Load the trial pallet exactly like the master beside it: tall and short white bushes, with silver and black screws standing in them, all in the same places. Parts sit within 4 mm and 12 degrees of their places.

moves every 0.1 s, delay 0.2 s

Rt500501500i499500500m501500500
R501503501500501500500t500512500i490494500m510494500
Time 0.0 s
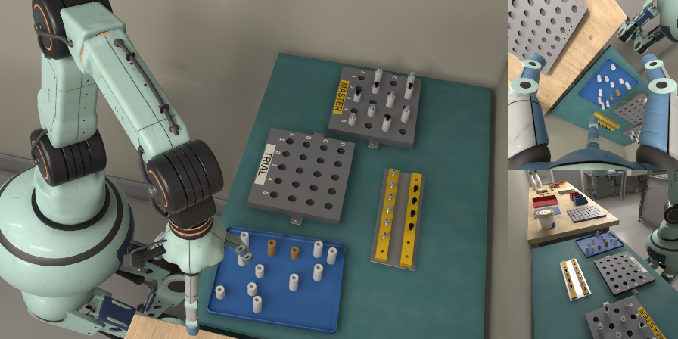C551 R482716368500600500506500600142t500418647i571541647m429541647e434651442

R501508503500502500500
R503518505500504500500t500510499i491495499m509495499
R505529508500506500500t500507499i491495499m509495499
R506535511500508500500t500506500i490495500m510495500
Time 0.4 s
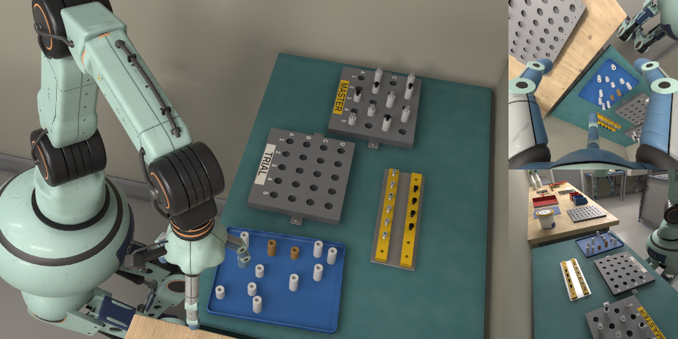C551 R482719369500600500508500600125t500429647i561535647m439535647e434651442

R506536512500508500500t500505500i490494500m510494500
R505530509500507500500t500506500i489494500m511494500
R503519505500505500500t500507500i490494500m510494500
R502509503t500508500i490494500m510494500
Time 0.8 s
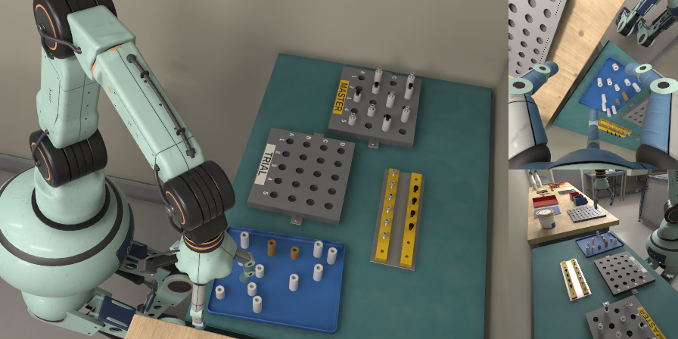C551 R485734374500600500520500598103t500437647i550529647m450529647e435651443

R501503501t500509500i490494500m510494500
Rt500509500i490494500m510494500
Rt500509500i490494500m510494500
Rt500511500i490494500m510494500
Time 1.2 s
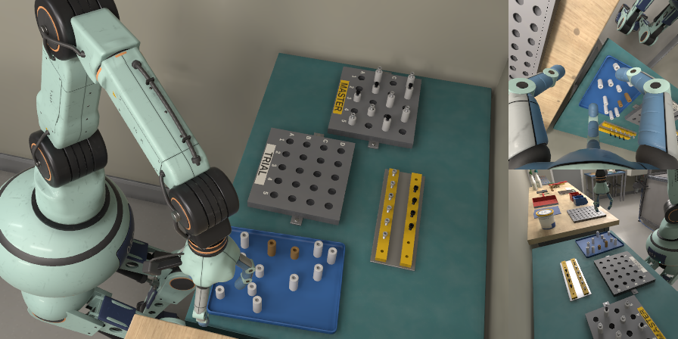C551 R486738375500600500523500597077t500447646i538522647m462522647e436651442

Rt500512500i490494500m510494500 B501501500
Rt500512500i489494500m510494500 B504507500
R500500501t500512500i491495500m509495500 B508516500
Rt500512500i495497500m505497500 B511523500
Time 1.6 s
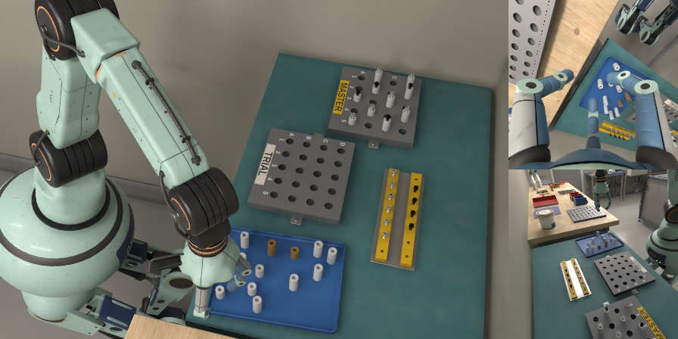C551 R486738375500600500523500597050t500461647i526515647m474515647e436651443

Rt500512500i497498500m504498500 B513526500
Rt500503499i494496498m506496498 B512525500
Rt500502500i499499500m501499500 B510521500
Rt500504499i495497498m505497498 B506513500
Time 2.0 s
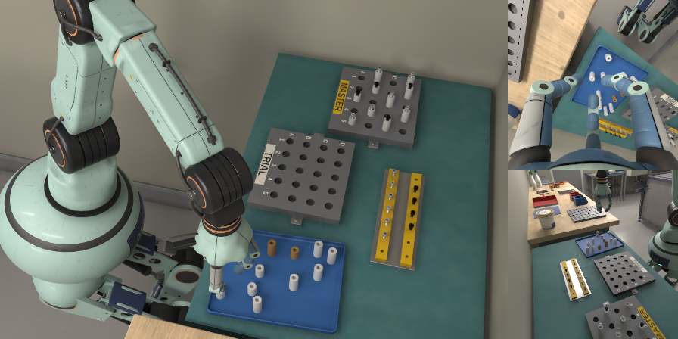C551 R491738385500600500523500597029t500476647i519511647m481511647e440651451

Rt500512496i488493494m512493494
Rt500501500i500501500m500501500
Rt500499501i505503502m495503502
hold
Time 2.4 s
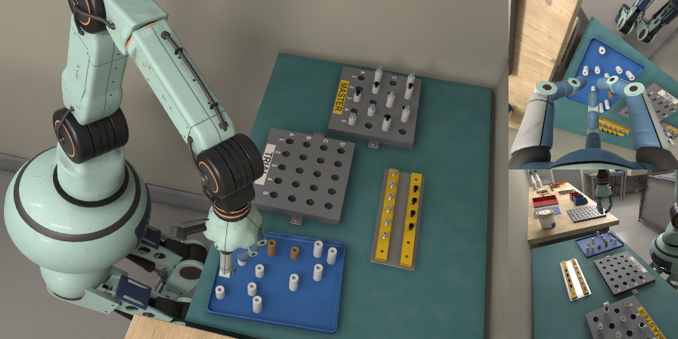C551 R494738390500600500523500597011t500483644i510506643m490506643e444651457

Rt500499501
Ri502501501m498501501
hold
hold
hold
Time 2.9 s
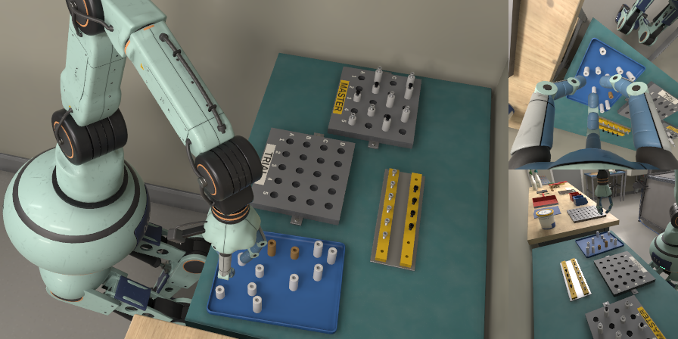C551 R494738389500600500523500597026t500479646i518510647m482510647e444651457

hold
R499501500
R498504501
R495513503
R492525505
R490536507
R488544508
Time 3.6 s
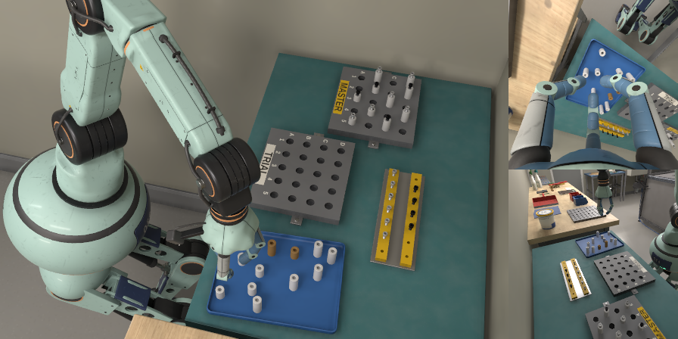C551 R492740390500600500523500597026t500479646i518510647m482510647e443651457

R489546507
R491542505
R494531503
R496520502
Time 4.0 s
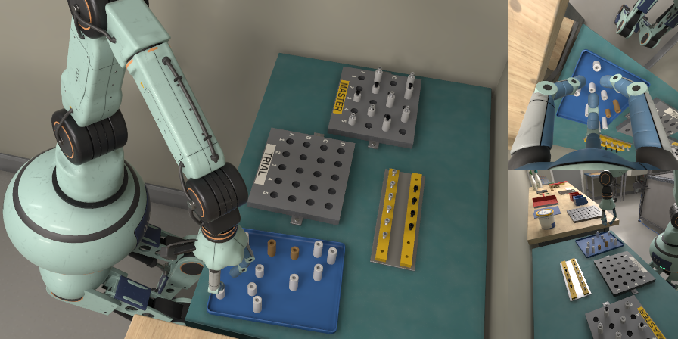C551 R488759393500600500523500597026t500479646i518510647m482510647e445652455

R499510501
hold
R500500500
hold
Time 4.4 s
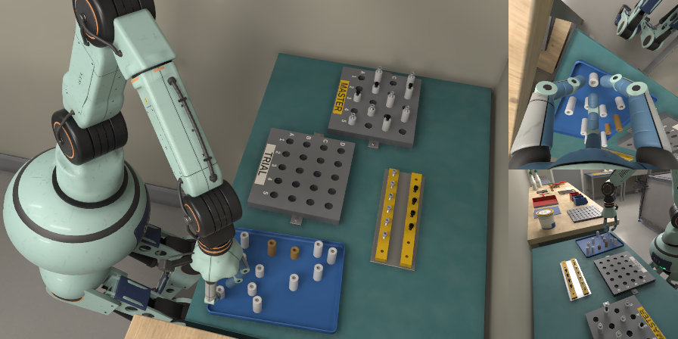C551 R486769394500600500523500597026t500479646i518510647m482510647e448653452

R500500500
R500505500
R500511501
R500512501
R500509500
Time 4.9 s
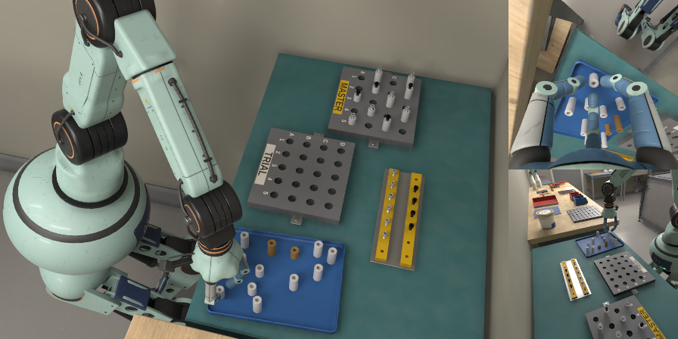C551 R486770394500600500523500597026t500479646i518510647m482510647e448653452

hold
R500501500
hold
hold
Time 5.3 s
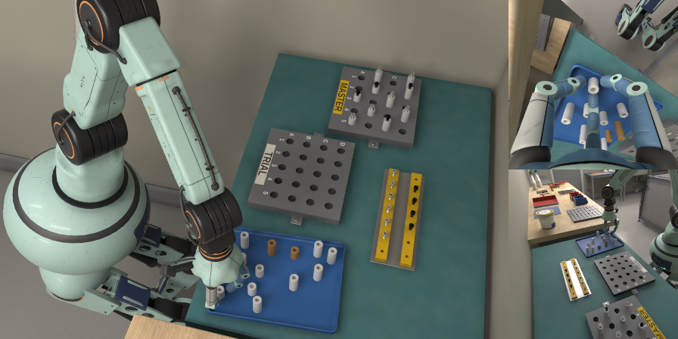C551 R486773394500600500523500597026t500479646i518510647m482510647e449654450

Rt500505500i495497500m505497500
hold
Rt500505500i495497500m505497500
Rt500505500i495497500m505497500
Rt500505500i495497500m505497500
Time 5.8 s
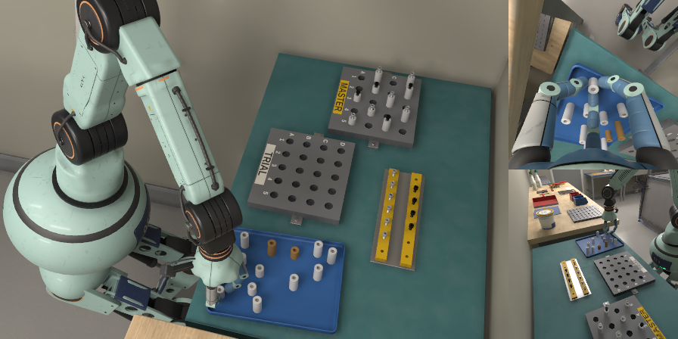C551 R486773394500600500523500597017t500483646i514508647m486508647e449654450

Rt500501499i497498498m503498498
Rt500504497i493496495m507496495
R500501500t500507496i490494493m511494493
R500498500m510495494
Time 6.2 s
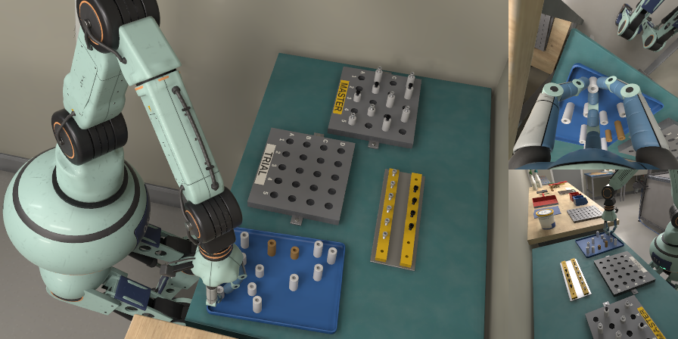C551 R486773394500600500523500597014t500484647i513507647m487507647e449654450

R500492501i491495495m509495495
R504485506
R509478516
R517474529
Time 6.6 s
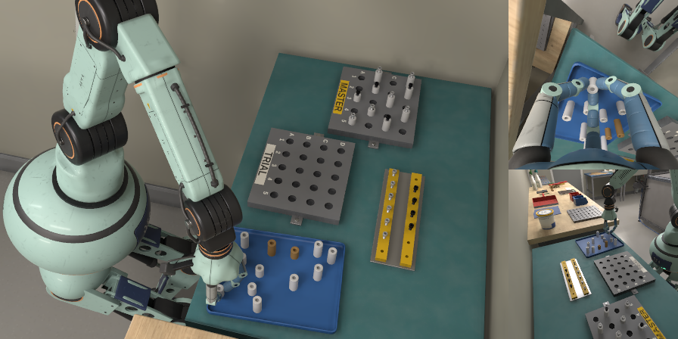C551 R486771395500600500523500597012t500485646i512506646m488507646e449654451

R525475542
R530480551
R532488555
R533496556
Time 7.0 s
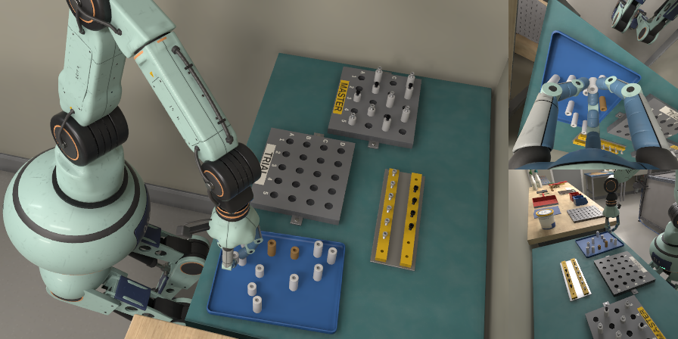C551 R495760410500600499523501597012t500485646i512506646m488507646e443651460

R534502557
R534507557
R533511557
R532512554
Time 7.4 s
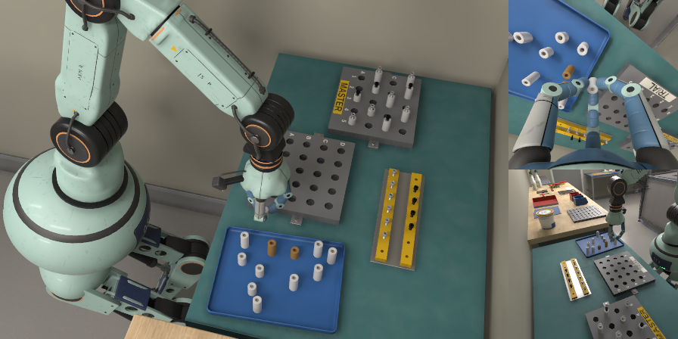C551 R510759434500600499523501597012t500485646i512506646m488507646e442650465

R529511547
R521510536
R512508521
R506505509
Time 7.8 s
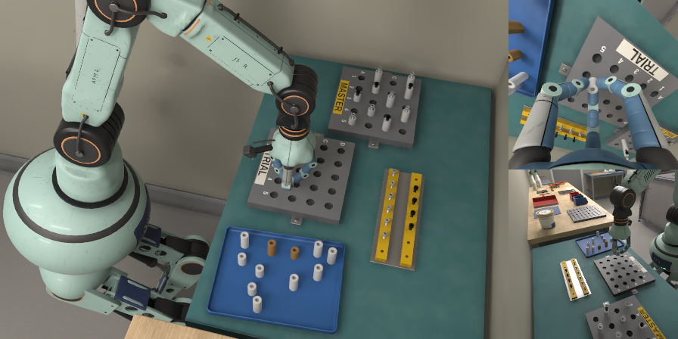C551 R523764456499600499523501597012t500485646i512506646m488507646e450652466

R502502503
hold
hold
hold
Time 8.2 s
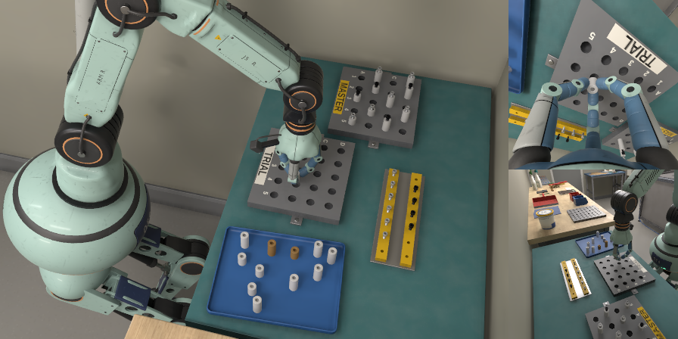C551 R525766460500600500523500597012t500485646i512506646m488507646e453654466

R501500501
R502500503
R502502502
R501504501t500508496i492496496m508494495
R500505500
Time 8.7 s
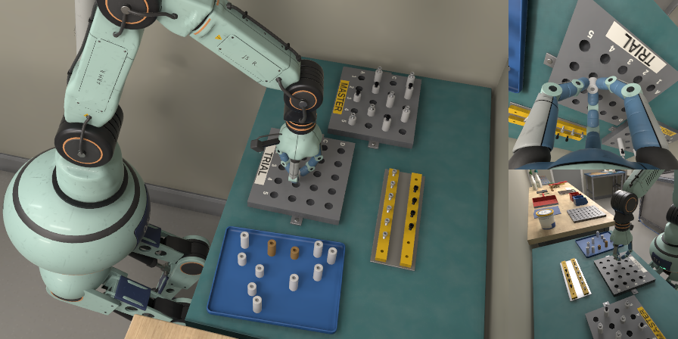C551 R525766461500600500523500597012t500485646i512506646m488507646e453654467

R500505500
R500505500
R500506500
R500506500
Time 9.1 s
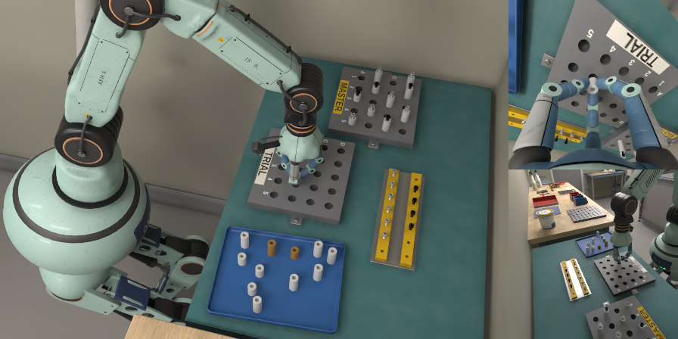C551 R525768461500600500523500597012t500485646i512507646m488506646e454654466

R500505500
R500504500
R500504500
R500505500
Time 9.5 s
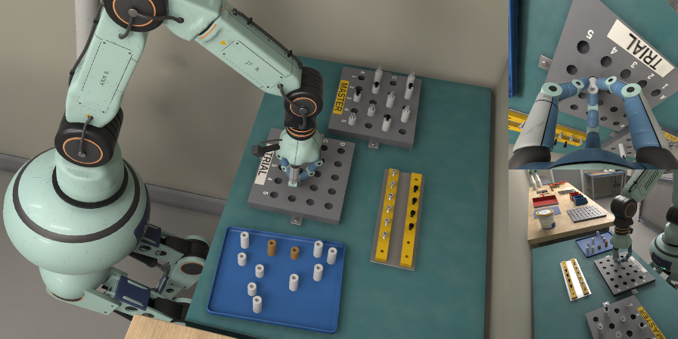C551 R525770461500600500523500597012t500485646i512507646m488506646e456655466

R500505500
R500503500
hold
Ri493494496
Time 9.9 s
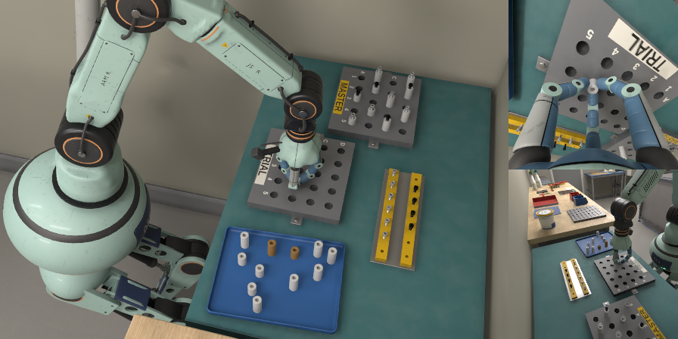C551 R525772461500600500523500597012t500485646i512507646m488506646e457655466

hold
Rt500506497i494496497m507496496
Rt500502499i498499499m502499499
R500499500t500499500i501501500m499500500
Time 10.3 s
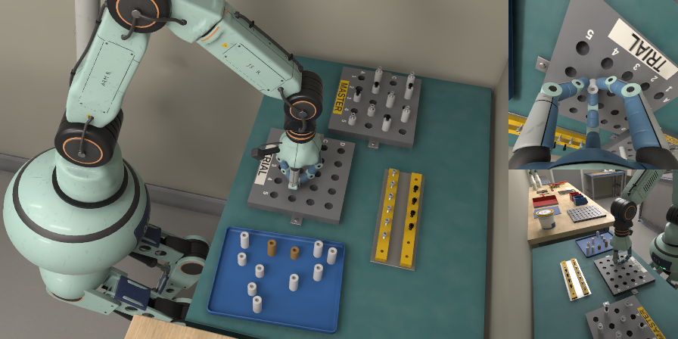C551 R525772461500600500523500597012t500485646i512506646m488506646e457655466

Rt500497500i502502500m497501500
R500498500t500495500i504502500m496502500
R500498500i503502500
R500497500t500498500i503502500m497502500
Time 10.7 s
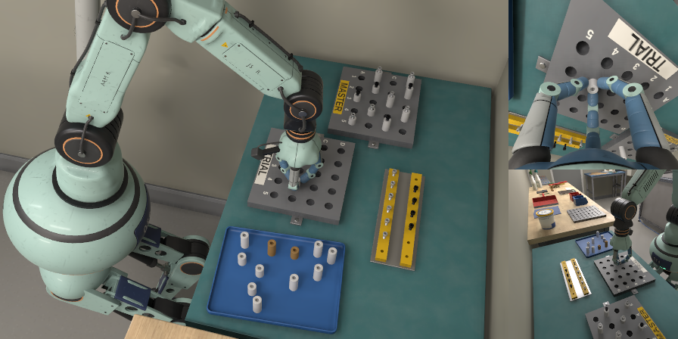C551 R525772461500600500523500597017t500483646i514508646m486507646e457655466

R500494499i502501500
R500490497i502501500
R502486489t500499500m499501500
R504485477
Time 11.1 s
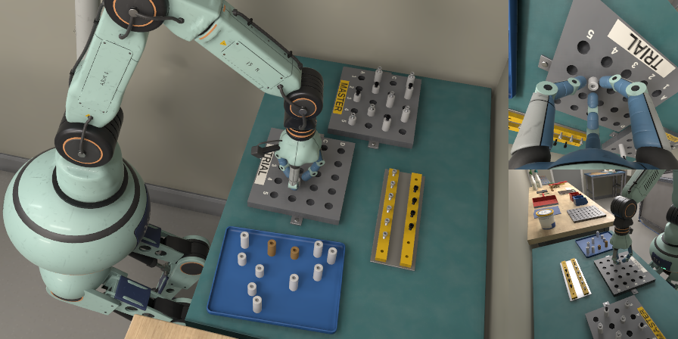C551 R525770461500600500523500597024t500480646i517510646m482509646e456655466

R506490462
R508495450
R508499444
R508500440
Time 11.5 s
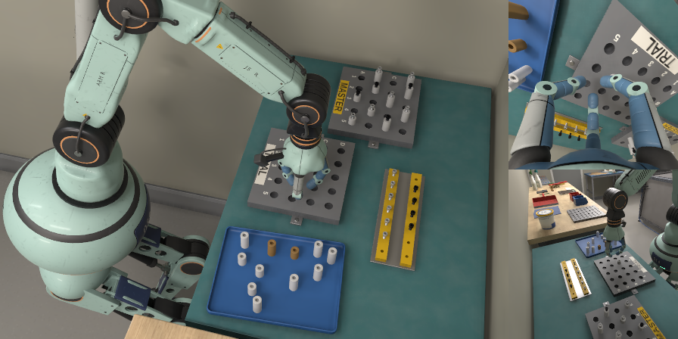C551 R527765448500600501523499597026t500479646i518510646m482510646e455655464

R509500439
R509500441
R508501446
R507502456
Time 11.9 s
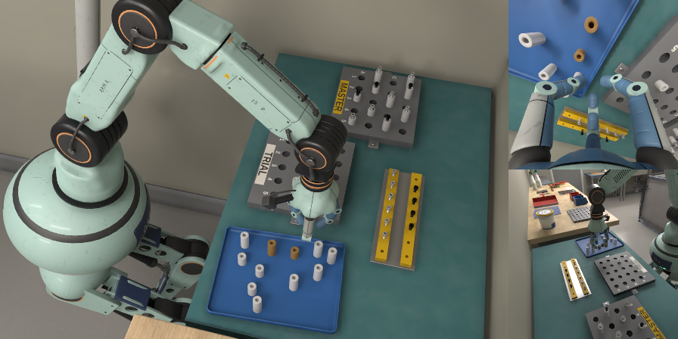C551 R531764422500600501523499597026t500479646i518510646m482510646e461659456

R504503472
R502504486
R501503495
hold
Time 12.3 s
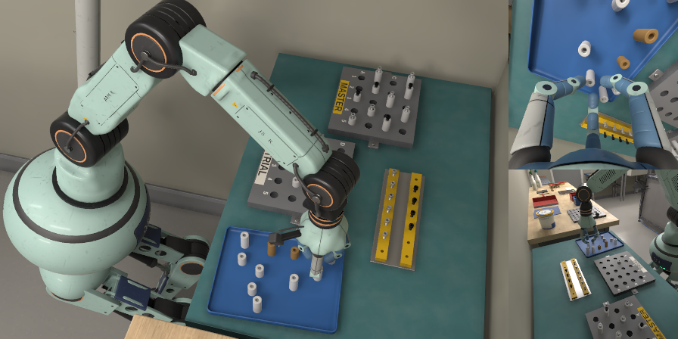C551 R533765405500600501523499597026t500479646i518510646m482510646e467664448

hold
hold
R500509500
R501517500
R501517500
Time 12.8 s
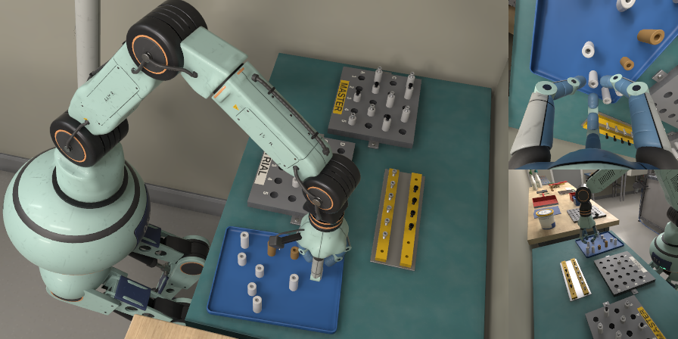C551 R534766405500600500523500597026t500479646i518510646m482510646e468664447

R500513500
hold
R500502500
R500500500
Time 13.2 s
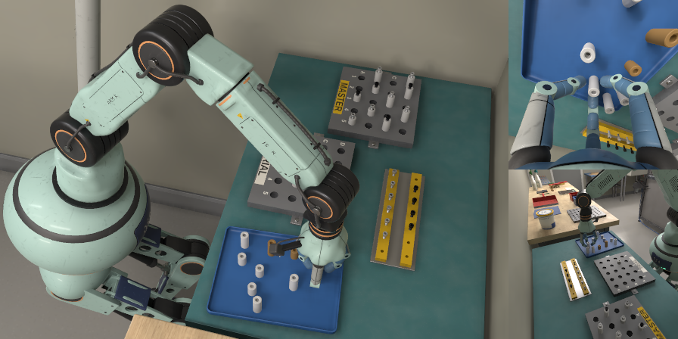C551 R534772404500600500523500597026t500479646i518510646m482510646e470666446

hold
Rt500504500i496498500m504498500
hold
Rt500504500i496498500m504498500
Rt500504500i496497500m504498500
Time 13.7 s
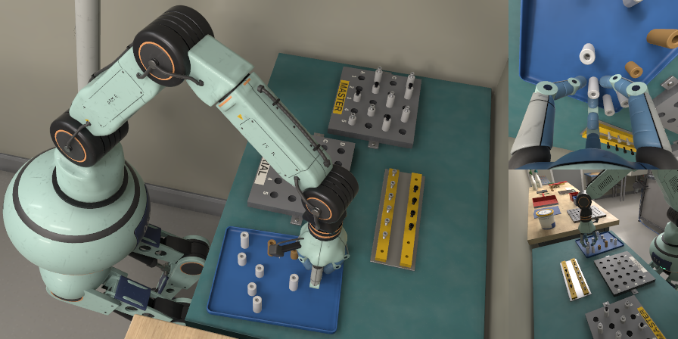C551 R534773405500600500523500597022t500481646i516510647m483509646e470666446

Rt500504500i496497500m504498500
Rt500504500i496497500m504498500
Rt500501500i498499499m502499499
Rt500503498i494497496m506497496
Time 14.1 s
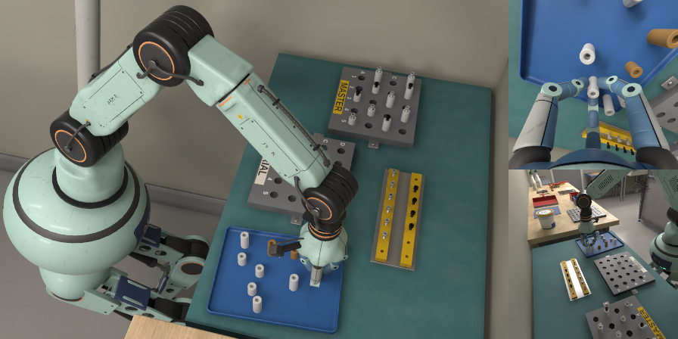C551 R534773405500600500523500597014t500485647i513507647m487508647e470666446

Rt500507496i489494494m510494494
hold
R500499500i490495495m509495495
R500491501i491495495
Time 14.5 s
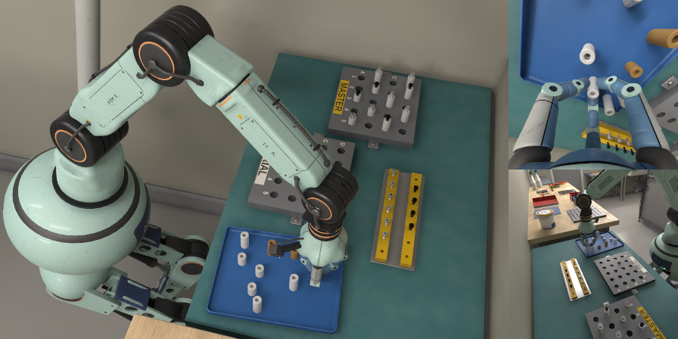C551 R534773405500600500523500597012t500486646i512507646m487507646e470666446

R501480503
R502468511
R504461522
R508467537
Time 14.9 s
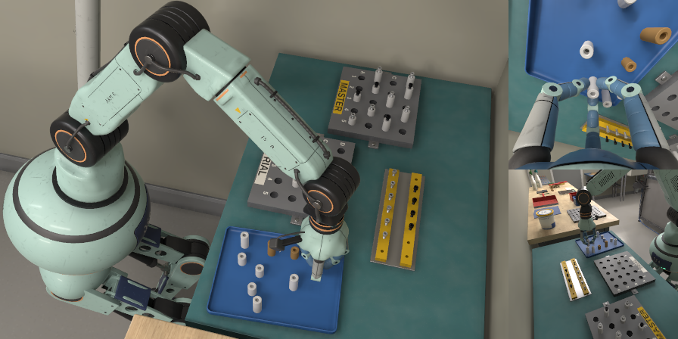C551 R534767406500600500523500597012t500486646i512507646m487507646e469665447

R512477549
R513488555
R513497557
R513503559
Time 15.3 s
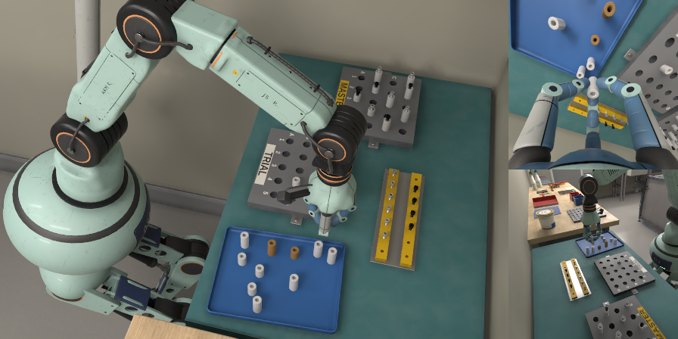C551 R538754423500600499523501597012t500486646i512507646m487507646e463660455

R513507558
R513510559
R513513558
R513514557
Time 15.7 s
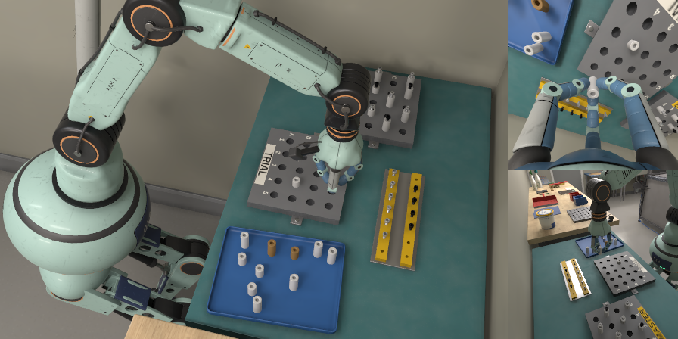C551 R544755449500600499523501597012t500486646i512507646m487507646e464659462

R513515557
R512514551
R510512543
R506509528
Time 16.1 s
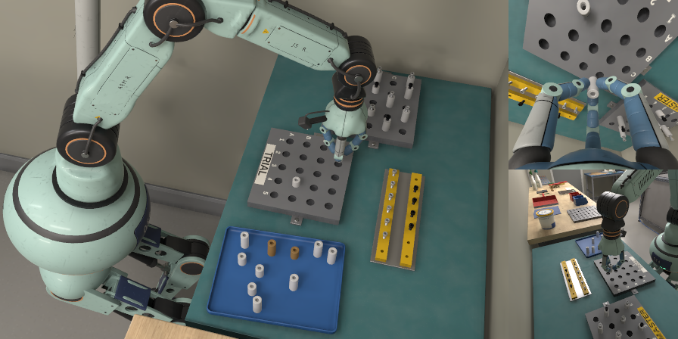C551 R549761475500600499523501597012t500486646i512507646m487507646e469662469

R503506513
R502503505
hold
Rm509496496
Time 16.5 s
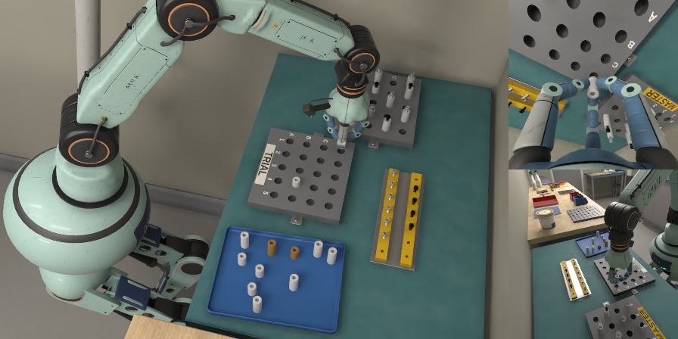C551 R552765485500600500523500597012t500486646i512507646m487507646e473665474

hold
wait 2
R500501500
R500503501
R500504501
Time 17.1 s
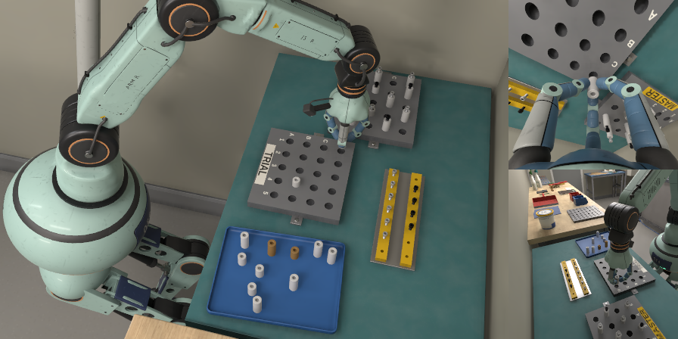C551 R552765485500600500523500597012t500486646i512507646m487507646e474665474

R500505500
R500505500
R500505500
R500505500
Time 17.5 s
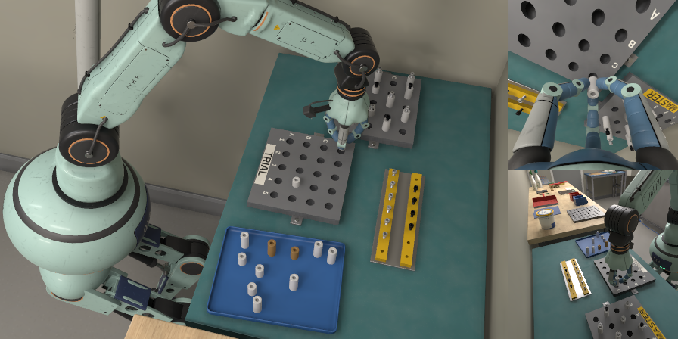C551 R552767486500600500523500597012t500486646i512507646m487507646e474666474

R500505500
R500505500
R500505500
R500505500
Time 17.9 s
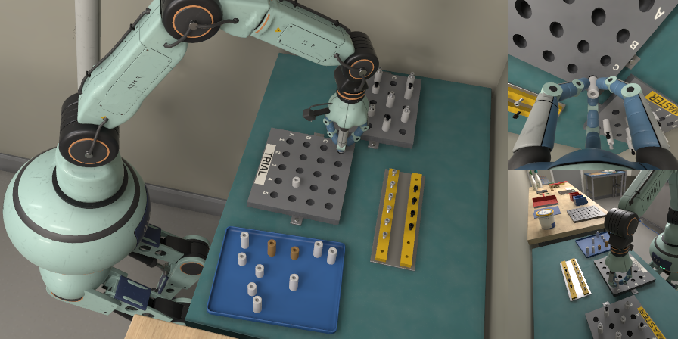C551 R552769486500600500523500597012t500486646i512507646m487507646e475667474

R500505500
R500504500
hold
hold
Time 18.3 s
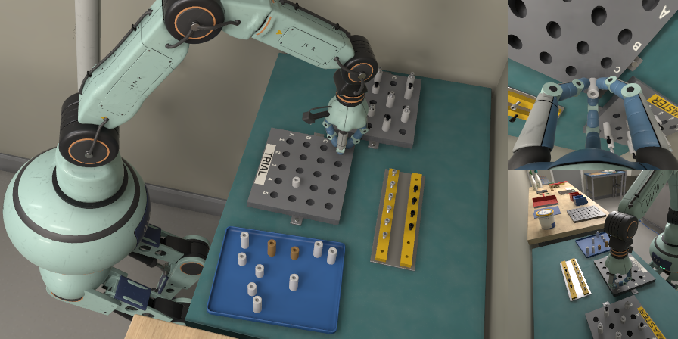C551 R552771486500600500523500597012t500486646i512507646m487507646e476667474

hold
R500499500t500503499i495497498m505498498
Rt500501500i499500500m501500500
R500498500t500498500i502501500m498501500
Rt500496500i503502500m496502500
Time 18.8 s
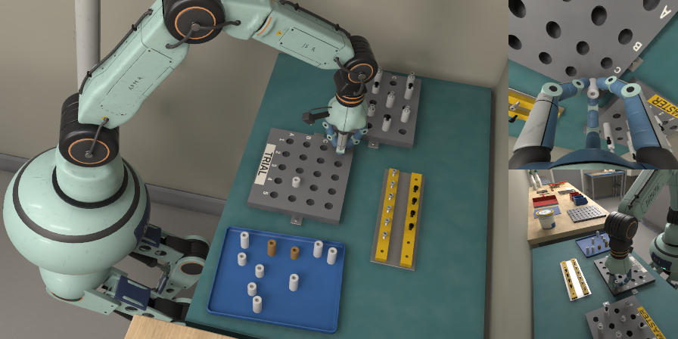C551 R552771486500600500523500597013t500485646i512507647m487507646e476667474

R500498500t500495499i504502499
R500497500t500497500i504502500m497502500
R500490499t500498500i503502500
R499483497
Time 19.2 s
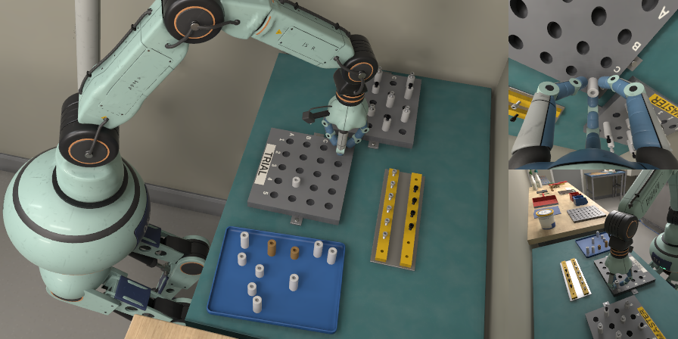C551 R552771486500600500523500597021t500481646i516509646m484509647e476667474

R497481489m499501500
R494483478500499500500
R491489463t500499501
R488497451500498500500
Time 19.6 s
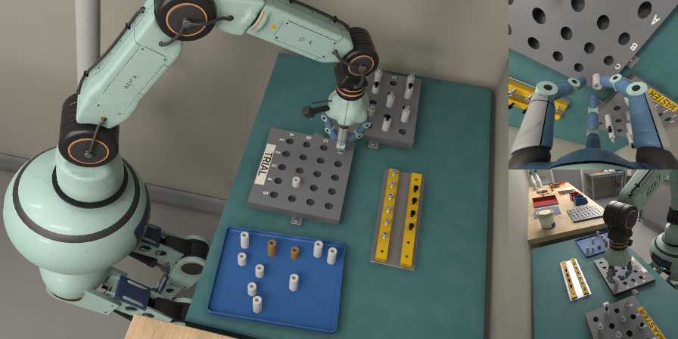C551 R551764482500600500522500597025t500480646i518510647m482510647e473665473

R486500445
R485500442499498501500
R485500442499497501500
R485501442
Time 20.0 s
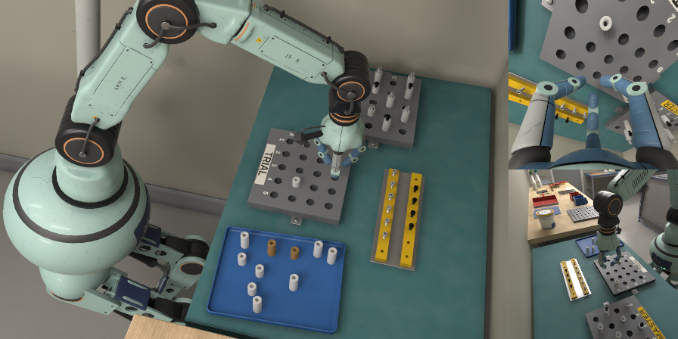C551 R546762460501600501520499598026t500479647i518510647m482510647e467661466

R485502442499498500500
R485504443499498500500
R487506449500498500500
R489507458
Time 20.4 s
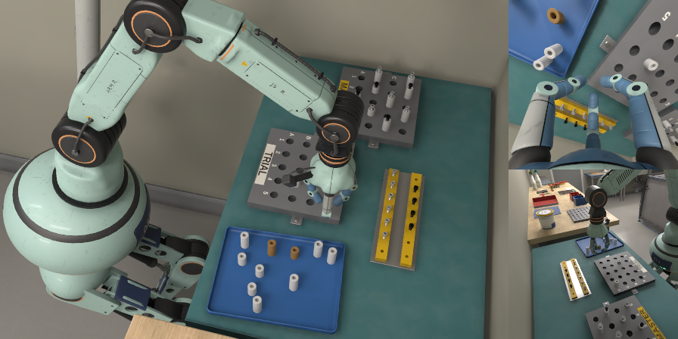C551 R539763434500600500516500599026t500479647i518510647m482510647e465660459

R493507472499499500500
R497505486
R499502495
hold
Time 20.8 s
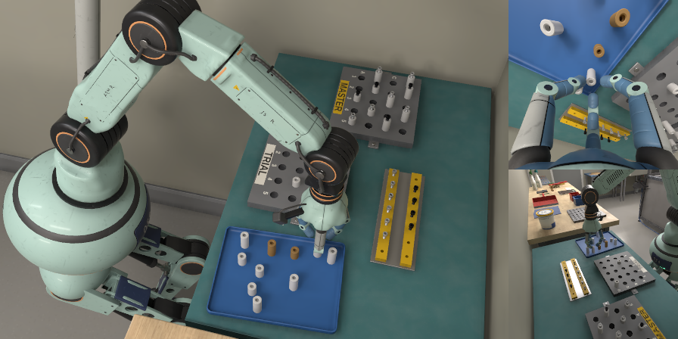C551 R535765418500600501514499599026t500479647i518510647m482510647e466661453

hold
R500509501
R500517501
R501517501
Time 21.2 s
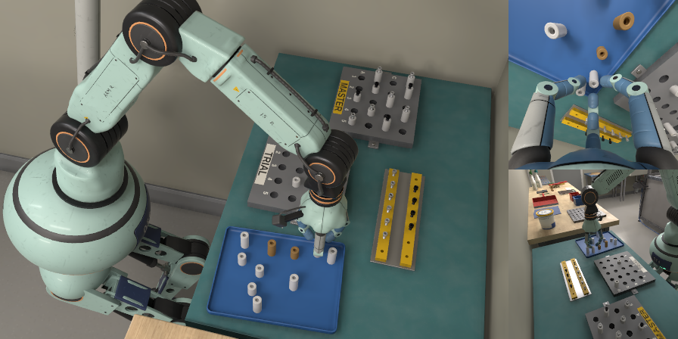C551 R535766418500600500514500599026t500479647i518510647m482510647e466662453

R501512500
R500507500
hold
hold
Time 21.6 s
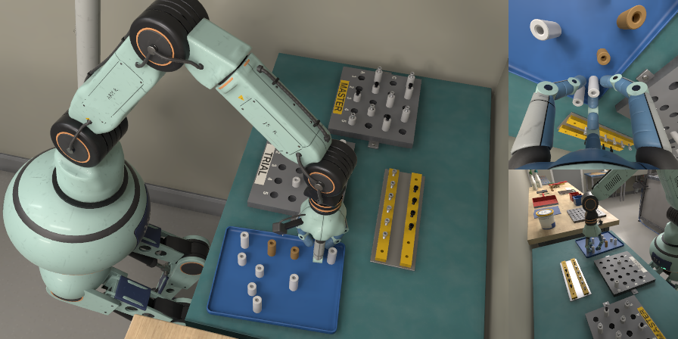C551 R535773418500600500514500599026t500479647i518510647m482510647e468664452

hold
Rt500506500i496497500m504498500
hold
Rt500506500i495497500m504498500
Rt500506500i495498500m505497500
Rt500506500i495498500
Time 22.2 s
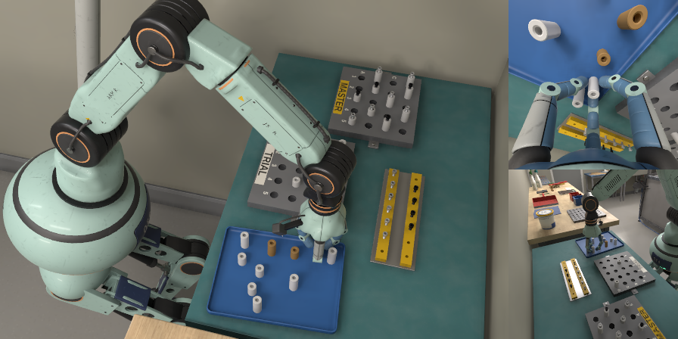C551 R535773418500600500514500599019t500483647i516509647m484509647e468664452

Rt500502499i498499499m502499499
Rt500505497i494496496m506496496
Rt500508495i490493493m511494493
R500495500i490494494m510494494
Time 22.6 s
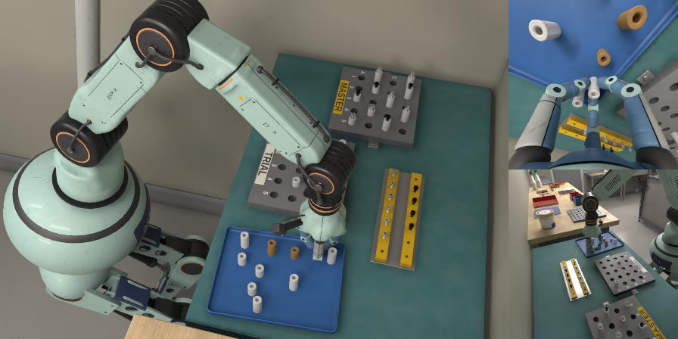C551 R535773418500600500514500599014t500487648i513508648m486508648e468664452

R500487501
R502483507500501500500m509495495
R505482517500502500500
R508487531500504500500
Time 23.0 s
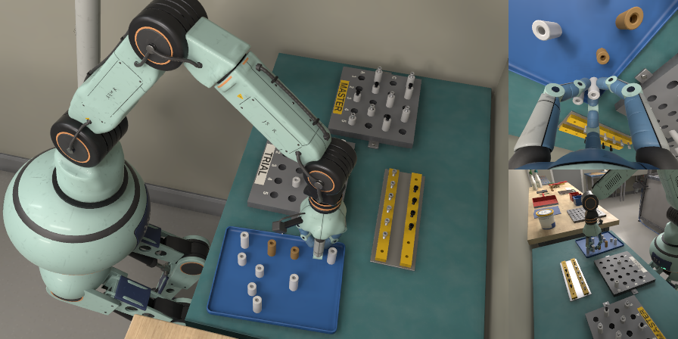C551 R535770418500600500514500599012t500487647i512507646m487507646e467663452

R512494546500506500500
R514499556500507501500
R515500559500508501500
R516500561500508500500
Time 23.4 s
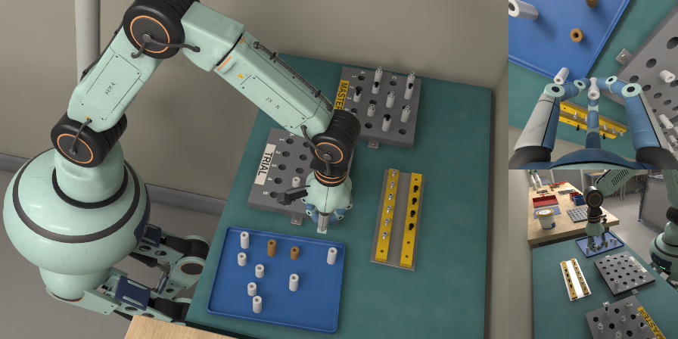C551 R538765432500600500520500598012t500487647i512507646m487507646e465661457

R516500561501508499500
R515501557501507499500
R513501550501506500500
R510500537501505500500
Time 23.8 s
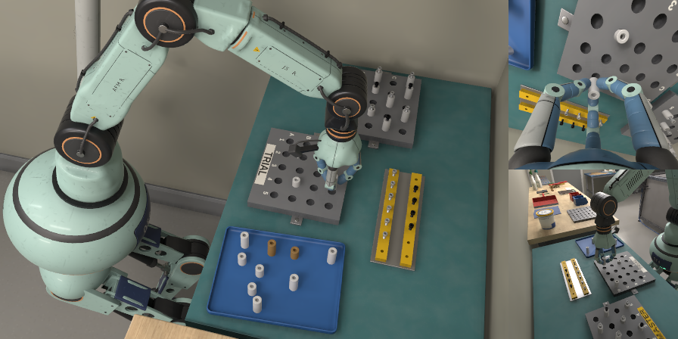C551 R545765458500600499532501595012t500487647i512507646m487507646e468661465

R506500521501503500500
R502500510
Rm510496495
hold
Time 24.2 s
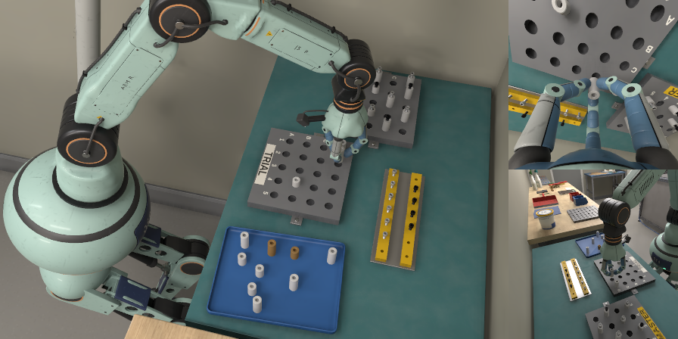C551 R549765475500600499539501592012t500487647i512507646m487507646e471664470

hold
R501501499
R501503499
R500505499
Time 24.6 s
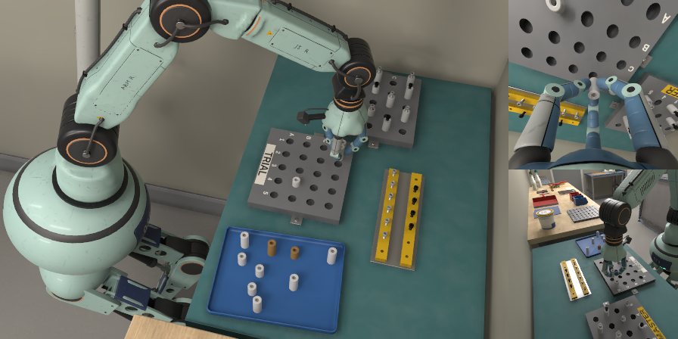C551 R549765476500600500539500592012t500488647i512507646m487508646e471664470

R500506500
R500505500
R500505500
R500505500
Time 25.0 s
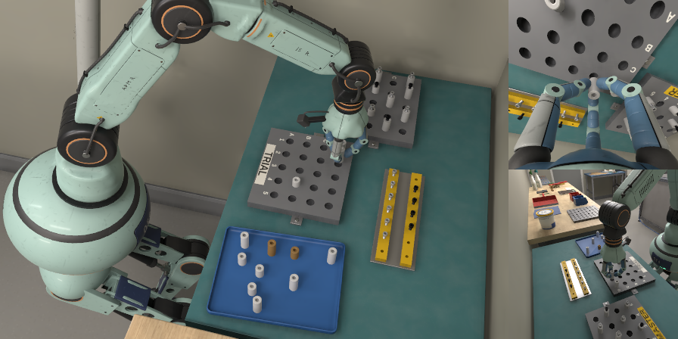C551 R550767476500600500539500592012t500488647i512507646m487508646e472664470

R500505500
R500505500
R499505500
R499505500
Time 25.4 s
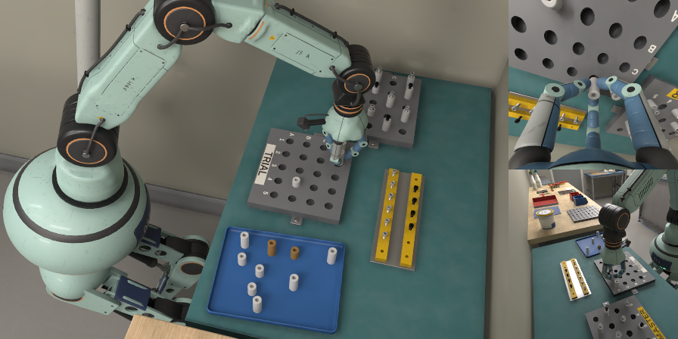C551 R550769476500600500539500592012t500488647i512507646m487508646e473665470

R500507500
R501500500
Rm507497497
hold
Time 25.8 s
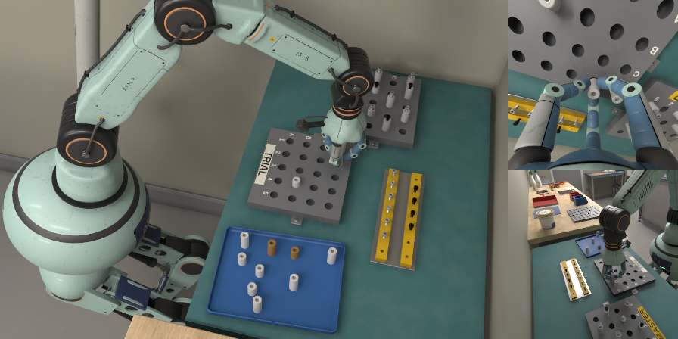C551 R549770475500600500539500592012t500487647i513506646m488507645e473665470

hold
hold
hold
R500495500
R500490500
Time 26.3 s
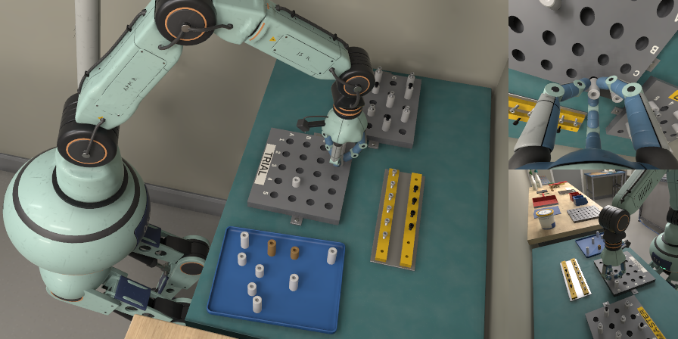C551 R550770475500600500539500592012t500487647i513507646m487508645e473665470

R499492500
hold
hold
hold
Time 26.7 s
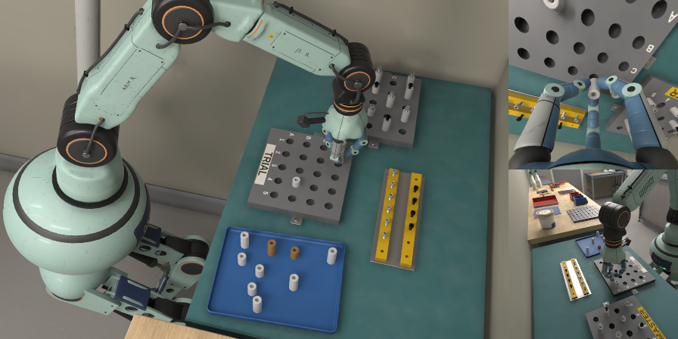C551 R549767475500600500539500592012t500487647i513507646m487508645e472664470

R500502500
R500504500
R499505500
R499506500
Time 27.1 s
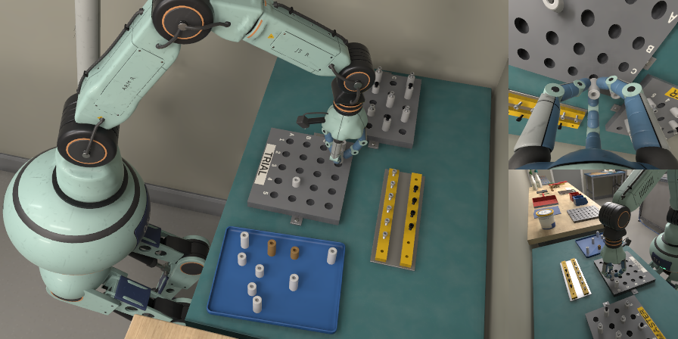C551 R549768475500600500539500592012t500487647i513507646m487508645e472664470

R500506500
R500505500
R500505500
R500505500
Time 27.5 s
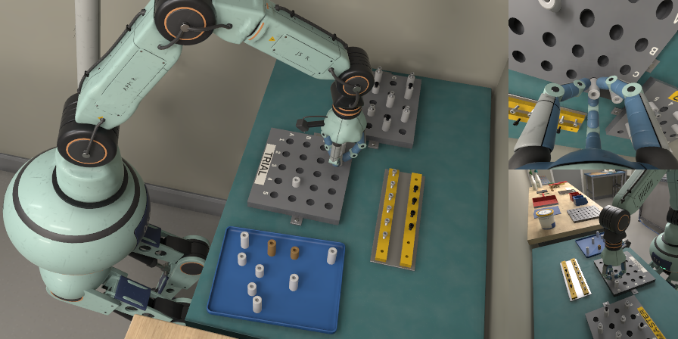C551 R549770475500600500539500592012t500487647i513507646m487508645e473665470

R500504500
R500502500
hold
hold
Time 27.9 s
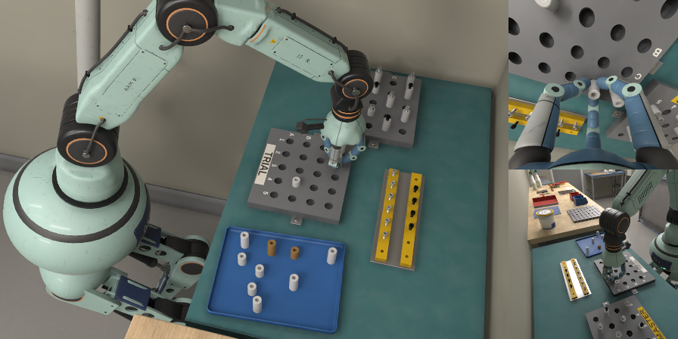C551 R549772475500600500539500592012t500487646i513507646m487508646e474666470

R500500500t500504498i495497497m504498498
Rt500499500i499500500m501500500
R500499500t500498500i502501500m498501500
Rt500496500i503502500m496502500
R500498500t500493500i505503500m495503500
R501496500
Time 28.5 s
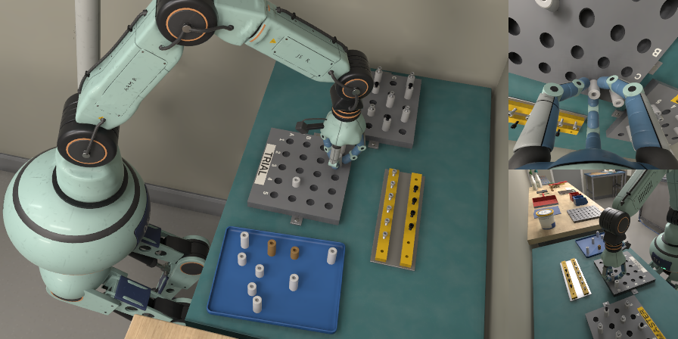C551 R549772475500600500539500592016t500485647i514508647m486508646e474665470

R501490500i502502500m498501501
R500484499t500499500
R499482496
R498485491
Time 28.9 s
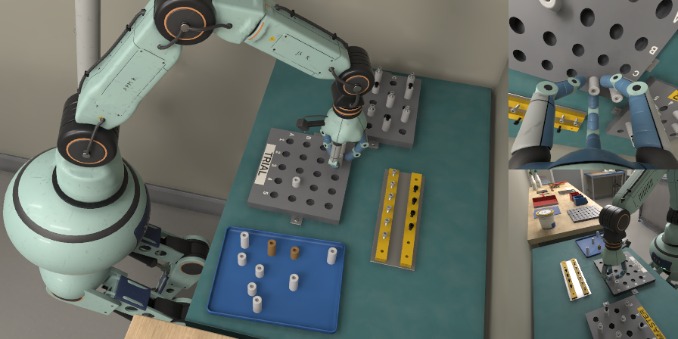C551 R549769475500600500539500592026t500479647i518510646m482511646e473665470

R497491477
R496497463
R494500451
R493501445
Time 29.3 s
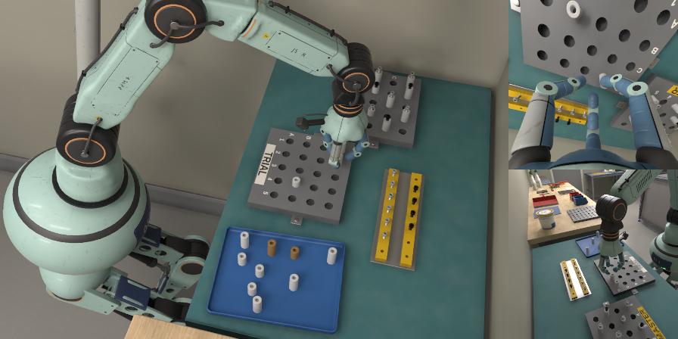C551 R548763468500600500539500592026t500479647i518511646m482511647e470663469

R492500442
R492500442
R493501442
R493502443499501500500
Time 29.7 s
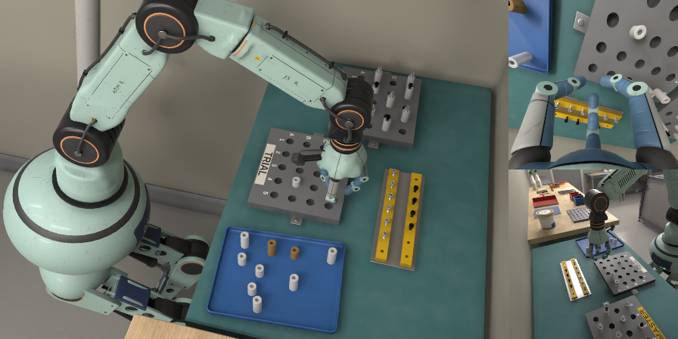C551 R545763444500600501539499592026t500479647i518511646m482511647e469662462

R494503449
R495504458
R496506473
R498504486
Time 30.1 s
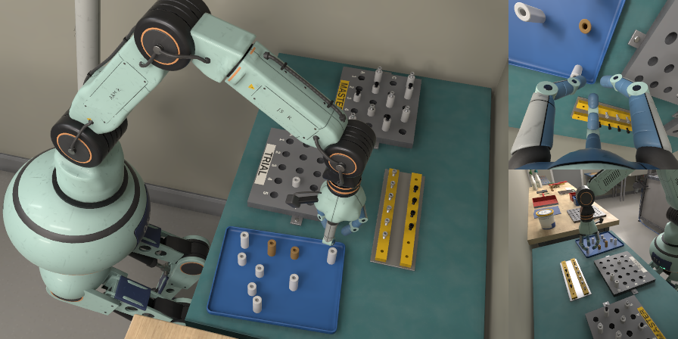C551 R542764420500600501540499592026t500479647i518511646m482511647e470664453

R499502495
R500501499
hold
hold
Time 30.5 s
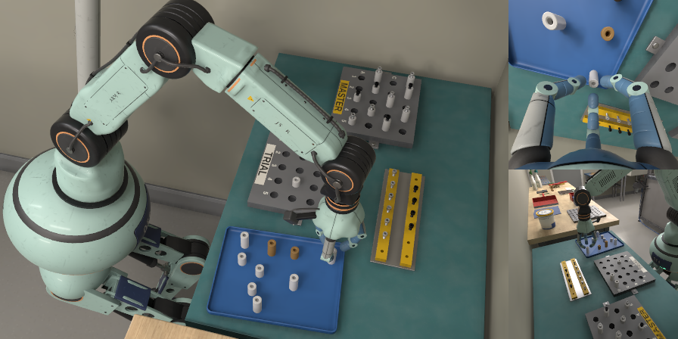C551 R541766414500600500539500592026t500479647i518511646m482511647e471666450

R500508501
R500516501
R500517500
R500512500
R500507500
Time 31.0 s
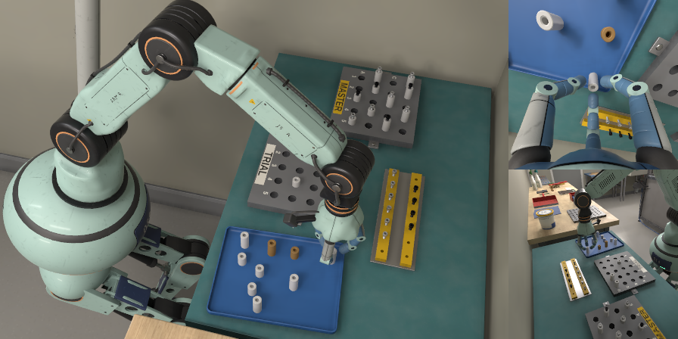C551 R541769414500600500539500592026t500479647i518511646m482511647e472667450

hold
hold
hold
Rt500505500i496498500m504497500
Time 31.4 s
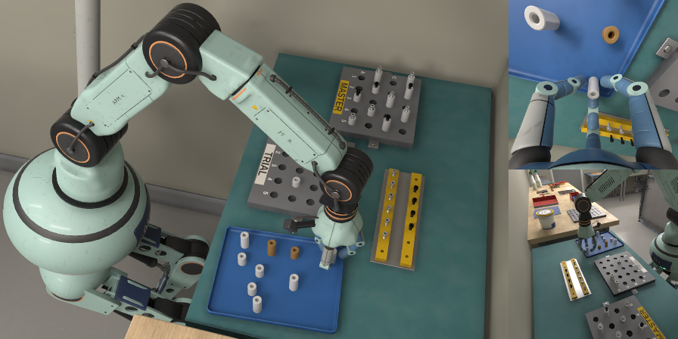C551 R541773414500600500540500592026t500479647i518511646m482511647e473668449

hold
Rt500505500i496497500m505497500
Rt500505500i496497500m505497500
Rt500505500i496497500m505497500
Rt500501500i498499500m501500500
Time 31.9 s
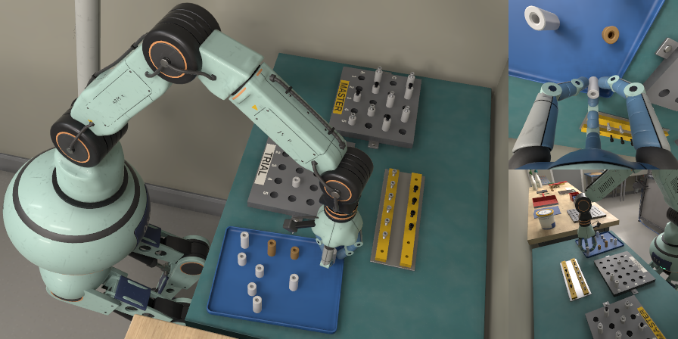C551 R541773414500600500540500592016t500484647i514508647m486508647e473668449

Rt500503498i496498498m505497497
Rt500507496i492495495m509495494
Rt500508496i490494494m511494494
hold
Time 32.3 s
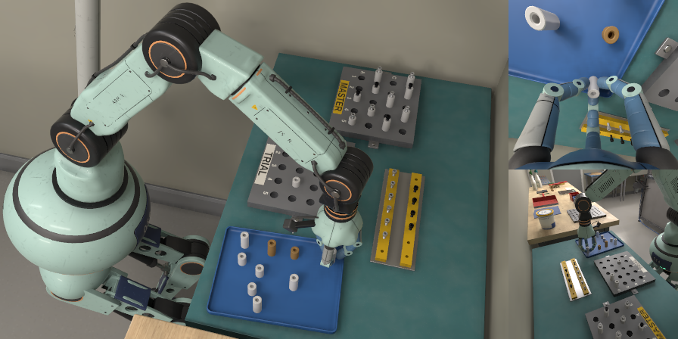C551 R541773414500600500540500592013t500486647i513507647m487507647e473668449

R500496500i491495495
R500488501m509495495
R499482507
R498482518
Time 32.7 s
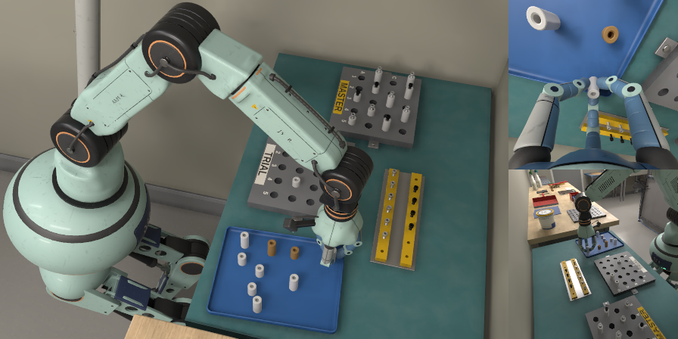C551 R541771414500600500540500592012t500486647i513507646m488507646e473668449

R496487533
R494495549
R493499560
R493500564
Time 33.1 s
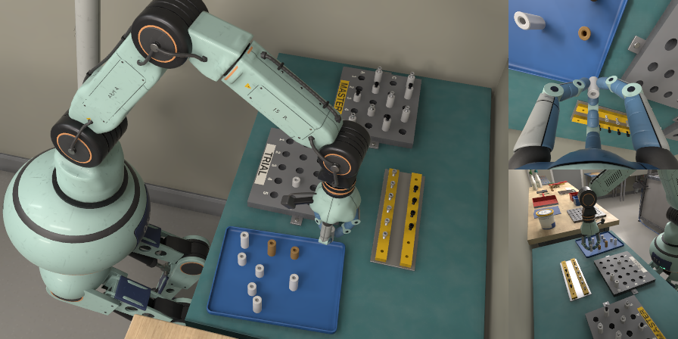C551 R540765425500600500540500592012t500486647i513507646m488507646e469663454

R492500564
R492500565
R492500564
R493500565
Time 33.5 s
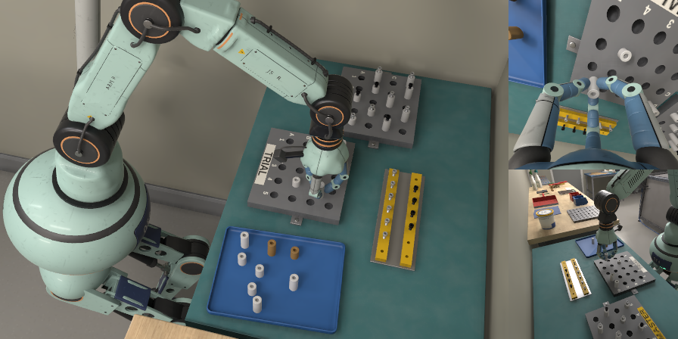C551 R537765453500600499540501592012t500486647i513507646m488507646e463658463

R494500562
R494500555
R495501540
R498501523
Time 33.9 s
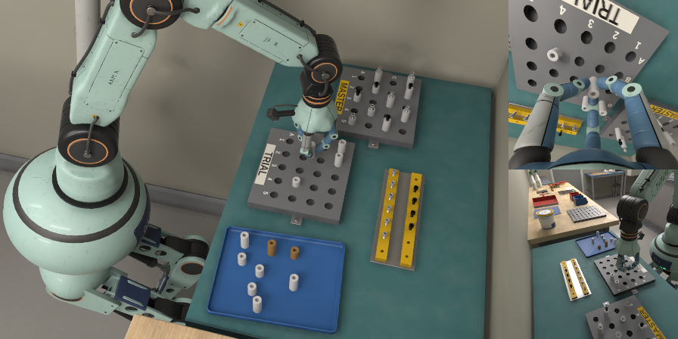C551 R534765481500600499539501592012t500486647i513507646m488507646e460657470

R499500510
R500500503
hold
hold
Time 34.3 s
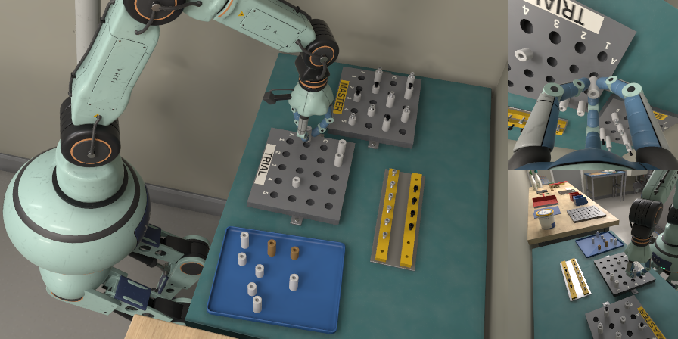C551 R532765490500600500539500592012t500486647i513507646m488507646e460657473

hold
R500501500
R501503501
R501505501
R500506500i490496495m509494495
R500506500
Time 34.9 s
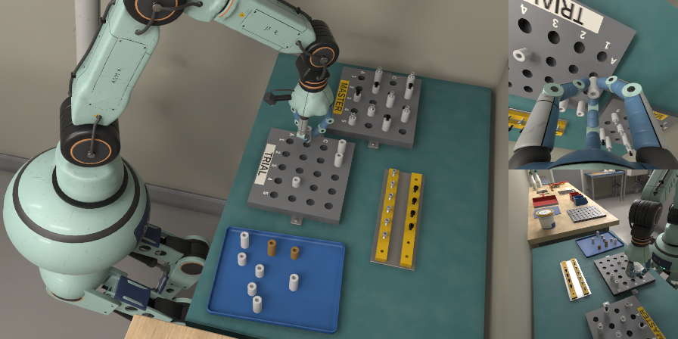C551 R533766490500600500540500592012t500486647i513507646m488507646e460657473

R500506500
R500506500
R500506500
R500505500
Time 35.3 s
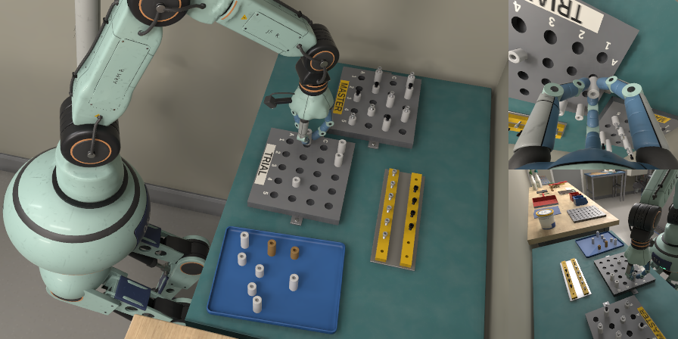C551 R533768490500600500539500592012t500486647i512507646m488507646e462658474

R500505500
R500505500
hold
hold
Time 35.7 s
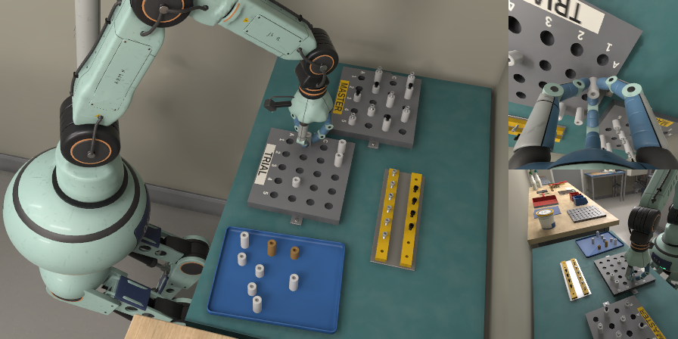C551 R533771490500600500540500592012t500486647i512507646m488507646e463659474

hold
Rt500505498i494497497m505497497
R500499500t500501500i499499500m501499500
R500498500t500498500i502501500m499501500
Rt500496500i503502500m497502500
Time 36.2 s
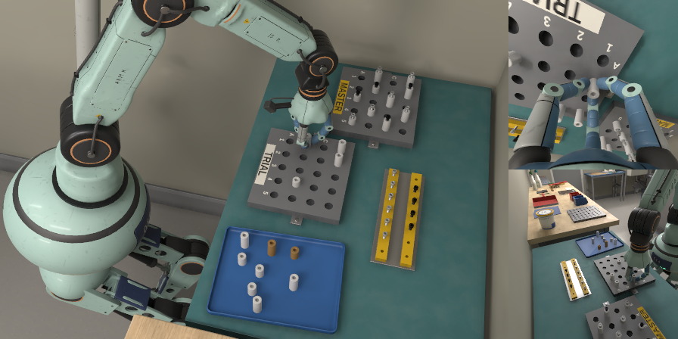C551 R533772490500600500540500592012t500486647i512507646m487507646e463659474

R500498500t500494499i505503499m495503499
R500497500i505503500
R500490499t500497500i503502500m497502500
R499483497
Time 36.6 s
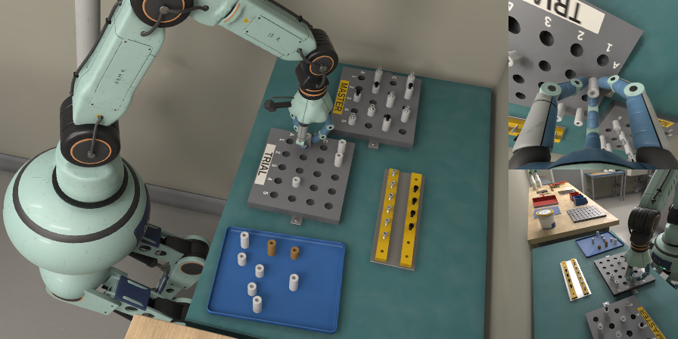C551 R533771490500600500540500592020t500482647i515509646m484508646e463658474

R494481489
R489483477
R482490461
R476497449
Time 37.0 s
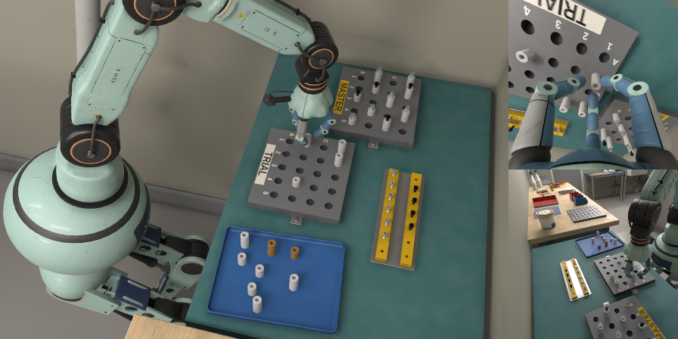C551 R532765488500600500539500592026t500479647i518511646m482510646e459656473

R472500442
R471500440
R471500439
R471500439
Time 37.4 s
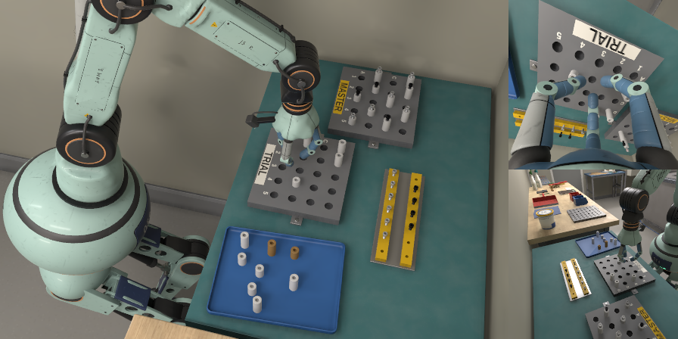C551 R522762467500600501539499592026t500479647i518511646m482510646e448652468

R472500440
R472501439
R472501440
R474501444
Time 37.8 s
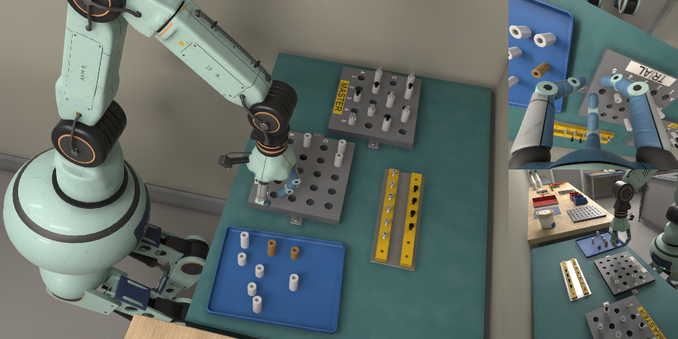C551 R509762441501600501540499592026t500479647i518511646m482510646e442650466

R479507456
R486513469
R493515484
R497515494
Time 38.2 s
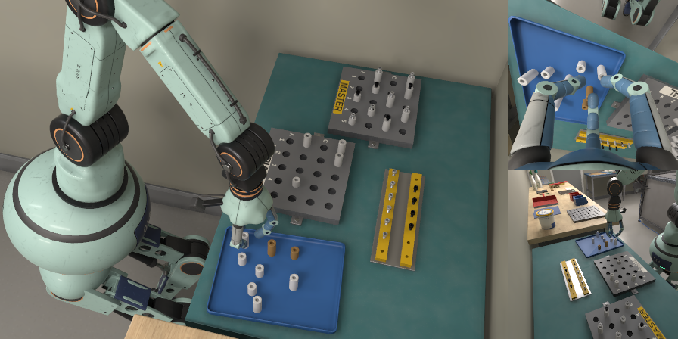C551 R498763417501600501540499592026t500479647i518511646m482510646e443650462

R500509499
R500503500
hold
hold
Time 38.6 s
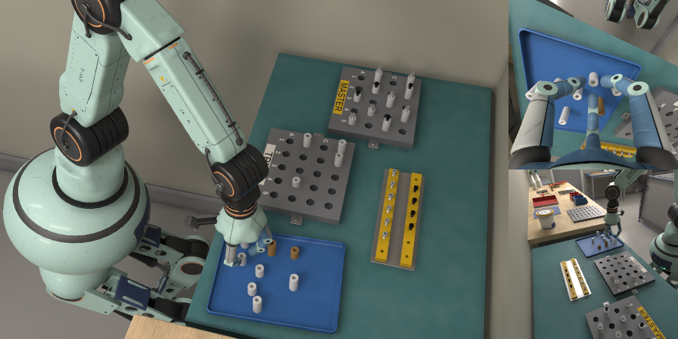C551 R496769413500600500539500592026t500479647i518511646m482510646e446652459

R500506500
R500512500
R500512500
R500508500
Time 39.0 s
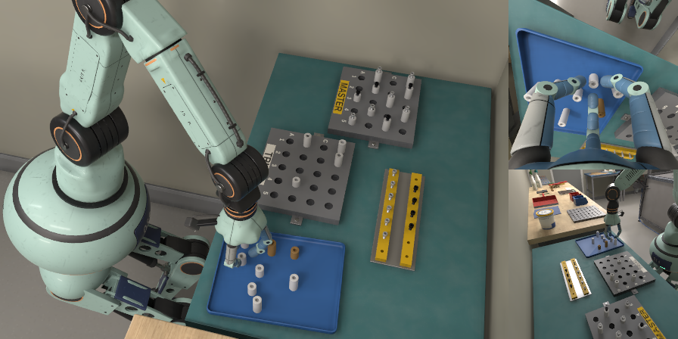C551 R496771413500600500540500592026t500479647i518511646m482510646e446652459

R500505500
R500502500
hold
hold
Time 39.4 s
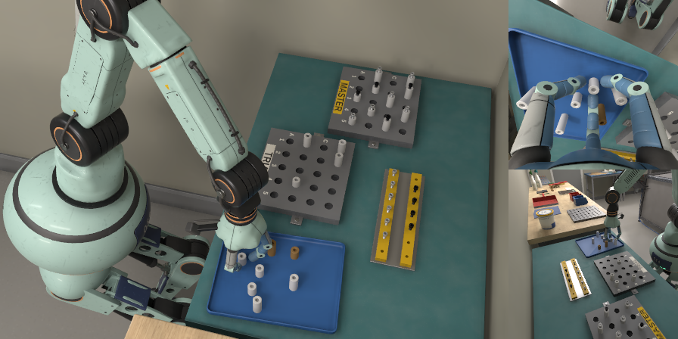C551 R496774413500600500540500592026t500479647i518511646m482510646e449653457

Rt500505500i496498500m504498500
hold
Rt500505500i496498500m504498500
Rt500505500i496497500m504498500
Rt500505500i496497500m504498500
Rt500505500i496497500m504498500
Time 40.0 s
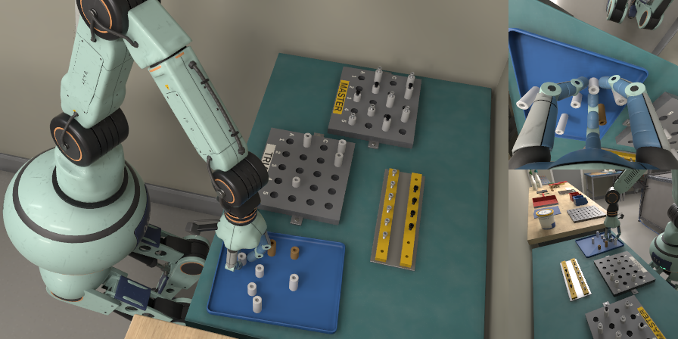C551 R496774413500600500540500592018t500484647i515509646m485508646e449653457

Rt500502498i497498498m503498498
Rt500505496i493496495m507496495
Rt500507496i490494494m510494494
Ri491495495m509495495
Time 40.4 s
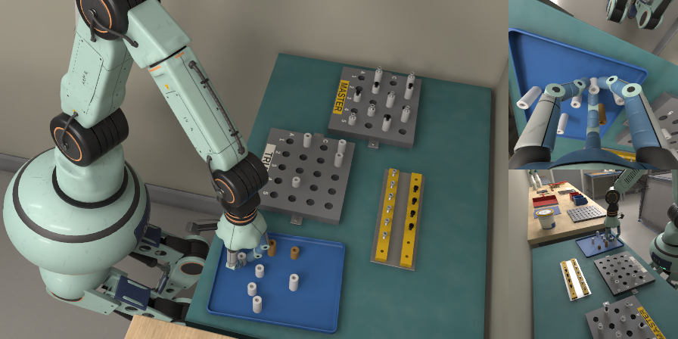C551 R496774413500600500540500592014t500487647i513508647m487508647e448653457

R500495500t500507497
R500485500
R500474502
R502464505
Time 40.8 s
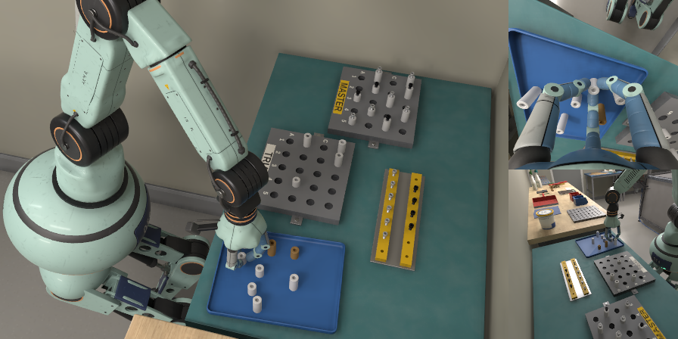C551 R496773413500600500539500592012t500487646i513507646m487507646e448653458

R506464515
R511472530500501500500
R515485543501502500500
R518498552501502500500
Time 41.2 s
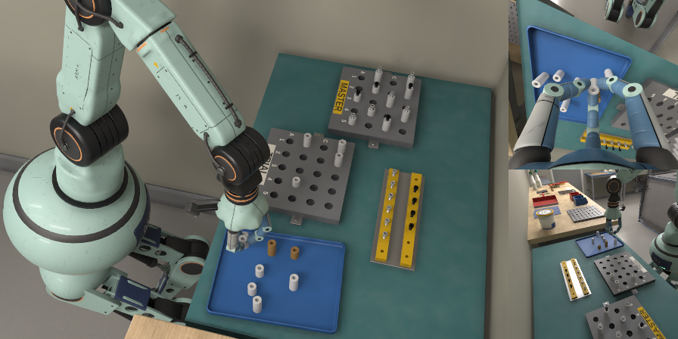C551 R498759416500600499540500592012t500487646i513508646m487507646e441650464

R520507555501502500500
R521512557501502500500
R521514558501503500500
R521515558501503500500
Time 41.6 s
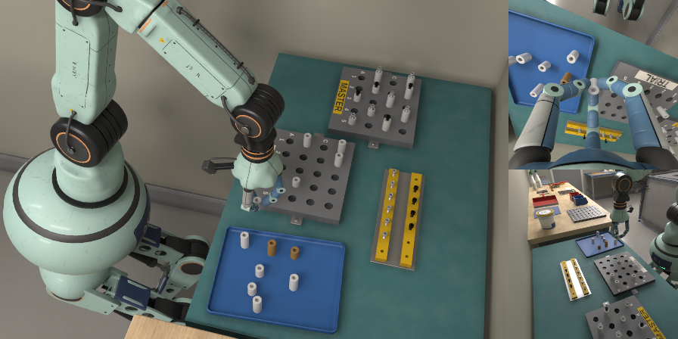C551 R505756438500600499542501591012t500487646i513508646m487507646e436649467

R520515553
R517514547501502500500
R513511536
R508508521
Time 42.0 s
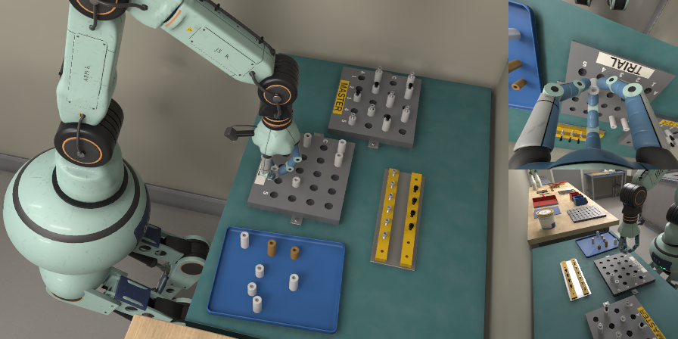C551 R514762462500600499545501589012t500487646i513508646m487507646e443650467

R503505510
R501502503
R500501500501500499500
hold
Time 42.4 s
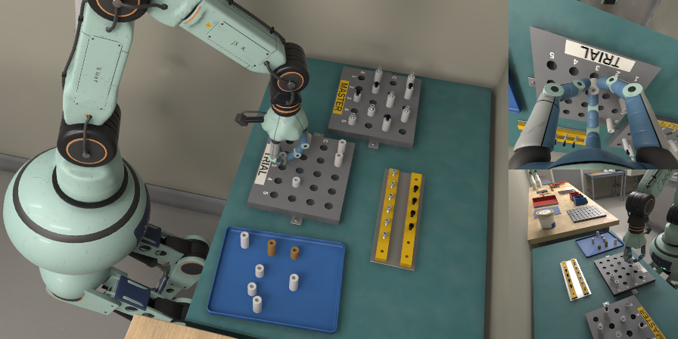C551 R518766473499600499547501588012t500487646i513508646m487507646e448652469

R500500500
R500501500
R500503500
R500505500
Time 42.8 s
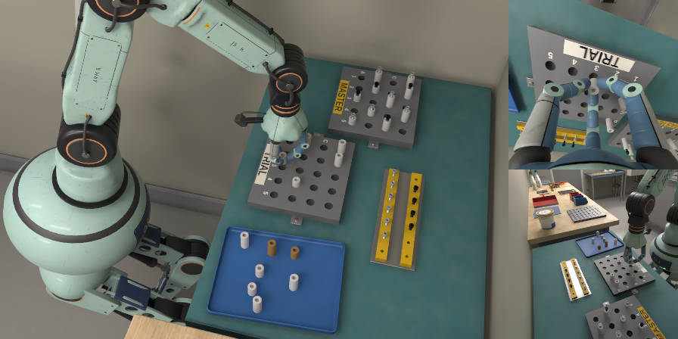C551 R518766473500600500547500588012t500487646i513508646m487507646e448652469

R501505500
R500505500
R500505500
R500505500
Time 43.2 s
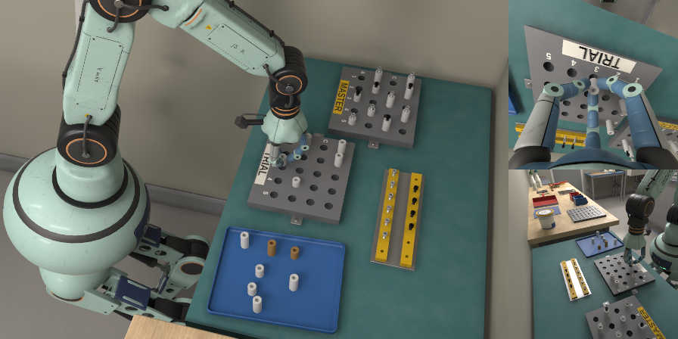C551 R518768473500600500547500588012t500487646i513508646m487507646e449652469

R500505500
R500505500
R500505500
R500505500m509496496
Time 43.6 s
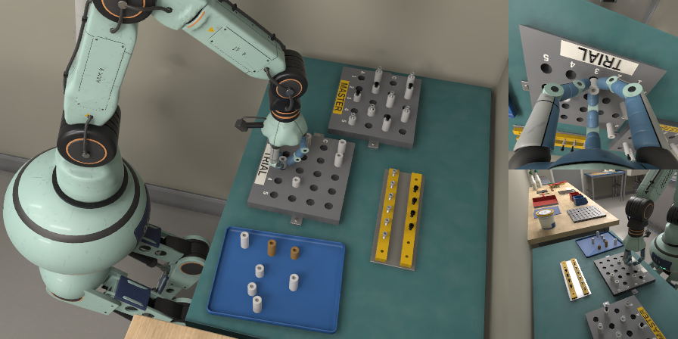C551 R518770473500600500547500588012t500487646i513508646m487507646e450653469

R500505500
R500504500
hold
hold
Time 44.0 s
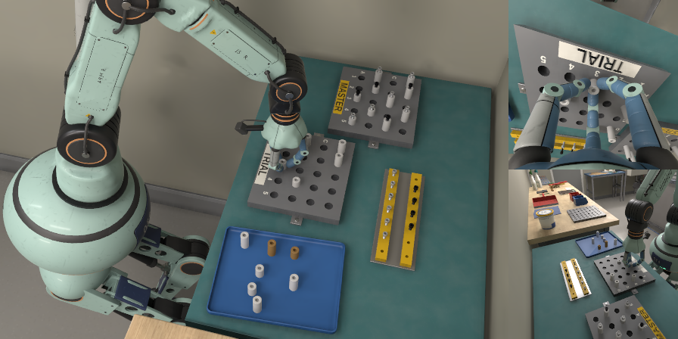C551 R518772473500600500547500588012t500487646i513507646m487507646e451653469

hold
Rt500503498i496498498m505498498
R500499500t500501500i499500500m501500500
R500498500t500498500i502501500m498501500
Rt500496500i503502500m496502500
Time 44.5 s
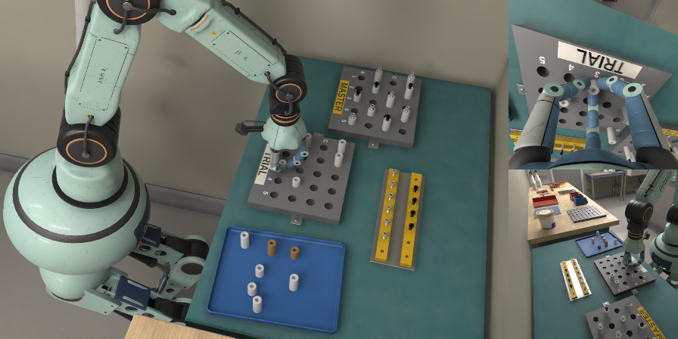C551 R518773473500600500547500588013t500487646i513508646m487507646e452653469

R500498500t500493500i505503500m495503500
R500497500i504502500
R500494500i502501500m498501500
R500490498
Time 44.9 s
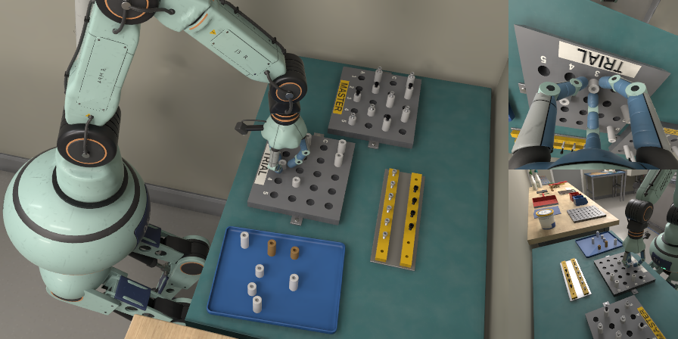C551 R518772473500600500547500588023t500481646i517510646m483510647e451653469

R498485490
R495483479
R492486464
R490492453
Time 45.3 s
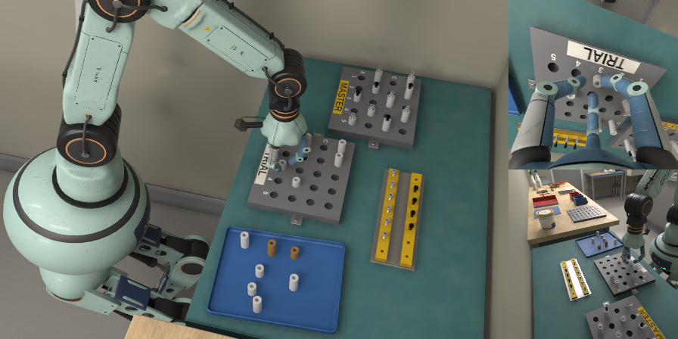C551 R518767470500600500547500588026t500479647i518511646m482510646e448652468

R489497448
R488499445
R488500444
R488501445
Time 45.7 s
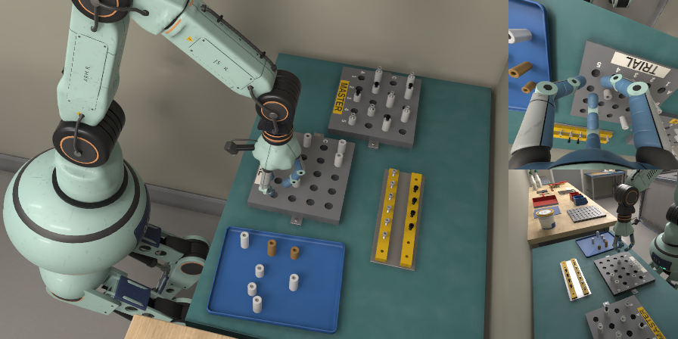C551 R513763449501600501547499588026t500479647i518511646m482510646e443650466

R488502444
R488502444
R488505444
R489507445
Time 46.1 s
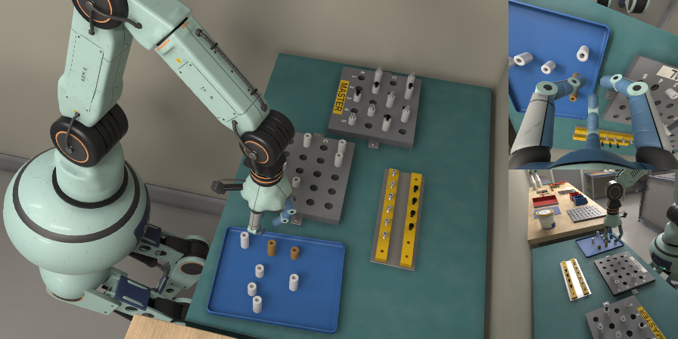C551 R508764425501600501547499588026t500479647i518511646m482510646e445651463

R490509450
R491510457
R494508472
R497505487
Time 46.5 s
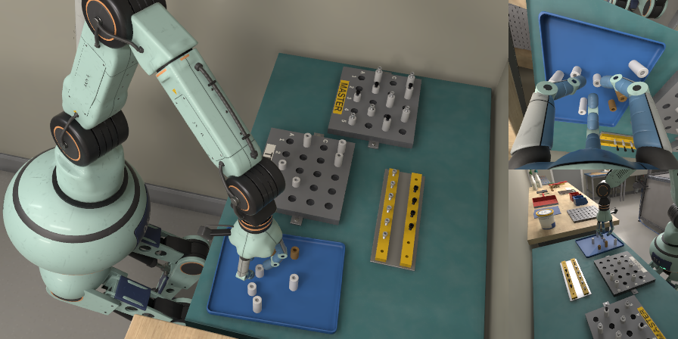C551 R503767402500600501547499588026t500479647i518511646m482510646e451654454

R500503495
hold
R500500500
hold
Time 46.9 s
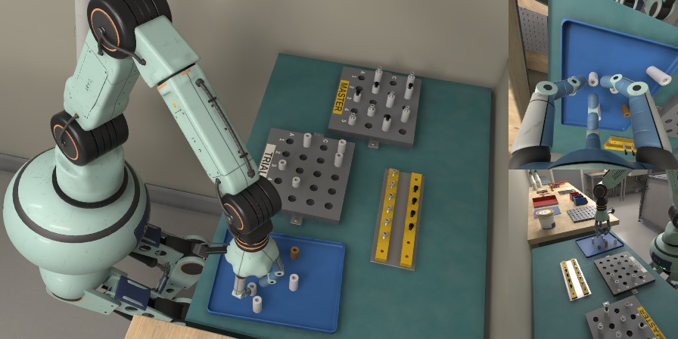C551 R502769396500600500547500588026t500479647i518511646m482510646e454656450

hold
hold
R500506500
R500512500
R500512500
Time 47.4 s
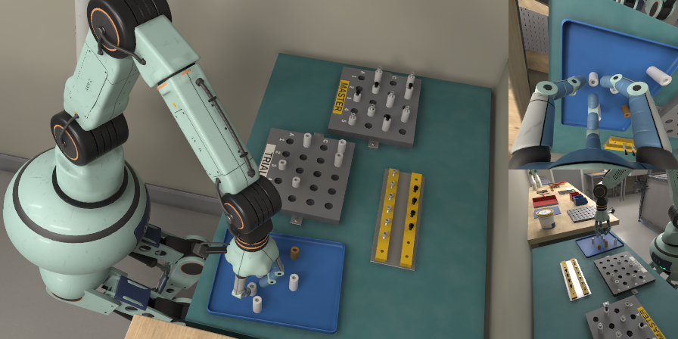C551 R502769396500600500547500588026t500479647i518511646m482510646e453656450

R500509500
R499505500
hold
R500500500
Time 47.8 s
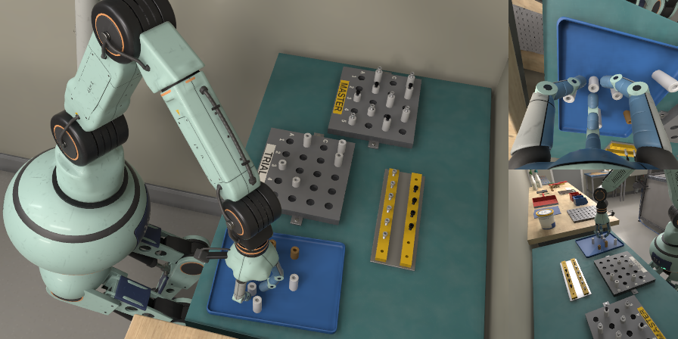C551 R502773396500600500547500588026t500479647i518511646m482510646e455657448

hold
Rt500505500i497498500m504498500
hold
Rt500505500i497498500m504498500
Rt500505500i496498500m504498500
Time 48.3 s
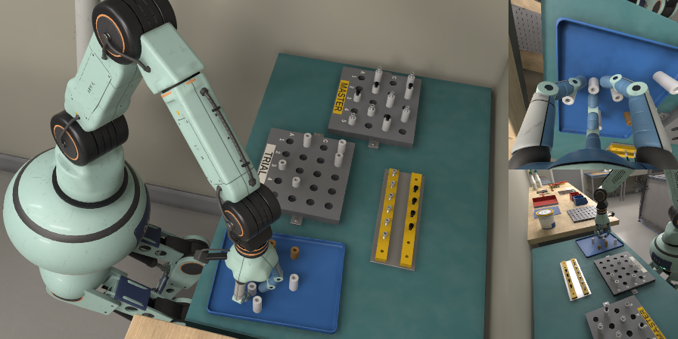C551 R501774396500600500547500588022t500481647i517510646m483509647e455657448

Rt500505500i496498500m504498500
Rt500505500i496498500m504498500
Rt500502498i498498498m503498498
Rt500505497i493496496m507495496
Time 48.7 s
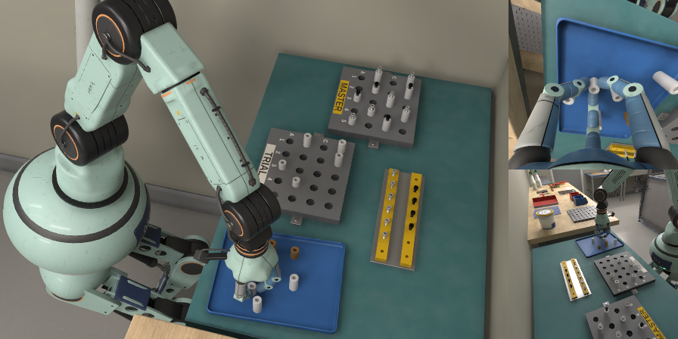C551 R501774396500600500547500588014t500486647i514508647m487508647e455657448

R500499500t500507495i490494494m510494493
R500491501t500507496i491495495m509495494
R501481503t500507497m509495495
R504471512
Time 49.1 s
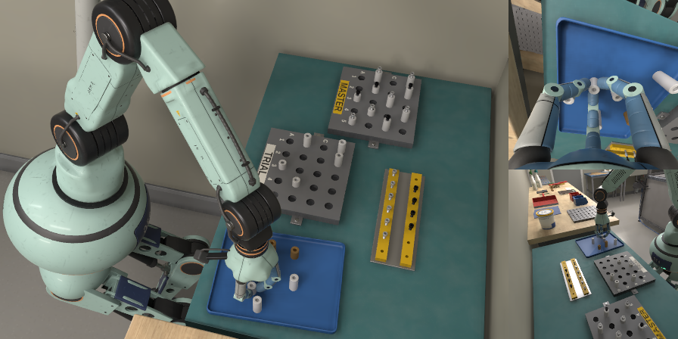C551 R501773396500600500547500588012t500487646i513507646m488507646e455657448

R508467523
R513475539
R517486551
R520494558
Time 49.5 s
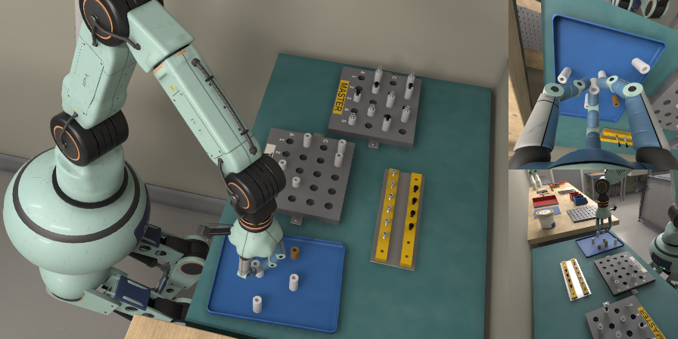C551 R504761404500600499547500588012t500487646i513507646m488507646e450654454

R521499561
R521500561
R521500562
R520501561
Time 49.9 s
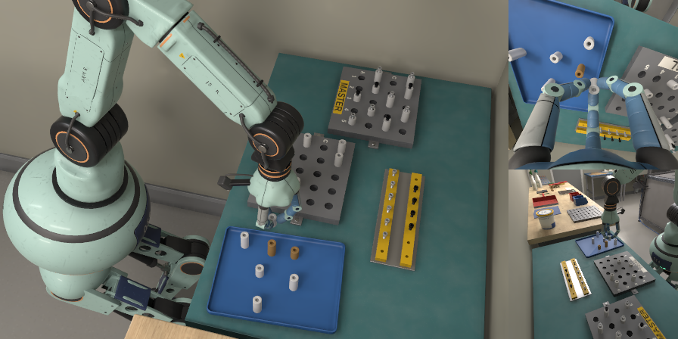C551 R513758429500600499547501588012t500487646i513507646m488507646e446651463

R521502561
R521505561
R521508560
R519513555
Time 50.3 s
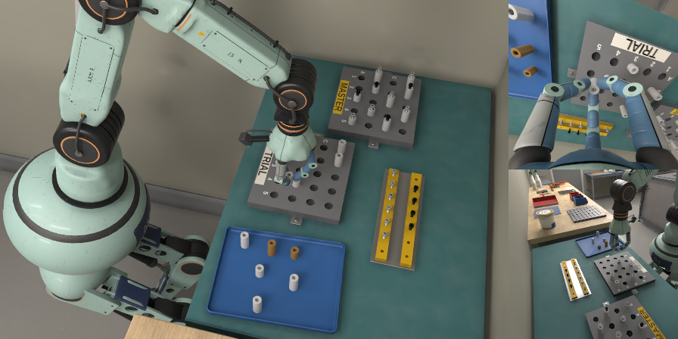C551 R522758456500600499547501588012t500487646i513507646m488507646e446651466

R516516546
R511514531
R506510516
R502506505
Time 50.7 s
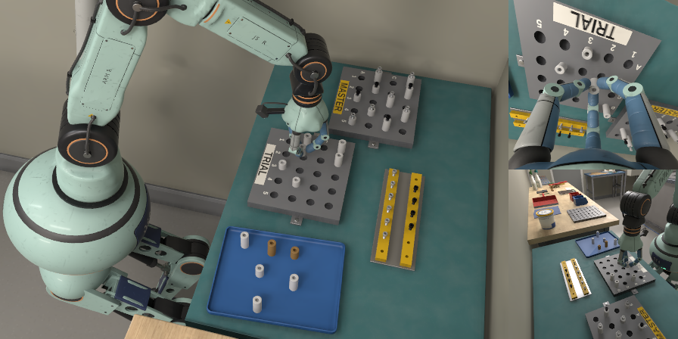C551 R529764478500600499547501588012t500487646i513507646m488507646e455654470

hold
hold
R500500500i490496496m508495496
hold
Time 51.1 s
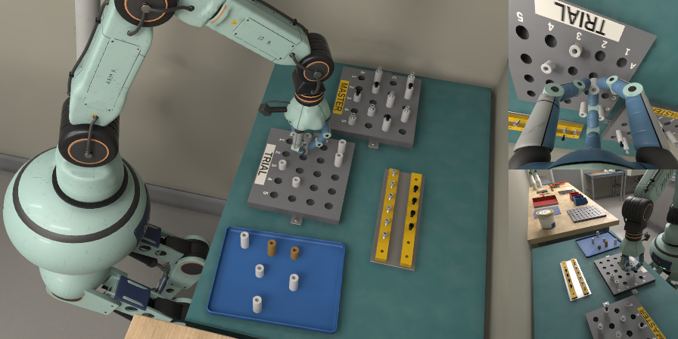C551 R530766481500600500547500588012t500487646i513507646m488507646e457656471

R500502500
R500504500
R500505500
R500505500
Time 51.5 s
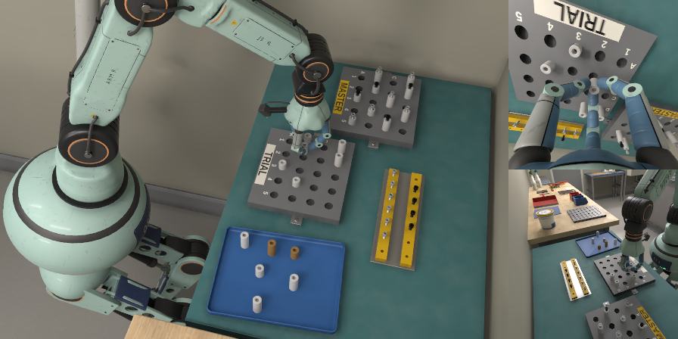C551 R530766481500600500547500588012t500487646i513508646m487507646e457656471

R500505500
R500505500
R500505500
R500505499
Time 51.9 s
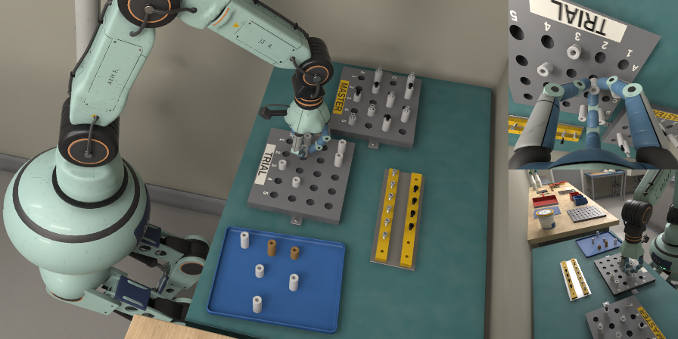C551 R530769481500600500547500588012t500487646i513508646m487507646e459656471

R500506499
R500506500
R500505501
R500504500
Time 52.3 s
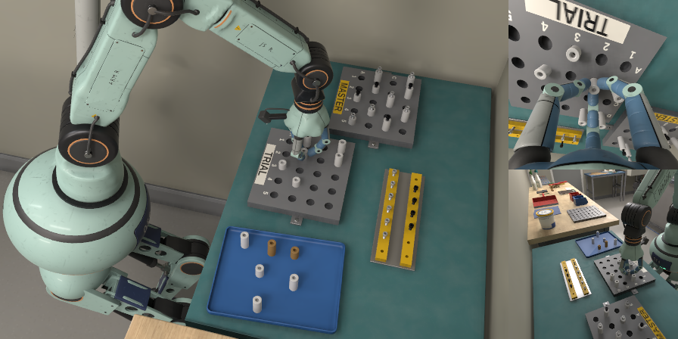C551 R530771480500600500547500588012t500487646i513508646m487507646e460657471

hold
R500501500
hold
hold
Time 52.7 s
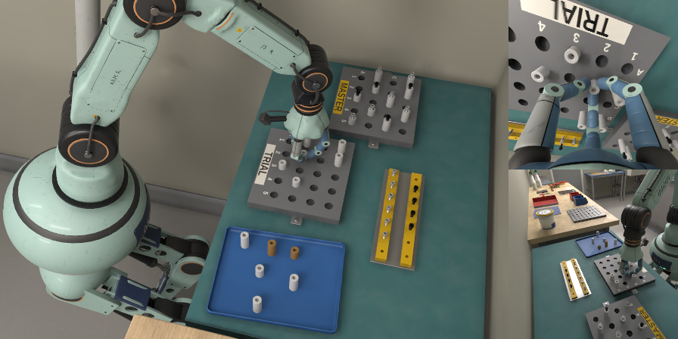C551 R530773480500600500547500588012t500487646i513508646m487507646e461657471

Rt500505498i493496496m507497497
R500499500t500502499i498499499m502499499
R500498500t500499500i501501500m499500500
Rt500497500i503502500m497501500
R500498500t500495500i504502500m496502500
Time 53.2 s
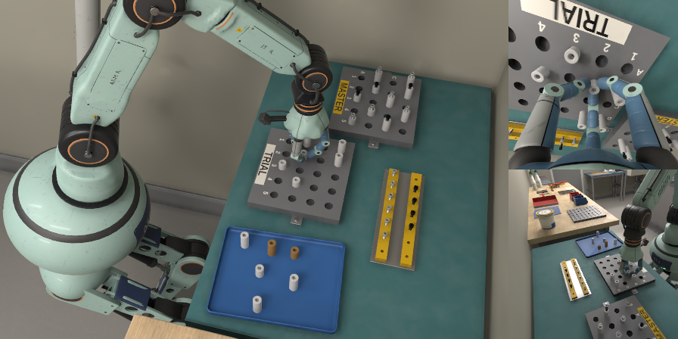C551 R530772480500600500547500588013t500487646i513508646m487508646e461657471

R500497500t500493500i505502500m495503500
R500494500t500495500i503501500m497502500
R500491498
R499487489
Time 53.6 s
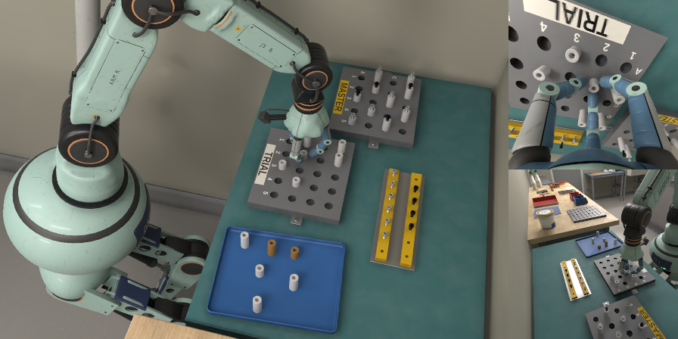C551 R530771480500600500547500588024t500480646i518510646m482510646e460657471

R498484477
R496488463
R495494451
R495498444
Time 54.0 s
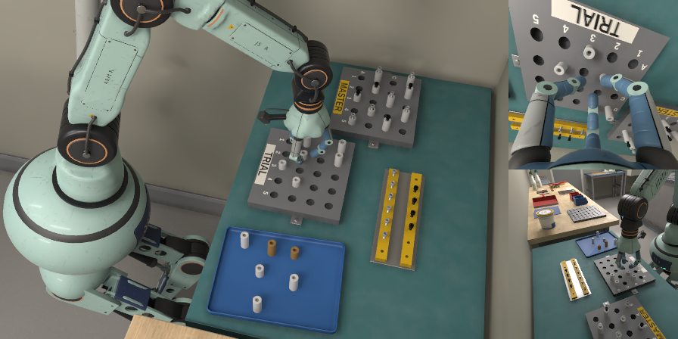C551 R530765473500600500547499588026t500479646i518511646m482510646e457655469

R494500442
R494500441
R494500441
R494501441
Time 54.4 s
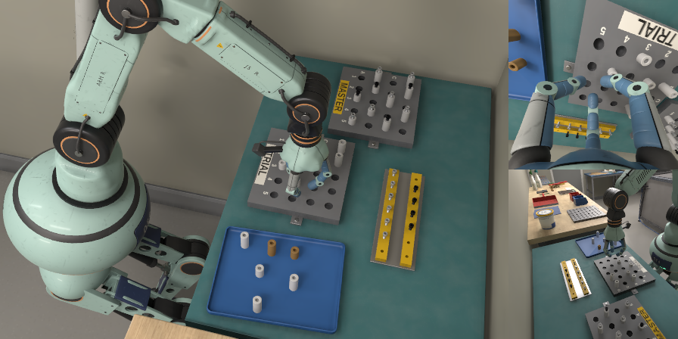C551 R527764449500600501547499588026t500479646i518511646m482510646e455654465

R494501442
R494500442
R494500443
R495501447
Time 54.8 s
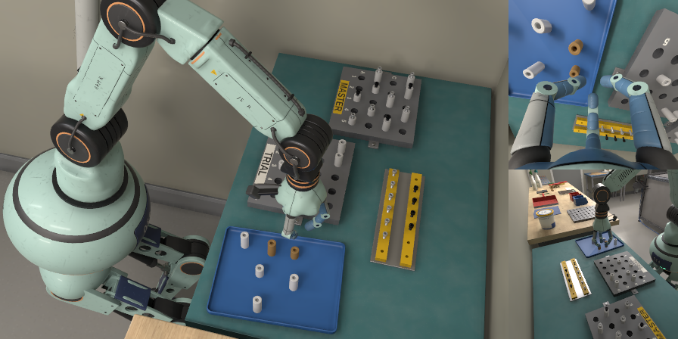C551 R524764423500600501547499588026t500479646i518511646m482510646e457656458

R496502456
R497504471
R499505486
R500503495
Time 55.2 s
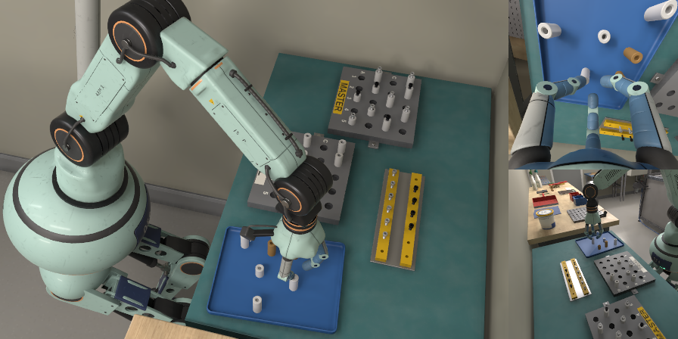C551 R522765401500600501547499588026t500479646i518511646m482510646e461660449

hold
hold
R500508500
R499516499
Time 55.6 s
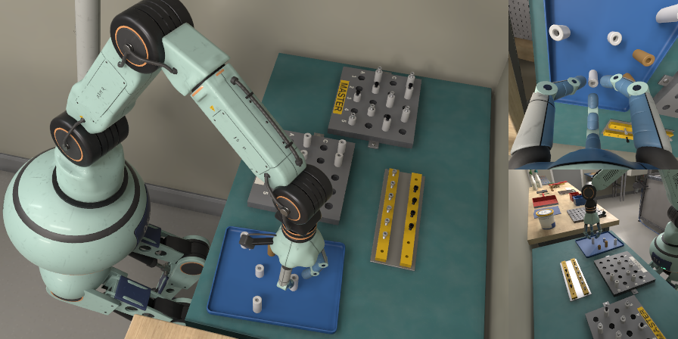C551 R522766399500600500547500588026t500479646i518511646m482510646e462661447

R500517499
R500513500
R500507501
hold
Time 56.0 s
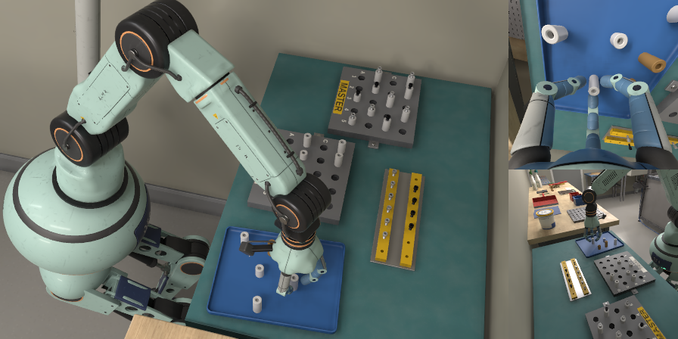C551 R522772399500600500547500588026t500479646i518511646m482510646e464662446

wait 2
Rt500505500i496498500m504498500
hold
Rt500505500i496498500m504498500
Rt500505500i496498500m504498500
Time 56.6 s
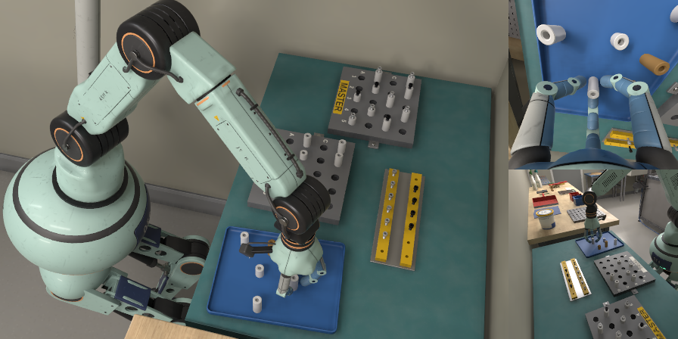C551 R522773399500600500547500588025t500480646i518510646m482510646e464663446

Rt500505500i496498500m504498500
Rt500505500i496497500m504498500
Rt500502499i497498498m503498498
Rt500505496i493495495m508495495
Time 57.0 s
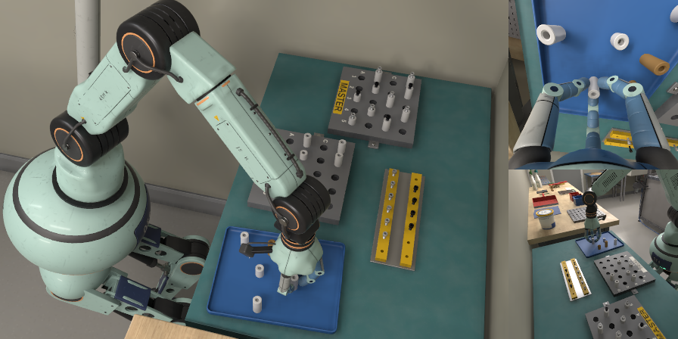C551 R522773399500600500547500588014t500486647i514508647m486508647e464663446

Rt500507496i490494494m510494494
Rt500507496i491495495
R500497500
R500492501
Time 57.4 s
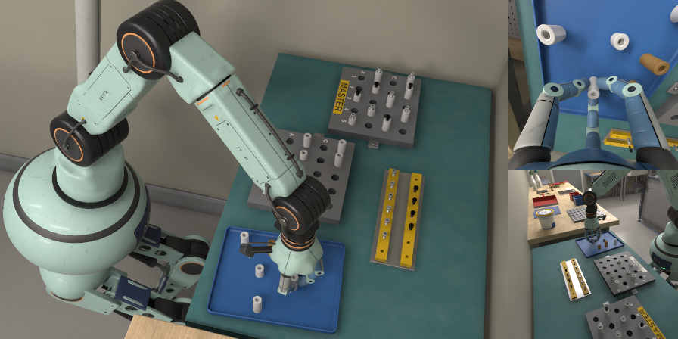C551 R522773399500600500547500588012t500487646i513507646m487507646e464663446

R502485507
R507478517
R513474531
R518474546
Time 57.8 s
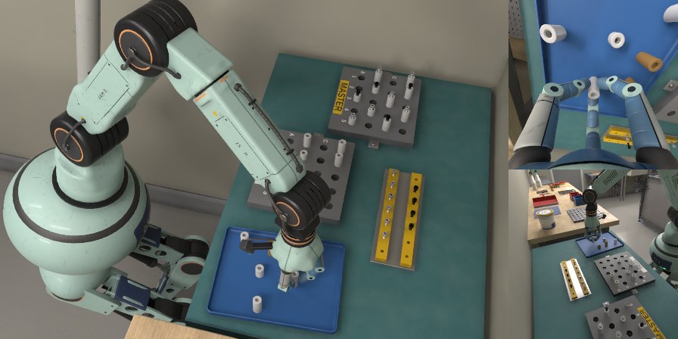C551 R522769400500600500547500588012t500487646i513507646m487507646e463661447

R522479556
R524487559
R525496560
R526505561
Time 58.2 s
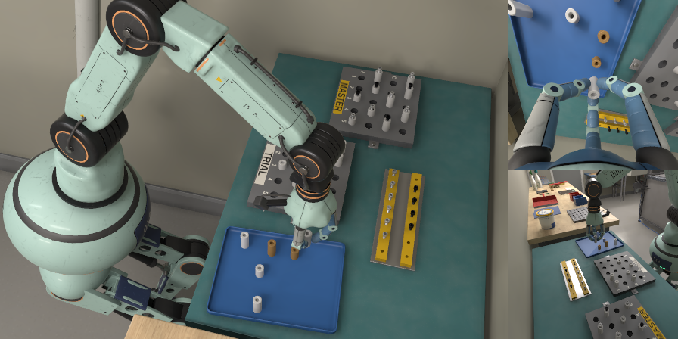C551 R529759419500600499547500588012t500487646i513507646m487507646e460658456

R524511558
R521516551
R515516538
R508513521
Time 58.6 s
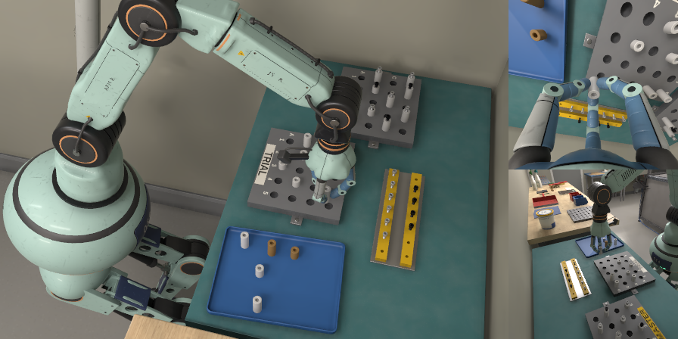C551 R540760445500600499547501588012t500487646i513507646m487507646e463659462

R504508510
hold
hold
hold
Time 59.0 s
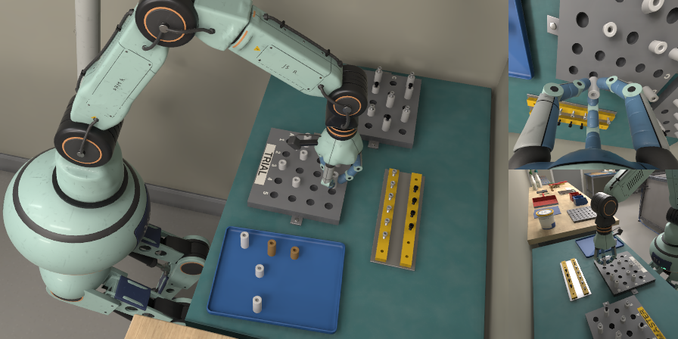C551 R545765456500600500547500588012t500487646i513507646m487507646e468661465

R500501499
R500503498
R500505498
R500505499
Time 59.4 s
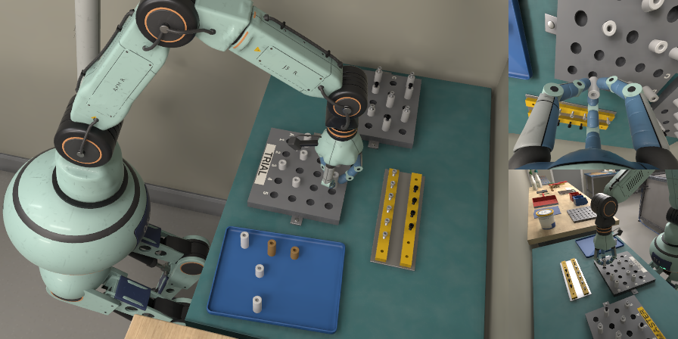C551 R545765456500600500547500588012t500487646i513507646m487507646e468662465

R500505500
R500505500
R500505500
R500505500
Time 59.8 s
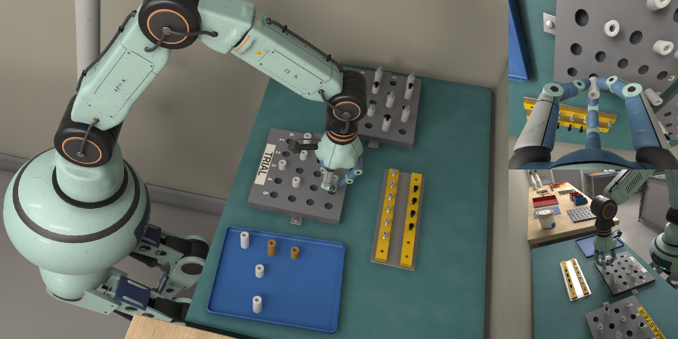C551 R545768456500600500547500588012t500487646i513507646m487507646e469662464

R500505500
R500505500
R500505500
R500506500
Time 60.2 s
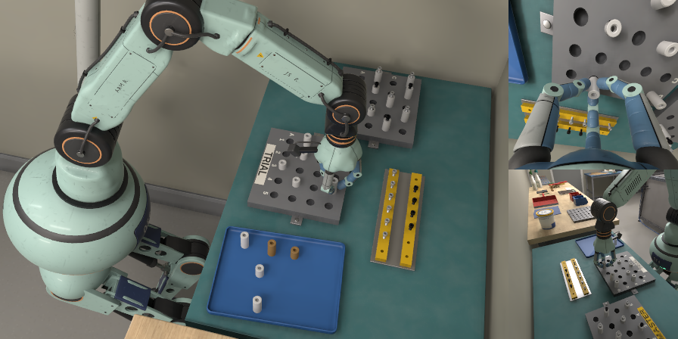C551 R545770456500600500547500588012t500487646i513507646m487507646e470663464

R500504500
hold
hold
Rt500505498i494496497m507497497
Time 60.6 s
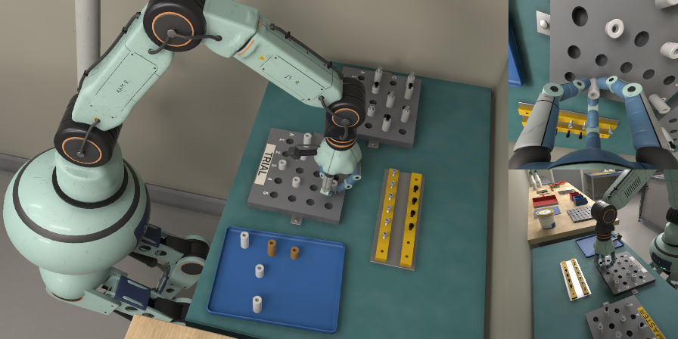C551 R545772456500600500547500588012t500487646i513507646m487507646e471663464

R500499500t500502499i498499499m503499499
R500498500t500499500i501501500m499500500
Rt500497500i503502500m497501500
R500498500t500495500i504502500m496502500
R500497500
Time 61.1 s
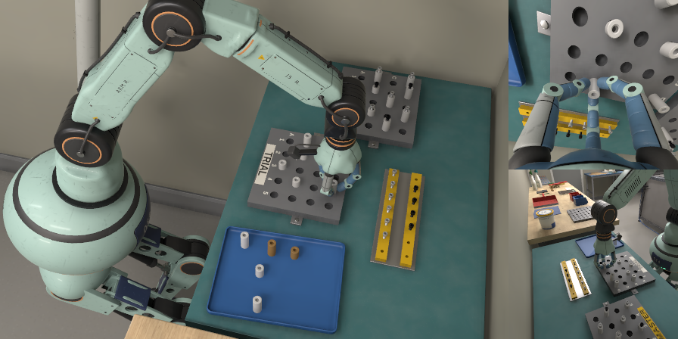C551 R545771456500600500547500588014t500486646i514508646m487508647e470663464

R500490500t500496500
R499483498i501501500m499501500
R493481492m499501500
R487482484
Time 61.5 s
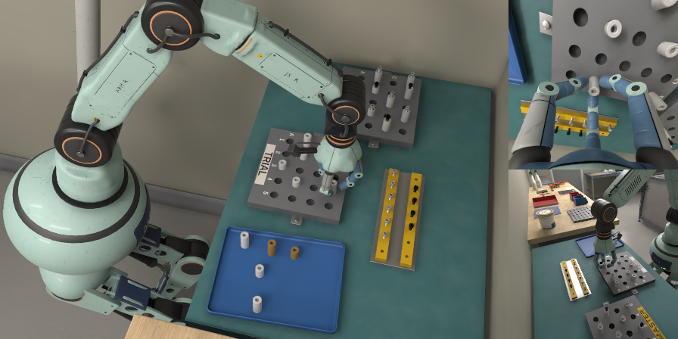C551 R545769456500600500547500588023t500481646i517510646m483509647e469663464

R478489473i501500500
R471496463t500499500
R468500459
R466500458
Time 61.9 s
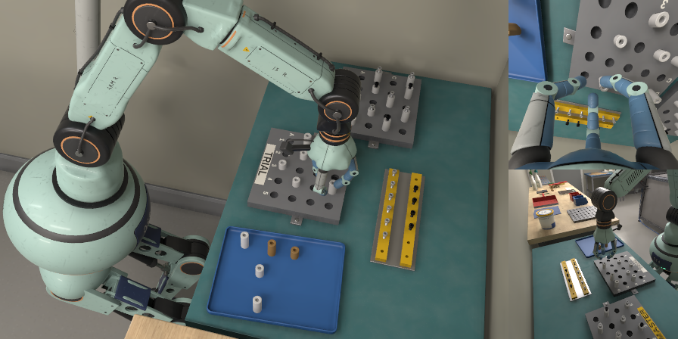C551 R539762449501600500547500588025t500480646i518510646m482510647e463659463

R466500458
R465501457
R465503457
R467505458
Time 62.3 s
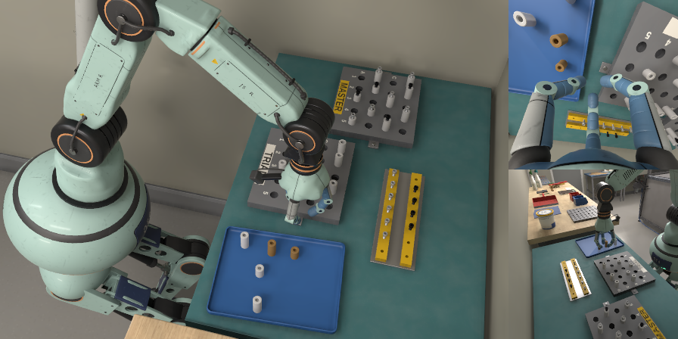C551 R525762430501600501547499588026t500479646i518510646m482510647e455655460

R471510462
R475514469
R484513480
R492510490
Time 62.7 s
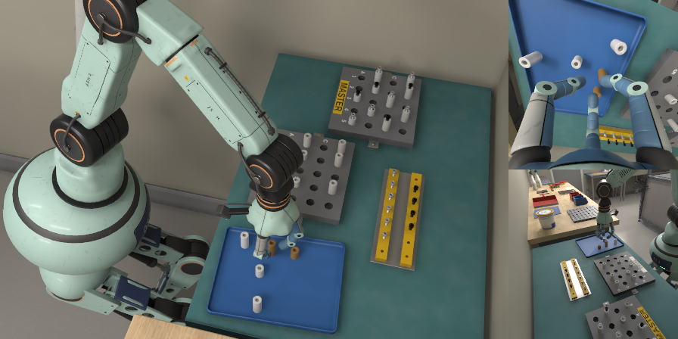C551 R510764412501600501547499588026t500479646i518510646m482510647e451654456

R497505496
hold
hold
hold
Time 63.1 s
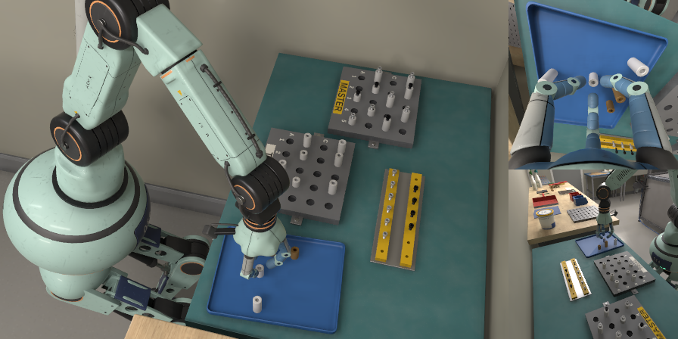C551 R505769406500600500547500588026t500479646i518510646m482510647e452655454

R500506500
R500512500
R501512500
R501509501
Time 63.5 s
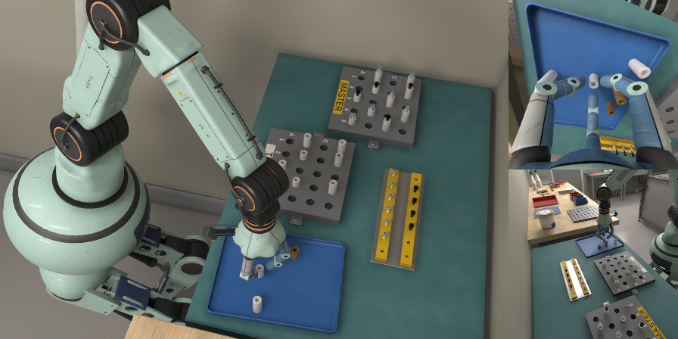C551 R505770406500600500547500588026t500479646i518510646m482510647e453655454

R500505501
hold
hold
Rt500504500i496498500m505498500
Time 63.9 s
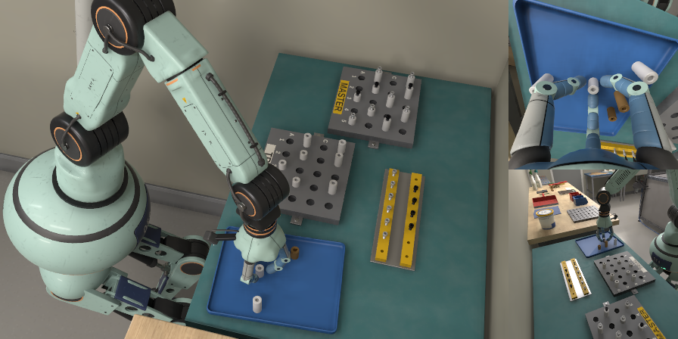C551 R505774406500600500547500588026t500479646i518510646m482510647e455656452

hold
Rt500504500i496498500m505498500
Rt500504500i496498500m505497500
Rt500504500i496498500m504497500
Rt500504500i496498500m505497500
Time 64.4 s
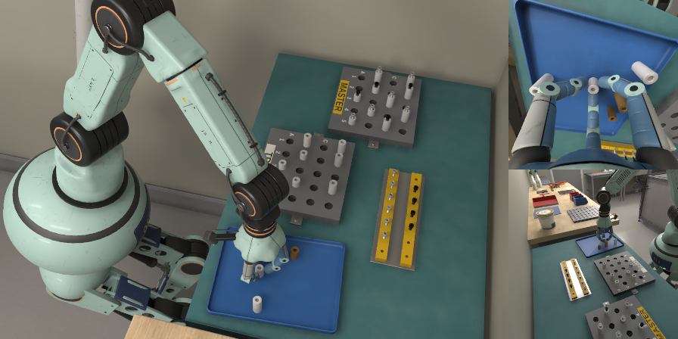C551 R505774406500600500547500588018t500483646i515508646m486508647e455656452

Rt500502499i497498498m504497498
Rt500505497i493496495m508495494
R500499500t500507496i490494494m510494493
R500491500i491495495
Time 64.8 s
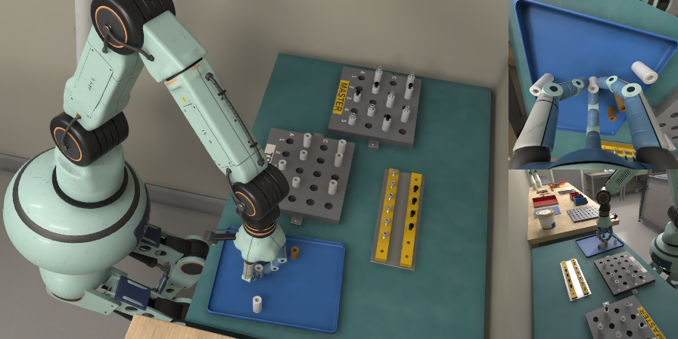C551 R505773406500600500547500588014t500485647i513508647m488507648e455656452

R500480502
R502468513
R504462526
R507467542
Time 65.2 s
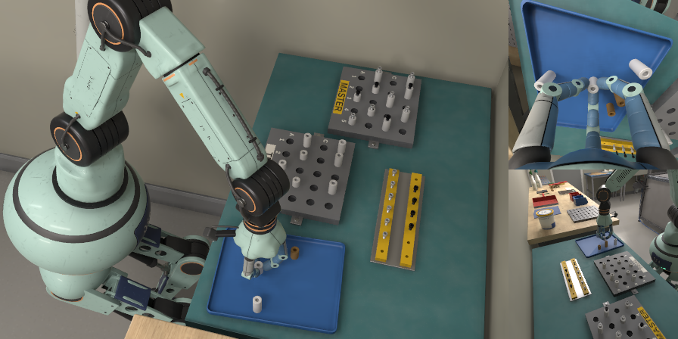C551 R505769407500600500547500588012t500485646i513507646m489506646e453655454

R510477555
R511491562
R511504564
R510517558
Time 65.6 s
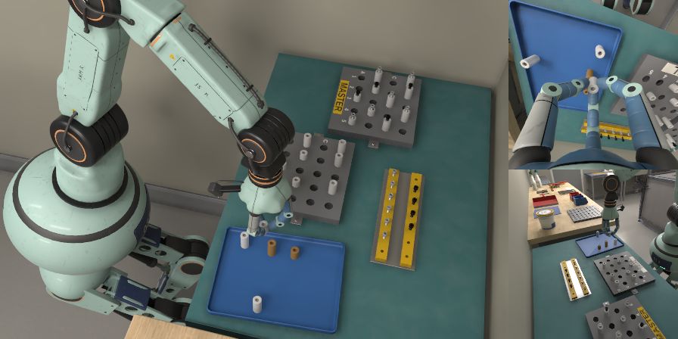C551 R508755424500600499547501588012t500485646i513507646m489506646e443650464

R508525549
R505524532
R503518517
R501510507m509496496
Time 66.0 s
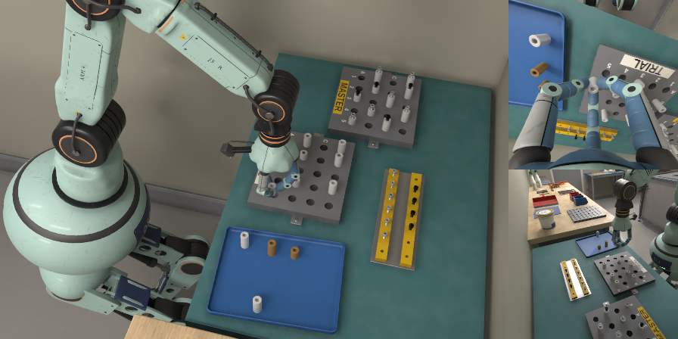C551 R513761449500600499547501588012t500485646i513507646m489506646e442650466

hold
hold
hold
R501501500
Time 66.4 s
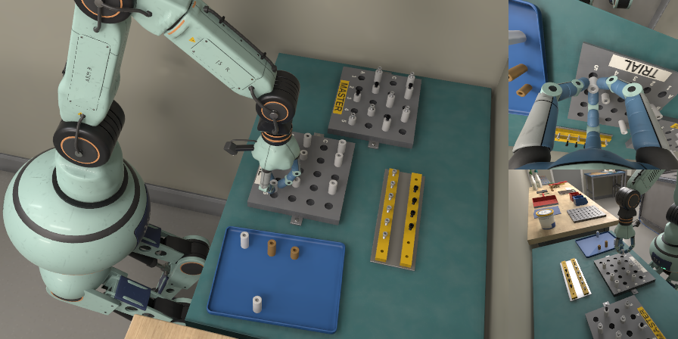C551 R513766454500600500547500588012t500485646i513507646m489507646e444651466

R501503500
R501505500
R501506500
R500505500
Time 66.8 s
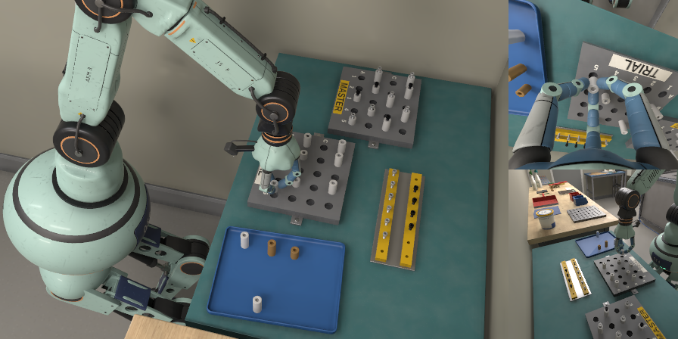C551 R514766454500600500547500588012t500485646i513507646m489507647e445651466

R500505500
R500505500
R500505500
R500505500i492494496m509495495
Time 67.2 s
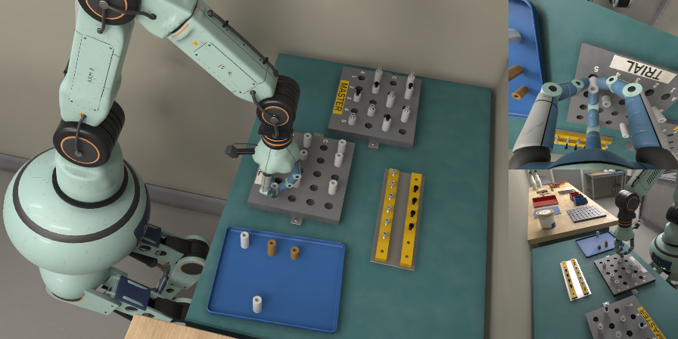C551 R514769454500600500547500588012t500485646i513507646m489507647e446651466

R500505500
R500505500
R500505500
R500503500
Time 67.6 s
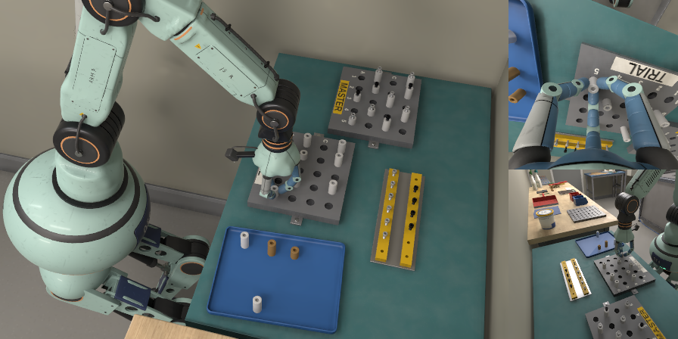C551 R514771454500600500547500588012t500485646i513507646m489507646e448652466

hold
hold
Rt500504498i496497498m504497498
R500499500t500500499i499500500m501500500
Rt500498500i502501500m498501500
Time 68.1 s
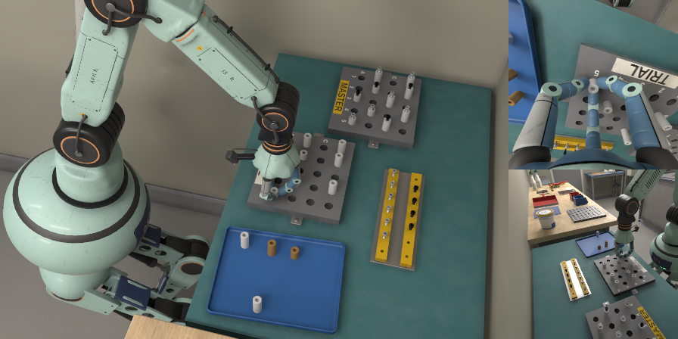C551 R514772454500600500547500588012t500485646i513507646m489507646e449652466

R500499500t500496500i504502500m497502500
R500498500t500496500m496502499
R500497500i503502500m495503500
R500494499
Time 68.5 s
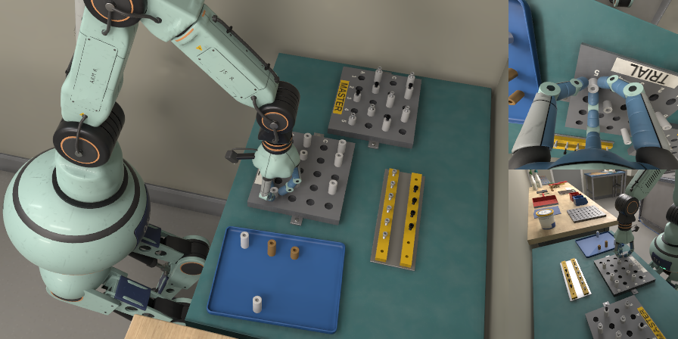C551 R514772454500600500547500588017t500482646i515508646m487508647e449652466

R499490497
R494485488
R487483477t500499501i500501500m499500500
R479487461
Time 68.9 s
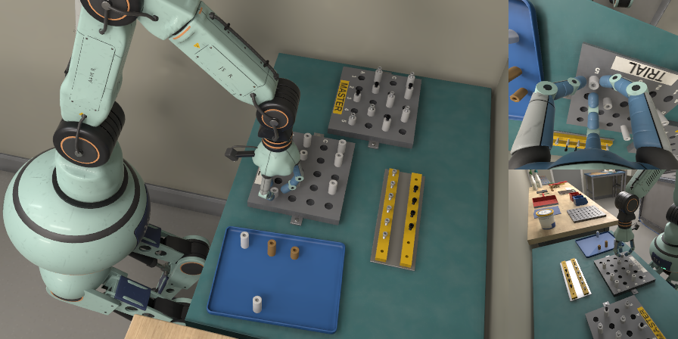C551 R514769453500600500547500588024t500480646i518510646m483510647e447651466

R473494450
R473499449
R476503455
R484505470
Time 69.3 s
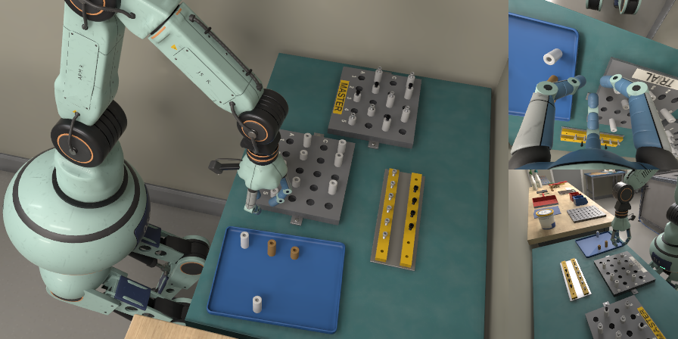C551 R505764437501600501547499588026t500479647i518510647m482510647e440650466

R492506484
R497504494
hold
hold
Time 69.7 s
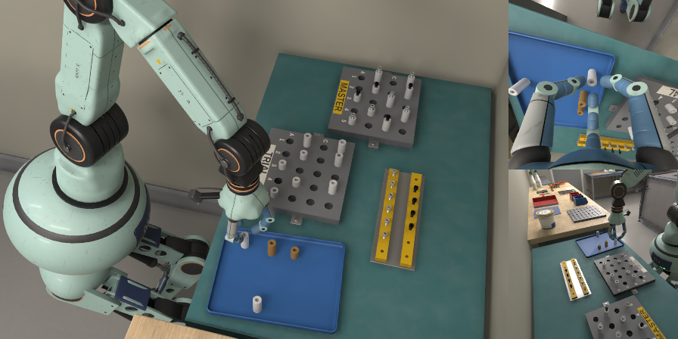C551 R498765423501600501547499588026t500479647i518510647m482510647e441650464

hold
R501509501
R501517501
R501517500
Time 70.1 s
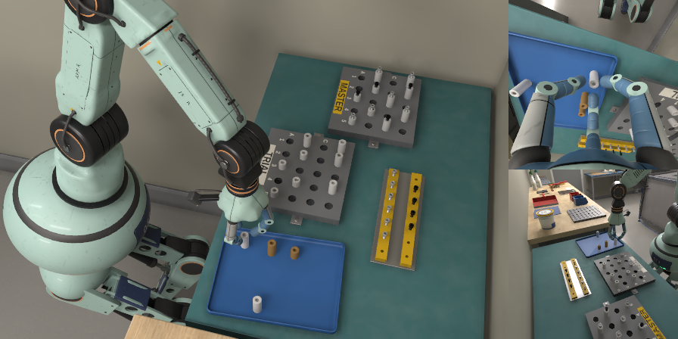C551 R497766423500600500547500588026t500479647i518510647m482510647e441650464

R500512500
hold
R500502500
hold
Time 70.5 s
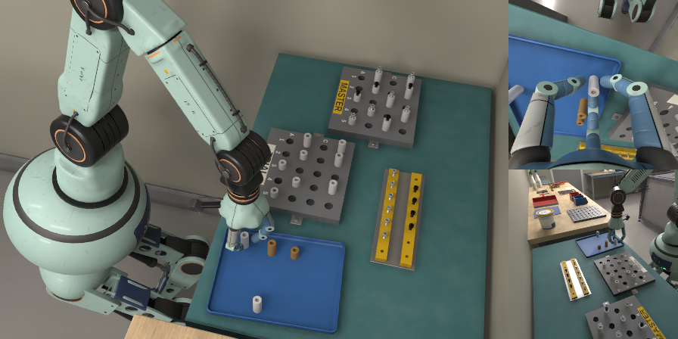C551 R498772423500600500547500588026t500479647i518510647m482510647e445651462

hold
Rt500506500i496497500m505497500
hold
Rt500506500i496497500
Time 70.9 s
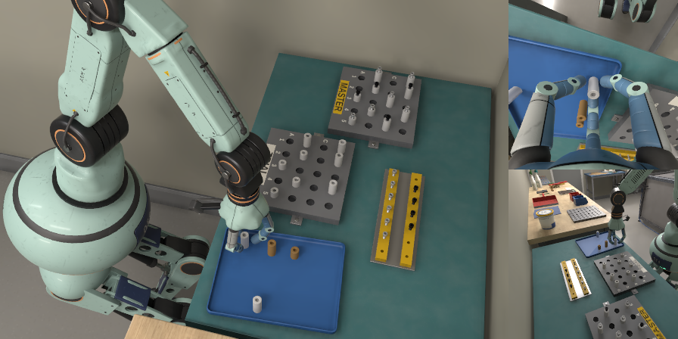C551 R498773423500600500547500588026t500479647i518510647m482510647e445651461

Rt500506500i495498500m505497500
Rt500506500i495498500m505497500
Rt500502499i498499499m502499499
Rt500505497i494496496m507496496
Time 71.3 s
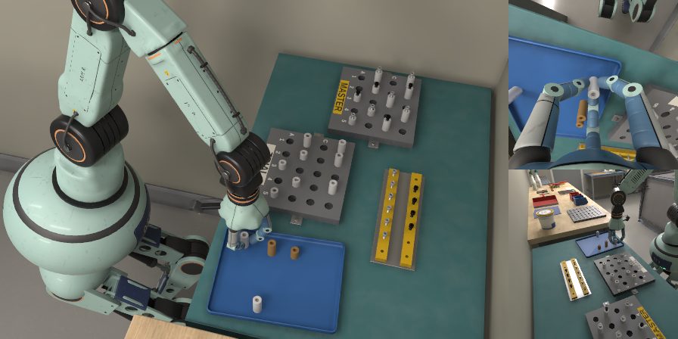C551 R498773423500600500547500588014t500486648i514508647m487508647e445651461

Rt500508495i490493493m511494493
R500499500
R501491500i491494495
R502484501500501500500
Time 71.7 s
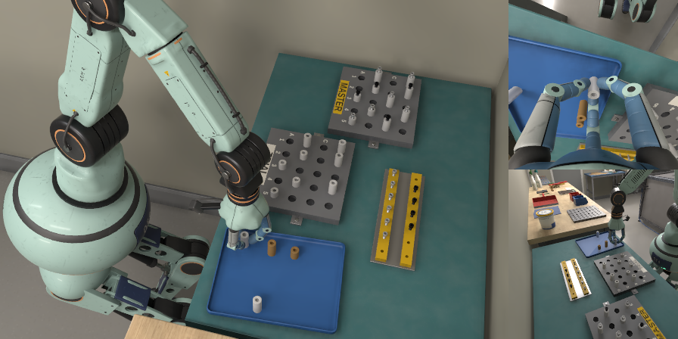C551 R498773423500600500547500588012t500487647i513507646m488507647e445651461

R509482507500502500500m509495495
R519484514500503500500
R531491522500504500500
R541498530500505501500
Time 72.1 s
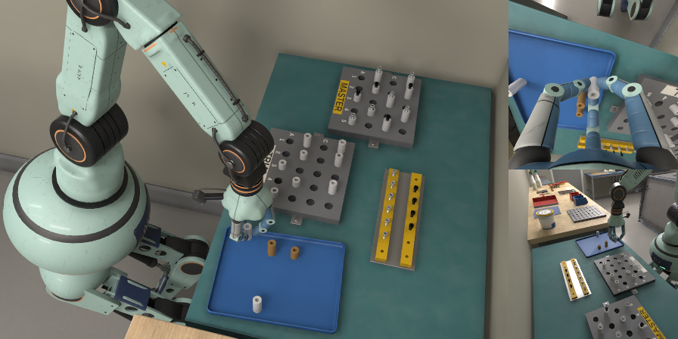C551 R500766425500600500549500587012t500487647i513507646m488507647e443650463

R547500534501507500500
R548500535501507500500
R543501532500506499500
R536501527500505499500
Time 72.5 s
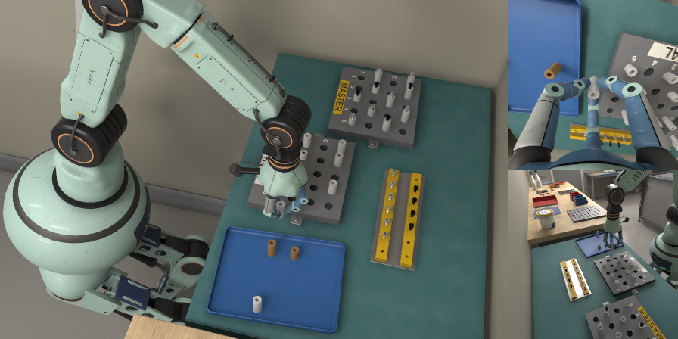C551 R519765439499600500556501583012t500487647i513507646m488507647e449652463

R524501517501504499500
R513501509
R505500503
hold
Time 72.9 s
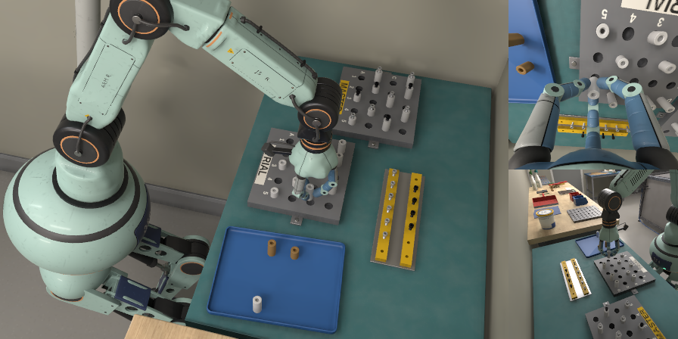C551 R532765448499600499562501579012t500487647i513507646m488507647e459656463

hold
R500501500
R500503499
R500505499
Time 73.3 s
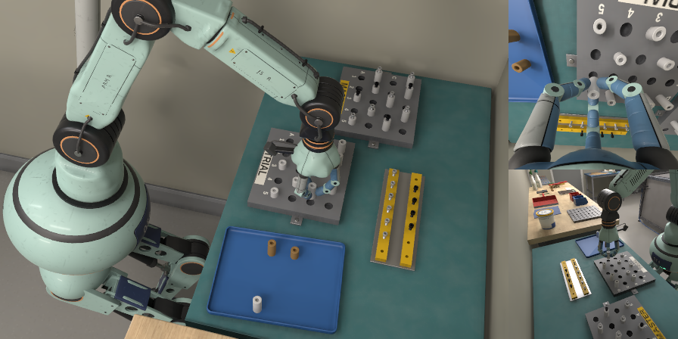C551 R533765449500600500562500579012t500487647i513507646m488507647e459657463

R500505500
R500505500
R500505500
R500505500
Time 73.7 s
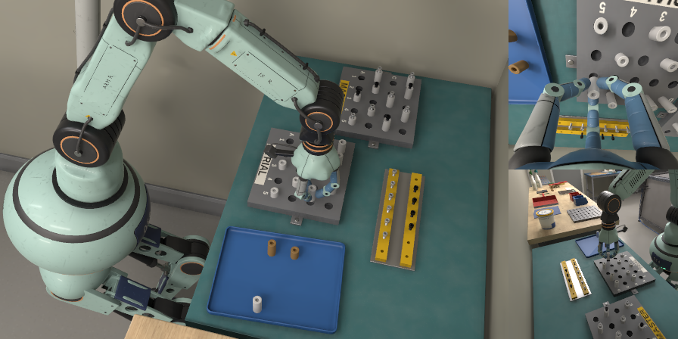C551 R533767449500600500562500579012t500487647i513507646m488507647e460657463

R500505500
R500505500
R500505500
R500505500
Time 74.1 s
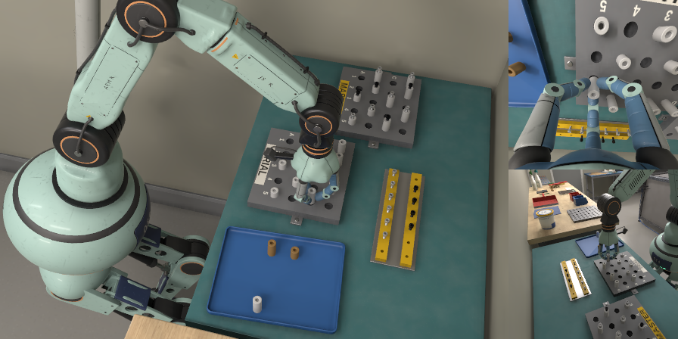C551 R533769449500600500562500579012t500487647i513507646m488507647e461658463

R500505500
R500504500
hold
hold
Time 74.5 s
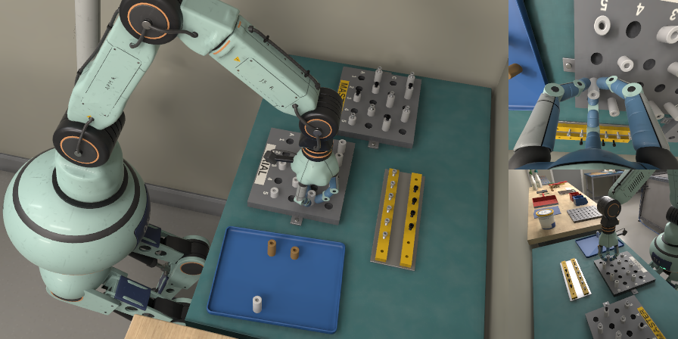C551 R533772449500600500562500579012t500487647i513507646m488507647e462658463

hold
Rt500504498i495498498m505497497
R500499500t500499500i499500500m501500500
Rt500498500i502501500m498501500
R500498500t500496500i504502500m497502500
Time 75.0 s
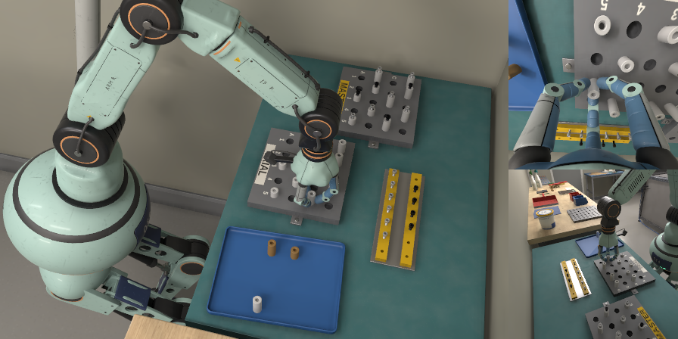C551 R533772449500600500562500579013t500486647i513507646m487507647e463659463

R500498500t500493500i506503500m495503500
R500497500t500495500i504503500
R500491500i502501500
R500484499
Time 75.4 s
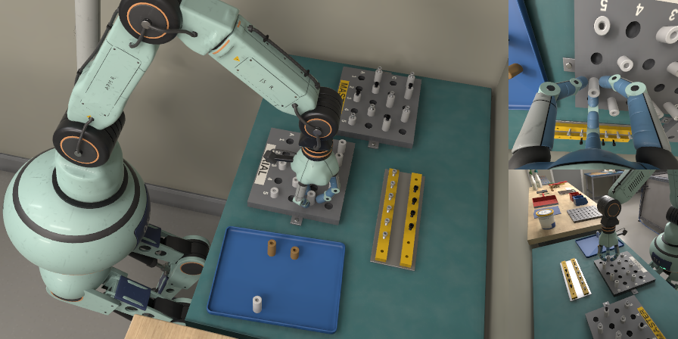C551 R533771449500600500562500579023t500480647i518510647m484509647e462658463

R498482496
R496484491
R489491477
R483498463
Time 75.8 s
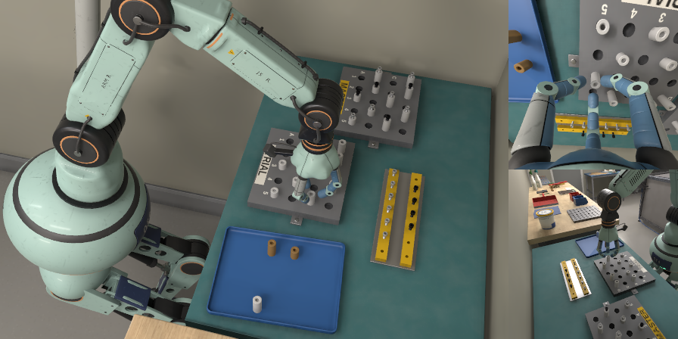C551 R532764447500600500562500579026t500479647i519510647m482511647e459657463

R477500451
R474500445
R474500443
R474500442
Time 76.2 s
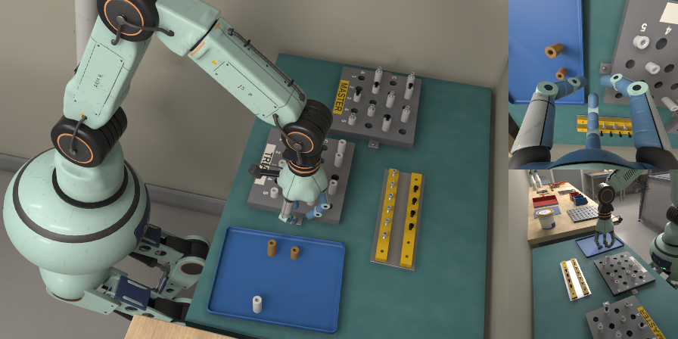C551 R524763430500600501562499579026t500479647i519510647m482511647e455655460

R473500441
R474501443
R476503448
R480505456
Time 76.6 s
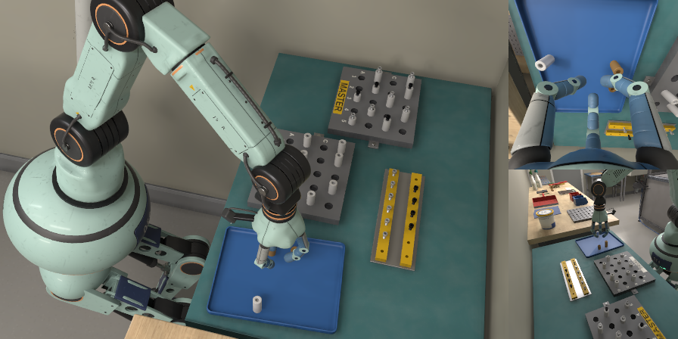C551 R512763404501600501562499579026t500479647i519510647m482511647e454656454

R487507472
R493507485
R498504494
hold
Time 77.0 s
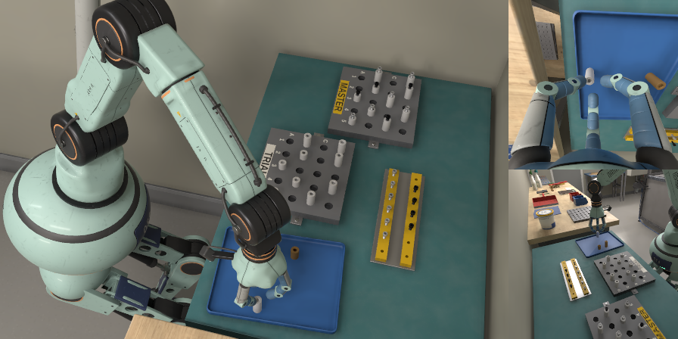C551 R505765388500600500562499579026t500479647i519510647m482511647e456658446

hold
R500500501
hold
hold
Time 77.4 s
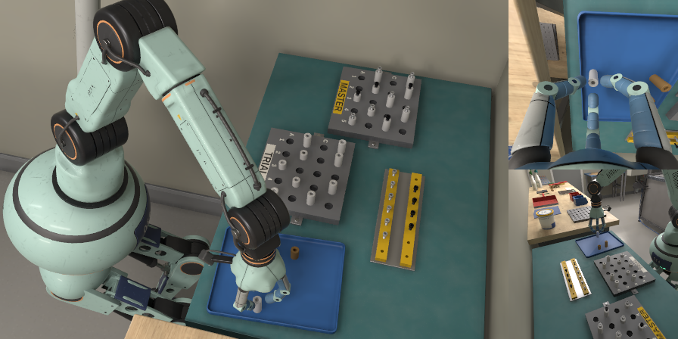C551 R504766387500600500562500579026t500479647i519510647m482511647e456658445

R499509500
R498516499
R499517499
R500513500
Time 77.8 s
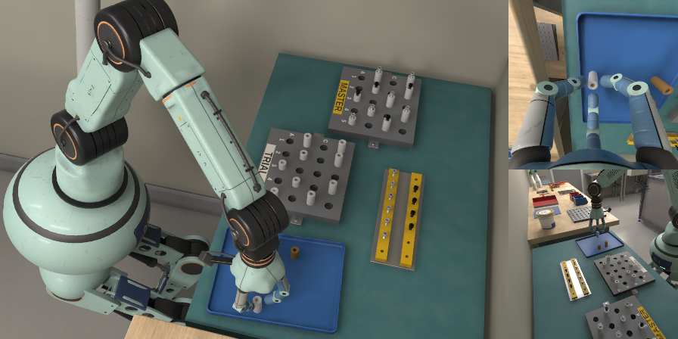C551 R504768387500600500562500579026t500479647i519510647m482511647e456659445

hold
R500501500
hold
hold
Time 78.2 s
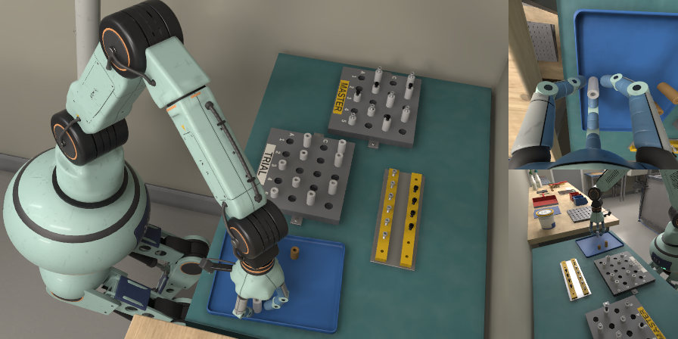C551 R504773387500600500562500579026t500479647i519510647m482511647e458660443

Rt500506500i496498500m505497500
hold
Rt500506500i495498500m505497500
Rt500506500i495498500m506497500
Rt500506500i495497500m506497500
Rt500502499i498498499m503498498
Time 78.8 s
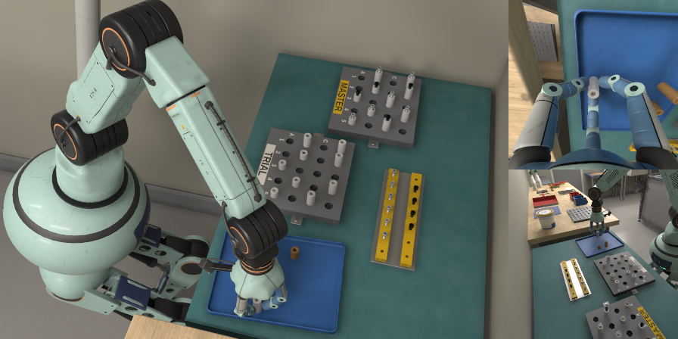C551 R504773387500600500562500579016t500485647i515509647m486508647e458660443

R500501500t500504497i494496496m507496495
Rt500508495i489494494m511493493
R500498500
R500492501m510494494
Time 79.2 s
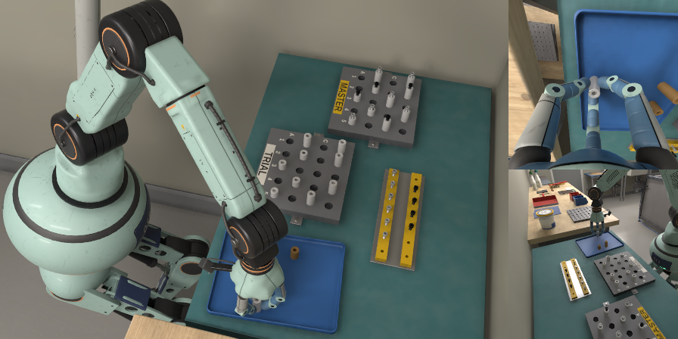C551 R504773387500600500562500579013t500487647i514508647m488507647e458660443

R502485507i491495495
R506478516
R512474530
R519472544
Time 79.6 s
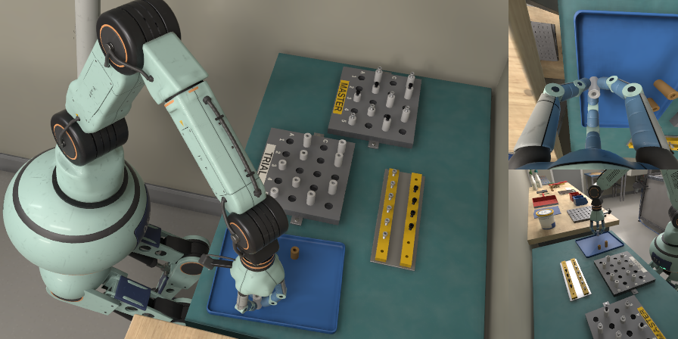C551 R504769388500600500562500579012t500487647i513508647m488507647e457659445

R523477554
R523485557
R524492559
R524498559
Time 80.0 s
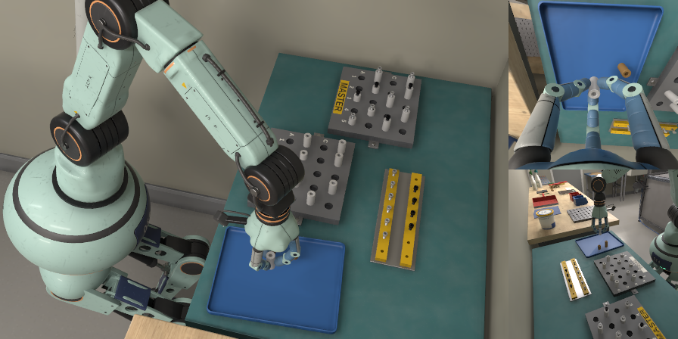C551 R512758406500600499562501579012t500487647i513508646m488507647e452654455

R525500559
R525500558
R525501559
R524502559
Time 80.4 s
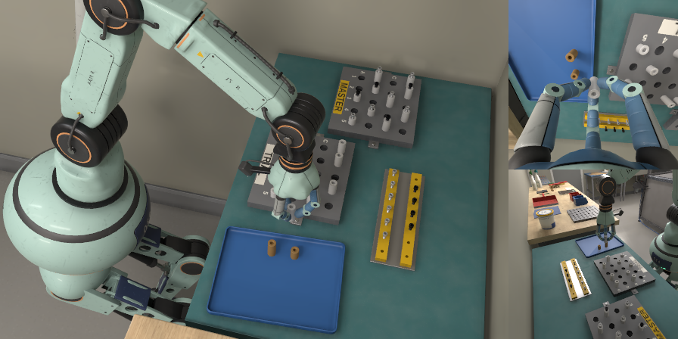C551 R522756432500600499562501579012t500487647i513508646m488507647e451653462

R523507555
R520516549
R516520536m510495495
R509519521
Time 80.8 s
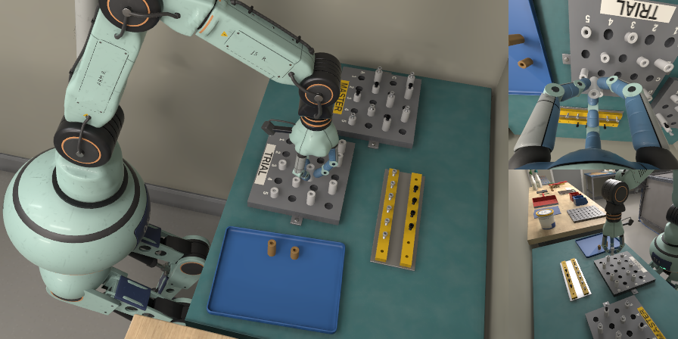C551 R533757457500600499562501579012t500487647i513508646m488507647e455655466

R504513509
R502506503
hold
hold
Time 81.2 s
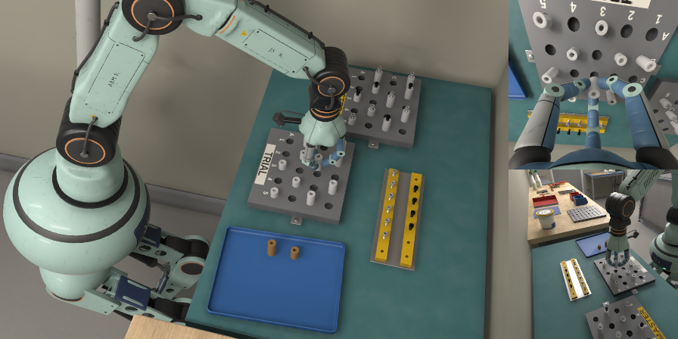C551 R537764468500600500562500579012t500487646i513508646m488507647e462658468

hold
R500501500
R500503499
R500505499
R500505500
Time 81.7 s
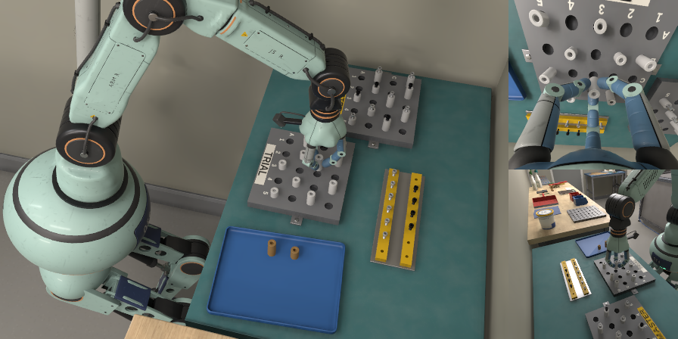C551 R537765468500600500562500579012t500487646i513508646m488507647e462658468

R500505500
R500505500
R500505500
R500505500
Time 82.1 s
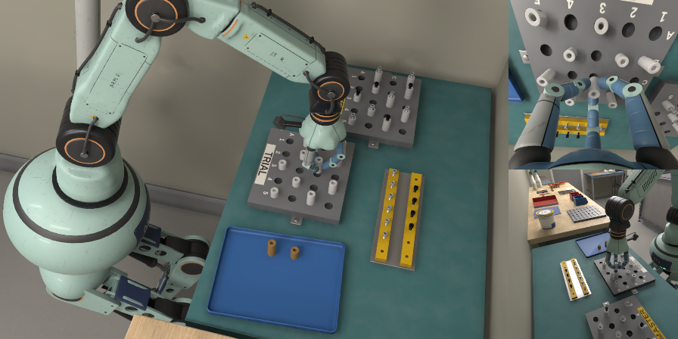C551 R538767468500600500562500579012t500487646i513508646m488507647e463659468

R500505500
R500505500
R500505500
R500505500
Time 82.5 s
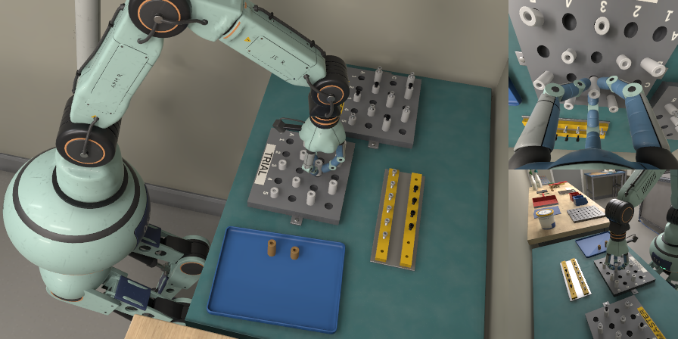C551 R538769468500600500562500579012t500487646i513508646m488507647e464659468

R500504500
hold
hold
hold
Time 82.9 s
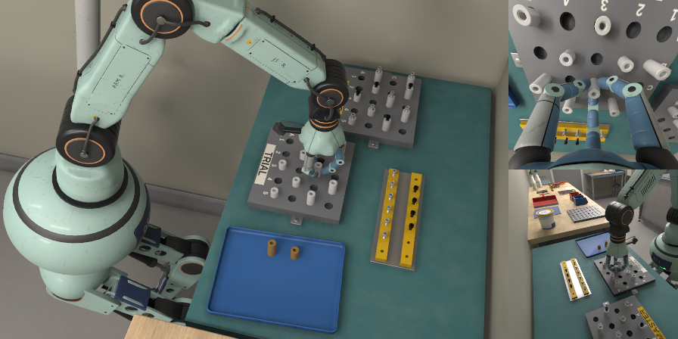C551 R538771468500600500562500579012t500487646i513508646m488507647e465660468

R500499500t500504499i495497498m505498498
Rt500501500i499500500m501500500
R500499500t500498500i502501500m498501500
R500498500t500496499i504502499m497502499
R500498500t500495499i504502499m496502499
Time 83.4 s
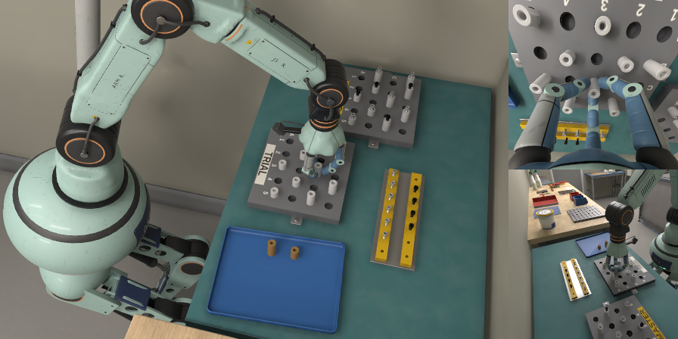C551 R537771468500600500562500579014t500487647i514508647m487508647e465660468

R500497500t500496500
R500490500i500500501
R500481499t500499500
R502474497t500499500
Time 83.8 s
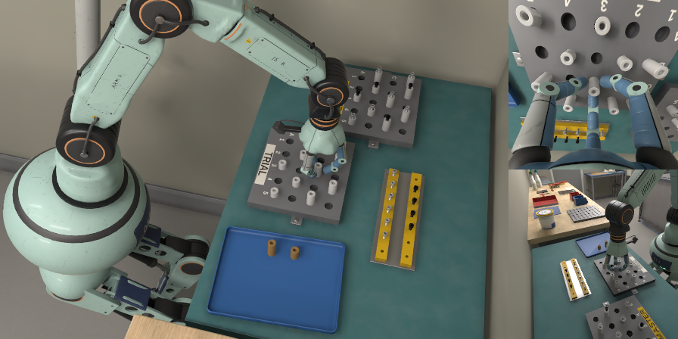C551 R537770468500600500562500579023t500482646i518510646m483509646e464659468

R506473492
R516483480500499500500
R526495468500498500500
R533505458500497501500
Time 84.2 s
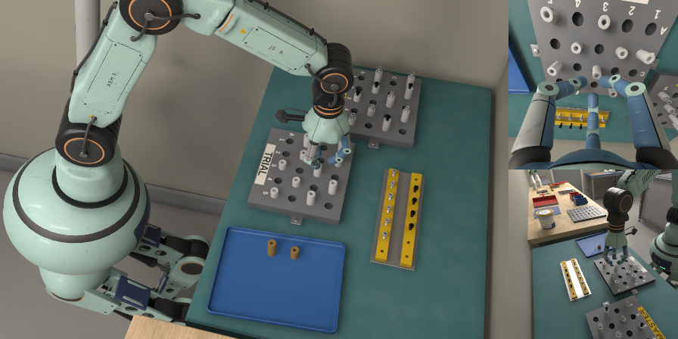C551 R540759465500600500561500579023t500481646i517510647m483510646e461657468

R537510452500497500500
R539513450500497499500
R538513451499497499500
R534513456499498500500
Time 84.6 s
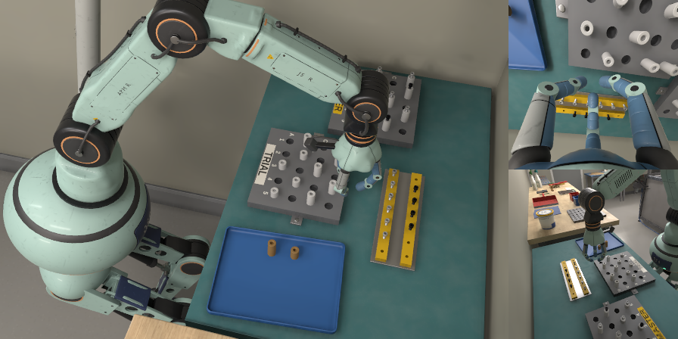C551 R554762446500600501558500582023t500480647i517510647m483510646e473665462

R529512463499498499500
R519509475
R509506487
R504503496
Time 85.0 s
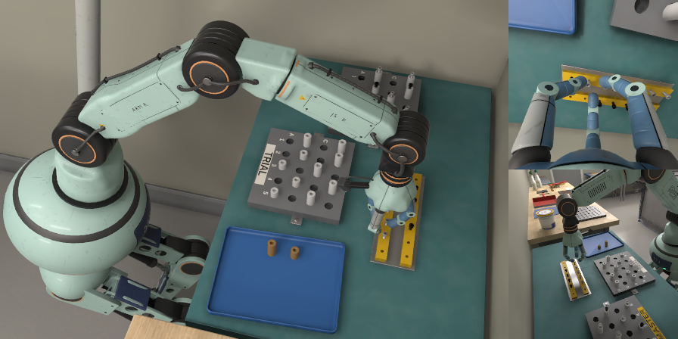C551 R568767428499600500555500584023t500480647i517510647m483510646e487679453

R502501499500500500500
hold
hold
R499506502
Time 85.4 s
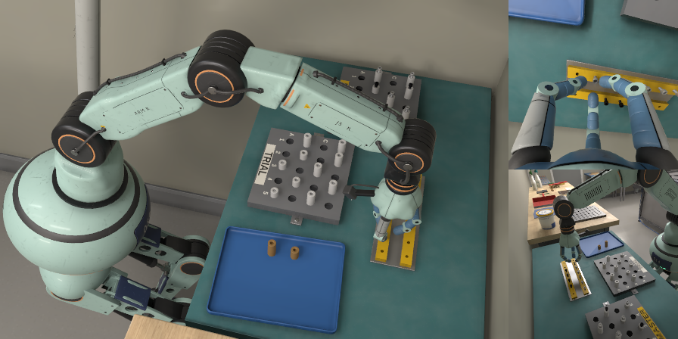C551 R570768426500600500555500584023t500480647i517510647m483510646e489683451

R499512504
R500512503
R500509501
hold
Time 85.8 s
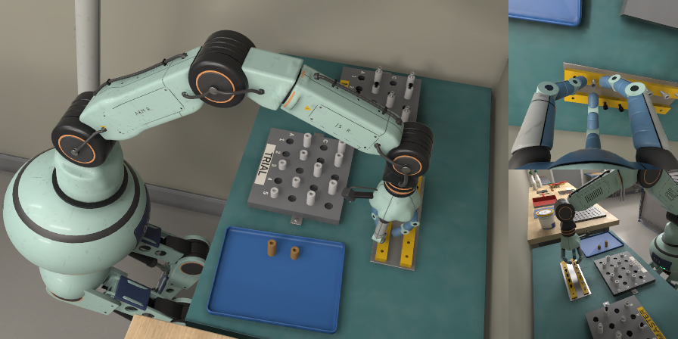C551 R569771427500600500555500584023t500480647i517510647m483510646e489683451

hold
R500500500
hold
Rt500505500i495497499m504498500
hold
Rt500505500i495497500m504498500
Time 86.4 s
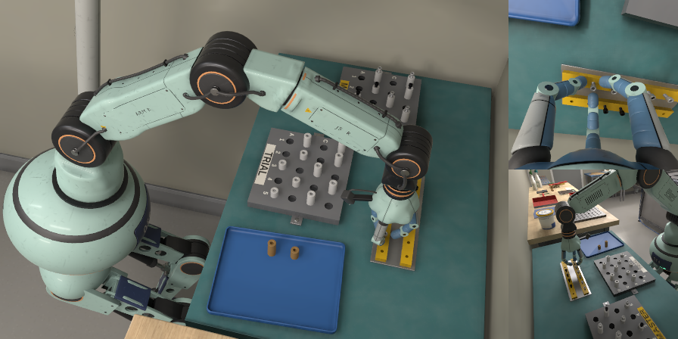C551 R569773427500600500555500584023t500480647i517510647m483510646e490684451

Rt500505500i496498500m504498500
Rt500505500i496498500m504498500
Rt500505500i496497500m504498500
Rt500505500i496497500m504497500
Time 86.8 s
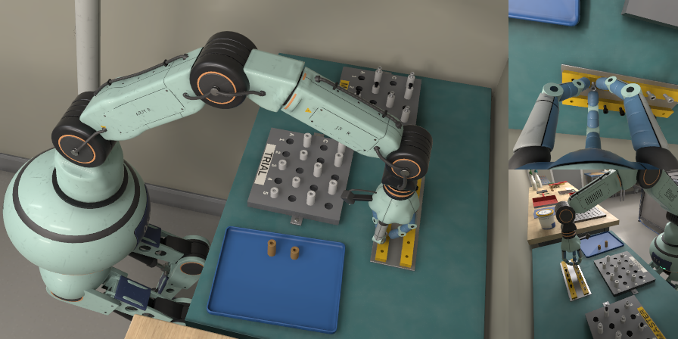C551 R569773427500600500555500584012t500487647i511507647m487507646e490684451

Rt500502499i497498498m503498498
Rt500505496i493496495m507496495
Rt500505496
R500499500
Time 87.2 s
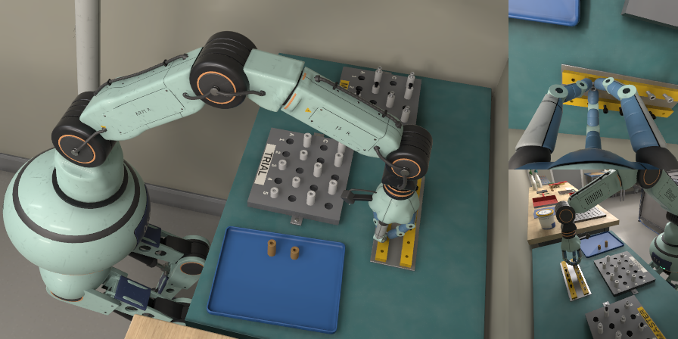C551 R569773427500600500555500584006t500490648i509505648m489506647e490684451

R499491500m506497497
R497481501
R489473505
R477471511
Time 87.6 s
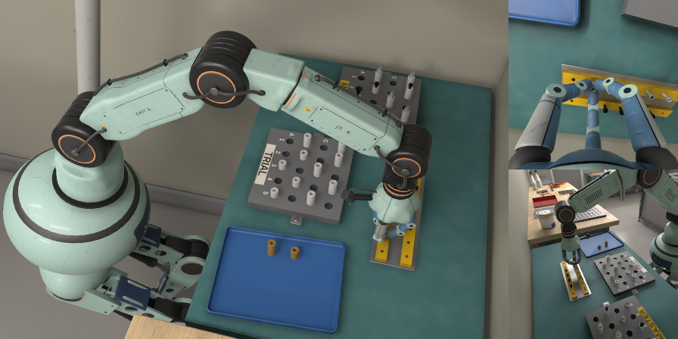C551 R569771427500600500555500584005t500490646i509505646m490506646e489683451

R462478518
R449489524
R442496527
R440499528
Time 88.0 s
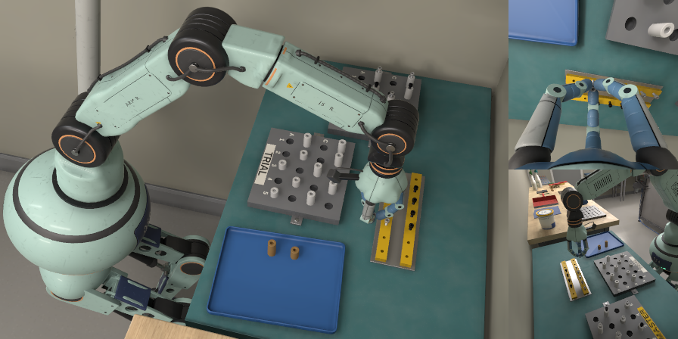C551 R559760432500600500555500584005t500490646i509505646m490506646e479671455

R440500529
R441501528
R446503525
R455505521
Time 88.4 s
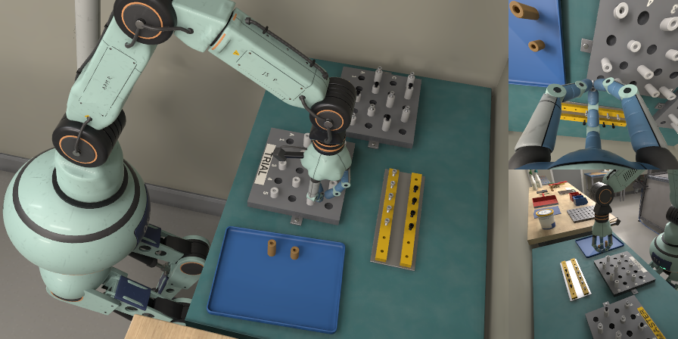C551 R534759444501600500555500584005t500490646i509505646m490506646e458656462

R470509514
R486511507
R495507503
hold
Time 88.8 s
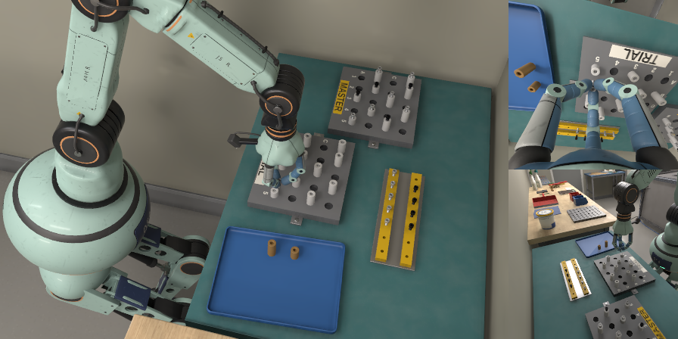C551 R514762453501600500555500584005t500490646i509505646m490506646e443650467

R500500500
hold
hold
hold
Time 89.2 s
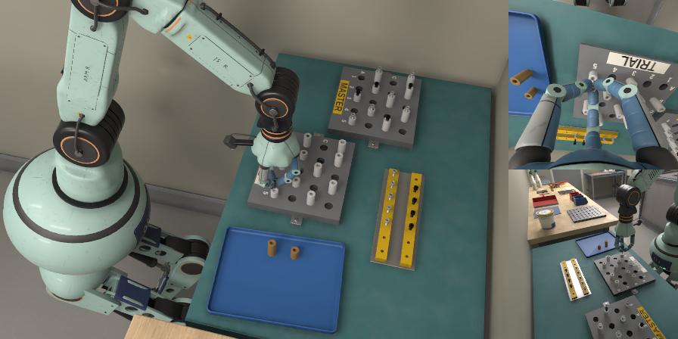C551 R513763454500600500555500584005t500490646i509505646m490506646e443650467

R500501500
R500504500
R500505500
R500505500
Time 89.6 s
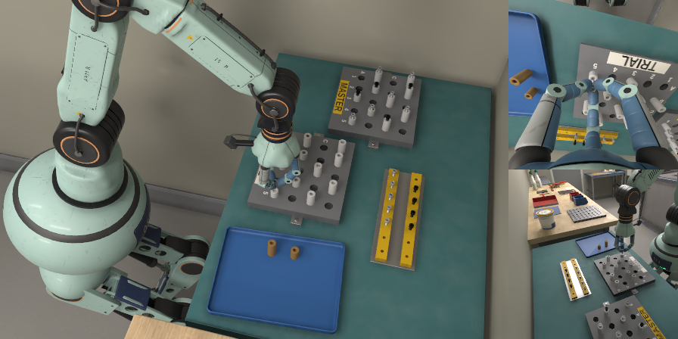C551 R513764454500600500555500584005t500490646i509505646m490506646e443650466

R500505500
R500506500
R500506500
R500505500
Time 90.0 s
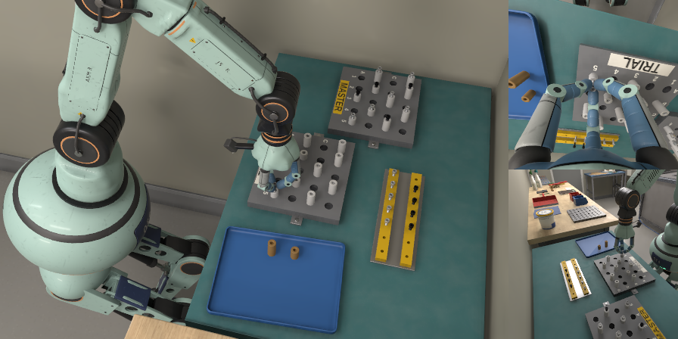C551 R513766454500600500555500584005t500490646i509505646m490506646e445651466

R500504500
hold
hold
hold
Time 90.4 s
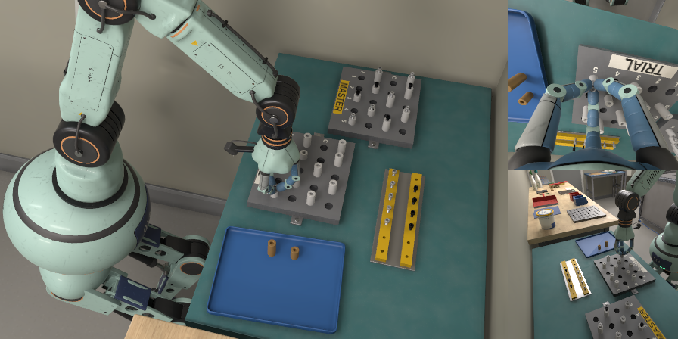C551 R513768454500600500555500584005t500490646i509505646m490506646e446651466

Rt500502499i497498498m503498498
R500499500t500501500i499500500m501500500
Rt500498500i502501500m498501500
R500498500t500496500i504502500m496502500
Rt500495500m496502500
R500498500t500496500i504502500m498501500
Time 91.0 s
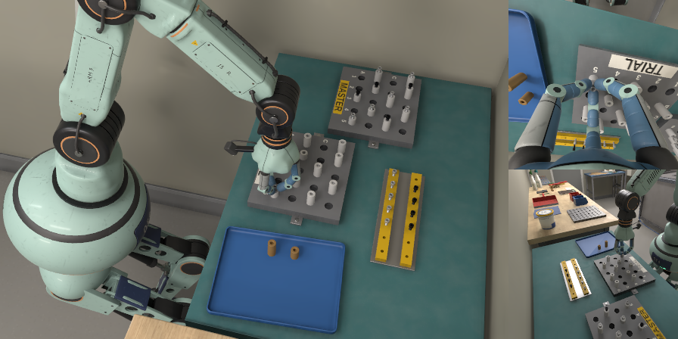C551 R513768454500600500555500584008t500489646i510506647m489507646e446651466

R501496500t500497500i503502500
R503494499
R510492496m499500500
R521490493
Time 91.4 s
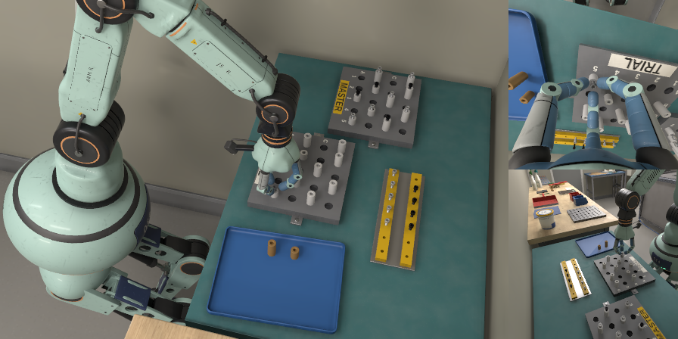C551 R513767454500600500555500584016t500484646i514508646m485508646e445651466

R535491490
R547494486
R554497484
R555499484
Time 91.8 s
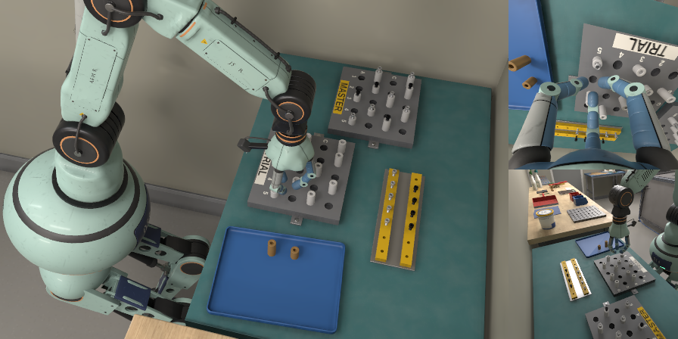C551 R522763451500600500555500584018t500483646i515509646m485508646e451653465

R555500483
R556500483
R557500483
R556501483
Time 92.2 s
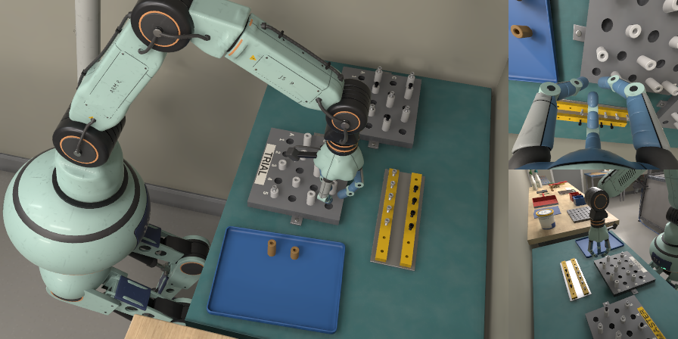C551 R546762444499600500555500584018t500483646i515509646m485508646e469663461

R555503484
R551507485
R539516488
R528523492
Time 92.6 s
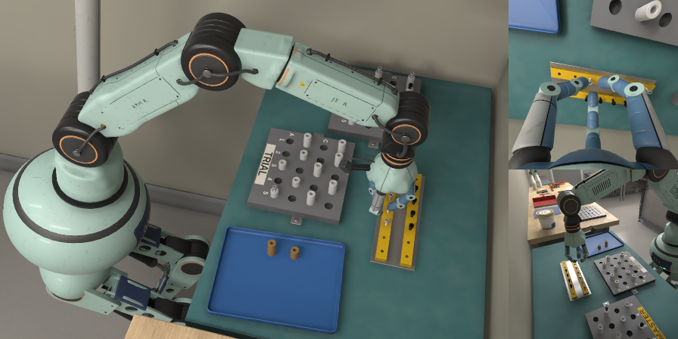C551 R571762436499600500555500584018t500483646i515509646m485508646e488681455

R515522496
R505517499
R501509500
hold
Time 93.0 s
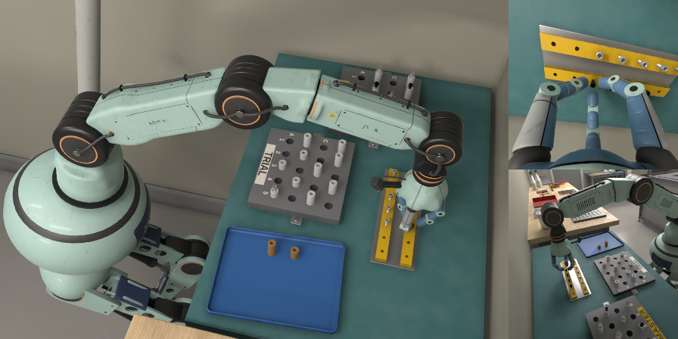C551 R583771432499600500555500584018t500483646i515509646m485508646e499698452

R500500500
hold
Rt500504500i496498500m504498500
hold
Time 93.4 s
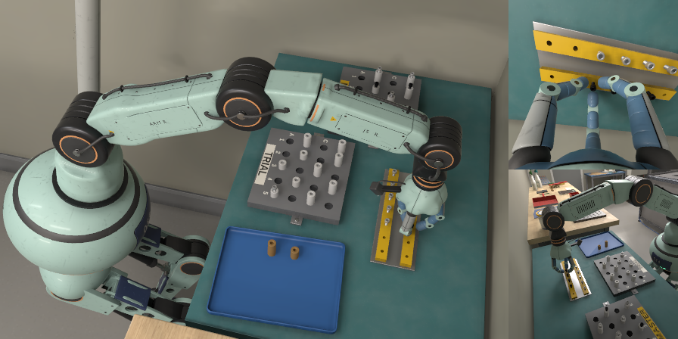C551 R584773432500600500555500584018t500483646i515509646m485508646e500699452

Rt500504500m504498500
Rt500504500i496498500m504498500
Rt500504500i496498500m504498500
Rt500504500i496498500m504498500
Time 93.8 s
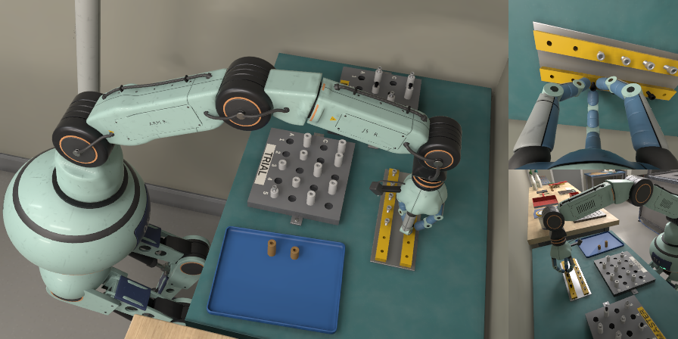C551 R584773432500600500555500584011t500487646i511507646m488507646e500698452

Rt500501499i498498498m503499498
Rt500504497i494496496m507496496
R500499500t500505497
R500491500
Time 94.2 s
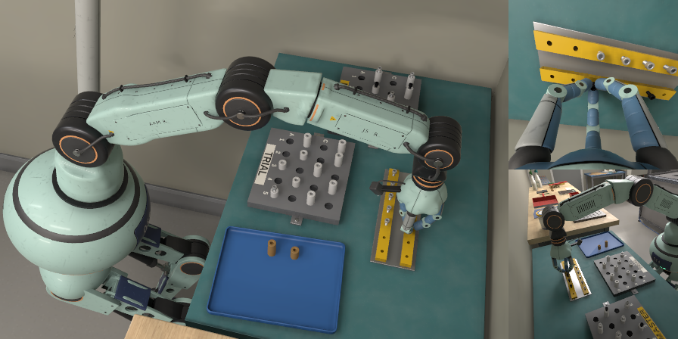C551 R584773432500600500555500584007t500489647i510506647m490506647e500698452

R497481502
R489473507
R478470513
R464479522500501500500
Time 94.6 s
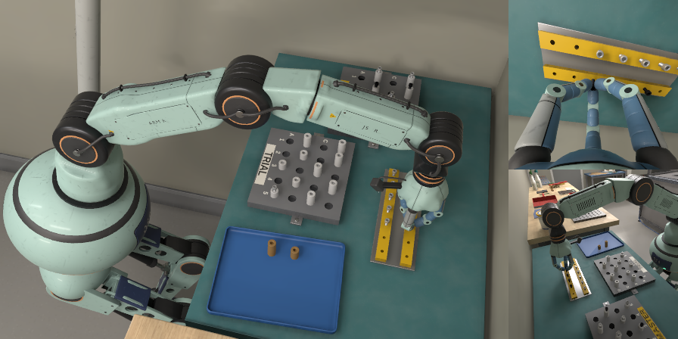C551 R583769433500600500555500584006t500489646i509505646m490505646e499697452

R452490530500502500500
R445496534500502500500
R443499535500502501500
R442500535500503501500
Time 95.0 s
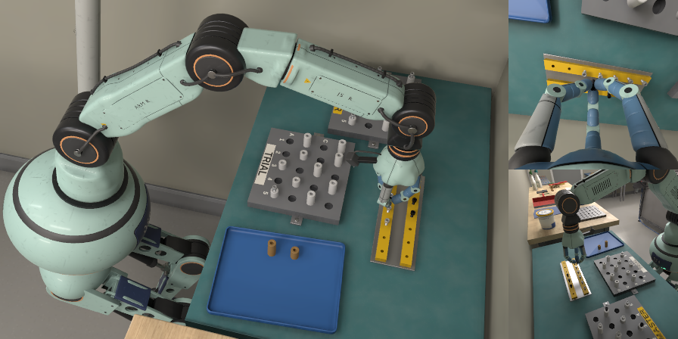C551 R569760442501600500556500583006t500490646i509506646m490505646e485676458

R443500535
R443500535500502501500
R444501534501502502500
R449505531501502502500
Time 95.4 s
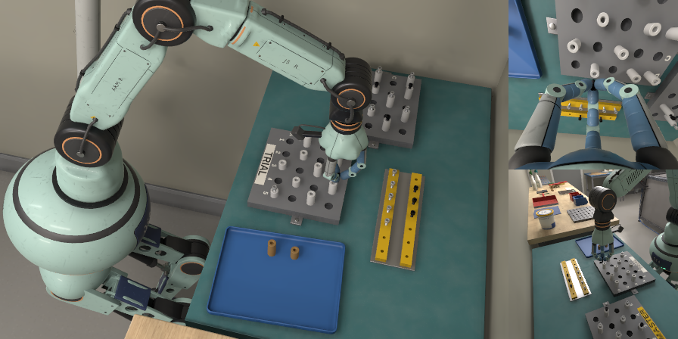C551 R544760457501600500559500581006t500490646i509506646m490505646e464659465

R459508526500502501500
R474509516
R486508509
R495505503
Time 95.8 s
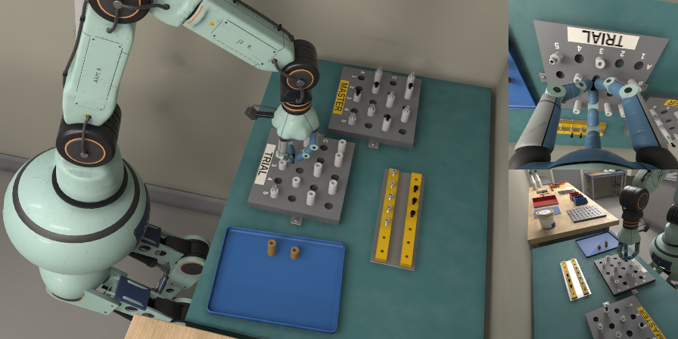C551 R522761471501600499561500579006t500490646i509506646m490505646e448652468

hold
R500500500
hold
hold
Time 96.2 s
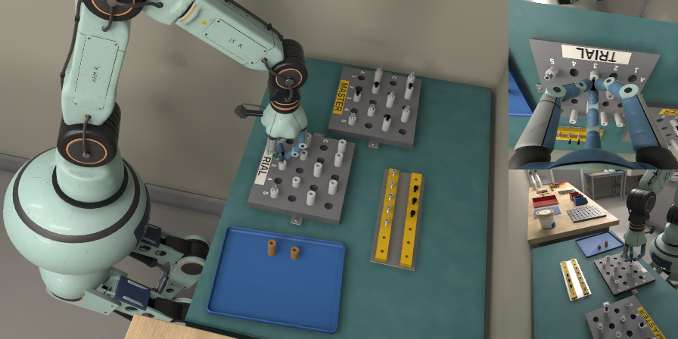C551 R518764473500600500562500579006t500490646i509506646m490505646e446651468

R501502501
R501505502
R500506501
R500505500
R500505500
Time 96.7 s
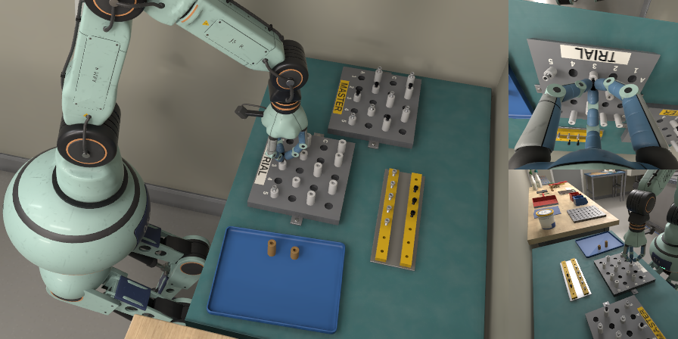C551 R518765473500600500561500579006t500490646i509506646m490505646e447651469

R500505500
R500506500
R500505500
R500503500
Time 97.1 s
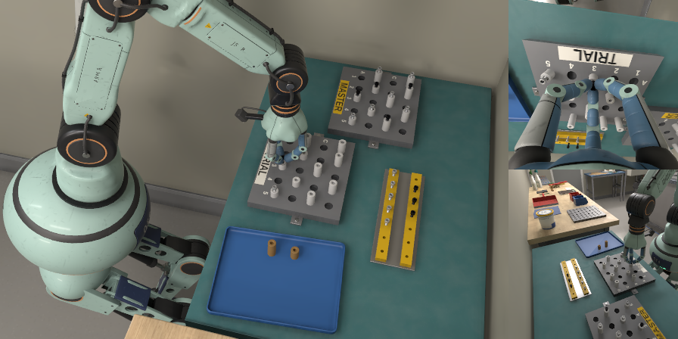C551 R518767473500600500561500579006t500490646i509506646m490505646e448652469

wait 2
Rt500503498i495497497m505497497
R500499500t500501499i498499499m502499499
Rt500499500i501500500m499500500
R500498500t500497500i503502500m497502500
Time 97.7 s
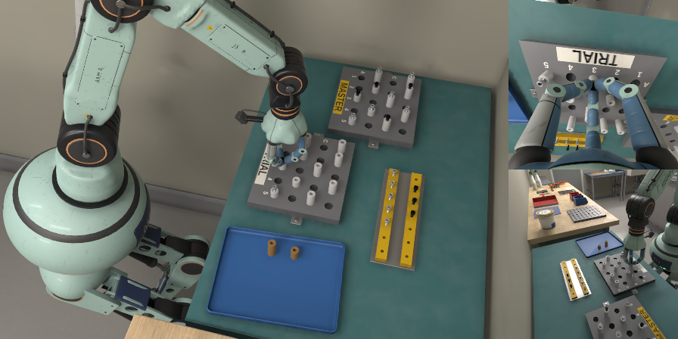C551 R518768473500600500561500579006t500489646i509505646m490505646e449652469

R500498500t500495500i504503500m496503500
R500498500i504502500
R501497500m497502500
R503495500t500498500i502501500
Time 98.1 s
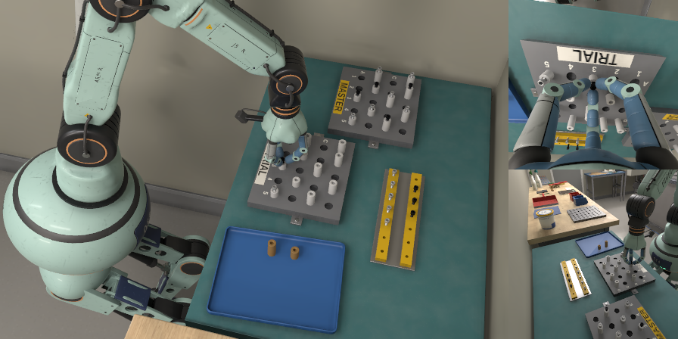C551 R518768473500600500561500579012t500486646i512507646m488507646e449652469

R511491499500501500500
R522489498500502500500
R537491497500503500500
R550493496500504500500
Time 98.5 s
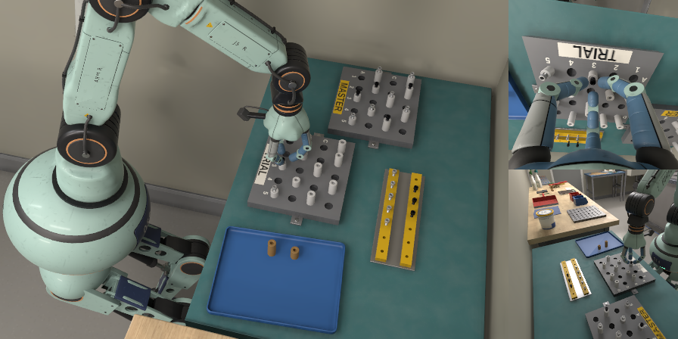C551 R520765473500600500562500579018t500483646i515508646m485508646e449652469

R556497495500505500500
R558499495500505500500
R559500496500505499500
R558501496500505499500
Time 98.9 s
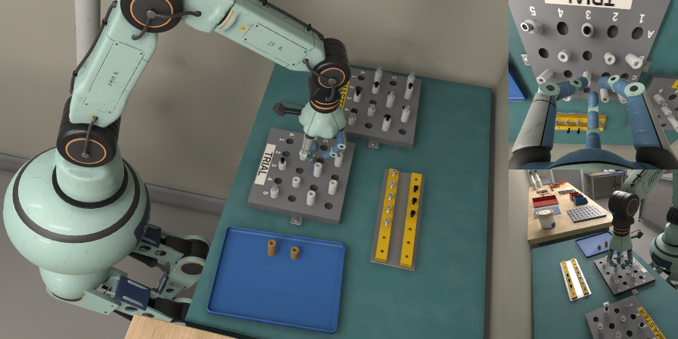C551 R540762472499600500567501575019t500482646i515509646m485509646e463659469

R557503495500504499500
R554507495500504499500
R543516496500504499500
R528523498
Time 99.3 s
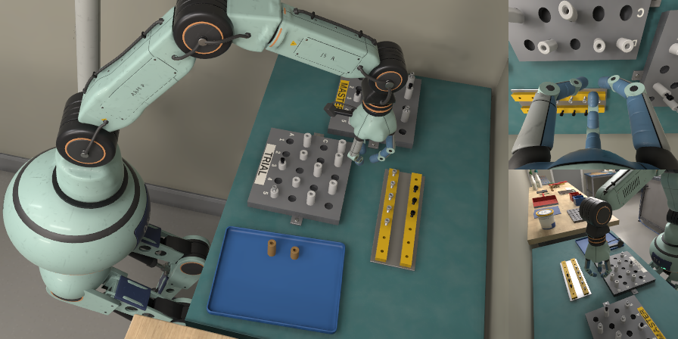C551 R566762470499600500572501570019t500482646i515509646m485509646e483673469

R515522499
R505517500
R501509500500501499500
R500503500
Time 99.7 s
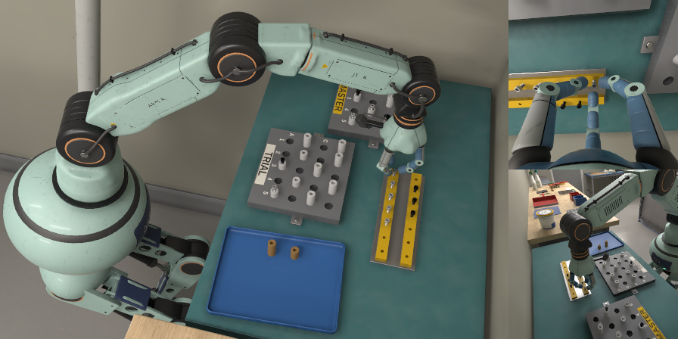C551 R579771468499600500574501567019t500482646i515509646m485509646e495688468

hold
hold
Rt500504500i496498500m504498500
hold
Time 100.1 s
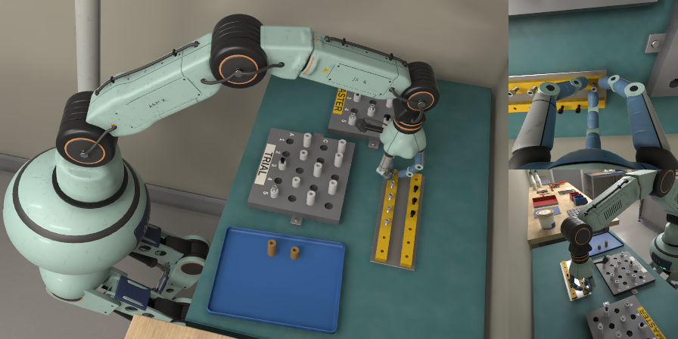C551 R579773468500600500575500567019t500482646i515509646m485509646e495688468

Rt500504500i496498500m504498500
Rt500504500i496498500m504498500
Rt500504500i496498500m504498500
Rt500504500i496497500m504497500
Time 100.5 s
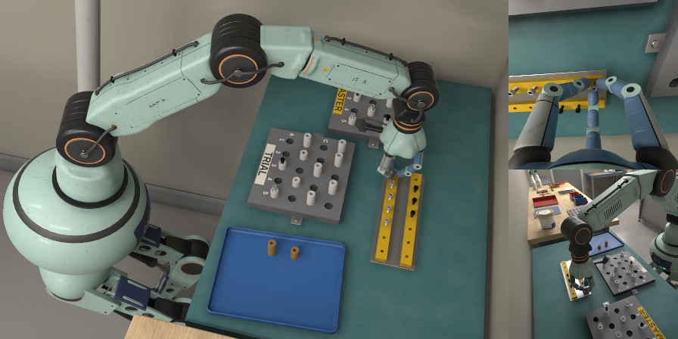C551 R579773468500600500575500567010t500487646i511507646m489507647e495688468

Rt500499500i499499499m502499499
Rt500503498i495497496m506497496
R500499500t500505497i492496495m508496495
R499491500i493497496m507496496
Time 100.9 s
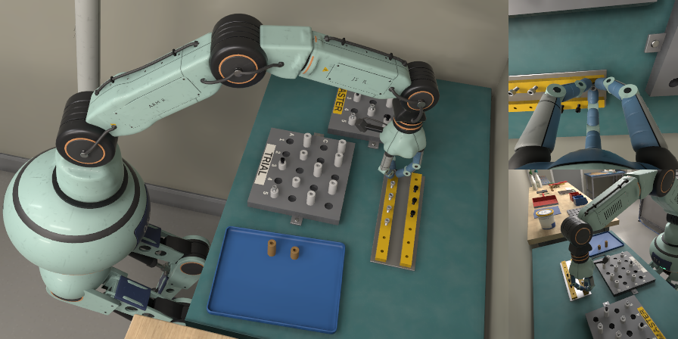C551 R579773468500600500575500567007t500488647i510506647m490506647e495688468

R497481501
R490473505
R481470509
R468478515
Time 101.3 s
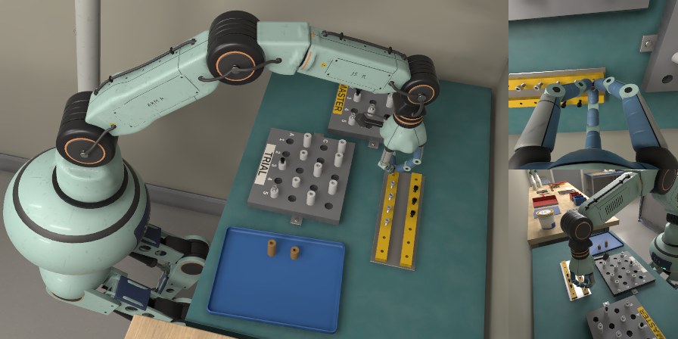C551 R578768469500600500575500567006t500489646i510505646m491505646e494686468

R457489519
R452497522
R450499523
R450500523
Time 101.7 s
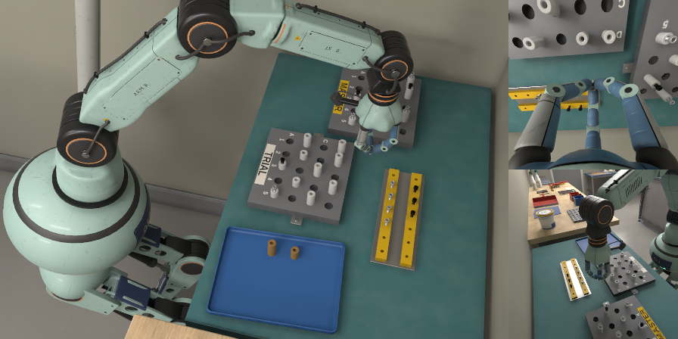C551 R563760476501600500575499567006t500489646i510505646m491505646e482672470

R451500523
R455501520
R463501517
R477501511
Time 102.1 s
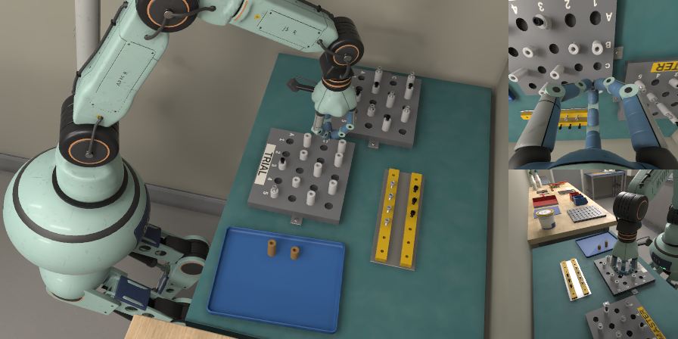C551 R542760486501600500575499567006t500489646i510505646m491505646e465660473

R489501506
R496500502
hold
R500500500
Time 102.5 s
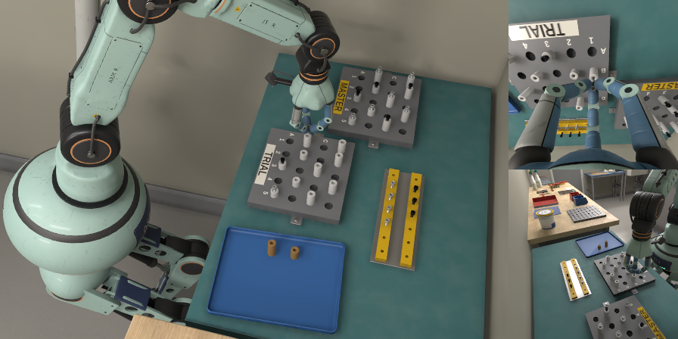C551 R533760490500600500575500567006t500489646i510505646m491505646e458656473

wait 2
R500502500
R501504500
R501505500
R500504500
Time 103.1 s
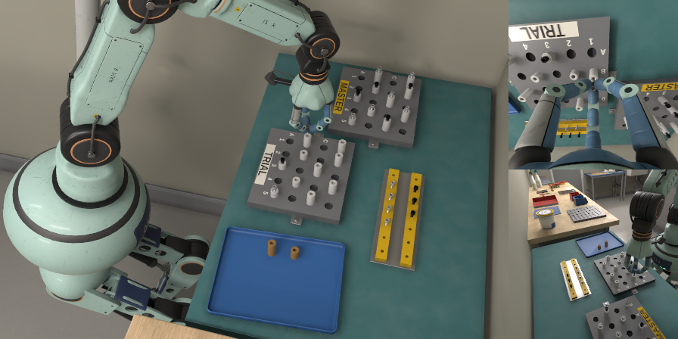C551 R532761490500600500575500567006t500489646i510505646m491505646e458656473

R500504500
R500505500
R500505500
R500505500
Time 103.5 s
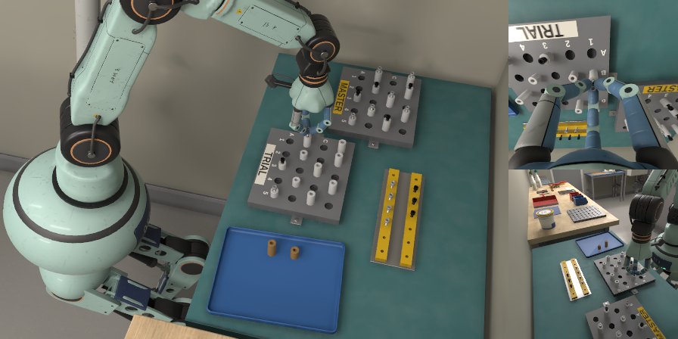C551 R533762490500600500575500567006t500489646i510505646m491505646e459656473

R500505500
R500504500
R500502500i494498498m505495497
R500501500
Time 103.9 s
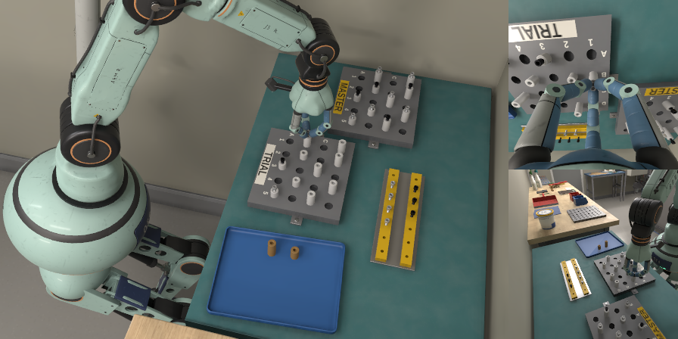C551 R533765490500600500575500567006t500489646i510505646m491505646e460657473

hold
hold
Rt500503499i497499499m503498499
R500499500t500501500i500500499m501500500
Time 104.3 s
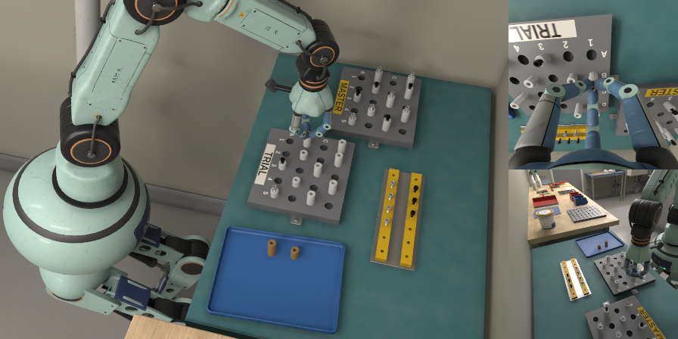C551 R533765490500600500575500567006t500489646i509505646m490505646e460657473

Rt500498500i502501500m498501500
R500499500t500496500i504502500m497502500
R500498500t500495500i504502500m496502500
R500497500m496502500
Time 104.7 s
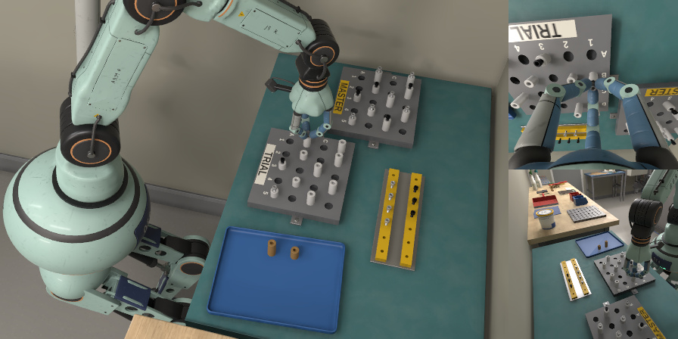C551 R533765490500600500575500567008t500488646i511506646m489506647e460657473

R501495499i502501500
R502492498t500499500
R510491494i501501500m499501500
R521492488t500499500m500501500
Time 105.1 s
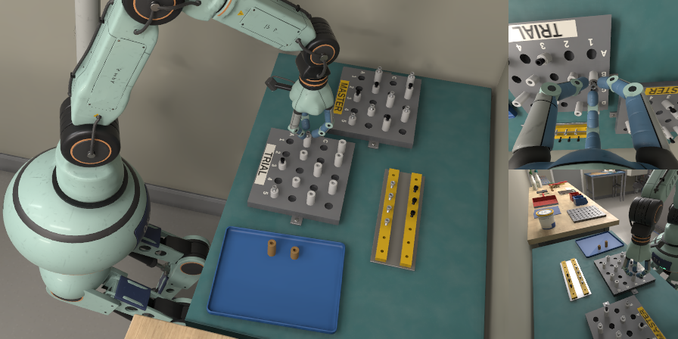C551 R533764490500600500575500567017t500484646i514508646m485508647e459657473

R535496481
R547499474
R553500470
R555500468
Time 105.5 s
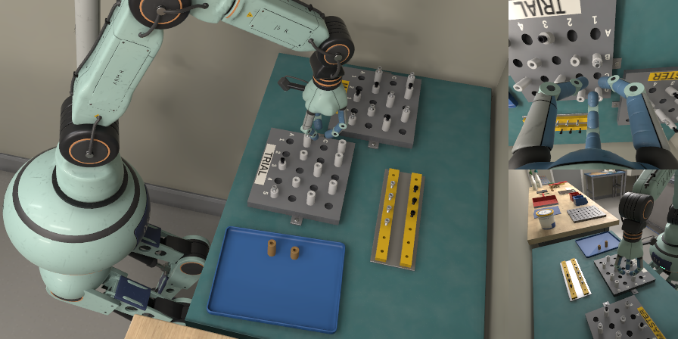C551 R542760485500600500575500567019t500483646i515509647m485509647e464659472

R555500468
R555501469
R554505470
R551511471
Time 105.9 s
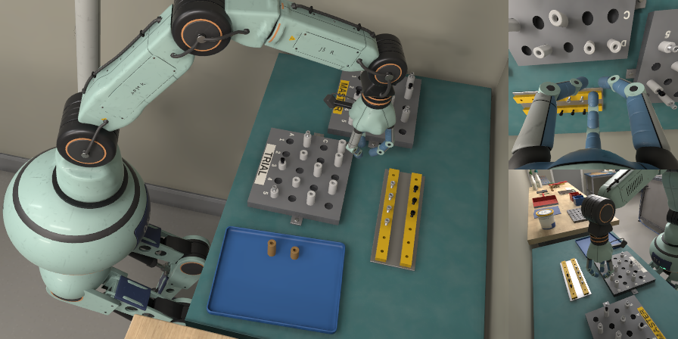C551 R565760471499600501575500567019t500482646i515509647m485509647e482673469

R540520477
R527527485
R515525493
R506518498
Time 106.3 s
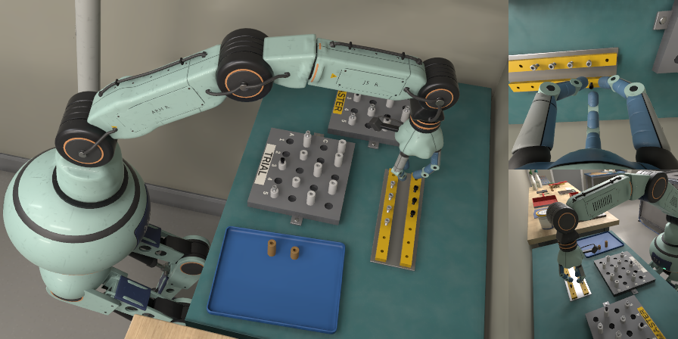C551 R586765459499600501575500567019t500482646i515509647m485509647e500696464

R501509500
R500503500
hold
hold
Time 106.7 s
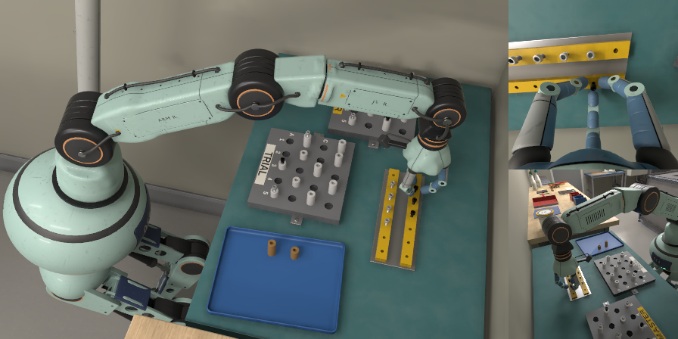C551 R590773457500600500575500567019t500482646i515509647m485509647e503703463

Rt500505500i496498500m505497500
hold
Rt500505500i496497500m505497500
Rt500505500i496497500m505497499
Rt500504500i496497500m505497500
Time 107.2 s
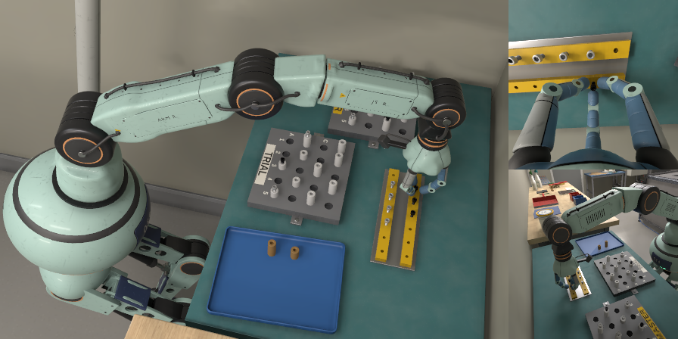C551 R590773457500600500575500567013t500486646i513508647m488507647e503703463

Rt500501500i499499499m502499499
Rt500503498i494497497m506497497
Rt500505497i492496495m508496495
R500499500m507496496
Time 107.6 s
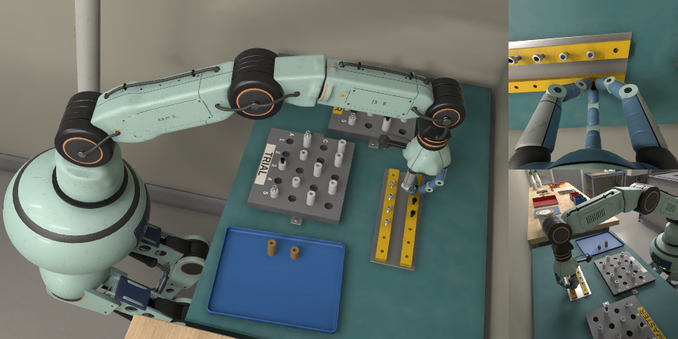C551 R590773457500600500575500567007t500489647i511506647m491505648e503703463

R499491500
R498481501i493497496
R490473504500498500500
R480469508500497500500
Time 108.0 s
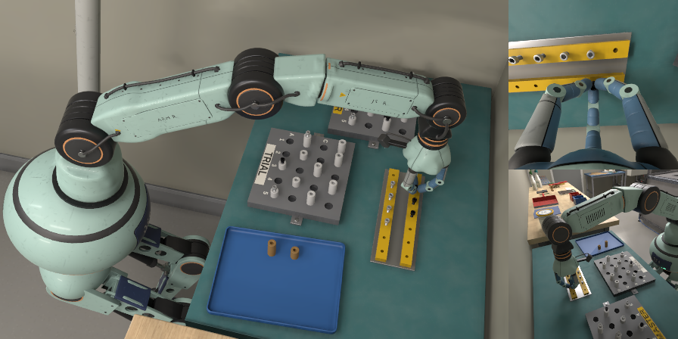C551 R590772457500600500575500567005t500489646i510505646m492505647e503703463

R467477513500496500500
R456490517500495500500
R450496519500494500500
R448499520500493501500
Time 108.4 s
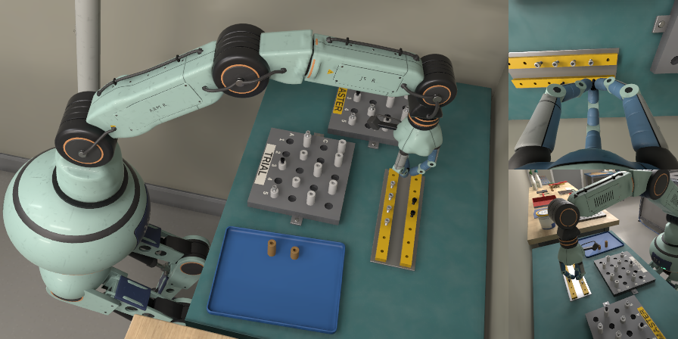C551 R581760461500600500572500570005t500489646i510506646m492505647e495687465

R448500520500493501500
R448500520500494501500
R447500520500494501500
R449501519500493501500
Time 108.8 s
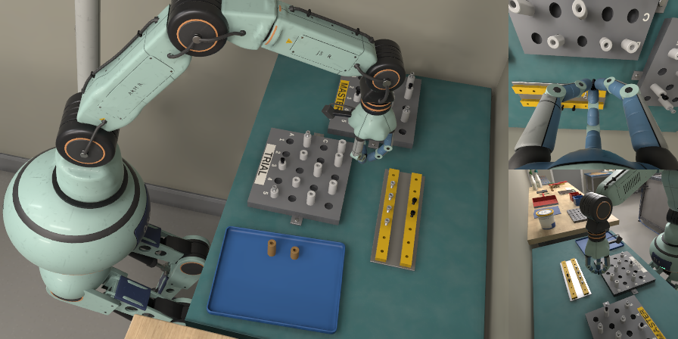C551 R559760469501600500565499576005t500489646i510506646m492505647e476667468

R455505517500494502500
R462509515500495502500i494497497m506495496
R476509510
R488507505
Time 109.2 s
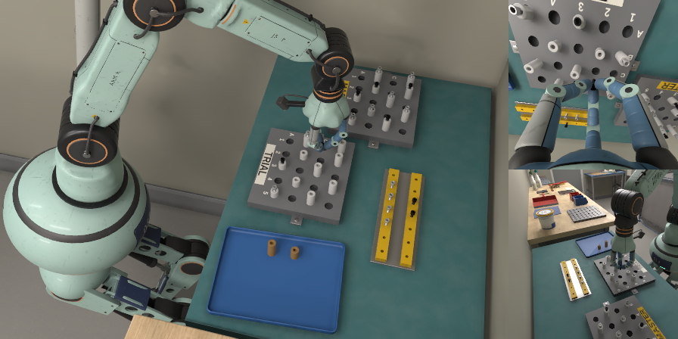C551 R537760478501600500557500582005t500489646i510506646m492505647e460657470

R495504501501499501500
R499502500
R500500500500500500500
hold
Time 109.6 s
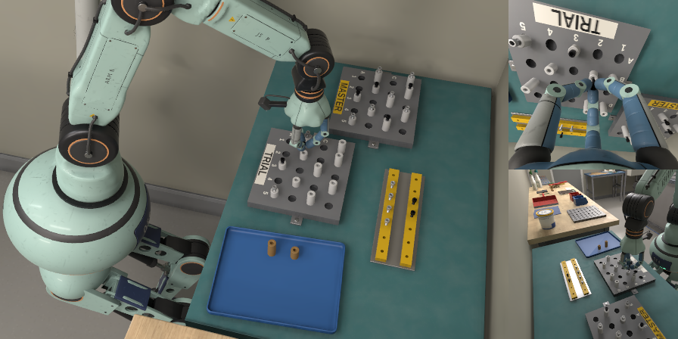C551 R530763481500600500555500584005t500489646i510506646m491505647e456655471

hold
R501501500
R501503500
R501504500
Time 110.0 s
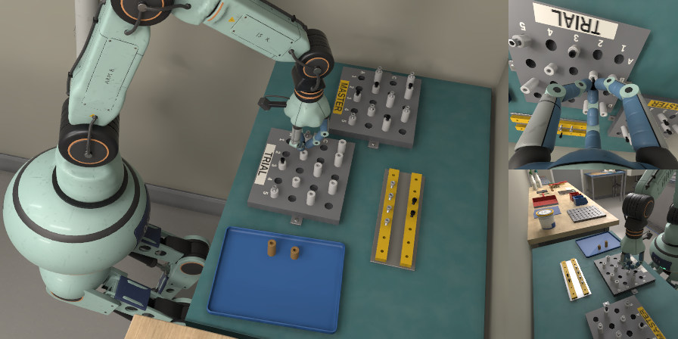C551 R530764481500600500555500584005t500489646i510506646m491505647e456655471

R501505500
R501506500
R500506500
R500506500
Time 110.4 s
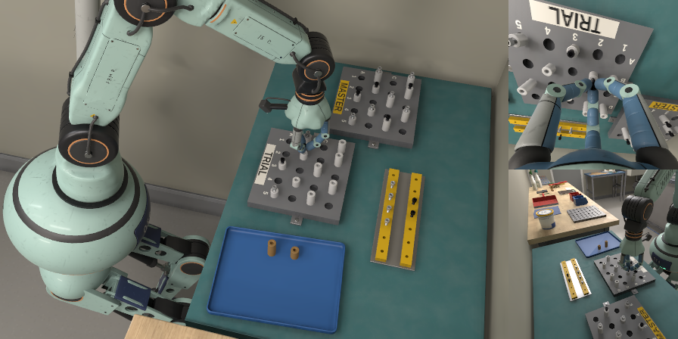C551 R531765481500600500555500584005t500489646i510506646m491505647e457656471

R500505500t500505497i495496497m506496496
R500505500
hold
hold
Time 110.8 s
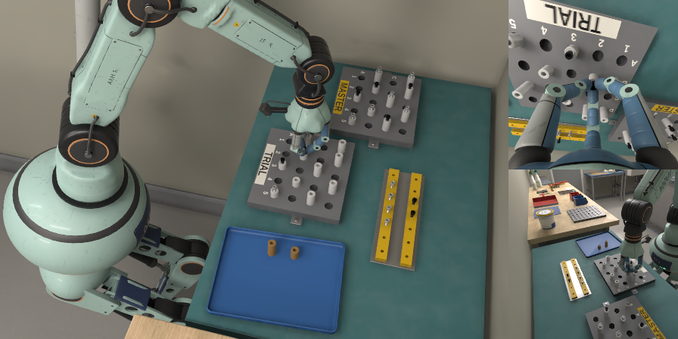C551 R531768481500600500555500584005t500489646i510505646m492505646e459656471

hold
Rt500503499i497498499m503498499
Rt500501500i499500500m501500500
R500499500t500498500i502501500m498501500
R500498500t500496500i503502500m497502500
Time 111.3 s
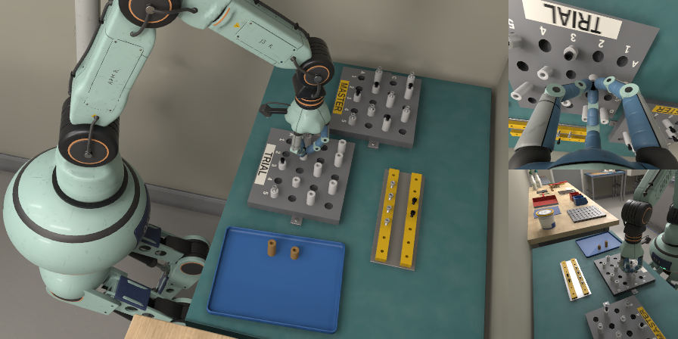C551 R531768481500600500555500584006t500489646i511505647m491505647e459656471

R500498500t500495499i504502499m496502499
R500498500t500497500m495502500
R500494500t500498500m496502500
R501490498i501501501
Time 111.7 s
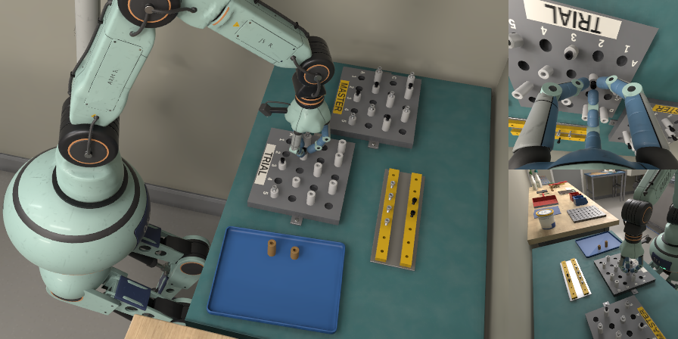C551 R531768481500600500555500584014t500484646i514507646m488507646e459656471

R507488492
R516488484
R525493473i500501500
R533498464
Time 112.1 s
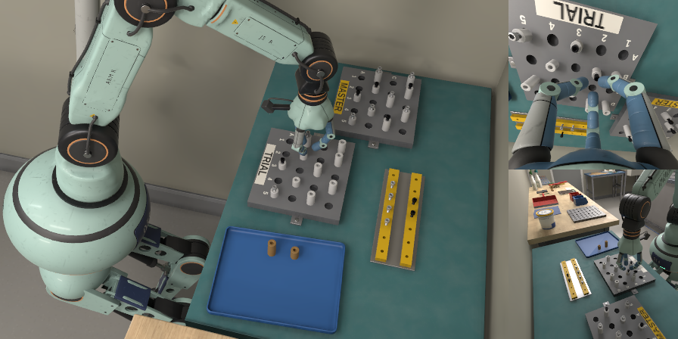C551 R533763478500600500555500584018t500483646i516508647m485508646e458656470

R538500459
R539501457
R539500457
R540501457
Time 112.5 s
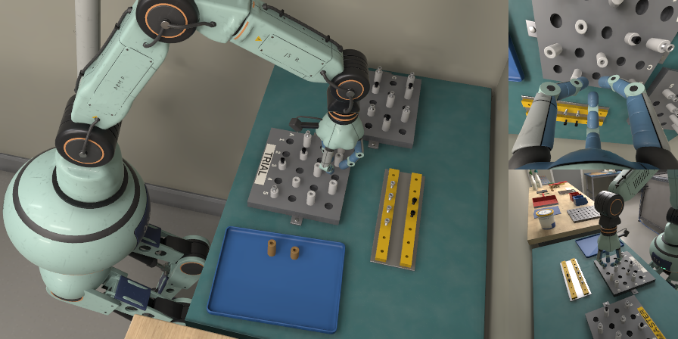C551 R547762462500600500555500584019t500483646i516509647m485508646e467661467

R538503459
R536507461
R529515469
R519523480
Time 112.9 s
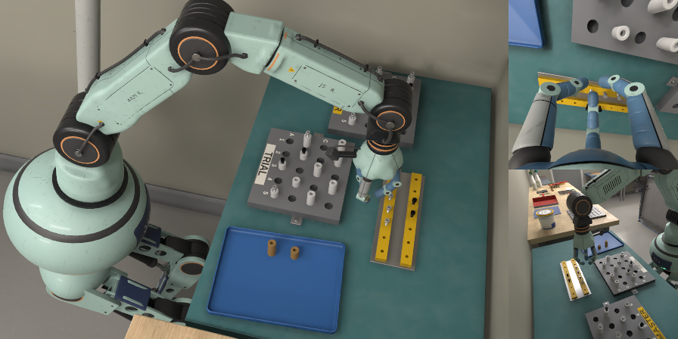C551 R564763443499600500555500584019t500483646i516509647m485508646e481672460

R510523490
R504518497
R500509500
hold
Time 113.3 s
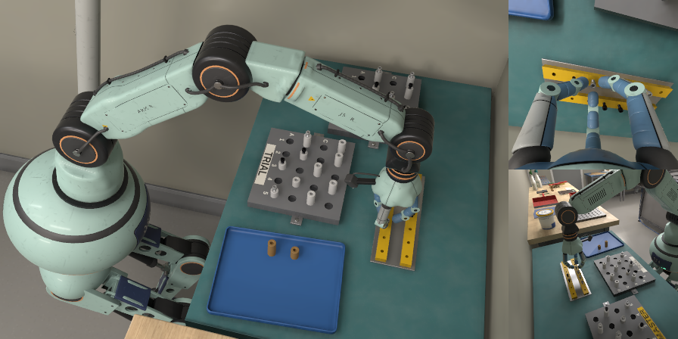C551 R572772435499600500555500584019t500483646i516509647m485508646e490683455

hold
R500500500
Rt500504500i495498500m504498500
hold
Rt500504500i495497500m504498500
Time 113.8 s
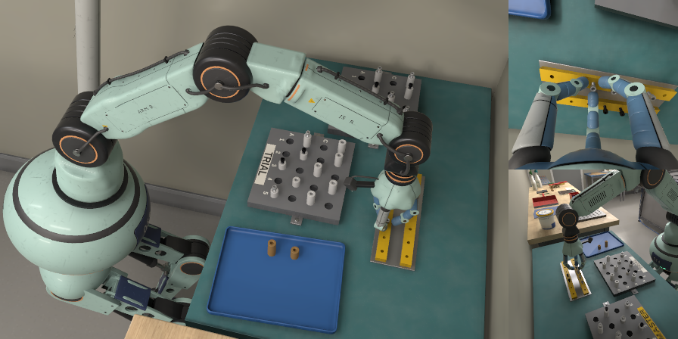C551 R572773435500600500555500584019t500483646i516509647m485508646e491684454

Rt500504500i495497500m504498500
Rt500504500i495497500m504498500
Rt500504500i495497499m504498500
Rt500502499i496497497m504498498
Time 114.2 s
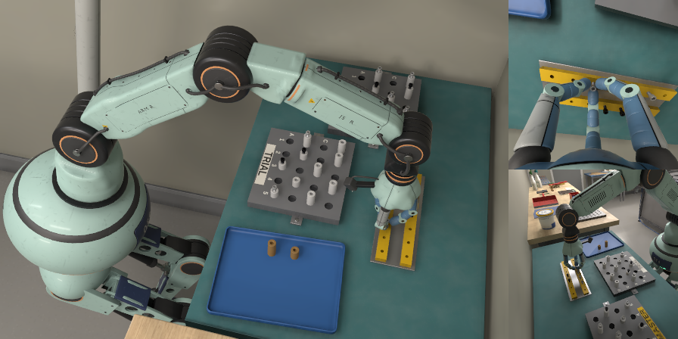C551 R572773435500600500555500584009t500488646i510506647m489506647e491684454

Rt500504497i492495495m508496495
R500499500
R500491500t500505497i493496496m506496496
R498481501
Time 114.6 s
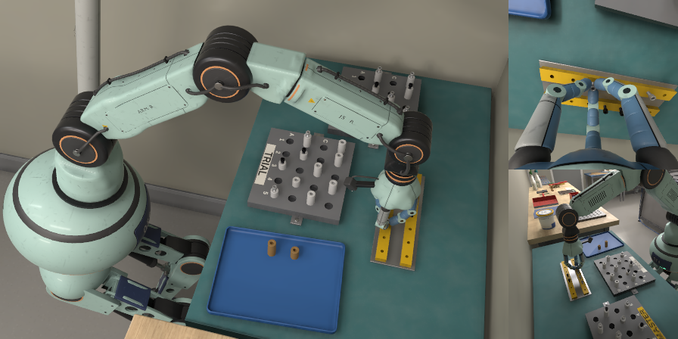C551 R572773435500600500555500584006t500489647i509505647m490505647e491684454

R490473505
R481470511m506497497
R469478518
R458490523
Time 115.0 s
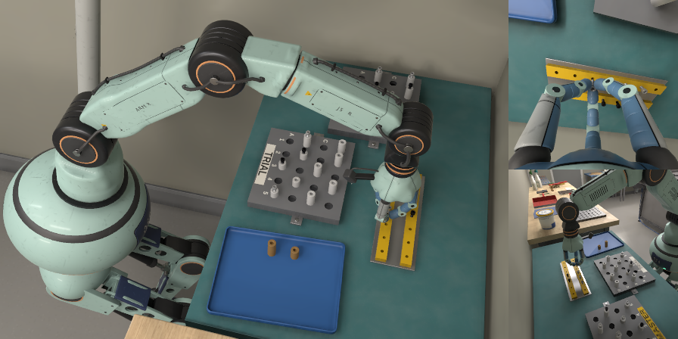C551 R570766436500600500555500584005t500489646i509505647m490505646e488680455

R452496526
R451499527
R451500527
R452501527
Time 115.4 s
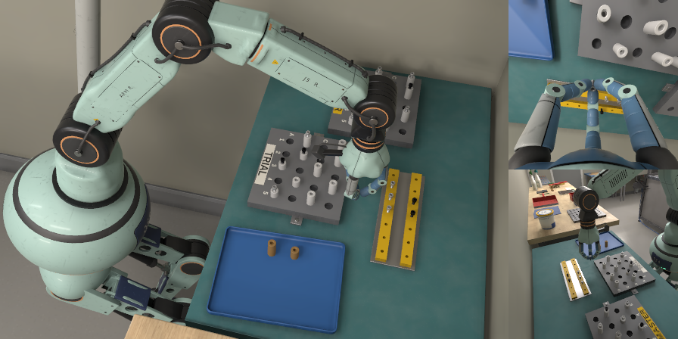C551 R553760446501600500555500584005t500489646i509505647m490505646e472665461

R456505524
R464508520
R476509513
R488508507
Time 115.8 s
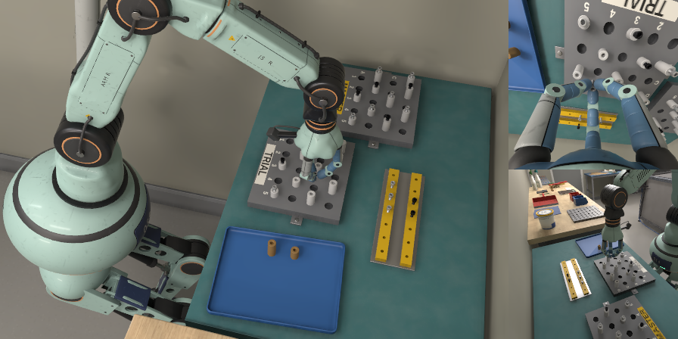C551 R532761457501600500555500584005t500489646i509505647m490505646e456655466

hold
hold
R500500500
hold
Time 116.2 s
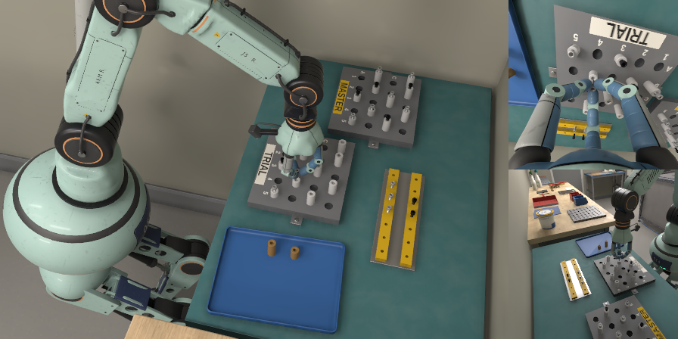C551 R525764461500600500555500584005t500489646i509505647m490505646e452653467

R500501500
R500503500
R500505500
R500505500
R500505500
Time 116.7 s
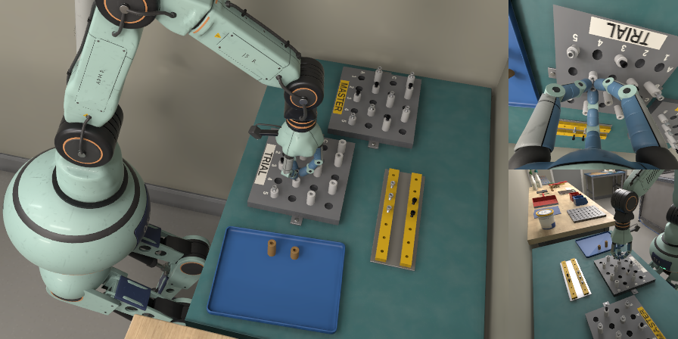C551 R525765461500600500555500584005t500489646i509505647m490505646e452653467

R500506500
R500506500
R500506500
R500505500
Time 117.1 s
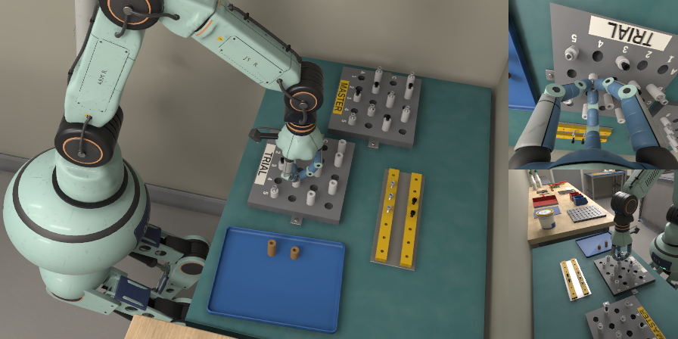C551 R525767461500600500555500584005t500489646i509505647m490505646e454654467

R500503500
hold
hold
hold
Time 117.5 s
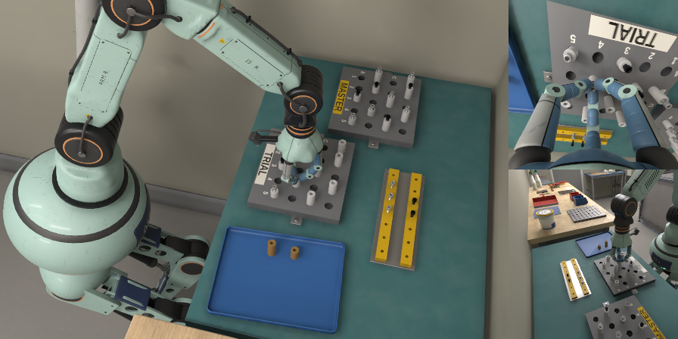C551 R525769461500600500555500584005t500489646i509505647m490505646e455655466

R500499500t500502499i497498498m503499498
Rt500499500i499500500m501500500
R500499500t500498500i502501500m498501500
R500498500t500496500i504502500m496502500
R500498500t500495500i506504500m495503500
R500498500i505503500
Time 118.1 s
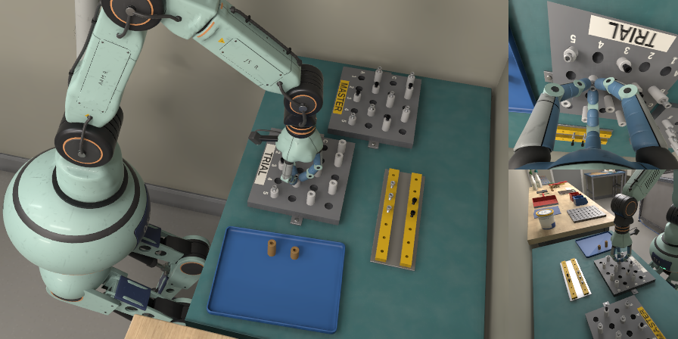C551 R525768461500600500555500584009t500487646i510506647m489506647e455654466

R500494500
R502490499
R511488496
R522488492
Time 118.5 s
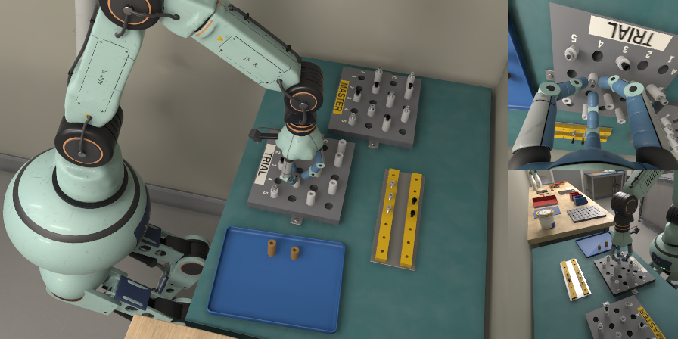C551 R525766461500600500555500584019t500483646i515509647m485508647e454654467

R538493486
R550497482
R556500480
R557501479
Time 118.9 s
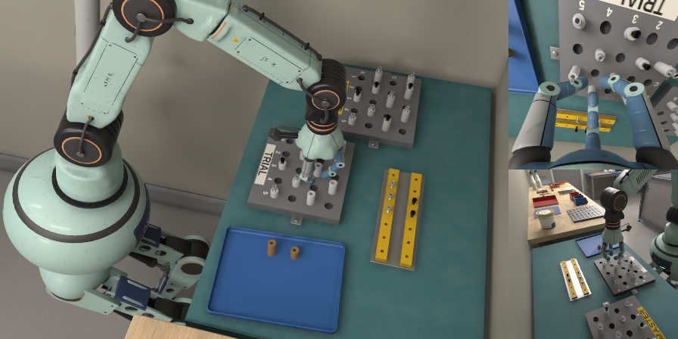C551 R538762457500600500555500584019t500482646i515509647m484508647e459657465

R557503480
R553507481
R542516484
R529523489
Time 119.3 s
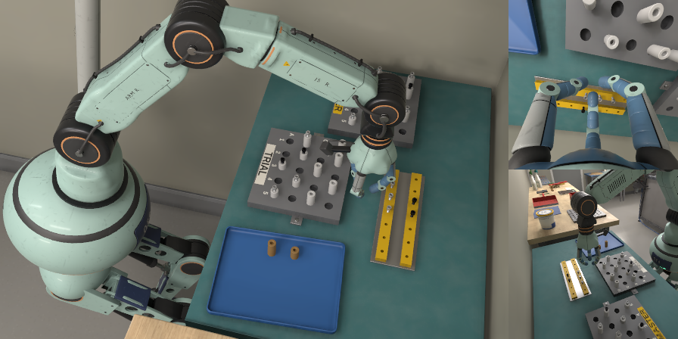C551 R563763448499600500555500584020t500482646i515509647m484509647e479670461

R515522495
R506517499
R501509500
R500503500
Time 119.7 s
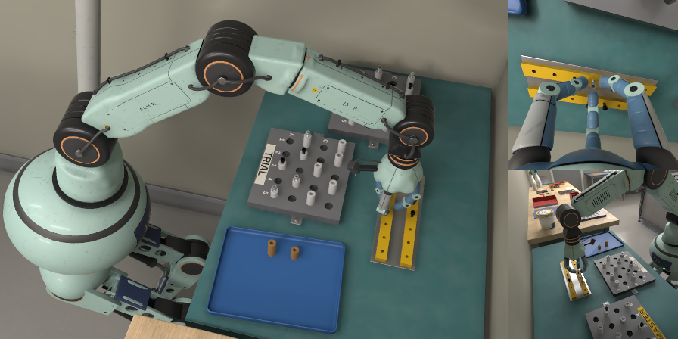C551 R573772444499600500555500584020t500482646i515509647m484509647e491683458

hold
hold
Rt500504501i495497500m505498500
hold
Rt500505500i495497500m505498500
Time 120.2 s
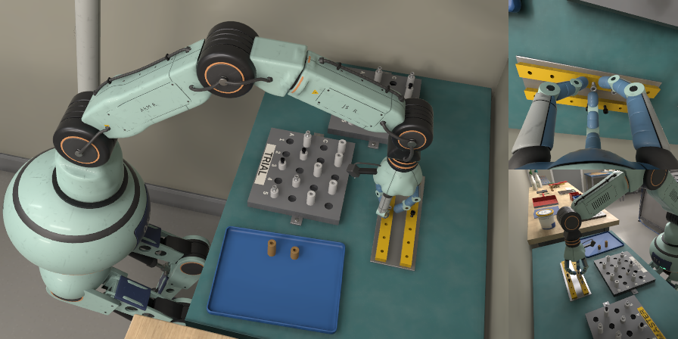C551 R574773444500600500555500584019t500483646i515509647m484508647e491684458

Rt500506500i495497500m505497500
Rt500506500i495497500m505497500
Rt500502499i498499499m501499499
Rt500503497i494496496m505497496
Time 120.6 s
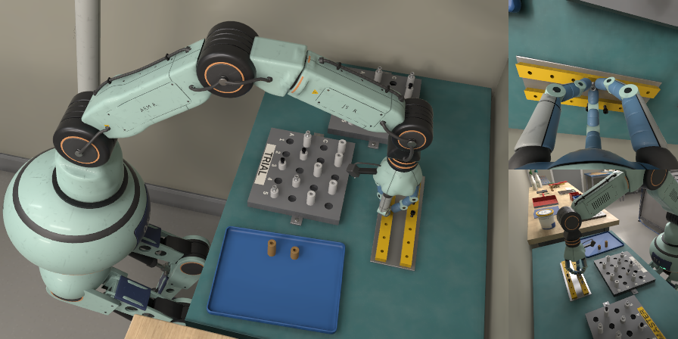C551 R574773444500600500555500584007t500489647i510506648m490506647e491684458

Rt500505496i492495494m508495494
R500495500
R499486500i493496496m507496496
R493476503m507497497
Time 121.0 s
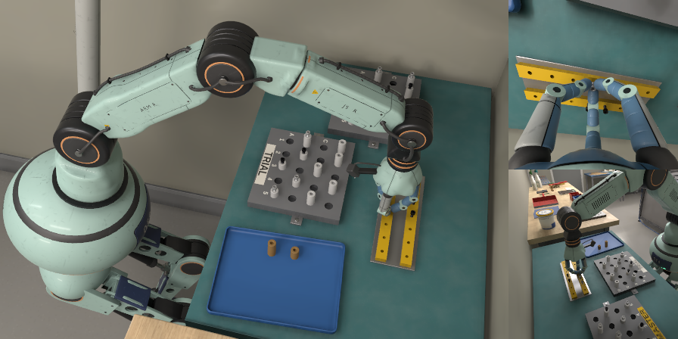C551 R574773444500600500555500584005t500489646i509505647m491505646e491684458

R484469507
R471472513
R457483519
R450493522
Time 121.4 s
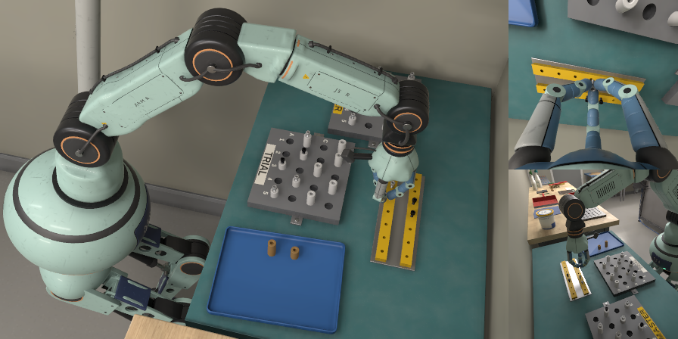C551 R569762446500600500555500584005t500489646i509505646m490506646e487678459

R453499521
R464502516
R480503509
R491503504
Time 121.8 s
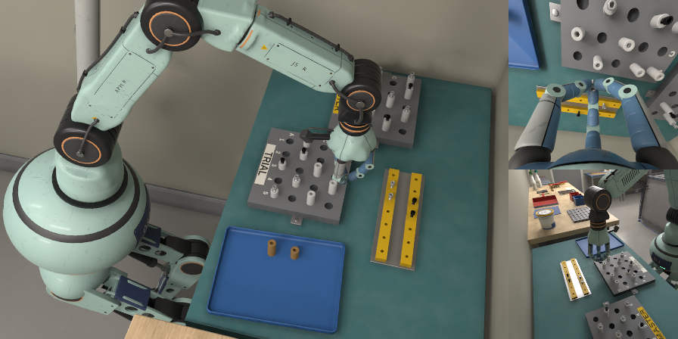C551 R549759455501600500555500584005t500489646i509505646m491506646e470663464

hold
hold
hold
R500501500
R500504499
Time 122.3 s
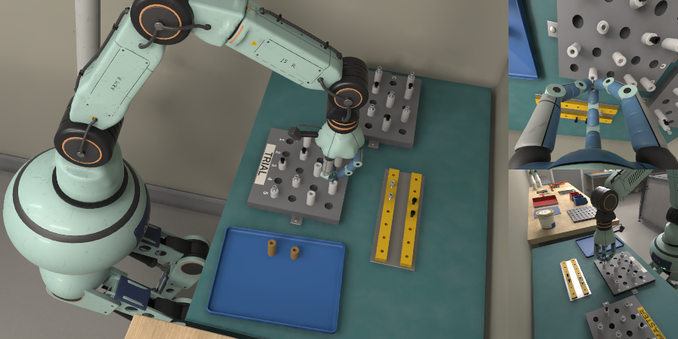C551 R545760456500600500555500584005t500489646i509505646m491506646e466660465

R500506499
R500506500
R500505500
R500505500
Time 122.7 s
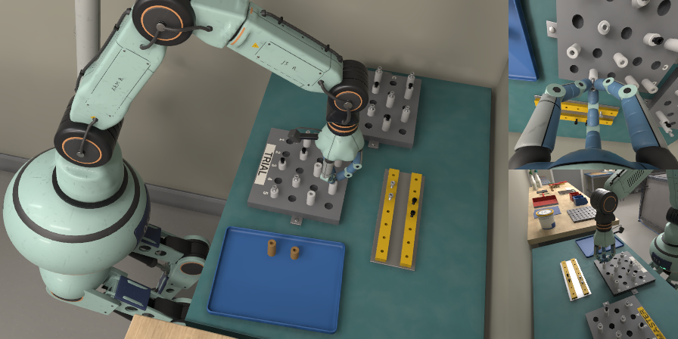C551 R545762456500600500555500584005t500489646i509505646m491506647e466661465

R500506500
R500506500
R500505500
hold
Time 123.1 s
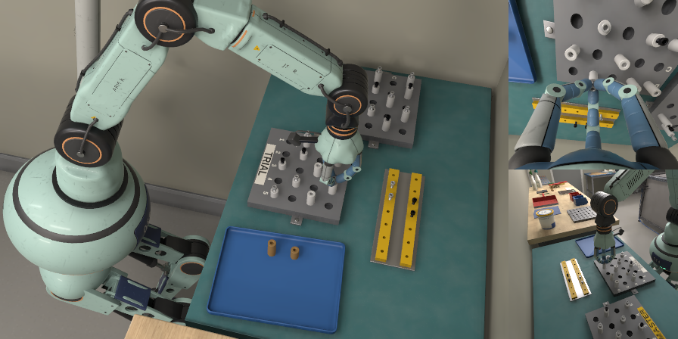C551 R545764456500600500555500584005t500489646i509505646m491506647e467661465

hold
Ri494496497
R500499500t500502499i497498499m503498499
R500498500t500499500i501500500m499500500
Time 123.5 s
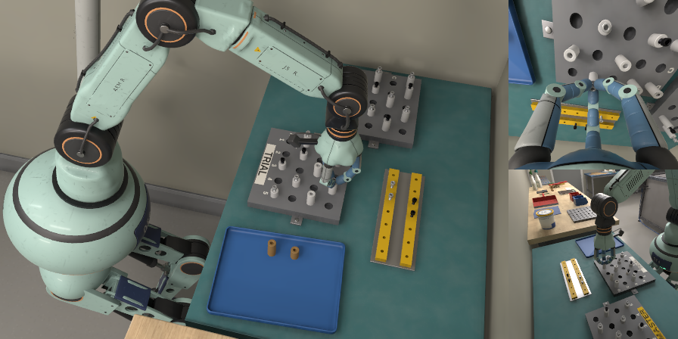C551 R545765456500600500555500584005t500489646i509505646m491506646e468662464

R500498500t500497500i502501500m498501500
R500498500t500496500i504502500m496502500
R500498500t500495500i505503500m495503500
R501495500
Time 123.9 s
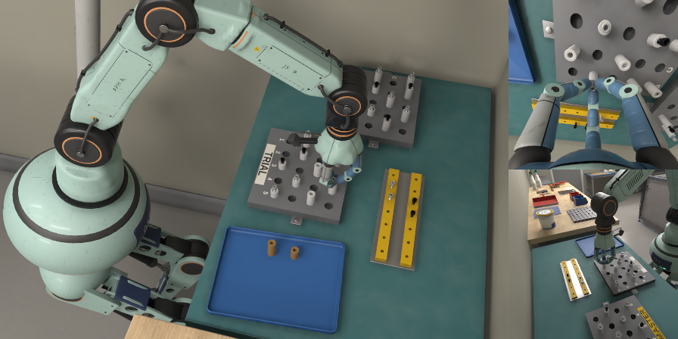C551 R545765456500600500555500584009t500487646i510506647m489506647e468661465

R503491499m498501500
R511490496
R521492492
R536495486
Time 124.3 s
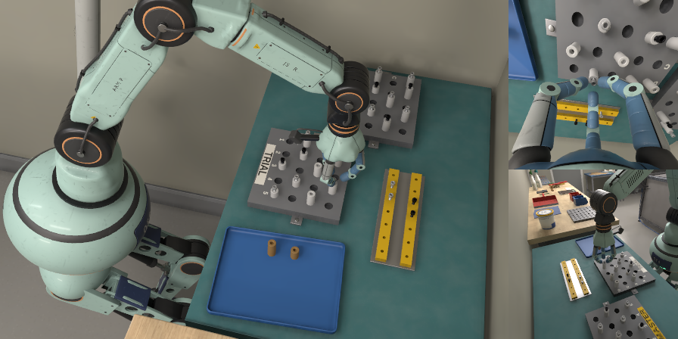C551 R546762456500600500555500584019t500483646i515508647m485509647e467661465

R549499481
R555504479
R556509479
R551515481
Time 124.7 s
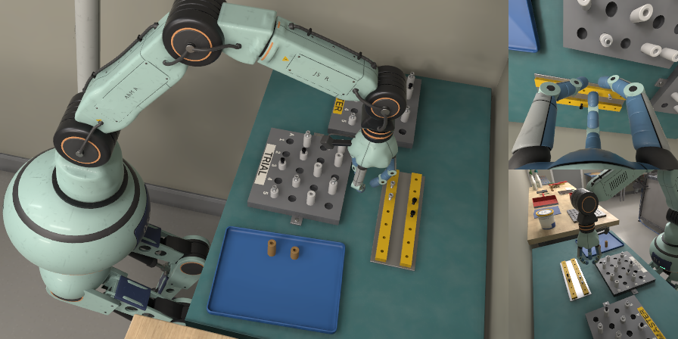C551 R563760449499600500555500584019t500483646i515509647m485509647e478669462

R543519484
R529522489
R515521495
R506516498
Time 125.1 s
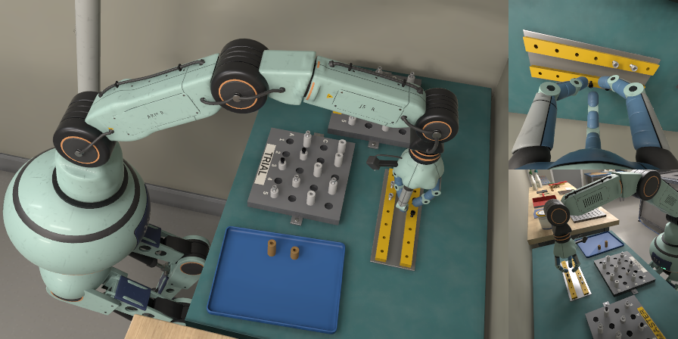C551 R583767441499600500554500584019t500483646i515509647m485509647e497692457

R502511499
hold
hold
hold
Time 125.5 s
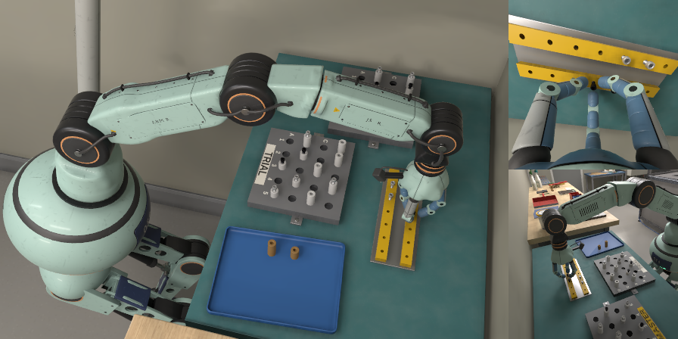C551 R586773441500600500555500584019t500483646i515509647m485509647e501699456

hold
Rt500505500i495497500m505497500
hold
Rt500505500i495497500m505497500
Rt500505500i494497499m505497499
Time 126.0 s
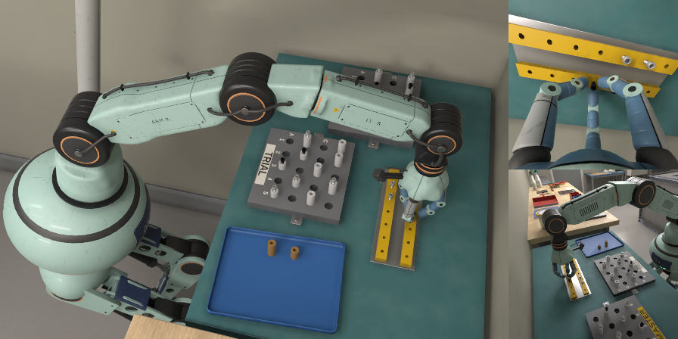C551 R586773441500600500555500584014t500485647i513508647m487507647e501699456

Rt500505500i494497499m505497499
Rt500501499i497498498m503498498
R500501500t500504497i493496495m507496496
Rt500505497i492495495m508496495
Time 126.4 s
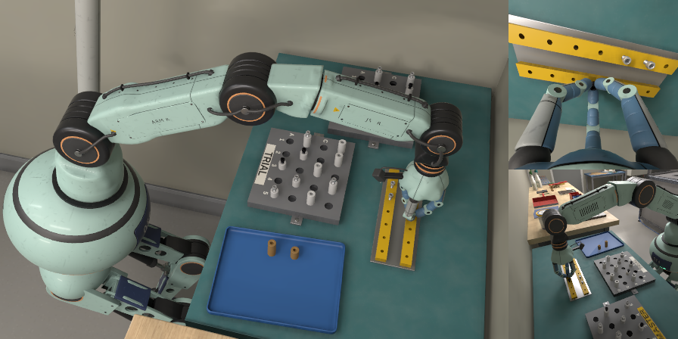C551 R586773441500600500555500584006t500489647i509506648m490506647e501699456

R500495500t500505497i493496496
R499486500
R493477501
R484470503m507497497
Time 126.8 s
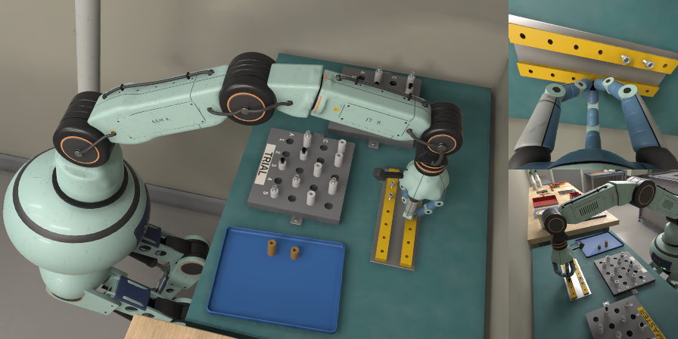C551 R586771441500600500555500584005t500489646i509505647m491505646e501699456

R471473505
R458484507
R447493508
R444498508
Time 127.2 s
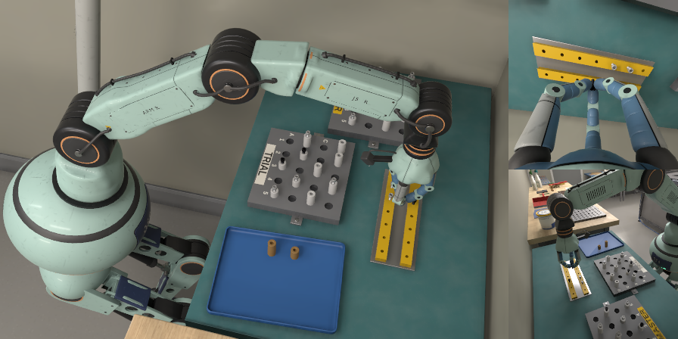C551 R576761442501600500555500584005t500489646i509505647m491505647e494687457

R443500509
R444500509
R447500508
R453501507
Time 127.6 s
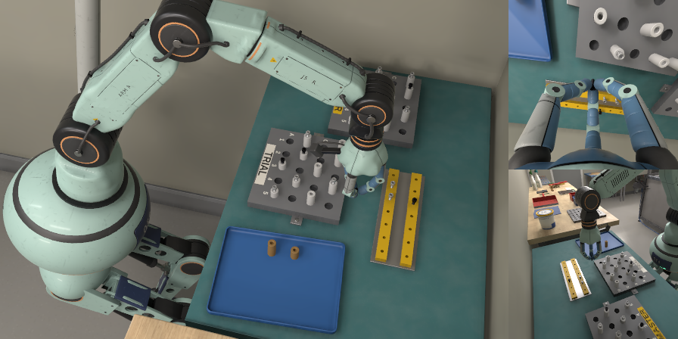C551 R552760446501600500555500584005t500489646i509505647m491505647e474666461

R465501506
R481501504
R492501502
hold
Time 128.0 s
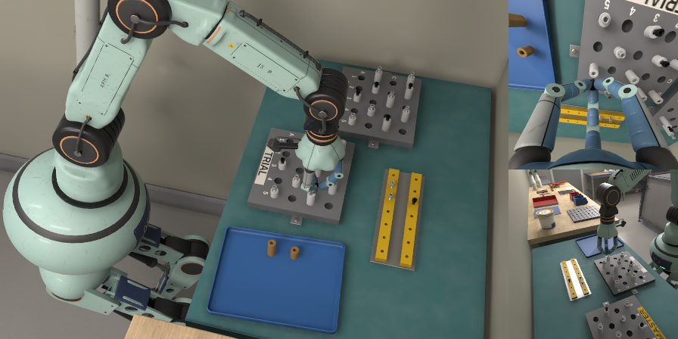C551 R534760449501600500555500584005t500489646i509505647m491505647e458656464

R499500500
hold
hold
R501501500
R501504499m507496496
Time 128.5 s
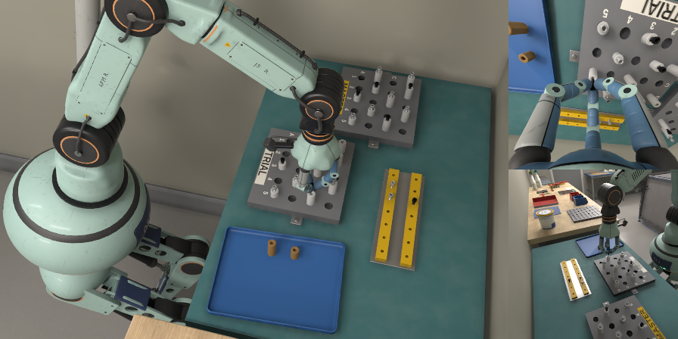C551 R532760449500600500555500584005t500489646i509505647m491505647e457656464

R500505499
R500505500
R500505500
R500506500
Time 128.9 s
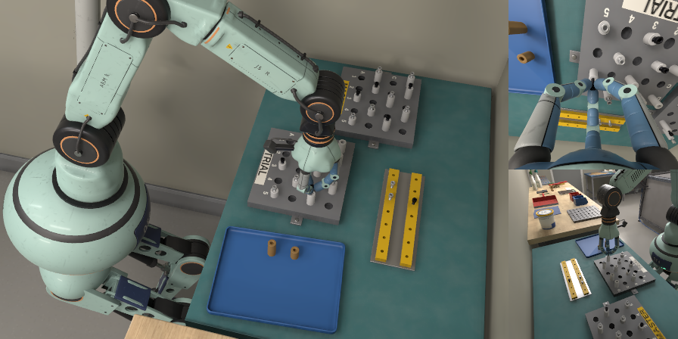C551 R533761449500600500555500584005t500489646i509505647m491505647e458656464

R500506500
R500506500
R500505500
hold
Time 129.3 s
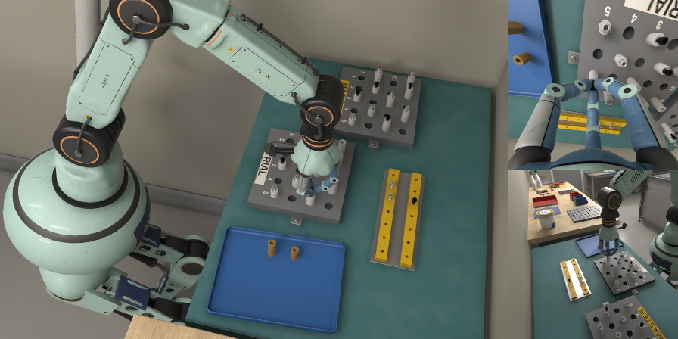C551 R533764449500600500555500584005t500489646i509505647m491505647e459656463

hold
hold
R500499500t500503499i497498498m504498498
Rt500501500i499500500m501500500
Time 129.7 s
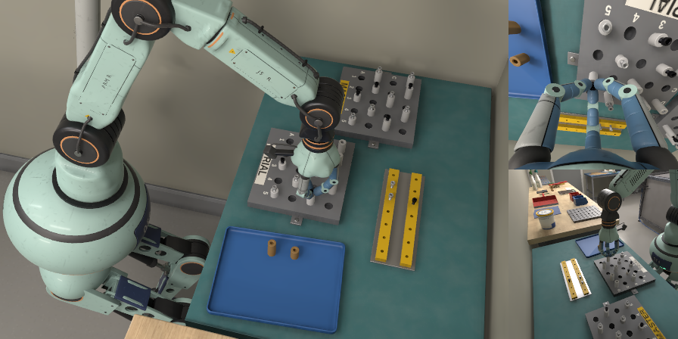C551 R533765449500600500555500584005t500489646i509505647m491505647e459657463

R500499500t500498500i502501500m498501500
R500499500t500496500i503502500m496502500
R500498500t500494499i506503499m494503499
R500497500t500496500i505503500
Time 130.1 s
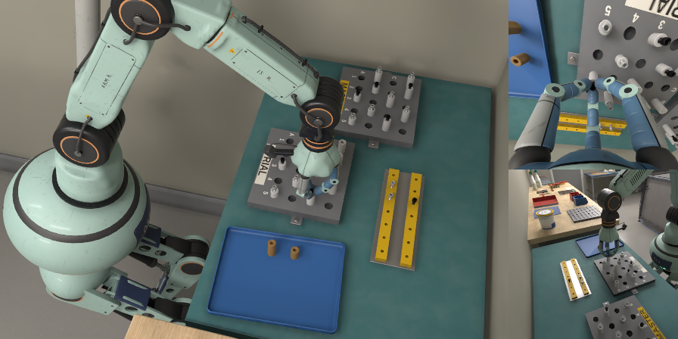C551 R533765449500600500555500584009t500487646i511506647m489506647e459657463

R501496500i503502500m497502500
R503495500
R511493501
R522491502
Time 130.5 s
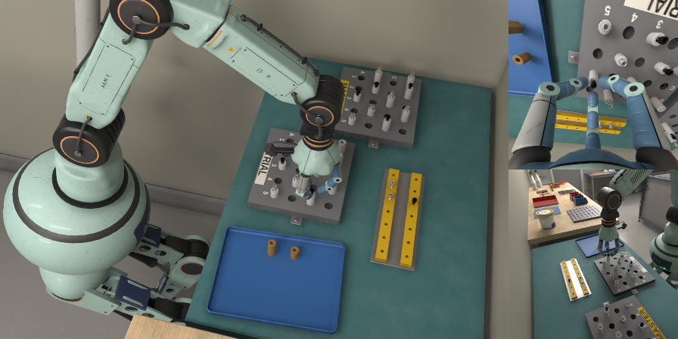C551 R533763449500600500555500584019t500483646i515509647m484508646e459656463

R538492503
R551496503
R558502504
R558508504
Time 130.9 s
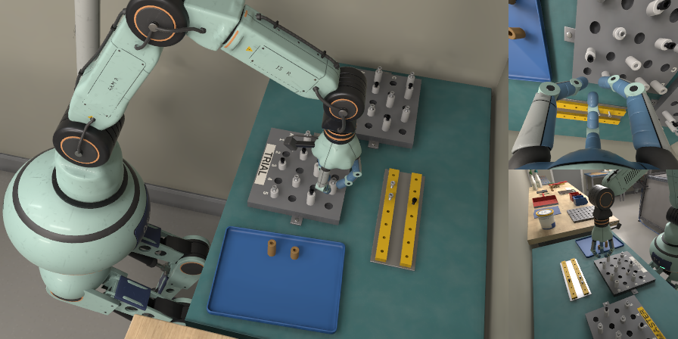C551 R546760450500600500555500584019t500482646i515509647m484508646e465660463

R553515503
R545521503
R530522503
R515521501
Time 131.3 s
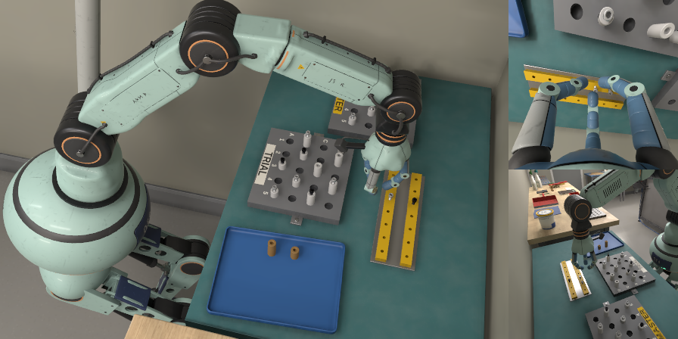C551 R569764451499600500555501584019t500482646i515509647m484508646e484675462

R505516500
R501510500
R500505500
hold
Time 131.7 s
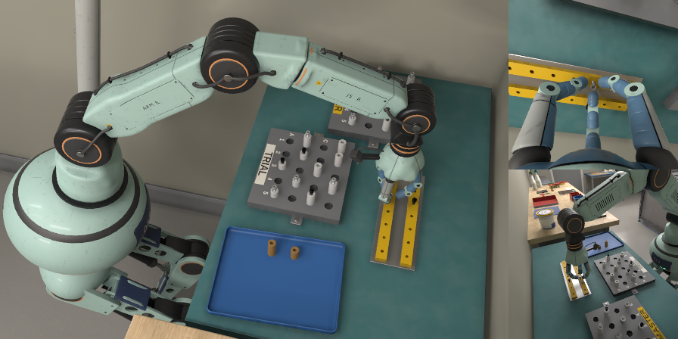C551 R576772452500600500555500584019t500482646i515509647m484508646e492685461

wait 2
Rt500504500i496498500m504498500
hold
Rt500504500i496497500m504498500
Rt500504500i496497500m505498500
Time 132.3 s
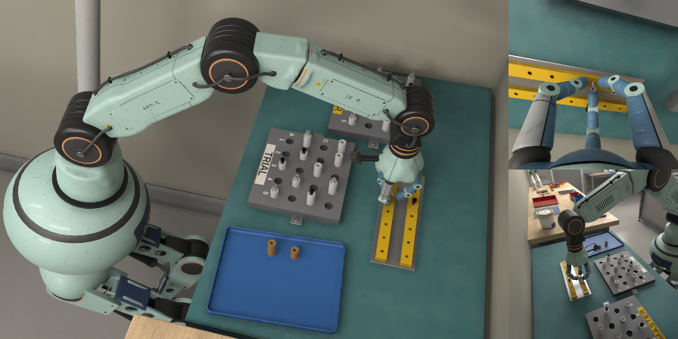C551 R576773452500600500555500584018t500483646i515508647m485508647e493685461

Rt500504500i496497500m504498500
Rt500504500i495498500m505498500
Rt500501499i497499498m503498498
Rt500504498i493496496m507496496
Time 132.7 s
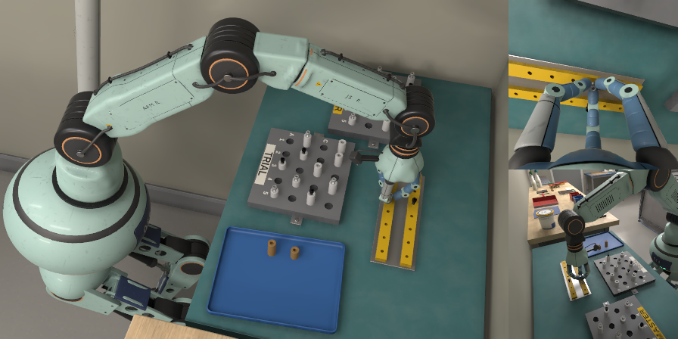C551 R576773452500600500555500584008t500488647i510506647m490506647e493685461

R500495500t500505497i493496495m507495495
R500486500m507496496
R496477505m507497496
R490471513500501500500
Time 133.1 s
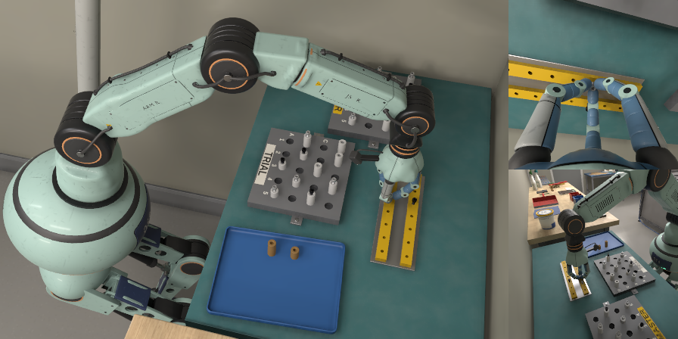C551 R576772452500600500555500584006t500489646i509505647m490505647e492685461

R483474524500502500500
R475484535500503500500
R470493543500503501500
R468498546500503501500
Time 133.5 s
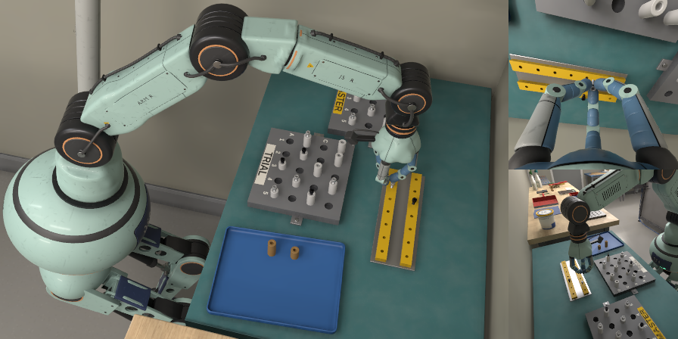C551 R572761458501600500556500583005t500489646i509505646m491505646e487677464

R469500543500503500500
R472500538501503500500
R480501528501502501500
R489501516500501501500
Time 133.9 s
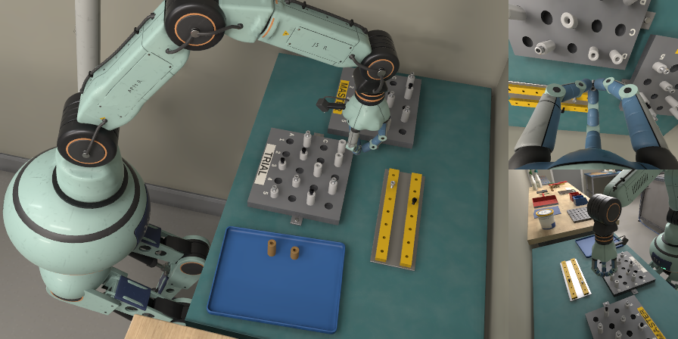C551 R558760477501600499560500580005t500489646i509505646m491505646e476667471

R496501507
hold
hold
R500500499
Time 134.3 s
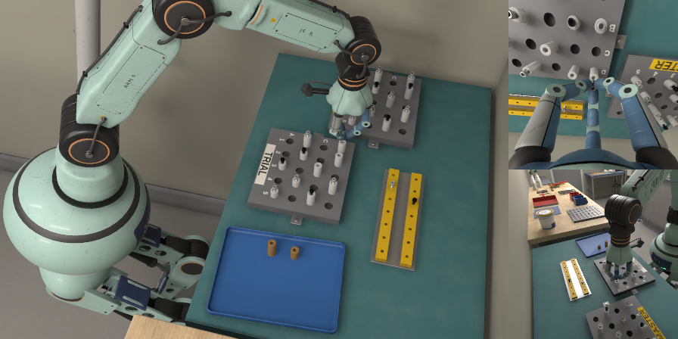C551 R552760485500600499562500579005t500489646i509505646m491505646e472664474

hold
R500501500
R500503501
R500505501
R500506500
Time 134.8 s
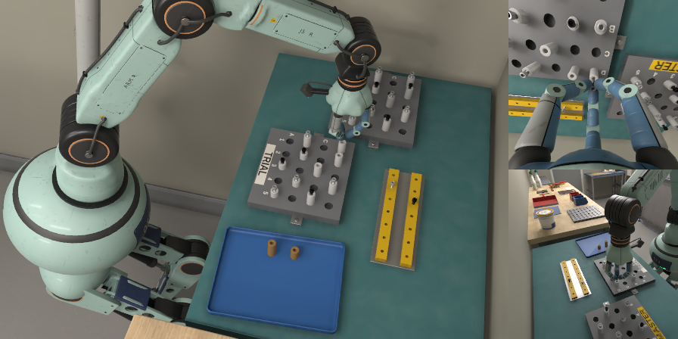C551 R552760485500600500562500579005t500489646i509505646m491505646e472664473

R500506500
R500505500
R500505500
R500506500
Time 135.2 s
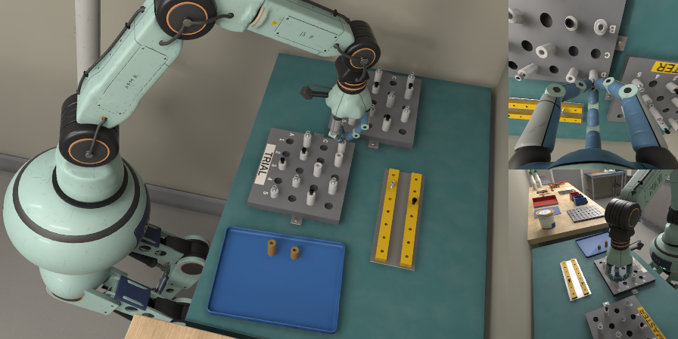C551 R552763486500600500561500579005t500489646i509505646m491505646e473665474

R500505500
hold
hold
R500499500t500504498i495497497m505497497
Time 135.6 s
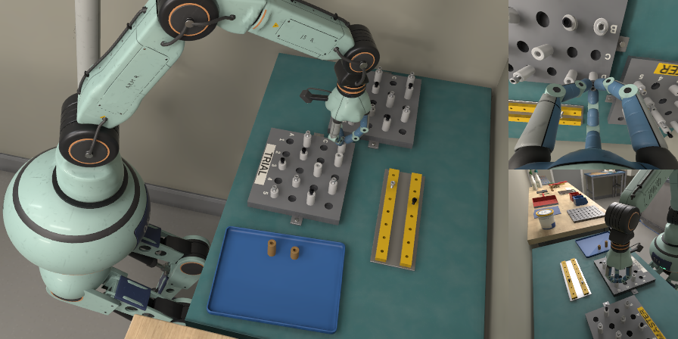C551 R552765486500600500561500579005t500489646i509505646m491505646e473665474

Rt500501499i498499499m502499499
R500499500t500499500i501500500m499500500
R500499500t500497500i503501500m498501500
R500498500t500495500i504502500m496502500
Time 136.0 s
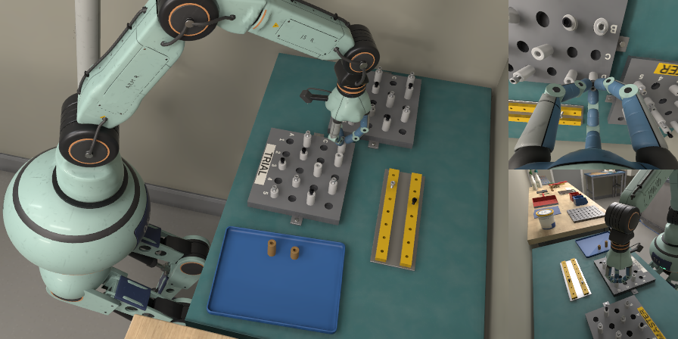C551 R552765486500600500561500579006t500489646i510505646m490506646e473665474

R500497500t500495500i505503500m495503500
R501494500i503503500m496502500
R502491498
R508489491
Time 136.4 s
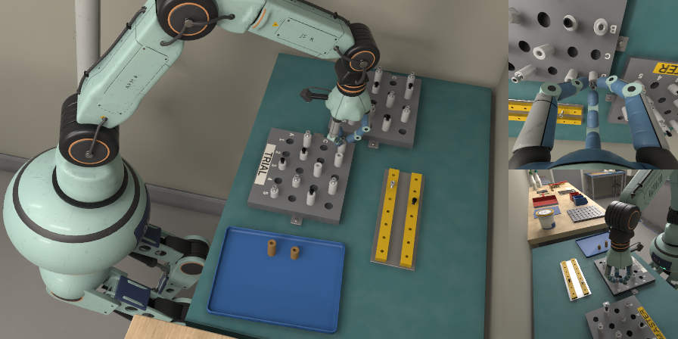C551 R552764486500600500561500579016t500483646i514507646m486508646e473665474

R517490483
R528494472
R537499463
R542501458
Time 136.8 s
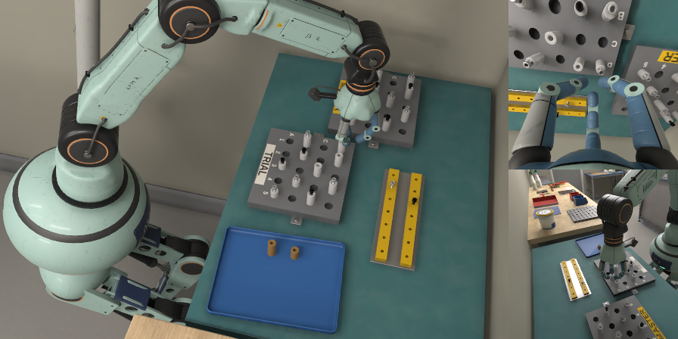C551 R557759480500600500561500579019t500483646i515509646m485508646e474666473

R543502456
R542506458
R540512461
R531522469
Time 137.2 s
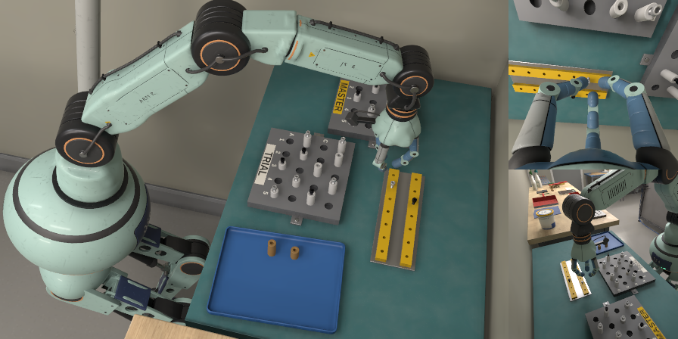C551 R575760461499600500561500579019t500483646i515509646m485508646e488679466

R522529478
R512525489
R505519496
R501510500
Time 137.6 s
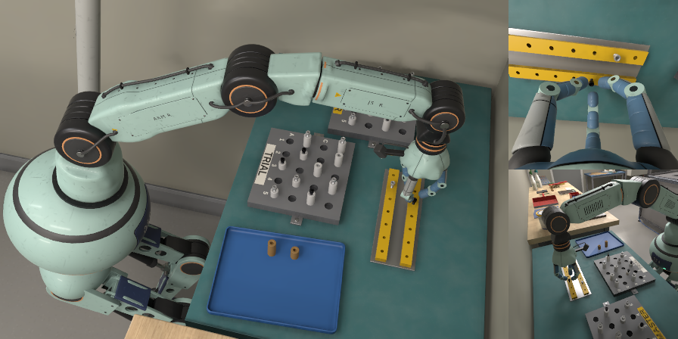C551 R587770449499600500561501579019t500483646i515509646m485508646e501698460

hold
hold
hold
R500500500t500504500i496497500m504498500
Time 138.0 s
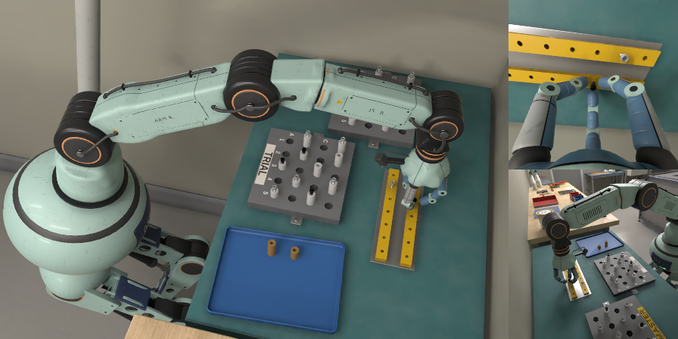C551 R588773449500600500561500579019t500483646i515509646m485508646e502701459

hold
Rt500504500i496497500m504498500
Rt500504500i496497500m505498500
Rt500504500i496498500m504498500
Rt500504500i495498500m505498500
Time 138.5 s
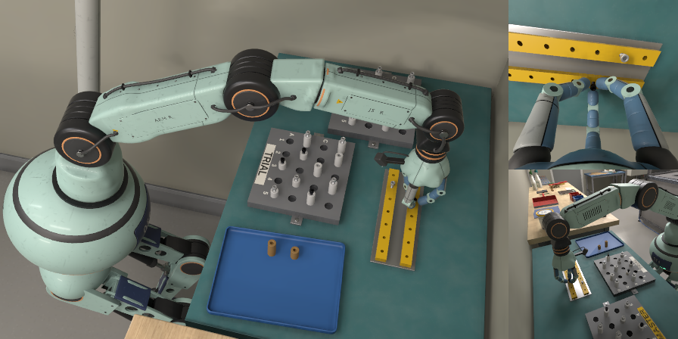C551 R588773449500600500561500579011t500486646i511506647m488507647e502701460

Rt500502499i496498498m503498498
Rt500504497i493496495m507495495
R500499500
R499491500m507497496
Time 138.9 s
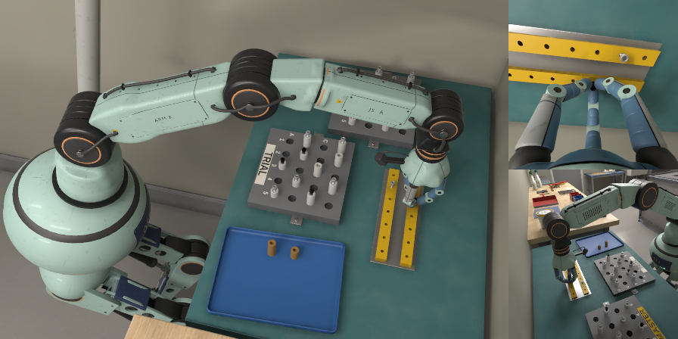C551 R588773449500600500561500579007t500489647i509505648m490506648e502700460

R497481502
R490473507
R480470514
R466478523
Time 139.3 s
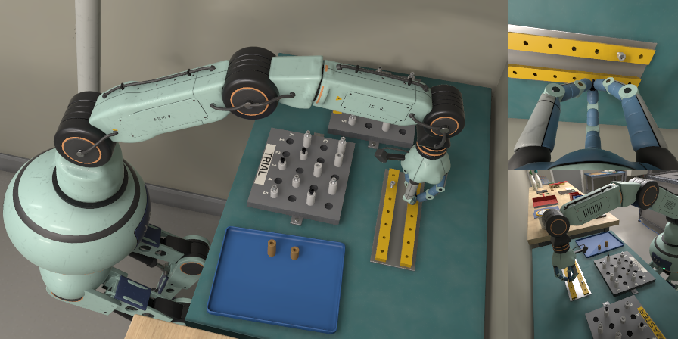C551 R587769449500600500561500579005t500489646i509505646m490505646e501699460

R454489532
R448496536
R447499536
R453500532
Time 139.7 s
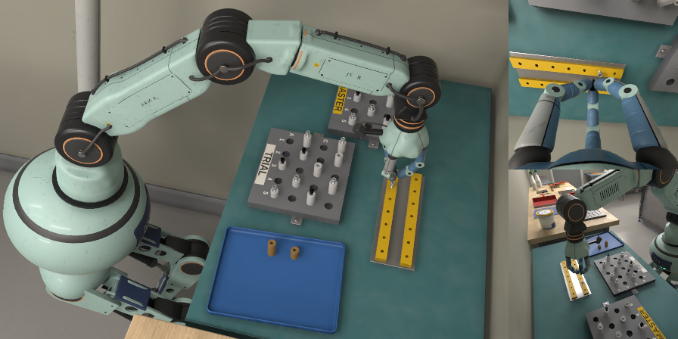C551 R574760459501600499561500579005t500489646i509505646m490505646e488679465

R461501527
R475501517
R487502509i495496497
R495502503
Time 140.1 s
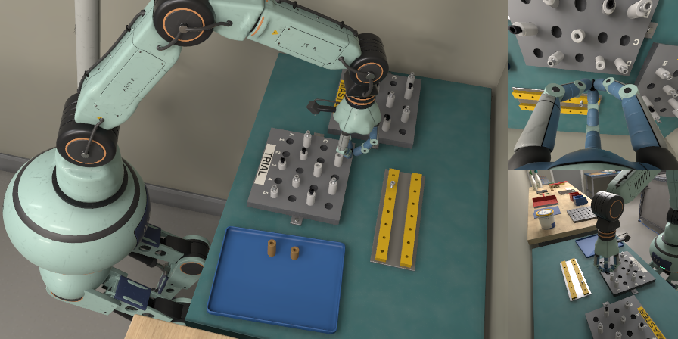C551 R553760473501600499561500579005t500489646i509505646m490505646e472664470

R499501501501500501500
hold
hold
hold
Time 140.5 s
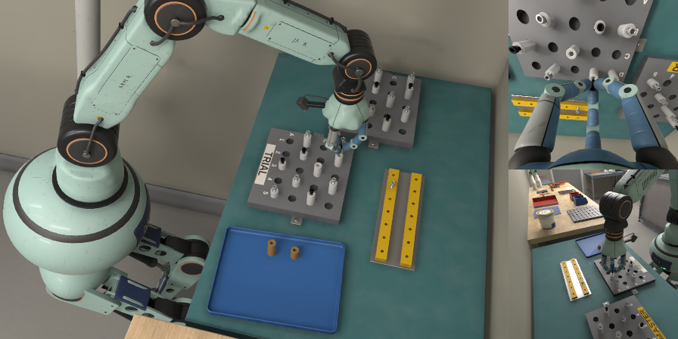C551 R549760476500600500562500579005t500489646i509505646m491505646e469662470

R501502500
R501504500
R501506500
R500506500
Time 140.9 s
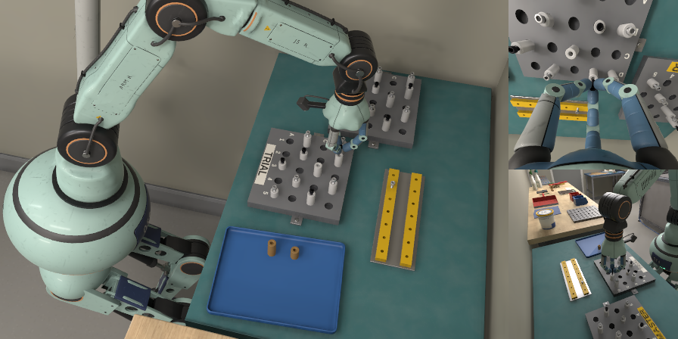C551 R550761476500600500562500579005t500489646i509505646m491505646e470663470

R500506500
R500505500
R500505500
R500505500
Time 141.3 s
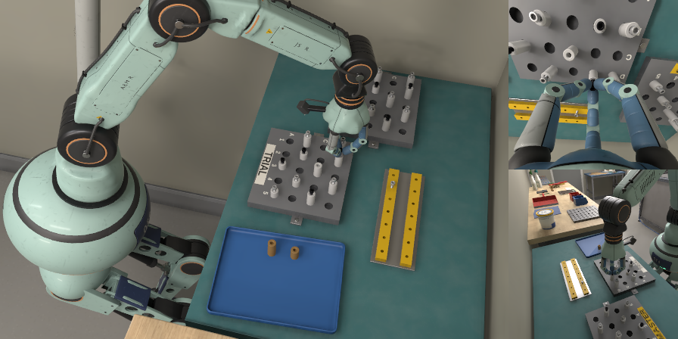C551 R550763476500600500562500579006t500489646i509505646m491505646e471663470

R500504500
hold
hold
R500499500i496497498m505498498
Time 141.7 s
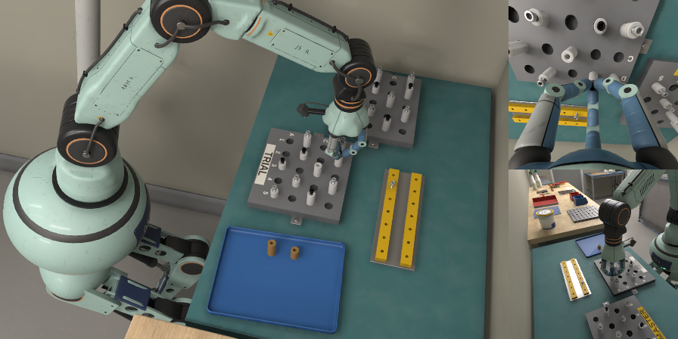C551 R550765476500600500562500579005t500489646i509504646m491505646e472664470

Rt500501499i498499499m502499499
R501498500t500499500i501500500m499500500
Rt500497500i502501500m497501500
R500499500t500495500i504502500m496502500
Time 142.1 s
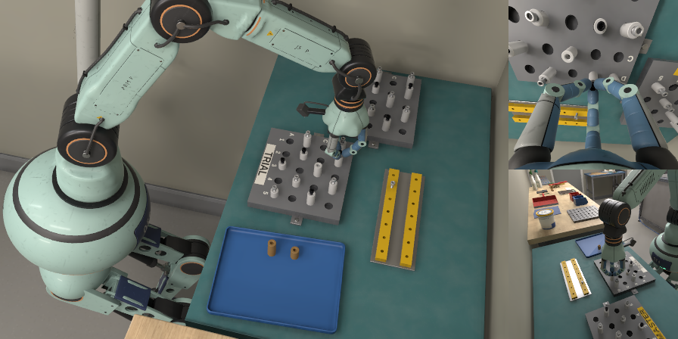C551 R550765476500600500562500579007t500488646i510505646m490505647e471664470

R499498500t500496500
R500494500t500498500i504502500m497502500
R502491499i502502500m498502500
R509491495
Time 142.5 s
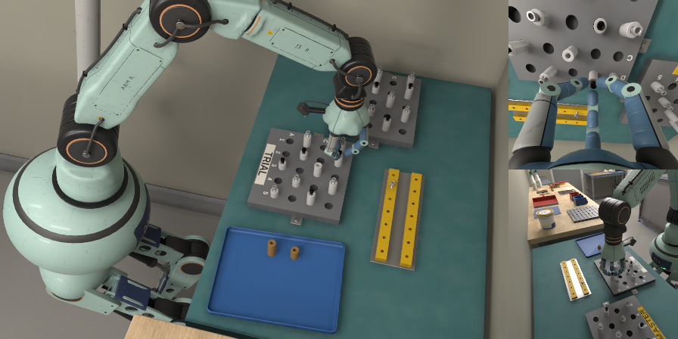C551 R550764476500600500562500579015t500483646i513507646m486507647e471664470

R518492490t500499500i501501500
R529495484
R539500479
R543506476
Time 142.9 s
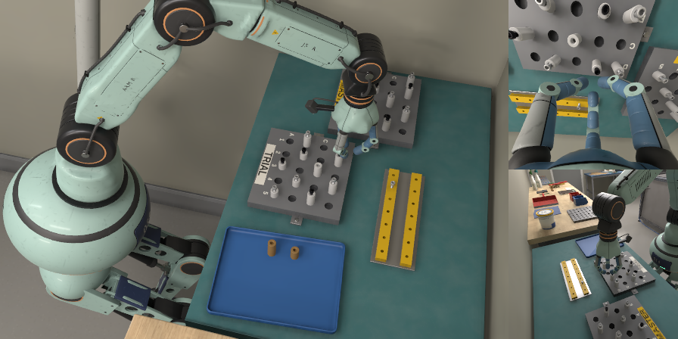C551 R555760473500600500562500579018t500483646i515508646m485508646e473665470

R542511476
R533520482
R522527488
R512525494
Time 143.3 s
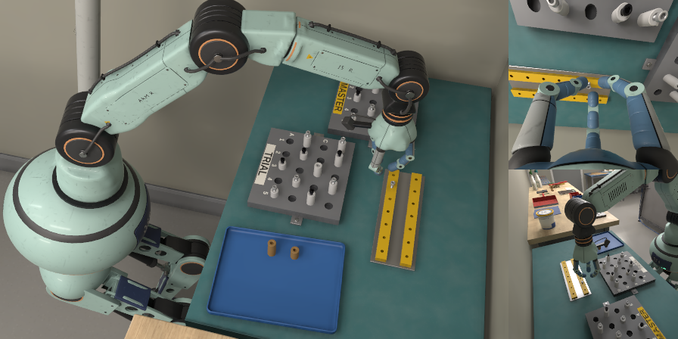C551 R573763463499600500561500579019t500482646i515508646m485509647e487678466

R504518498
R500509500
hold
R500500500
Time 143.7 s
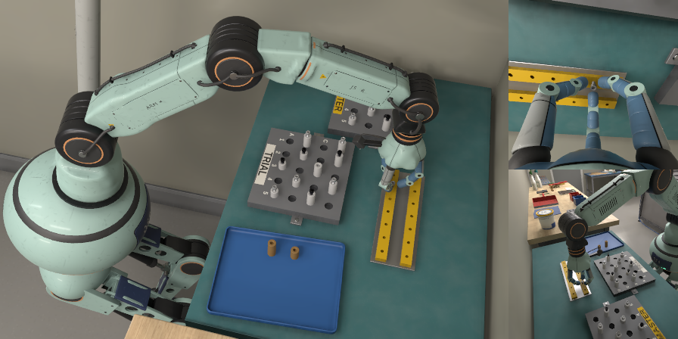C551 R578773460499600500561500579019t500482646i515508646m485509647e494686465

hold
Rt500504500i496498500m504498500
hold
Ri496498500m504498500
Rt500504501i496498500m504497500
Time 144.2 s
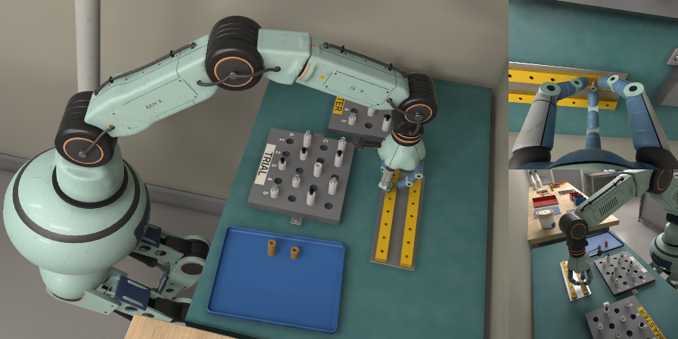C551 R578773460500600500561500579015t500484646i514508647m486508647e494686465

Ri496498500m504497500
Rt500504500i496498500m505497500
Rt500502499i498499499m503499499
Rt500505497i494496496m507497496
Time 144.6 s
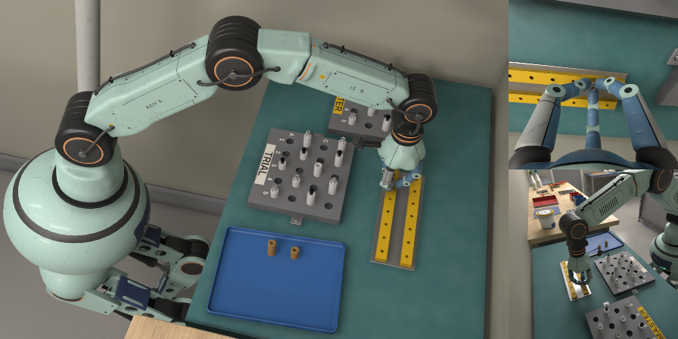C551 R578773460500600500561500579007t500488647i510506647m490505647e494686465

R500499500t500506497i493496495m507496495
R500491500t500505497
R497481501
R489473502
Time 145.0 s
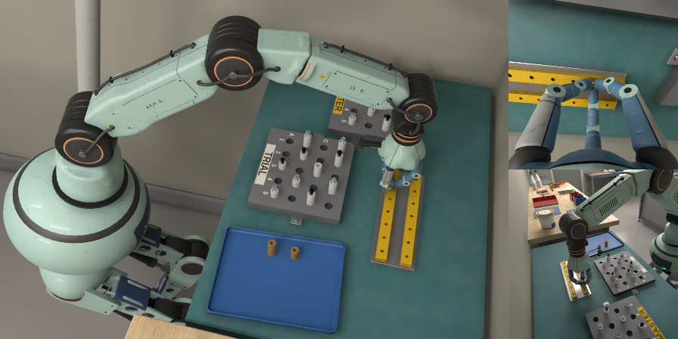C551 R578772460500600500561500579005t500489647i509505646m491505647e494686465

R478470504
R464479507
R452490510
R447497511
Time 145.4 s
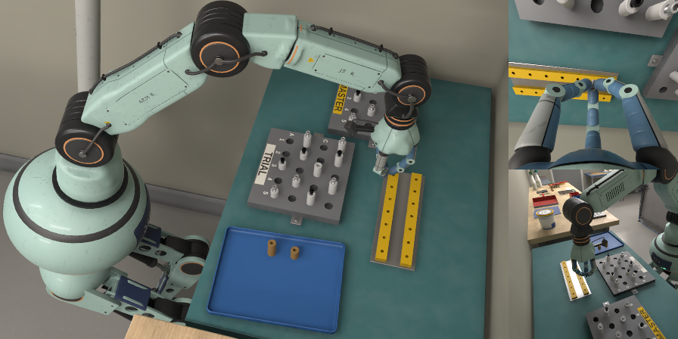C551 R571761462500600500561500579005t500489646i509505646m491505646e488679465

R445499511
R450500510
R459500509
R473501506
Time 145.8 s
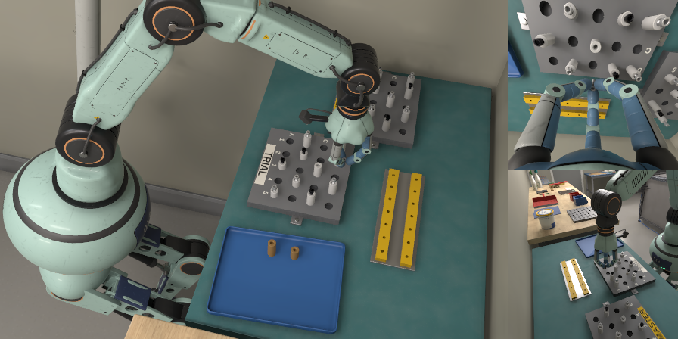C551 R548760466501600500561499579005t500489646i509505646m491505646e470663467

R486501502
hold
R499500500
hold
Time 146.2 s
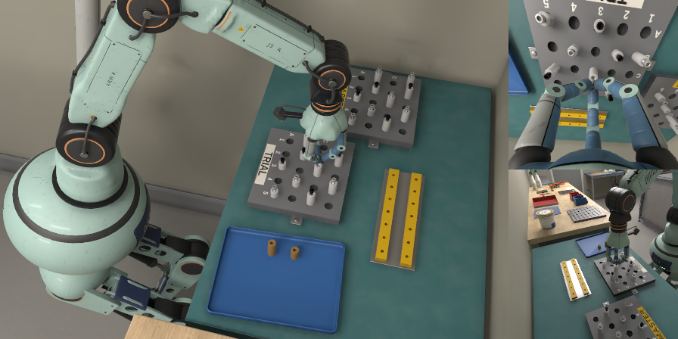C551 R537760468500600500562500579005t500489646i509505646m491505646e460657468

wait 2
R501502501
R501505501
R501506500
R500506500
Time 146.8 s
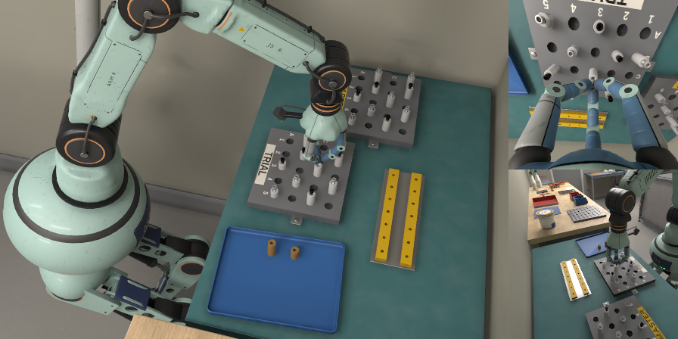C551 R538761469500600500562500579005t500489646i509505646m491505646e460657468

R500505500
R500505500
R500506500
R500506500
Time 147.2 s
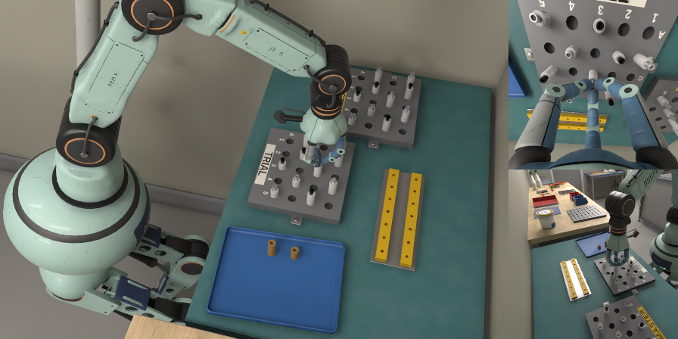C551 R538763469500600500562500579005t500489646i509505646m491505646e461658468

Ri495496497m507497496
hold
hold
Rt500503499i497498499m504498498
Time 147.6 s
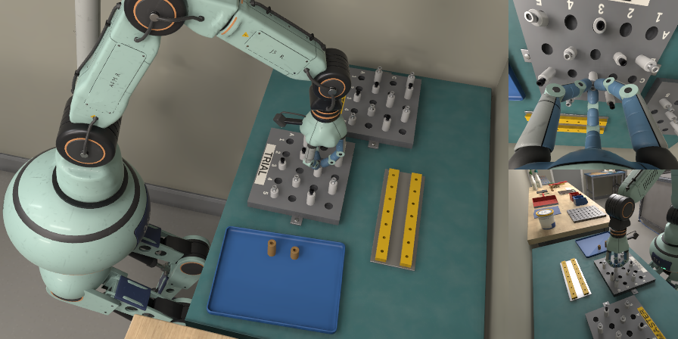C551 R538765469500600500562500579005t500489646i509505646m491505646e462658468

R500499500t500501500i499500500m500499500
Rt500498500i501501500m498501500
R500498500t500496500i503502500m496502500
R500498500t500490500i508505500m491505500
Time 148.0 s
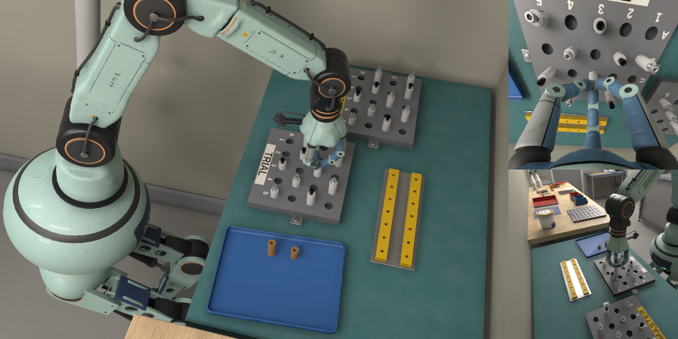C551 R538765469500600500562500579007t500488647i510506647m490505647e462658468

R500498500t500480500i518511500m482511500
R500496500t500479500i520512500m480512500
R500492500t500485500
R500483500
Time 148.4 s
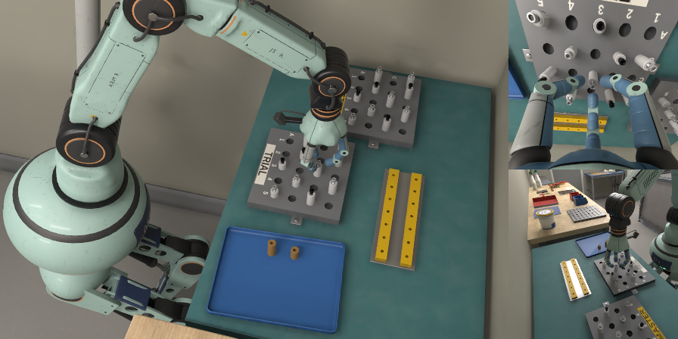C551 R538764469500600500562500579035t500473647i521512647m478512647e462658468

R498474500
R493468501
R488465502
R483464502
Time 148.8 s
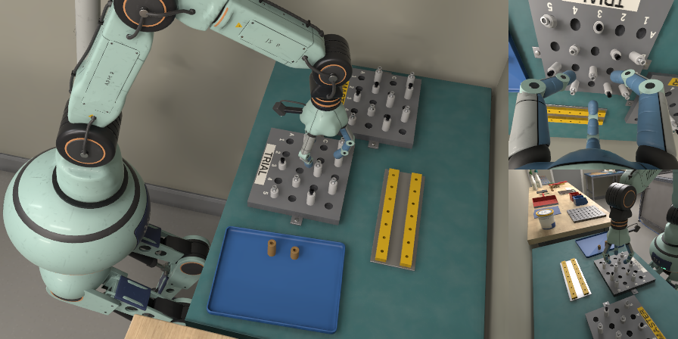C551 R537755469500600500562500579060t500462647i533519647m467519646e458656468

R480464502
R478467503
R479471503
R485480502
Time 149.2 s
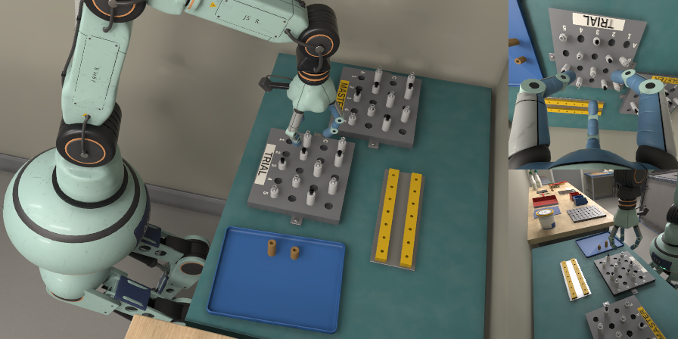C551 R529739470500600500561500579060t500462647i533519646m467519646e447651468

R492490501
R497496500
hold
hold
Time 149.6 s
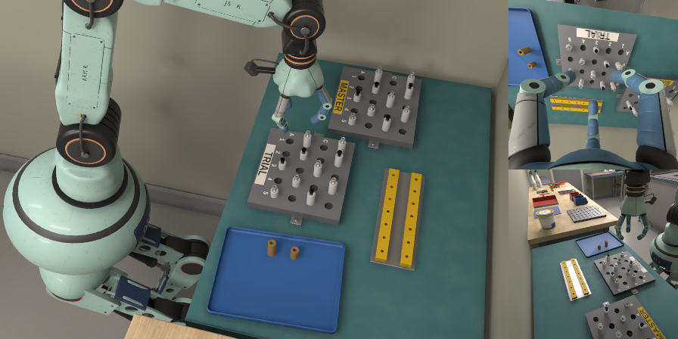C551 R523732470500600500562500579060t500462647i533519646m467519646e438649468

hold
hold
hold
hold
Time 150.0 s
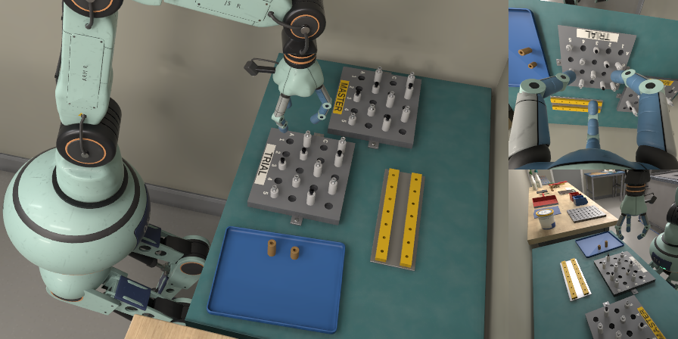C551 R523731470500600500561500579060t500462647i533519646m467519646e438649468

hold
hold
hold
hold
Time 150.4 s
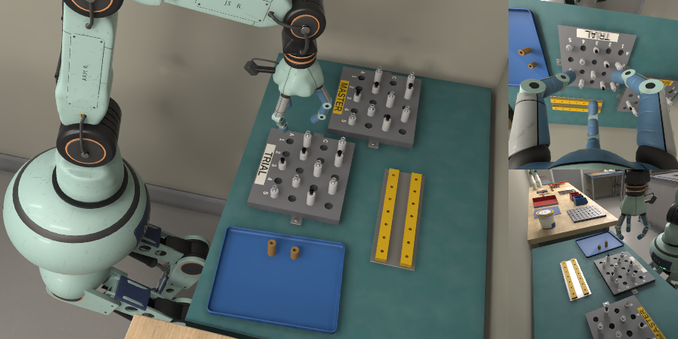C551 R523732470500600500561500579060t500462647i533519646m467519646e438649468

done
